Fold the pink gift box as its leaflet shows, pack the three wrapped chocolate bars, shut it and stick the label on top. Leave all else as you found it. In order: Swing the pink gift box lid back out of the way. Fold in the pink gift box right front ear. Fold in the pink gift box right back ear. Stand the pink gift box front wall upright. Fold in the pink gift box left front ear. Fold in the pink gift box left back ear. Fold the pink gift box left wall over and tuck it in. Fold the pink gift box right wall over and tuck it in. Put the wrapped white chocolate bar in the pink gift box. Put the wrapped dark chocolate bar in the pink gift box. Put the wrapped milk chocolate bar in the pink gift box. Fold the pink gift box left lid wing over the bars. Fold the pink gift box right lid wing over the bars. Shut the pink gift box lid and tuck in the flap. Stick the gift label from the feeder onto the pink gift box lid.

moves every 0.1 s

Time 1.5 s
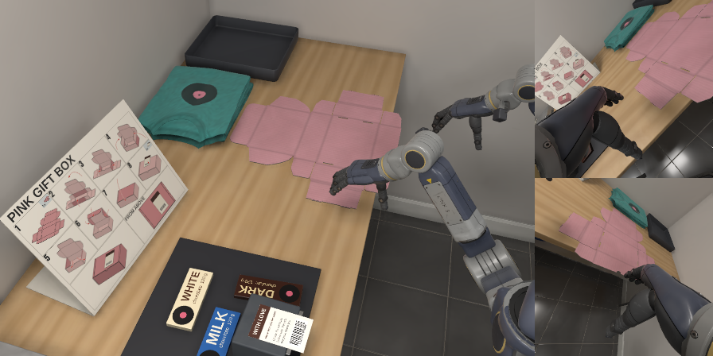C545 R624727518500600500416500554096t515488623i521606624m504606625r487607622l472604602e702728495 L555729468500600500584500446096t515512623i521394624m504394625r487393622l472396602e619731417

R500499499 L500499499
R500497499 L500497499
R501491498e500492500 L500491498e500492500
R501483498e500485499 L500484498e500484499
R500477498e500479500 L501477498e500478500
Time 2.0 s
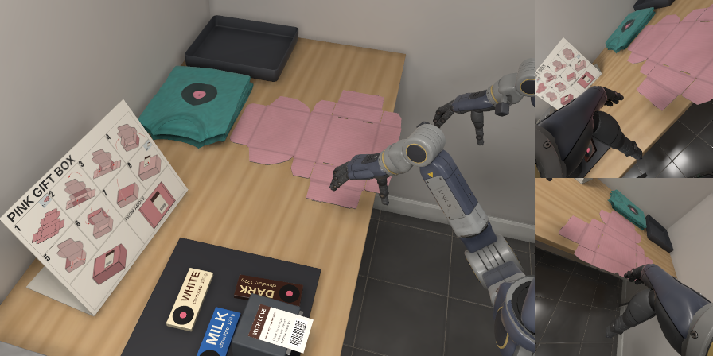C545 R624723518500600500416500555096t515488623i521606624m504606625r487607622l472604602e702724496 L555725468500600500584500446096t515512623i521394624m504394625r487393622l472396602e618727418

R500473498e499475503 L501473498e499476502
R500474499e500476503 L500474499e499476502
R500478499e500479500 L500479499e500479501
R500479499e500481500 L501480499e500480500
R501480499e500482499 L501480499e500481500
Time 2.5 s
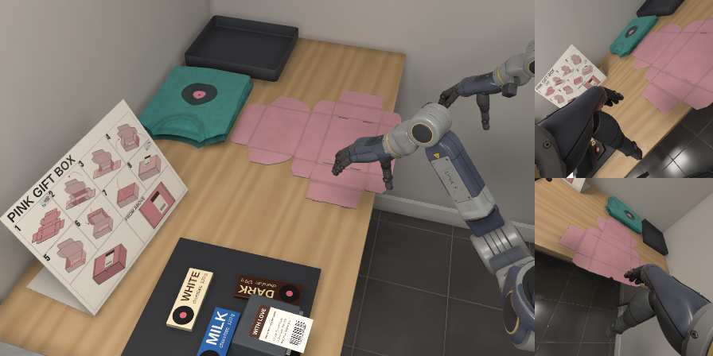C545 R624709518500600500416500554096t515488623i521606624m504606625r487607622l472604602e702712496 L555711468500600500584500446096t515512623i521394624m504394625r487393622l472396602e618715418

R501480498e500481499 L500480498e500480500
R500480498e500480499 L500479498e500480500
R500482498e500482498 L501482499e500481499
R500488499e501488496 L500489499e501487497
L500496498
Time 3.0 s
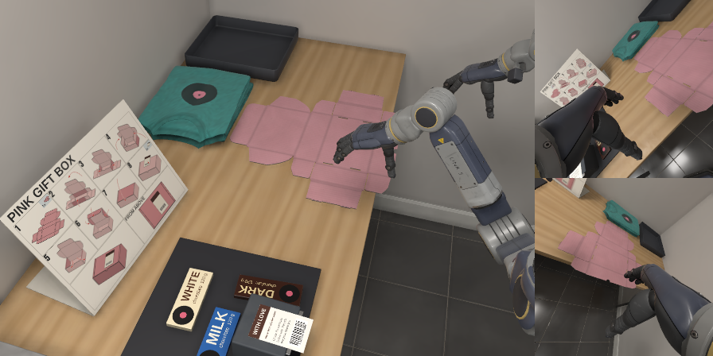C545 R624701518500600500416500554096t515488623i521606624m504606625r487607622l472604602e702702495 L555703468500600500584500446096t515512623i521394624m504394625r487393622l472396602e618705418

hold
hold
hold
hold
B500499500
B500495502
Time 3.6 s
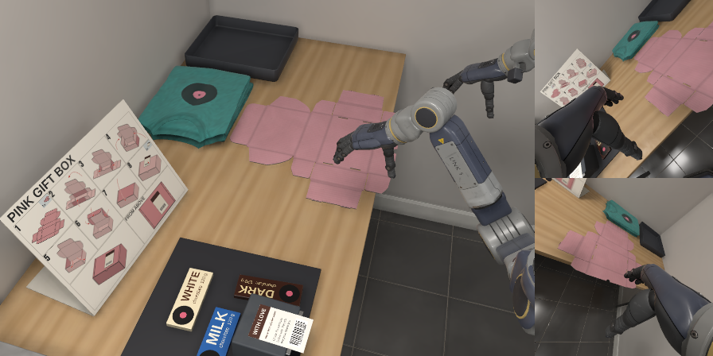C545 R624701518500600500416500554096t515488623i521606624m504606625r487607622l472604602e702702495 L555703468500600500584500446096t515512623i521394624m504394625r487393622l472396602e619705418

B501488504
B501481507
B502474509
B502468512
B502462514
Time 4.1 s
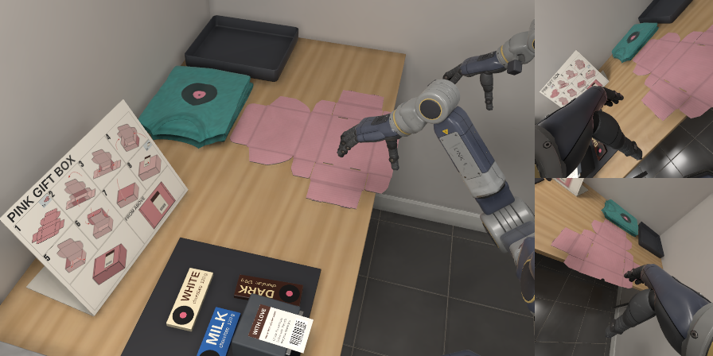C545 R626701527500600500415500552096t515488623i521606624m504606625r487607622l472604602e705702507 L559703475500600500585500448096t515512623i521394624m504394625r487393622l472396602e623705427

B503457515
R501499498 L501499499 B504452517
B504448519
B504445520
B504442521
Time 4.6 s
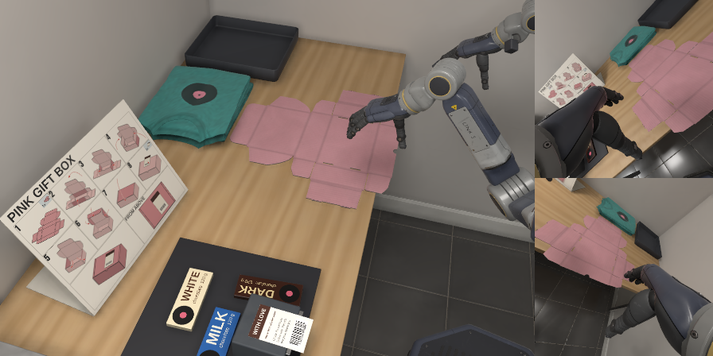C545 R629701549500600500411500546096t515488623i521606624m504606625r487607622l472604602e709702534 L566703493500600500589500454096t515512623i521394624m504394625r487393622l472396602e634705449

B504440521
B504439522
B504439522
B504440522
B504441521
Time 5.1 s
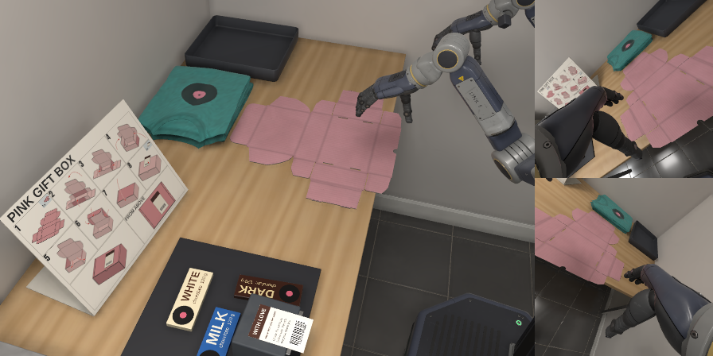C545 R631701576500600500408500538096t515488623i521606624m504606625r487607622l472604602e712702568 L573703515500600500592500462096t515512623i521394624m504394625r487393622l472396602e644705477

B504443520
B504446519
B504450518
B503455517
B503460515
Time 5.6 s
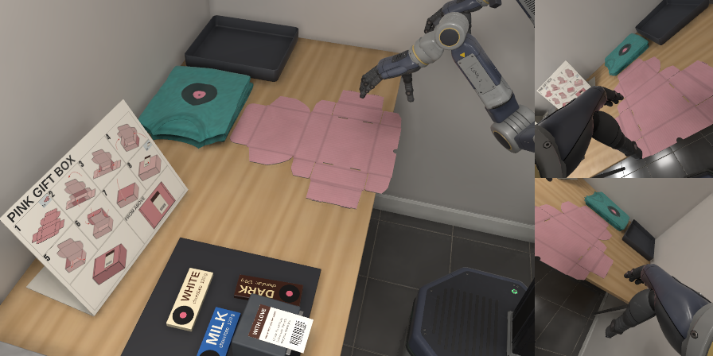C545 R631701598500600500405500532096t515488623i521606624m504606625r487607622l472604602e713702598 L577703533500600500595500468096t515512623i521394624m504394625r487393622l472396602e651705502

B502465513
B502470510
B501477508
B501484506
B501491503
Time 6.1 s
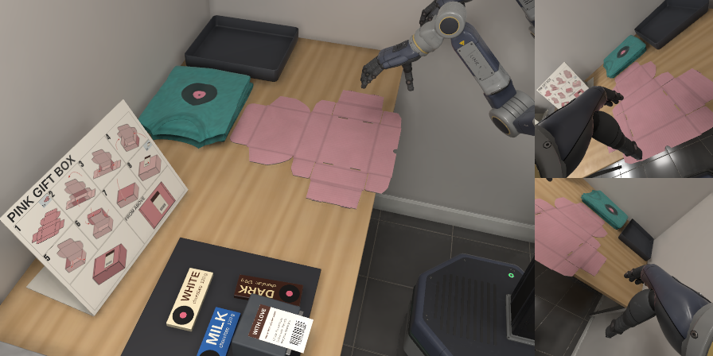C545 R631701612500600500404500528096t515488623i521606624m504606625r487607622l472604602e712702613 L579703545500600500596500472096t515512623i521394624m504394625r487393622l472396602e654705515

hold
hold
hold
hold
hold
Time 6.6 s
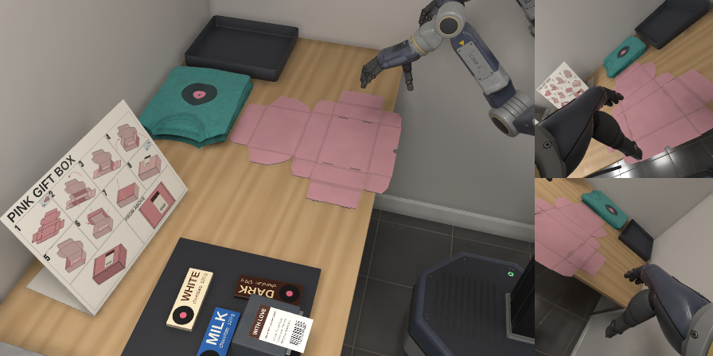C545 R630701612500600500404500528096t515488623i521606624m504606625r487607622l472604602e712702614 L579703545500600500596500472096t515512623i521394624m504394625r487393622l472396602e654705515

hold
L499498499
L495494498502500501500e493500499
L491489499504500503500e487501498
L488485500504500504500e483501497
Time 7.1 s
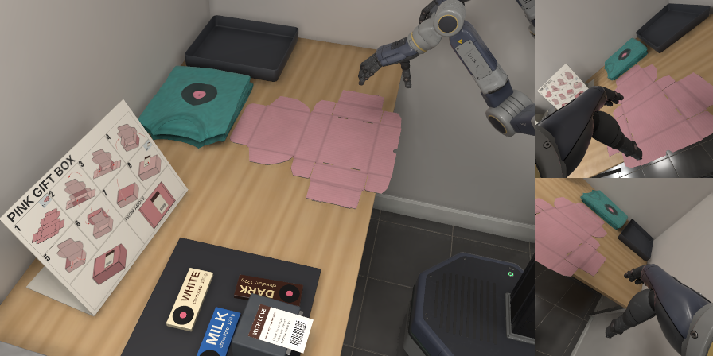C545 R631701613500600500404500528096t515488623i521606624m504606625r487607622l472604602e712702614 L578701546499600502596501472096t515512623i521394624m504394625r487393622l472396602e651705515

L485481501505500505500e478500496
L483478501506501505500e473500494
L481477500505502506500e469500491
L480476498505502507500e466500488
L479476497505502507500e463500484
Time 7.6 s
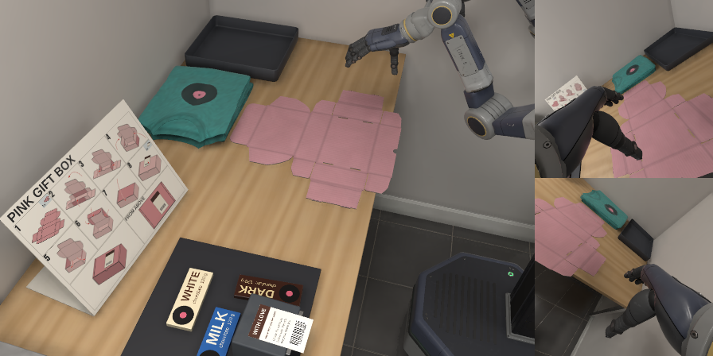C545 R630701613500600500404500528096t515488623i521606624m504606625r487607622l472604602e712702614 L568690547489599511595514471096t515512623i521394624m504394625r487393622l472396602e636705511

L479479495504502507500e461500480
L480482493502502506500e460499476
L481488492500503505500e460499472
L481494489498503504500e461499467
L482501486497503502500e464498463
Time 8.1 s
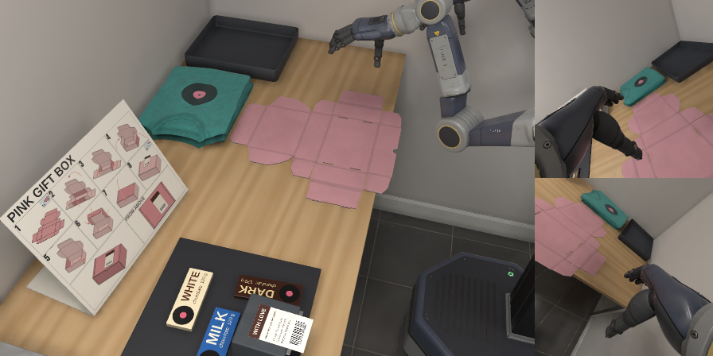C545 R631701613500600500404500528096t515488623i521606624m504606625r487607622l472604602e712702614 L554681544478597513591525466096t515512623i521394624m504394625r487393622l472396602e614704498

L483508483496502500500e467498460
L484516479494502498500e470498457
L486523475493501496500e474497456
L487528472492500494500e479497455
L489532469492499492500e483496456
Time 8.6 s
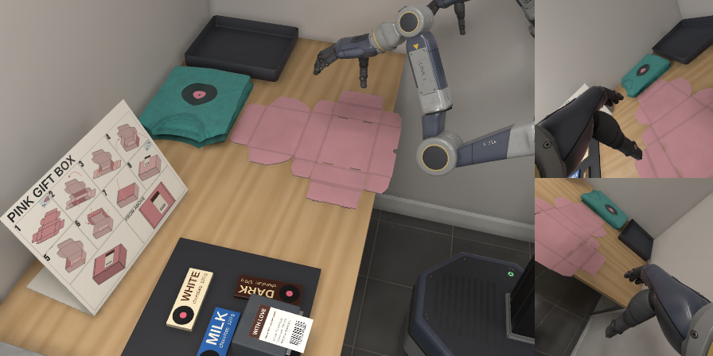C545 R630701613500600500404500528096t515488623i521606624m504606625r487607622l472604602e712702614 L546691533483599501591516462096t515512623i521394624m504394625r487393622l472396602e598703474

L491533466492498491500e487496458
L494533465493497490500e491496460
L496533465494496490500e494496463
L498531466494496490500e496497467
L500527469495497491500e498497472
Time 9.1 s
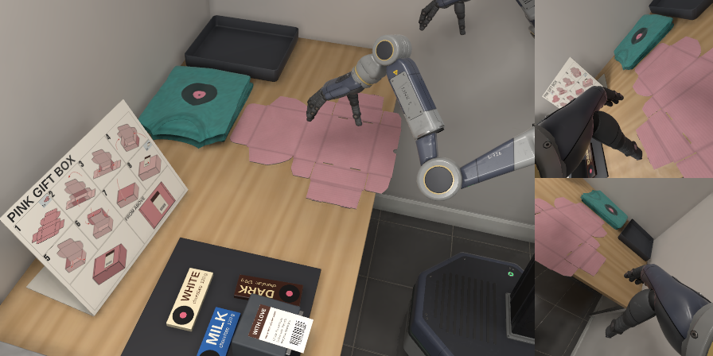C545 R630701613500600500404500528096t515488623i521606624m504606625r487607622l472604602e712702614 L542708516499599488594497466096t515512623i521394624m504394625r487393622l472396602e593702453

L502521474496497492500e500497477
L502517478497497494500e500497482
L502512484498498496500e500498487
L502506491499499497500e500499494
L501502496e500499499
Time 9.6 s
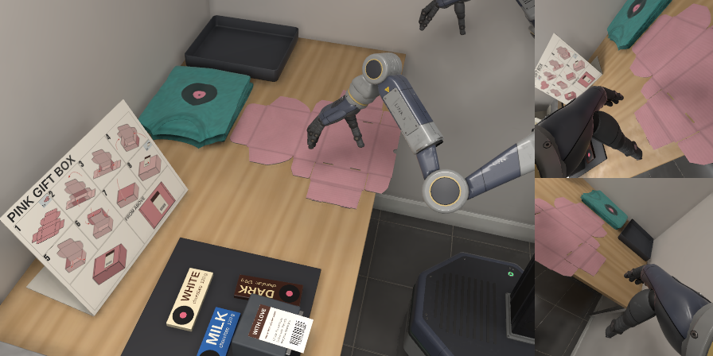C545 R630701613500600500404500528096t515488623i521606624m504606625r487607622l472604602e712702614 L543718504512598482594483471096t515512623i521394624m504394625r487393622l472396602e593701444

hold
hold
L501499499
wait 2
L501499498
hold
L502499498
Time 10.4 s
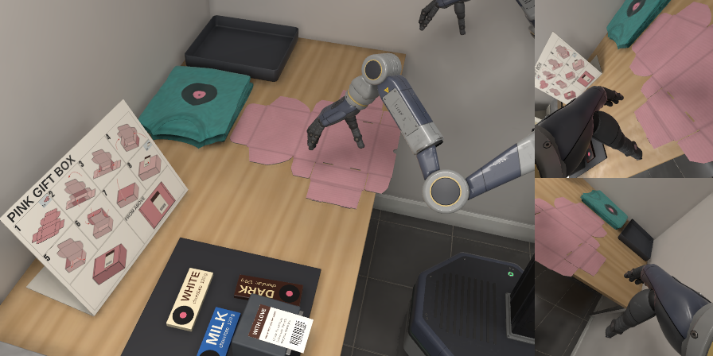C545 R630701613500600500404500528096t515488623i521606624m504606625r487607622l472604602e712702614 L543719503513598482594482471096t515512623i521394624m504394625r487393622l472396602e593701443

hold
L501499499
hold
R491503497501500499500 L498507500
R472512492501500497500 L494524501500500501500
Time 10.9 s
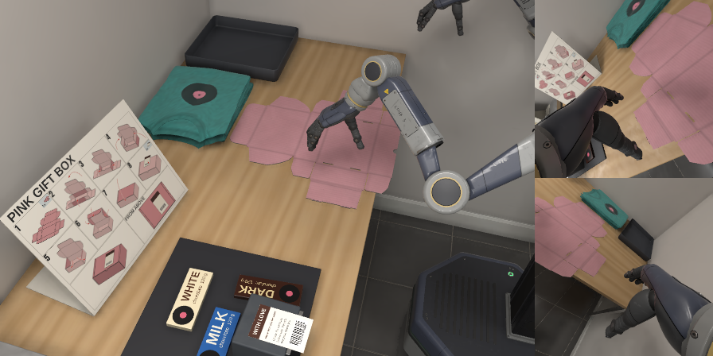C545 R627702612501600500404501528096t515488623i521606624m504606625r487607622l472604602e711702615 L543721503512598482594483471096t515512623i521394624m504394625r487393622l472396602e594701443

R457520489502500496500 L491537501
R452522489503500496500 L491541500
R452521488503500496500e457493509 L492541499
R453520488502500496500e456491507 L493540499
R453521488502500496500e455492503 L495531499
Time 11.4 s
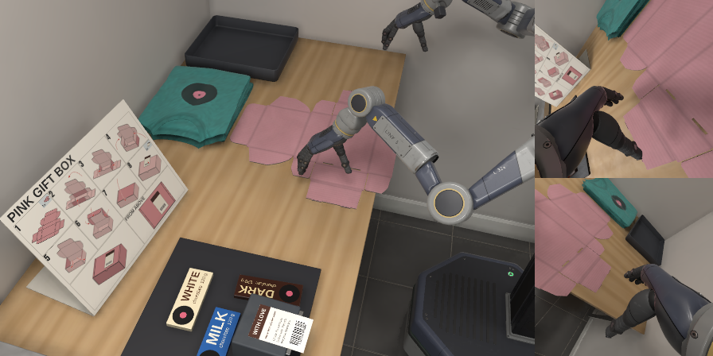C545 R604713608510599503404509528096t515488623i521606624m504606625r487607622l472604602e689698620 L538741504512598482594483471096t515512623i521394624m504394625r487393622l472396602e599710444

R453521489503500496500e454493499 L499515499
R452521489503500496500e454494495 L500503499
R452522488502500496500e454494491
R455525490502500497500e458496488
R460532492502500498500e466501486
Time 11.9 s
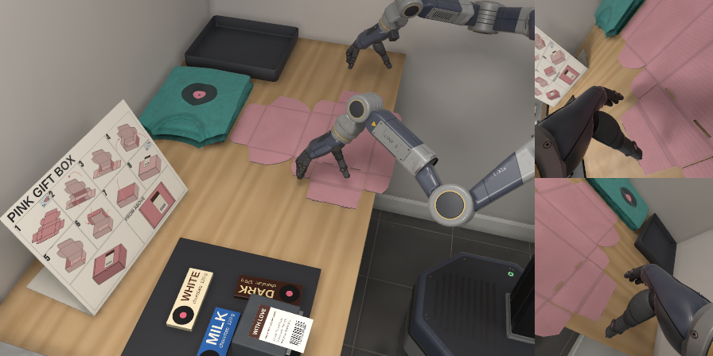C545 R578726603519598507406516528096t515488623i521606624m504606625r487607622l472604602e664695617 L537745504512598482594483471096t515512623i521394624m504394625r487393622l472396602e600711443

R469539496502500499500
R480546500501500500500
R490540503
R497521502
hold
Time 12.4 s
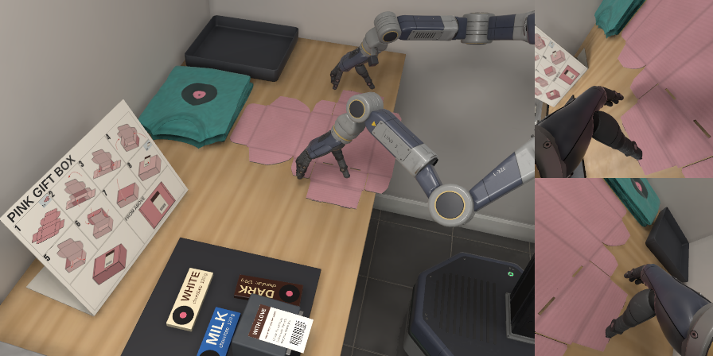C545 R567746603521597508406518529096t515488623i521606624m504606625r487607622l472604602e657700612 L537745504512598482594483471096t515512623i521394624m504394625r487393622l472396602e600711443

hold
hold
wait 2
R502499499
hold
hold
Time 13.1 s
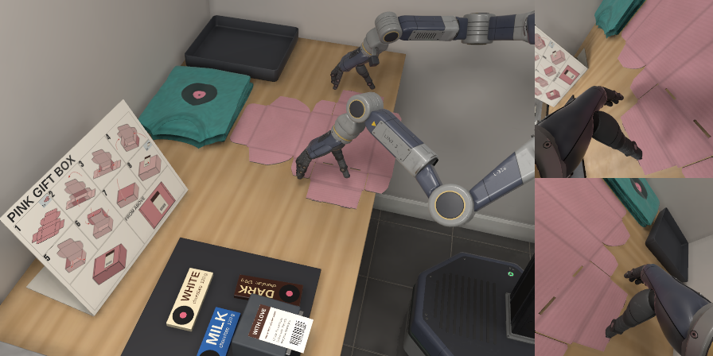C545 R568745603520598508406517529096t515488623i521606624m504606625r487607622l472604602e658701612 L537745504512598482594483471096t515512623i521394624m504394625r487393622l472396602e600711443

hold
R500508499 L501509499
R500517499 L500518499
R500519499e499504497 L500519498e503503500
R500515499 L500515499e501501500
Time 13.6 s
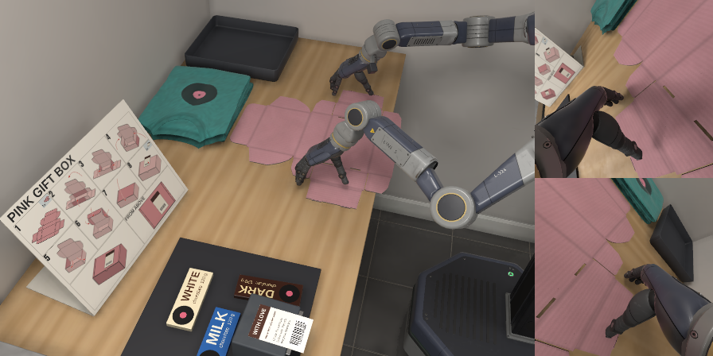C545 R567751603520598508406517529096t515488623i521606624m504606625r487607622l472604602e658702611 L537751504512598482594483471096t515512623i521394624m504394625r487393622l472396602e601713443

R501513499 L501513499
R501511499 L502511499500499500500
R501506499 L501506499
hold
hold
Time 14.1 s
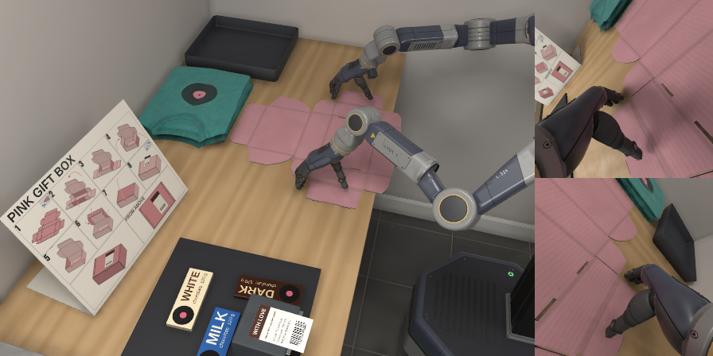C545 R567755602519598509406516529096t515488623i521606624m504606625r487607622l472604602e659704610 L537755504511598482595484472096t515512623i521394624m504394625r487393622l472396602e602714443

hold
R505502493 L508502503
R510501486 L516501505
R514501482m502500501 L519501499
R517501481 L519501488
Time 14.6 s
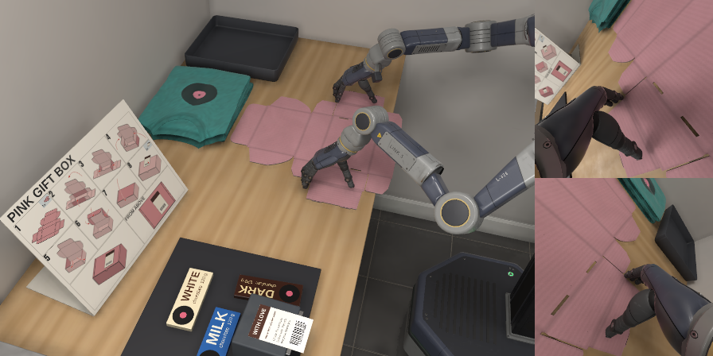C545 R570755598519598509406516529096t515488623i521606624m503609625r487607622l472604602e661706610 L541755505511598482595484472096t515512623i521394624m503391625r487393622l472396602e605716442

R520501478m502497501 L520501480
R522501475 L522501476m501503501
R523501475m501495501e507506499 L523501475
R523501475m501496501e507505499 L522501476m500503501e519510483
R520501479 L520501478m500503501e517508485
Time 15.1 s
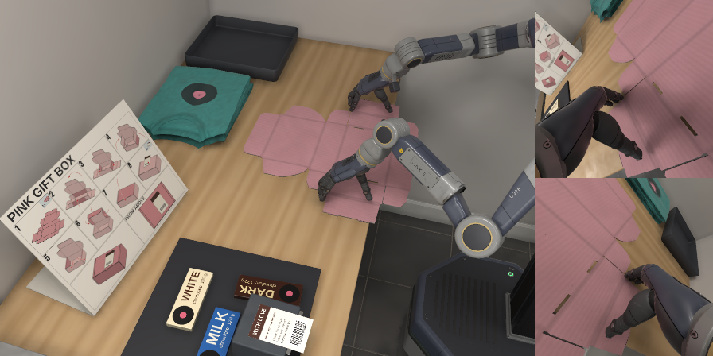C545 R582755585519598509406516529096t515488623i521607624m504607625r487607622l472604602e666710609 L553755492511598482595484472096t515512623i521394624m505393625r487393622l472396602e615723433

R516501482m501497501 L516501482m500503501
R510501490i501499501 L510501490m500503501
R505501496 Lm499503501
Rm500498500
R502502499
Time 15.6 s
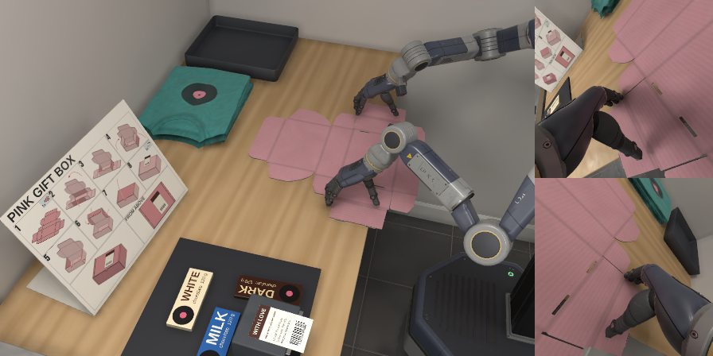C545 R584755581519598509406516529096t515488623i521605625m505606626r487607622l472604602e668712608 L556755489511598482595484472096t515512623i521394624m504394626r487393622l472396602e619725430

R502499499 L502499499
R499483503500497500500 L505484501500501499500
R495468507500493502500m499500500 L510469505500502498500
R494474513499488504500m499502500 L523475511501503498500m500499499
R494490516499484506500i500502499e516493510 L537491516501504497500m500498499
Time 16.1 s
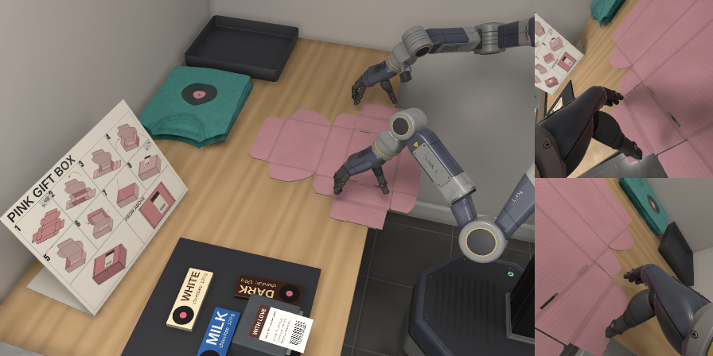C545 R582746585514599510402512515096t515488623i522604625m504605626r487607622l472604602e668708611 L563747492513598483593482468096t515512623i521394624m504395626r487393622l472396602e617724431

R493499518499483508500e520497508 L543499517502505497500
R493503518500483508500e520500506 L543501517502505497500
R491504517500483508500e517500504 L542503516502505497500
R490504516499482508500 L542503516502505497500
R489505516499482508500 L542502516502505497500e511507506
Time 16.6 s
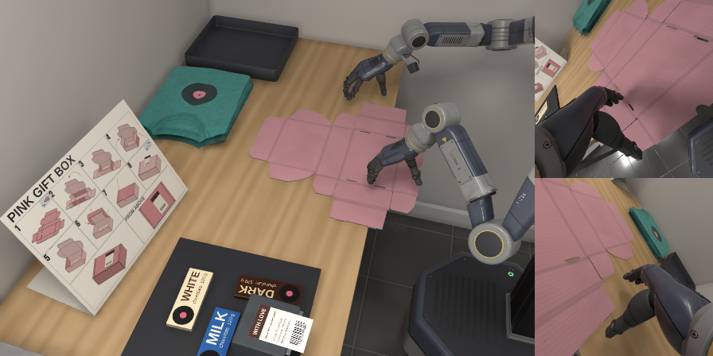C545 R576748595496599511402498482096t515488623i521602626m504606626r487607622l472604602e678707614 L587747501516597485589479459096t515512623i521394624m504394625r487393622l472396602e625730434

R488504516500482508500 L542502516501505496500
R487503516500482508500 L542503516501505496500
R485503515499483508500 L542503516502505497500
R484503514499483508500 L542502516502504497500
R484502513500482508500 L539502515502504497500
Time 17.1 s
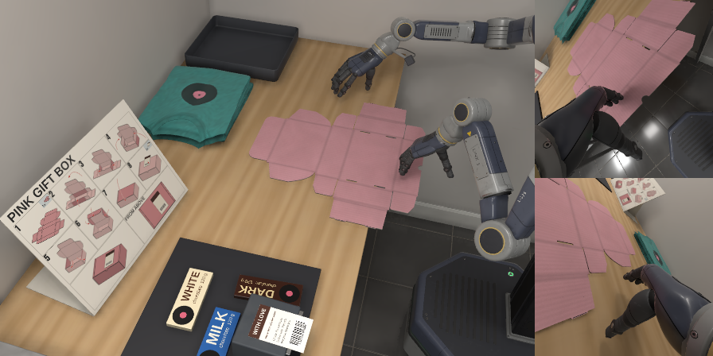C545 R567750604478597505414484451096t515488623i521602626m504606626r487607622l472604602e677707615 L610749510521597486583475450096t515512623i521394624m504394625r487393622l472396602e632734439

R483503512500482508500 L524502509501503498500
R483502510500483507500 L508501502e498500500
R489501505500490505500
hold
hold
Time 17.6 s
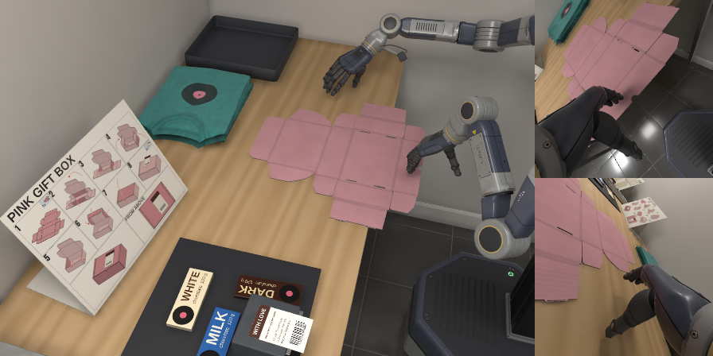C545 R561751608469595500427477436096t515488623i521602626m504606626r487607622l472604602e669707612 L614749512522597486582474449096t515512623i521394624m504394625r487393622l472396602e633735440

hold
hold
hold
hold
R500499498 L500500499
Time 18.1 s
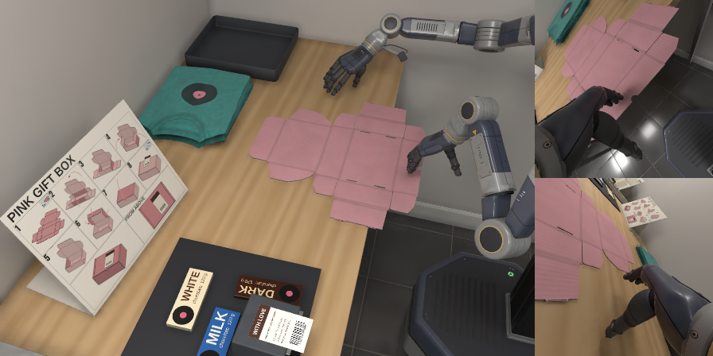C545 R561751608469595500427477436096t515488623i521602626m504606626r487607622l472604602e669707612 L614749512522597486582474449096t515512623i521394624m504394625r487393622l472396602e633735440

hold
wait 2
Rt500515501i501510496m500486500r500490501l500489506
Rt499524502i502508497m500480501r499480503l497486506
Rt499539502i502508497m499483502r497480503l496482507
Rt501542497i502508497m500481498r497480500l497482505
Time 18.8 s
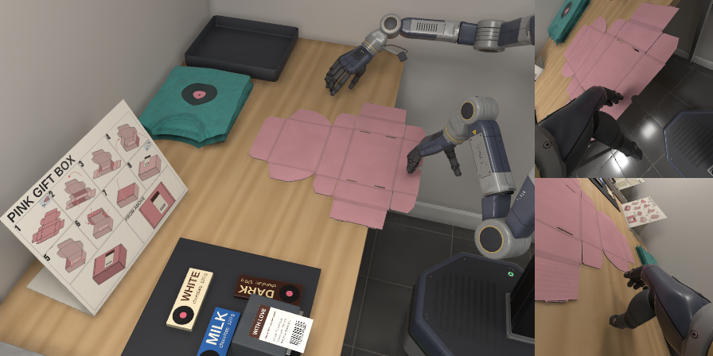C545 R561751608469595500427477436071t514511626i523606624m503589627r486589624l469590609e669707612 L614749512522597486582474449096t515512623i521394624m504394625r487393622l472396602e633735440

Rt505544488i501508496m501481496r499480499l498482503
Rt508543480i501508496m501481496r501481497l501482502
Rt508537474i501508496m501482494r502482496l504483500
Rt507530472m501483492r503482494l506484498
Rt505518480i501508496m501484492r503483493l506485497
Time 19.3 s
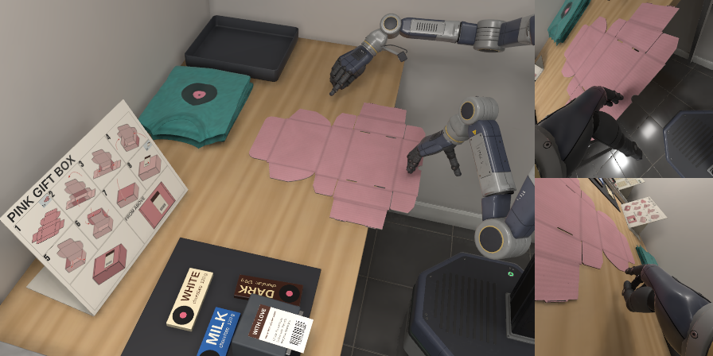C545 R561751608469595500427477436000t523575599i524617619m505559619r487560620l471562611e669707612 L614749512522597486582474449096t515512623i521394624m504394625r487393622l472396602e633735440

Ri501507495m500485490r502484491l506485495
Rt501503496i500507495m500486489r502485490l506486494
Ri500507495m501487488r502486489l506486493
Rt504500499i500507495m501489487r502487488l504488493
Rt505500500i501507495m500490487r502488487l506491493 Lt517492502i501493497m500497500
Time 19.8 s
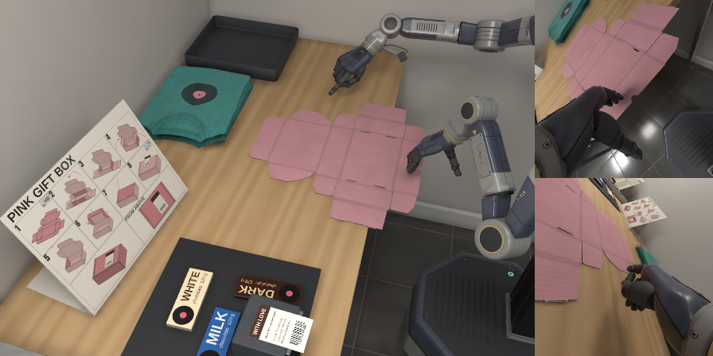C545 R561751608469595500427477436000t527583588i524623616m506537602r490535604l475542604e669707612 L614749512522597486582474449096t515512623i521394624m504394625r487393622l472396602e633735440

Rt505500500i501507495m500492488r501490487 Lt548461497i502482491m500484497r499493498l499498499
Rt506500500i501507495m500496490r501494489l508495494 Lt559431480i504469480m500471491r498479491l496494496
Rt504499499i501507494m500499492r500497492l506499496 Lt538411460i505470477m501462482r496474486l492488490
Rt497499500i501507494m500501494r500499493l505499496 Lt496418454m501470481r496473481l491486487
Rt493500500i501507494m500501494r500500494l504499496 Lt478448469m501485489r497483486l492487486
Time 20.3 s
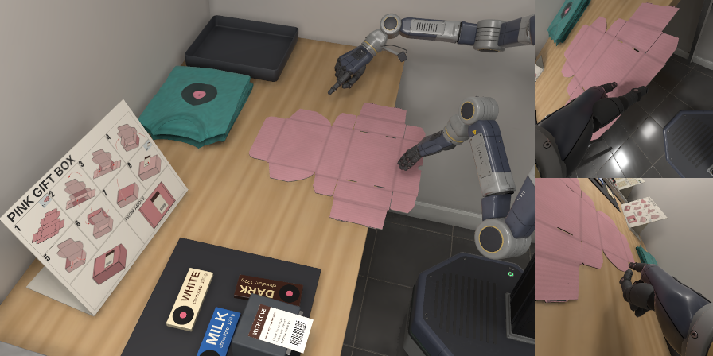C545 R561751608469595500427477436000t534583587i526631610m506531586r492526587l481533595e669707612 L614749512522597486582474449048t577420588i526361603m504353609r484366608l465386596e633735440

Rm500502495r500501494l504499496 Lm500493493r499490490l495491490
Rt495500500i500506494m500502495r500501494l504499496 Lt490493497i500497496r499495495
R501500499500499501500i500506493m500502495r500501494l504499496 L501501499t496498500
R499505498500499505500i500506493m500502496r500501494l504500495 L501507499i500497496r500499499
R497511497499500510500i501506493r500502495l503500495 L501513499t499499499m500500499
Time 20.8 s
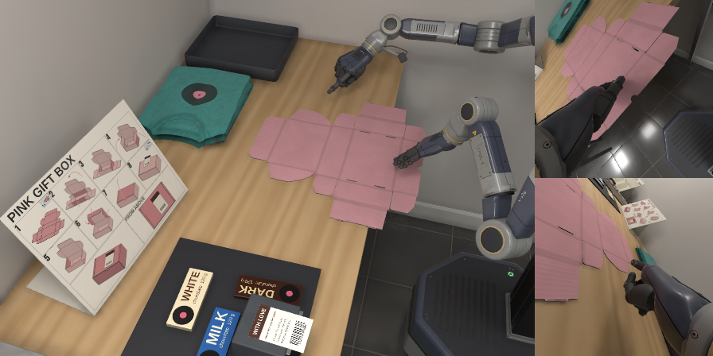C545 R560752607466594500428474435000t526583587i526639603m506534577r492528577l483531590e670709611 L614751512522597486582474449028t556397575i526360602m504347603r482355597l461379588e634735439

R496513497499500512500i501506493r499502495l503500495 L501516499t501500499
R496513496499499512500i501506493r499502495l503499495 L501516499
R495513496499499512500r499502495l503499494 L501516499t501500500m500501500
R495513497499499512500r500503495l503499494 L500516498t499500500m500497496
R497508497i500500499l502500495 L500511498
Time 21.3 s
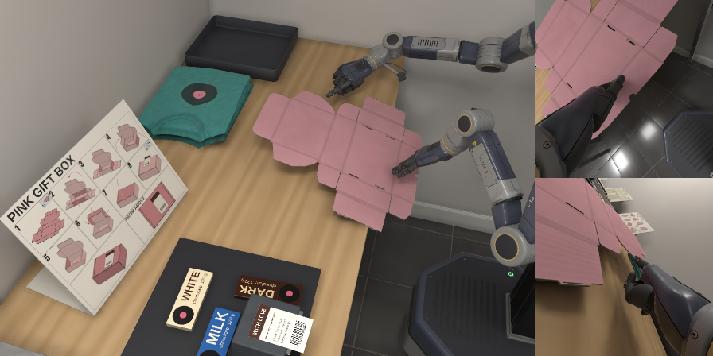C545 R557759606446584497437457435000t526583587i527645595m506534576r491531569l483530583e671719603 L614759512521597486582475449027t557397574i526360601m505350606r482355597l461379588e642737437

R498502496500500503500i500499501l502500495 Lt501500500m500496495
R492499489501498502500i500498502l501500495 Lt499499500m500497495
R484500479502496502500i500499501l501500495e484496498 Lt498499500m500497495
R480500474502495503500l501500495e481495496 Lt501500500m500497494
R480500474503495503500l501500495 Lm499497494
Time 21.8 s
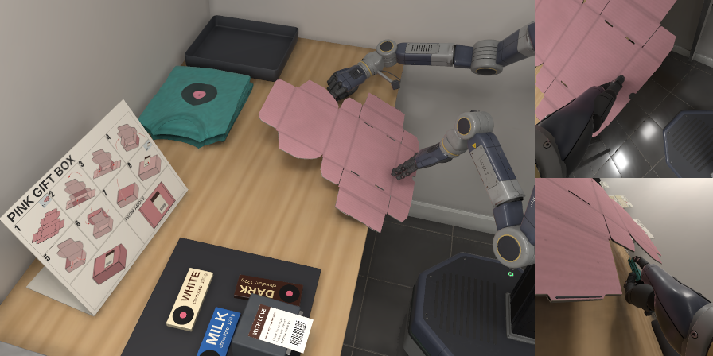C545 R551760600443582496441456432000t526583587i527643597m506534576r491533567l482530576e666719601 L614760512521597486582475449027t556396574i526360601m505348604r482355597l461379588e642737436

R480499474503495503500l501501495 Lt501500500m499497494
R481499476502495503500l501501495 L501498499t501500500m499497493
R489499484501497502500l501501495 L499488500t499500500m499496492
Rl501501495 L495478500t501500500m500497493l499498497e480497508
Rl501502496 L482476504t498499500m501500500e461490508
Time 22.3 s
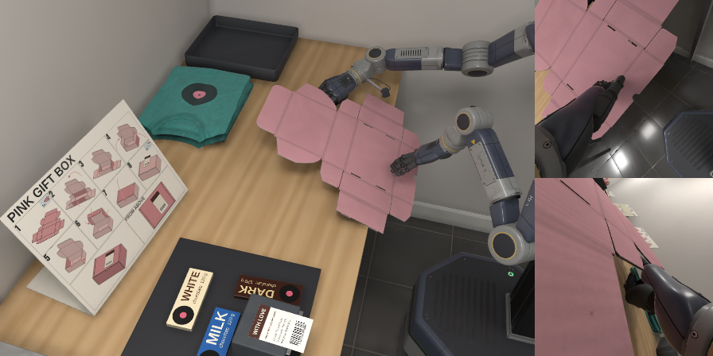C545 R542760589440579495449456426000t526583587i527643597m506534576r491533567l482530569e658718597 L612755512521597486582474449029t557397574i526360601m504344597r482355597l460379588e639736438

Rl500502496 L466478510m500499501
Rl500502496 L455481513m500500502l500498497
Rl500502496 L454487513t501500500m500502504
Ri500500501r499500500 L465505510m500503504
L478521506
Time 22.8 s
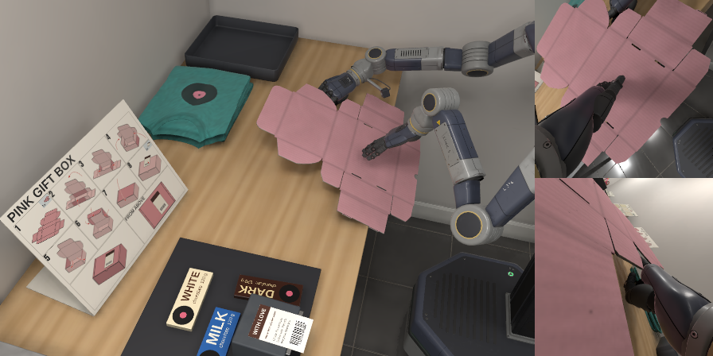C545 R542760589439579495449456426000t526583587i527644597m506534576r491533567l481533563e658718597 L591749519522596485582473449029t557396574i526360601m504346601r482355597l461379588e618728444

L490526502501500501500
L497524499t498500500e510505494
Ri500505493 L501518498
hold
Lm501502503
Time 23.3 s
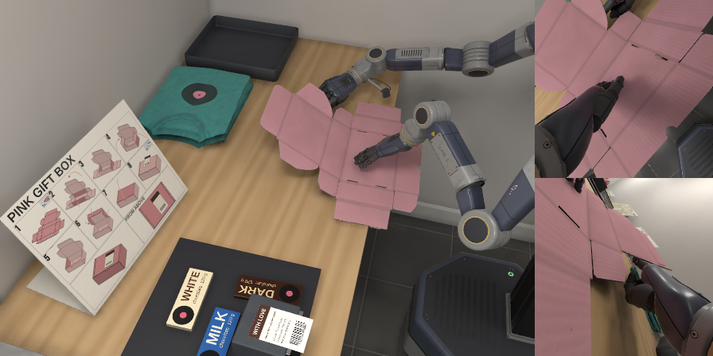C545 R542760589439579495449456426000t526583587i527643598m506534576r491533567l480534563e658718597 L588757519519597488583477448029t555396574i526360601m503345599r482355597l461379588e622730442

Ri500505493 Lm502503504
Ri501505493 Lt500499500i501497496
Ri501505493
R500497496501497501500i502505493
R495493488502491502500i502505493 Li500497496m502504504
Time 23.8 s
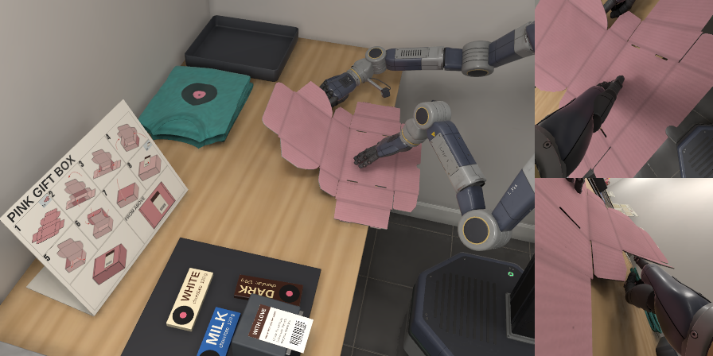C545 R542760589439579495450456425000t526583587i526647593m506534576r491533567l480534563e658717597 L588757520519597488583478449028t555396574i527360601m503345600r482355597l461379588e622730442

R493487482503486503500i503504493 L502506499499500498500t501501500m503504505
R498479484504483505500i505504493 L504510499502500503500m504505506
R507473490506483505500i506504493 L506514498504500507500t500501500i500497497m505506506
R515471492506485501500i505504492e499485515 L507516499505499508500m506505506
R520473494507486497500i502503495 L506517500505499508500i501497496m505506506
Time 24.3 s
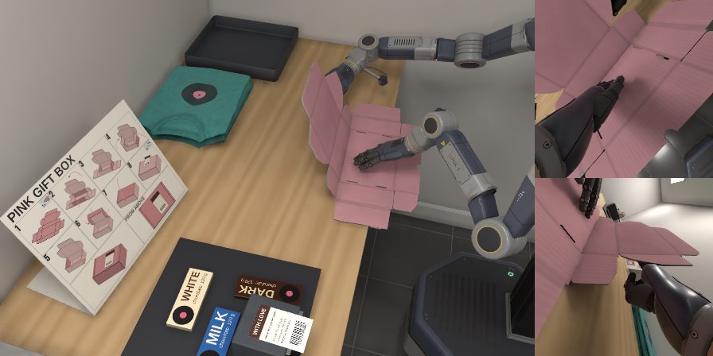C545 R543749583438577484475461411000t526583587i531651587m506534576r491533567l480534563e652711601 L588761520507600495586491450029t555397574i526358599m505346601r482355597l461379588e633735440

R525476494507487493500i497500500 L505517500505499509500t499499500i501497496m503505506
R528481494507489490500i493499502 L504516500505499509500m502506506e543509501
R530487494508492490500i491495507 L503515501504499508500i500499498m501506506e528503496
R531491494508494490500i492490512 L502513501504498507500t501500500i500499498m500506507e509498487
R534495493507498489500i497488514 L503510499502499504500t501500500m500506507e501498488
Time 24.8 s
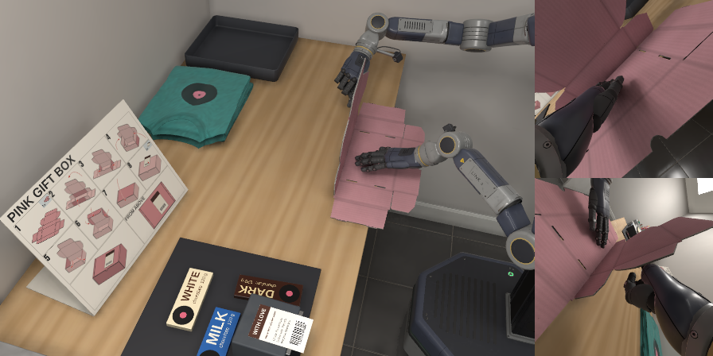C545 R558741580455588486486477404000t526583587i521645595m506534576r491533567l480534563e657704609 L588767522487599507587514453028t555396574i527358599m507346601r482355597l461379588e650738436

R539498493508501487500i504486513 Lm499506507e502500498
R541503494509503487500i512491508
R540508494509504487500i514500500 L502504499499500497500t501501500i500498497m498506507
R537514493507504488500i515510489e518498508
R533518493506503490500i513512485e516499506 Lt499500500m498507507
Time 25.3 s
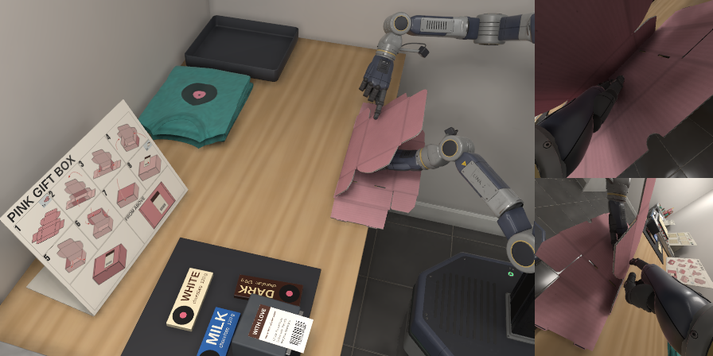C545 R580744577477597502477496403000t526583587i532637603m506534576r491533567l480534563e669703615 L588768522485599508586517453030t556396574i526357598m506346601r482355597l461379588e650738434

R521513495504501494500i505512484 Lt499500500i501498496m498506507
Ri497511485 Li501498496m498507507
R489494501498497503500i491505494 Li501498495
R470484504495496509500i486496506 Li501497494l499498497
R460482506493495512500i486489516 Li501497495m498507508
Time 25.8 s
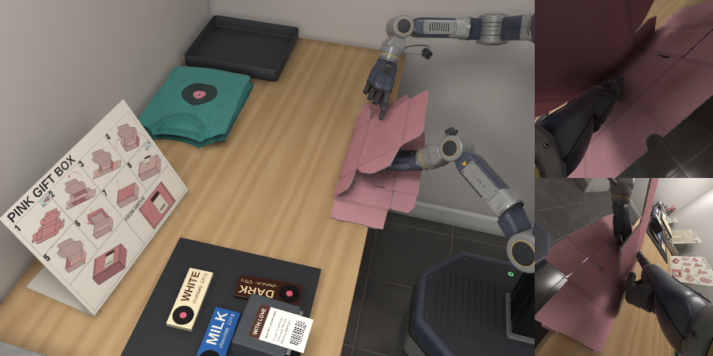C545 R579744577476597500478495403000t526583587i524651586m506534576r491533567l480534563e669703615 L588768522485599508586517452031t555396574i527355595m505346601r482355597l461379587e650738434

R458487506492495513500i492488516 L502503498i500501501
R458494506491497514500i502491510e477502489 Lm498508509
R459499506491498514500i513498502e477502487 L501503497499500497500i499503504
R465503512492502512500i515505494e480504487 L499496492498506495500m498508508
R473508518493506508500i512505494e486504489 L495487485496513494500
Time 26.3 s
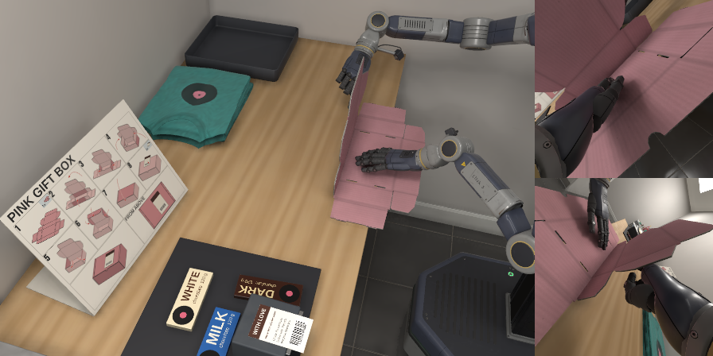C545 R558741580456588484486476404000t526583587i525637605m506534576r491533567l480534563e656704609 L588768521486599508586516451030t555396574i527356596m504346601r482355597l460379588e649737433

R490507529495506501500i502506493e492497497 L493486483496517496500i500500501m498507507
R507503539498504495500i497506493 L492490484496518499500
R515500544499504492500i495506493 L491495486496518502500m499500500
R518501543499504491500 L491498489496518503500m501495495
R529505529497503489500i499503496 L489500490496518504500m501494494
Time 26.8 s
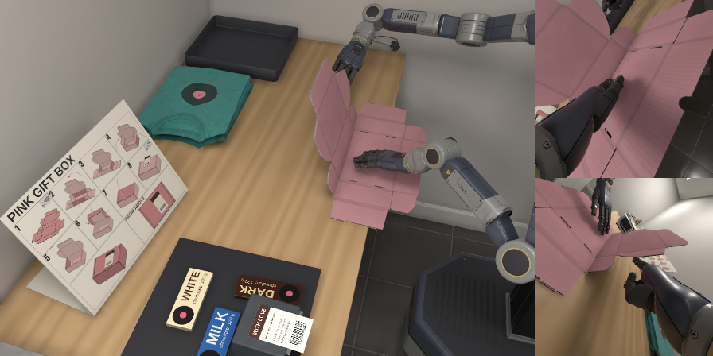C545 R559744602460590482475470408000t526583587i527644597m506534576r491533567l480534563e654700610 L582763513488599503563510423027t555396574i527356597m503352607r482355597l460379588e636730421

R542508512495503487500i500502497e524504511 L488499490496518505500m501495495
R549510502494503486500e533510511 L488499491497517505500
R551509500493503486500e533512507 L489499492497518504500
R551510500492503486500e532513504 L488499493496518504500
R550510500492503486500e531511502 L486498494496518505500
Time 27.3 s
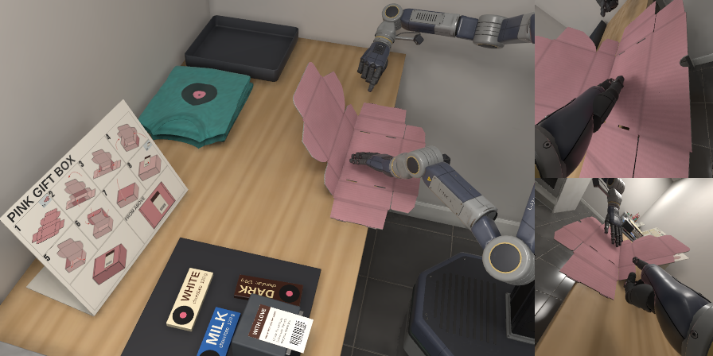C545 R585749605482594472462467414000t526583587i527643597m506534576r491533567l480534563e671705614 L574763509479598501531508405030t555396574i527356597m504347602r482355597l460379587e622716411

R550510498492502486500e530511500 L486498496496518505500
R549510494492502486500e530511497 L487498497496518505500
R547512486492502486500e528514494 L487497498497518504500e480480501
R544513478491501486500e526515490 L487496498497517504500e482483504
R540513472491500486500e523516487 L487497500497517505500
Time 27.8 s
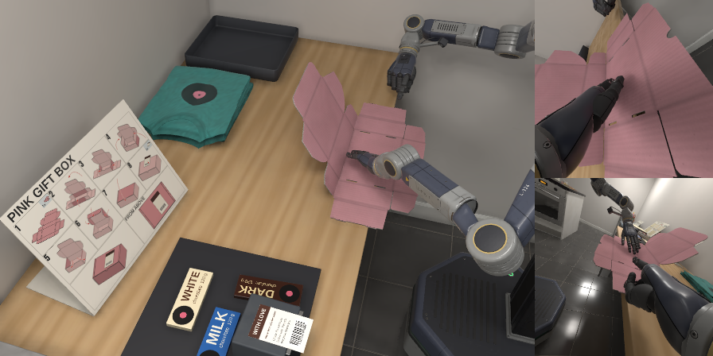C545 R612756598504590458449465421000t526583587i527643598m506534576r491533567l480534563e689713611 L566761508471596503497502400030t555396574i527356597m504347602r482355597l460379587e609703410

R536514468491500487500e521517485 L487498501497518505500
R535515466491500487500e521517483 L487506503497519505500
R536514465491500487500e521516481 L488514504499518505500l500498497
R534515464491500487500e520516478 L493512503500512503500
R531517463490501487500e517516476 Lm501500500
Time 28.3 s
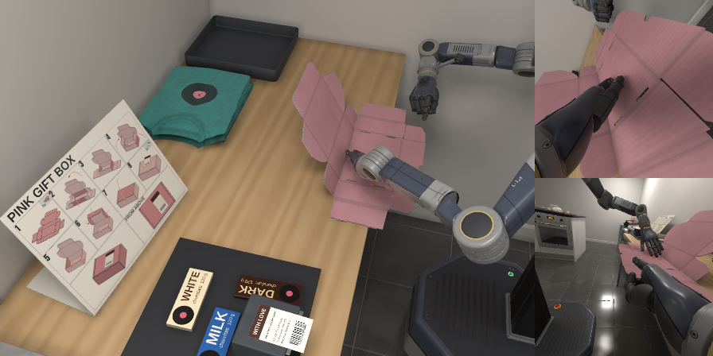C545 R632764579525578443441466427000t526583587i527643598m506534576r491533567l480534563e701722600 L559764510465593511467499406031t555396574i525354593m503346601r482355597l460379587e604702415

R522522462490502488500e510516476 L501505500i503503504m502500500
R512528461492503488500e503516477 Li504504504
R501530460493504489500e496516478 Li504505505m503501501
R492528459494505491500e490514479
R481518460496506494500e489512481 Li504504505m503502502
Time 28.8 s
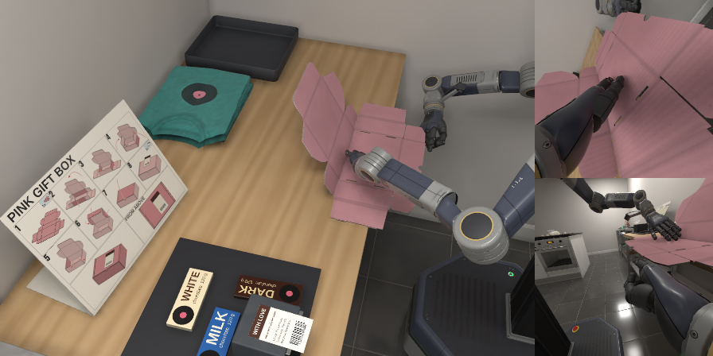C545 R636777556535561429429468437000t526583587i527643598m506534576r491533567l480534563e702731587 L559764510466593512467500406031t555396574i525354594m504346601r482355597l461379587e604702416

R472505463498507498500e490510484 Li504504504
R479499476499506500500 Li505504505
R492498491
Li504507508m502502502
Li504506507m502502503
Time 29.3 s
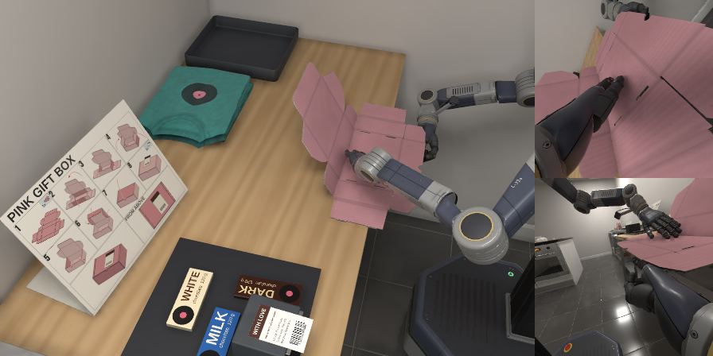C545 R627779545531559425424468444000t526583587i527643597m506534576r491533567l480534563e699734582 L559764510466593512467500406031t555396574i526354594m504346601r482355597l461379587e604702416

Lm502502503
Li505506507
R500500501 Li505507508m502502501
R500500502 Lm502501501
Li504508508m502502502
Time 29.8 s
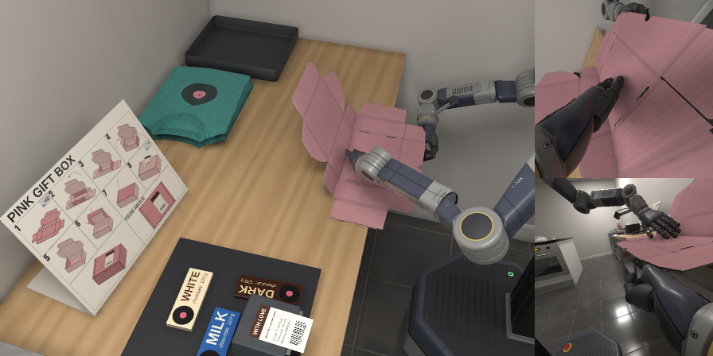C545 R627779546531559425424468444000t526583587i527643597m506534576r491533567l480534563e699734582 L559764510466593512467501406030t555396574i527355595m505347602r482355597l460379587e604702416

Li504508508
Li504508509m501502502
hold
R502497497500501500500 Lm501501501
R505491491500504500500 Li505507507
R505483489501506499500e521501486 Li505506507
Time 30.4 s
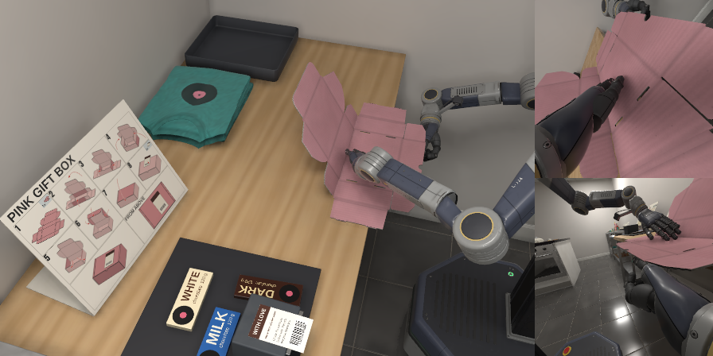C545 R628777544529559424422468446000t526583587i527643597m506534576r491533567l480534563e702734580 L559764510466593513467501406030t555396574i527356596m505347602r482355597l460378587e604702416

R503477493503505497500e519494502 Lm500501501
R502473499505503495500i501505493e514488519 Li505507507
R499472501505502494500e509486526 Li505509509m500501501
R495472502506503494500i502505493e504486526
R492472502509504494500i502505493e501487522 L502508498495501502500t503501501i506509509
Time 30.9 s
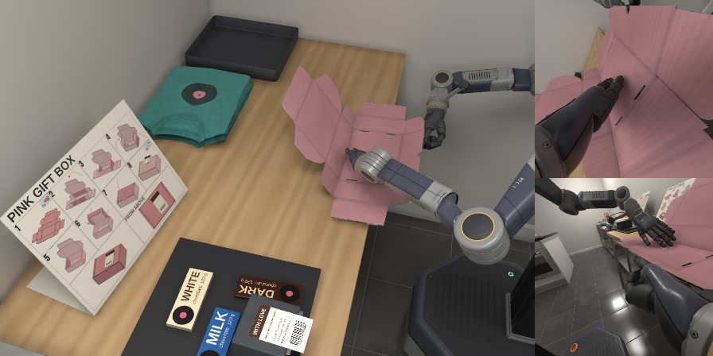C545 R628764543530562428416481449000t526583587i527646594m506534576r491533567l480534563e709729588 L559763510467593513467502406030t555396574i526355595m505347603r482355597l460378587e605703416

R490472502512506494500i503505493 Li506510510
R488474502514507494500i502504493 Lt501501501i507511510
R485477503515507494500i502504493 Lt501501501
R482480503515507493500i503505493 Li507511511
R479484504516506494500i502505493
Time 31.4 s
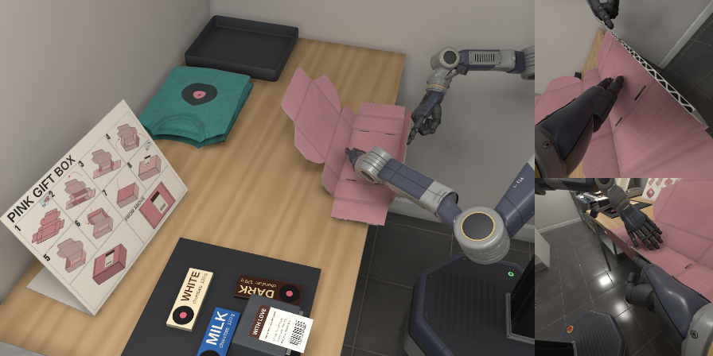C545 R621751545533576444409509458000t526583587i529645596m506534576r491533567l480534563e704722599 L559763511467593513467502405029t555396574i525356596m505348603r482355597l460378587e605703416

R477489506517503496500i501505493 Li508511511
R477494507518501496500i497505492 Li508510509m500499499
R477499507518499496500i494505492
R481501506515499496500i490505492 Li508509509
R489502504509500498500i488505492
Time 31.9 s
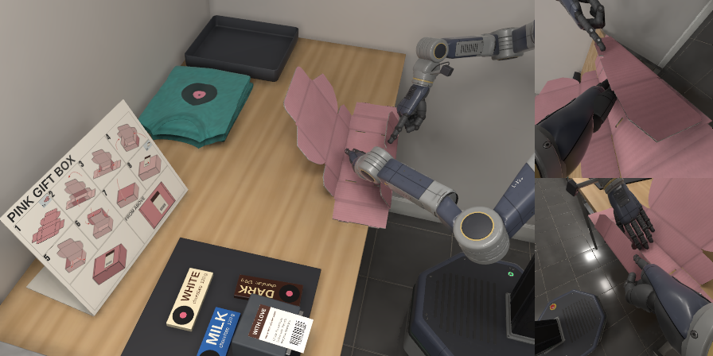C545 R611749549540586468411526462000t526583587i528647593m506534576r491533567l480534563e682713610 L559763510466593513467501405029t556396575i525357598m505347602r482355597l460378587e605702416

R500502502501502500500i488505491 Li509509508
R510501501491503502500e525510495 Ll500499498
R519502499485503504500i497502496e541517488 Ll500498497
R524505496483502505500i506501499e547520480 Ll500498498
R524506496487499505500i513499502e541516479 Li509509508l499498497
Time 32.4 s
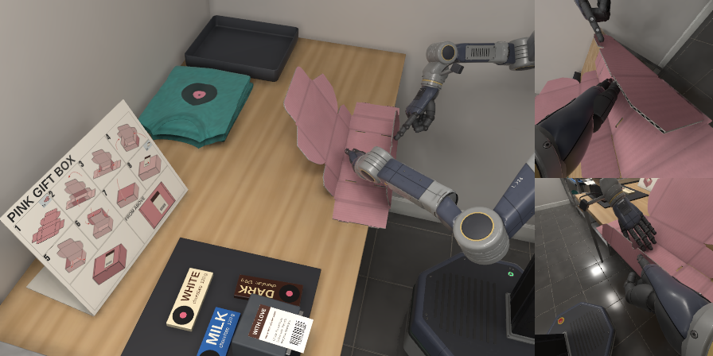C545 R618750547533581451409513460000t526583587i523650587m506534576r491533567l480534563e696718605 L559763511466593513468501405029t556396575i526358598m505347602r482355597l461378586e605703416

R522507499497494506500i514497504e527505488 Ll499498497
R521508506506489508500i514493507
R521507518509487508500i505494508 Li509509508l500501500
R519506529509486508500i495495506 Ll500501501
R512507538510486508500i490499503
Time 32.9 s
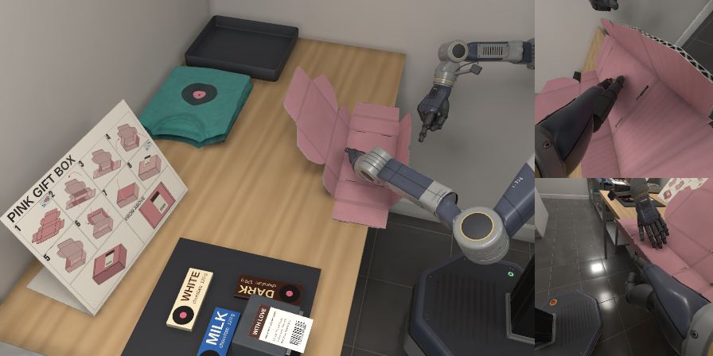C545 R629754556529590468419505442000t526583587i533643597m506534576r491533567l480534563e708716604 L559763510466593513468501405029t556396575i526357597m505347602r482355597l460377585e605702416

R505507544510487507500i491500501
R500507546510487507500
R499506546511487507500i498500500 Li509509509
R498506546511487507500
R498504539509489506500e498487511 Li509508508
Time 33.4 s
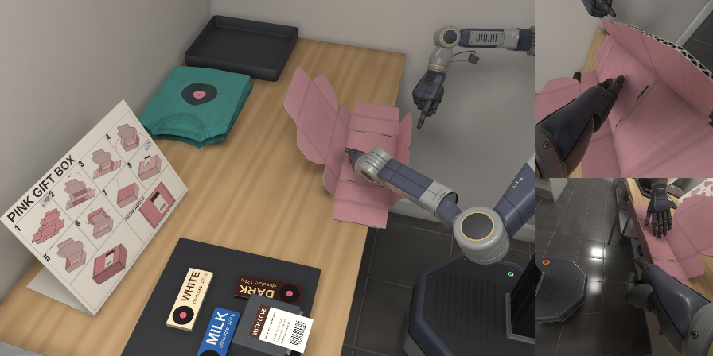C545 R628758582521597492434508425000t526583587i527643597m506534576r491533567l480534563e709710610 L559763510466593513468501405029t556396575i527357597m505347602r482355597l460377585e605702416

R499502520505494504500
R500500505
hold
Li510508507
R501500499
R500500500
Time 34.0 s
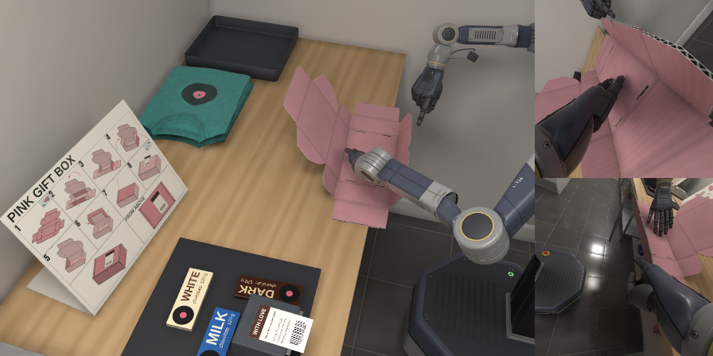C545 R628758586519598496436509424000t526583587i527643597m506534576r491533567l480534563e709708611 L559763510466593513468501405029t556396575i527357597m505347602r482355597l460377585e605702416

R489499506500497500500 Li509508507
R474497514501494500500
R466492513501494501500
R465487507500495503500
R467486498501495504500e468490509
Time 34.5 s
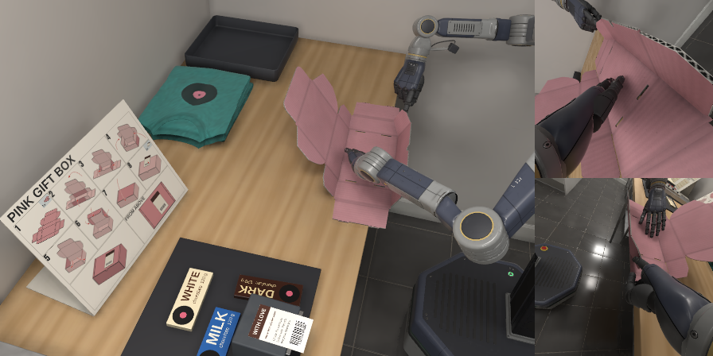C545 R615755591518598498443509418000t526583587i527643598m506534576r491533567l480534563e694705616 L558763510466593513468501405029t556396575i527357597m505347602r482355597l460377585e605702416

R469488489501495504500i499501498e470491506
R474492480502495505500i499504494e474497501
R479497473503495505500i499505493e478500498
R486501469503495505500i500505493e484503497
R493505467503494505500e489505496
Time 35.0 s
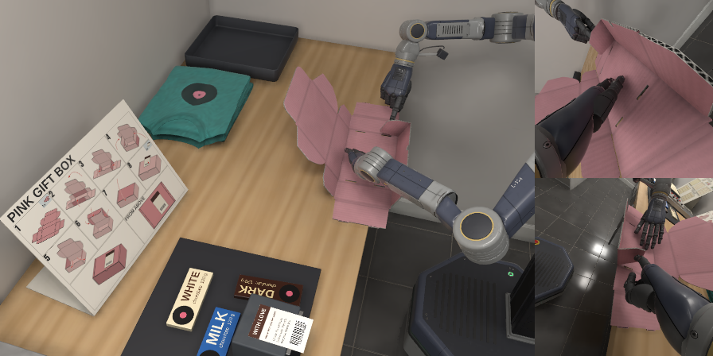C545 R600752579509600504451508413000t526583587i526646592m506534576r491533567l480534563e681703617 L558763510466593513468501405029t556396575i527357597m505347602r482355597l460377585e605702416

R503508469503494505500i501500500
R511510473502495504500i502496506
R511508483501498503500i503495508 Li508507507
Ri504495507
Ri502493508
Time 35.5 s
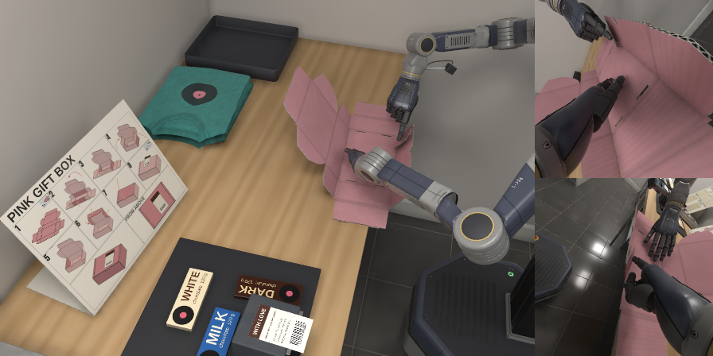C545 R603756570503600507456508411000t526583587i529643598m506534576r491533567l480534563e683707615 L559763510466593512468501405030t556396575i527356597m505347602r482355597l460377585e605702416

R500499502i500494506
R496494516499502498500i498500499
R490488534498505495500i497506493 Li508508508
R485488545500501498500i496506492e489484508
R483493548503494503500i499503496e489484508
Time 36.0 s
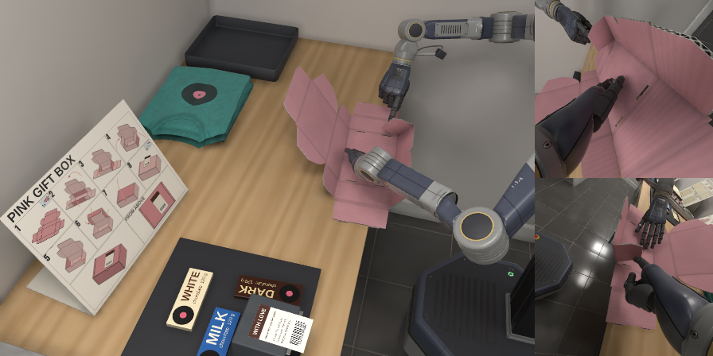C545 R599752582507600506453508412000t526583587i526644596m506534576r491533567l480534563e680703617 L558763510466593512468501405030t556396575i527356597m505347602r482355597l460377585e605702416

R480496548505489507500i501500500e486486505 Li508507507
R477497546507486509500e482488503
R472498542508486510500e477488501 Li508508507
R467500539507486510500e472488498
R461502531507488509500e463489493
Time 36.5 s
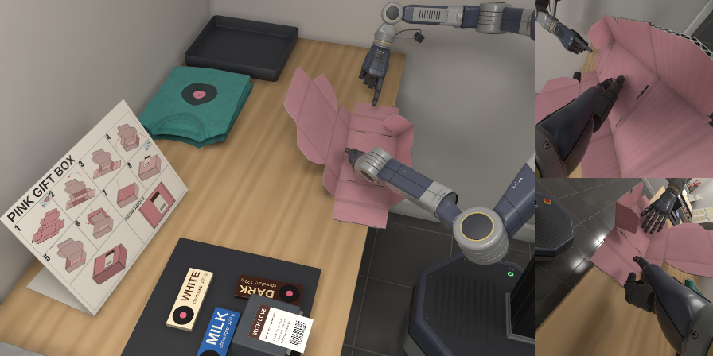C545 R585751608489598517474513404000t526583587i527644596m506534576r491533567l480534563e669696619 L559763510466593513468501405029t556396575i527357597m505347602r482355597l460377585e605702416

R454505521506490508500e455489487
R453506514505492507500e451489482
R455507511504493506500e450488475
R461506498504494505500 Li508507507
R471506474503496504500
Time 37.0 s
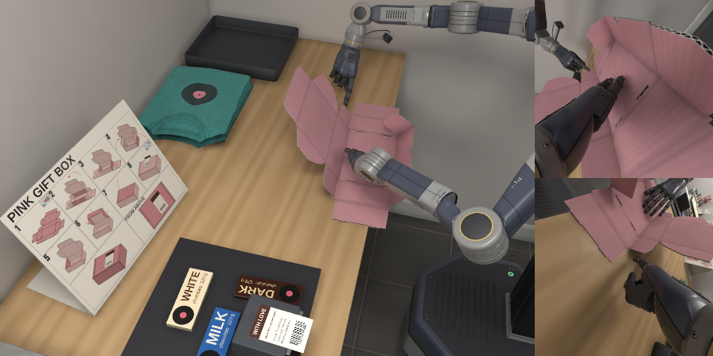C545 R558755614474594522488519403000t526583587i527644596m506534576r491533567l480534563e644690609 L558763510466593513468501405030t556396575i527356596m505347602r482355597l460377585e605702416

R487502465501497503500
R508492477499498503500
R521486489497498505500
R524486489495497506500e532509518
R520488483494498506500i501500500
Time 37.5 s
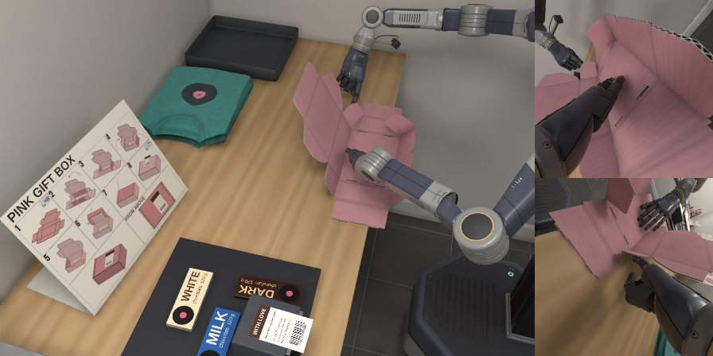C545 R562751604466592518491515402000t526583587i526643597m506534576r491533567l480534563e654694613 L559763510466593513467501405030t556396575i528356596m505347602r482355597l460377585e605702415

R515492476494500505500 Li506509508
R510496472494503504500
R508502469494508502500i501501498
R505508469494511500500i500503497
R501512471494512500500i499503496e508513495 Li505509509
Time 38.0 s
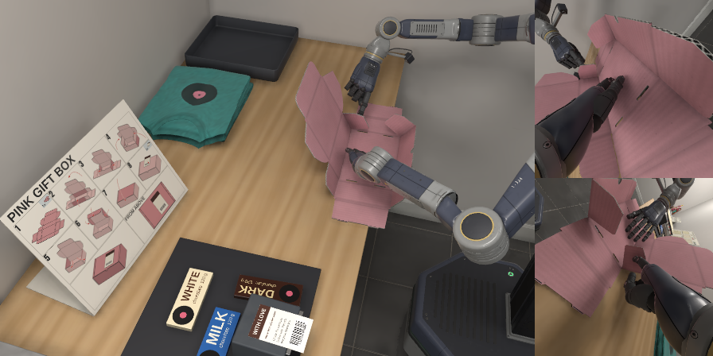C545 R567751587462592511478503403000t526583587i528644596m506534576r491533567l480534563e665703613 L559763510466593513467501406030t556396575i528357596m505347602r482355597l460377585e605702416

R496514475495512501500i498503496
R489516480496510501500i498503496
R488514486497507500500i499505493
R493507494i500505493 Li505509509
Ri501505493
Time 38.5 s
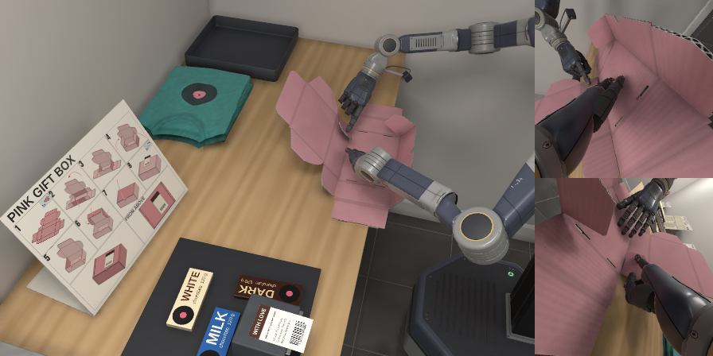C545 R563757580463592511465497406000t526583587i526649590m506534576r491533567l480534563e664707610 L559763510466593513467501406030t556396575i528356596m505347602r482355597l460377585e605702416

R501500500i503504493
R505496504501498500500i504503495
R512487512503494500500i504501498
R514481520504491500500i502498503 Li504509510
R510483524505489500500i499495508
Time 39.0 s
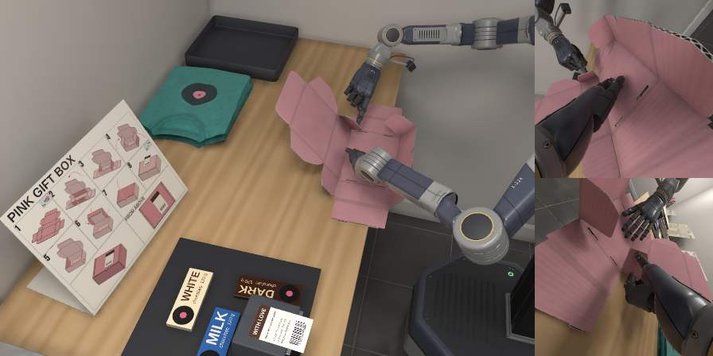C545 R567752586462592511475502403000t526583587i530650587m506534576r491533567l480534563e666705612 L559763510466593513467501406030t556396575i527356597m505347602r482355597l460377585e605702416

R507488526502492498500i497493510e496485508
R510493525495499494500i497494508 Li505509509
R513496522490504492500
R513497515488505491500i499499501 Li505508508
R510497506487504491500 Li505509508
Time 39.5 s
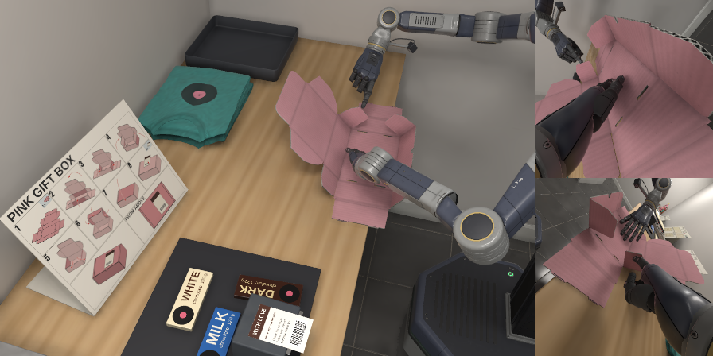C545 R574749596473596498474491404000t526583587i527643597m506534576r491533567l480534563e667702615 L559763510466593513467501406030t556396575i527356597m505347602r482355597l460377585e605702416

R505498494487501492500
R502499484487499493500
R500499478486498493500 Li505509509
R499499475486497493500
R499500473486497493500e482501490
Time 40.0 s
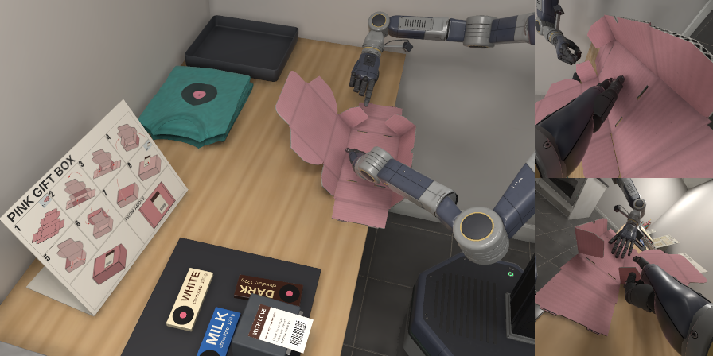C545 R574748585486595472474469409000t526583587i527644597m506534576r491533567l480534563e660703611 L559763510466593513467501406030t556396575i527356596m505347602r482355597l460377585e605702416

R499500477488498495500
R500499489494499498500
hold
hold
hold
Rt501500500 Li504510509
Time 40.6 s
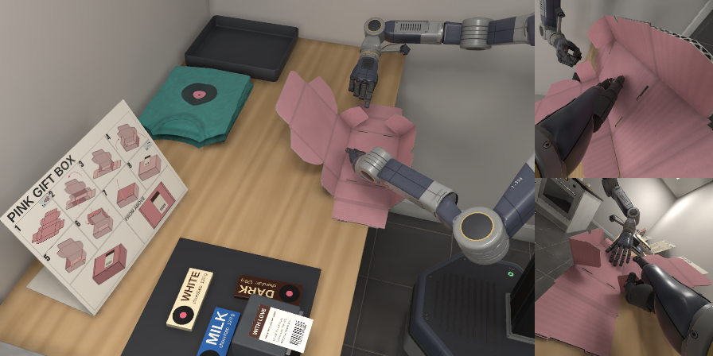C545 R574748581489593464474462411000t526583587i527644597m506534576r491533567l480534563e657704609 L559763510466593513467501406030t556396575i527356597m505347602r482355597l460377585e605702416

Rt507503502m500503515r500500503l501500501
Rt516507502m499530544r498511533l500502514
Rt522511498m498589543r493558555l492522537
Rt521514490m499606515r491599534l482563537 Li505511510
Rt516513485m500582486r493599496l478582509 Li505510509
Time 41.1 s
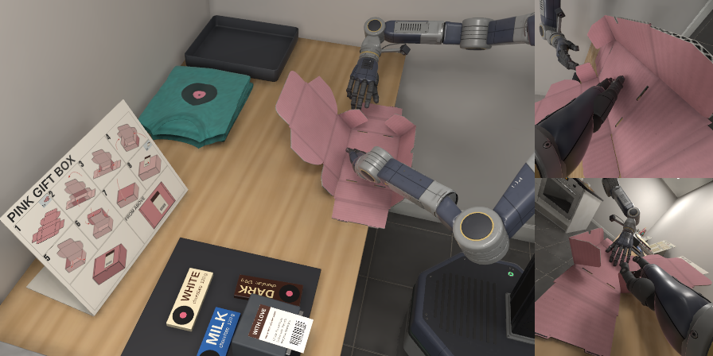C545 R574748581489593464474462411025t552596585i527644597m504628621r483607621l467573606e657704609 L559763511466593513467501406029t556396575i527357597m505347602r482355597l460377585e605702416

Rt507511485m501536480
Rt501506492m500512490l497527485 Li505509509
Rt499503496m500508492r500506494l502511491
Rt499500501l502506495
Rt500499502 Li505511511
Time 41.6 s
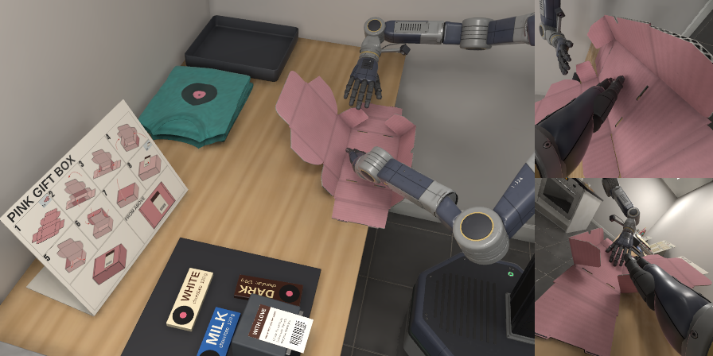C545 R574748581489593464474462411029t555604574i527644597m504653602r482645598l460622586e657704609 L559763510466593513467501406030t556396575i527357597m505347602r482355597l460377585e605702416

Rt500500501 Li505510510
hold
hold
R495503479497496500500t501500500
R490507460494493501500
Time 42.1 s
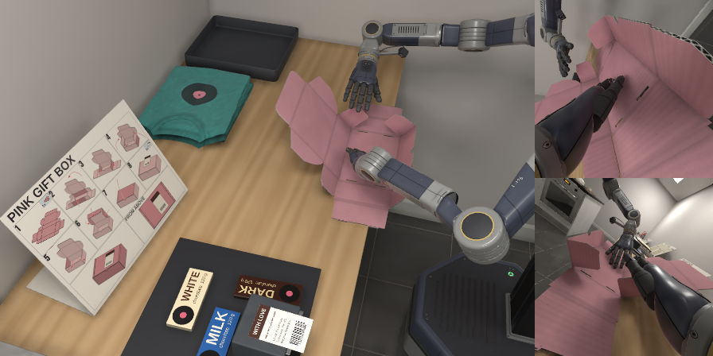C545 R572749575491591460478459411030t556604575i527644597m504653602r482645598l460622586e655704608 L559763511466593513467501406029t556396575i527357597m505347602r482355597l460377585e605702416

R488511455493492502500t499500500
R491513460493493501500t497501500 L501506497
R498515472495495498500
R505514484497497495500t499501500
R514509492498498490500t501500500e495499496
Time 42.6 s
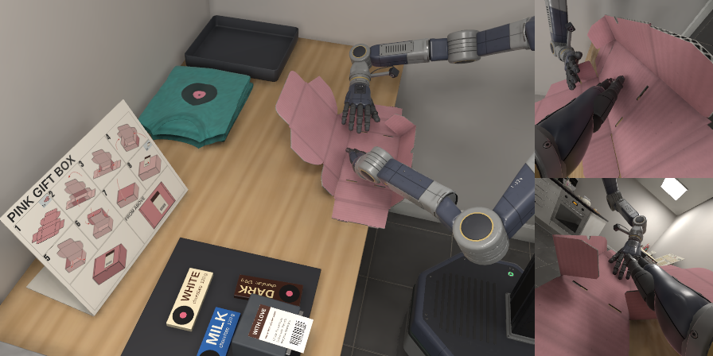C545 R571756559499587451485452414029t555604575i527644597m504653602r482645598l460622586e645707597 L559763510466593513467501406029t556396575i527357597m505347602r482355597l460377585e605702416

R521503495498497486500e499498501
R524500497498497484500t499500500e501500501
R524500497499497484500t500500499e501501500
R524502497499497484500t501500500 Li505509509
R524505496499497483500
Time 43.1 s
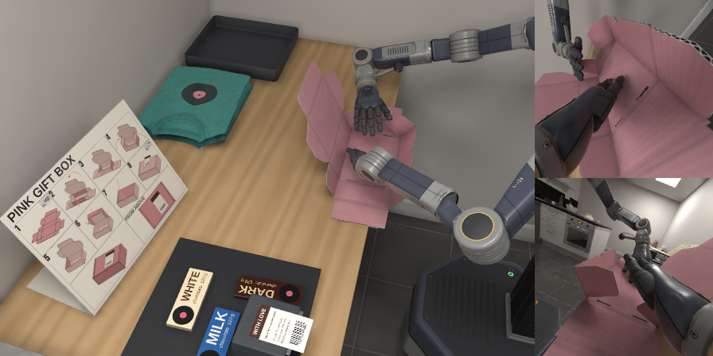C545 R584755557525582449477454414029t556604574i527644597m504653602r482645598l460622586e646707599 L559763510466593513467501406029t556396575i527357597m505347602r482355597l460377585e605702416

R523508496499497483500
R520508496498497483500 L500504495496500501500
R513505498499498488500 L501492483496496498500
L501478470496492495500
L504472469497489493500i502507506
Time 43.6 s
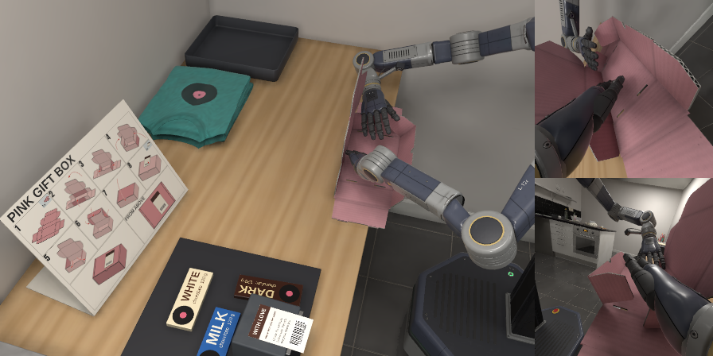C545 R590755556538578450473457414030t556604574i527644597m504653602r482645598l460622586e647709598 L559759504470595509473500404026t556396575i531365605m505347602r482355597l460377585e606700411

L510473474498487491500i497496496e507481479
L514476480499486490500i496493493
L515479483499486489500i496492492
L515480485500486489500i498495495
L515479486500487490500i499497497
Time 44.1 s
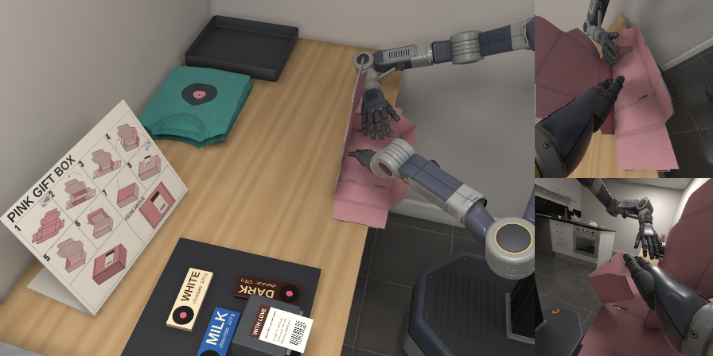C545 R590755556538578450473458414030t556604574i527644597m504653602r482645598l460622586e647709598 L567746492487599502498501400029t556396575i527358598m505347602r482355597l460377585e611692400

L515479487500487490500
L514480488500487490500e508486487
L509487493500492493500
hold
hold
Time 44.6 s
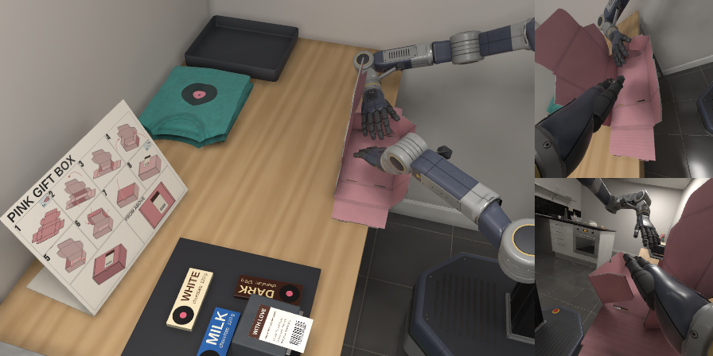C545 R590755556538578450473458414030t556604574i527644597m504653602r482645598l460622586e647709599 L572738487500600500516500401029t556396575i527357597m505347602r482355597l460377585e615687395

hold
hold
hold
L501500501
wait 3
Lt504508503m499513512r502514513l503505507
Lt503508504m499517515r503516514l505504505
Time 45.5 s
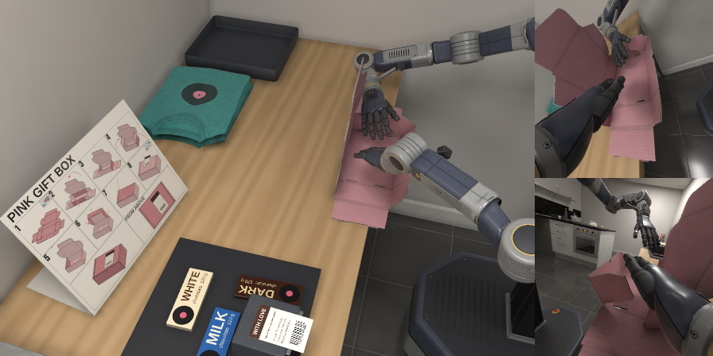C545 R590755556538578450473458414030t556604574i527644597m504653602r482645598l460622586e647709599 L573738487500600500515500401029t557399577i527357597m504353609r484362605l461379588e615687395

Lt503508502m499517514r503516513l504504505
Lt502509498m499519512r501518511l500513511
Lt501509497m498519510r499519510l493515511
Lt495506496m497520509r495520508l492516510
Lt494504498m499521507r497520506l494517508
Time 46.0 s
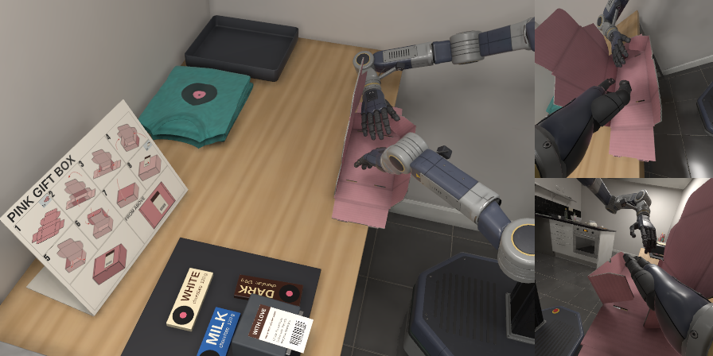C545 R590755556538578450473458414030t556604574i527644597m504653602r482645598l460622586e647709599 L573738487500600500515500401026t556411575i527357597m501384627r482392621l457399603e615687395

Lt495502500m501521505r499520504l497518507
Lt497502502m502521503r502520503l500517505
Lt497502504m502521501r502520501l503517504
Lt497502504m501521500r502520499l505516503
Lt497501504m501521498r502519498l506516501
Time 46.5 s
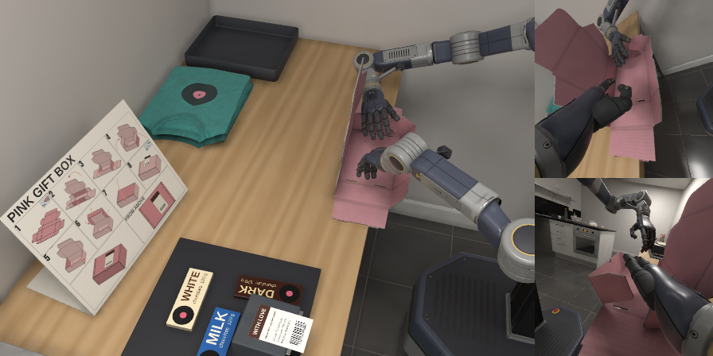C545 R590755556538578450473458414030t556604574i527644597m504653602r482645598l460622586e647709599 L573738487500600500515500401013t550414578i527357597m504415631r484421624l459424611e615687395

L504500502501499500500m501520496r503519496l506516500
L523499506502495496500t498501502m501520495r503518495l506516498
L543499509503490492500t497501502m500519493r503518493l506514497
L552499512504488490500m500518492r502517492l506513496e518504490
L553499513504488489500m500517490r502516491l505513494e517505491
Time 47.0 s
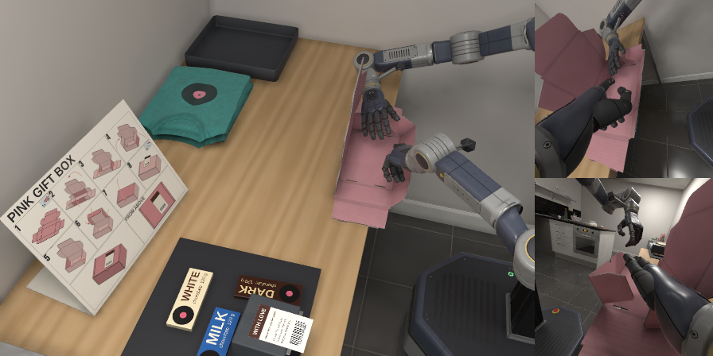C545 R590755556538578450473458414030t556604574i527644597m504653602r482645598l460622586e648709599 L592738491511599506530502405000t546416582i527357597m504449621r488453615l468450607e621689392

L551500515505488489500t499500501m501516489r502515489l505512494e516510496
L549503518505488488500m501515488r502514488l505512493
L544508522506489487500t500500499m501513487r502512487l504512491
L538513525507489486500t501500499m500509489r501510488l504509492
L535515527507489486500t502499498m500505492r501506490l503505494
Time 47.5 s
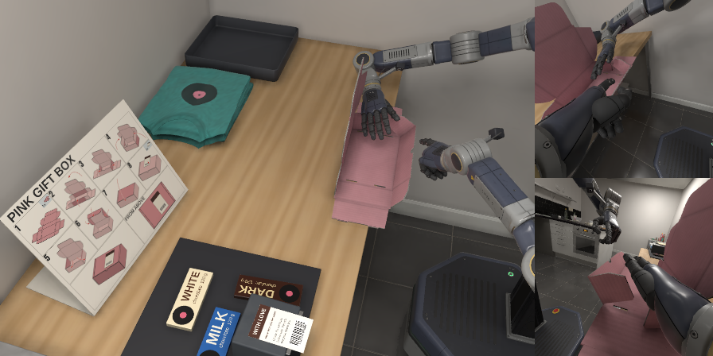C545 R590755556538578450473458414030t556604574i527644597m504653602r482645598l460622586e647709598 L617742503532592521551502414000t546416582i527357597m506470602r491473596l476468595e629700392

L533515528507489486500t503499498m500502493r500503492l501503495
L531516531508489487500t500501500m500500494r500501493l501502495
L526519534507490488500t492503505m500500494r500500494l499502495
L512522537504493492500t487502507m500500494r500500494l498502495
L498524539502497496500t486501505m500500494r500499494l498502495
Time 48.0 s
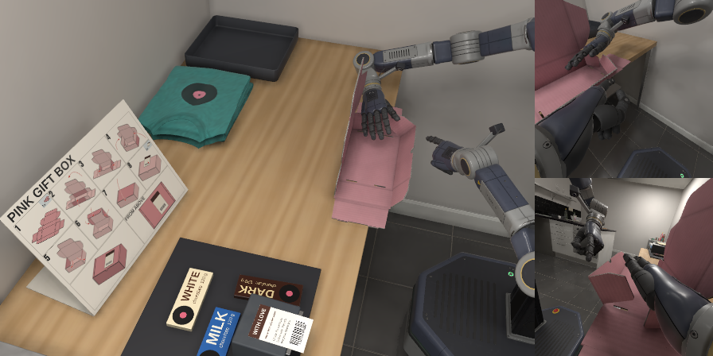C545 R590755556538578450473458414030t556604574i527644597m504653602r482645598l460622586e647709598 L629751519545582537564499423000t540416585i527357597m506471593r491474586l477471588e638719404

L490519535t489500502m500499494r500499494l499501495
L486509528t492500501m500499495r500499495l499501495
L484498518t494500500m500499495r500498495l499500495e498514524
L482490509500499500500m500498495r500498495l499500495
L479488505m500498495r500498495l499500495
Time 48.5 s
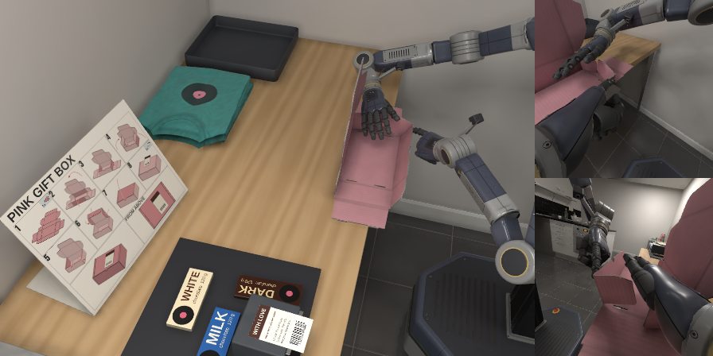C545 R590755556538578450473458414030t556604574i527644597m504653602r482645598l460622586e647709598 L622754533546581537565498424000t527416587i527357598m506469584r491472576l476473579e636729419

R503507498499500496500 L479491505i500499499m500498495r500498495l499500495
R501509498499500502500 L486495504i500498497m500498495r500498495l500499495
R500512499499500508500 Li500496495m500498495r500497495l500499495
R499512499499500510500 Li500495493r499497496l500499495
R498512498500500511500 Li500494492l500498495
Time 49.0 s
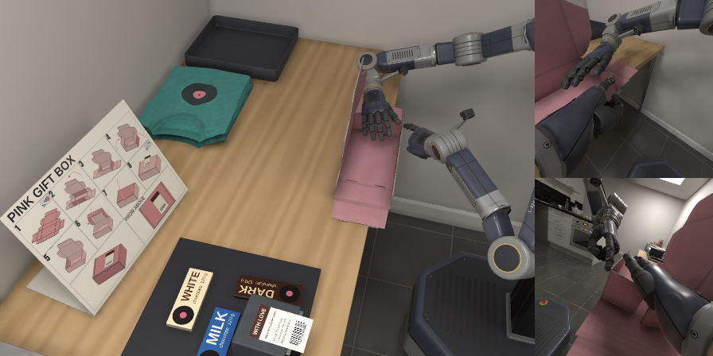C545 R588758556524583451480454413030t556604574i527644597m504653602r482645598l460622586e650711599 L616751534546581537565498424000t526416587i527356596m506466576r491467568l475472569e633729422

R497513498500500512500e506505500 Li500494493l500498495
R497513499500500512500e505504500 L502500496500500501500i499496496l500498496
R499510499499500506500 L510502482499502502500i499498498l500498496
L516504465498504503500i498500500l500498497
R502506498500500498500 L508503454496507504500i500503503
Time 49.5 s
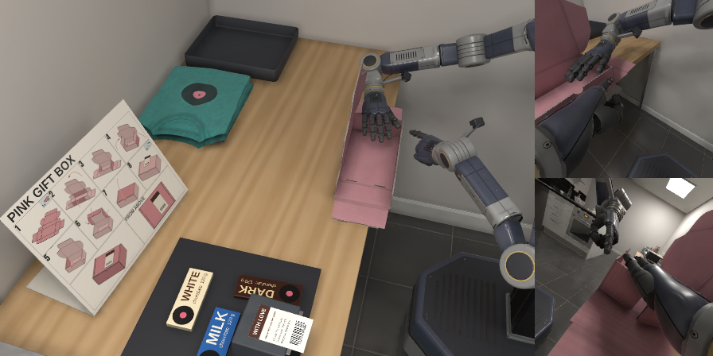C545 R586761556511586451487452413029t556604574i527644597m504653602r482645598l460622586e653712600 L620753524544583534562499421000t526416587i526354594m506466576r490467568l475468563e636726414

L496501449495510505500i500503503l501499499
L490499448494511505500i501502502
L487498448493512506500
Rt499500501 L485498449494512507500l501500500
L482500451494512507500
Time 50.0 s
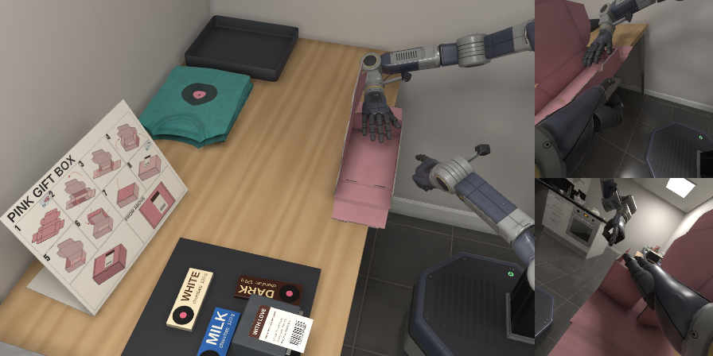C545 R586761556511587451487453413030t556604574i527644597m504653602r482645598l460622586e654712600 L614752498539590517546497411000t526416587i527356596m506466576r490467568l476468562e636707394

L477502454494512507500
L473504456495513508500l501500500
L471505457495514508500
Rt500499500 L470504457495514509500
L470504458495513509500
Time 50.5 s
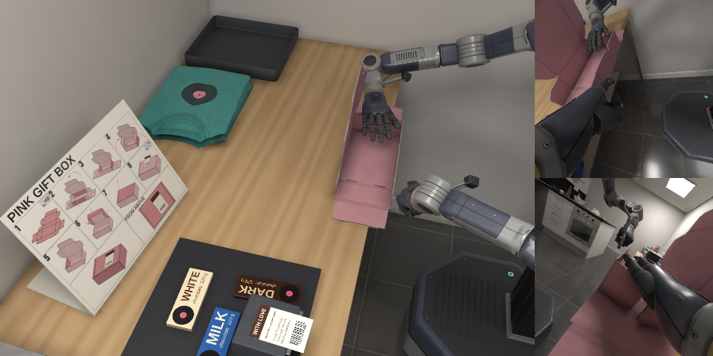C545 R586761556511587451487452413030t555604574i527644597m504653602r482645598l460622586e653712600 L596754471525597499522494403000t526416587i527356596m506466576r490467568l477468562e637697388

Rt499500500 L472503461495512508500
Rt499500500 L483502476496508505500
hold
Rt500500501 L500500500
Rt502499500 L500499501500500501500
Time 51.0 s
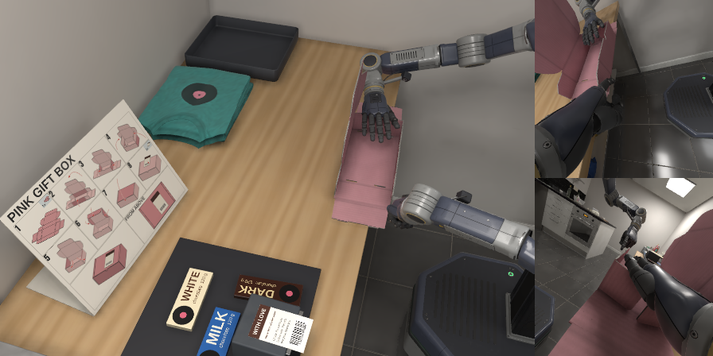C545 R586761556511586451487452413029t554604574i527644597m504653602r482645598l460622586e654712600 L590755462519598493513491401000t526416587i527356596m506466576r490467568l477468562e636695387

Rt501500500
L501500500
hold
Rt500500501 L495500502
L482500505500501500500e481498506
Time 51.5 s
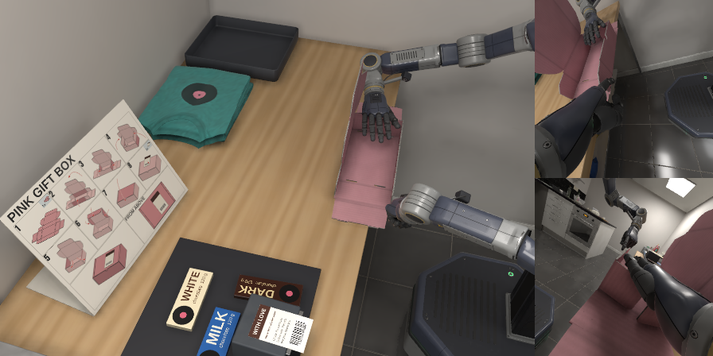C545 R586761556511587451487453413029t555604574i527644597m504653602r482645598l460622586e654712600 L588755462518598493513491401000t526416587i527356596m506466576r490467568l477468562e635695387

Rt501499501 L473500508500502501500e473498510
Rt501499501 L470501510500502502500e473500512
L472501514501503503500e474502514
L475501519501504504500i498500500e475502515
L481502524501504505500i497499500e476502516
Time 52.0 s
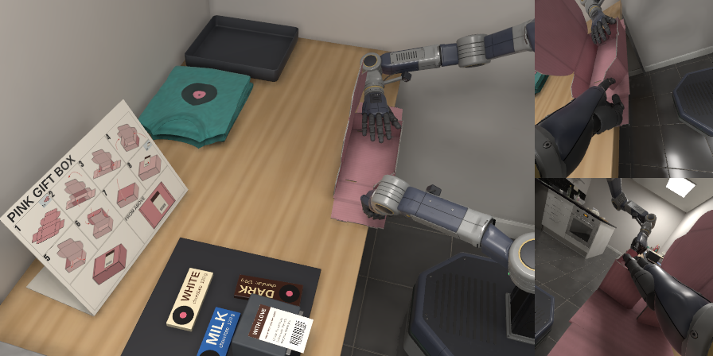C545 R586761556511587451487453413030t556604575i527644597m504653602r482645598l460622586e654712600 L574756469514599493508492401000t526416587i528357597m506466576r490467568l477468562e621695394

L488502528500504505500i495499500
Rt499500500 L496502529499505505500
L503502528499505505500i497499499
L510502527500505505500i501496494
L516501524500505505500i505495493
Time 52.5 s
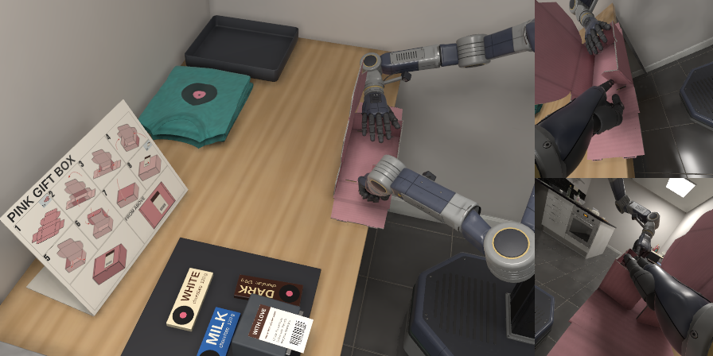C545 R586761556511587451487453413030t555604574i527644597m504653602r482645598l460622586e654713600 L573757485504600492498492400000t526416587i523356596m506466576r490467568l477468562e613696401

Rt499500500 L515500517500504504500i509495493e496498503
L509500508500502502500i511496493e497497501
Rt499501500 L497499495500499500500i509496493
L484498478500497497500i504496492
L475496467i497495492
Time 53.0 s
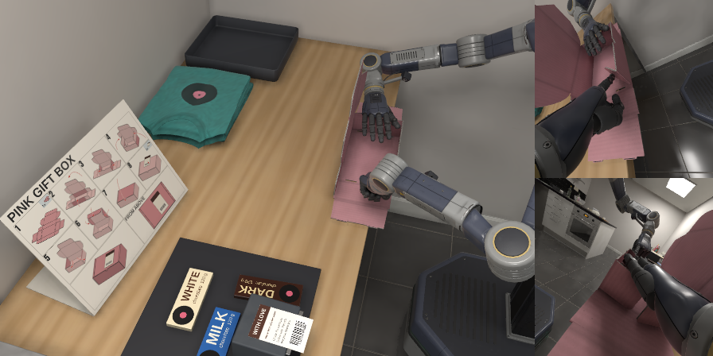C545 R586761556511587451487453413029t555605574i527644597m504653602r482645598l460622586e654712600 L571757482503600492498492400000t526416587i534351588m506466576r490467568l477468562e613696401

Rt501499501 L470494465500504503500i493499500
Rt502499501 L468492468498510508500i494502504e497490498
L469491471498513510500i496505508e494488499
L468490475498513511500i498506508e493490501
Rt501499501 L465490478498513511500i499504505e489491505
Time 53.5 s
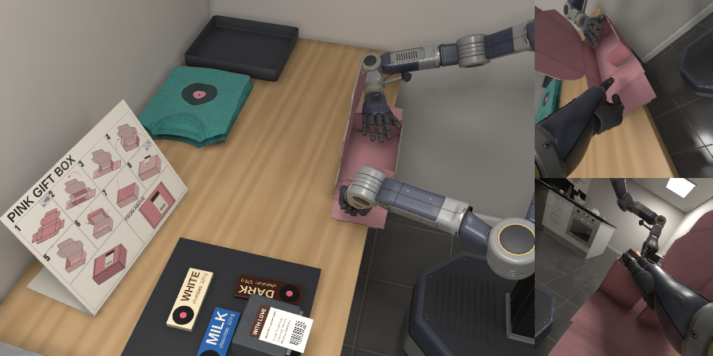C545 R586761556511587451487453413030t558603574i527644597m504653602r482645598l460622586e654712600 L552752467486599491481488403000t526416587i527355596m506466576r490467568l477468562e612692400

Rt499500501 L461492485498513510500
L457495496498511510500
L455498505498509509500
L454499511499509509500e471493533
L465499521499507507500
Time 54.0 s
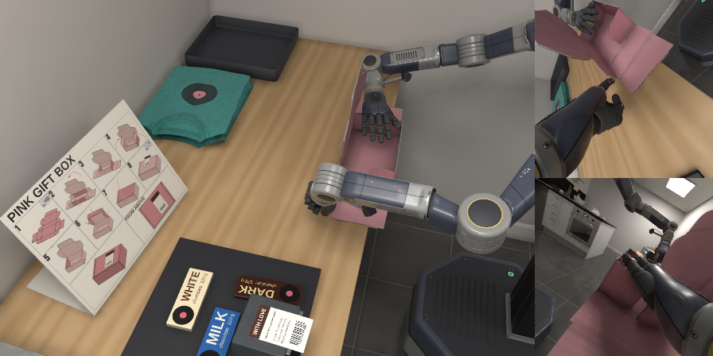C545 R586761556511587451487453413030t557603575i527644597m504653602r482645598l460622586e654712600 L527750468468595494464482408000t526416587i527356596m506466576r490467568l477468562e600688412

Rt499500500 L487501535499504505500
L508503533501502503500
Rt498501500 L524503515503502502500
L531505500505502503500e522512474
L533506499508503504500i500501501e525515474
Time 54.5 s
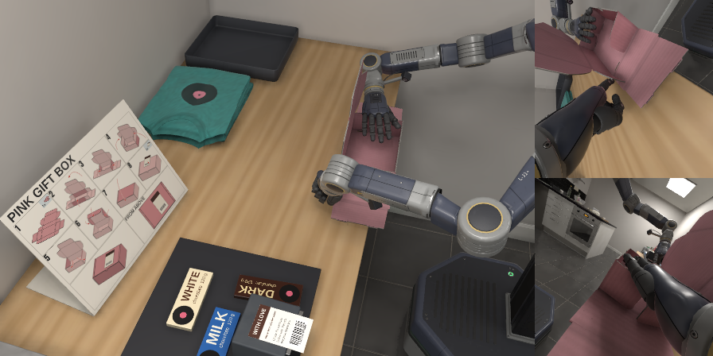C545 R586761556511587451487453413029t556604574i527644597m504653602r482645598l460622586e654712600 L535752478462593500461484409000t526416587i525356597m506466576r490467568l477468562e601691412

L531507507509502503500i502501501
Rt500499500 L529507517508499502500i503501501
L525508524506495500500i505500499
L520508527506490498500i504498498
Rt499500500 L514508528506487497500i503496495e504510503
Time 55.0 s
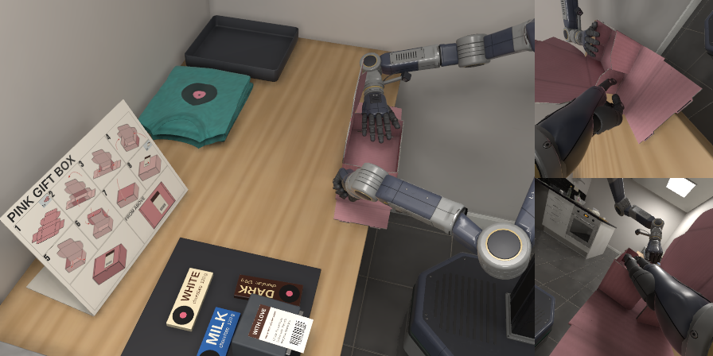C545 R586761556511587451487453413030t555604574i527644597m504653602r482645598l460622586e653712600 L548756488461592509471497404000t526416587i530358599m506466576r490467568l477468562e612701405

Rt500500501 L507508530506487497500i500493492e498507507
L502505524504489498500i496494492e497506508
Rt501499501 L501502512i492496494e499504505
Rt499500501 L501499499500500501500i490500500e501501500
L501497487498505501500i491505506e503497494
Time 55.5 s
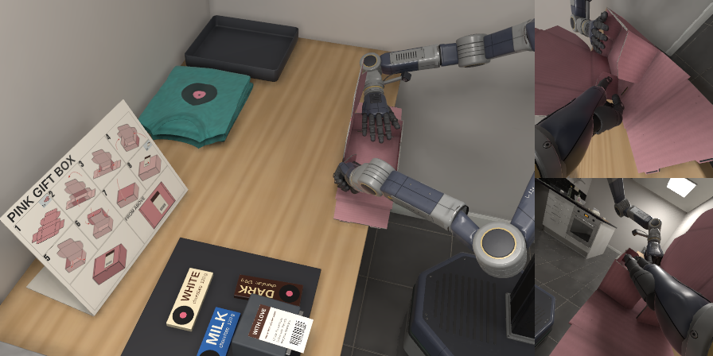C545 R586761556511587451487453413029t554604574i527644597m504653602r482645598l460622586e653712600 L550758495462592509482502402000t526416587i524352591m506466576r490467568l477468562e611703408

L500495479497509501500i496509511e502494493
Rt501500500 L497494478496510502500i503512513e500492494
Rt502499500 L498495475497505499500i510511511e502493493
Rt502499500 L504496467499496493500i509501502e511495487
L509496461501489489500i504494494e518496482
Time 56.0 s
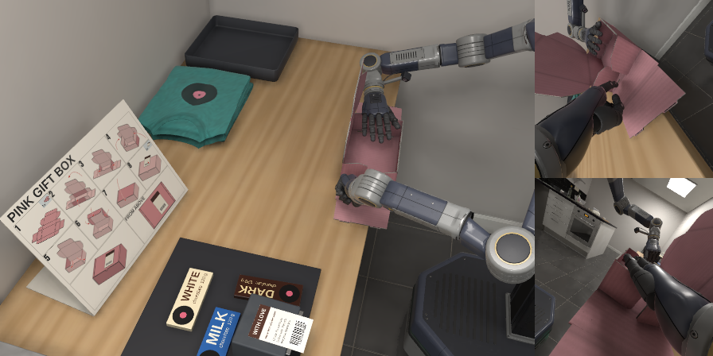C545 R586761556511587451487453413030t555604574i527644597m504653602r482645598l460622586e654712600 L550756479467594507476499403000t526416587i529363604m506466576r490467568l477468562e615700402

L512496459501487488500i499492492
Rt500500501 L513496462501487488500i498495493
L514497466502487487500i499494493
Rt501500500 L517499472503487487500i500495494
L520502477504487487500e520500489
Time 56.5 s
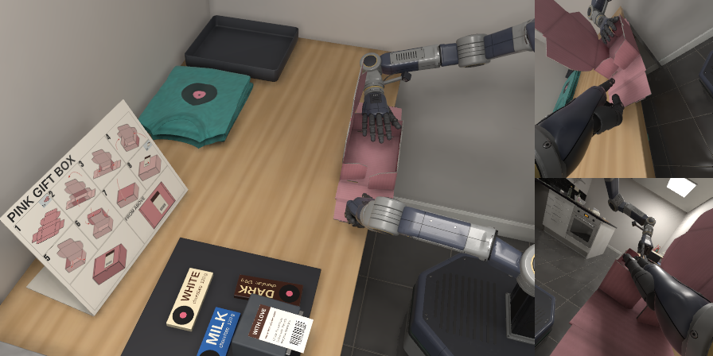C545 R586761556511587451487453413030t557604574i527644597m504653602r482645598l460622586e653712600 L559755460488599506501506400000t526416587i527355595m506466576r490467568l477468562e626699393

Rt501499500 L522504483504488487500i500500499
Rt501499500 L524504486505488487500
Rt499500500 L524504488505488487500i500502502
L525504488505489487500
L525504490505489487500e522502495
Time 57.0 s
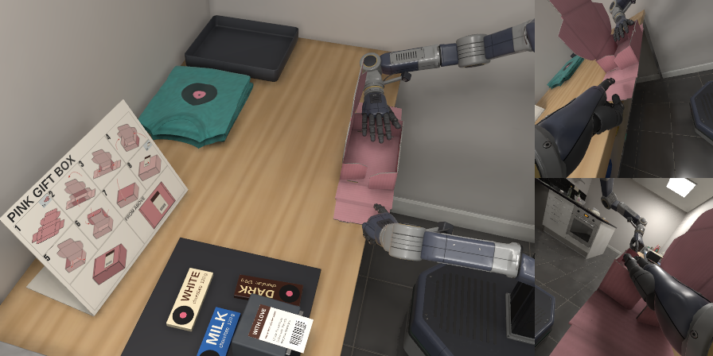C545 R586761556511587451487453413030t556604574i527644597m504653602r482645598l460622586e653712600 L571757453509599514523511403000t526416587i527356597m506466576r490467568l477468562e639702389

L525504490506489487500e522502496
R502507500499500499500t499500501 L524505490507490487500
L525508492508491487500
R502506500499500500500 L525510493508492487500
R501506500 L525512493509492487500
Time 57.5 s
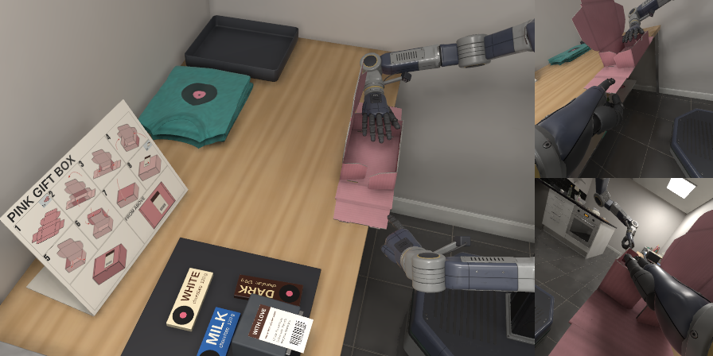C545 R586761556510587451488452413029t554604574i527644597m504653602r482645598l460622586e654712600 L587761448530590532546516413000t526416587i527357597m506466576r490467568l477468562e652706389

L525513494510493487500e518509505
R501506500500500500500 L526513495511494486500e516508505
Rt501499501 L520509496509495489500e512507505
L510504498504497495500
hold
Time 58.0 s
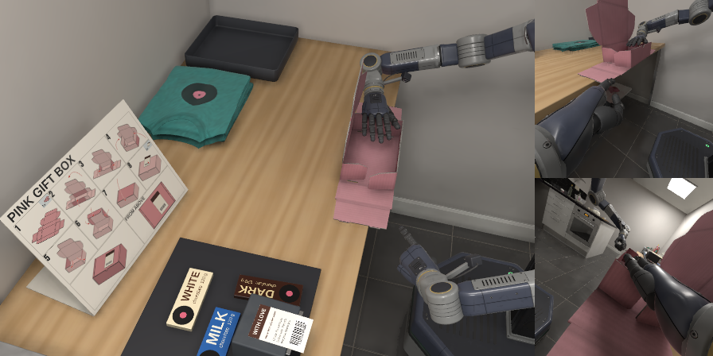C545 R586761556510587451488452413029t555604574i527644597m504653602r482645598l460622586e653712600 L597765446541578547557519420000t526416587i527357597m506466576r490467568l477468562e660710391

hold
Rt500500501
R502506500i498492509m500489510r502490510
Ri497494507m499484515r504485514
Ri496491509m499483514r504484514
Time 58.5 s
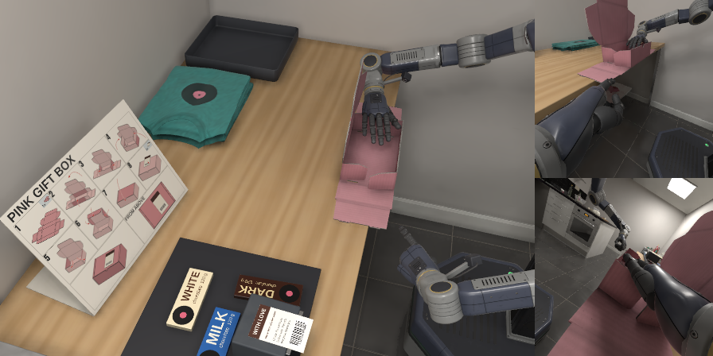C545 R586761556510587451488452413022t556604574i525638603m504644611r484637606l460622586e654712600 L597765446542578547557518420000t526416587i527357597m506466576r490467568l477468562e660710391

Ri498484512m499482512r502483512
Ri500484512m499481511r499482510
Ri500483510m500480509r499481509
Ri500482508m500480507r500480507
Ri499481507m500479506r501480505
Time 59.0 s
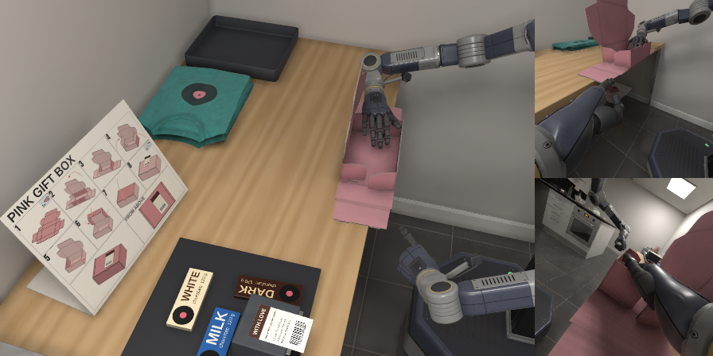C545 R586761556510587451488452413000t556604574i523612620m503611628r485605624l460622586e653712600 L597765446541578547557518420000t526416587i527357597m506466576r490467568l477468562e660710391

Ri499481506m500479504r501480504
Ri499481504m500483502r501482502
Ri499481502m500489500r501487500
Ri499482501m500492499r501491499
Ri499485501m500494498r501493498
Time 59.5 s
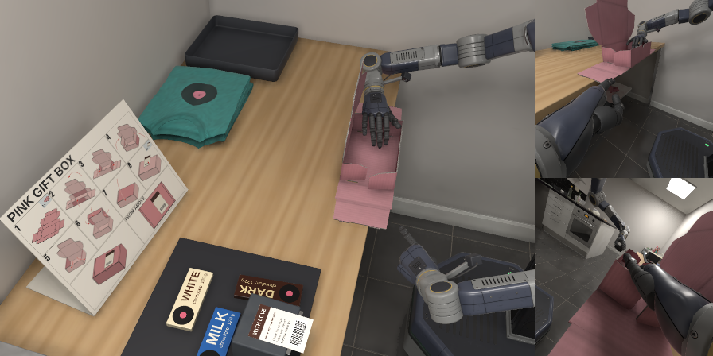C545 R586760556510586451488452413000t556604574i522582625m503589631r487583625l460622586e653712600 L597765446542578547557518420000t526416587i527357597m506466576r490467568l477468562e660710391

Ri499488501m501494498r501492498 L502506504502499498500
R501508500500500500500m501495498r501491498 L505518510506495495500
R500508500m501494497r500489497 L505526517509493494500
R500508500501499501500m500493497r500487497 L501527522510492494500
Rm500493497r500486497 L492520527508494495500e491517516
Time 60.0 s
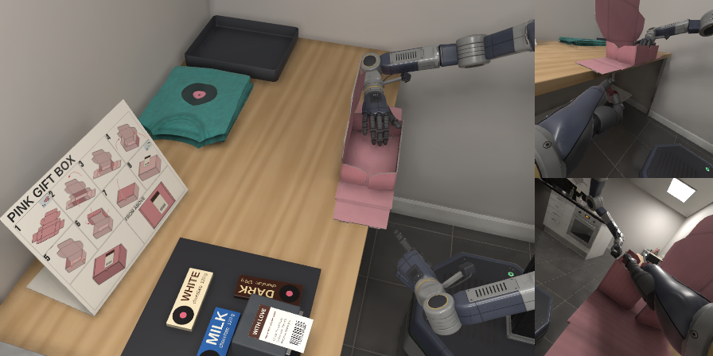C545 R586760556509586450490451413000t556604574i521573626m504580627r487576623l460622586e653712600 L598776454543566561567523429000t526416587i527357597m506466576r490467568l477468562e661718398

L480508529504497497500e480509510
L478493524e481502503
L487476514e496495495
Rm499500500r500497499 L498465507e507491490
Rr500497498 L503463508i499499499e511490490
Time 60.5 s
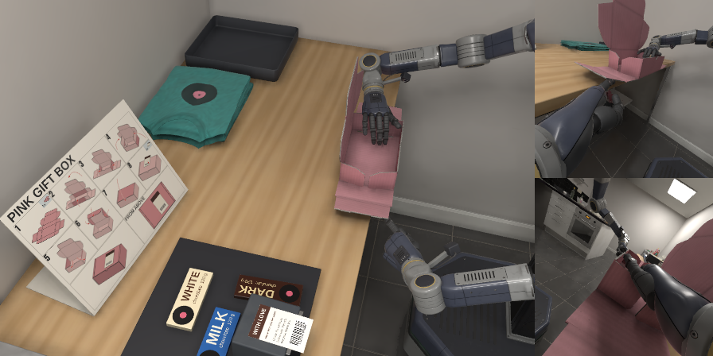C545 R586760555509586450490451413000t556604574i521572626m504578625r487575622l460622586e653712599 L591766463543565563568522430000t526416587i526357598m506466576r490467568l477468562e656718398

Rr500496498 L504465515i500498497e509492492
Rr500494498 L505468522i503497497e506494494
Rr500493499 L506474527i507497496
Rm500499501r500492500 L507481531i510498496
L508487535i511498495
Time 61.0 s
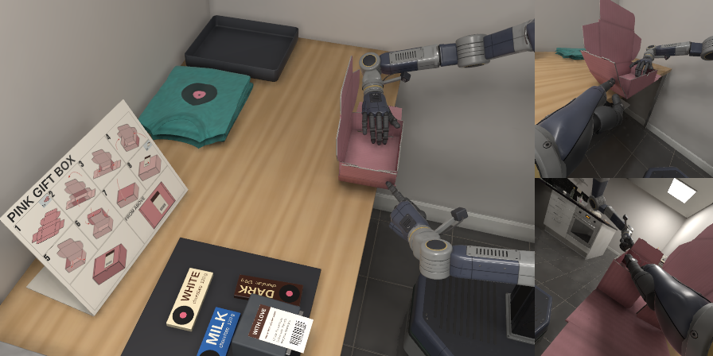C545 R585760556509586450490451413000t553605574i521572626m504578626r488572621l460622586e653712600 L594752477543565563568522430000t526416587i529356596m506466576r490467568l477468562e659716396

Rr500500501 L509494537i509496493e498504504
Rr500501501 L508498530i503495493e497503503
Rm500500499r500502501 L504499515i495495492
Rr499501501 L499500495i488495492
Rm501499498 L495502473i486495492
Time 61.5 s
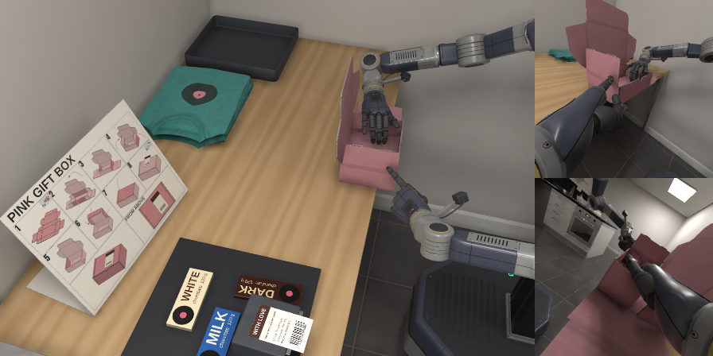C545 R585760556508587451490452413000t553605574i521572626m504578625r488575622l460622586e653712600 L596751484543565563568523430000t526416587i526351589m506466576r490467568l477468562e658717397

Rm501500500r498498500 L492505458499500501500i486496492
L493508455i493497494e504493494
L493510459499502504500i503503505e500494494
L490509466498505510500i509506511e494496496
L488506473497507513500i509508512
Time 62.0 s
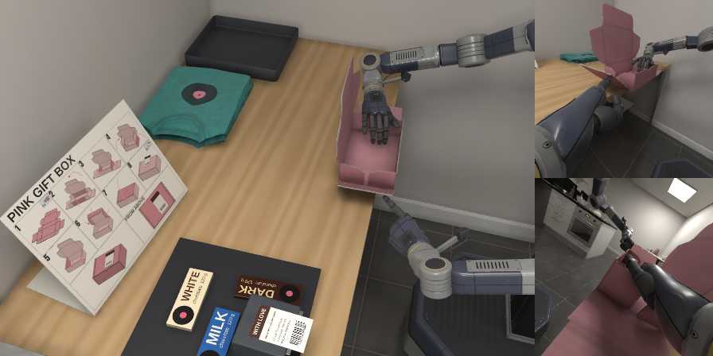C545 R585760556508587451490451413000t553605574i521572626m505578625r487574622l460622586e653712600 L592755463539569561564527428000t526416587i521350589m506466576r490467568l477468562e659714395

L487503479497507514500i506506508
L486502482497506515500
L486502483497506515500
L486501483497507515500
L486500483497507515500e488494496
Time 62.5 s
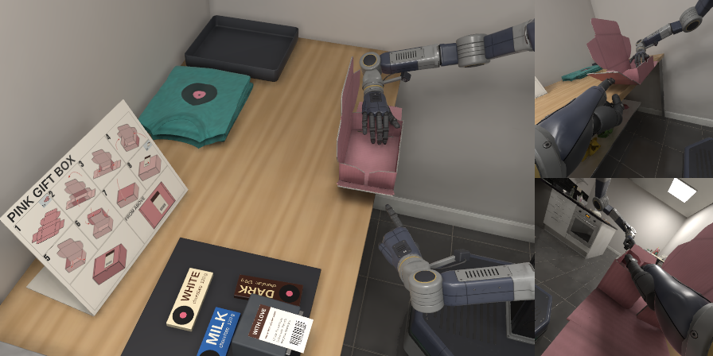C545 R585760556508587451490451413000t553605574i521572626m505578625r487574622l460622586e653712600 L582757451524582552542540419000t526416587i527356596m506466576r490467568l477468562e653713394

L489500486497505511500
L494500493498502506500
hold
L500500501500500500500
hold
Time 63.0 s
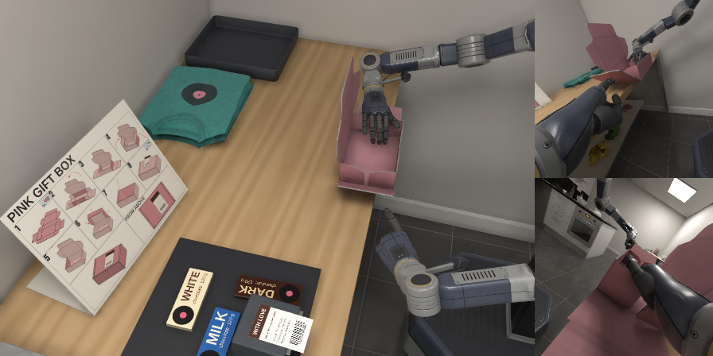C545 R585760556508587451490451413000t553605574i521572626m505578625r487574622l460622586e653712600 L580757448519585550536541417000t526416587i527356596m506466576r490467568l477468562e651712394

hold
Lt500501501i500501502m500500501
Lt497513518i498509510m500497510r500501504l500500501
Lt492544536i496519517m499484532r500498522l500500513
Lt490574536i495527521m499458546r498469549l498487536
Lt492574520i496525516m498441537r497442550l495451544
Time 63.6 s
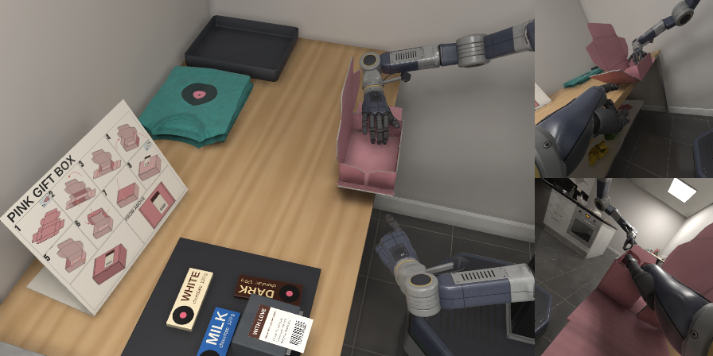C545 R585760556508587451490451413000t553605574i521572626m505578625r487574622l460622586e653712600 L580757449519584550537541417027t520454622i523374613m505451608r490464593l478467578e651712394

Lt496551503m499450518r498437530l492432526
Lt498530495i499512505m500468502l496447505
Lm500484499r500483499l500472493
Lr500488498l501490496
Li500501501l501495497
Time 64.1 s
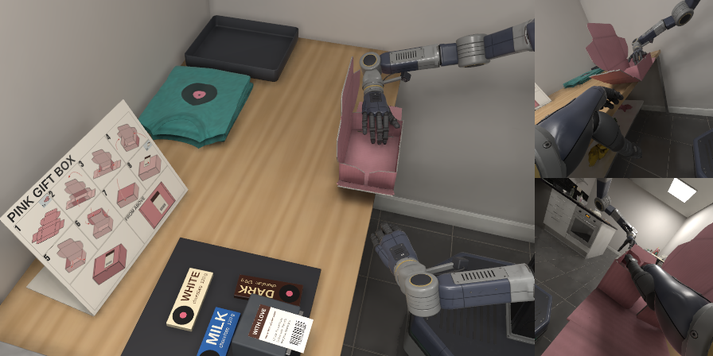C545 R585760556508587451490451413000t553605574i521572626m505578625r487574622l460622586e653712600 L580757449519584550537541417096t515510623i521394624m504395626r488400623l471399604e651712394

Lt500501500
hold
hold
Rm499500500r501499500 L489495507502505505500t500496502i500502501m500502500r500502500l499502501
R502509499500501498500r502498499 L478491514504510511500t500485502i500510502m500510500r500510500l500509504
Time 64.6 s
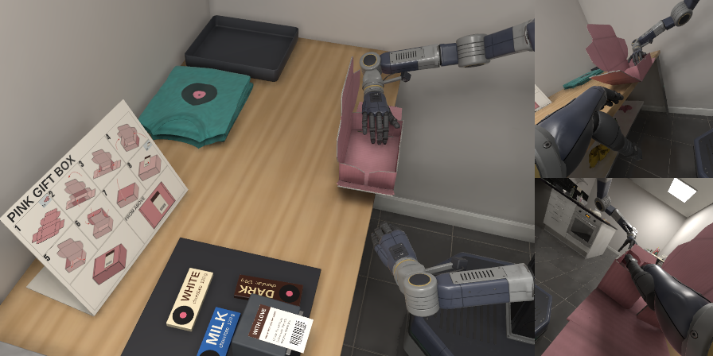C545 R585760556508587451490451413000t553605574i521572626m505578625r487574622l460622586e653712600 L579757449518584550536542416096t515512623i521394624m504394625r488393622l473399604e648712394

R503509499500501497500r502496499 L473490518504512513500t500484501i500511501m500512500r500512500l500511505
L473489518505512513500t500488500i500513500m500512500r500510499l500512503e463495508
Rr501495499 L474487518505512513500t500495500i500509499m500512500r500510499l499505501e463493509
Rr500494499 L475486519504512513500i500511500m500512500r500511500l500503500e464493512
L478485523503511512500t500499498i500505500m500511500r500512500l500502499e466492513
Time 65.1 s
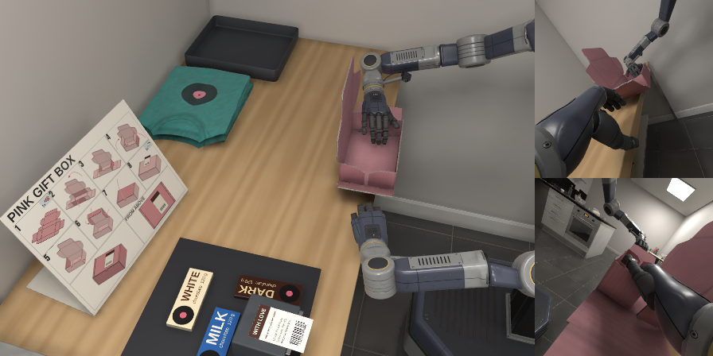C545 R585760556508587451489452413000t553605574i521572626m504578625r489573621l460622586e654712600 L563750460510583555501555417068t515496625i521413625m504413625r488411621l472415610e628710400

L483483528503511509500t500492499i500505500m500505500r500505500e469491513
L491481531501510505500t500497500m500501500r500504500e475491510
L497480533499508502500t501482499i500512499m500505499e480491508
L500480533498506501500t500496500i500503500m500501500e483491507
L502483535497506500500t501484498i500508499m500504499
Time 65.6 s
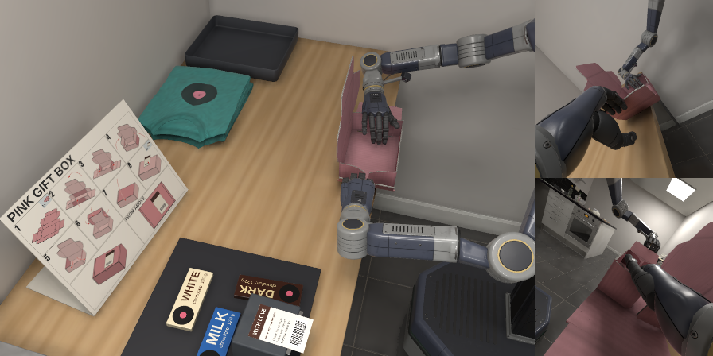C545 R585760556509586450489451413000t553605574i521572626m504578625r488573621l460622586e654712600 L558739476512583555481556419044t516483624i521424625m505422624r488419622l473417609e615704405

L505489538497504500500t499504500i500496500m499497501
L507494539497501500500m499498501
Rr499501501 L509493538497500500500i500495501e494499505
L510493535496499501500m500497500e493496504
Rr498500501 L509497534494500502500m500498500e491496506
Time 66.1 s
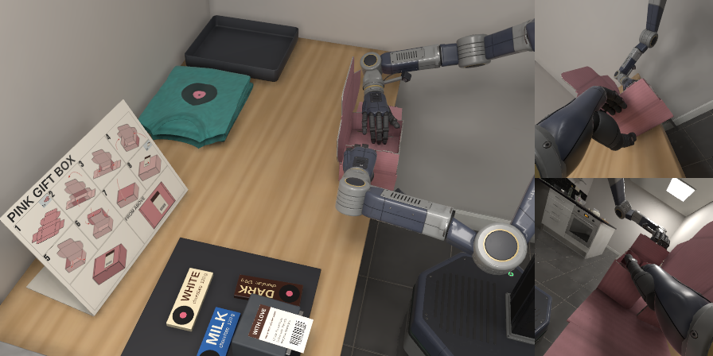C545 R585760556509586450489451413000t553605574i521572626m504578625r488574622l460622586e654712600 L562734495513586550478551417051t515486624i521419625m504420625r488419622l473417609e611703409

L508502533492500502500e488494508
Rr499498501 L508508531490500502500e487492509
Rr499497501 L508515528489500503500e486491511
L506522523488500504500e486491511
L504524516488500503500i500496500
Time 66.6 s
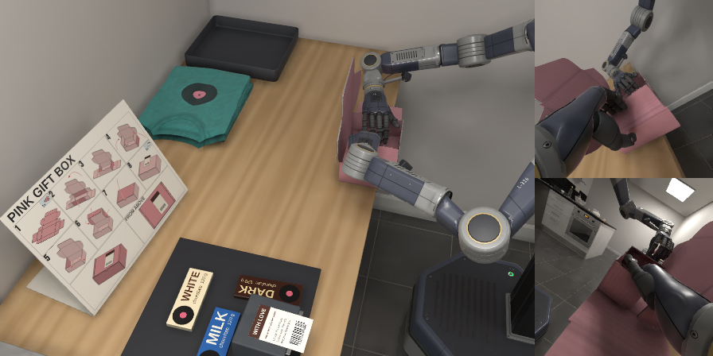C545 R586760556509586450489451414000t553605574i521572626m504578625r487574622l460622586e654712600 L566741510508594532476533409051t515486624i521421625m504419625r488419622l473417609e603699414

L502516508492500502500
Li500499500
L500502499i500501500m500500501
Lt501500500
Lm500501501
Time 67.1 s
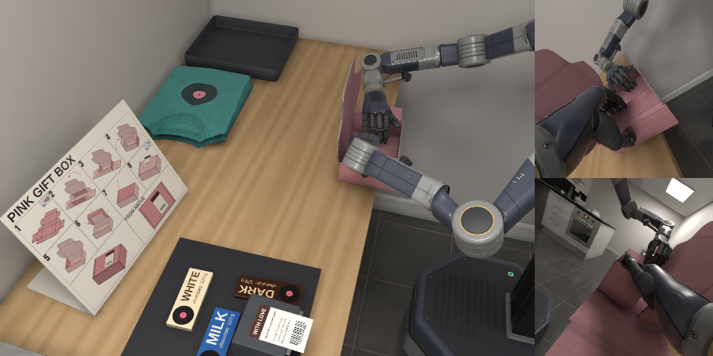C545 R586760556509586450489451414000t553605574i521572626m504578625r487574622l460622586e654713600 L567745512507596526475527407053t514487624i521419625m504418625r488419622l473417609e601698416

L500503498t500495500i500505500r500505500l500507500
L499510495498500500500t500495500
L498516493497501500500i500505500r500505500l500506500
L498516494496502501500t500496500i501500500m500500499r500505500l500506500
L498513496496502501500t500496500i500499500r500502500l500506500
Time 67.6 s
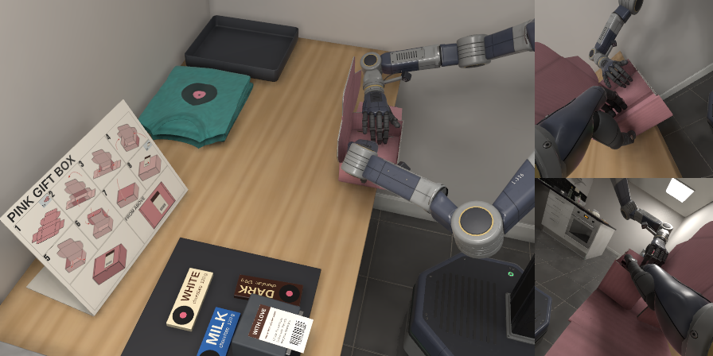C545 R586760556509586450489451414000t553605574i521572626m504578625r487574622l460622586e654713600 L566750510506597522474523406046t515482624i521422626m504419626r488425622l473425609e602699417

L499511497495502501500t500496500i500499500r500499500l500506500
L499510498495501502500t500496500l500505500
L499507498496501502500t500496500l500505500
L500505499495501501500t500496500l500499500
L500504500494501501500t500496500l500499500
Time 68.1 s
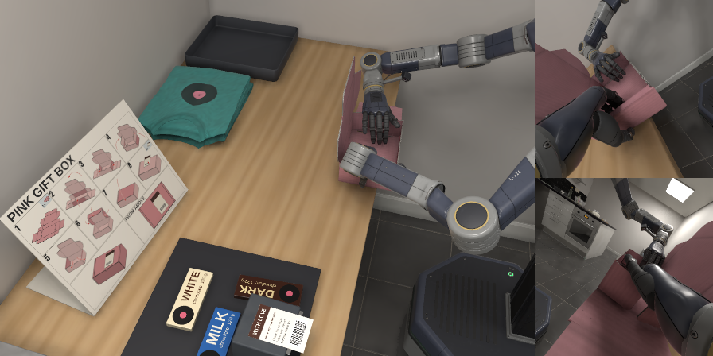C545 R586760556509586450489451414000t553605574i521572626m504578625r487574622l460622586e654713600 L565754509504599514470514406041t515476624i521420626m504418625r488423622l472431609e600697419

L500503501494501502500t500496500e492489505
L500501500495501502500t500496500
L500500499496501501500t500497500
L500499499498501500500t500497500
L500497498t500497500
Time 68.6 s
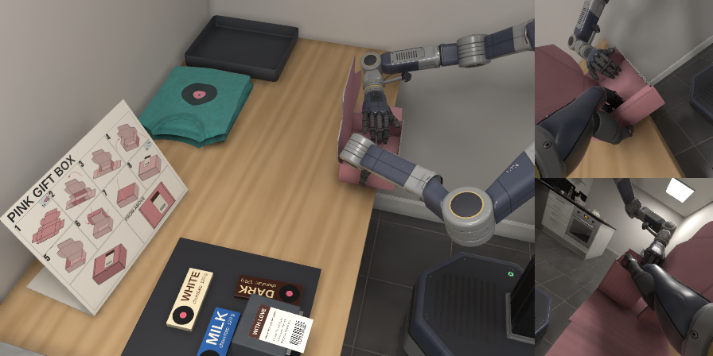C545 R586760556509586450489451414000t553605574i521572626m504578625r487574622l460622586e654712600 L565755508502600506468506405036t516471624i521420626m504418625r488423622l473430609e597693420

L500496498502501499500
L499495497505501499500t499497500i500500499
L499496497507500498500t499502500l500496500
L499497496508500497500t501488496i500508499m500504500r500502500l500492500
L499498496509501497500t503472488i500518498m500509499r500504499
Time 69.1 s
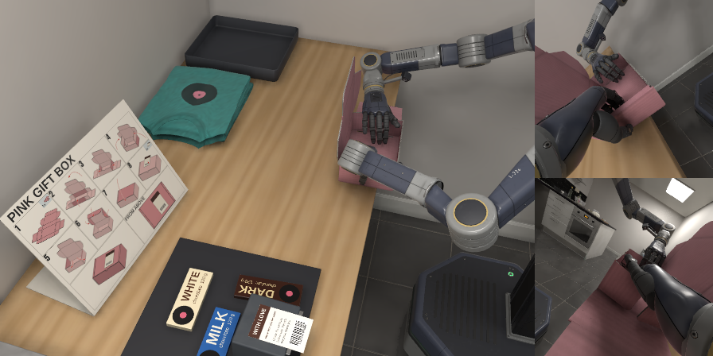C545 R586760556509586450489451414000t553605574i521572626m504578625r487574622l460622586e654712600 L565753508504599514468514406035t515469624i521419625m504418625r488423622l473428609e600697418

L499498496508501497500t506459477i499526495m501513497r500507499
L500497498507501497500t505465479
Rr501499499 L501495501507501498500t505469482i499518495m500509498r500505499l500504500
R502511499502500497500r501498499 L502496504506501498500t504474485i500516495m500506499r500505499
Rr502498499 L502497504505500498500i500518494
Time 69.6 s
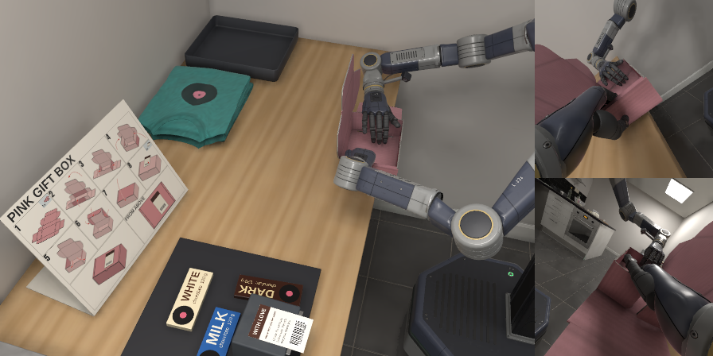C545 R586760556509586449489450414000t554604575i521572626m504578625r488574621l460622586e654712600 L564752505510596527468529410003t516451619i520433624m504433623r488431620l473425609e603701417

Rr501496500 L502498504504500499500t504473484i500519494m500505499r500503500l500503500
Rm500499501r501495501 L502498504503501499500m500506499r500503500l500503500
Rm500499502r500494501 Ll500503500
R503510499 Lm500505498r500503500
Rm499500500r499499500 Lr500503500l500503500
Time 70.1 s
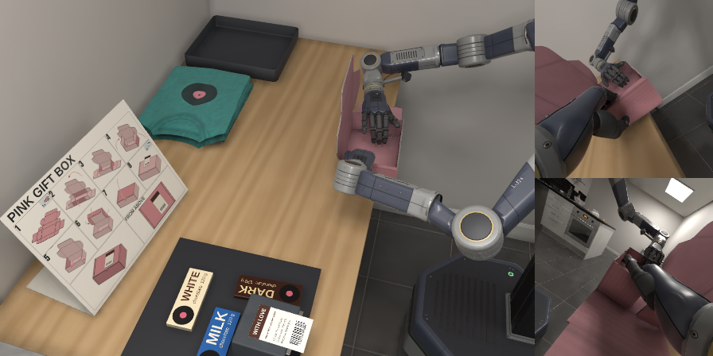C545 R585760556508586450488451414000t555604575i521572626m504578626r488574622l460622586e654712600 L564752505511595530468532411003t516452620i521434624m504434623r488434621l473429609e603703418

Rr498498500
Rm500500499r498497499 L502497504502500500500r500499500
Rr498496500 L502496504504500499500e500500500
Rr498495500 L502496503505500498500
Rm501499500r498494501 L502496503506500498500t503472483r500503499
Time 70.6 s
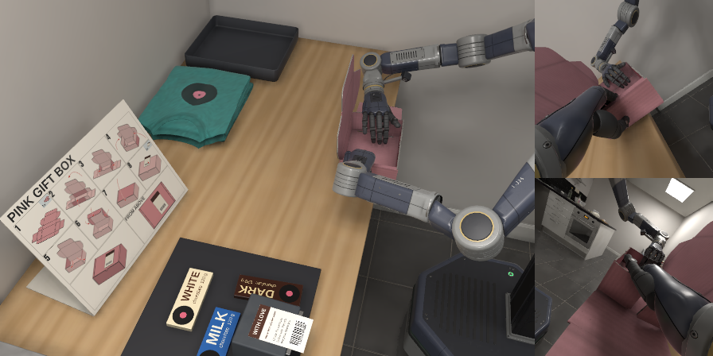C545 R586760556509586450489451414000t554604575i521572626m504578625r487574621l460622586e654712600 L564752505512594533468535412003t516453620i521434624m504434623r488433621l473430609e604703418

L502495502507500499500
L502494502507500499500
L501494502507500498500r500500501
L501495502
Lr500498501
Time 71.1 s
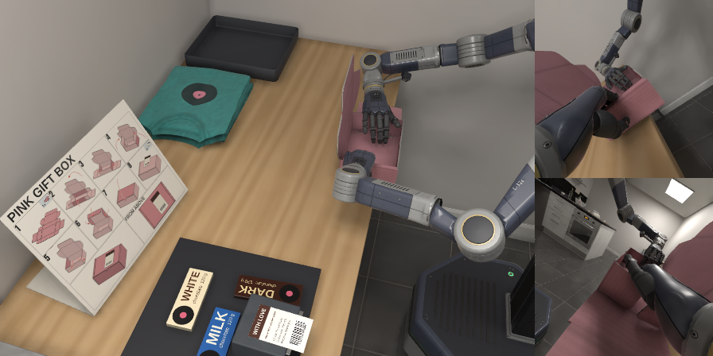C545 R586760556509586449489450414000t554604575i521572626m505577625r486574622l460622586e654712600 L564751506513592538469540414004t516454621i521435624m504435623r487434622l472429609e605705418

Rm499501500r501498500
Rr502497500
Rr503496500 L501496502504500499500
Rm500500501r502494500 L501495501506500499500
Rr501493500 L501495501507500499500
Rm500499501r500491500 L500495500508500498500
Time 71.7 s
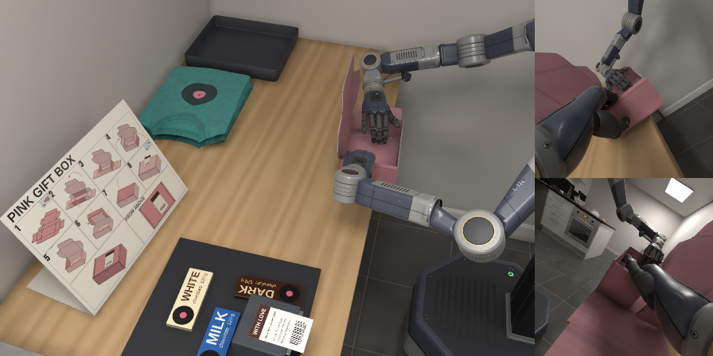C545 R585760556508586449488450414000t555604575i521572626m504578625r489575622l460622586e654712600 L565751506513591540468542415005t516455622i521435624m504435623r487433622l472429609e605705418

L500494500509500498500
L500494499509499498500t502470483i499516495m500504498l501502500
L500494499508499498500
Rr498498499 L500495499507500498500
Rm500499499r497497499 L501495499
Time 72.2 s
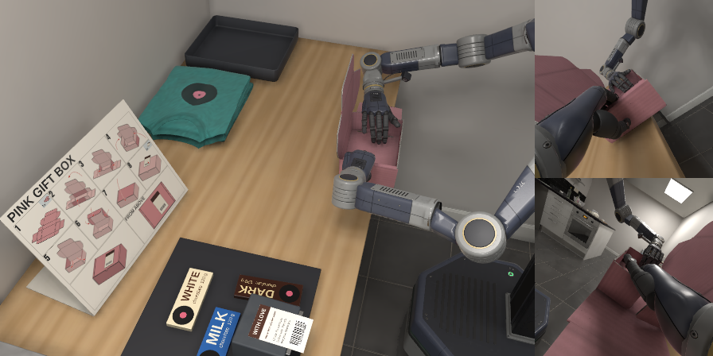C545 R585760556508586449489450414000t555604575i521572626m504578626r488575622l460622586e654713600 L564750506514588545469547417007t516457623i520435624m504435623r487433622l472428609e606707418

Rr497495498 Lt502467481m501503498l501502500
Rm501498499r498493499
Rm501497500r499491499
Rm501496500r500489500 L501496498506500498500
R502510499502500498500 L501496498508500498500
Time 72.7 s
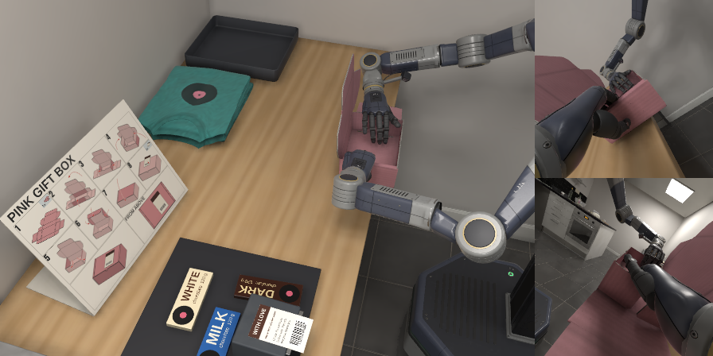C545 R586760556509586449489450414000t554604575i521572626m504578625r486575621l460622586e654712600 L564750506515588545469548418008t516457623i520434624m505435622r487433622l472428609e607707418

Rm499500501r502497501 L500495498510500497500
Rr503496501 L500494497510500497500
Rm498502501r503495500 L500494497510500498500
Rr503492500 L501495498510500498500t502465480l501501500
Rm498498500r501489498 L501495498509500497500
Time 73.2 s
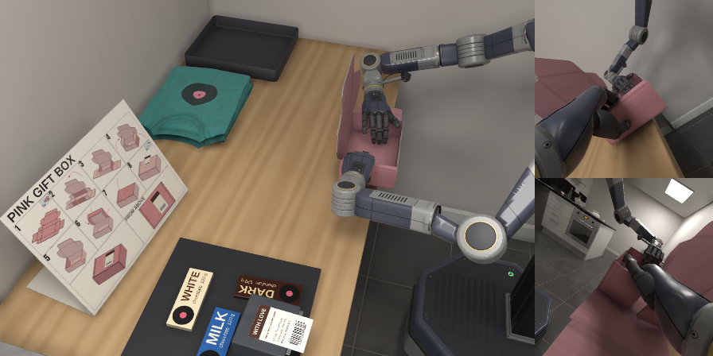C545 R585760556509586449489450414000t555604575i521572626m503580626r489576622l460622586e654712600 L564750506516584552471555422011t515460624i520432624m505434623r487433622l473427609e608710419

Rm499497500r500486497
hold
Li501518495m500506497l500501500
Rm502499500r499497499
Ri501513500m502521502r496517501
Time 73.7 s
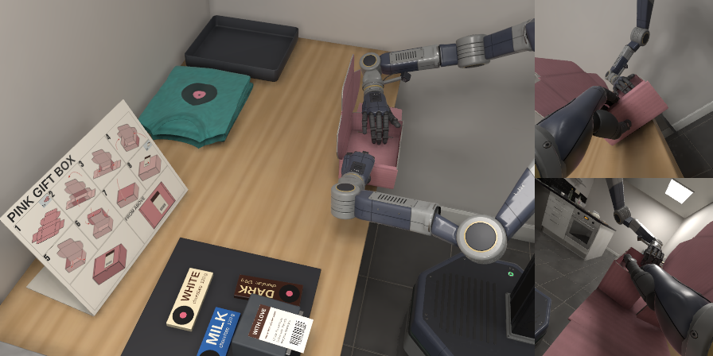C545 R585760556509585449489450414000t555604575i521572626m503579625r489575622l460622586e653712600 L564749506517583553471556422012t515460624i521432624m505433623r487432622l473426609e608710419

Rt502500499i504555486m501586459r492578463 L501497500501501500500
Rt503500498i505564476m502582458r492579457 L502499502495501502500e494492497
Rt503499500i504547476m500545472r497543473 L502502503491501503500t503463478r500501499
R502506499t503499500i502520484m500501499r501503497 L503504504489501503500
R502489499t502499500i501507493m499492510r502494509 L503504505489501503500t503464479i499516496m500506498r500506498l499502500
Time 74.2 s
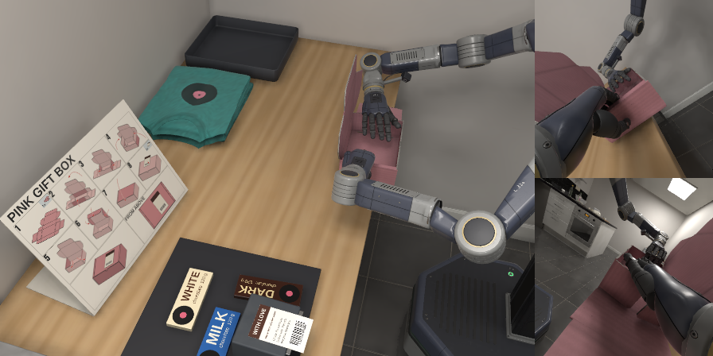C545 R586760556509587451489452413029t556604573i526638603m505658596r481648592l460623585e654713600 L564750505513591539469541414005t515456622i521435624m505435622r487433621l473427609e605705417

R502466499t501498501i501506494m500496505r501497505e504492510 L503505506487500503500t503467481i499517495m500508497l500503500
R504451499501504499500t499499501m500498502e514491517 L503505505486500504500t503471483i499519493
R509452498503509499500t499500501e524495518 L503505503486500504500i500521493m500511496r501505499l500503500
R513465497505514499500r500499501 L503503501491500503500
R514478496506516498500t499501500 Lt503470482l500502500
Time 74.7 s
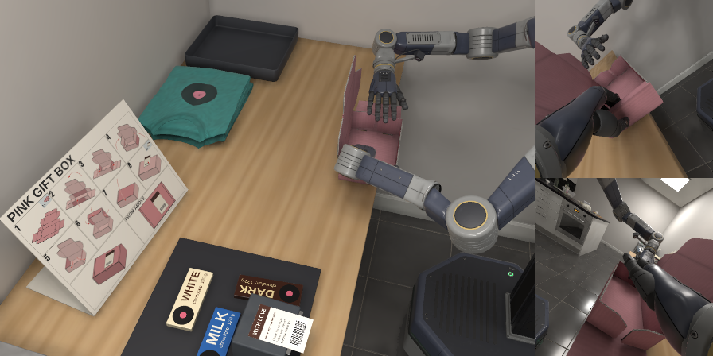C545 R588741555506588454480456413030t557603574i527644597m504653602r482645597l460622585e665711608 L564752507508598518467519408003t515453622i521435624m504435622r488436621l473430609e600697418

R514486494506517498500
R513489493506518499500t499500500 Lt503468481l500502500
R513490492506518499500
R513490492507517499500e524500505
R512490492507517499500e520496506 Ll500502500
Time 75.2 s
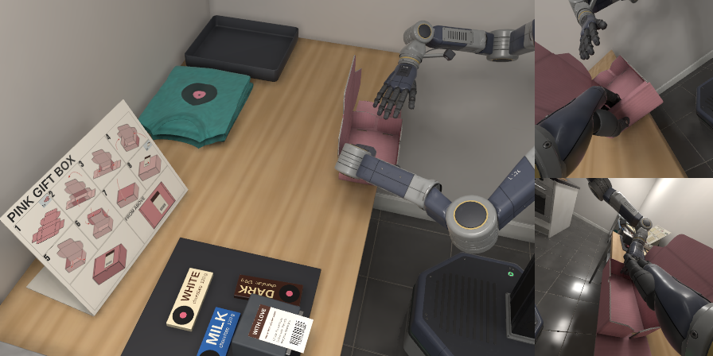C545 R595734552495594467447469421029t555604574i527644597m504653602r482645598l460622585e681713610 L565752507507598517467519407003t515453622i522435624m504435622r488436621l473433609e600697418

R512490491506517499500
R511490490506517499500
R511490490507518498500
R510491490507518498500
R509491489507517499500
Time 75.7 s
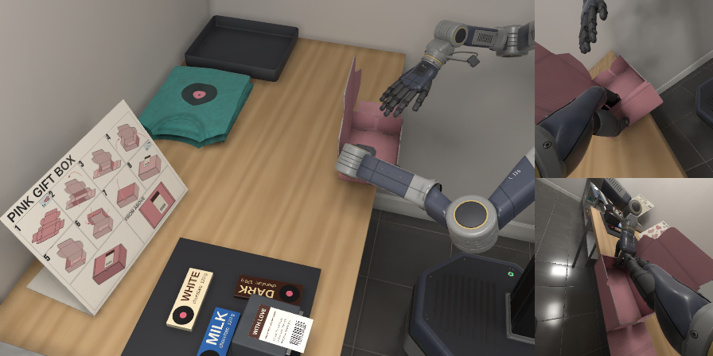C545 R600729547489598482423480440030t555604574i527644597m504653602r482645598l460622585e687711612 L565752507507598517467519407003t515453622i522435624m504435622r488436621l473434609e600697418

R509491488507517499500
R508492488507517499500
R505494492504512500500
hold
L501503499
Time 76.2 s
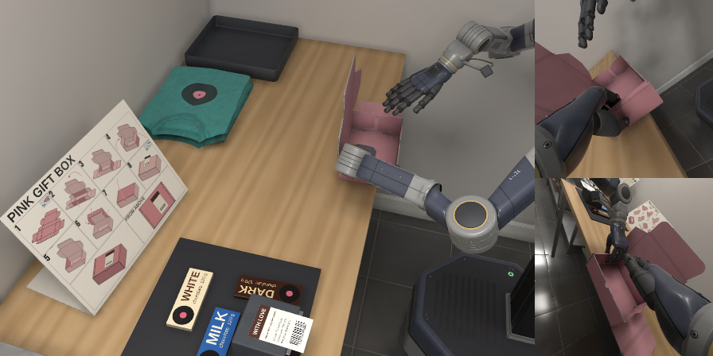C545 R603726543487599494410485458030t555604574i527644597m504653602r482645598l460622585e680712611 L565752507507598517467519407003t515453622i522435624m504435622r488436621l473434609e600697418

hold
Lt504469481r500504499l500501500
Rt507495503i499496504m500499502
Rt522473517i497486513m500490509r501496504
Rt518443535i496478519m500478517r502486512l503496505
Rt489418545i496472520m500463519r503478517l506492509
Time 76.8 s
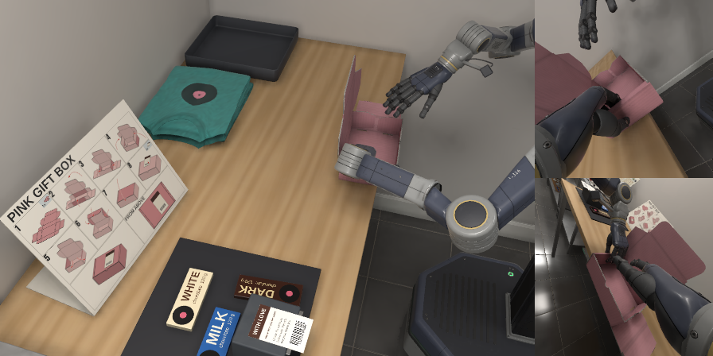C545 R603726543487599494411486458042t575580590i524631609m504643611r483640603l461622586e680712611 L565752507507598517467519407003t515453622i522435624m504435622r488436621l473435609e600697419

Rt443409534i497480513m500465514r504472517l510485514
Rt447437516i498483509m500476507r503482510l508488510
Rt462465501i499491504m500490502r502484506l505493505 L501503499499500500500
Rl502496503
Rt493496499
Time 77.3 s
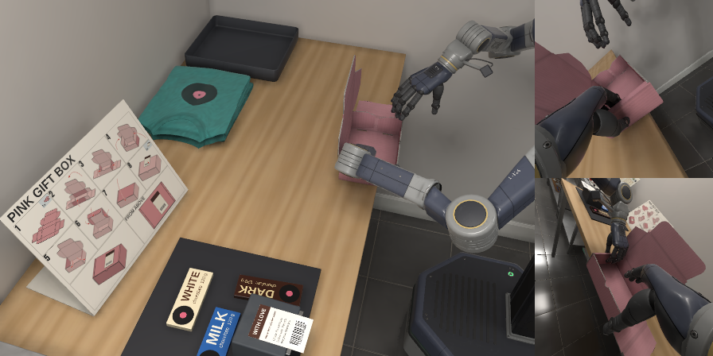C545 R603726543487599494411486458096t519489624i521606624m504607625r487608621l471607600e680712611 L565752507507598517467518407003t515453622i522435624m504435622r488436621l473435609e599697419

R500501494500503500500t496498499 Lt503473485i498517494m500508497r500503499
R497505478500509501500l501498501 Lt502480491i498513496m500506498r500502500l500499500
R493508462500515502500t499500500 Lt501486494i499510498m500504499r500501500
R491509456500518503500 Lt501488495i500507498m500503499
R491509455500518503500e453515458 Lt501490496i500506499m500502500
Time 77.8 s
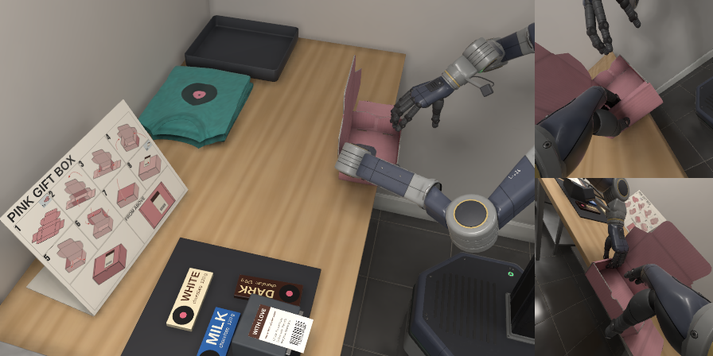C545 R600729530484599497404484476096t515488623i521606624m504607625r488607621l472604602e665719600 L565752507507598517467518407004t515454623i521435625m504435622r487436621l473434609e599697419

R491509456499518503500l500499501e455510455 Lt501492497i500505499m500501500r500501500
R489510457499517503500e459507452 Lt501493497i500505499
R486513458500516504500l500501500e466504452 Li500505499m500501500r500501500
R485517462500514504500l500501500e475501458
R487520472500509503500e487501472
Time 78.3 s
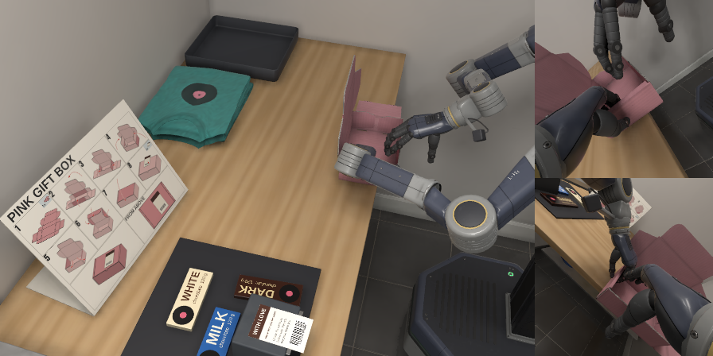C545 R592736507478598502403478507096t515488623i521606624m504607625r488607621l472604602e644722576 L565752507507598517467518407005t515454623i521434625m504434623r487436621l473434609e599697419

R491520484500505503500e497503486
R497517494e503504497 Lt500494498
R501513499
R502511500
R502513500 Li500505499m500501500
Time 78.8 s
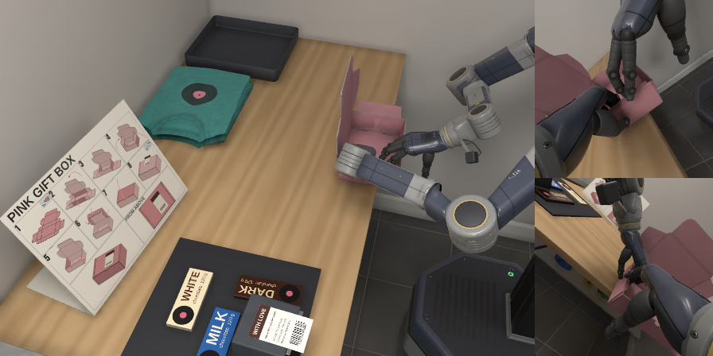C545 R589743503474597503404474512096t515488623i521606624m504608624r488607621l472604602e645723572 L565752507507598517467518407005t515454623i521434625m504434623r487435621l473434609e599697419

R502516501m500498501 L501503499
R501518501m500496502
R500516501m500493503 Lt501494498
Rm501491504
Rm501488505
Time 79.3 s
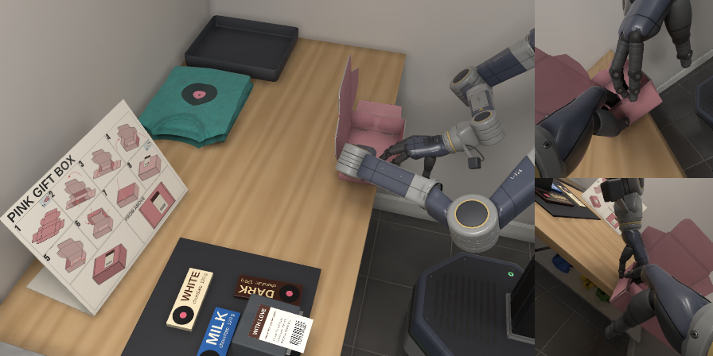C545 R590746503470595504405470512096t515488623i521606624m503614622r488607621l472605602e647725572 L565752507507598517467518407005t514454623i521433625m504433623r487435622l473434609e599697419

Rm501487505
Rm501485505
Rm501483506
Rm502481506 L500500500
Rm502479506
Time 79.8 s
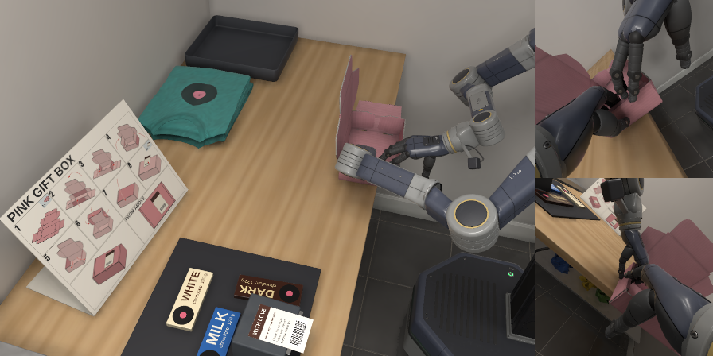C545 R590745503469595504406469512096t515488623i521606624m504614624r488607621l472605602e647725572 L565752507507598516467518407006t515454623i521433625m504433623r487435622l473434609e599697419

Rm501478505
Rm501477505
Rm501476504 Lt501495499i500504499
Rm501475504 Lt500498500i500502500m500501500r500501500
Rm501474504 Lt500501500i500499500m500499500r500499500l500499500
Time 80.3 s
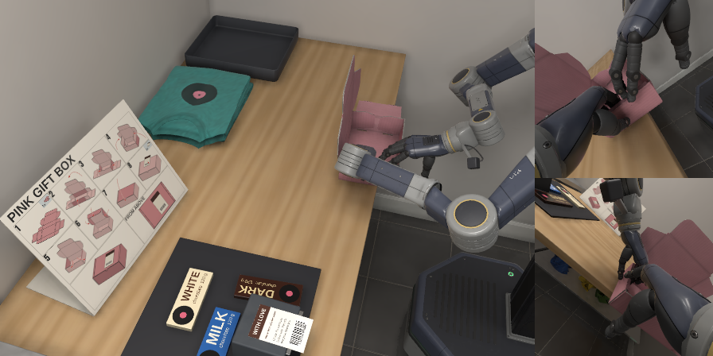C545 R589745503469595504406469512096t515488623i521606624m504612624r488607621l472605602e647725572 L565752507507598516467518407006t515454623i521433626m504433624r487435622l473434609e599697419

Rm501474504 Lt500502500i500498500m500498500r500498500l500497500
Rm501473504 Lt500503500i500497500m500496500r500496500l500496500
Rm501472503 Lt500504500i500496500m500495500r500495500l500495500
Rm501471503 Lt500522501i500489500m500487501r500489500l500489500
Rm501471503 Lt500528501i500484500m500482502r500487500l500485500
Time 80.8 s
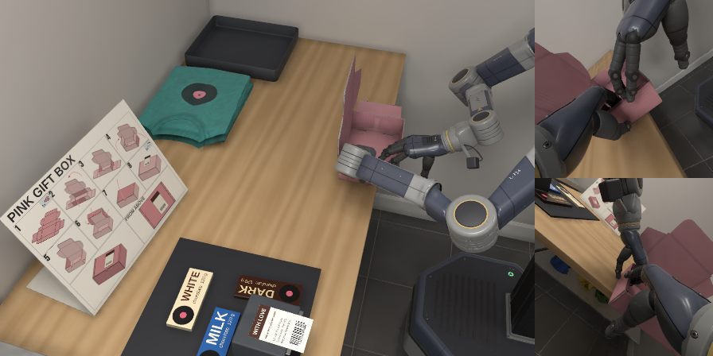C545 R589745503469595504406469512096t515488623i521606624m504611624r488607621l472605602e647725572 L565752507507598516467518407029t515468624i521424626m504423624r487426622l473424609e599697419

Rm501470503 Li500489499m500487501l500490500
Lt500513500i500497500m500496501r500496500
Rm501469502 Li500503500m500503500
Rm501468502 Lm500505500
Li500502500m500504500
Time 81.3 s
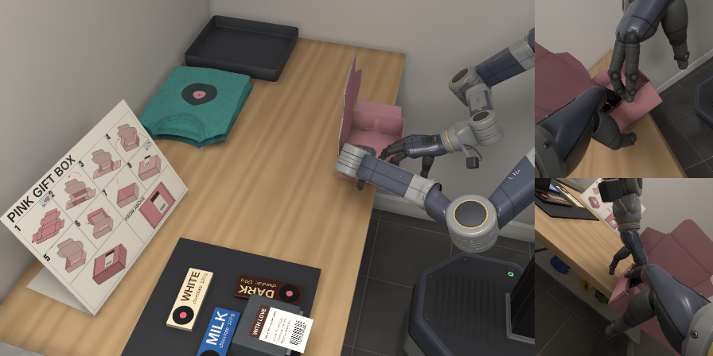C545 R589745503469595504406469512096t515488623i521606624m504610624r488607621l472605602e647725572 L565752507507598516467518407053t515486625i521419626m504417625r487419622l473417609e599697419

Rm501467502 Lm500503500
hold
Rm500467502
R505510501
R508493504499498491500
R510475511499497491500
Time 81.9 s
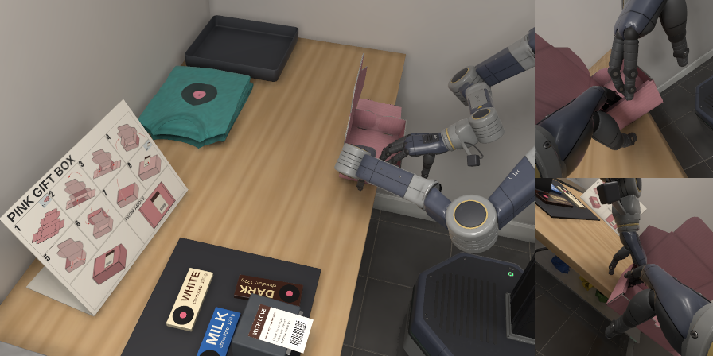C545 R590743504471596504405471511096t515488623i521606624m505596627r488607621l472605602e646724573 L565752507507598516467518407052t515486625i521419626m504420625r487419622l473417609e599697419

R508470527499493492500e503493524
R506473543500488494500m500514500e517493542
R506479550500485495500m500526499e528493549
R506482547500485495500m500524499
R504489528500491497500m500514498
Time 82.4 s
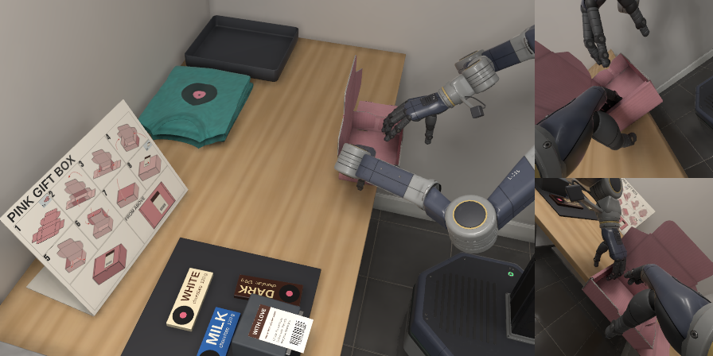C545 R594730524482598498402481490096t515488623i521606624m504601626r488607621l472605602e656721592 L565752507507598516467518407052t515486625i521419626m504420625r487419622l473417609e599697419

R501496509
hold
R501500499
hold
hold
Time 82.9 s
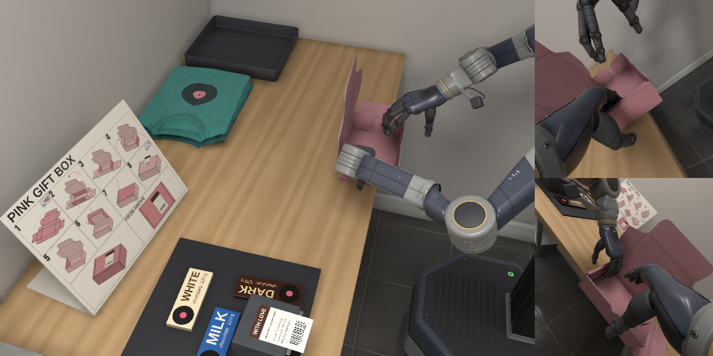C545 R594729526482598498402482488096t515488623i521606624m504606625r488607621l472605602e658720594 L564752507507598516467518407052t515486625i521419626m504420625r487419622l473417609e599697419

hold
L502500501
R501501500
hold
hold
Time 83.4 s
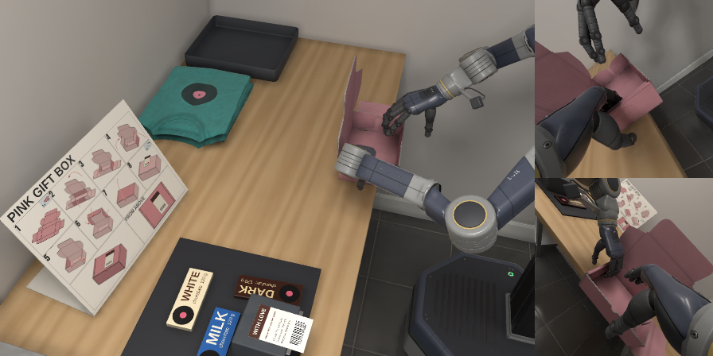C545 R594729527482598498402482488096t515488623i521606624m504606625r488607621l472605602e658720594 L565752507507598516467518407052t515486625i521419626m504420625r487419622l473417609e599697419

L501499500
Rt500518501i502511495m500485500r500489501l500492504
Rt499528503i502508497m499480501r499480503l498483507
Rt499545501i503508496m498484502r497480502l496482507
Rt502543495i502509495m499481498r497480500l497482505
Rt506545485i502509494m501481496r499480498l498482503
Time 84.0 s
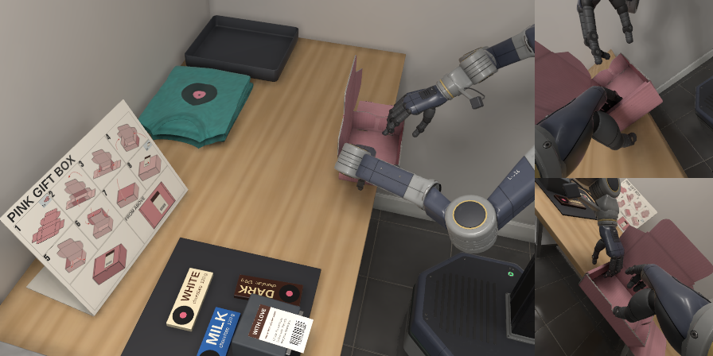C545 R594729527482598498402482488055t514531625i524616619m503584626r485584623l468585610e658720594 L565752507507598516467518407052t515486625i521419626m504420625r487419622l473417609e599697419

Rt508542478i501511493m501481496r501481497l501482501
Rt508536472i501511492m501482494r502482495l504483500
Rt507526474i501513490m501483492r503483494l506484498
Ri501512490m501484491r502483493l506485497
Ri501511489m501485490r502484491l506485495
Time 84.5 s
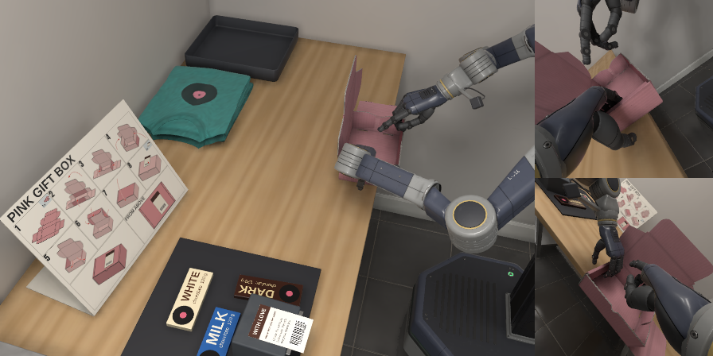C545 R594729527482598498402482488000t525580593i526633608m505557617r487557617l472560610e658720594 L565752507507598516467518407052t515486625i521419626m504420625r487419622l473417609e599697419

Ri501508491m500486489r502485490l506486494
Rt504500499m500487488r502486489l505486493
Rt505500500m500489487r502488488l504487492
R503498512500497500500t505500500m501490487r502489487l506489492 L503489503498498501500
R507497533500493499500t505500499m501493488r502490487l508494493 L506470507494495503500
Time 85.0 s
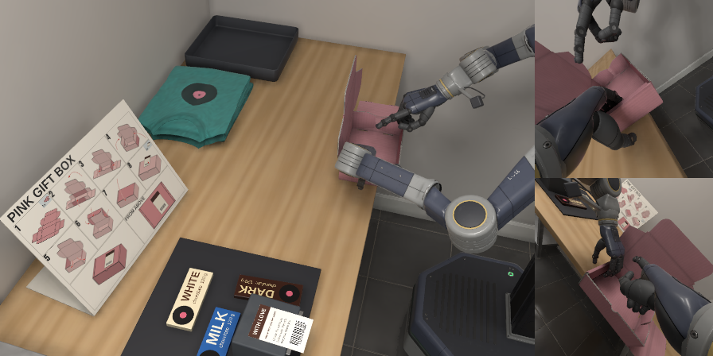C545 R594729527483598498402482487000t531583588i527643597m505536599r490534600l475536600e660720596 L565752507507598516467517407052t515486625i521419626m504420625r487419622l473417609e599696418

R510497548500490499500t504499499m500496490r501493488l506499496e548491533 L509462515491494504500e487468498
R511496551500489499500t497499501m500499493r500497491l505499496e552486533 L513467526491494503500e482466509
R510497552500489500500t494500501m500501494r500499493l504499495e552484527 L514481534493494502500e482475520
R509499551500489500500t493500501m500501495r500500494l504499495 L513497538495496502500e483487528
R511502550500488500500t495501500m500502495r500501494l504499495 L511513531497498501500e489500526
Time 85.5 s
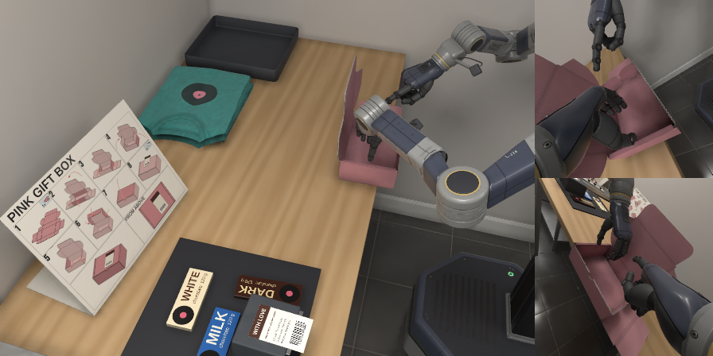C545 R599728553484599495407483469000t530583588i527643597m506531584r492526584l481532593e689714610 L570738519500600502477502403052t515486625i521419626m504420625r487419622l473417609e591682425

R513504550499487500500m500502495r500501494l504499495 L506528516e497512516
R514507548498486501500m500502495r500501495l504499495 L504535504e502519509
R515509547498486502500m500502496r499502495l504499495e532496496 L503534500e504519505
R519514543496488500500r499502495l503499495 L502528500
R523521538492491497500r499502495l503499495 L501521499
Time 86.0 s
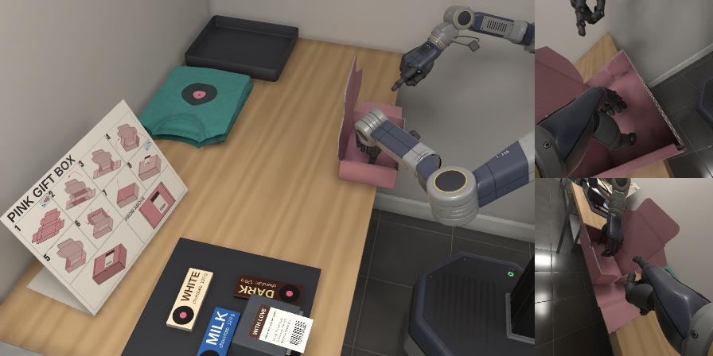C545 R608733581485598487418480446000t526584587i527643597m506534576r491529574l483530586e710709610 L573755526500600500478500402052t515486625i521419626m504420625r487419622l473417609e591690430

R525527531489495494500r500503495l503500495 L500513499
R527531523487499491500r500503495l502500495
R528533518486501490500l502500495
R527532516486502490500l501500495e506504493
R526531515486502489500l501500495e503501497
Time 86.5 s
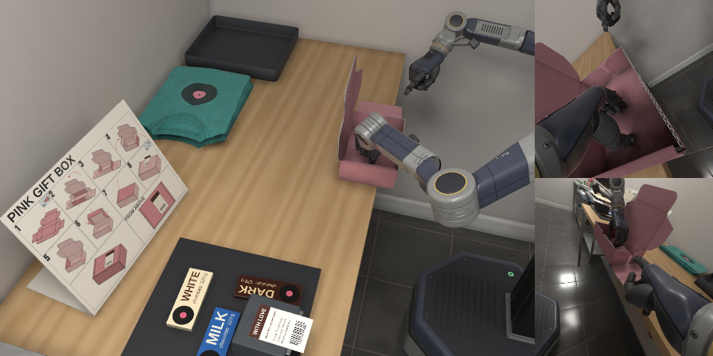C545 R624750594499592462416478450000t526584587i527643597m506534576r491533567l483530579e716713604 L573757526500600500478500402052t515487624i521419625m504420625r487419622l473417609e592691431

R527531516486501489500l501500495e499502499 L501505498500500500500
R527531516486501490500l501500495e496503500
R526530516486502490500l501501495 Lt500499500m500499500
R520529508487503491500l501501495
R508529495487505494500l501501495
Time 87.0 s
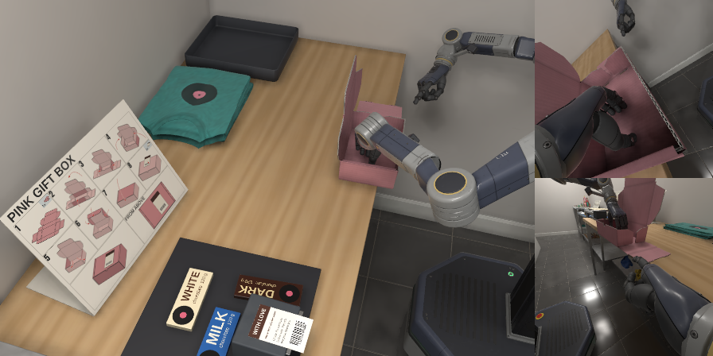C545 R637764601511579440411481458000t526584587i527643597m506534576r491533567l482530572e714715603 L573757526500600500478500402052t515487624i521420625m504420625r487419622l473417609e592691431

R496528484488507497500l501501496
R488526480489507498500l501502496
R478518481492505499500l500502496e482510495
R467507484r499500500l500502496e478504503 Li500501500
R470500489500501500500l500502496e482501504
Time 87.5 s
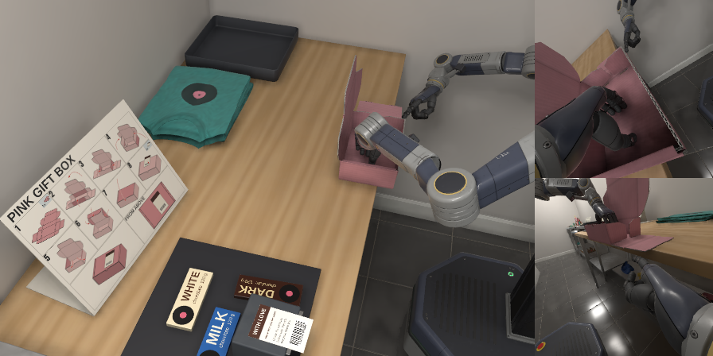C545 R628777591507565424407477472000t526584587i527643597m506534576r491533567l481532566e705722599 L573757526500600500479500402053t515487624i521420625m504419625r487419622l473417609e592691431

R485498495l501502497 Lt500498500
R497490499l501501498
R501475499
R500465495 Li499501500
R497463490i500501500e513495502
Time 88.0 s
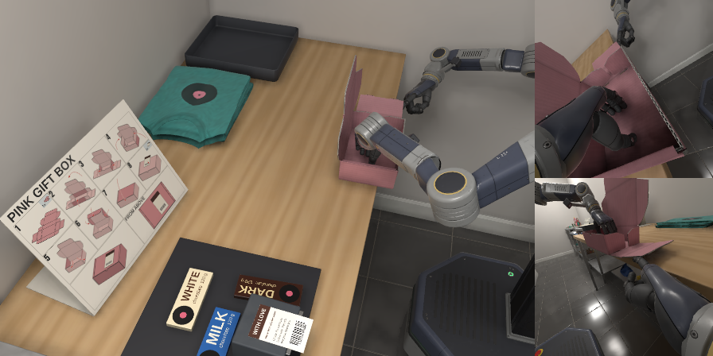C545 R625770590507565424407477472000t526584587i526643597m506535576r491533567l480533563e707721599 L573757526500600500478500402053t515487624i521420625m504419625r487419622l473417609e592691431

R495466485i501501499e511495502
R494469480i502502498e509498499
R493474473i504502497e507501496
R493481468i505503496 Lt500497500m500500501
R492488465
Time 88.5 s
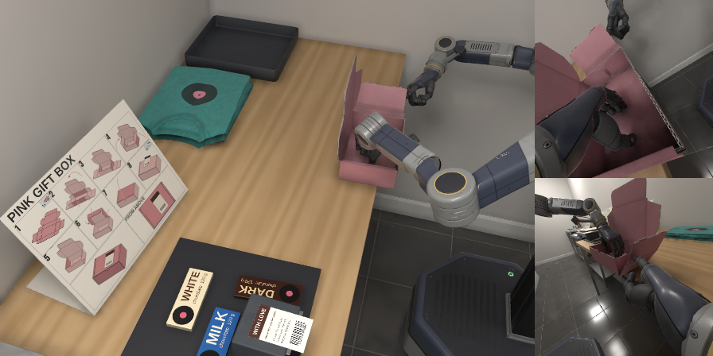C545 R621753578507565424407478472000t526584587i528645595m506535576r491533567l480533563e712720598 L573757526500600500478500402053t515487624i521420625m504419625r487419622l473417609e592691431

R491494463i502500499
R493499470i500499501
R497500483i501497503e498501499 Lt501496500i500498500
R502500503i505495505e498496506 Lm500496501
R508501524i509494506e498492511 Li501495501m500495501
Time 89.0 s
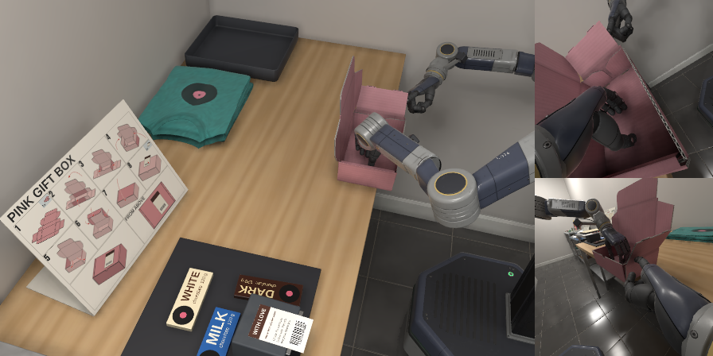C545 R618751568505564424406477474000t526584587i523644596m506535576r491533567l480533563e713723595 L573756526500600501478501402050t514488624i520423625m504422625r487419622l473417609e592691430

R513504538i512495505e498491513
R515509544501498501500i510497503e497491513 Lt501496500m500496501
R512510541503497504500i503500501e494492513 Li500499500
R506508535507495509500i495504496e491492513
R501505529509493511500i492505496
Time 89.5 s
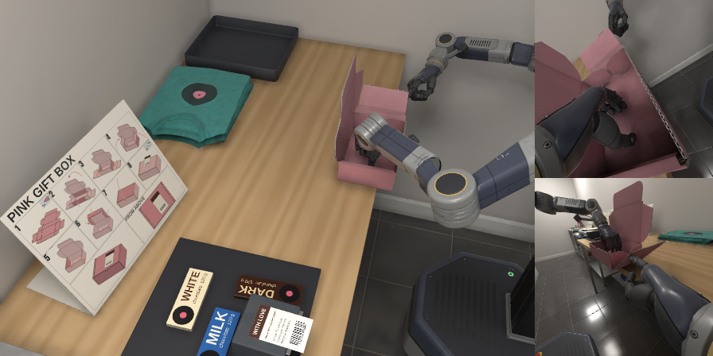C545 R624755590505569428409472468000t526584587i534640601m506535576r491533567l480533563e711718601 L572757526500600501479501402052t515487624i521420625m504420625r487419622l473417609e592691430

R498503525510493511500i493504496 Lm500496500
R497502523510494512500
R496502522510494512500i499500499
R496501522510493511500i500503496 Lt501496500
R495500522509493511500
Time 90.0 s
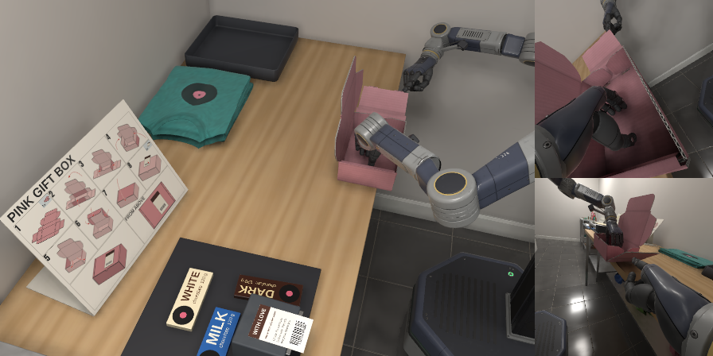C545 R622757603497581442422462451000t526584587i527642599m506535576r491533567l480533563e705715607 L573757526500600500479500402053t515487624i521420625m504418625r487419622l473417609e592691430

R496500516507495509500 Lm499500501
R498500507
R500500501501500501500
Lm500500501
Lt502496500i501498500
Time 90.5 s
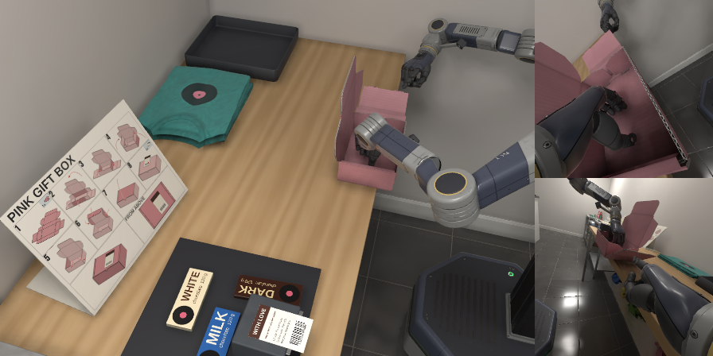C545 R621757608492584447427459445000t526584587i527644597m506535576r491533567l480533563e702714608 L573757526500600501478501402053t515487624i521419625m504418625r487419622l473417609e592691430

Lm500501500
hold
R500499497 Li499500500
Lt502495500
R500500499 Li499501500
hold
Lm500502501
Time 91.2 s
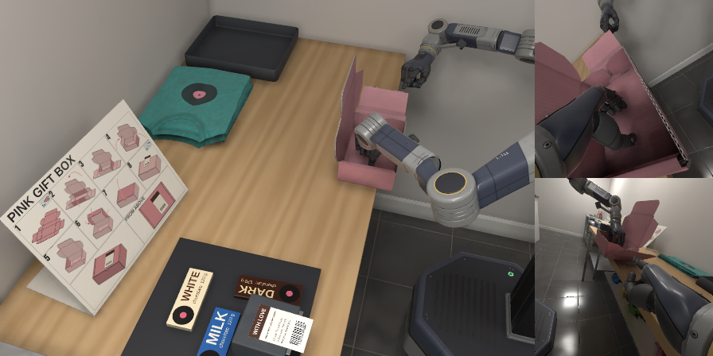C545 R621757608492584447427459445000t526584587i527644596m506535576r491533567l480533563e703714608 L573757526500600500478500402053t515487624i521419625m504419625r487419622l473417609e592691431

Rt496485517i498484515m500506521r499502520l501501514
Rt489440536i494449528m499546548r497538552l496518540 Li500502500
Rt488418534i495455525m498553544r495556551l492549545 Li500501500m500502500
Rt493430520i497483509m499555524r498565531l492567524
Rt498457503i499500502m500530505r500544506l496553500 Lt501495500
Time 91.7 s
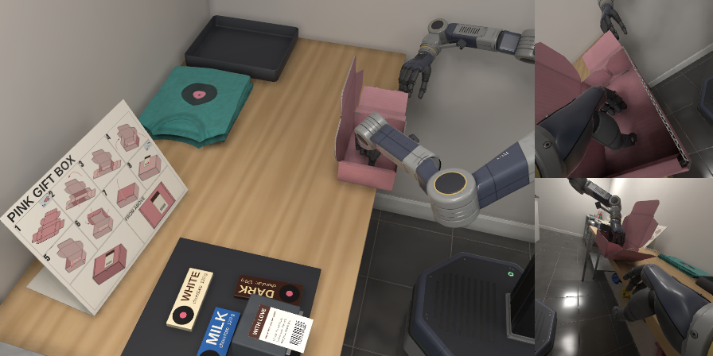C545 R621757608492584447427459445052t516522625i522599624m504578624r487574620l474564610e702714608 L573757526499600501478501402052t515487624i521420625m504419625r487419622l473417609e592691431

Rt500478497m500517500r501518500l499526492
Rt500488497i500501500m500512500r500509499l500509495
Rr500504499l501503498 Li500499500
Rt500497499i500502499
hold
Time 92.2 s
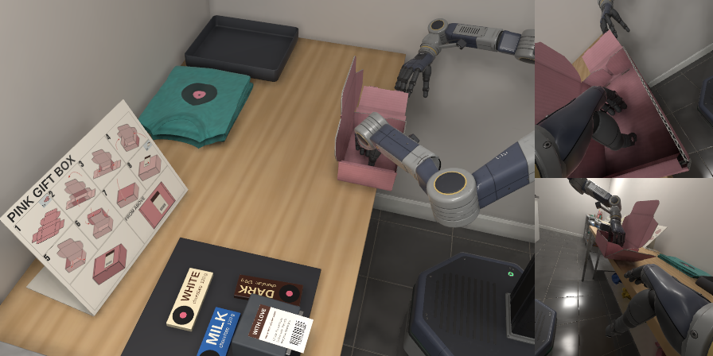C545 R621757608492584447427459445096t515489623i521606624m504606626r488607622l473602604e702714608 L573757526499600501478500402052t515487624i521420625m504419625r487419622l473417609e592691431

R496498498501498502500t500511501i500494501m500493499r500493500l500494503
R485495497501494508500t500516501i500486501m500488499r500488500l500489505e484495508
R475492497502490513500t500515501i500484501m500489500r500488500l500489505 Li501500500
R471491496503489515500t500512500i500487500m500487500r500488500l500488502
R471490494502489515500t500506500i500488500m500487500r500488500l500495501
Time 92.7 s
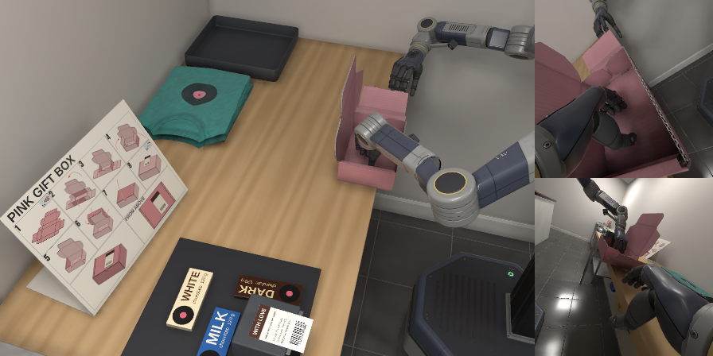C545 R613755607486584448440451437074t515504624i521591625m504595625r488595622l473590609e693712611 L573757526499600500478500402052t515487624i521420625m504419625r487419622l473417609e592691431

R471489494502489514500t500506500i500494500m500488500r500488500l500496500 Lm500502500
R472488492503489513500t500505500i500495500m500495500r500495500l500498500
R474484485502489510500t500502500i500499500m500500501r500496500 Lm500503500
R477481478502490506500t500513499i500492500m500498500e478491503
R481479474502492502500t500501500i500499500m500499500e484491503
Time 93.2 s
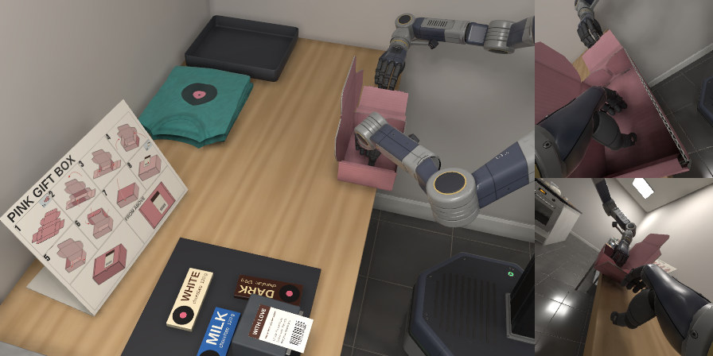C545 R597748602478582447467443425055t515512624i521581625m504583626r488582622l473583610e677708614 L573757526500600500478500402052t515487624i522420625m504420625r487419622l473417609e592691431

R484478472502493500500t500512499i500493500m500494499e486492502 Li499500500
R485480470502494499500t500496500i500503500m499500500e487493501 Lt500496499
R485484467502496499500m499501501
R487490463502498499500i500504500m499504501
R488495461503499498500m500502501 Lt500497500m500498500
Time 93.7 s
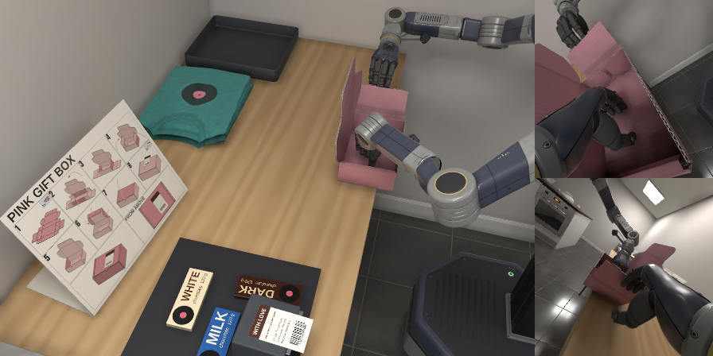C545 R588737585484584448476446420050t515515624i521580625m504580625r488581622l473582610e672706614 L573757526500600501478501402048t516485624i521421625m504422625r487419622l473417609e592691430

R490492463503500499500e495501498 Li500497500
R491493464504500499500e495499499 Lt500498501i500497501m500498501
R491498465506500498500e492497499 Lt499499501m500498501
R491503467508500498500 L501505499t499500501
R492510470511500498500 Lt499501500m500497500
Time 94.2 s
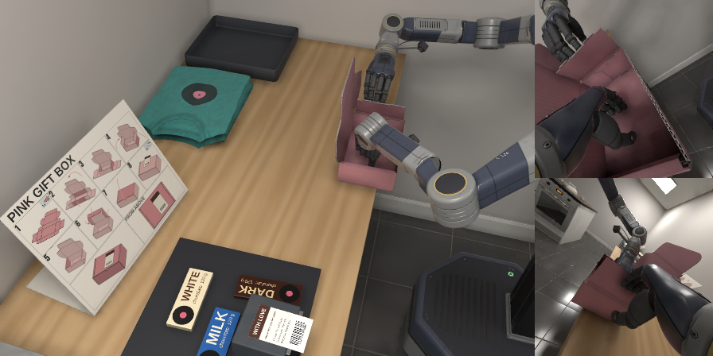C545 R582735566487589457474455414051t515514624i521579625m504580625r488581622l473582610e668705613 L573756526500600501479501402048t516484625i521421626m504421625r487419622l473417609e592691430

R493517473513500497500 Li501497500
R494523479513501496500i500503500 Lt499501500i501496500
R497523486511501497500i500503500 Lt499501500
R499513494506500499500i500501500e494496500 Lt499502500
Lt498503500i500496500
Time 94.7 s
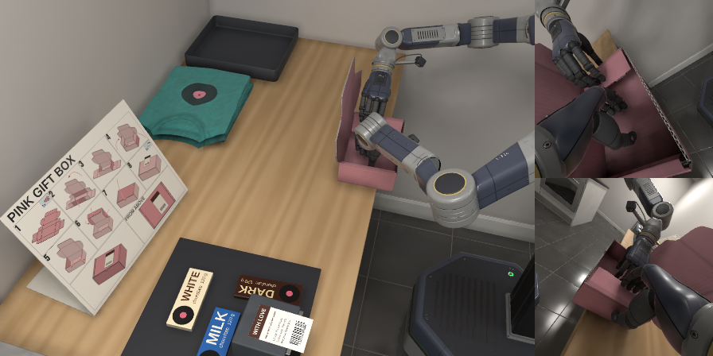C545 R580745557492597475472474408052t515514624i521581625m504581625r488581622l473582610e662703612 L573757526500600501479501402050t516484624i521420626m504419625r487419622l473417609e592691431

Ri500499500
hold
R501503501t500505500i500495500m500495500r500495500l500497500 Lt498504500
R501510504501499499500i500495500 Lm500500501
R502515506503499499500i500495500m500499500r500495500l500497500 Lt498504501
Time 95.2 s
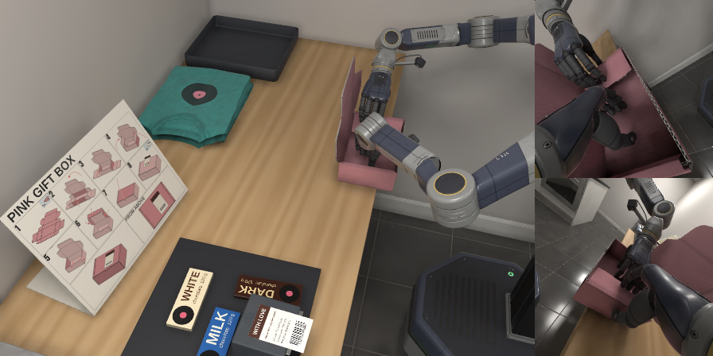C545 R580747558493597475473474407047t515517624i521578625m504580626r488577622l473580610e662703612 L573757526500600501479501402051t516485624i521419625m504419625r487419622l473417609e592691431

R502515505504498499500t500504500i500501500m500501500r500495500l500497500
R501513504504498499500r500495500l500497500 Lt498504501
R500512502505499499500t500503500r500501500l500497500 Lt498505500i500502500
R500510501505499499500t500503500r500501500l500497500 Li500503500
R500507501505499498500t499503500l500497500 Lm500499500
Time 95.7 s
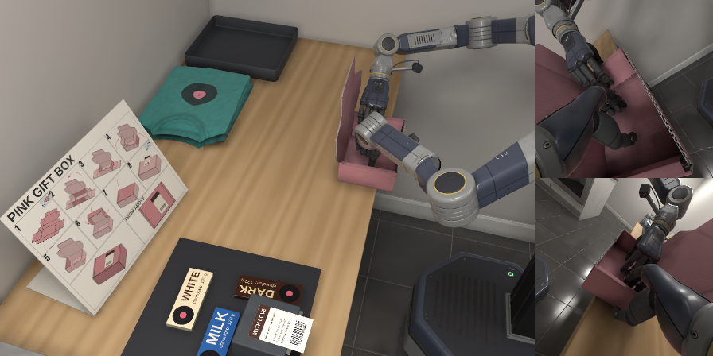C545 R580753560495598483475482405044t516522624i521579625m504581626r488577622l473576610e660704611 L573756527500600501479500402052t515486625i521418626m504420625r487419622l473417609e592691431

R501505501505499498500t499503500l500497500 Lt497505500
R500504500506498499500t500503500r500499500l500496500
R500502499507498499500t500503500l500496500
R500501499506499499500t500503500l500496500e492490502 Li500501500
R500500499504499499500t500503500l500495500
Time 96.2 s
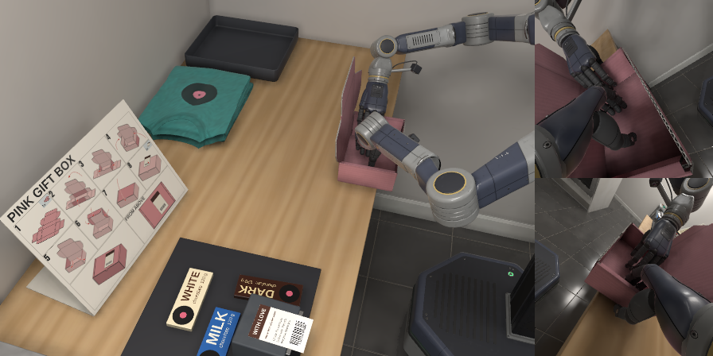C545 R580755561498600493477493403039t515526624i521580625m504581626r488577622l473571610e657700612 L573757527500600501479500402051t515486624i521419626m504420625r487419622l473417609e592691431

R501498500l500501500 Lt497505500
R501497501t500502500
R501496502498500500500t500502500 Lt497506500
R501495502495500501500t500502500i500499500
R501496503493499502500t500502500i500499500
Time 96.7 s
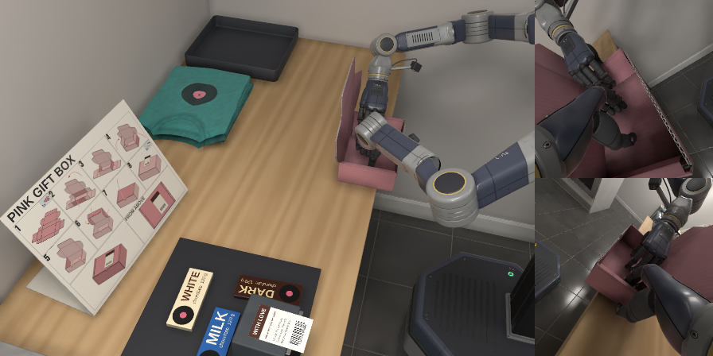C545 R580754561498600492478492403037t515529624i521580625m504581626r488577622l473572610e657700612 L573757527500600501479500402051t515486624i521419625m504420625r487419622l473417609e592691431

R501497503492499502500t500502500i500499500r500499500 Lm500498500
R501497504491499501500t500502500i500499500
R501497503491499501500t500499500m500499500l500506500 Li500502499
R501498503492500501500t501511496i500492499m500495499r500497499
R501498502494500501500t503527489i499483498m500491498r500495499 Li500501500
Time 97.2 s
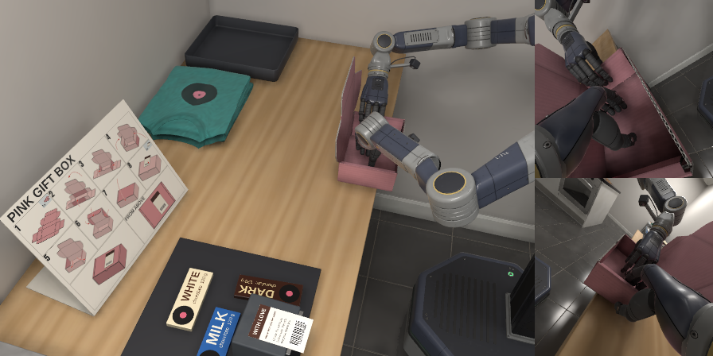C545 R581752563495597475481475405033t516533624i521580625m504580625r487577622l473576610e660704611 L573757527500600500479500402051t515486624i521421625m504419625r487419622l473417609e592691431

R501498502495500501500t505539479i499474495m500487497r500493499l500499500
R501499501496500501500t504529482r500494499l500499500 Li500499500
R501499499496500501500t504528483i500476493m500489497r500494499 Lt497506500i500499500m500500501
Rt504527484l500499500
R500498499499500500500i499475493m501489497
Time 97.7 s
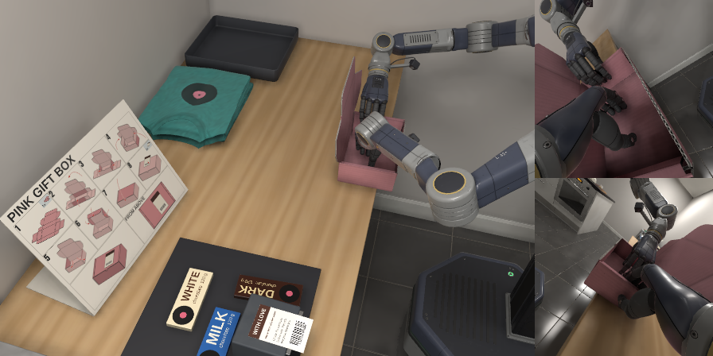C545 R581752563493595468481468407013t517546620i521574625m504573624r487573621l473576610e661706610 L573757527500600500479500402052t515487624i521420625m504419625r487419622l473417609e592691431

Rt504528483m501489497r501494499
hold
hold
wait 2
R500498499
R500497499 Lm501500500
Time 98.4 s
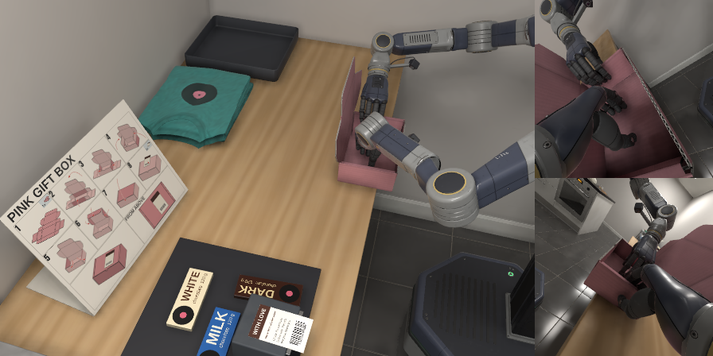C545 R581752563494595468481467407013t517545620i520573625m504573624r488572621l473575610e661706610 L573757527500600501479501402052t515487624i521420625m504420625r487419622l473417609e592691431

hold
hold
hold
Rt504530483m500489497r500495499l500499500 Lt498504501
R500498499499500500500
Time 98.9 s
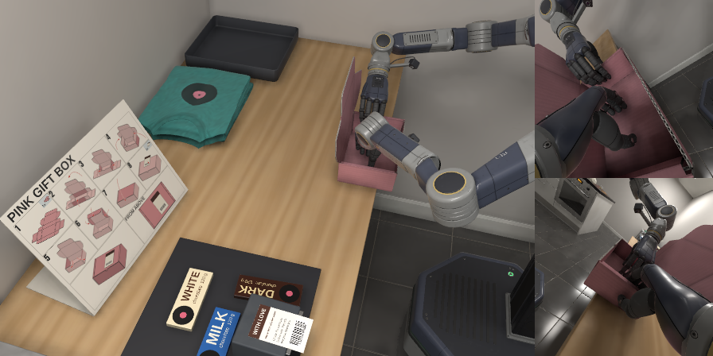C545 R581751563493594468481467407010t516546620i520571625m504571624r488570621l473575610e661706610 L573756527500600501479500402053t514488625i521420625m505420625r487419622l473417609e592691431

R501498499497500501500t504530482i500477492r500495499 Li500499501
R501498499496500501500 Lt499503500i500500501m499500501
R501497500496501501500t504530481i500477492m500490497r500495499l500499500 Lt501494499i500503500m499501500
R501496500495500501500 Lt502485498i500506499m499503499
R501495500495500502500e500500500 Lt502476496i500510498m500506499
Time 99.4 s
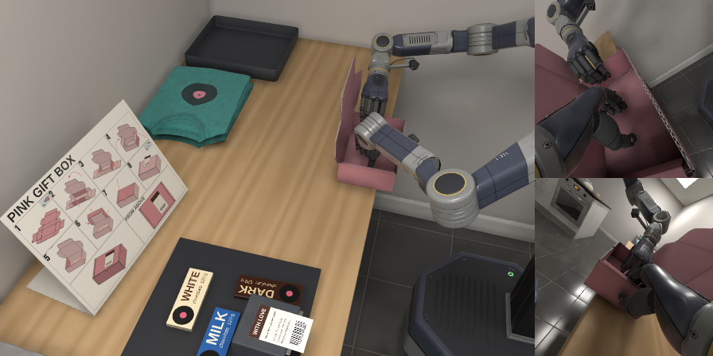C545 R581751563492592461482460410003t516549620i521567624m504567624r487567621l473574610e662708609 L573756527500600501478501402048t515484624i521421625m504422625r487419622l473417609e592691430

R500495500496500501500 Lt502482497i500508499m500504499
Lt501494499i500505500m500501500
R501496501 Lt499514502i500498501m500497501r500502500l499503500
Lt499517502i500494501m500495501r501500500l499500500
Lt499513502i500494501m500495501
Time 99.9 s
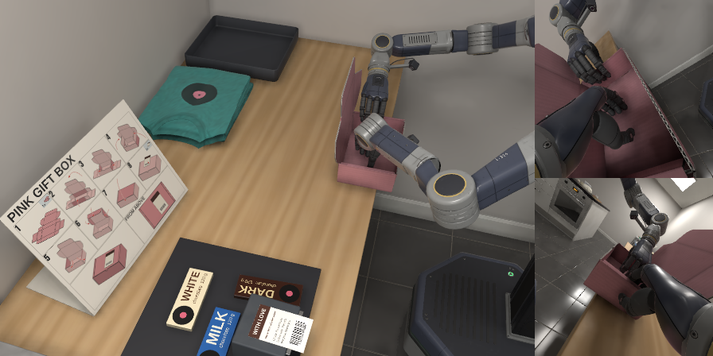C545 R581751563491591460482459410003t516549620i521567624m504567624r487567621l473574610e662708609 L573756526500600502479502402042t515480623i521423625m504423625r488420622l472418609e592692430

R501496501498500501500t504528482i499480493m501492497r501496499l500499500 Lt499512501i500494501m500495501r500499500
R501496501497500501500 Lt500510501i500494501m500495501
R501496501495500501500 Lt500510501i499494501
R501495501494500502500 Li499494501
R501495501493500502500 Li499494501
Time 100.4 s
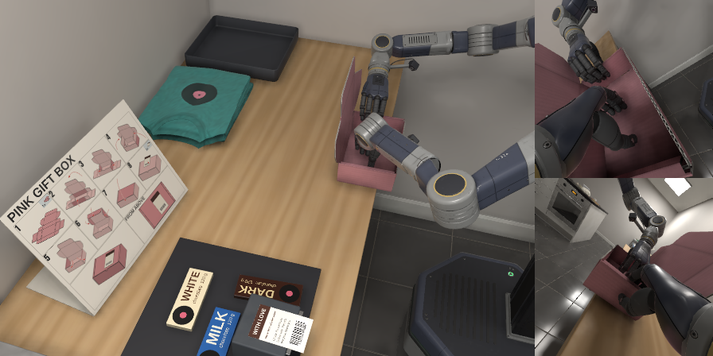C545 R581750563490590457483456412003t516548620i520567624m505566624r488567621l473574610e663709609 L573756526500600502478502402054t515489625i521421625m504419625r487419622l472417609e592692430

R501494501493500502500
R501494500493500502500 Lt500501500
Rt504531481i500481494m500493497 Lt500499499i500495500
R501495499495500501500
R501495499 Lt500497500m500501501
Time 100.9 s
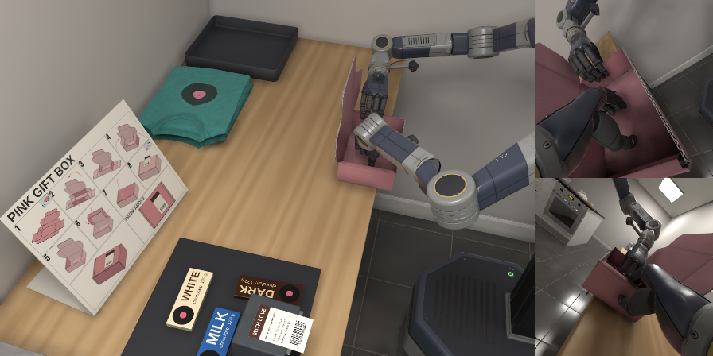C545 R581750564488587453483451414005t516546621i520567624m505565624r488566621l473574610e663710608 L572756526500600502478502402057t515490624i521419626m504417625r487419622l472417609e592692430

Lt500497500
Lt500497500i501497500m500502500
R502495500495500501500 Lt500496500
R502495500493500502500 Lt500496500m500503500
R501495501492500502500
R501495501492500502500t504534477m500494497r500497499 Lt500496500i500498501m500503501
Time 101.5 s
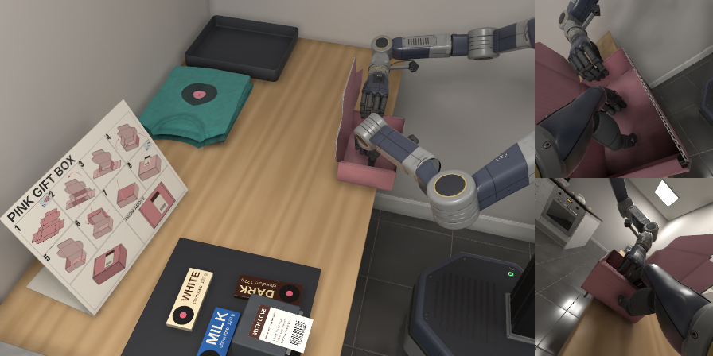C545 R581749564488585449484447416006t516545622i520567624m504565624r488566621l473574610e663711607 L572756526500600502478502402055t515488624i521418625m504419625r487419622l472417609e592692430

R501494501492500503500 Li500499501
R502494501492500503500 Lt500496500i500500501
hold
Li500501500
hold
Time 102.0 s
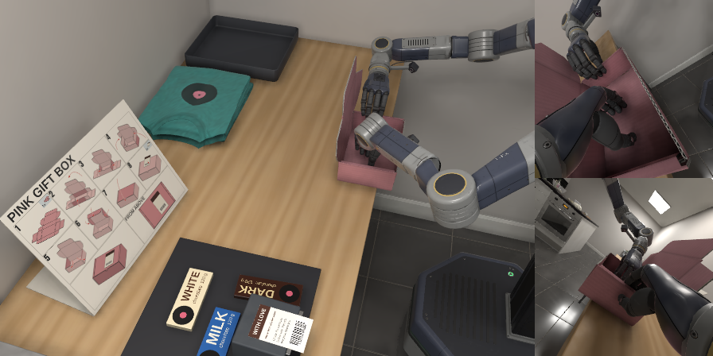C545 R581748564485581444485442420005t516547621i520568624m504567624r488568621l473574610e663712606 L573756526500600501478501402051t515486624i521417626m504422626r487419622l472417609e592692430

Rt504531480m500491496 Li500501499
L501500499500500500500t500498500i500502499m499499500
Lm499498500
hold
L501500499t500499500m500497500
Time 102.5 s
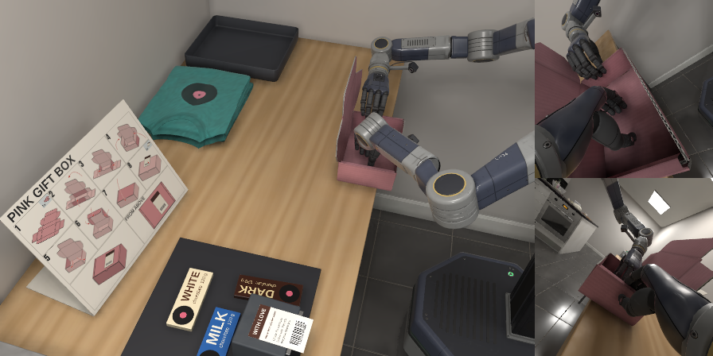C545 R581748564486581444485442420005t516547621i520568625m504567624r488568621l473575610e663712606 L572756526500600501479501402050t515486624i521420625m503421625r487419622l472417609e592692430

L501499499
hold
R501498499
hold
Lt501500500m500501500
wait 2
Lt500500501
hold
R501499499499500500500 Lt500506500i500494500m500494500r500494500l500494500
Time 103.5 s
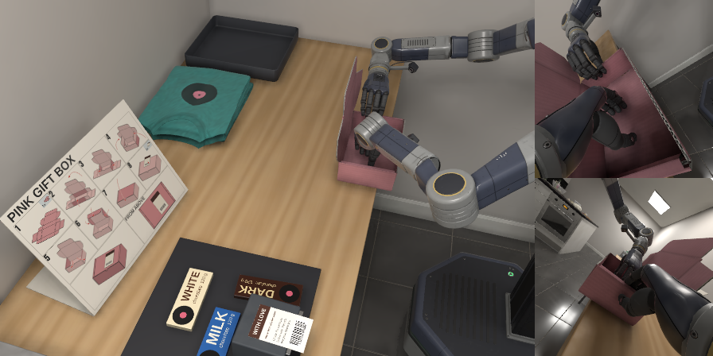C545 R581748564486581444485442420005t516547621i520568625m504567624r488568621l473575610e663712606 L572756526500600501479501402051t515486625i521420625m504420625r487419622l472417609e592691430

R501500498505500498500 Lt500517499i500486500m500486500r500486500l501490498
R501502497510500497500 Lt501528497i500479500m500478500r500480500l501485495
R501503497513500497500 Lt501531494i500483500m500480500r500480500l500487495
R500504496514500496500t504529481i501479493m501489495r500495498 L501493499500500500500t501518496l500490496
R500506496514500496500t504528482l500498500 L501475499499500500500t500502500i500496499r500494499l499494497
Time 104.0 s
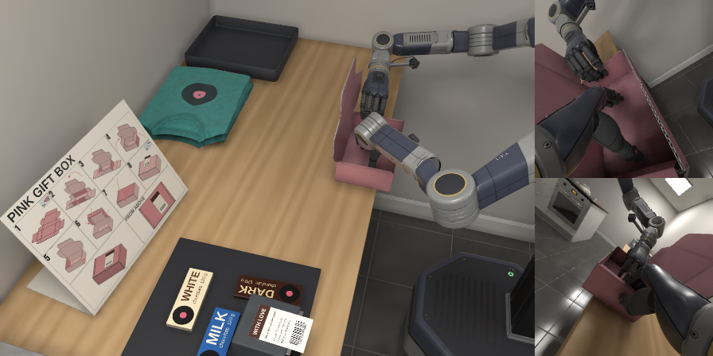C545 R581749564490590458483457411003t516550620i520568625m504567624r488567621l473573610e662708609 L573756526500600501478501402096t516516621i521397625m503397626r487396622l473400604e592691430

R500509496515500495500e492487506 L501459499t499494502e495478496
R501511495516500495500e490485505 L504452499500497500500e494473493
R501512494514500496500t503527483i498480494r500496499l500498499e490489502 L507454501501493500500e496474491
R501513495509500497500t504529480i497478492m500490497 L512469504502488501500t500499501e499479490
L516485506503484501500e500483492
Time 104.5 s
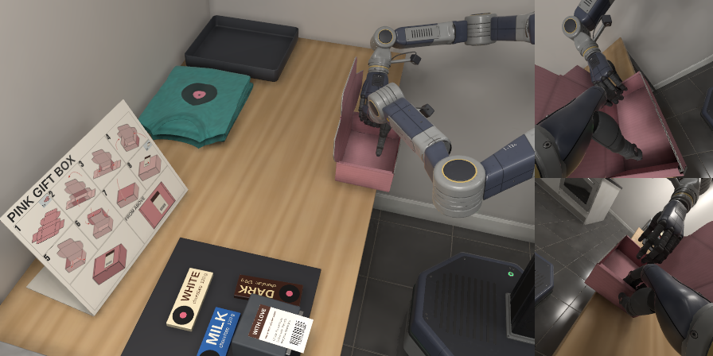C545 R581749563496598480480480404002t517550619i522568625m505567623r487566620l473570609e659701612 L575734527499600501486501401096t515513622i521394624m503394625r487393621l472396603e590678426

Rt504529481l500498500 L518495507503482501500
L518499507503481501500
L518501508503481501500
L518501509503482501500
Ri500477492r501496500l499498500 L518501510503482501500
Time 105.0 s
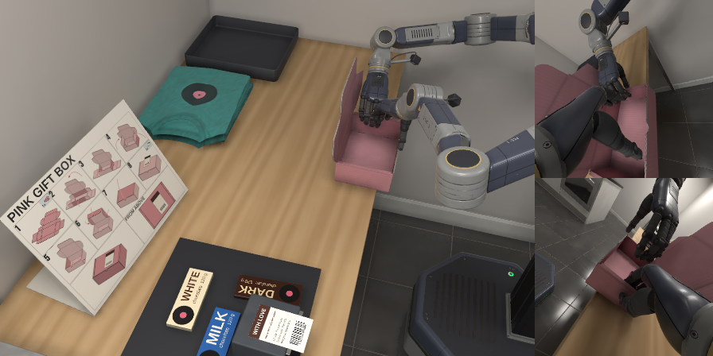C545 R581749563497598481480481404002t516551619i520568625m504567624r487567620l473568609e659701612 L586732532495600506523507403096t515512623i521394624m503394625r487393621l472396603e589672426

L518501511503481501500
L516501511503481501500
L515501512503481502500
Rr500495499l500497500 L515501512504481502500
L515501513504481502500
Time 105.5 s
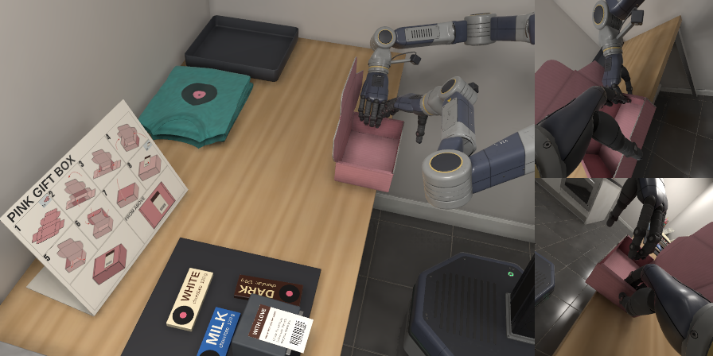C545 R581749563497598481480481404002t516551619i520568625m504567624r488567621l472567609e659701612 L595733539489599509555513418096t515512623i521394624m503394625r487393621l472396603e588685437

L515501513503481501500
L515501514502482501500e500513542
L514501514502482502500e502510544
L513501514503482502500e506511545
L512501514503481501500e509511544
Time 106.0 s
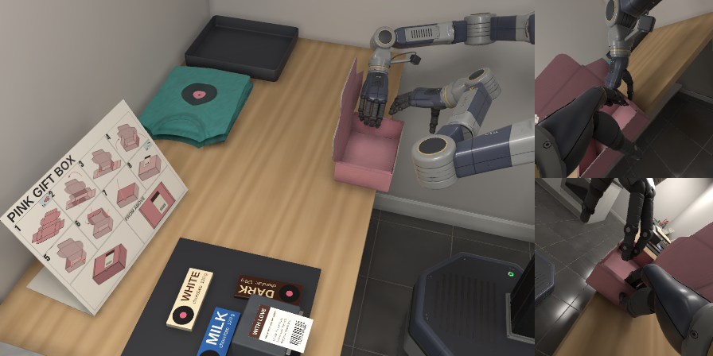C545 R581749563497598481480481404002t516551619i520568625m504567624r487566621l472567609e658701612 L603734547483598510580519443096t515512623i521394624m503394625r487393621l472396603e590694460

L510501513502484501500
L506500507501491501500
hold
hold
hold
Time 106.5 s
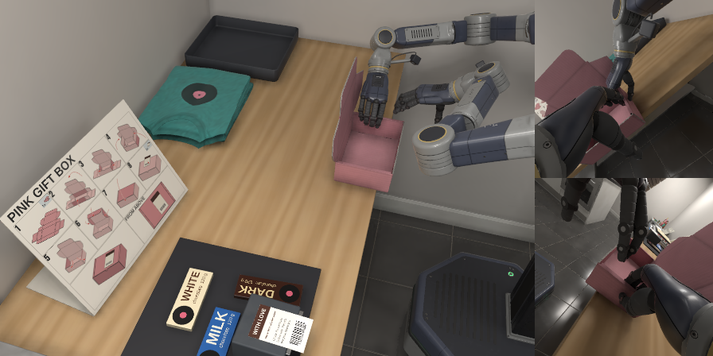C545 R581749563497598481480481404002t516551619i520568625m504567624r487566621l472567609e658701612 L606734550481598509588521457096t515512623i521394624m503394625r487393621l472396603e593696471

hold
hold
L498501498
L497501497
L498500498
hold
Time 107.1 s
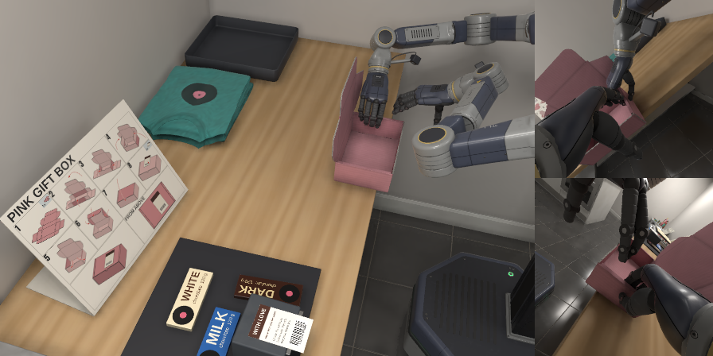C545 R581749563497598481480481404002t516551619i520568625m504567624r487566621l472567609e658701612 L606734550481598509587521456096t515512623i521394624m503394625r487393621l472396603e593696470

hold
hold
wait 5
Rt503523486i500481494m500492498 L495513504501499502500
Rt502517492i500485496m500494499r500497499l500499500 L492525508502499503500
Rt501512495i500488497m500496499 L495524505
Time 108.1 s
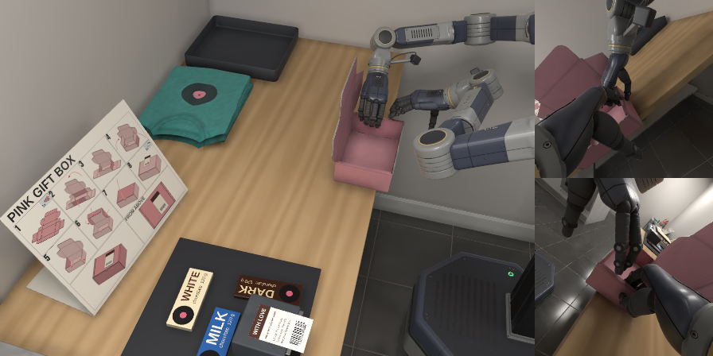C545 R581749563497598481480481404003t516550619i520568625m504567624r487566621l472567609e658701612 L604741552478597510587524457096t515512623i521394624m503394625r487393621l472396603e594698470

Rt501509497i500490498r500498500 L499517501e502504500
Rt500507497i500491498m500497499 L500513498
Rt500507497i500493498m500498500 L502512498
Rt500506498i500494499m500499501l501500500 L502515498m501501501
Rt500505498i500495499 L501517498
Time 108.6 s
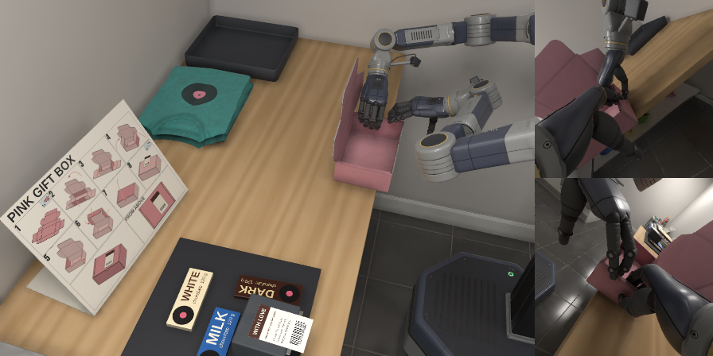C545 R581751563497598482480482404005t516548621i520568625m504567625r487566622l473566609e658701611 L604745552475596512586528458096t515512623i521394624m503389623r487393621l472396603e595700470

Rm500499500 L500516498m502505503
Ri500496499m500500499 Lm501509504
L498512499m501512505
Lm501515505
Lm501517505
Lm501519505
L499511498497500494500m501521505
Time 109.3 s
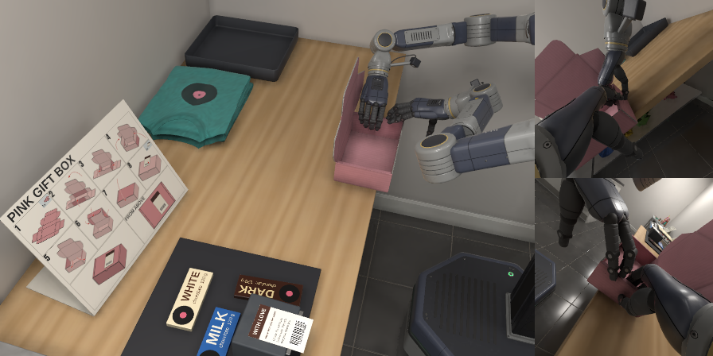C545 R581751563497598482480482404005t516547621i520568625m504568624r487565622l473566609e658702611 L604746553473595513586530458096t515512623i521394624m504385623r487393621l472396603e596701470

Lm501522506
Lm501523505
Lm501524505
Lm501526505
Lm501527505
Ri500496500 Lm501528505
Lm501528504
Rm500500501 Lm501529504
Ri500496499 Lm501530503
Rt501506498m500499500 Lm501531503
Lm501532503
hold
Rr500499500 Lm501533502
Lm501533502
Lm501534502
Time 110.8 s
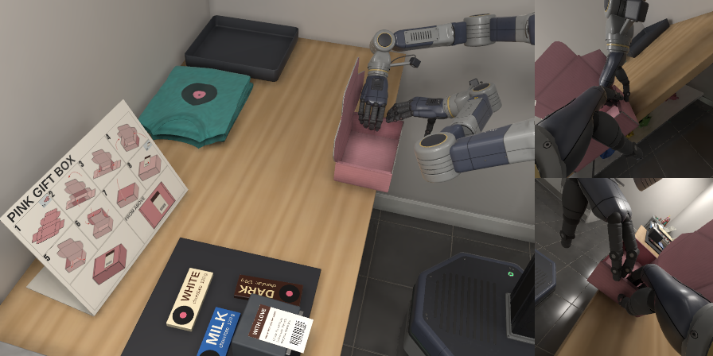C545 R581752563497598483480482404005t517548621i520568625m504567625r487566622l473566609e658702611 L603745553472595513586531459096t515512623i521394624m504390624r487393621l472396603e595701470

L504514497
hold
Rt501506497
Lm501534501
hold
hold
Lm501534501
hold
hold
hold
Rm501500500
hold
Lm500534501
Rt500507497
Rm499500500
hold
hold
Rm500499500
hold
hold
hold
hold
Rt501507497
hold
hold
hold
hold
hold
Lm501535501
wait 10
Lm501535500
hold
hold
hold
hold
Rr501498499 Lm501534501
hold
hold
Rr500499500
hold
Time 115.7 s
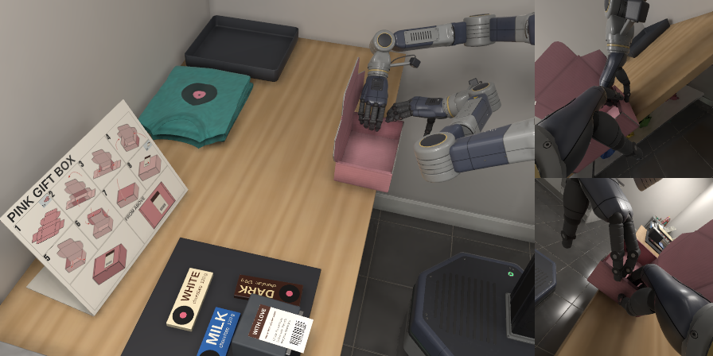C545 R581752563497598482480482404005t517548621i521568625m504568625r488566621l473567609e658702611 L603745553472595513585531459096t515512623i521394624m504391624r487393621l472396603e595701470

L506507494t500495501i500505501m500519501r500506500l500503502
L507488489496501492500m500511501e495493493
R497502499 L503472481496502492500m499508501e490486486
R490502500500499500500 L492466469497504493500e486484466
R483502501500498500500 L483472460497506493500m500497500e487484449
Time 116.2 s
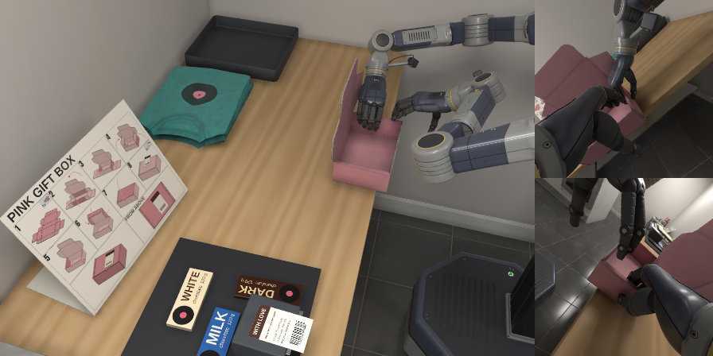C545 R579752563498598482481482404005t517548620i521569625m504568625r488566622l473567609e656701611 L603736545480597510586523454092t515507624i521399625m504401625r487399621l472399604e591696463

R481502501501498500500 L478477456497506494500e492485440
R484502501501498500500t500506498 L477480455497506495500e498484438
R492502501 L478482456497505495500e504484437
L478483456497504495500e511485439
L478487455497502496500e517487442
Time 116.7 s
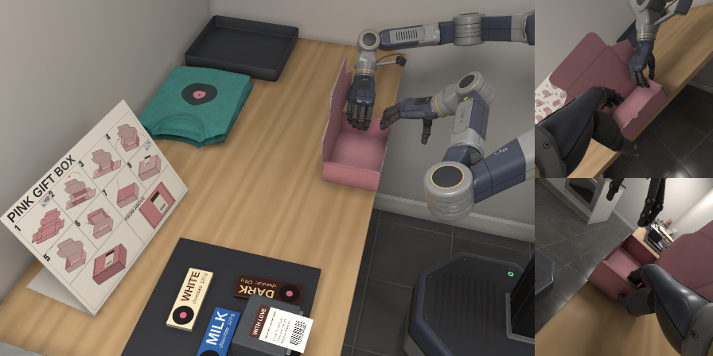C545 R572752564498598482483482403005t517549621i521569625m504568625r488566622l473567609e649699607 L590725521490599506582511445092t515507624i521399625m504400625r487399621l472399604e591688429

R501502500 L476491455498499496500e522491447
L475495455498496496500e525494452
L475498454498493497500e526494459
L475500454498492497500e527494464
L475500455498492497500e527495468
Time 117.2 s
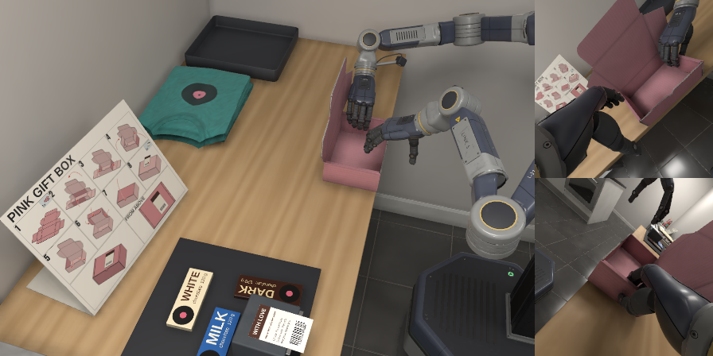C545 R572752564498598482483482403005t517549621i521569625m504568625r488566622l473567609e649699607 L577722499496600502586505450092t515507624i521399625m504400625r487399621l472399604e604683404

L474500455498492498500e526495473
L478500462499494498500e522496480
L489500480500497499500
L498500495
Ri500494499r500498499
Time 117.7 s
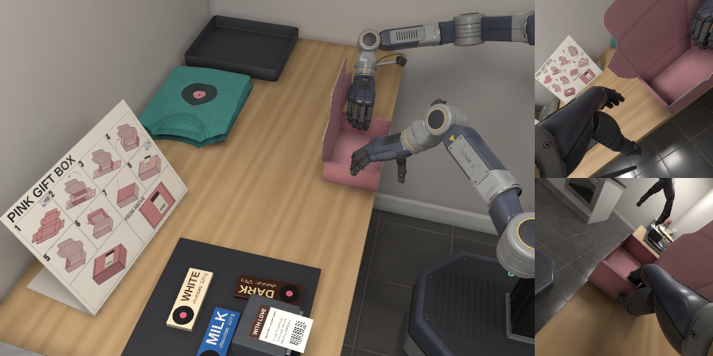C545 R572752564498598482483482403005t517549621i521569625m504568625r488566622l473567609e649699607 L567722481500600501591501459092t515507624i521399625m504400625r487399621l472399604e614682394

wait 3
Rr500499500 L502499501
hold
hold
L501500500
hold
hold
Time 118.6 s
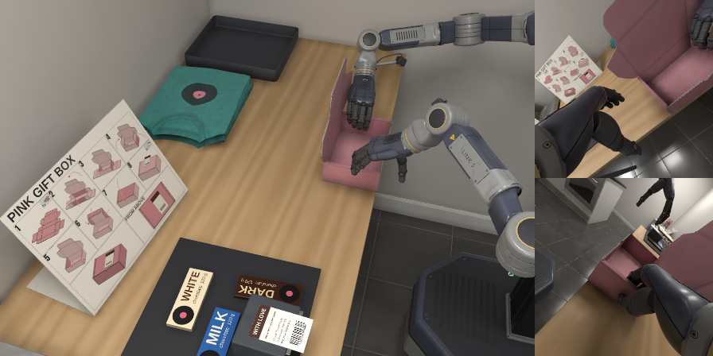C545 R572752564498598482483482403005t517549621i521569625m504568625r487566622l473567609e649699607 L567722481499600500591501459092t515507624i521399625m504400625r487399621l472399604e613682395

B502504500
B506514500
B512525499
B517535499
B521544499
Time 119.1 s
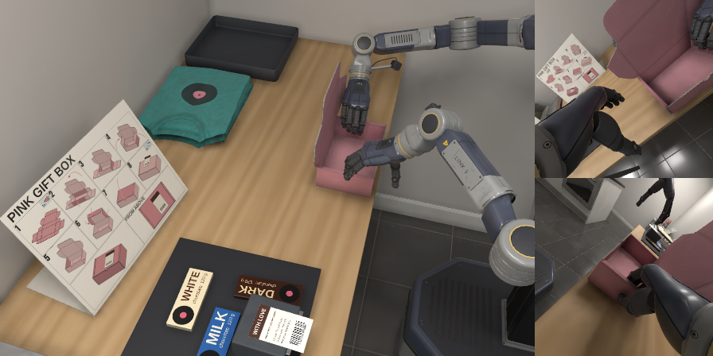C545 R565752557498598482483482403005t517549621i521569625m504568625r487566622l473567609e642699599 L561722474499600500591501459092t515507624i521399625m504400625r487399621l472399604e606682387

B523551499
B525555499
B526557499
B526557498
B525554498
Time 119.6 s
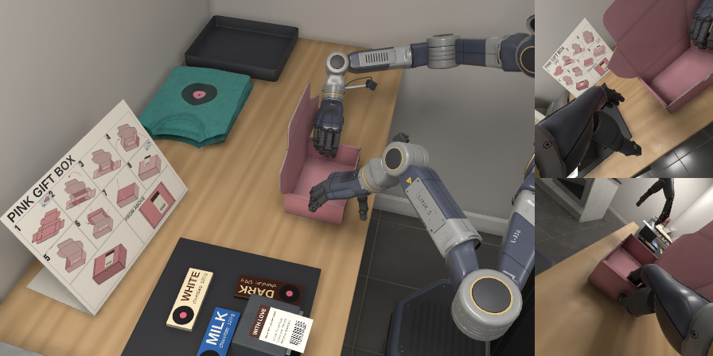C545 R546752534498598482483482403005t517549621i521569625m504568625r487566622l473567609e621699575 L541722452499600500591501458092t515507624i521399625m504400625r487399621l472399604e584682362

B523549499
B520542499
Rt499506497r500498499 L503499502499500500500 B515533499
B510522499
B505511500
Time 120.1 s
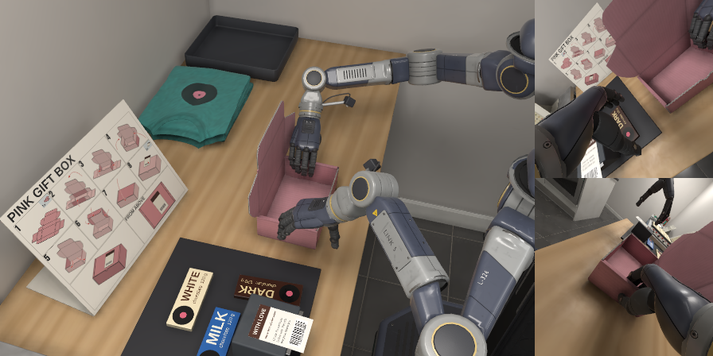C545 R528752514498598483482483403005t517549621i521569625m504568625r487566621l473567609e606699558 L523723432500600500591500458092t515507624i521399625m504400625r487399621l472399604e568682345

L503498503
hold
hold
hold
R500500499500500500500t499505498r500499500 L496501498
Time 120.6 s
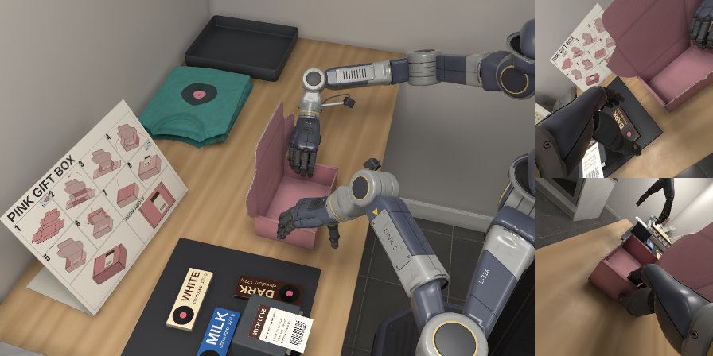C545 R528752514498598482482482403005t517549620i521569626m504568625r487566621l473567609e606699557 L523722432500600500591500458092t515507624i521399625m504400625r487399621l472399604e567682345

Rt500503499i500497499m501500500 L479503494500498500500
Rt500500499i500501500m500501500r500501500 L461504490500497500500
Rt500499500i500502500m500502500r500502500l500502500 L453505488500496500500e491498507
Rt500497500i500503500m499503500r500503500l500504500 L452506487500495500500e490497507
Rt500496501i500504500m500504500r500504500l500505500 L452506487500496501500e488500511
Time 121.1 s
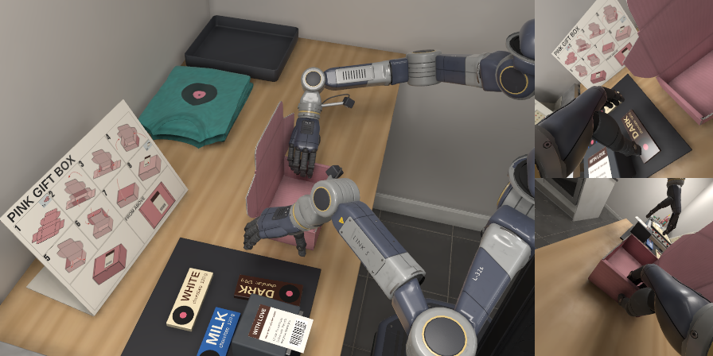C545 R528752514498598482482482403009t517547621i521572626m504570625r487568621l473568609e606699557 L503725427501600500593499463092t515507624i521399625m504400625r487399621l472399604e564681348

R501496499501501500500t499483502i500506500m500506500r500506500l500506500 L452506487500496501500e487502513
R499477494505506499500t499481503i500503500m500503500r500503500 L452506487500496501500e485500515
R498458490508512499500t499483502i500499500m500499500 L452506487501495501500e484499517
R506459495508515499500t499490502i500495500m500497500l499500500 L452505486501495501500
R515469504506517499500t499494501 L452506486500496501500
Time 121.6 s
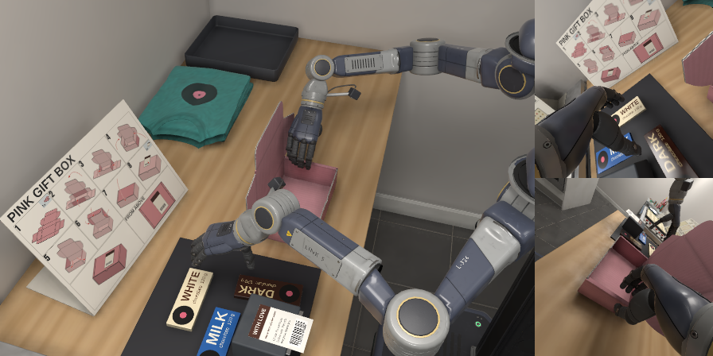C545 R527740512498600491470490405032t516527624i521575626m504573625r487572622l473574609e608692562 L478728421501600500595499470092t515507624i521399625m504400625r487399621l472399604e556681356

R522480513503518499500 L454511488500496501500
R527487519501518498500t500498500e536493519 L458518490500496501500
R529490521501519498500 L473531493
R529490520502519499500 L488540497499499501500e495515517
R529489519501518499500 L497528499
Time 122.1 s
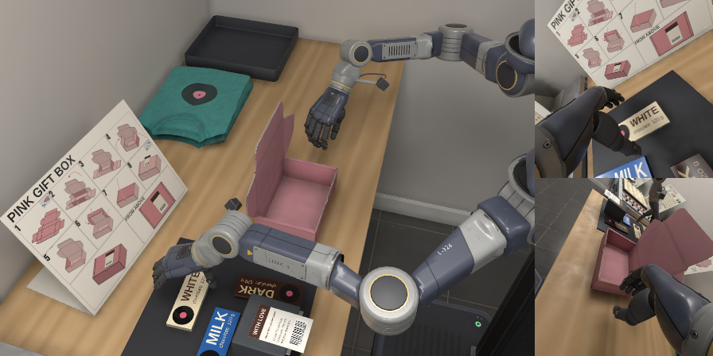C545 R540731520498600497439497421034t515523624i521571626m504572625r487572622l472573609e629688572 L457740416501600501597499476092t515507624i521399625m504400625r487399621l472399604e549686369

R529489520501518499500 L501509499
R529490521502518498500e536490507
R527491519502517498500e533489505
R516495511501510499500e519493502
R505498503
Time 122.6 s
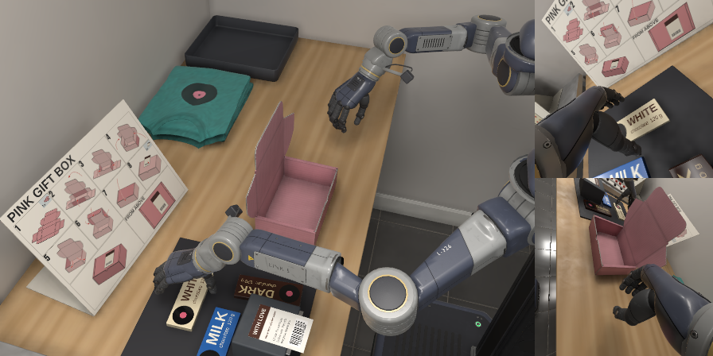C545 R555726531500600500416500445034t515523624i521571626m504572625r487572622l472573609e648684575 L457745416500600500597500476092t515507624i521399625m504400625r487399621l472399604e549687369

hold
R500500499500500500500 L500500500
hold
L502501500t500494500i500505500m500504500r500505500l500502501
L502511500t500486500i500513500m500512500r500513500l500509504
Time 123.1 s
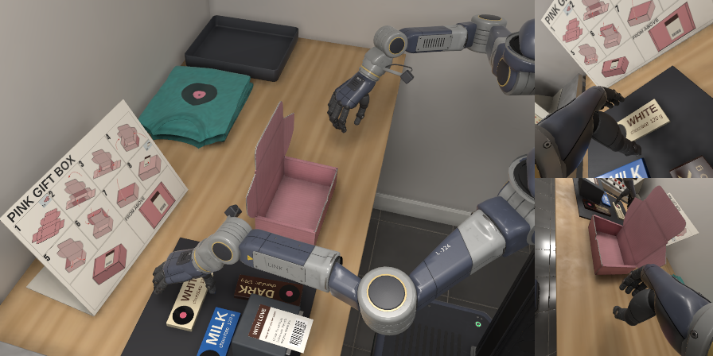C545 R555726531500600500416500446034t515523624i521571626m504572625r487572622l472573609e648683575 L456745416500600500597500476090t515506624i521401625m504400625r487400621l472400604e549687369

L501523500i500512500m500512500r500513500
L501524500t500487500i500512500m500512500r500513500l500508503
L501518500t500487500i500512500m500512500r500513500l500510502
L501509500t500486500i500512500m500512500r500512500l500515501
Lt500501500i500512500m500512500r500512500l500513500
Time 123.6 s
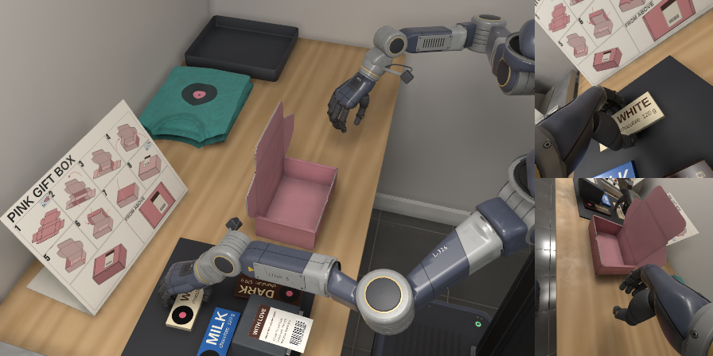C545 R555726531500600500416500445034t515523624i521571626m504572625r487572622l472573609e648683575 L456755416500600500597500476054t515488624i521419626m504419625r487419621l472417610e550692372

Lt500491500i500504500m500501500r500501500l500505500
Lt501470494i499511498m500503498r501502500
Lt503451486i499517496m500505498r501503499l500498500
Lt504449483i499522495m500510497r501506499
Lt504451483i500527494m500514497l500501500
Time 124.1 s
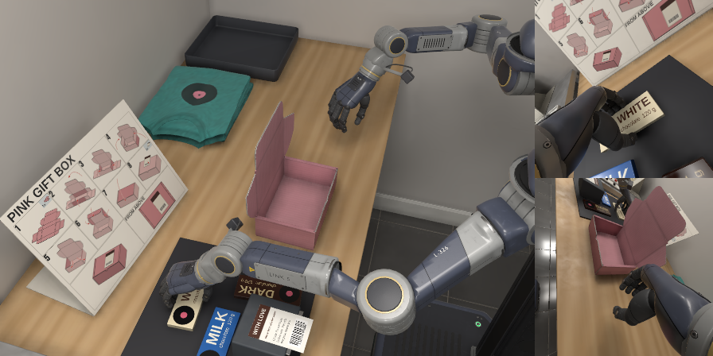C545 R555726531500600500416500445034t515523624i521571626m504572625r487572622l472573609e648683575 L457755416500600500597500476051t516486624i520420625m504419625r487420622l472421609e550692372

Lm501515497l500503500
hold
Lt503452482
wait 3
L501498500
L501488500
L501476500e497487495
L501465500
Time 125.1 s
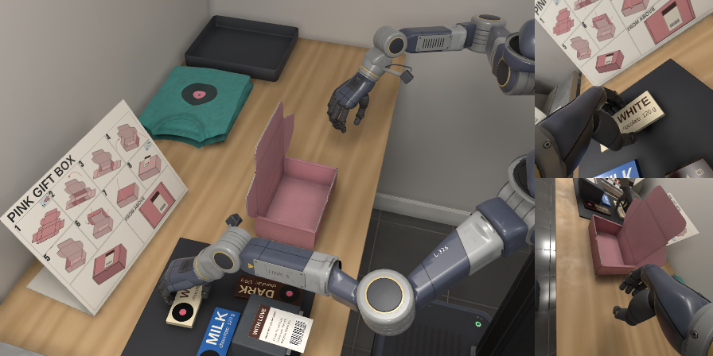C545 R555726531500600500416500445034t515523624i521571626m504572625r487572622l472573609e648684575 L456751416500600500597500476051t517486624i521420625m504420625r488420622l472424609e550689370

L502458500
L501453500
L501455500e497479496
L501471500e497485499
Le498493501
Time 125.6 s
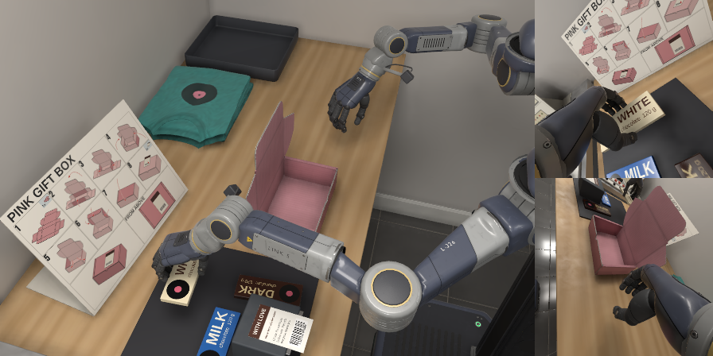C545 R555726531500600500416500445034t515523624i521571626m504572625r487572622l472573609e648683575 L456729416500600500597500476051t517486624i521420625m504420625r488420622l472424609e548680367

Lt501452482i499528493
hold
L505499500500501500500
L524499504
L545499509500502500500
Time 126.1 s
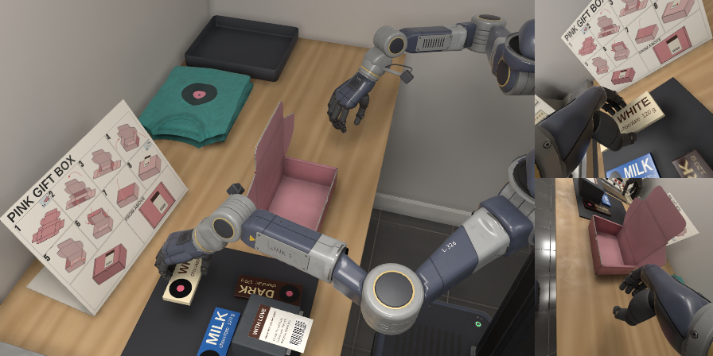C545 R555726531500600500416500445034t515523624i521571626m504572625r487572622l472573609e648683575 L460730417500600500597500475051t515486624i521420625m504419625r488420622l472424609e550680364

L555499511
L557498511501502500500e521504475
L556499511e520503478
L554500513500502499500e516504484
L548500523500502499500e507504494
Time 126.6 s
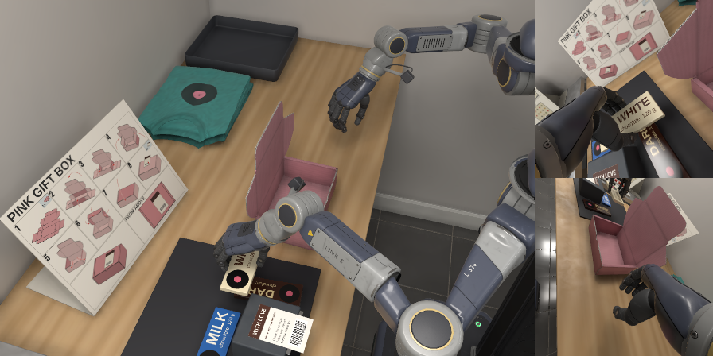C545 R555726531500600500416500445034t515523624i521571626m504572625r487572622l472573609e648684575 L490729423499600501596501472051t515486624i521420625m504419625r488420622l472424609e562683350

L541499533500502499500e495503506
L531499544500502499500e483503519
L523500550499502499500e474500530
L519500553e472500536
L518499553500502500500e474501539
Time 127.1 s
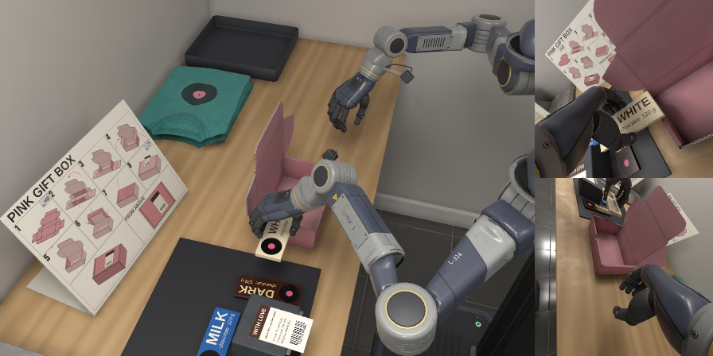C545 R555726531500600500416500445034t515523624i521571626m504572625r487572622l472573609e648683575 L507730446500600500595500469051t515486624i521420625m504419625r488420622l472424609e553684362

L518499552e476501542
L518499551500501500500e478499546
L518498552500501500500e481498548
L518501551501502500500e486500547
L515513542e493507540
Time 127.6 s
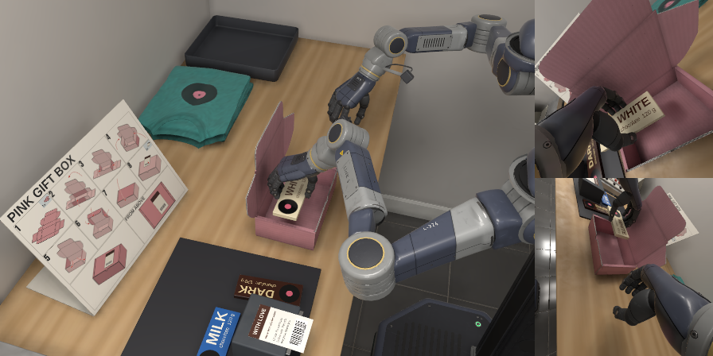C545 R555726531500600500416500445034t515523624i521571626m504572625r487572622l472573609e648683575 L517730475501600500594499466051t515486624i521420625m504419625r488420622l472424609e542684387

R501499499 L512526531e498512531
L507537516e503518517
L503542504e506520506
L501537499
L501529498
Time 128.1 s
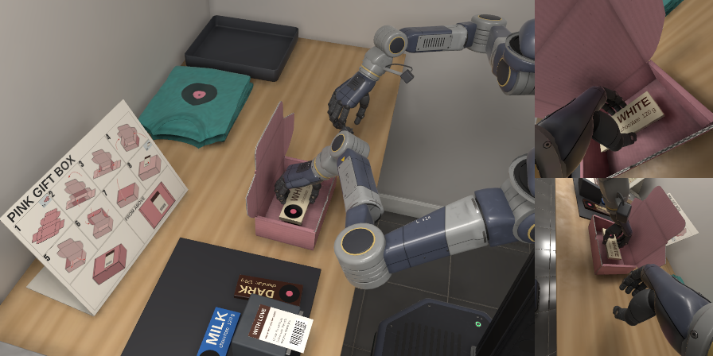C545 R555726531500600500416500445034t515523624i521571626m504572625r487572622l472573609e648683575 L520749484501600500594499466051t515486624i521420625m504419625r488420622l472424609e544693395

L500522498500500501500
L500516499
L501508499
hold
hold
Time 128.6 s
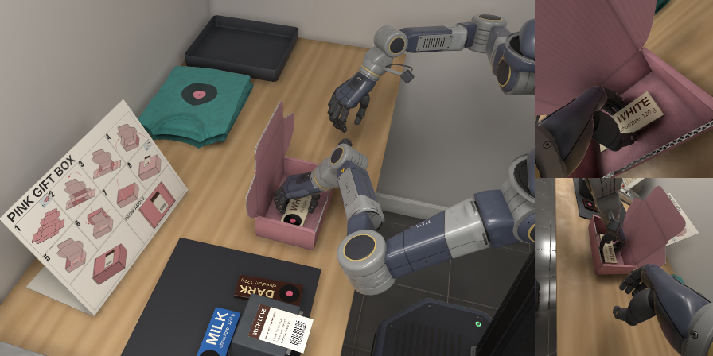C545 R555726531500600500416500445034t515523624i521571626m504572625r487572622l472573609e648683575 L520756484500600500594500466051t515486624i521420625m504419625r488420622l472424609e546697395

Lt501474495i500514498m500508499r500504500
Lt500501500i500501500m500501500r500501500
Lt500502500i500499500m500499500r500499500l500498500
Lt500502500i500497500m500497500r500497500l500497500
Lt500502500i500496500m500496500r500495500l500495500
Lt500508499i500492500m500492500r500492500l500490500
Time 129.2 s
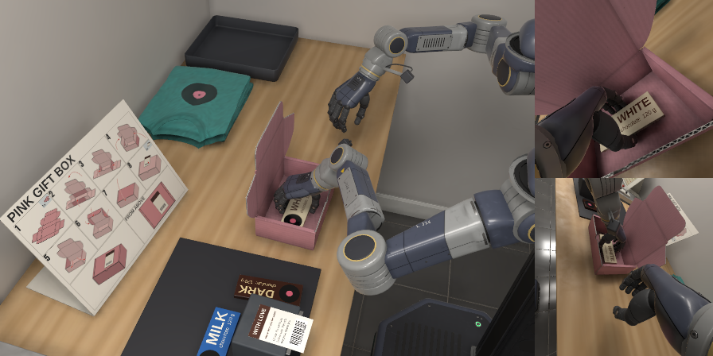C545 R555726531500600500416500445034t515523624i521571626m504572625r487572622l472573609e648684575 L520756484500600500594500466059t516490624i521416626m504416626r488415622l472420609e546697395

Lt500514499i500485500m500482499r500485500l501488499
Lt500517500i500483500m500475498r500482500l500485496
Lt500511500i500491500m500478498r500489499
Lm500495500r500497499l500493497
Lm500507501l500497499
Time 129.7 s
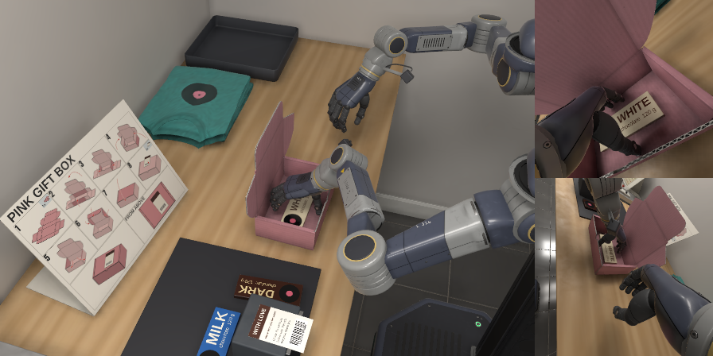C545 R555726531500600500416500445034t515523624i521571626m504572625r487572622l472573609e648683575 L520756484500600500594500466096t516507624i521400626m504392625r487399621l473403605e546697395

Lm500509501
Lt499500500
Ll500498499
L501487499
L501466499e493483499
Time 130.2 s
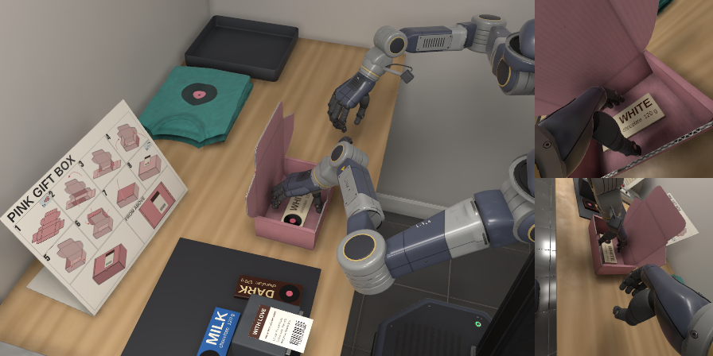C545 R555726531500600500416500445034t515523624i521571626m504572625r487572622l472573609e648684575 L520754484500600500594500466092t515507624i521400626m504399625r487400621l473400605e545696395

L499452495500501500500e491475495
L497449489500503500500e493476488
L494459478500507500500e498481474
L489475463500512500500e505485457
L485487453500515500500
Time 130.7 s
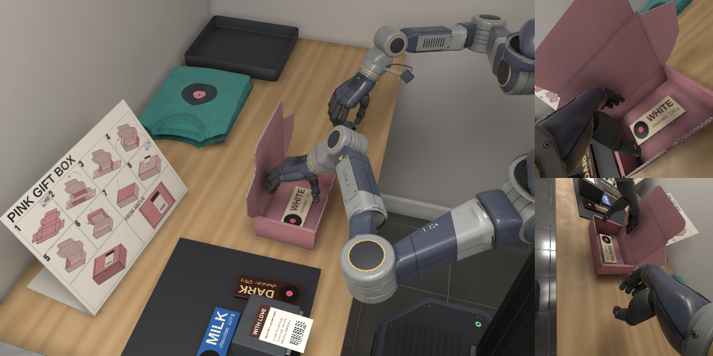C545 R555726531500600500416500445034t515523624i521571626m504572625r487572622l472573609e648684575 L517733475500600500590500456092t515507624i521400626m504400625r487400621l473400604e543685383

L484494449500516499500
L484497449500516499500e524497450
L484498449500516500500e526495455
L485498451500516500500e526495461
L485499453500517500500e524497469
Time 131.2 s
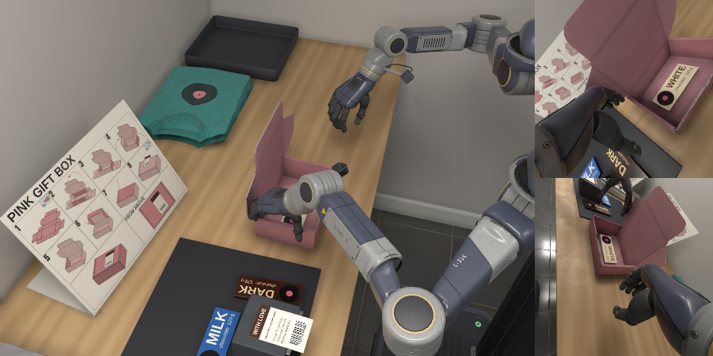C545 R555726531500600500416500445034t515523624i521571626m504572625r487572622l472573609e648683575 L506731445500600500570500429092t515507624i521400626m504400625r487400621l473400604e556682356

L484499459500518500500
L486499468500518500500
L488500476500519500500
L489500483500519500500
L490500487500519500500
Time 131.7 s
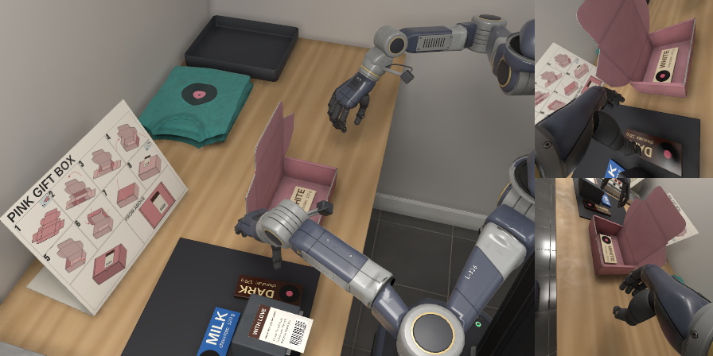C545 R555726531500600500416500445034t515523624i521571626m504572625r487572622l472573609e648683575 L499731431501600501545500411092t515507624i521400626m504400625r487400621l473400604e562684351

L491500489500519501500
L491500491500518501500
L491500491499518500500e486496514
L491500491499519500500e485493515
L490500491500518500500
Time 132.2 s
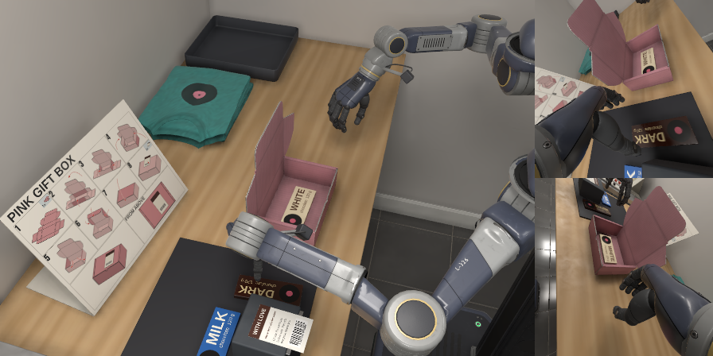C545 R555726531500600500416500445034t515523624i521571626m504572625r487572622l472573609e648683575 L492731425501600500507500400092t515507624i521400626m504400625r487400621l473400604e556684357

L490504492500518500500
L491508491500518501500
L493519493500515501500
L495536495499510500500
L498536497499505500500
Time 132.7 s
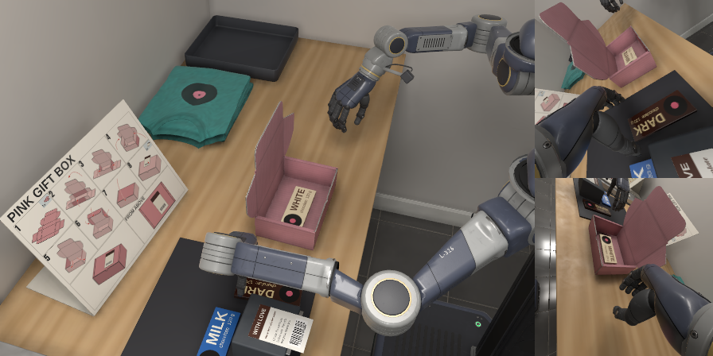C545 R555726531500600500416500445034t515523624i521571626m504572625r487572622l472573609e648683575 L488743422501600500481500402092t515507624i521400626m504400625r487400621l473400604e550686368

L500518498
hold
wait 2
L501499500
hold
L501498500
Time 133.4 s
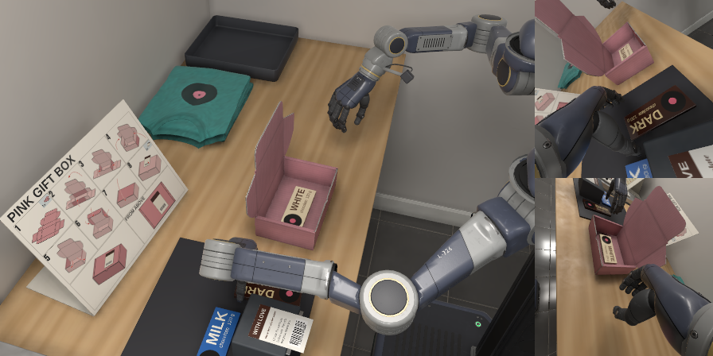C545 R555726531500600500416500445034t515523624i521571626m504572625r487572622l472573609e648683575 L488745422500600500481500402092t515507624i521400626m504400625r487400621l473400604e550688369

hold
hold
hold
L501512500t500490501i500507500m500508500r500509500l500502501e498502505
L501524500t500486501i500511500m500512500r500513500l500505503e499507508
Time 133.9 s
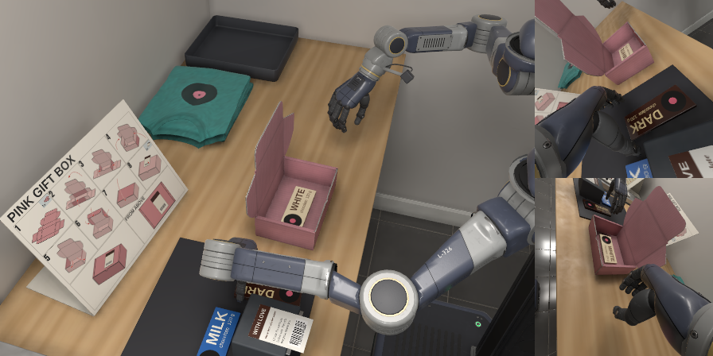C545 R555726531500600500416500445034t515523624i521571626m504572625r487572622l472573609e648683575 L488747422500600500481500402089t515506624i521402626m504401625r488401621l473400604e550689370

L501525500t500488500m500512500r500513500e500509508
L501519499t500491499i500509499m500512500r500513500l500506503
L501510499t500491500i500510500m500512500r500512500l500507503
Lt500489500i500511500m500512500r500512500l500509502
L502500499t500489500i500512500m500512500r500510500l500511501
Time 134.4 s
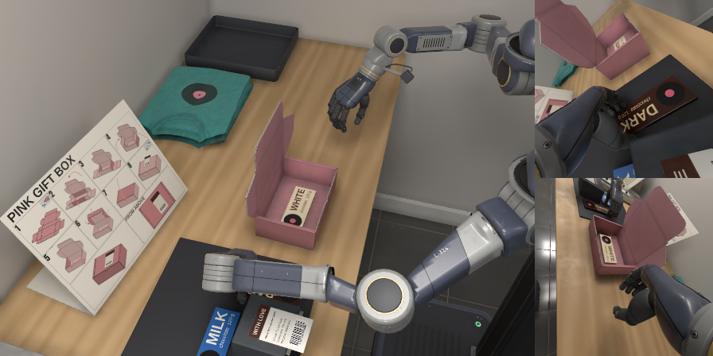C545 R555726531500600500416500445034t515523624i521571626m504572625r487572622l472573609e648683575 L488755422500600500481500402057t515489624i521418626m504418625r487421621l473409609e550692372

Lt500501500i500500499m499500500r501500500l500511500
Lt501481498i499507499m500503499r501500500
Lt502463491i499516497m500508497r500498500
Lt504451484i499524495m500513497r500506499
Lt504455485i499525495m500514497
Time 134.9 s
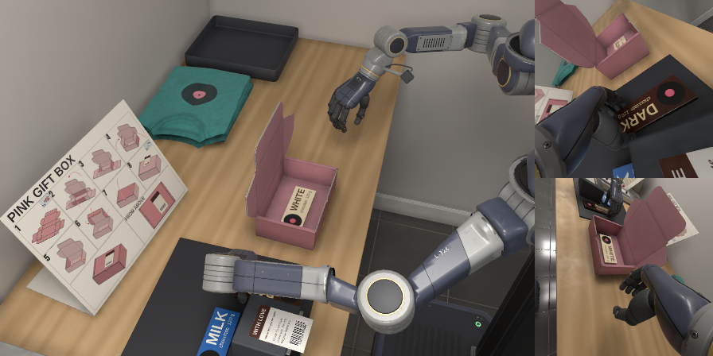C545 R555726531500600500416500445034t515523624i521571626m504572625r487572622l472573609e648684575 L488755422500600500481500402052t515486624i521419625m504418625r487424622l473422609e550692372

Lt504454483i499529493m500519495l500504500
Li499530493r501504500
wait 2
Lm501519496r500501500
L501498500r500499500
L502490503
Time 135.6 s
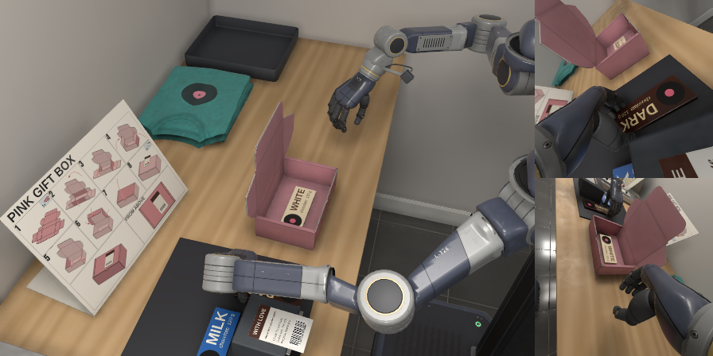C545 R555726531500600500416500445034t515523624i521571626m504572625r487572622l472573609e648684575 L488755422500600500481500402051t515485624i521419625m504419625r487428621l473425609e550692372

L502479506
L502471506r501502500
L502467506
L502462503e496482495
L501458501t504454483r500499500e496478495
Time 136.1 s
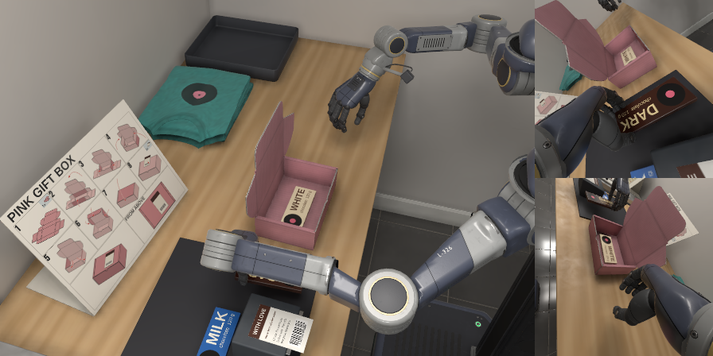C545 R555726531500600500416500445034t515523624i521571626m504572625r487572622l472573609e648684575 L488742425500600500481500402051t515485624i521419625m504418626r487428622l473425609e549686369

L501455500e496478497
L502458500e496481499
L501474500r500502500e497488501
L501491500
hold
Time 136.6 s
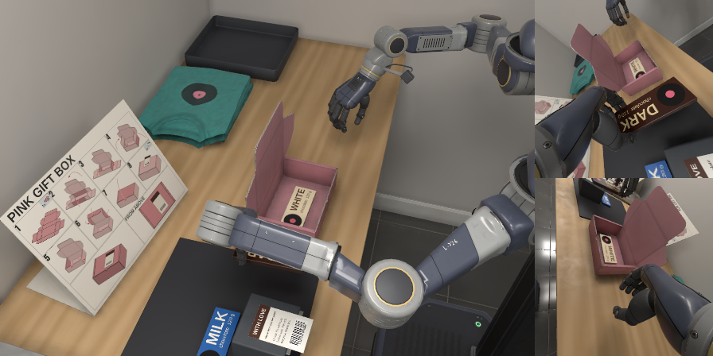C545 R555726531500600500416500445034t515523624i521571626m504572625r487572622l472573609e648684575 L488724425500600500481500402051t515485624i521419625m504418626r487428622l473425609e548678367

Lr500498500
hold
hold
L502500499r501502499
Lr501504499
hold
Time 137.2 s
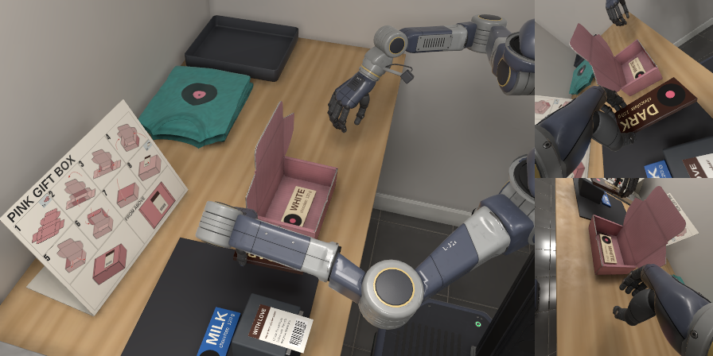C545 R555726531500600500416500445034t515523624i521571626m504572625r487572622l472573609e648683575 L488724425500600500481500402051t515485624i521419625m504418625r487428621l473425609e548678367

hold
L508499498500492500500r500499500
L513499496500484500500
L515499494500482500500
L516498495501482500500m500519495r500501500e519504476
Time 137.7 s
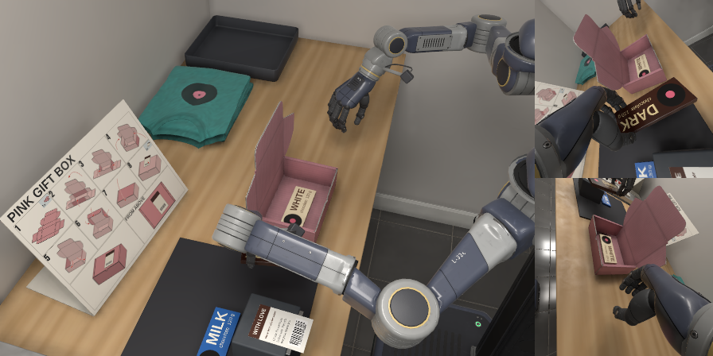C545 R555726531500600500416500445034t515523624i521571626m504572625r487572622l472573609e648683575 L492724423500600500499500400051t514485624i521419625m504418626r487429621l473425609e554681358

L515499496501482500500
L514499496500481500500
L515499496500481499500i500530493r501499501
L515499497500482499500
L515499500500482500500r500498500e515496486
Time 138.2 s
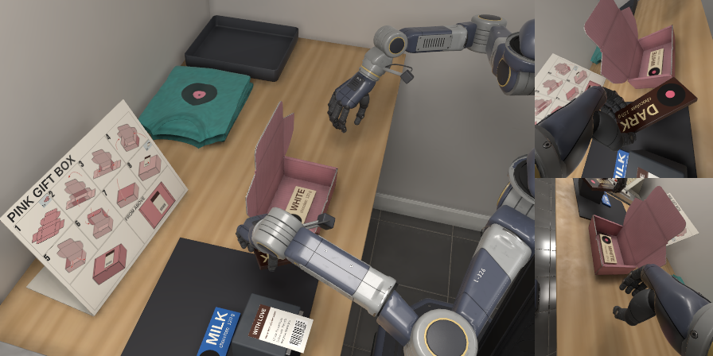C545 R555726531500600500416500445034t515523624i521571626m504572625r487572622l472573609e648684575 L500724421500600500534500406051t514485624i521419625m504418625r487429622l473425609e565682347

L515499505501482500500r500497500e511492489
L514499517501482500500e503493496
L513499530500481500500r501503500e492491504
L513499542500481499500e481488512
L513499548500482499500
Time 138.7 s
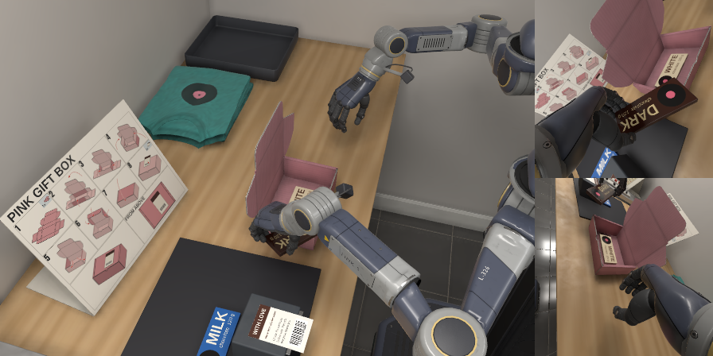C545 R555726531500600500416500445034t515523624i521571626m504572625r487572622l472573609e648684575 L507724433500600500565500424051t514485624i522419625m504419625r488429622l473425609e564677346

L514498551500482500500r500498500
L514499551500481500500r500496500
L513499550501481500500
L513499550501481500500m501519495r500503499e468499552
L513500550501481500500e471497559
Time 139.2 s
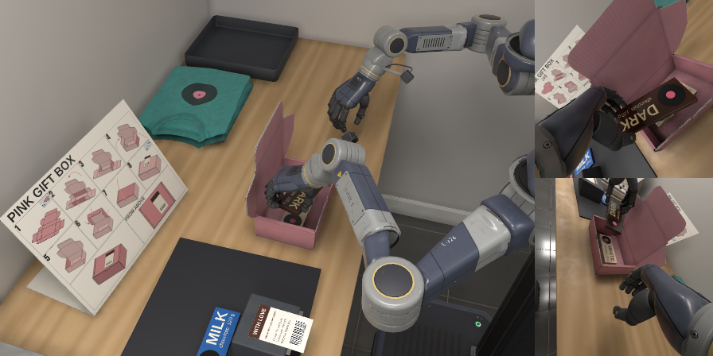C545 R555726531500600500416500445034t515523624i521571626m504572625r487572622l472573609e648683575 L515724461500600500587500450051t514485624i522419625m504418625r487427621l473425609e547675369

L512505547500482500500e477501560
L510521534500487500500e488512545
L506536518501493500500r500498501e497518526
L503542506501497500500e502521511
L502542500e504521505
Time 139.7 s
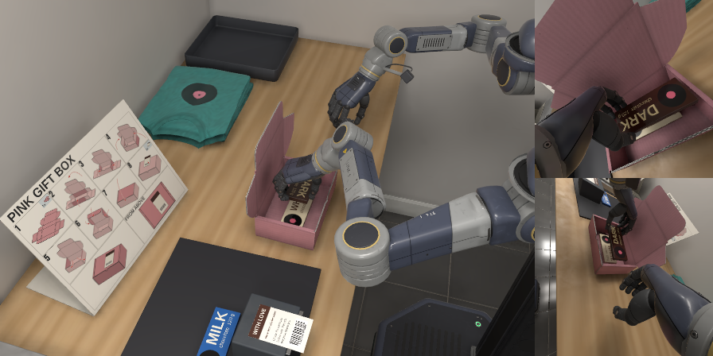C545 R555726531500600500416500445034t515523624i521571626m504572625r487572622l472573609e648684575 L519738477500600500595500469051t514485624i522419625m505418625r487429621l473425609e541682389

L501535498
L501527499
L501520499
L501514499
L500507499
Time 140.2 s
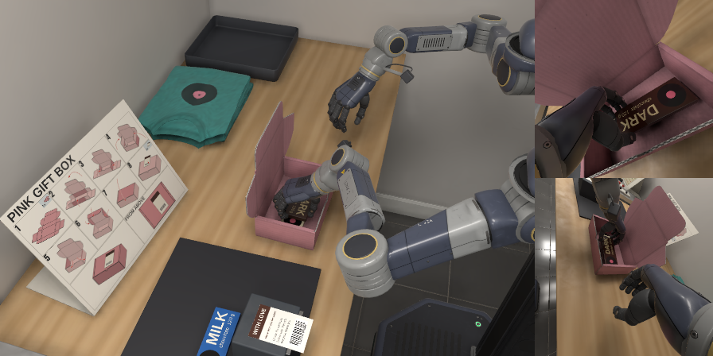C545 R555726531500600500416500445034t515523624i521571626m504572625r487572622l472573609e648683575 L519753477500600500595500469051t514485624i522419625m505418625r487428622l473425609e543689390

hold
hold
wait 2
Lt506454483
L500499498
hold
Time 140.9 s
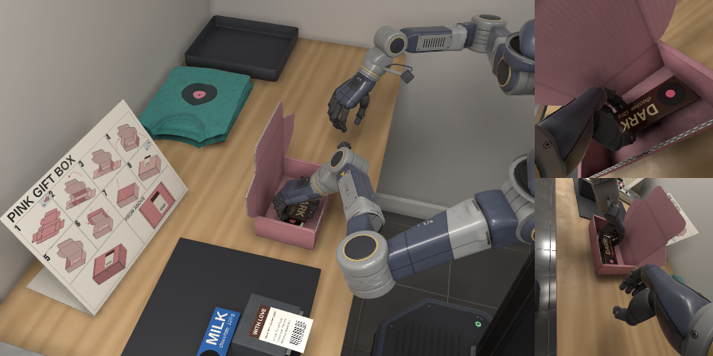C545 R555726531500600500416500445034t515523624i521571626m504572625r487572622l472573609e648683575 L519753477500600500595500469051t515485624i522419625m505418625r487428622l473425609e544690389

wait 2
Lt502475495i499515498m500510498
Lt499500500i500501500m500501500
Lt500501500i500499500m500499500r500498500l500498500
Lt500502500i500497500m500497500r500497500l500497500
Lt500502500i500496500m500496500r500495500l500495500
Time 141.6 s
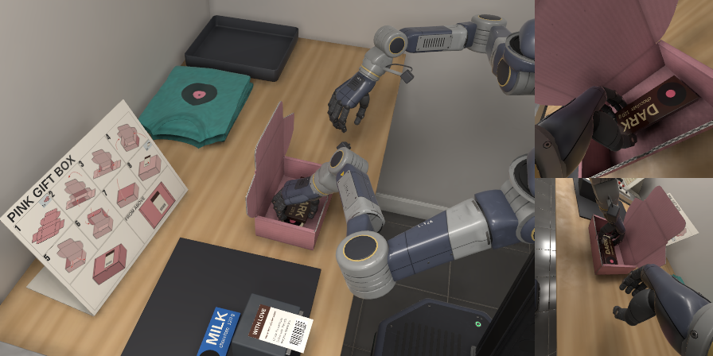C545 R555726531500600500416500445034t515523624i521571626m504572625r487572622l472573609e648683575 L519753477500600500595500469057t515489624i522417625m505416626r487426622l473423609e544690389

Lt500509499i500492500m500492500r500488500l500489500
Lt500514499i500486500m500486500r500483500l500483498
Lt500511500i499491500m499491500r500484500
Lt500505501i499498500m499497500
Lt500500501m499502500
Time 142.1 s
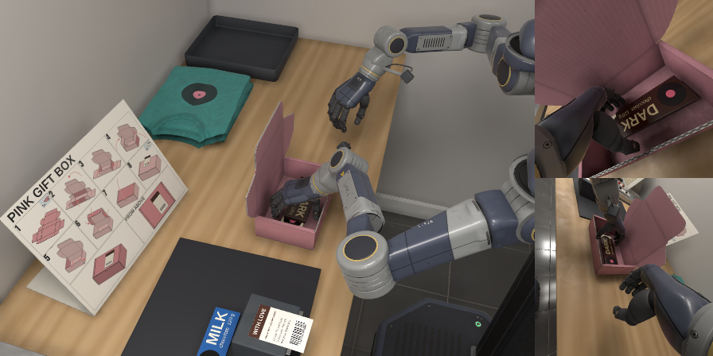C545 R555726531500600500416500445034t515523624i521571626m504572625r487572622l472573609e648683575 L519753477500600500595500469081t515502624i521406626m504405626r487407622l473405607e544690389

Lt500498500
hold
L501487499
L501465499e494481499
L499452495e493472496
L497452488
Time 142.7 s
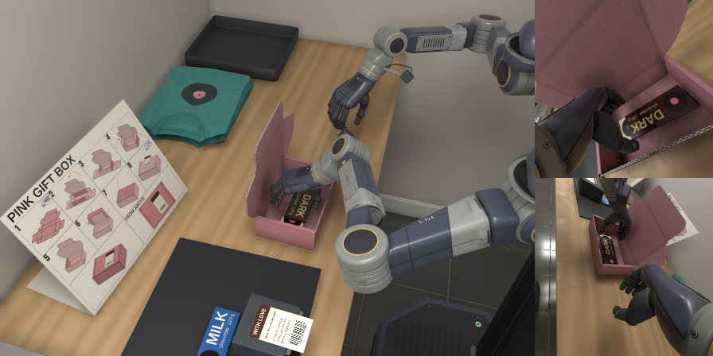C545 R555726531500600500416500445034t515523624i521571626m504572625r487572622l472573609e648684575 L518743476500600501595500469078t515500624i521407626m504406626r487406622l473405607e542683388

L493465476
L487483460500499500500
L482495450e515495457
L482498448e519495456
L482498448e522496458
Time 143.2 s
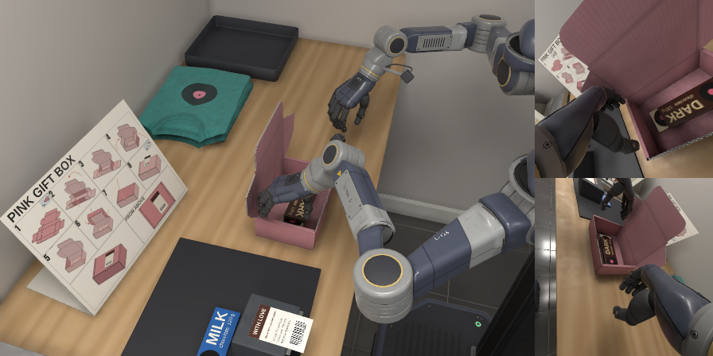C545 R555726531500600500416500445034t515523624i521571626m504572625r487572622l472573609e648683575 L510731455500600501595500470078t515500624i521407626m504406626r487406622l473405607e547678368

L482498449500499500500e524498461
L482498449e524498467
L480499450e524496470
L478499450e522496476
L476500451500499500500e520498480
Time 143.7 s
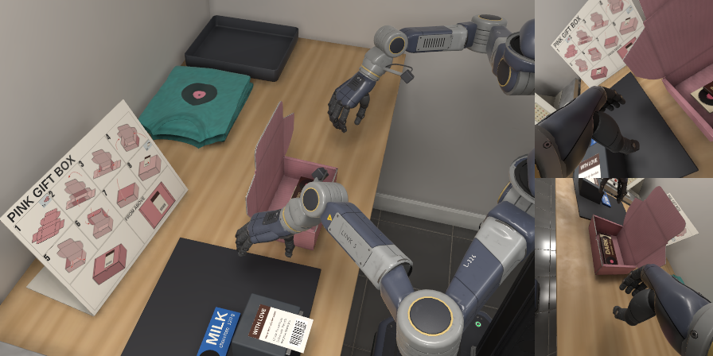C545 R555726531500600500416500445034t515523624i521571626m504572625r487572622l472573609e648683575 L500731430500600501596500471078t515500624i521407626m504406626r487406622l473405607e561676349

L475500452e517498484
L475500453e514499488
L475500453499499501500e511499491
L475500452e508500494
L475500452500499500500e506502496
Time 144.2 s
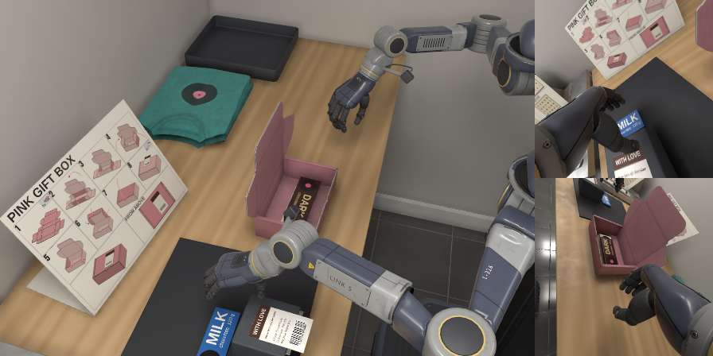C545 R555726531500600500416500445034t515523624i521571626m504572625r487572622l472573609e648684575 L484731402500600500596500472078t515500624i521407626m504406626r487406622l473405607e568675342

L475500453e502503499
L476502453e500505501
L476505454500499501500e496507504
L482518466
L492537484
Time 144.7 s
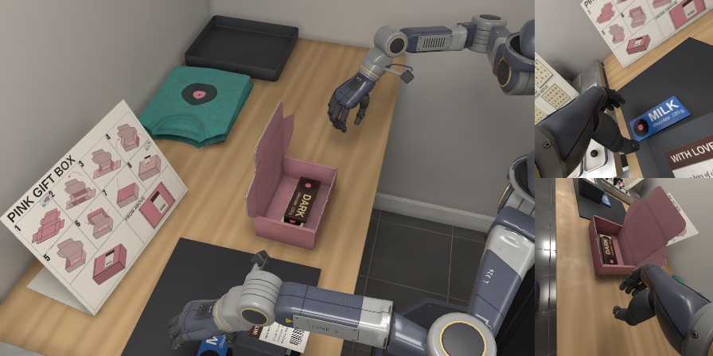C545 R555726531500600500416500445034t515523624i521571626m504572625r487572622l472573609e648683575 L471733379500600501596500474078t515500624i521407626m504406626r487406622l473405607e568679343

L499538497
L502519500
L502503500
hold
hold
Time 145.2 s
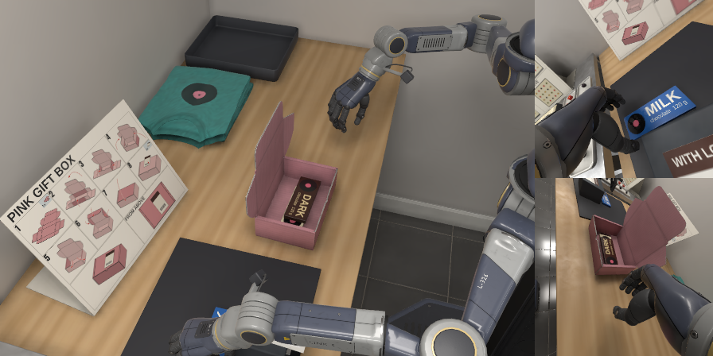C545 R555726531500600500416500445034t515523624i521571626m504572625r487572622l472573609e648683575 L469745377500600501596500473078t515500624i521407626m504406626r487406622l473405607e568685345

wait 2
L501499501
L501498502
hold
L501499500
hold
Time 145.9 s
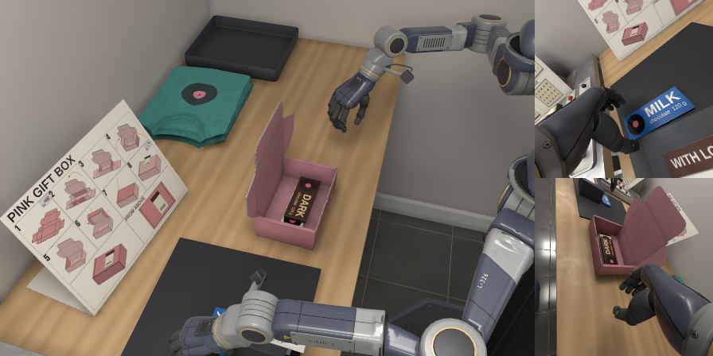C545 R555726531500600500416500445034t515523624i521571626m504572625r487572622l472573609e648683575 L469745377500600500596500473078t515500624i521407626m504406626r487406622l473405607e568685345

L501499500501500499500t500505500i500495500m500496500r500495500l500496498
L501500500507500498500t500507500i500493500m500494500r500493500l500494497
L501500499513500497500
L501500499510500498500
hold
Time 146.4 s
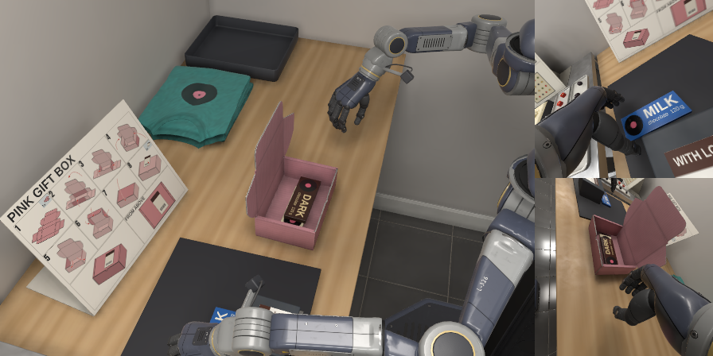C545 R555726531500600500416500445034t515523624i521571626m504572625r487572622l472573609e648683575 L469745377504599513596500473091t515507624i521399626m504400626r487399622l473400604e568688346

hold
hold
L502512502t500491500i500508500m500507500r501508500l500503501e498504503
L502524503t500488500i500511500m500511500r500511500l500505503e498508505
L502525504t500489500i500510500m500511500r500511500
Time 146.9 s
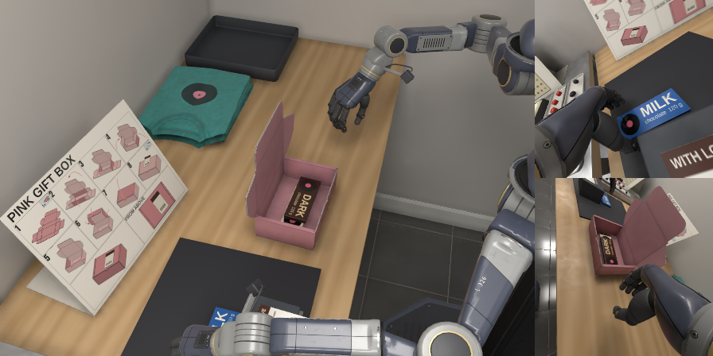C545 R555726531500600500416500445034t515523624i521571626m504572625r487572622l472573609e648683575 L470751378504599514596500473077t515499625i521407626m504406626r488406622l473402605e568690347

L501518503t500489500i500509500m500512500r500511500l500509504
L502509501t500488500i500510500m500512500r500511500l500510503
Lt500488500i500509500m500512500r500512500l500509502
Lt500503500i500510500m500512500r500512500l500512500
Li500499500m500513500r500499500l500511500
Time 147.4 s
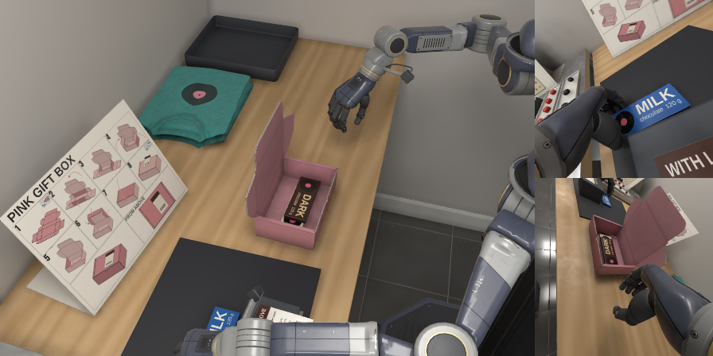C545 R555726531500600500416500445034t515523624i521571626m504572625r487572622l472573609e648683575 L469755379502599514596501473055t515490625i521420626m504419626r487420622l473416609e568692348

Lt501482498i500506499m500503499r500502499l500505500
L503503500t502459491i500515497m500504498r501503499
Lt504450484i499524494m501511496r501507499
Lt504454485m501514496
Lt504453484i499528493m501519496l500503500
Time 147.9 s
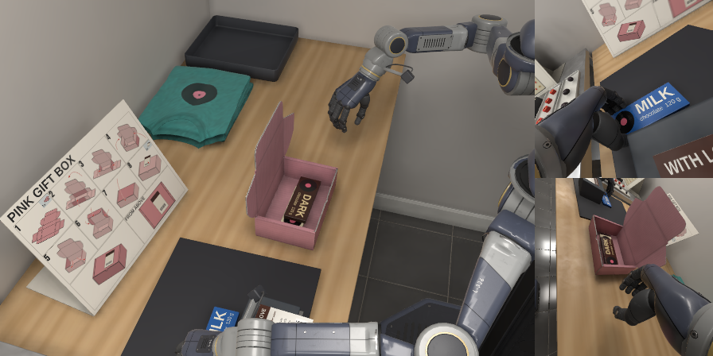C545 R555726531500600500416500445034t515523624i521571626m504572625r487572622l472573609e648684575 L470755379503599513596501473051t515487624i521420625m504420625r488420622l473422609e568693348

Lr500508499
Lm500518496
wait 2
L502500499
L502492498
L501481497
L500471496
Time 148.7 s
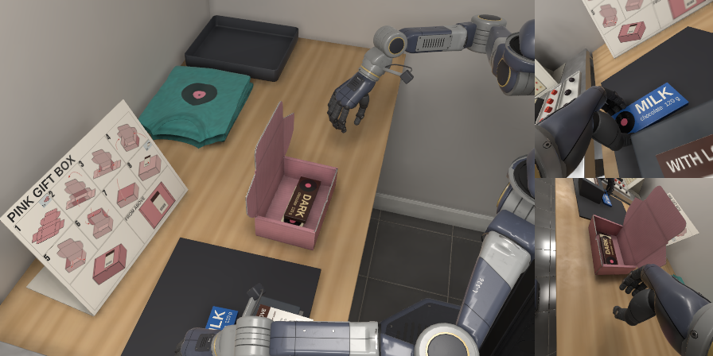C545 R555726531500600500416500445034t515523624i521571626m504572625r487572622l472573609e648684575 L470753379504599513596500473051t517487625i520421625m503421625r487421622l473424609e568691347

L500467496
L500462496e497479494
L500459495e497477494
L500457494t501452483m501516496r501507499e496479496
L500460495e498481497
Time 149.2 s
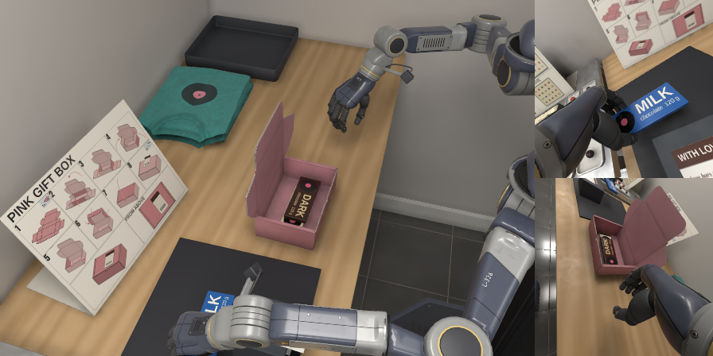C545 R555726531500600500416500445034t515523624i521571626m504572625r487572622l472573609e648683575 L469734376504599513596500473051t517487625i520421625m503421625r487422622l473424609e568681344

L500475497e497486499
L501491499e497496501
hold
hold
L513499520501501500500
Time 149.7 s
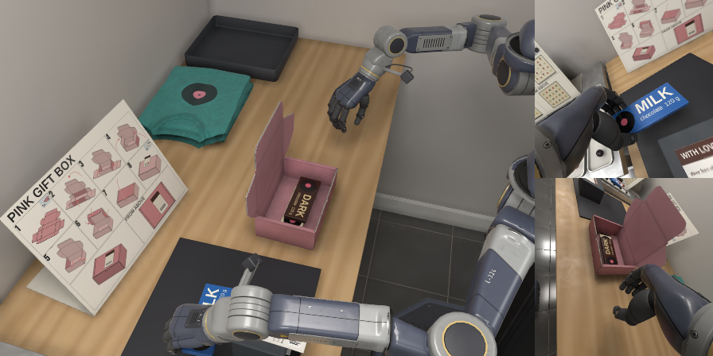C545 R555726531500600500416500445034t515523624i521571626m504572625r487572622l472573609e648684575 L469725375504599513596500473051t517487625i520421625m503421625r487422622l473424609e568677343

L526499539e510498492
L532499546500502500500e510495492
L532498545t500452483e506495495
L530498545500502500500e502496498
L529499545e499496500
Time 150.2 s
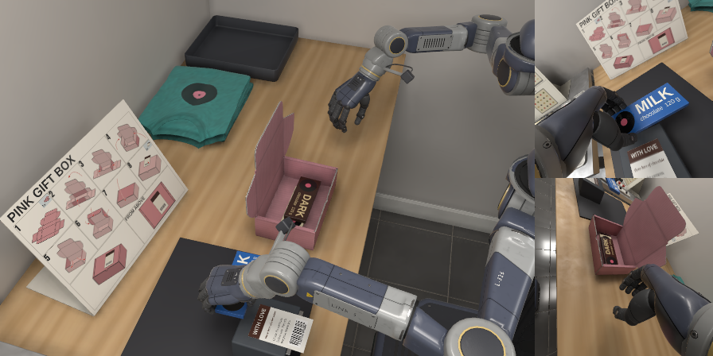C545 R555726531500600500416500445034t515523624i521571626m504572625r487572622l472573609e648684575 L484725398504599513596500470051t516487625i520421625m503421625r487421622l473424609e573675339

L529499545500502500500e496496502
L528499546501502500500e492498505
L524499548501502499500e485499510
L521499550e478499516
L519499550500501500500e475499520
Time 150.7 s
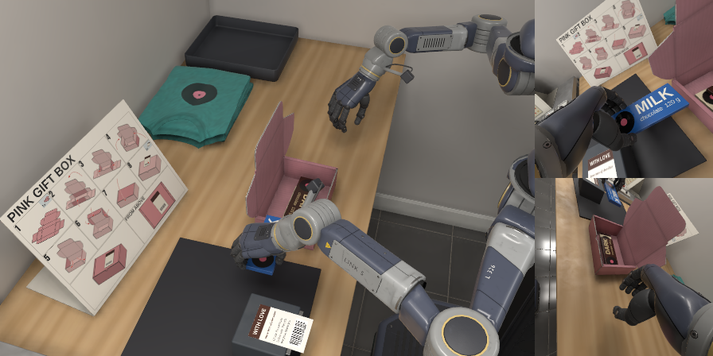C545 R555726531500600500416500445034t515523624i521571626m504572625r487572622l472573609e648683575 L497725421505599513595500468051t515487625i520421625m503421625r487421622l473424609e567674343

L518500551500502500500e474499522
L517499550e472499527
L517499550501501500500e472500531
L517499550501501500500e473502534
L518499550500502500500e474502537
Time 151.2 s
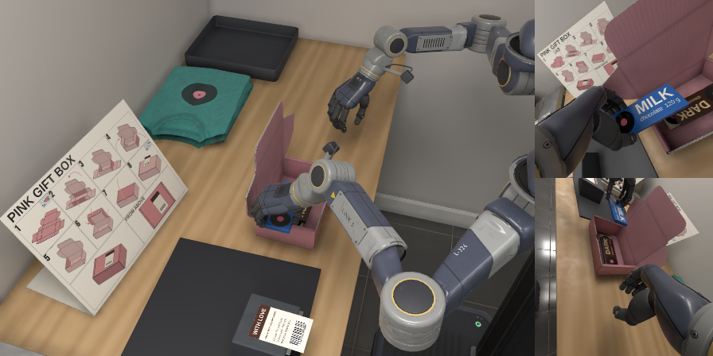C545 R555726531500600500416500445034t515523624i521571626m504572625r487572622l472573609e648683575 L508725451505599513594500465051t515487625i520421625m503421625r487421622l473424609e552674359

L518499551e475501541
L517501549e478503543
L515511542501501500500e484506539
L512523533
L507534517
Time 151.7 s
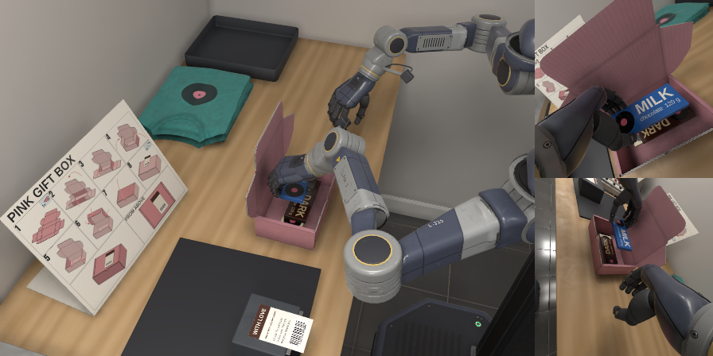C545 R555726531500600500416500445034t515523624i521571626m504572625r487572622l472573609e648683575 L516731476505599513593500464051t515487625i520421625m503421625r487421622l473424609e543677380

L503539505
L501535499e504520503
L501527498t500452483i501527493e503513502
L501520498e502509503
L501515499e502508502
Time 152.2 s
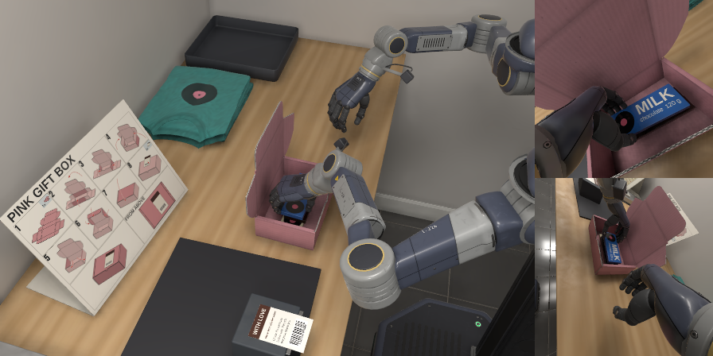C545 R555726531500600500416500445034t515523624i521571626m504572625r487572622l472573609e648683575 L517748477505599513593500463051t514487625i522421625m504421625r487420622l473424609e544686382

L500507499
L501502499500500500500
hold
Lt504452483i499526494r500508499
Lt502462490i499519496m501512497r500506499
Lt500487498i500507499m500504499r500502500
Lt500501500i500499500m500499500r500499500l500499500
Lt500502500i500498500m500498500r500498500l500497500
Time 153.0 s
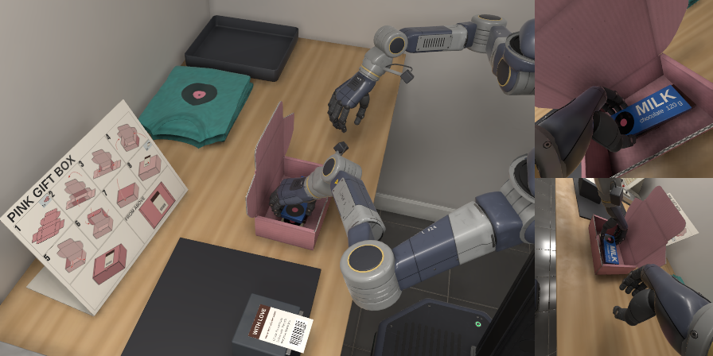C545 R555726531500600500416500445034t515523624i521571626m504572625r487572622l472573609e648683575 L517750477505599513593500463054t513489624i522421625m504420625r488419622l473424609e544687382

Lt500502500i500497500m500497500r500497500l500496500
Lt500503500i500496500m500496500r500496500l500495500
Lt501510499i500489500m500490500r500490500l500490500
Lt502506500i499492500m500493500r500493500
Lt502502500i499497500m500497500r500497500
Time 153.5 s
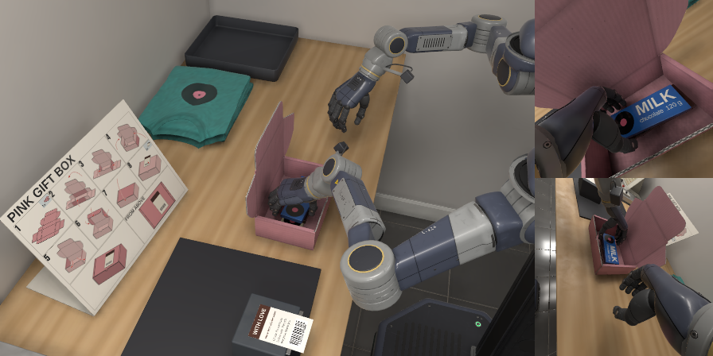C545 R555726531500600500416500445034t515523624i521571626m504572625r487572622l472573609e648683575 L517750477505599513593500463069t513496624i522412625m504412625r487412622l472414610e544687382

Lt501498500l500498499
Lt501497500l500498499
hold
Ll500498500
hold
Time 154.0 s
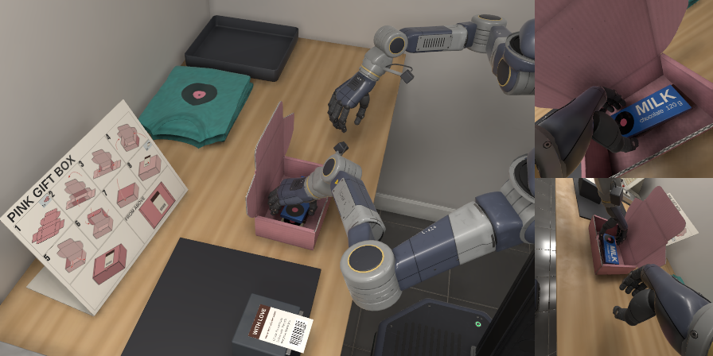C545 R555726531500600500416500445034t515523624i521571626m504572625r487572622l472573609e648683575 L517750477505599513593500463068t515495624i521412625m504411625r487411622l472409609e544687382

L500498499
L500488499
L501476499
L501471499
L501473499e496484500
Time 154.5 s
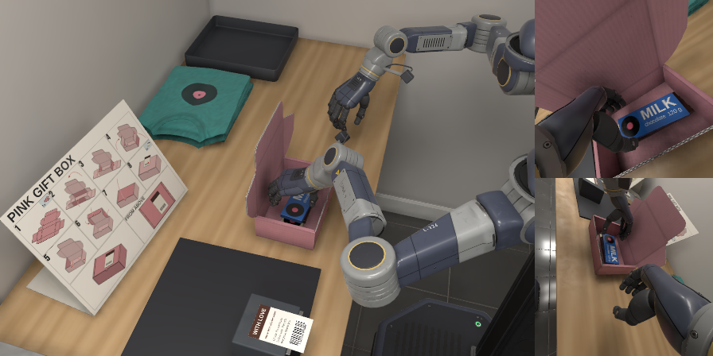C545 R555726531500600500416500445034t515523624i521571626m504572625r487572622l472573609e648683575 L517740477505599514593500463068t515495624i521412625m504411625r487411622l472409609e544684381

L501483499
hold
hold
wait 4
L501500498
hold
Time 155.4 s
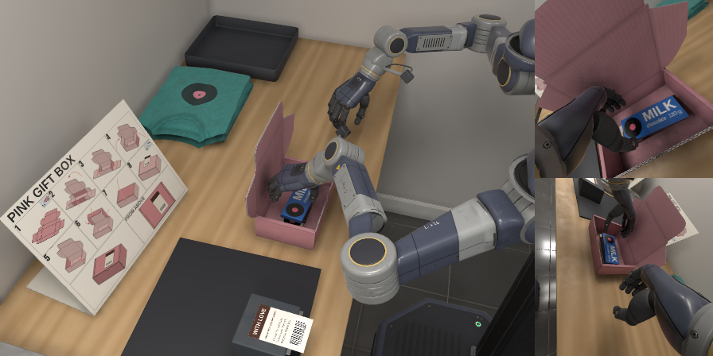C545 R555726531500600500416500445034t515523624i521571626m504572625r487572622l472573609e648683575 L517738477505599513593500463068t515495624i521412625m504411625r487411622l472409609e543681381

hold
hold
Le502509501
L501499500e507526501
Le511537502
Le513539505
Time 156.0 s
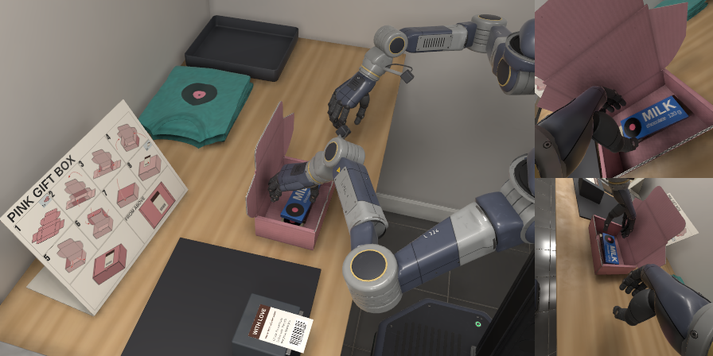C545 R555726531500600500416500445034t515523624i521571626m504572625r487572622l472573609e648683575 L517738477506599514593500463068t515495624i521412625m504411625r487411622l472409609e546690381

Le515538507
Le517536510
Le518535512
Le518533514
Le519530516
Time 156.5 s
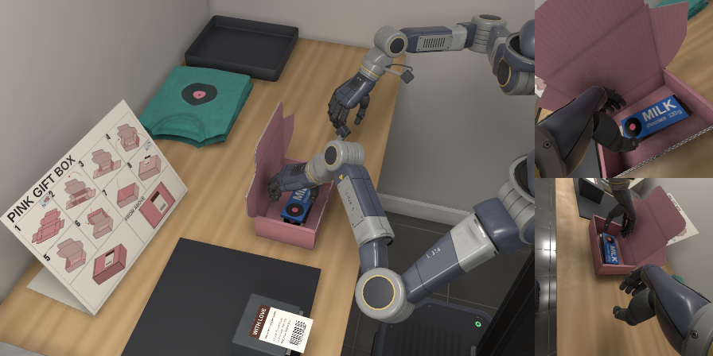C545 R555726531500600500416500445034t515523624i521571626m504572625r487572622l472573609e648684575 L517738477506599514593500463068t515495624i521412625m504411625r487411622l472409609e555710386

L500499499e517524515
Le510513509
L501500499
hold
hold
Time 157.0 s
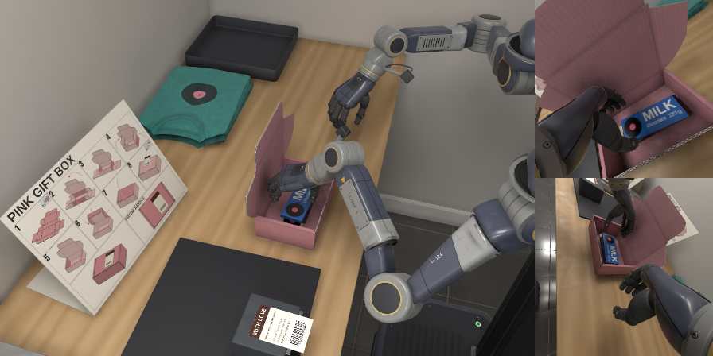C545 R555726531500600500416500445034t515523624i521571626m504572625r487572622l472573609e648683575 L517738477505599513593500463068t515495624i521412625m504411625r487411622l472409609e560717390

L499492485499507501500t500496500i500503500m500502500r500502500l500502501
L497487472498514503500t500488500i500511500m500511500r500511500l500511501
L497489467499517503500t500487500i500512500m500512500r500512500l500512500
R499499495 L498493468499519502500t500488500i500512500m500512500r500512500l500510499
R489502481501498499500 L497495469498519503500t500497500i500502500m500501500
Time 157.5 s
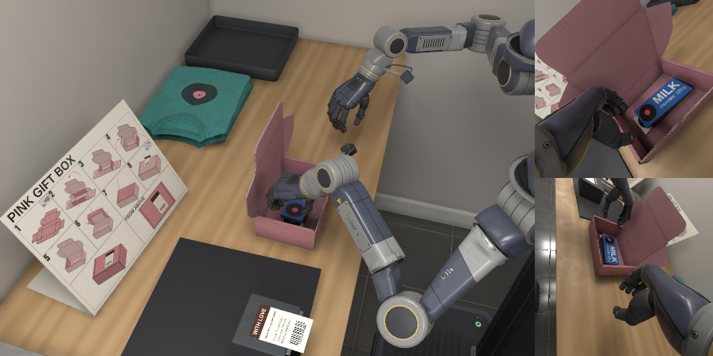C545 R554726530500600500416500445034t515523624i521571626m504572625r487572622l472573609e647684575 L515733463504599509579503439041t515481624i521425625m504424626r488424622l473423609e564717379

R479504466501497499500 L496496470498519503500t501483497i500509499m500505499r500505500l500504500e508494475
R474505459501496499500 L496497470498519502500t500498500i500503500m500504500r500503500e506492476
R474505457501496499500 L495496470498519503500i500502500m500502500
R475505457501496499500e451497488 L495495471499519503500t501487497i499509498m500506499
R475505457501496499500e451496484 L495495472499519503500t500502501i500499500m500501500
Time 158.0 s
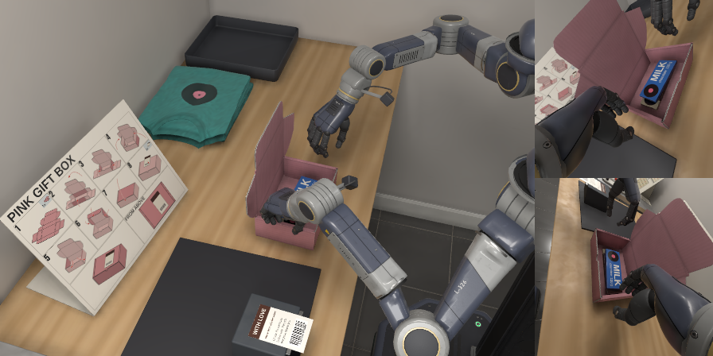C545 R540729508503600502421504439034t515523624i521571626m504572625r487572622l472573609e622682572 L512731447501600506552504415024t516470623i521433624m504429625r488428622l473426609e568713366

R475505458501496500500e453498480 L490496473501518504500i500498501
R476507459501496500500e457500477 L484498474505517504500t499509502
R477516466501497500500e464505476 L477500477509515505500
R481525473500498500500e474510479 L471502482513512506500
R487529484 L468504488516509506500
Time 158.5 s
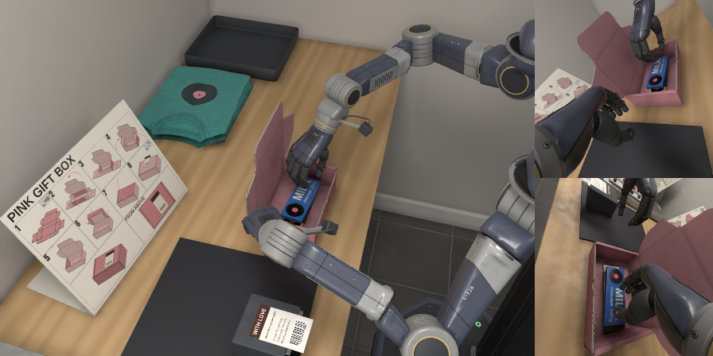C545 R527738489504600504425506434034t515523624i521571626m504572625r487572622l472573609e600683560 L499731435495597522526523406034t515478625i521428626m504429625r488428622l473426609e569712363

R493528493 L466504495516508505500
R498524498 L464504509516506505500
R501519500 L466504522516503505500
R501510502 L486504527510503503500
R502504502 L509501525503504501500
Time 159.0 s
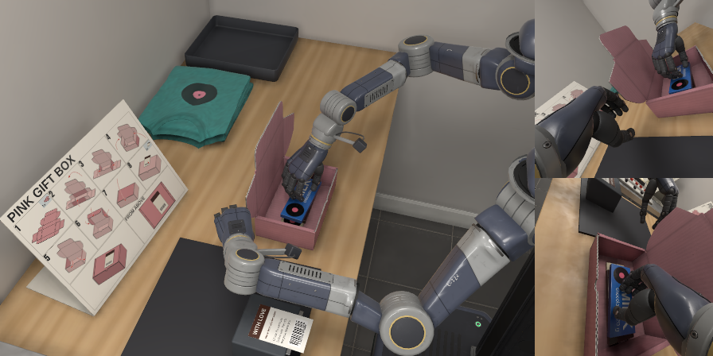C545 R525747488503600503425504434033t515523624i521570625m504572625r487572622l472573609e599689557 L485733445493588547515547413034t515478625i521428626m504429625r488428622l473426609e561712374

L522500513500505501500e506506499
Ri500502500 L526500502500506501500e510506493
L527500501499504500500i500500499
Ri501503501 L527499507498499500500
Rm500500501 L526499513498491499500
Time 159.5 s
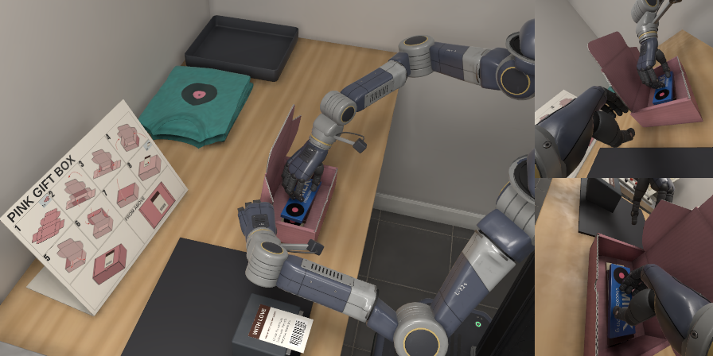C545 R525747488503600503425504434033t515523624i521569625m504571625r487572622l472573609e599690557 L498733448494589545512546412033t515478625i520431625m504429625r488428622l473426609e568717371

L523498516498485499500i501498500
Ri500504501 L519498516498482499500i501497501
Ri500504501 L515498516498481500500
Ri500504501 L512499516498481500500i501497501
Ri500505501 L509499516498481499500i501497500
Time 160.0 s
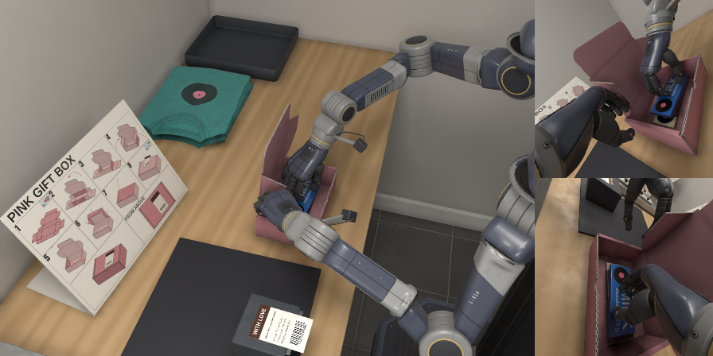C545 R525747488503600503425504434033t515523624i521570625m504571625r487572622l472573609e599690557 L506733455481591537543542420034t515478625i521429625m504429625r488428622l473426609e582727373

L507499516499481499500
L506499517499481499500
Ri500505501 L504499518499481500500
L501499517499481500500
Ri500506501 L499500516500481500500i501498501
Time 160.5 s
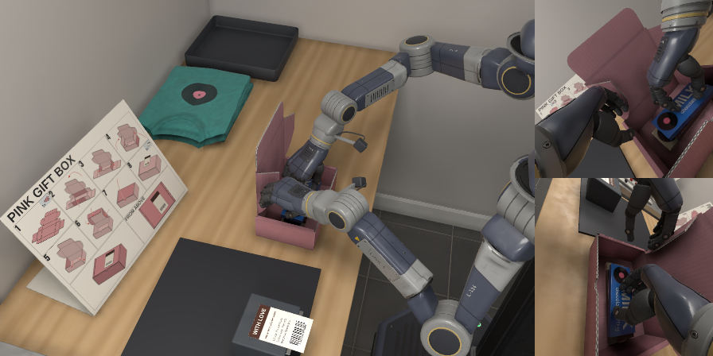C545 R525747488503600503425504434033t515523624i521570625m504572626r487572622l472573609e599690557 L508732463470592527569540440034t515478625i521428625m504429625r488428622l473426609e587733382

L497500516500481501500
L493500515499483501500
L490500514499486500500
L493500509500492500500
Li499501500
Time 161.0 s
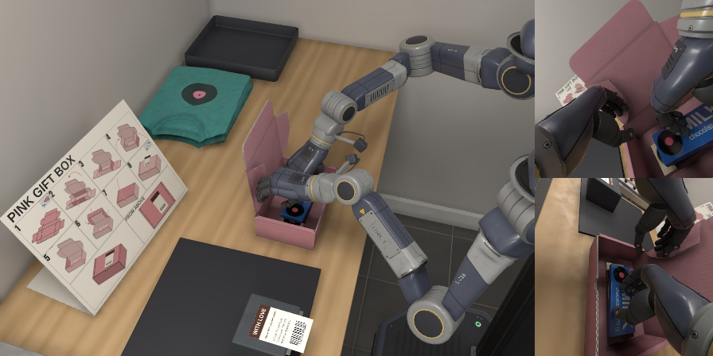C545 R525747488503600503425504434034t515523624i521571625m504572626r487572622l472573609e599690557 L505732469465592519581540457034t515478625i522427626m504430625r488428622l473426609e584733391

L499500501
Ri500506501m501500500 Lm500497501
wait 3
Lm500496501
Rm499500499
hold
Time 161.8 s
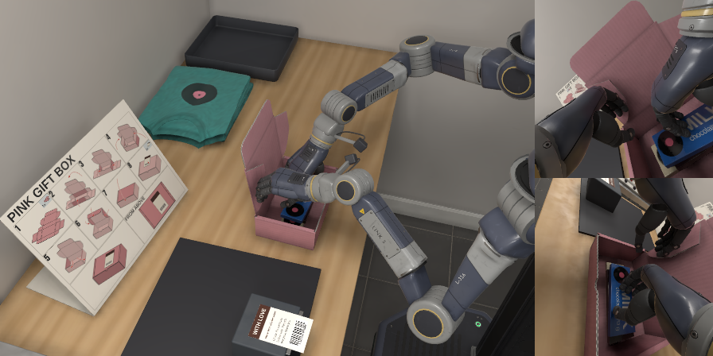C545 R525747488503600503425504434034t515523624i521571625m504571625r487572622l472573609e599690557 L505732469464591519581541458034t515478625i521428626m504430626r488428622l473426609e584733391

Ri500506500m499500500 L500500500m500496500
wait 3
Lm501496501
Ri500505501
Ri500505502
hold
Rm501500501
Lm500496501
hold
hold
Rm499500500
Rm499500499
hold
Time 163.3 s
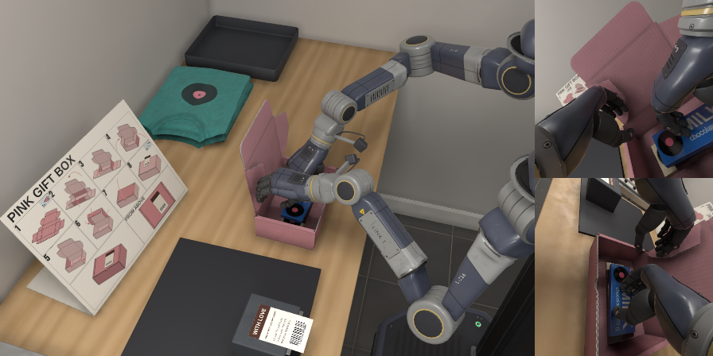C545 R525747488503600503425504434033t515523624i521571626m504571625r487572622l472573609e599690557 L505733469464591519581541458034t515478625i521428626m504428626r488428622l473426609e584733391

L500500499500501500500m499497500
L503500494500508500500e502499489
L505500488499514500500
Ri500506500 L505500484500517500500m500499500
L505500484500518500500
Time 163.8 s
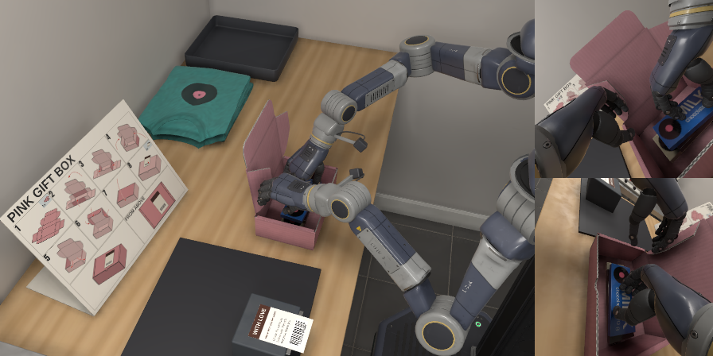C545 R525747488503600503425504434034t515523624i521571626m504571625r487572622l472573609e599690557 L506733465468591525572541444035t515478625i521428626m503427625r488428622l473426609e586733385

L504500484500518500500
L503500485500518500500i500500499m501501500
L500500485501518500500
L497501485501518500500m500502500
L495501485501517500500
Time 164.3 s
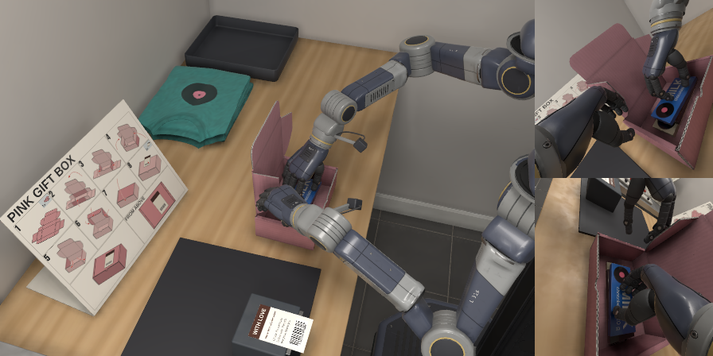C545 R525747488503600503425504434034t515523624i521572625m504571625r487572622l472573609e599690557 L507733457479591536546542422034t515478625i521429625m504428625r488428622l473426609e584728374

Ri500505502 L494500485501517500500
L492500485502518500500
L489500485502518500500e479483491
L485500483502516501500e476482494
L483499482502514501500e477483498
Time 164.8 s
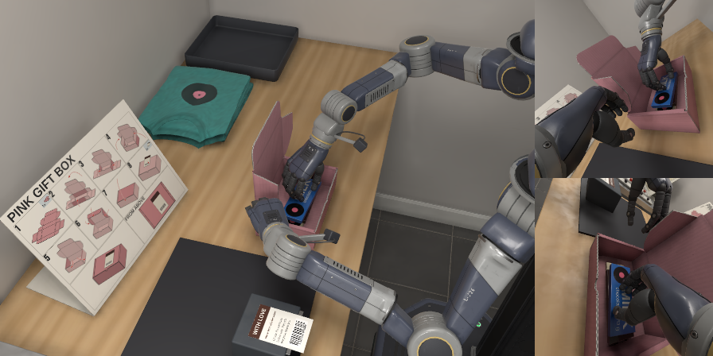C545 R525747488503600503425504434033t515523624i521571626m504571625r487572622l472573609e599690557 L501733449490590543522544413034t515478625i521428625m504429625r488428622l473426609e574720368

Ri501506501 L490499489502509500500e485489500
hold
hold
L501500500
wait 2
Ri500506500
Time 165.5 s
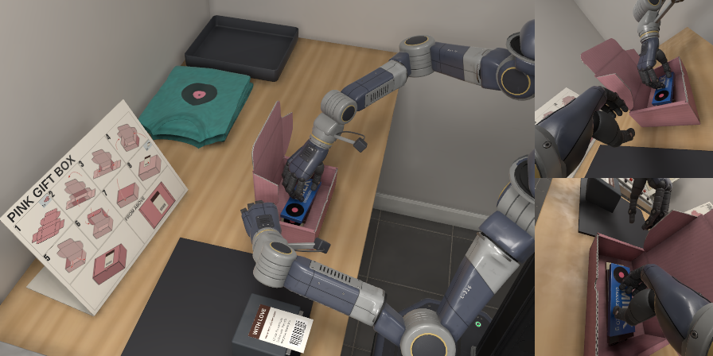C545 R525747488503600503425504435034t515523624i521571625m504571625r487572622l472573609e599690557 L499733446493589545515546412034t515478625i521428625m504429625r488428622l473426609e571717368

hold
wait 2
R503483504i499505501
R505463509e501479509
R509463522500502501500i500498500e513480517 L501500500
R515475535499505502500i500496500e527490522 L504499501499500500500
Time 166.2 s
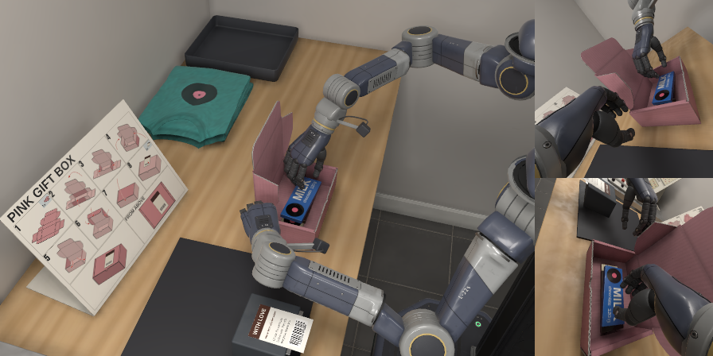C545 R527736493503600503424504435036t515523624i521576626m504571625r487572622l472573609e602684561 L498733446493589545515546412034t515478625i521428625m504429625r488428622l473426609e571717368

R518485543498506502500i500495500e537499523 L516496503493498499500
R519491546498506502500e540503520 L528493505487496497500
R519494546498506502500e541504517 L533493505484495496500
R516494545497506503500e542505514 L532493504484495496500
R509496545495503505500 L532494505484495496500
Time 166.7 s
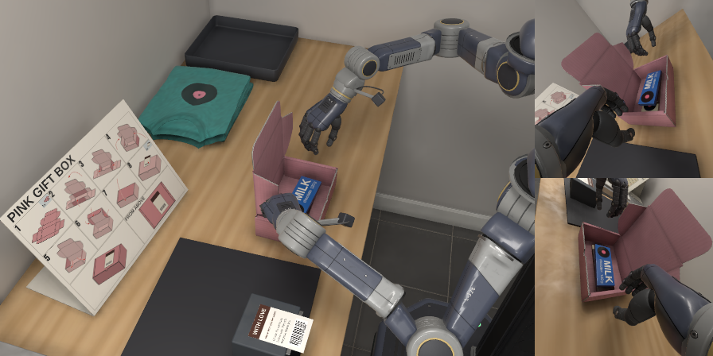C545 R536731517498600499417497445033t515523624i521571626m504571625r487572622l472573609e625685572 L512731447495597524523524406034t515478625i521428625m504429625r488428622l473426609e572715363

R501498544494498508500 L531495509484496496500
R492501538492495510500 L524497522486498496500
R485503531491493512500 L516501536488501496500
R480504526491492512500 L507504544491504497500
R475505521491493512500 L500507546494505499500
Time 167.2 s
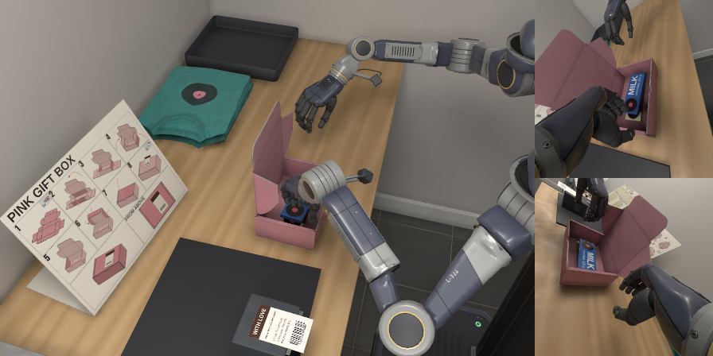C545 R531731536479596482425473440033t515523624i521571626m504571625r487572622l472573609e635698569 L523731461501600499525498403034t515478625i521428625m504429625r488428622l473426609e559707371

R467505511490495513500e476519485 L497516541497504499500e479492532
R463505503490498512500e471514484 L497525533499503500500e488499526
R475502498494500508500 L498529520500502500500
R493500495499500503500 L499529509
R504498485501497501500 L500524503
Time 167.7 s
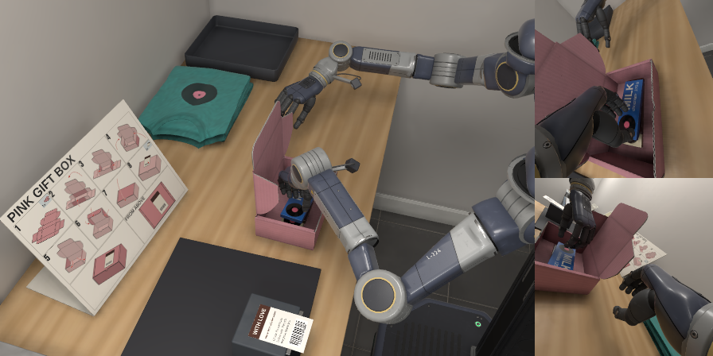C545 R516733539465588469434453441033t515523624i521571626m504571625r487572622l472573609e625705563 L521744476502600494520494402034t515478625i521428625m504429625r488428622l473426609e554707383

R510499474501493500500 L501518500
R515500474500492500500 L500510499
R519499480500494500500e509503500 Li500500501
R518500481501500499500e515503502 Li500499501
R514499478501506499500i501501499e518505502 Lm500498501
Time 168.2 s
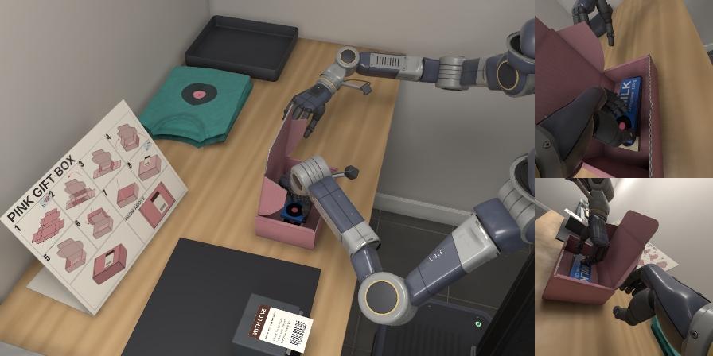C545 R524733527468589467439454436033t515523624i520570626m504571625r487572622l472573609e630707562 L521747477501600496520496402032t515478625i521431625m504430625r488428622l473426609e555709384

R511499475501512498500 L501505497i500497501
R508498475502516498500
R505498477502518498500i501503500 Li500496501m500497501
R502498480501519499500i501503501
R500499481501518499500i501503501 Li500496501
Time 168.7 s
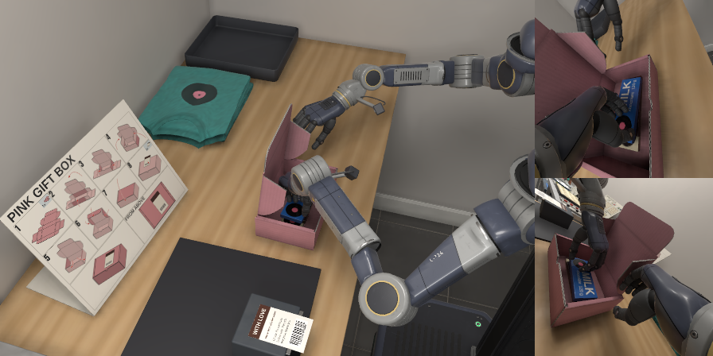C545 R527733516463591479421458456033t515523624i521571625m504571625r487572622l472573609e638706565 L521747477501600497520496402033t515478625i521430625m504429625r488428622l473426609e555709384

R498498481501518499500 Lm501497501
R495498481500518499500
R494498483500519500500 Li500495501
R493499485501519500500
R491499487501519500500 Lm500498501
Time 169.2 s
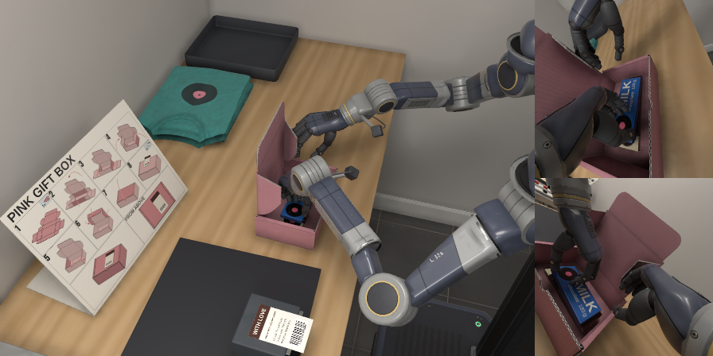C545 R525732509460591491410459482034t515523624i521572625m504571625r487572622l472573609e633720552 L521747477501600497520496402034t515478625i521430625m505428625r488428622l473426609e555709384

R490499488501519500500m501500501 Li499495502
R489500490500519500500
R486500492500516500500m501501501 Lm499498501
R484501495501512500500 Lm499499501
R489500498501507500500
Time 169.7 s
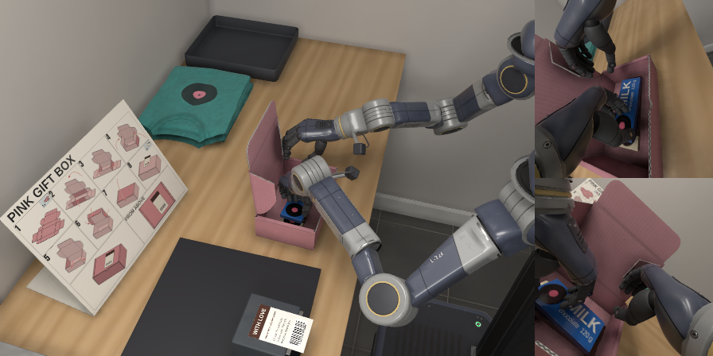C545 R518732504460592505409460513034t515523624i522573625m504570625r487572622l472573609e622726540 L522747477501600497520497402034t515478625i520430626m504427626r488428622l473426609e555709384

Ri499499500m500502500 Li500494500
R499500500m500503500 Lm499500500
hold
Li501494501m500500501
Rm500504501 Li501494501m500500501
hold
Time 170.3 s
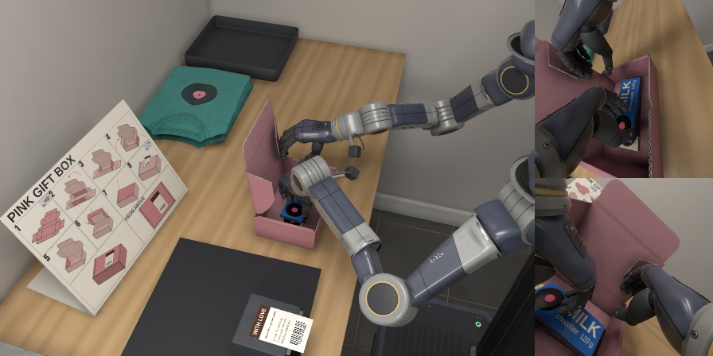C545 R517732504460592507410460515033t515523624i521572625m504570625r487572622l472573609e620726539 L521747477501600497520497402034t515478625i521429625m504428625r488428622l473426609e555709384

Rm499505501
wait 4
Lm500501500
Rm500503501
hold
hold
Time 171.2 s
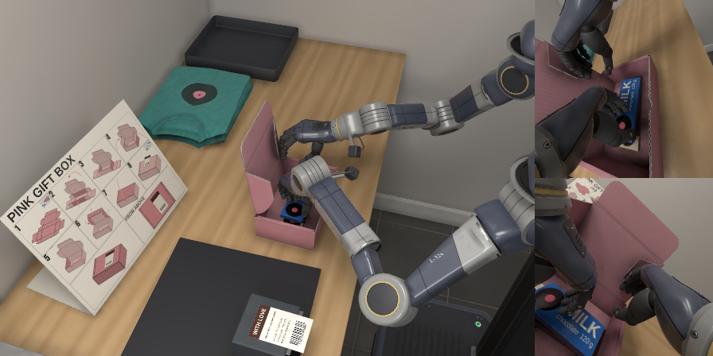C545 R517732504460591507410460515034t515523624i521572625m504572625r487572622l472573609e620726539 L521747477501600497520497402034t515478625i521429625m504429625r488428622l473426609e555709384

Rm501503500
hold
Lm501500500
hold
Rm500502501
R500500500500500500500
hold
Li499494501m499500500
hold
R501500500500499500500
R505500504500493500500
R511500507500486500500
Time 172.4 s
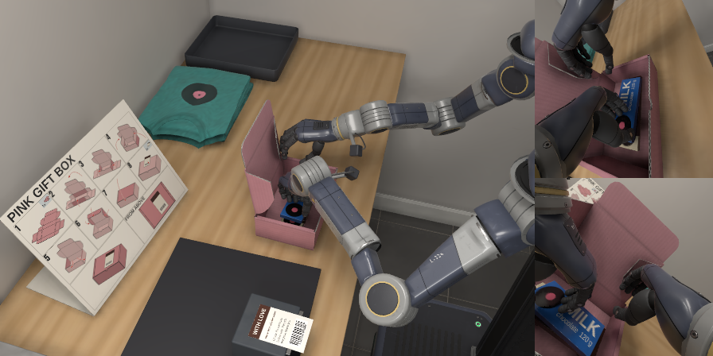C545 R517732505460591505409459511034t515523624i521572625m504572626r487572622l472573609e623726540 L521747477501600497520497402034t515478625i521428625m504429625r488428622l473426609e555709384

R514500509500483500500e524492522
R514500510500482500500e522486527
R512500510500482500500m499500500e519482529 Li500495501
R510501510499482500500m499500499e515476531
R508501512499482500500m500499499e512469534
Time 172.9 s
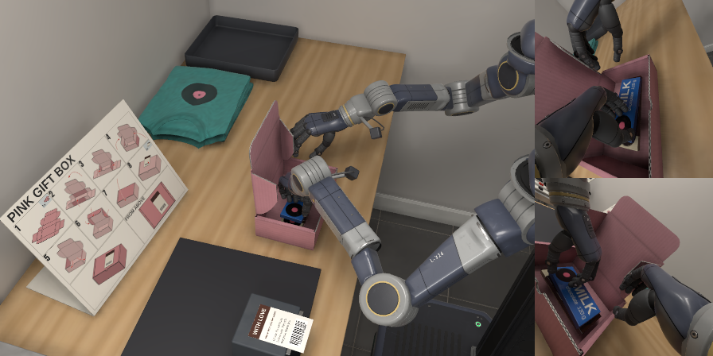C545 R524732508459591493410459484034t515523624i521571625m504573626r487572622l472573609e634719554 L521747477501600497520497402034t515478625i521429625m504429625r488428622l473426609e555709384

R506501514499482500500e508463534 Li501495501
R505501516499482500500e505461530
R503500517499483501500e503472519
R501500518499484501500e500491506
R499500519499483501500
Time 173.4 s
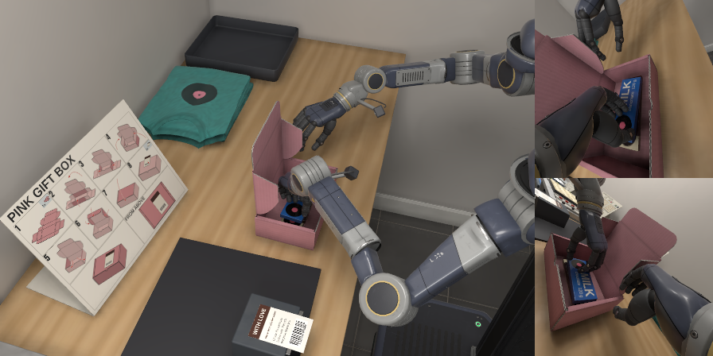C545 R527733516463591479421458456034t515523624i521571625m504572625r487572622l472573609e638704566 L521747477501600497520497402034t515478625i521429625m504429625r488428622l473426609e555709384

R498499521499483502500
R497499522498484502500
R499499514499490501500 Li500495501
R500500504
Li499494501m501499501
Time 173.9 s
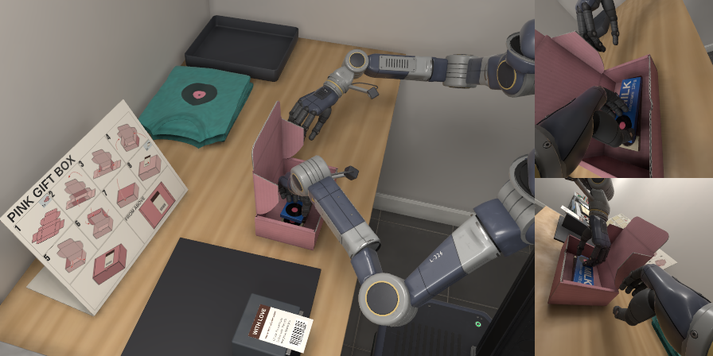C545 R526733526467589469435455439034t515523624i521571625m504572625r487572622l472573609e634706564 L521747477501600497520497402034t515478625i521429625m504429625r488428622l473426609e555709384

hold
hold
hold
Lm500499500
R500501500
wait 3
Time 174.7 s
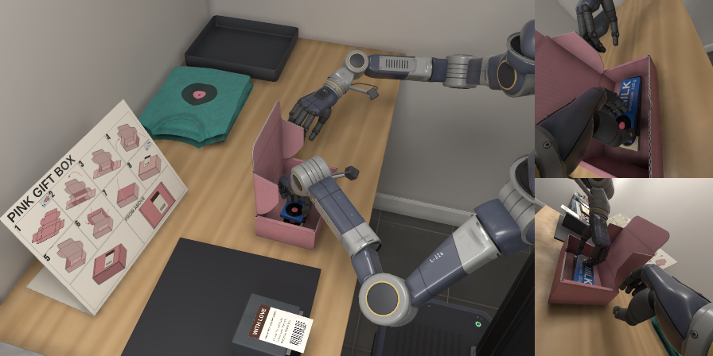C545 R526733526467589469435455439034t515523624i521571625m504572625r487572622l472573609e634707564 L521747477501600497520497402034t515478625i521429625m504429625r488428622l473426609e555709384

R496503504495497505500 L502483497t500505500i500489500m499494500r500495500l500495500
R490508508490494508500 L504461497498499500500i500488500m499493500e488482498
R482515508491493503500 L504452500502495502500i500497500m500496500e489481496
R475519506495492496500 L505457502505491503500i500504500l500499500e495489495
R472521502500491490500 L503466502507488504500m500501500e500497495
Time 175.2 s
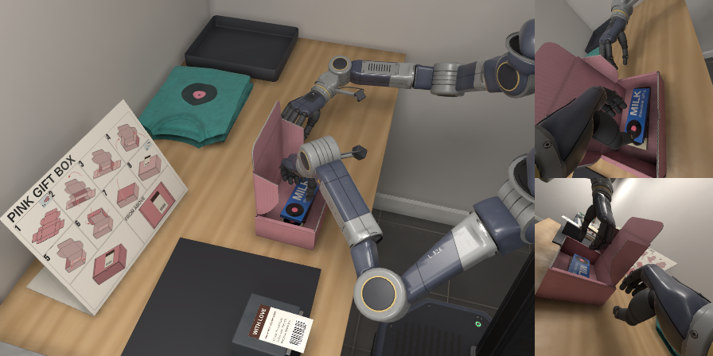C545 R518739529468584455443445439034t515523624i521571625m504572625r487572622l472573609e622709559 L523730477499600499527500404046t515482625i521420626m504423625r488423622l473421609e552703382

R473520498503492487500 L502475503509486505500e503503495
R479520488503495488500 L502479503509485506500
R487520479503497492500 L503480503509485506500
R497515479 L504479504509485505500
R503508483501500499500 L504479504509486505500
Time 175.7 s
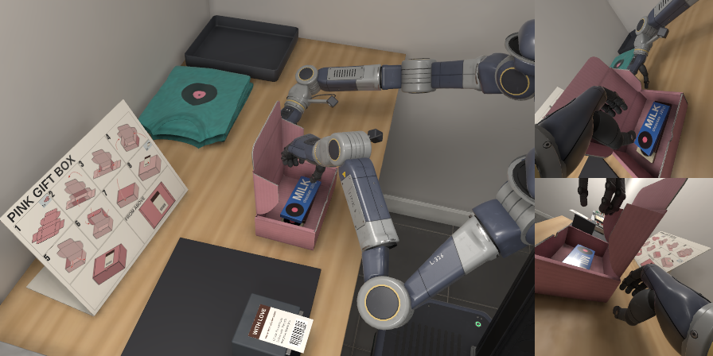C545 R509750522488589456441458431034t515523624i521571625m504572625r487572622l472573609e602703552 L523717480487598515552519416044t515483625i521423626m504423625r488423622l473421609e554706381

R504503491 L504479504509486506500
L503480504509485506500
L501479507509485506500
L498476511508485506500
L493472518506484506500e484487531
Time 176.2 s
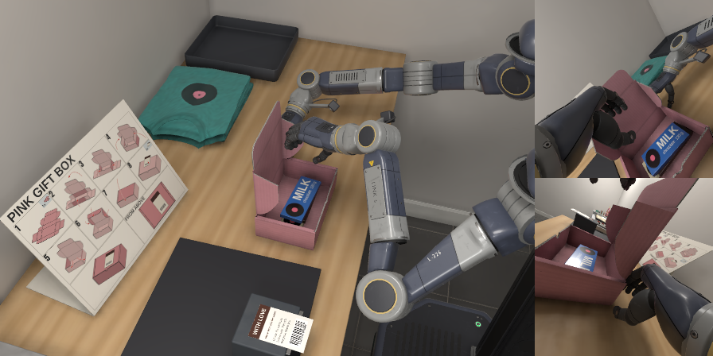C545 R509751520488589456441458431034t515523624i521571625m504572625r487572622l472573609e603704552 L523705484471592525569538439044t515483625i521423626m504423625r488423622l473421609e554709387

L488468525505484507500e480478539
L483467528504485508500e482476541
L478471527504487508500e487478537
L470485521505492507500e494488522
L464500514504496507500e499499506
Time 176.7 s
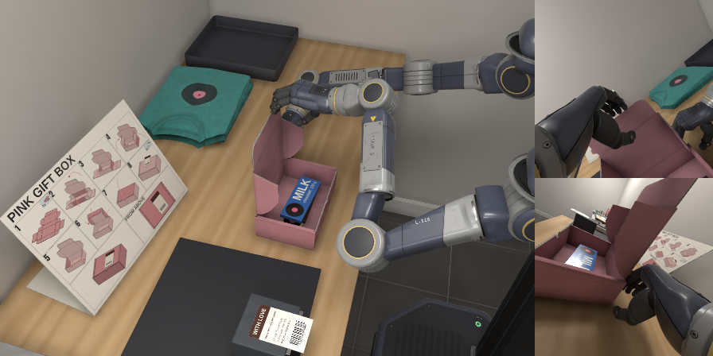C545 R510751520488589456441458431034t515523624i521571625m504572625r487572622l472573609e603703552 L511690498454585524576552461044t515483625i521423626m504423625r488423622l473421609e546698406

L470515507503499507500e504509496
L481526504503501506500e508516492
L491529501503501505500
L497525499502500504500
R502499499 L500515499
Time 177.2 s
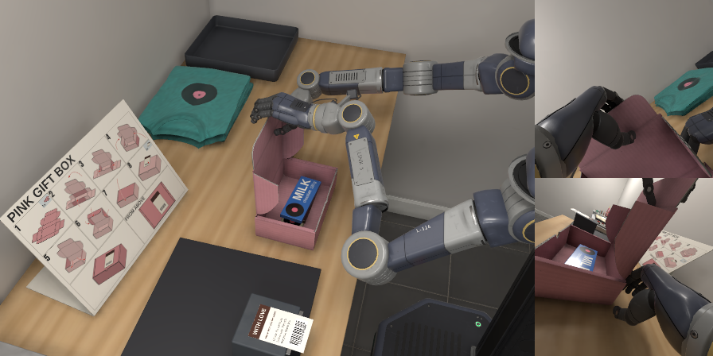C545 R509751520488589456441458431034t515523624i521571625m504572625r487572622l472573609e603704552 L500702501445579528571561465044t515483625i521423626m504423625r488423622l473421609e550705403

L501505499
hold
hold
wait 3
R502498499 L501498499
hold
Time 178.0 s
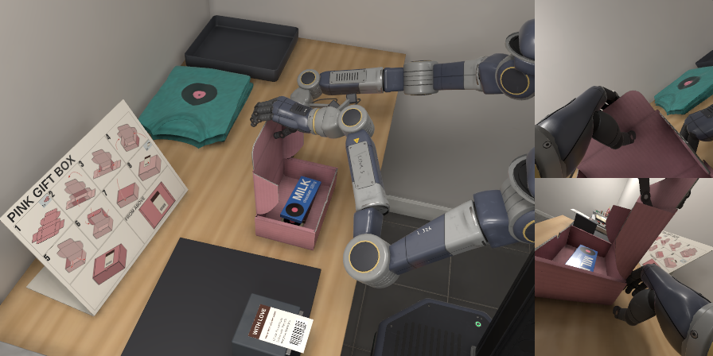C545 R510751520488589456441458431034t515523624i521571625m504572625r487572622l472573609e604704552 L500703501445579528571561465044t515483625i521423626m504423625r488423622l473421609e551706403

hold
hold
L504500497503500507500t500491500i500509500m500508500r500509500l500508500
L506500496507500513500t500488500i500513500m500512500r500512500l500512500
L507501495508500515500t500488500i500513500m500512500r500513500l500512500e515519488
L507501495507500516500t500502500i500500499m500512500r500511500l500511500e515517489
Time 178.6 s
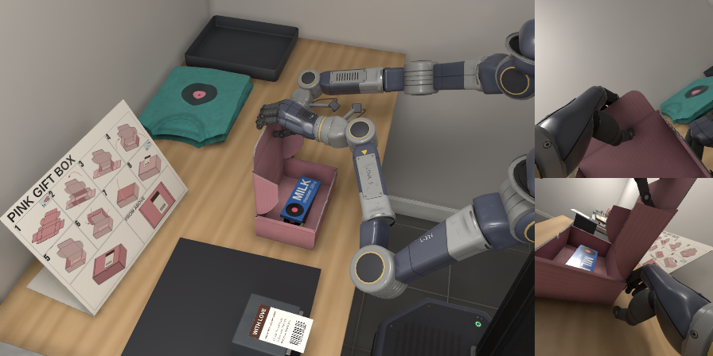C545 R510751520488589456441458431034t515523624i521571625m504572625r487572622l472573609e604704552 L502703501434567534560574470028t515476625i521433626m504434625r487434622l473432609e555712400

L506503496507500516500t500492497i500503498m500499499r500503500l500503500
L505504496508500516500t500491497
L505506496508500515500i500504500
Ri501499500 L504506496508499515500i500503500m500498500
L503507496508499516500t501491499i500503500l500501500
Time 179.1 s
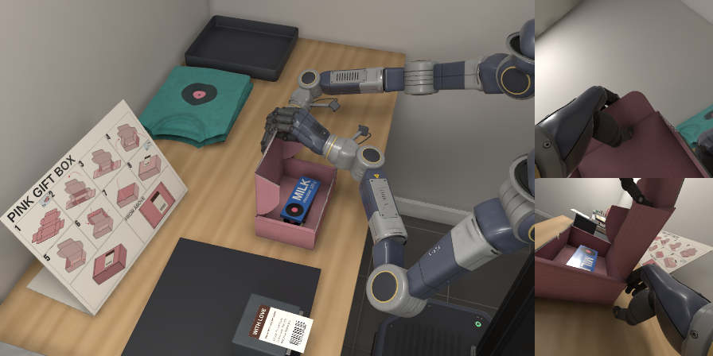C545 R510751520488589456441458431034t515523624i521572625m504572625r487572622l472573609e604704552 L505703499419541541536591481025t515474624i521435625m504433624r487437622l473432609e564721396

L502508496508500516500t501490498i500504499m500501500r500501500
L502508496509500516500t501490498i500505499m500502500e500500500
L501509497509500515500t501491498i500506499m500503500r500502500l499501500
L500509497509500515500t500493498i500506499
L500508497508500515500t500494499i499506499m500503500r500502500l499502500
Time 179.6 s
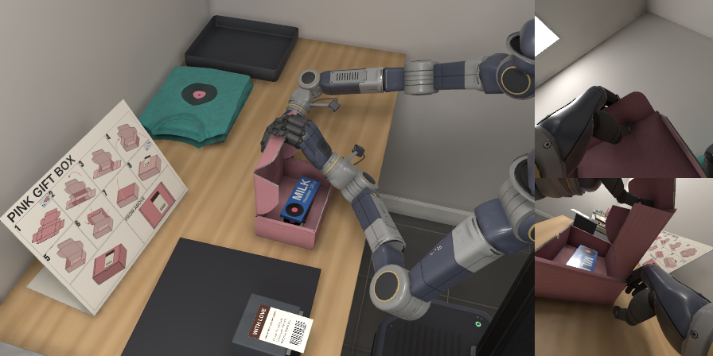C545 R510751520488589456441458431034t515523624i521572626m504572625r487572622l472573609e603703552 L507705499411510545508600495011t516463622i521439624m504436625r487439622l473431609e565722396

L500505497506500509500t500495499i499506499m500503499r500502500l499503500
L499503497503500503500t500494499i499506499m500503499r500502500
Lt501493498i500506498m500503499r500502500l500503499
Lt501492497i500506498m500503499r500502500l500504499
Lt500491497i500507499m500503500r500502500
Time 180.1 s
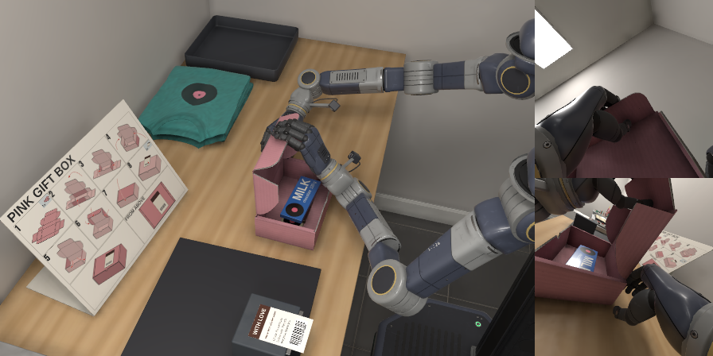C545 R510751520488589456441458431034t515523624i521572626m504572625r487572622l472573609e603704552 L507705499411500545500600499003t516460622i521443623m504440623r487442622l473435609e564722398

Ri500498499 Lt500490497i500506499m500503500
Lt501489496i500507498r500502500
L502499496t500493497i500505498r500501500
L514495493500500498500t500499499i500501500m500499500r500499500l500499500
L524491489499500497500t500502500i500498500m500497500r500498500l500498500
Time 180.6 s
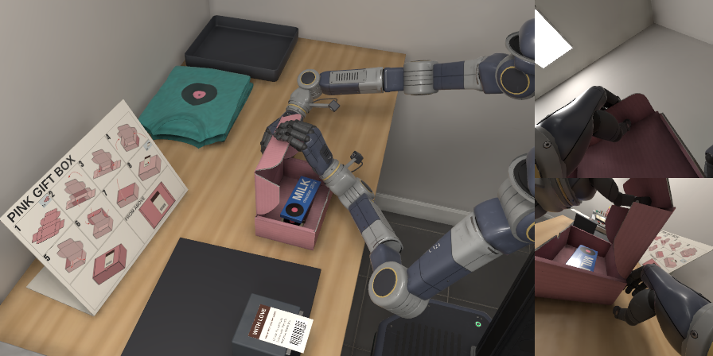C545 R510751520488589456441458431034t515523624i521571625m504572625r487572622l472573609e604704552 L508705498411501545501600499001t516460622i521444624m504443623r487444622l473436608e566723396

L528487488498500497500t500502500i500497500m500496500r500496500l500497500
Ri500500501 L525482490498500497500t500502500i500496500m500495500r500495500l500496500
Ri500501501 L516475494499500497500t499504500i500494500m500494500r500492500l500494500
L507470498t499515501i499483501m500486501r500488500l500489500
R500500499 L500467500500500499500t499516502i499482501m500487502r500489500
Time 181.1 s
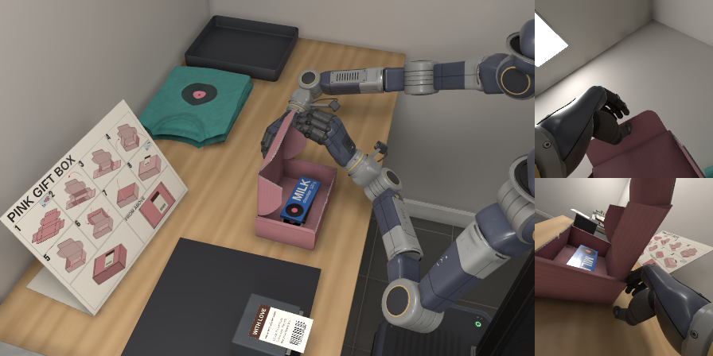C545 R510751520488589456441458431034t515523624i521571626m504572625r487572622l472573609e604704552 L520694494411509545508600496019t515468623i521434624m504434624r487434622l473428609e571726391

L494468502499500499500t500513502i500489501r500489500l499493501
R501499499 L485474505499500499500t500507501m500496501
L478479507
L474483509t500502500i500501500e479483511
L477486508
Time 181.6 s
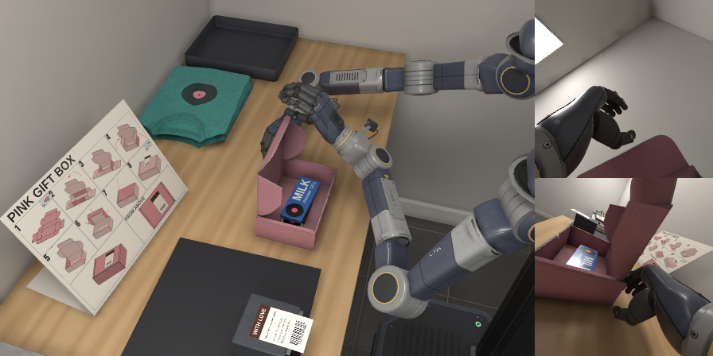C545 R510751520488589456441458431034t515523624i521571626m504572625r487572622l472573609e603704552 L512682497411511545509599495043t515482624i521423625m504424625r487423622l472421609e563720396

L488492503
L498497500
hold
hold
L504505497
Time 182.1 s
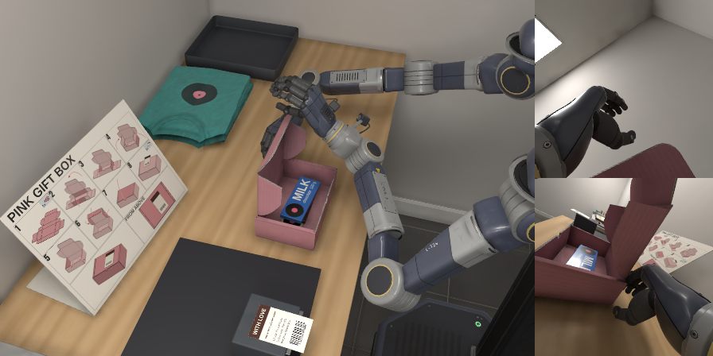C545 R510751520488589456441458431034t515523624i521571626m504572625r487572622l472573609e604704552 L507679499411511545509599495043t515482624i521424625m504424625r487423622l472421609e561718398

L508510496501499501500
L510511495501499502500
L510512496501499502500
L509513496502500503500
L510514496502500505500
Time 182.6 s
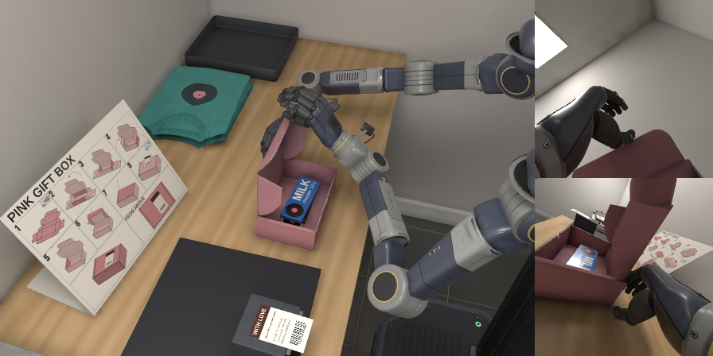C545 R510751520488589456441458431034t515523624i521571626m504572625r487572622l472573609e604704552 L511684497410507544507600497042t515481624i521424625m504424625r487423622l472421609e564721396

L510516496502500505500t500504500
L509517496502500505500
L508517497502500504500t500507501
L506518497502500503500t500509501
L504518498t500510501
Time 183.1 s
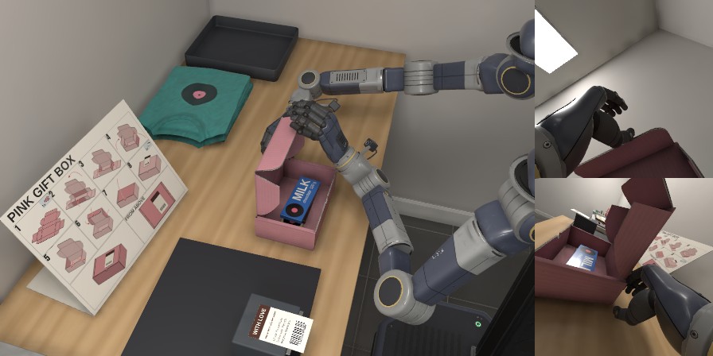C545 R510751520488589456441458431034t515523624i521571626m504572625r487572622l472573609e603704552 L516692495410497544498600501039t515478624i521424625m504424625r487423622l472421609e567724394

L502518499t500510500
Ri500501499 L500518500t500510500
L499517500499500499500
L498511500497500495500
L498505499495500490500t500505500
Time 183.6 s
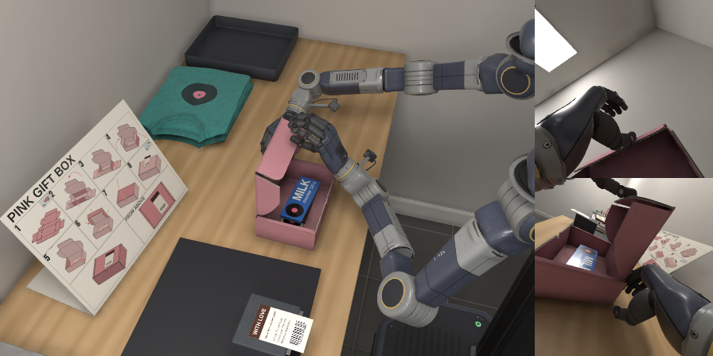C545 R510751520488589456441458431034t515523624i521572625m504572625r487572622l472573609e603704552 L516701495410500544500600500045t515484624i521424625m504424625r487423622l472421609e569725394

Ri500500501 L498501499495500488500
L498501499495500488500
L499501499496500493500t499505501
Ri500499500 Lt498504501
hold
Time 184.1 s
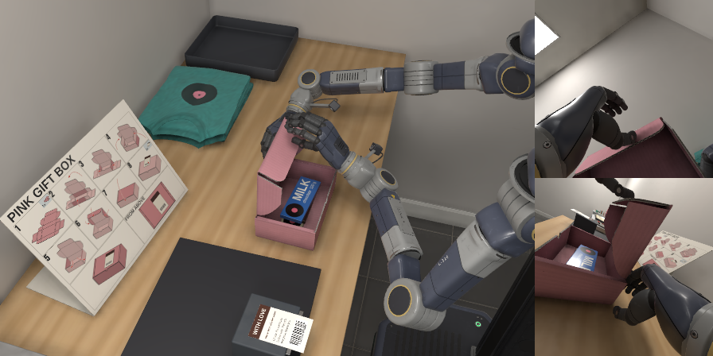C545 R510751520488589456441458431034t515523624i521572626m504572625r487572622l472573609e603704552 L516702495412517544515599492044t516483624i521424625m504424625r487423622l472421609e572727392

hold
Ri500499500 L497500500497499492500e498500502
L494499501493499485500t497505500
L494499501492500483500
L495500501492500483500
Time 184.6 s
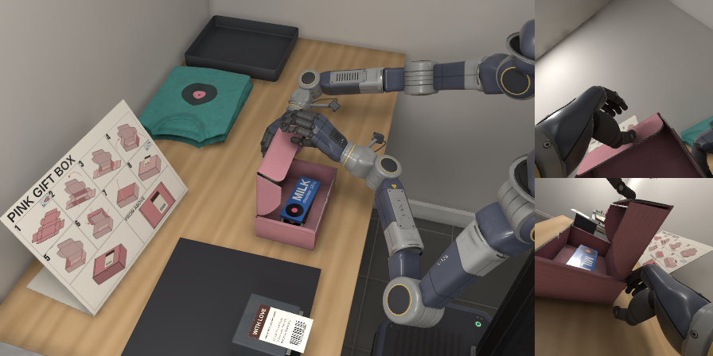C545 R510751520488589456441458431034t515523624i521571626m504572625r487572622l472573609e603704552 L514702496417539541535592484042t516481625i521424625m504424625r487423622l472421609e572727394

L495500501492500483500t497507500
L495500501491500483500e482487509
L496501501491500482500t497508500e479484510
L496502501492500482500e479483512
Ri500499499 L496502501492500483500
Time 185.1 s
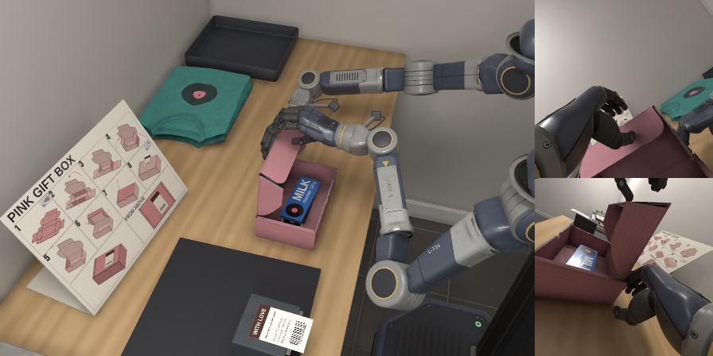C545 R510751520488589456441458431034t515523624i521571626m504572625r487572622l472573609e603704552 L512704497436569532563572470044t515483624i521424625m504424625r487423622l472421609e563721399

L496502501492500483500
L497502501492500483500
L497503501492500483500
L497503501492500483500t499503500
L497503501492500483500
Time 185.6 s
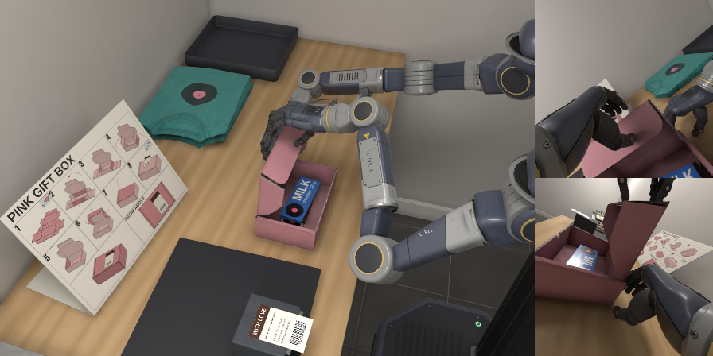C545 R510751520488589456441458431034t515523624i521571625m504572625r487572622l472573609e604704552 L511706497462591519582542461048t513487624i521424625m504424625r487423622l472421609e555711408

Ri500500501 L498503501492500483500t500501500e487479514
L499504501492500484500t501500500
L502506500493500485500t501499500
L507508498495501488500t502498500
L514511495497501492500t502498500
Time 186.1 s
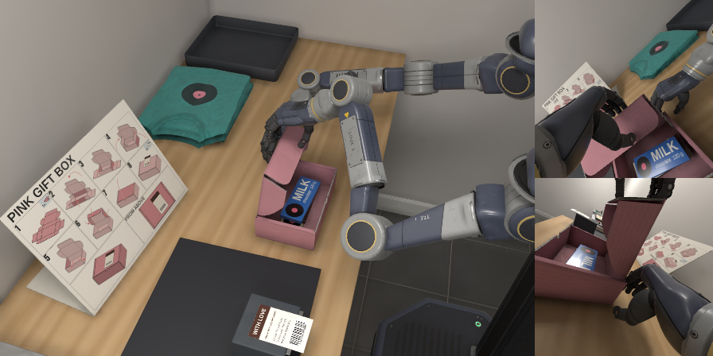C545 R510751520488589456441458431034t515523624i521571626m504572625r487572622l472573609e604704552 L513710497488599506589513456046t514485624i521424625m504424625r487423622l472421609e550703415

L520515493498500494500t502498500
Ri500501500 L522519493497499494500t502498500
L520520493497499494500t502498500
L518518494501500502500t501498500m500501500r500503500l500502500
L517515494505500510500t501493500i500504500m500502500r500506500l500506500e512521482
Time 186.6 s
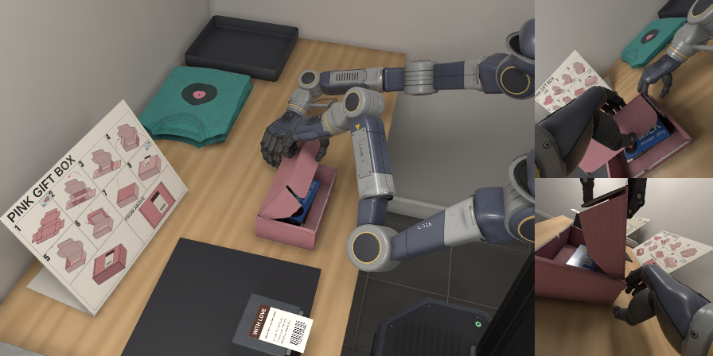C545 R510751520488589456441458431034t515523624i521572626m504572625r487572622l472573609e604704552 L523718494494600503590507456048t515486624i521422625m504423625r487423622l472421609e554709413

L516514494506500514500t500491499
L514515494506500515500i500505499
L513516495507500515500m500502499r500502499
L512517495507500514500m500502499r500502499
L511517495507500514500
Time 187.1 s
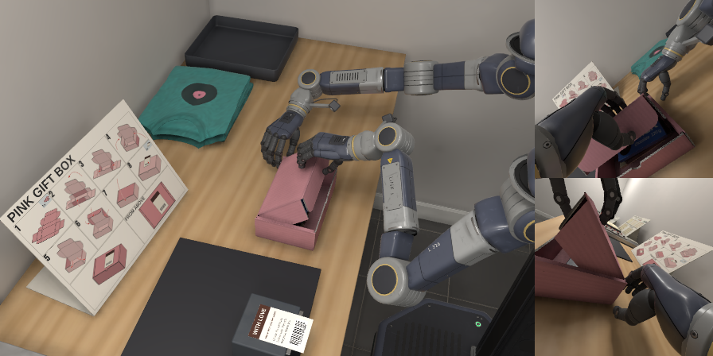C545 R510751520488589456441458431034t515523624i521572626m504572625r487572622l472573609e604704552 L529726491468594515584535459044t515483624i521424625m504425625r487428621l472427609e565722402

L510517495507500514500i500503500
L508517496505500511500
L507515497504500507500t499495499r500500501e519511487
L506513498t499497500i500501500e513506491
L505511498500500500500t499498500m500500501
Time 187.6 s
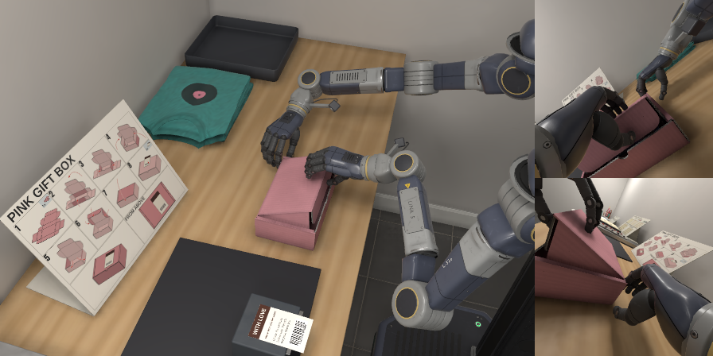C545 R510751520488589456441458431034t515523624i521572626m504572625r487572622l472573609e603704552 L534734490454586523577552463044t515484624i521424625m504425625r487428622l472427609e577730394

L505508495497500494500t500498500r500501499
L506505493495500488500t500498500i499500500
L507503493494500487500
L507505495495500489500m500501499r500494500l500494500
L505508496496500491500
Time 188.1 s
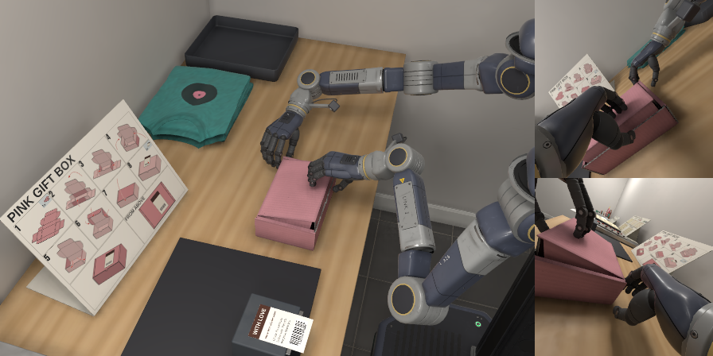C545 R510751520488589456441458431034t515523624i521572626m504572625r487572622l472573609e603704552 L537737487469594515584534459044t515482624i520424625m504422626r487428621l472426610e575730396

L504509497497500494500i501500500
L502508499498500496500
L501508499m501503499
L501507499500500499500
L502507499500500499500m501503500
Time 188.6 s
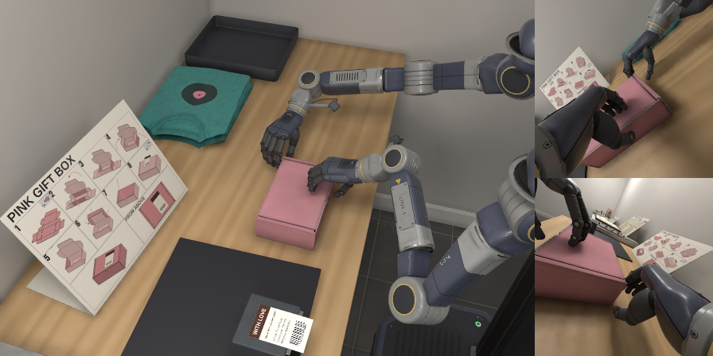C545 R510751520488589456441458431034t515523624i521572626m504572625r487572622l472573609e603704552 L538742487476596512587527458044t514482624i521424625m504423624r487423621l473421610e576730396

L501504499500500499500
hold
Lm500503500
Lm500503500
Lm499503501
hold
R501496500 L501498499
R498480507e497488506 L502481497499501499500e486492504
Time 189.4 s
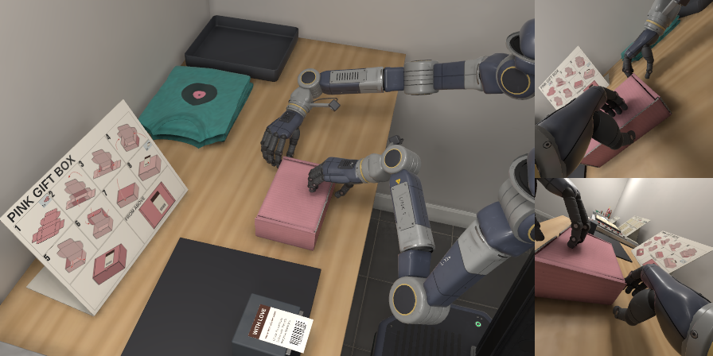C545 R510751520488589456441458431034t515523624i521572626m504572625r487572622l472573609e604703552 L538742487476596512587526458043t514482624i521424625m504424626r487423621l473421610e576730396

R497465515e496480511 L503464495499503499500e478487505
R508468523502498501500e506484515 L502467489498508498500m500499499e483489496
R523480529503497502500e517492517 L500481483497513496500m500498499e492493484
R531489532504496503500e524497517 L498490480497515495500m500498500
R534494533505496503500e525498516 L497495480497516496500
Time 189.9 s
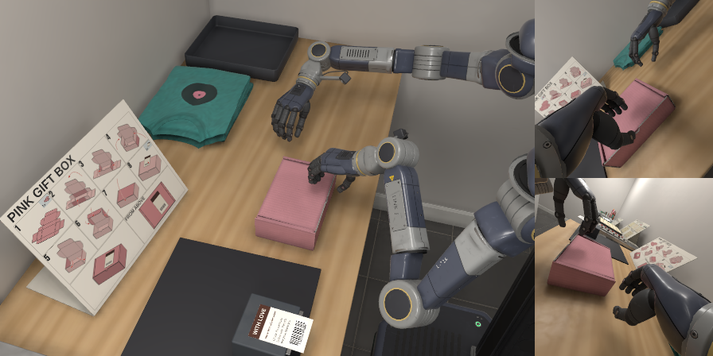C545 R519738536486591461446460426034t515523624i521572626m504572625r487572622l472573609e610697561 L538730479485598511577519440043t514482624i521424625m504424625r487423621l473421609e569725392

R535496532504496502500e526498514 L496497480497516496500
R535497532504496502500e526498512 L496497480496516495500
R535497532505496502500e524497511 L496497480496515495500
R535497533505496502500e522496510 L497498482497514496500
R535497533504495502500e521495508 L499498488498509498500
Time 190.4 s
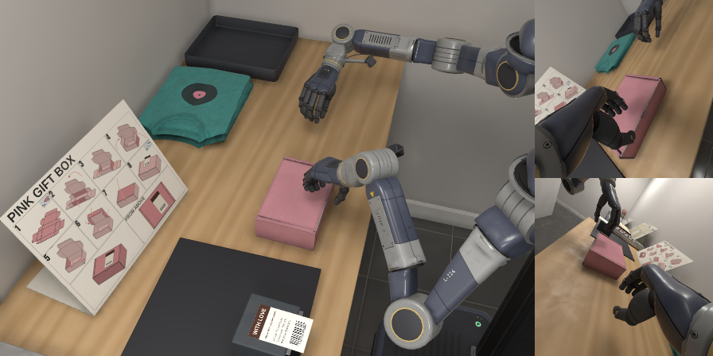C545 R538736554485593468453464419034t515523624i521572626m504572625r487572622l472573609e626696568 L536728469495600507559509419043t514482624i521424625m504424625r487423621l473421609e569722381

R533497530504496502500e519496507
R521498518e511497504
R507499505501499500500
hold
hold
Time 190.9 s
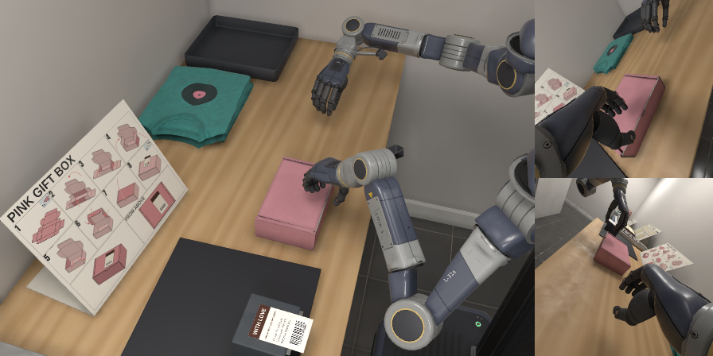C545 R545736561484594470456466417034t515523624i521572626m504572625r487572622l472573609e631695570 L536728469495600507558508419043t514482624i521424625m504424625r487423621l473421609e568721380

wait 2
Lt500501501i499498501
Lt500507501i498491502m501510495r500506498l500502500
Lt500518501i496481501m501523480r501522488l502516497
Lt500525499i495477498m502530461r502533468l506535482
R501499499 Lt501523498i496480497m502521456r502529453l507537460
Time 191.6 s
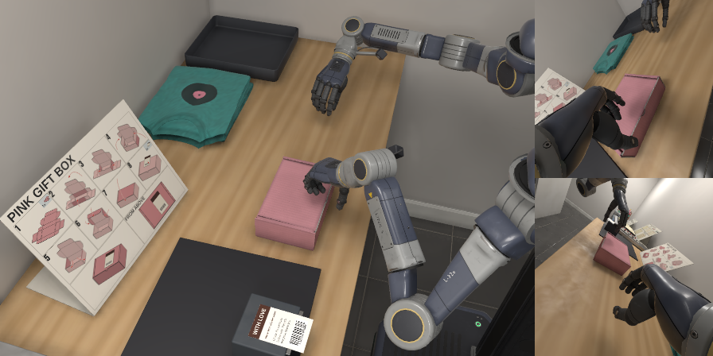C545 R545736561485594470456466417034t515523624i521572626m504572625r487572622l472573609e631695570 L536728469495600507558508419057t514499626i518405626m505448604r488446607l476439605e568721380

Lm501509474r502515463l503522457
Lm500502491l500504472
Lm500500496l500499488
Lr500499495l500500495
Lt500497501i500503501
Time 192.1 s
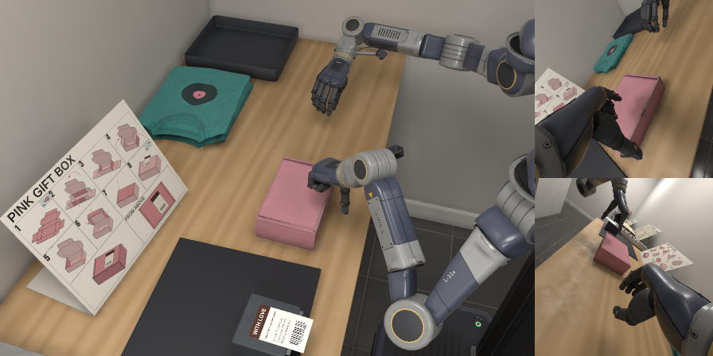C545 R545736561484594470456466417034t515523624i521572626m504572625r487572622l472573609e631695570 L536728469495600507558508419072t515512623i515394624m506456575r490461570l479461561e568721380

L499499494499505499500t500486501i500515502
L498498485497512498500t500484501i500517501
L497497479495516497500i500514500
L497496478494518497500t500489500i500511500
L497496479494518497500t499491500
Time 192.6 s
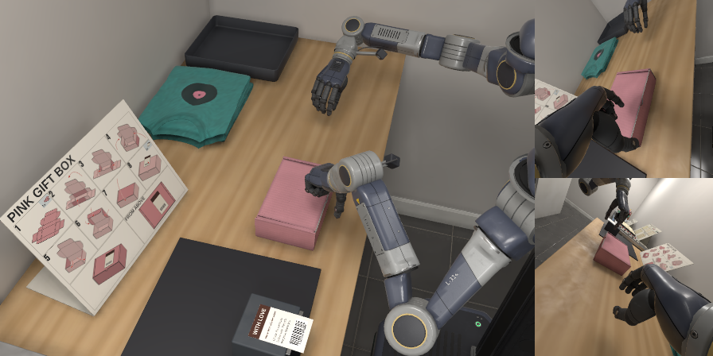C545 R545736561484594470456466417034t515523624i521572626m504572625r487572622l472573609e631695570 L535727461499600500538501408045t515495624i516414625m506456574r490460567l478461559e566717375

L497497479494517498500t500485500i500515500m500500498r500500498l501499499
L497497479494518498500t500497500i500503500m501500500r500500499l501500500
L497497478494518499500t500497500i499503500m500500501
L497497478494517499500t500493499i500508499m500500501
L498497479494517499500t501477496i502524495m500500497r500500498l500499498
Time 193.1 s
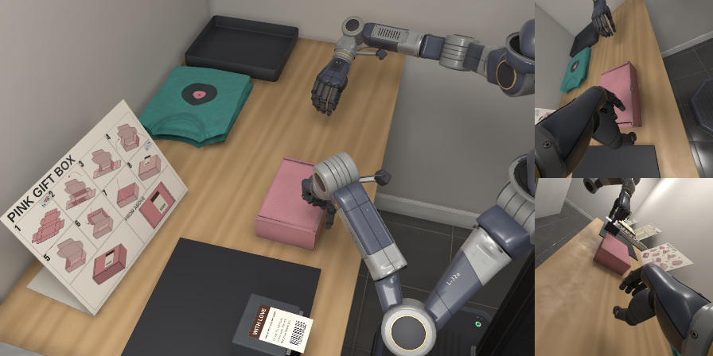C545 R545736561484594470456466417034t515523624i521572626m504572625r487572622l472573609e631695570 L532726450500599489506489401028t515484624i515424625m506456575r490460566l479461559e562710370

L498497479494517500500t500496500i500504500m500500499r500500501l500499500
R501499499 L498497479494517500500t500507501i499490501m500500501r500500501l500500501
L498497479493518501500e492484494
L498497479493518501500m500500501e492484494
L499498479494517502500e494482491
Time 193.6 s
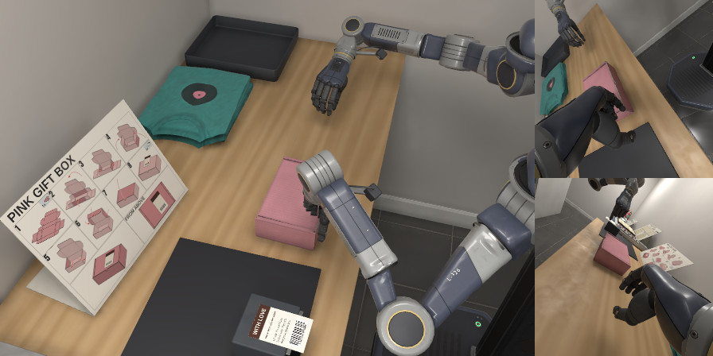C545 R545736561484594470456466417034t515523624i521572626m504572625r487572622l472573609e631695570 L530724438493597478473477407028t515483625i515423625m506456574r490460566l479461560e558703367

L499498479494517502500e494475485
L499497478494517502500e494469483
L499497478494517502500e496472486
L499497479495518503500e498474487
L499497479495518504500e500479488
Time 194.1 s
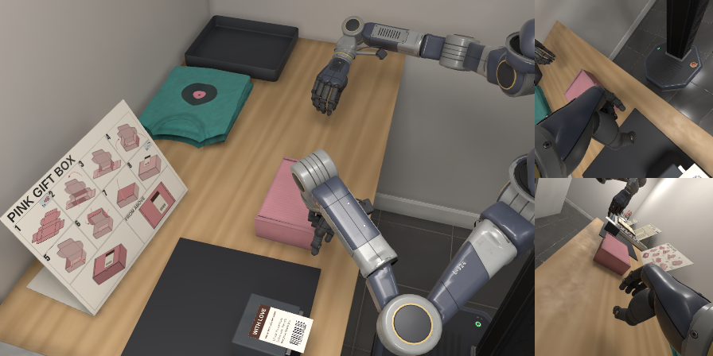C545 R545736561484594470456466417034t515523624i521572626m504572625r487572622l472573609e631695570 L529723428481594472448466421029t515484625i515423625m506456574r490460566l479461560e556688359

L499497478495517504500e501480490
L499498478496517504500e504478487
L499498478496517504500e505481488
L499497478496517505500e506479488
L499497478496518505500e508480487
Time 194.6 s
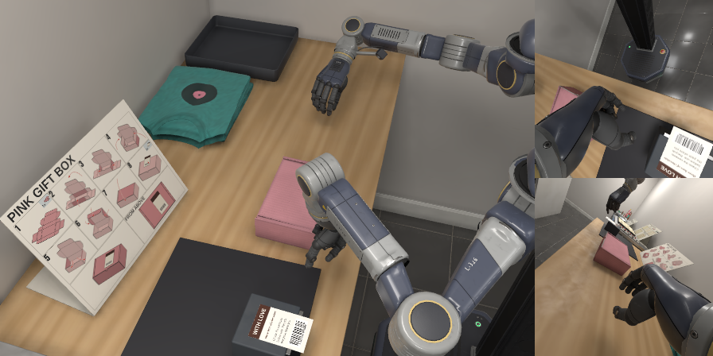C545 R545736561484594470456466417034t515523624i521572626m504572625r487572622l472573609e631695570 L527722416465590474429456445029t515484625i515423625m506456574r490460566l479461560e559677351

L499498477496518505500e511487486
L499498477497517505500e513492486
L499497477498517506500
L499497478498517506500
L499497478498517506500
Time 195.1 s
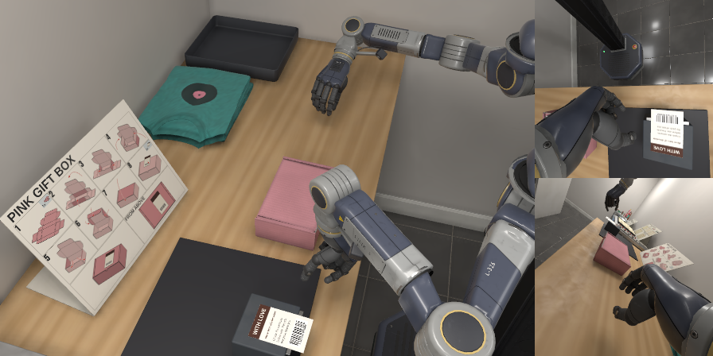C545 R545736561485594470456466417034t515523624i521572626m504572625r487572622l472573609e631695570 L525720403446583485420444477029t515484625i515423625m506456574r490460566l479461560e567673343

L499498477498517506500
L498498476499518506500
L499498477500518506500
L499497477500517506500
L498498477500517506500e528501487
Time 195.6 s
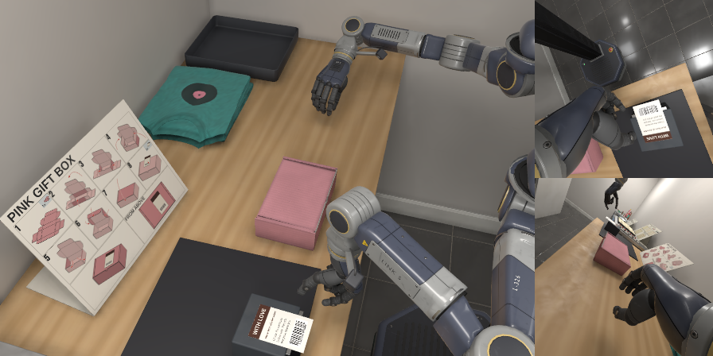C545 R545736561485594470456466417034t515523624i521572626m504572625r487572622l472573609e631695570 L523719391435576505424435504029t515484625i515423625m506456574r490460566l479461560e581674334

L498499476500518506500e531501487
L498510480500516506500
L497525485500512505500
L498525491500507503500
L500512496
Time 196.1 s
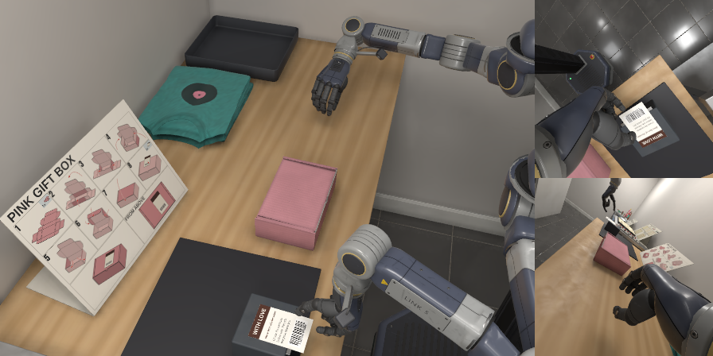C545 R545736561485594470456466417034t515523624i521572626m504572625r487572622l472573609e631695570 L521726382432570522434428522029t515484625i515423625m506456574r490460566l479461560e594679330

hold
hold
hold
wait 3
Ri500501500
Rt518508500i501514500m500506502r500501500 L501499500
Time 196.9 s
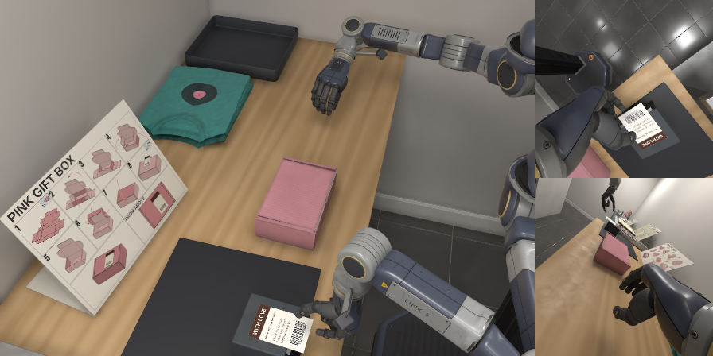C545 R545736561485594470456466417034t515523624i521572626m504572625r487572622l472573609e631695570 L521727382432570522434428522029t515484625i515423625m506456574r490460566l479461560e594679330

Rt541526492i502536495m500527504r500512502l499505500
Rt550546476i504554484m500553497r498533500l495516498
Rt534560460i505555473m500563483r496561484l490537487
Rt503558457m500548479r496553480l490540479
Rt487539470r498532482l494527483
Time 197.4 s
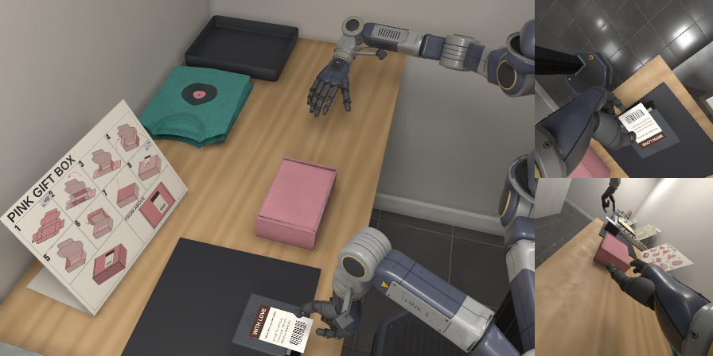C545 R545736561484594470456466417043t572576595i526634607m504633619r484620617l465600603e631695570 L521727382432570522434428522029t515484625i515423625m506456574r490460566l479461560e594679330

Rt488517487i500505494m501510491r499511491l498511491
Rt492505499m501507492r499508492l499506494
Rt496501501 L501502500
Ri500501499m500504496l499503496 L499512501
Rt501500500 L497520501
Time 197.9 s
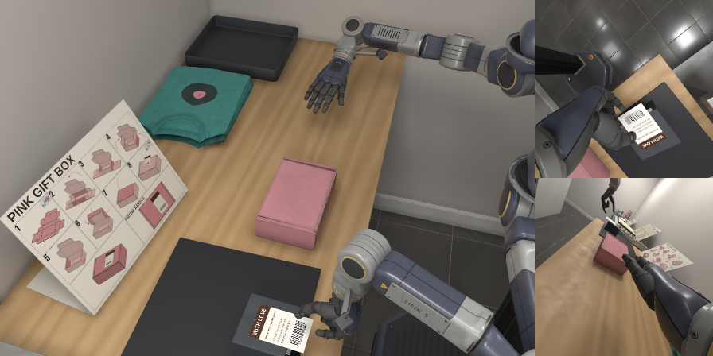C545 R545736561485594470456466417030t557603575i526643597m505652602r482644598l461622586e631695570 L521728382431569522434428522029t515484625i515423625m506456574r490460566l479461560e594681330

Rt499501499 L494519501
Rt499501499 L491513502
Rt499501499 L490506503
L491501503
L495499502
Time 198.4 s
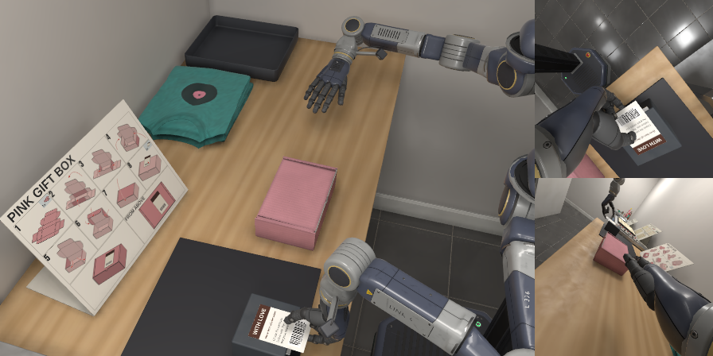C545 R545736561485594470456466417030t556604574i526644596m505654602r482645598l460622585e631695570 L516735384432570522434428522029t515484625i515423625m506456574r490460566l479461560e590684332

hold
hold
Lt500498500i500501500
L500499500t500494500i500505500
L499499501
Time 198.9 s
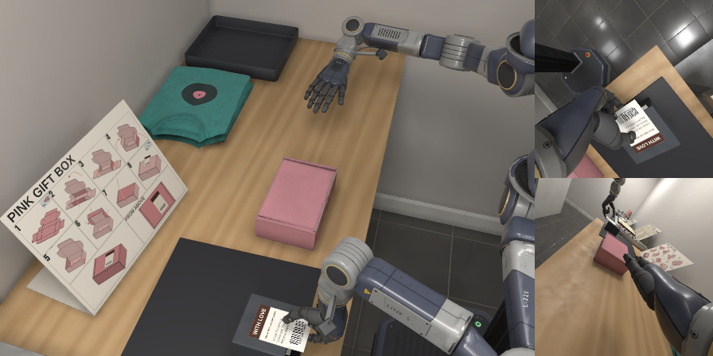C545 R545736561484594470456466417030t556604574i526644596m505654602r482645598l460622585e631695570 L515735384432570522434428522027t515482625i515424625m506456574r490460566l479461560e589683333

L499498501t500495500i500505500
L500497500t500495500i500505500
L501497499i500505500
L502497499t500496500i500505500
Lt500495500i500505500
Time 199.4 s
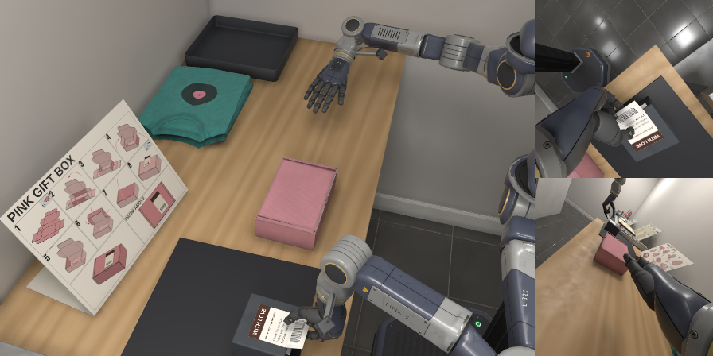C545 R545736561485594470456466417030t556604574i526644596m505654602r482645598l460622585e631695570 L515734384432570522434428522016t515475625i515432625m506457574r490460566l479461560e589683333

L502498500t500495500i500505500
L502498500t499495500i500505500
L503499499t500495500i501505500
L503500499t500495500i501505500
L503501499t500495500i500505500
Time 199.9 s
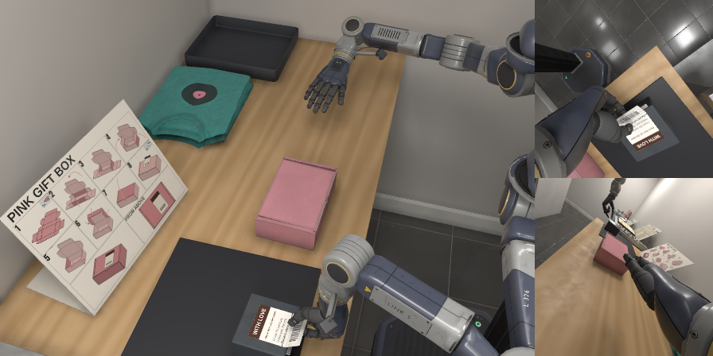C545 R545736561485594470456466417030t556604574i526644596m505654602r482645598l460622585e631695570 L515734384432569522434428522004t515467625i516439626m506457574r490460566l479461560e590683332

L503501499t500495500i500505500
L503501499t500495500i501505500
L503502499t500495500i501506500
L503502499t500494500i501505500
L503501499t500494498i500506498
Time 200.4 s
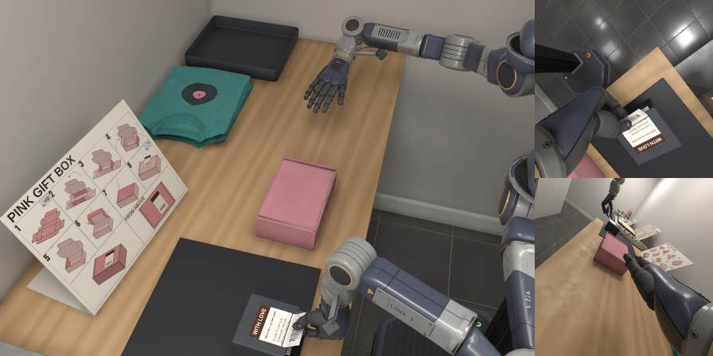C545 R545736561485594470456466417030t556604574i526644596m505654602r482645598l460622585e631695570 L516735384432570522434428522000t515460625i517446626m506457574r490460566l479461560e591684332

L503501499t502479492i504520491m500500498r500500498l500500498
Lt504465480i507535479m500500497r500500497e500497499
Lt507457472i510541470m500500497l501500497
Lm500500497r500500497l501499497
Lm500500497r500500497
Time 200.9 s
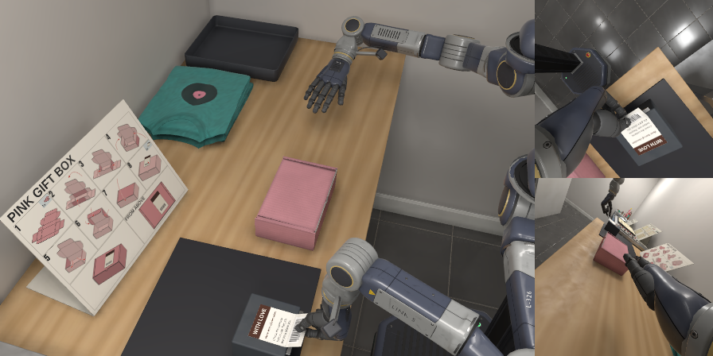C545 R545736561485594470456466417030t556604574i526644596m505654602r482645598l460622585e631695570 L517735384431569522434428522000t515457624i517448625m506456571r490460564l479461557e591683332

L501499500i510541470m500500497r500500497l500500498
L498494501t507460474m500500497r500500497l500500498
L495488501
L493484502t506461474i510542469m500500497r500499497l500499498
L492484503
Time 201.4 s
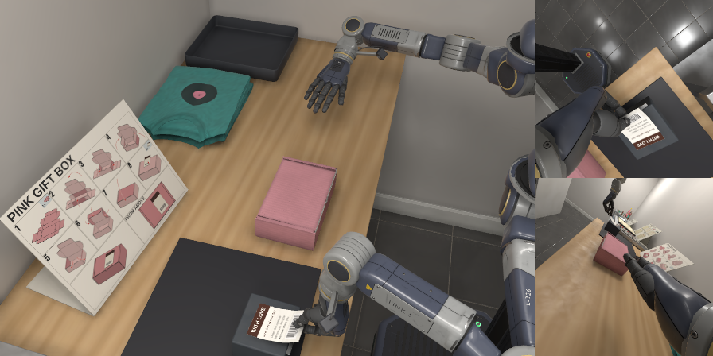C545 R545736561484594470456466417030t556604574i526644596m505654602r482645598l460622585e631695570 L515732384432570522434428522000t515456623i517448625m506456567r490460559l479460554e589681332

L492482503m500500497l500499498
L493481502r500499498
L492480502
L490479503m500499499r499499499l500499499
L487477504
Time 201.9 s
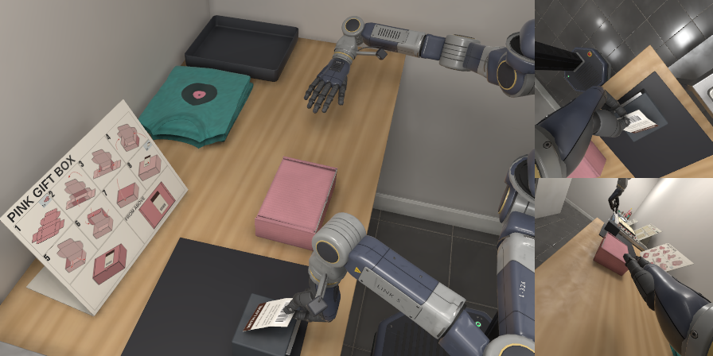C545 R545736561484594470456466417030t556604574i526644596m505654602r482645598l460622585e631695570 L510721386432570522434428522000t514455623i517447625m507456564r490459556l478459551e583676334

L484475505e481483507
L484471505t508462475m500499499r500498499e482480507
L485469505
L492480503
L498493501
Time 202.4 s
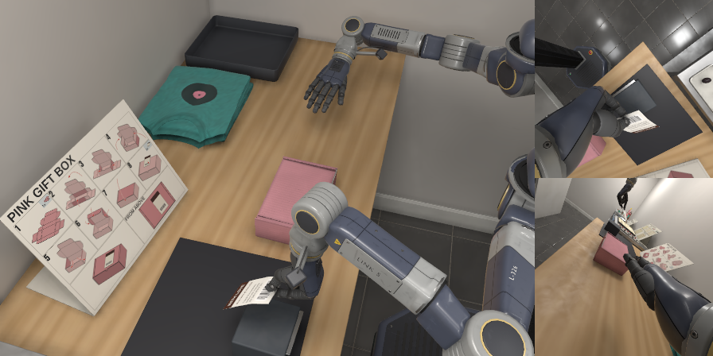C545 R545736561485594470456466417030t556604574i526644596m505654602r482645598l460622585e631695570 L502707389432570522434428522000t514455623i517448625m507455563r490457556l478458551e574667337

hold
hold
hold
hold
hold
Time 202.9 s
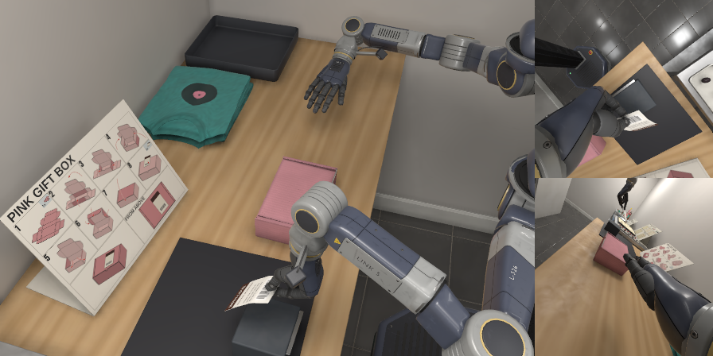C545 R545736561485594470456466417030t556604574i526644596m505654602r482645598l460622585e631695570 L502707389432570522434428522000t514455623i517448625m507454562r490457556l478458551e574667337

L501500499
hold
hold
hold
L506501522501500501500
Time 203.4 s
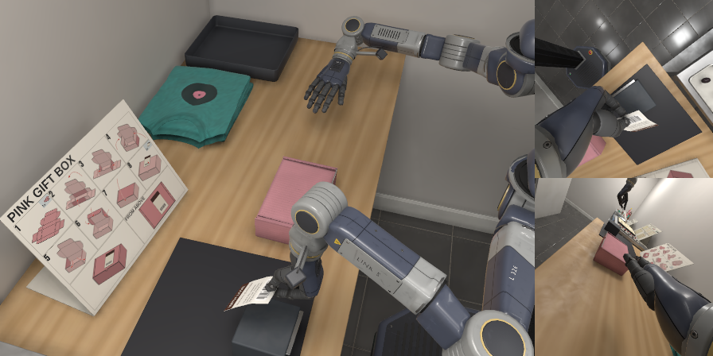C545 R545736561485594470456466417030t556604574i526644596m505654602r482645598l460622585e631695570 L502707389432570522434428522000t514455623i517448625m507454562r490457556l478458551e574667337

L511503545501500502500
L512503554500500503500e475499517
L512503554501500503500e473496521
L513503553e471498525
L513503552501501502500e471499527
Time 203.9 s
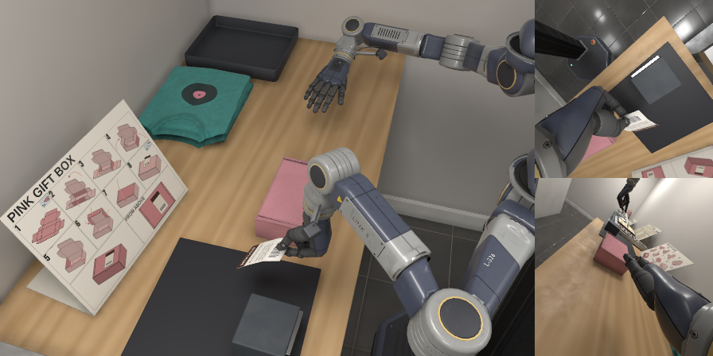C545 R545736561485594470456466417030t556604574i526644596m505654602r482645598l460622585e631695570 L508709416429566523437425520000t514455623i517448625m507454562r490457556l478458551e562667347

L512503552501501503500e471499530
R499501497 L512503552501500503500e471500535
R491506484500497500500 L512503552501500502500e472498539
R483513470501495500500 L512503552501500502500t509462476i510543468
R479517463501494500500 L511503552501500503500
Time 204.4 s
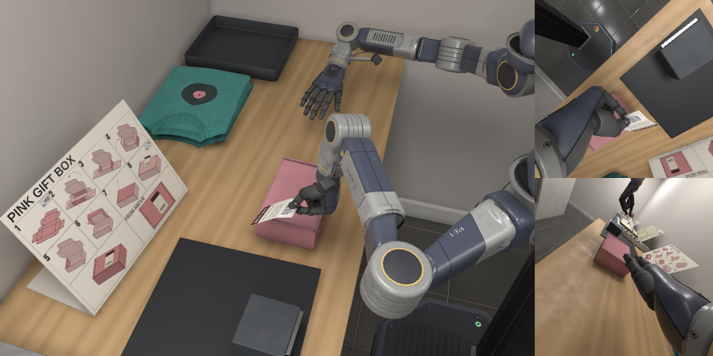C545 R541739554486594470459467415030t556604574i526644596m505654602r482645598l460622585e627697568 L515711445426563523441422520000t514455623i517448625m507454562r490457556l478458551e546666368

R478517462500494500500e474505489 L512503552502500503500
R478517463501494500500e473502488 L513503551
R480515466501495500500 L512503551501501502500
R489509478 L512503552501501503500
R498502492500499501500 L512503548501500503500e495498548
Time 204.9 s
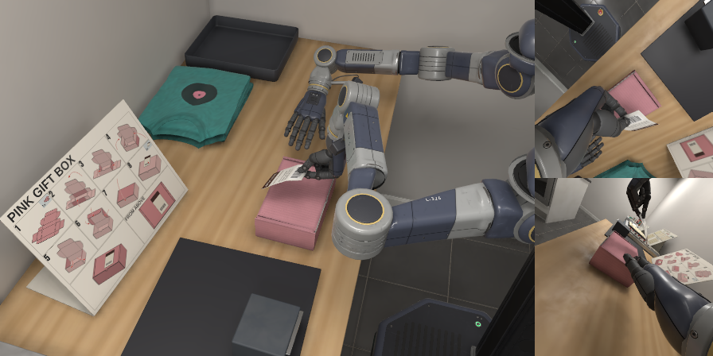C545 R530748537490595470467468411030t556604574i526644596m505654602r482645598l460622585e615699562 L521713474423559525444419518000t515455623i517448625m507454562r490457556l478458551e539666396

L509501529
L504499509
hold
R500499498 L500499497501501500500
hold
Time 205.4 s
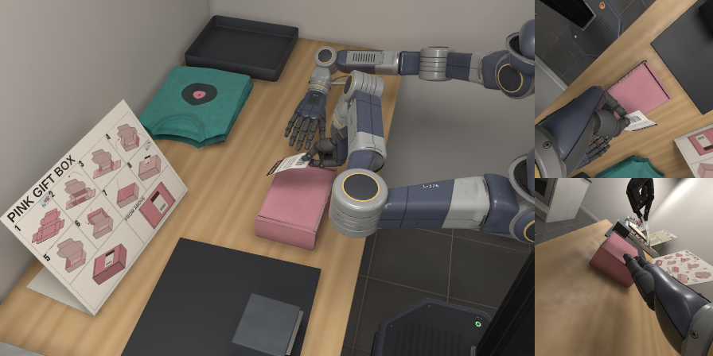C545 R530748537489595470468468411030t556604574i526644596m505654602r482645598l460622585e615699562 L523713482422557525445418518000t515455623i517448625m507454562r490457556l478458551e539665403

L500501499501500499500
R501499499 L500508500503497494500
L500516499506494490500
L499520499507493488500
L500521499507493488500
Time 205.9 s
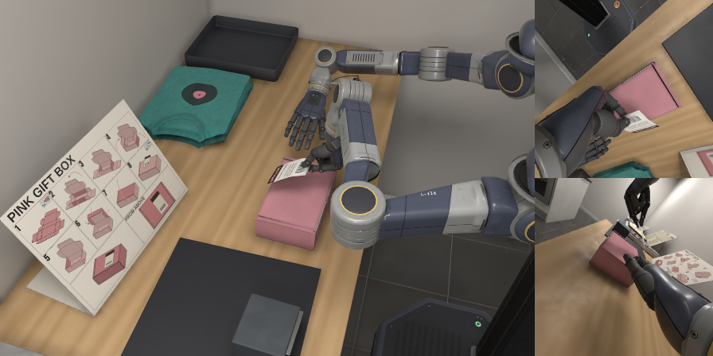C545 R530748537489595469467467411030t556604574i526644596m505654602r482645598l460622585e615699562 L523719482429566524434425508000t515455623i517448625m507454562r490457556l478458551e539672401

L502519498505495491500
R500499497 L505517498503498496500
R497500484501500500500 L506515498501499499500
R492501470 L506514497e501505498
R490501463501500499500 L506513496
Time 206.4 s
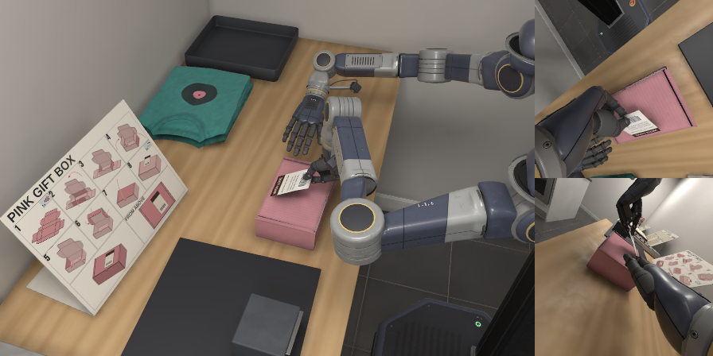C545 R528748531489595470468468411030t556604574i526644596m505654602r482645598l460622585e614700561 L525729482433570524428431501000t515455623i517448625m507454562r490457556l478458551e540678398

R489501462e489501492 L506512497
R490501463501500500500e488500493 L506512497
R490502465502500500500e488501491 L506511497t510463476i511543468
R492504469e488503490 L504506498
R494507475e490503491
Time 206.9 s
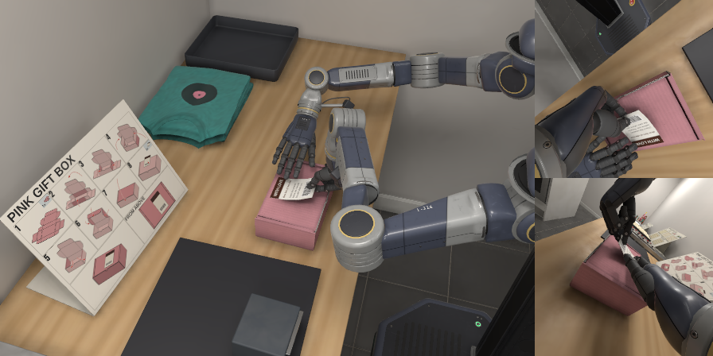C545 R522750512490596472467471410030t556604574i526644596m505654602r482645598l460622585e608701557 L527735481433570524428431501000t515455623i517448625m507454562r490457556l478458551e540681397

R497509486
R499510495
R501511499
R502510500
R502507500501500500500
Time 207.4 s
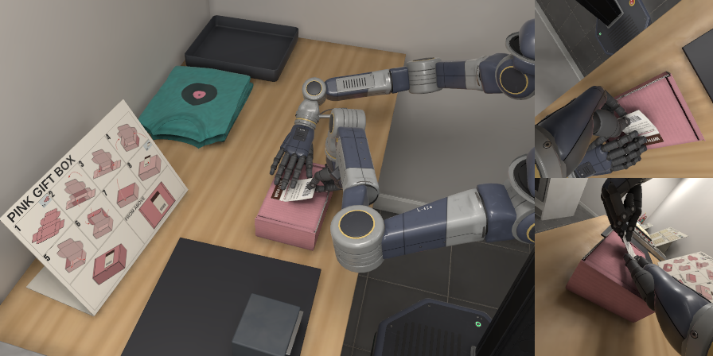C545 R520755508490595471467470411031t556604574i526646594m505655600r482646596l460622585e607704554 L527735481433570524428431501000t515455623i517448625m507454562r490457556l478458551e540681397

Ri501498503
Rm500497504r501498502
Ri501496505
Ri501495506m500496505r501497503
Ri501495506m499497504
Rr500497503
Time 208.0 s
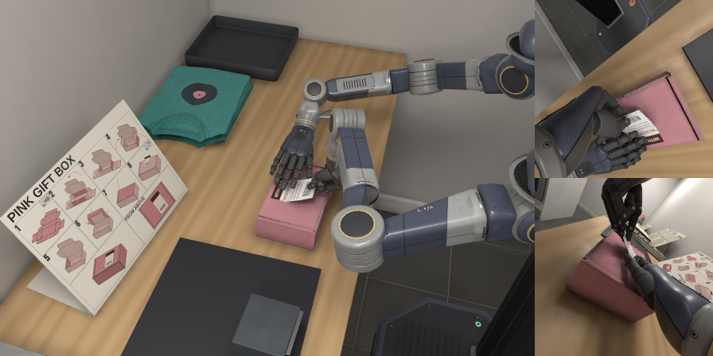C545 R520755508489595471467469411031t556604574i526646594m505655600r483646596l460622585e607704554 L527735481433570524428431501000t515455623i517448625m507454562r490457556l478458551e540681397

Ri502495506r500497503
Rr500497504
Ri502494506m499496504r500498503
Ri502494506r500497504
Ri502494507m499497503
Ri502494507m499495504
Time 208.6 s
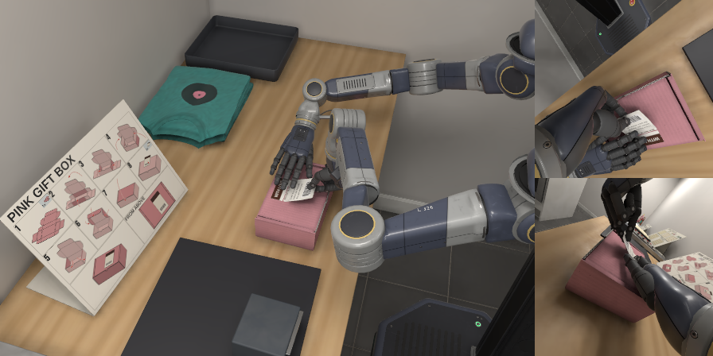C545 R520755508489595470467468411031t556604574i527645595m505654601r483645597l460622585e607704554 L527735481433570524428431501000t515455623i517448625m507454562r490457556l478458551e540681397

Ri502493507
Ri502493508m499495505 Lt505480491i505525488
Rm499497503 Lt500501500i500501500
Lt500501500i500498500
L500499500t500502500i499497500
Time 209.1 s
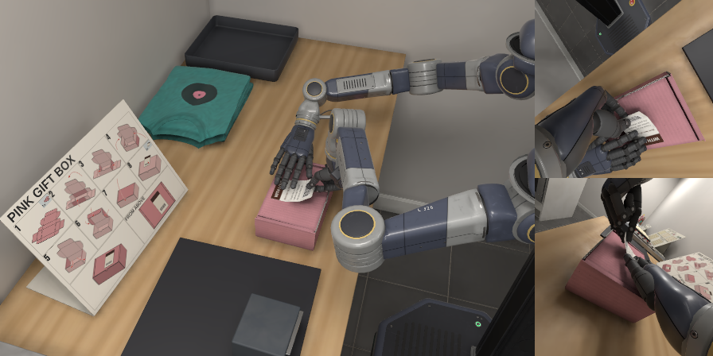C545 R520755508489595470467468411030t556604574i527644597m504653601r483645598l460622585e607704554 L527735481433570524428431501000t514458624i516446626m507455562r490457556l478458551e540681397

Ri501494506m500498503 Lt501503499i500496499
Lt500509500i499492500m500500502r500501502l500501501
Rr500498502 Lt500517500i499482499m500503504r500504504l501503503
Ri501494506m499495506 Lt500523501i499473498m500502508r500501505l500501504
Ri500494506r499498502 Lt500524501i500468496m500501504r500501503l500501503
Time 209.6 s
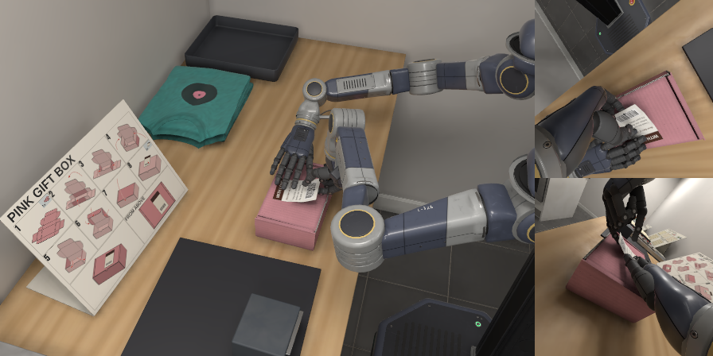C545 R520755508489595470467468411029t556604574i529643597m505654601r483645598l460622585e607704554 L527735481433570524428431501016t515474624i515428625m507457567r490460559l478460553e540681397

Li500473496m500500506r500500506l501501505
Lt500509500i500492500m500500505
Ri498495505 Lr500500505l501500504
Li500499502r500500502
Ri498496504 Li500499502l500500501
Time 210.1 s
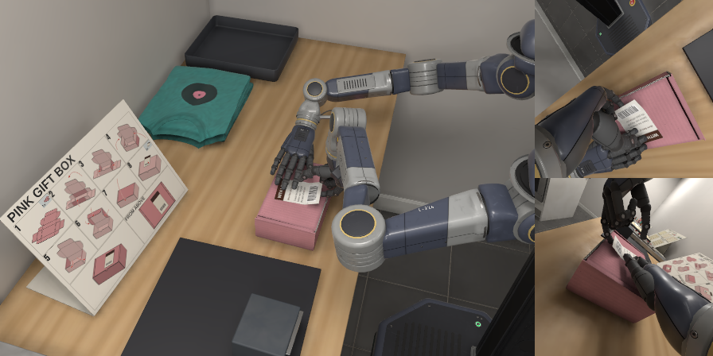C545 R521755508489595470468468411029t556604574i528642598m504654601r482644598l460622585e607704554 L528734481433570524428431501040t515490624i515413624m507457574r490459566l479461559e540681397

L499501499500500500500
Rm500495506r501499502 L500500499i500499501
L500500499
Ri498496504 L501499499
Rm500495505r501496504 L507497497i500499500
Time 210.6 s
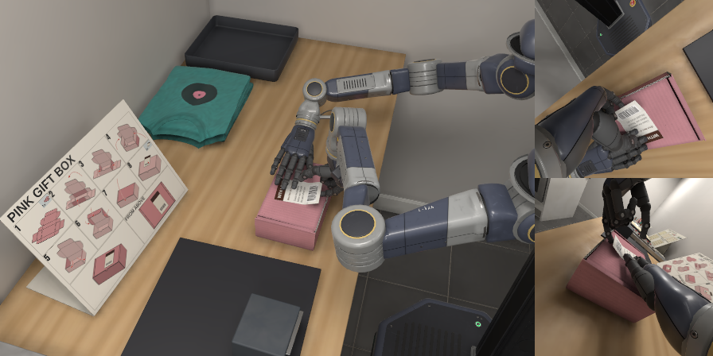C545 R521755508489595470468468411029t556604574i527642598m504654601r482645598l460622585e607704554 L528734481433571524427431501040t515490624i515414626m507457574r490460566l479461560e540681397

Rm500494506r501495505 L516496494
Rm500495505r501496503 L523494488i500502500
Ri498498503m500495506r501499500 L526490481
L524484473i500502500
Rr501499501 L519477464e504489469
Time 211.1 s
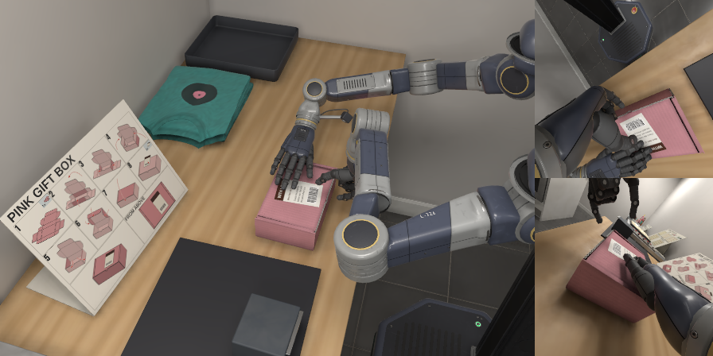C545 R520755508489595470468468411029t556604574i527642598m504654601r482644597l460622585e607704554 L538730474433570524428431501040t515490624i515415626m507457574r490460566l479461560e541681390

R500505494502500499500i498498503m500495505r501498502 L512475457i500501500e507486460
R497507484501500499500i498498502 L505478453
R501508478501500499500r500498503 L499481451
R510507480501500499500m501494506 L492483450
R519507485e512504505 L492488461
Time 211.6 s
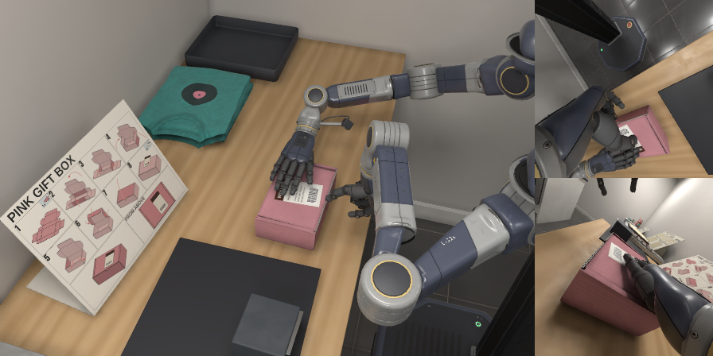C545 R521755501487593467467465412029t556604574i524642599m503653602r482644598l460622585e608707553 L540718447433570524428431501039t515490624i515416626m507457574r490460566l479461560e549676365

R525507488i502499501r500499501 L496495482
R527506492m502495506 L499499497
R527506493i503499500
R525505497i504499500
R523505505i505499499m503495506
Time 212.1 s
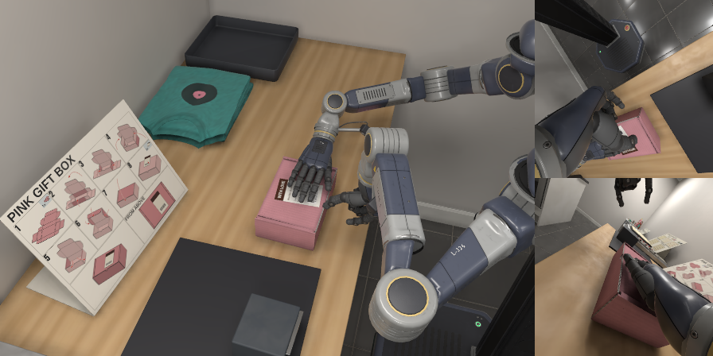C545 R533756497487594467467465413029t556604574i524642599m503653602r482645597l460622585e619711556 L539716443433571524428431501039t515490624i515416626m507457574r490460566l479461560e551676361

R518505513i505499499r501499501e513497508
R513505520i504500498m502495505
R505504522i503501497m501496505r501499502
R494504520i501501496m501496504
R484504516i499502495m500495505
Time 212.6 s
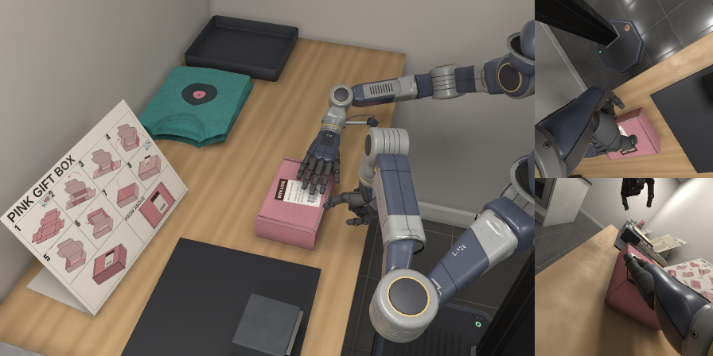C545 R537756505488594467468465412030t556604574i530644596m507655601r483646596l460622585e623711558 L539716442433570524428431501039t515490624i515416626m507457574r490460566l479461560e551676361

R479503512i499502495m498494507
R477504510i498501499m497493507r499497503
R476504510i498498503m496494505e474488495
R479498511i498498504m496493507r498497503e477485498
R485487513i499498503m495494505r498498502
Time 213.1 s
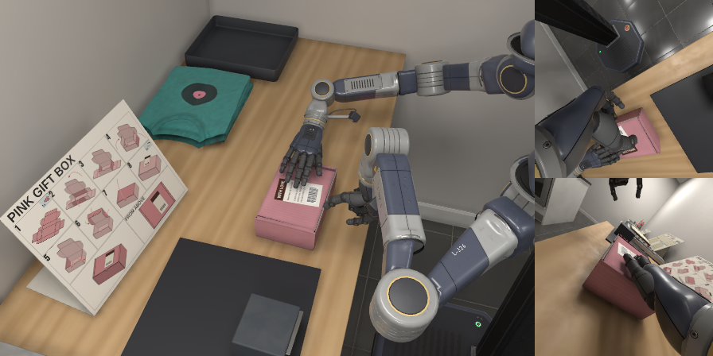C545 R525755511488594467469465412029t556604574i527644596m510653603r483644598l460622585e612706556 L539716442433570524428431501039t515490624i515416626m507457574r490460566l479461560e551676361

R496479520m495496503
R510475531i500500501m494500498r500501499
R520477539m497505494e518488517
R525483544m500506494e521489517
R527486545r500501499e520491514
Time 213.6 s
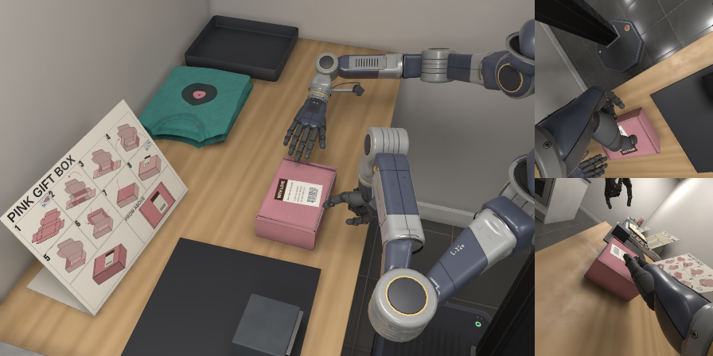C545 R531744528488595470467467411027t556604574i527644597m503648608r482644598l460622585e618700563 L539716443433570524428431501039t515490624i515416626m507457574r490460566l479461560e551676361

R526487545m501504495e519492512
R525487546m501503496e515490511
R526488546m500504495e513489510
R521490535m500504495
R511495516
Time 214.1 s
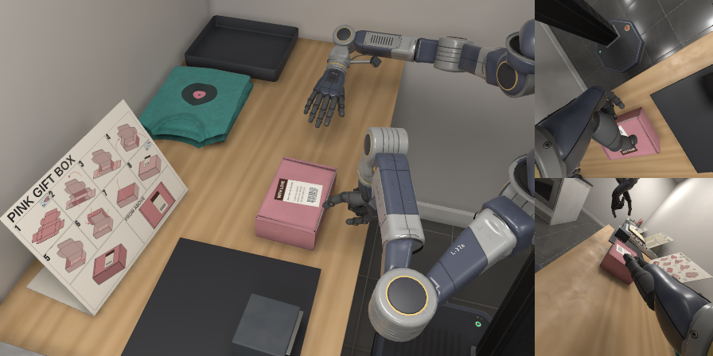C545 R544738552488594469467467411029t556604574i527644597m504652604r482645597l460622585e628695569 L539716443433571524428431501039t515490624i515416626m507457574r490460566l479461560e551676361

hold
hold
Rm500502498
Rm500503496
Rm500502497
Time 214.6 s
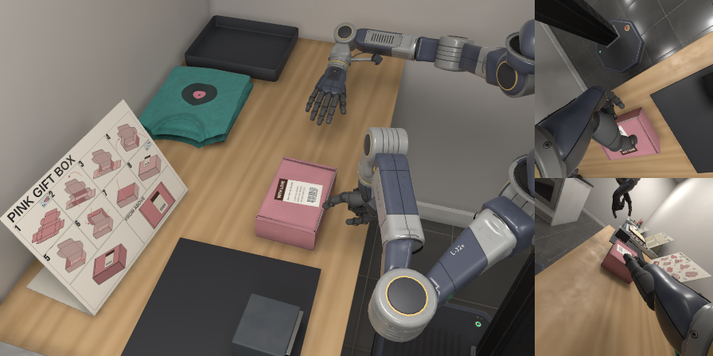C545 R545738553489595469467467411029t556604574i527644597m504653603r482645597l460622585e628695569 L539716443433571524428431501039t515490624i515416626m507457574r490460566l479461560e551676361

Rm500502498
Rm500499500
Rm500499501
hold
hold
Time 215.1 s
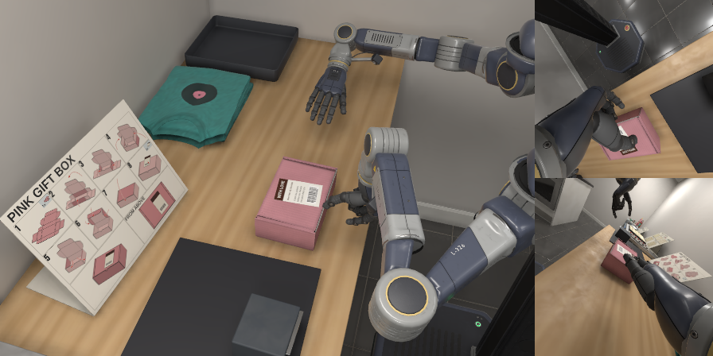C545 R545738553489595469467468411029t556604574i527644597m504654602r482645597l460622585e628695569 L539716443433571524428431501039t515490624i515416626m507457574r490460566l479461560e551676361

hold
hold
hold
hold
hold
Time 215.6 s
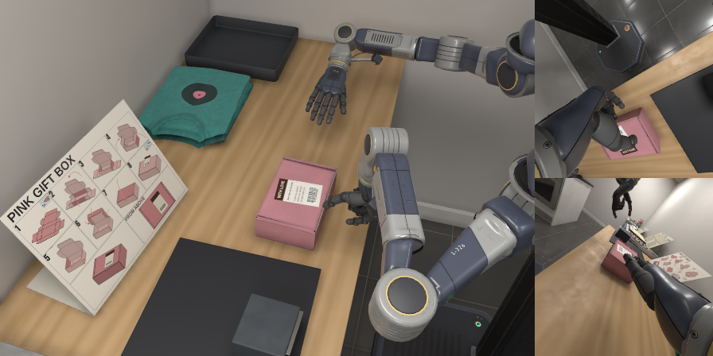C545 R545738553489595469467467411029t556604574i527644597m504653602r482645597l460622585e628695569 L539716443433571524428431501039t515490624i515416626m507457574r490460566l479461560e551676361

done
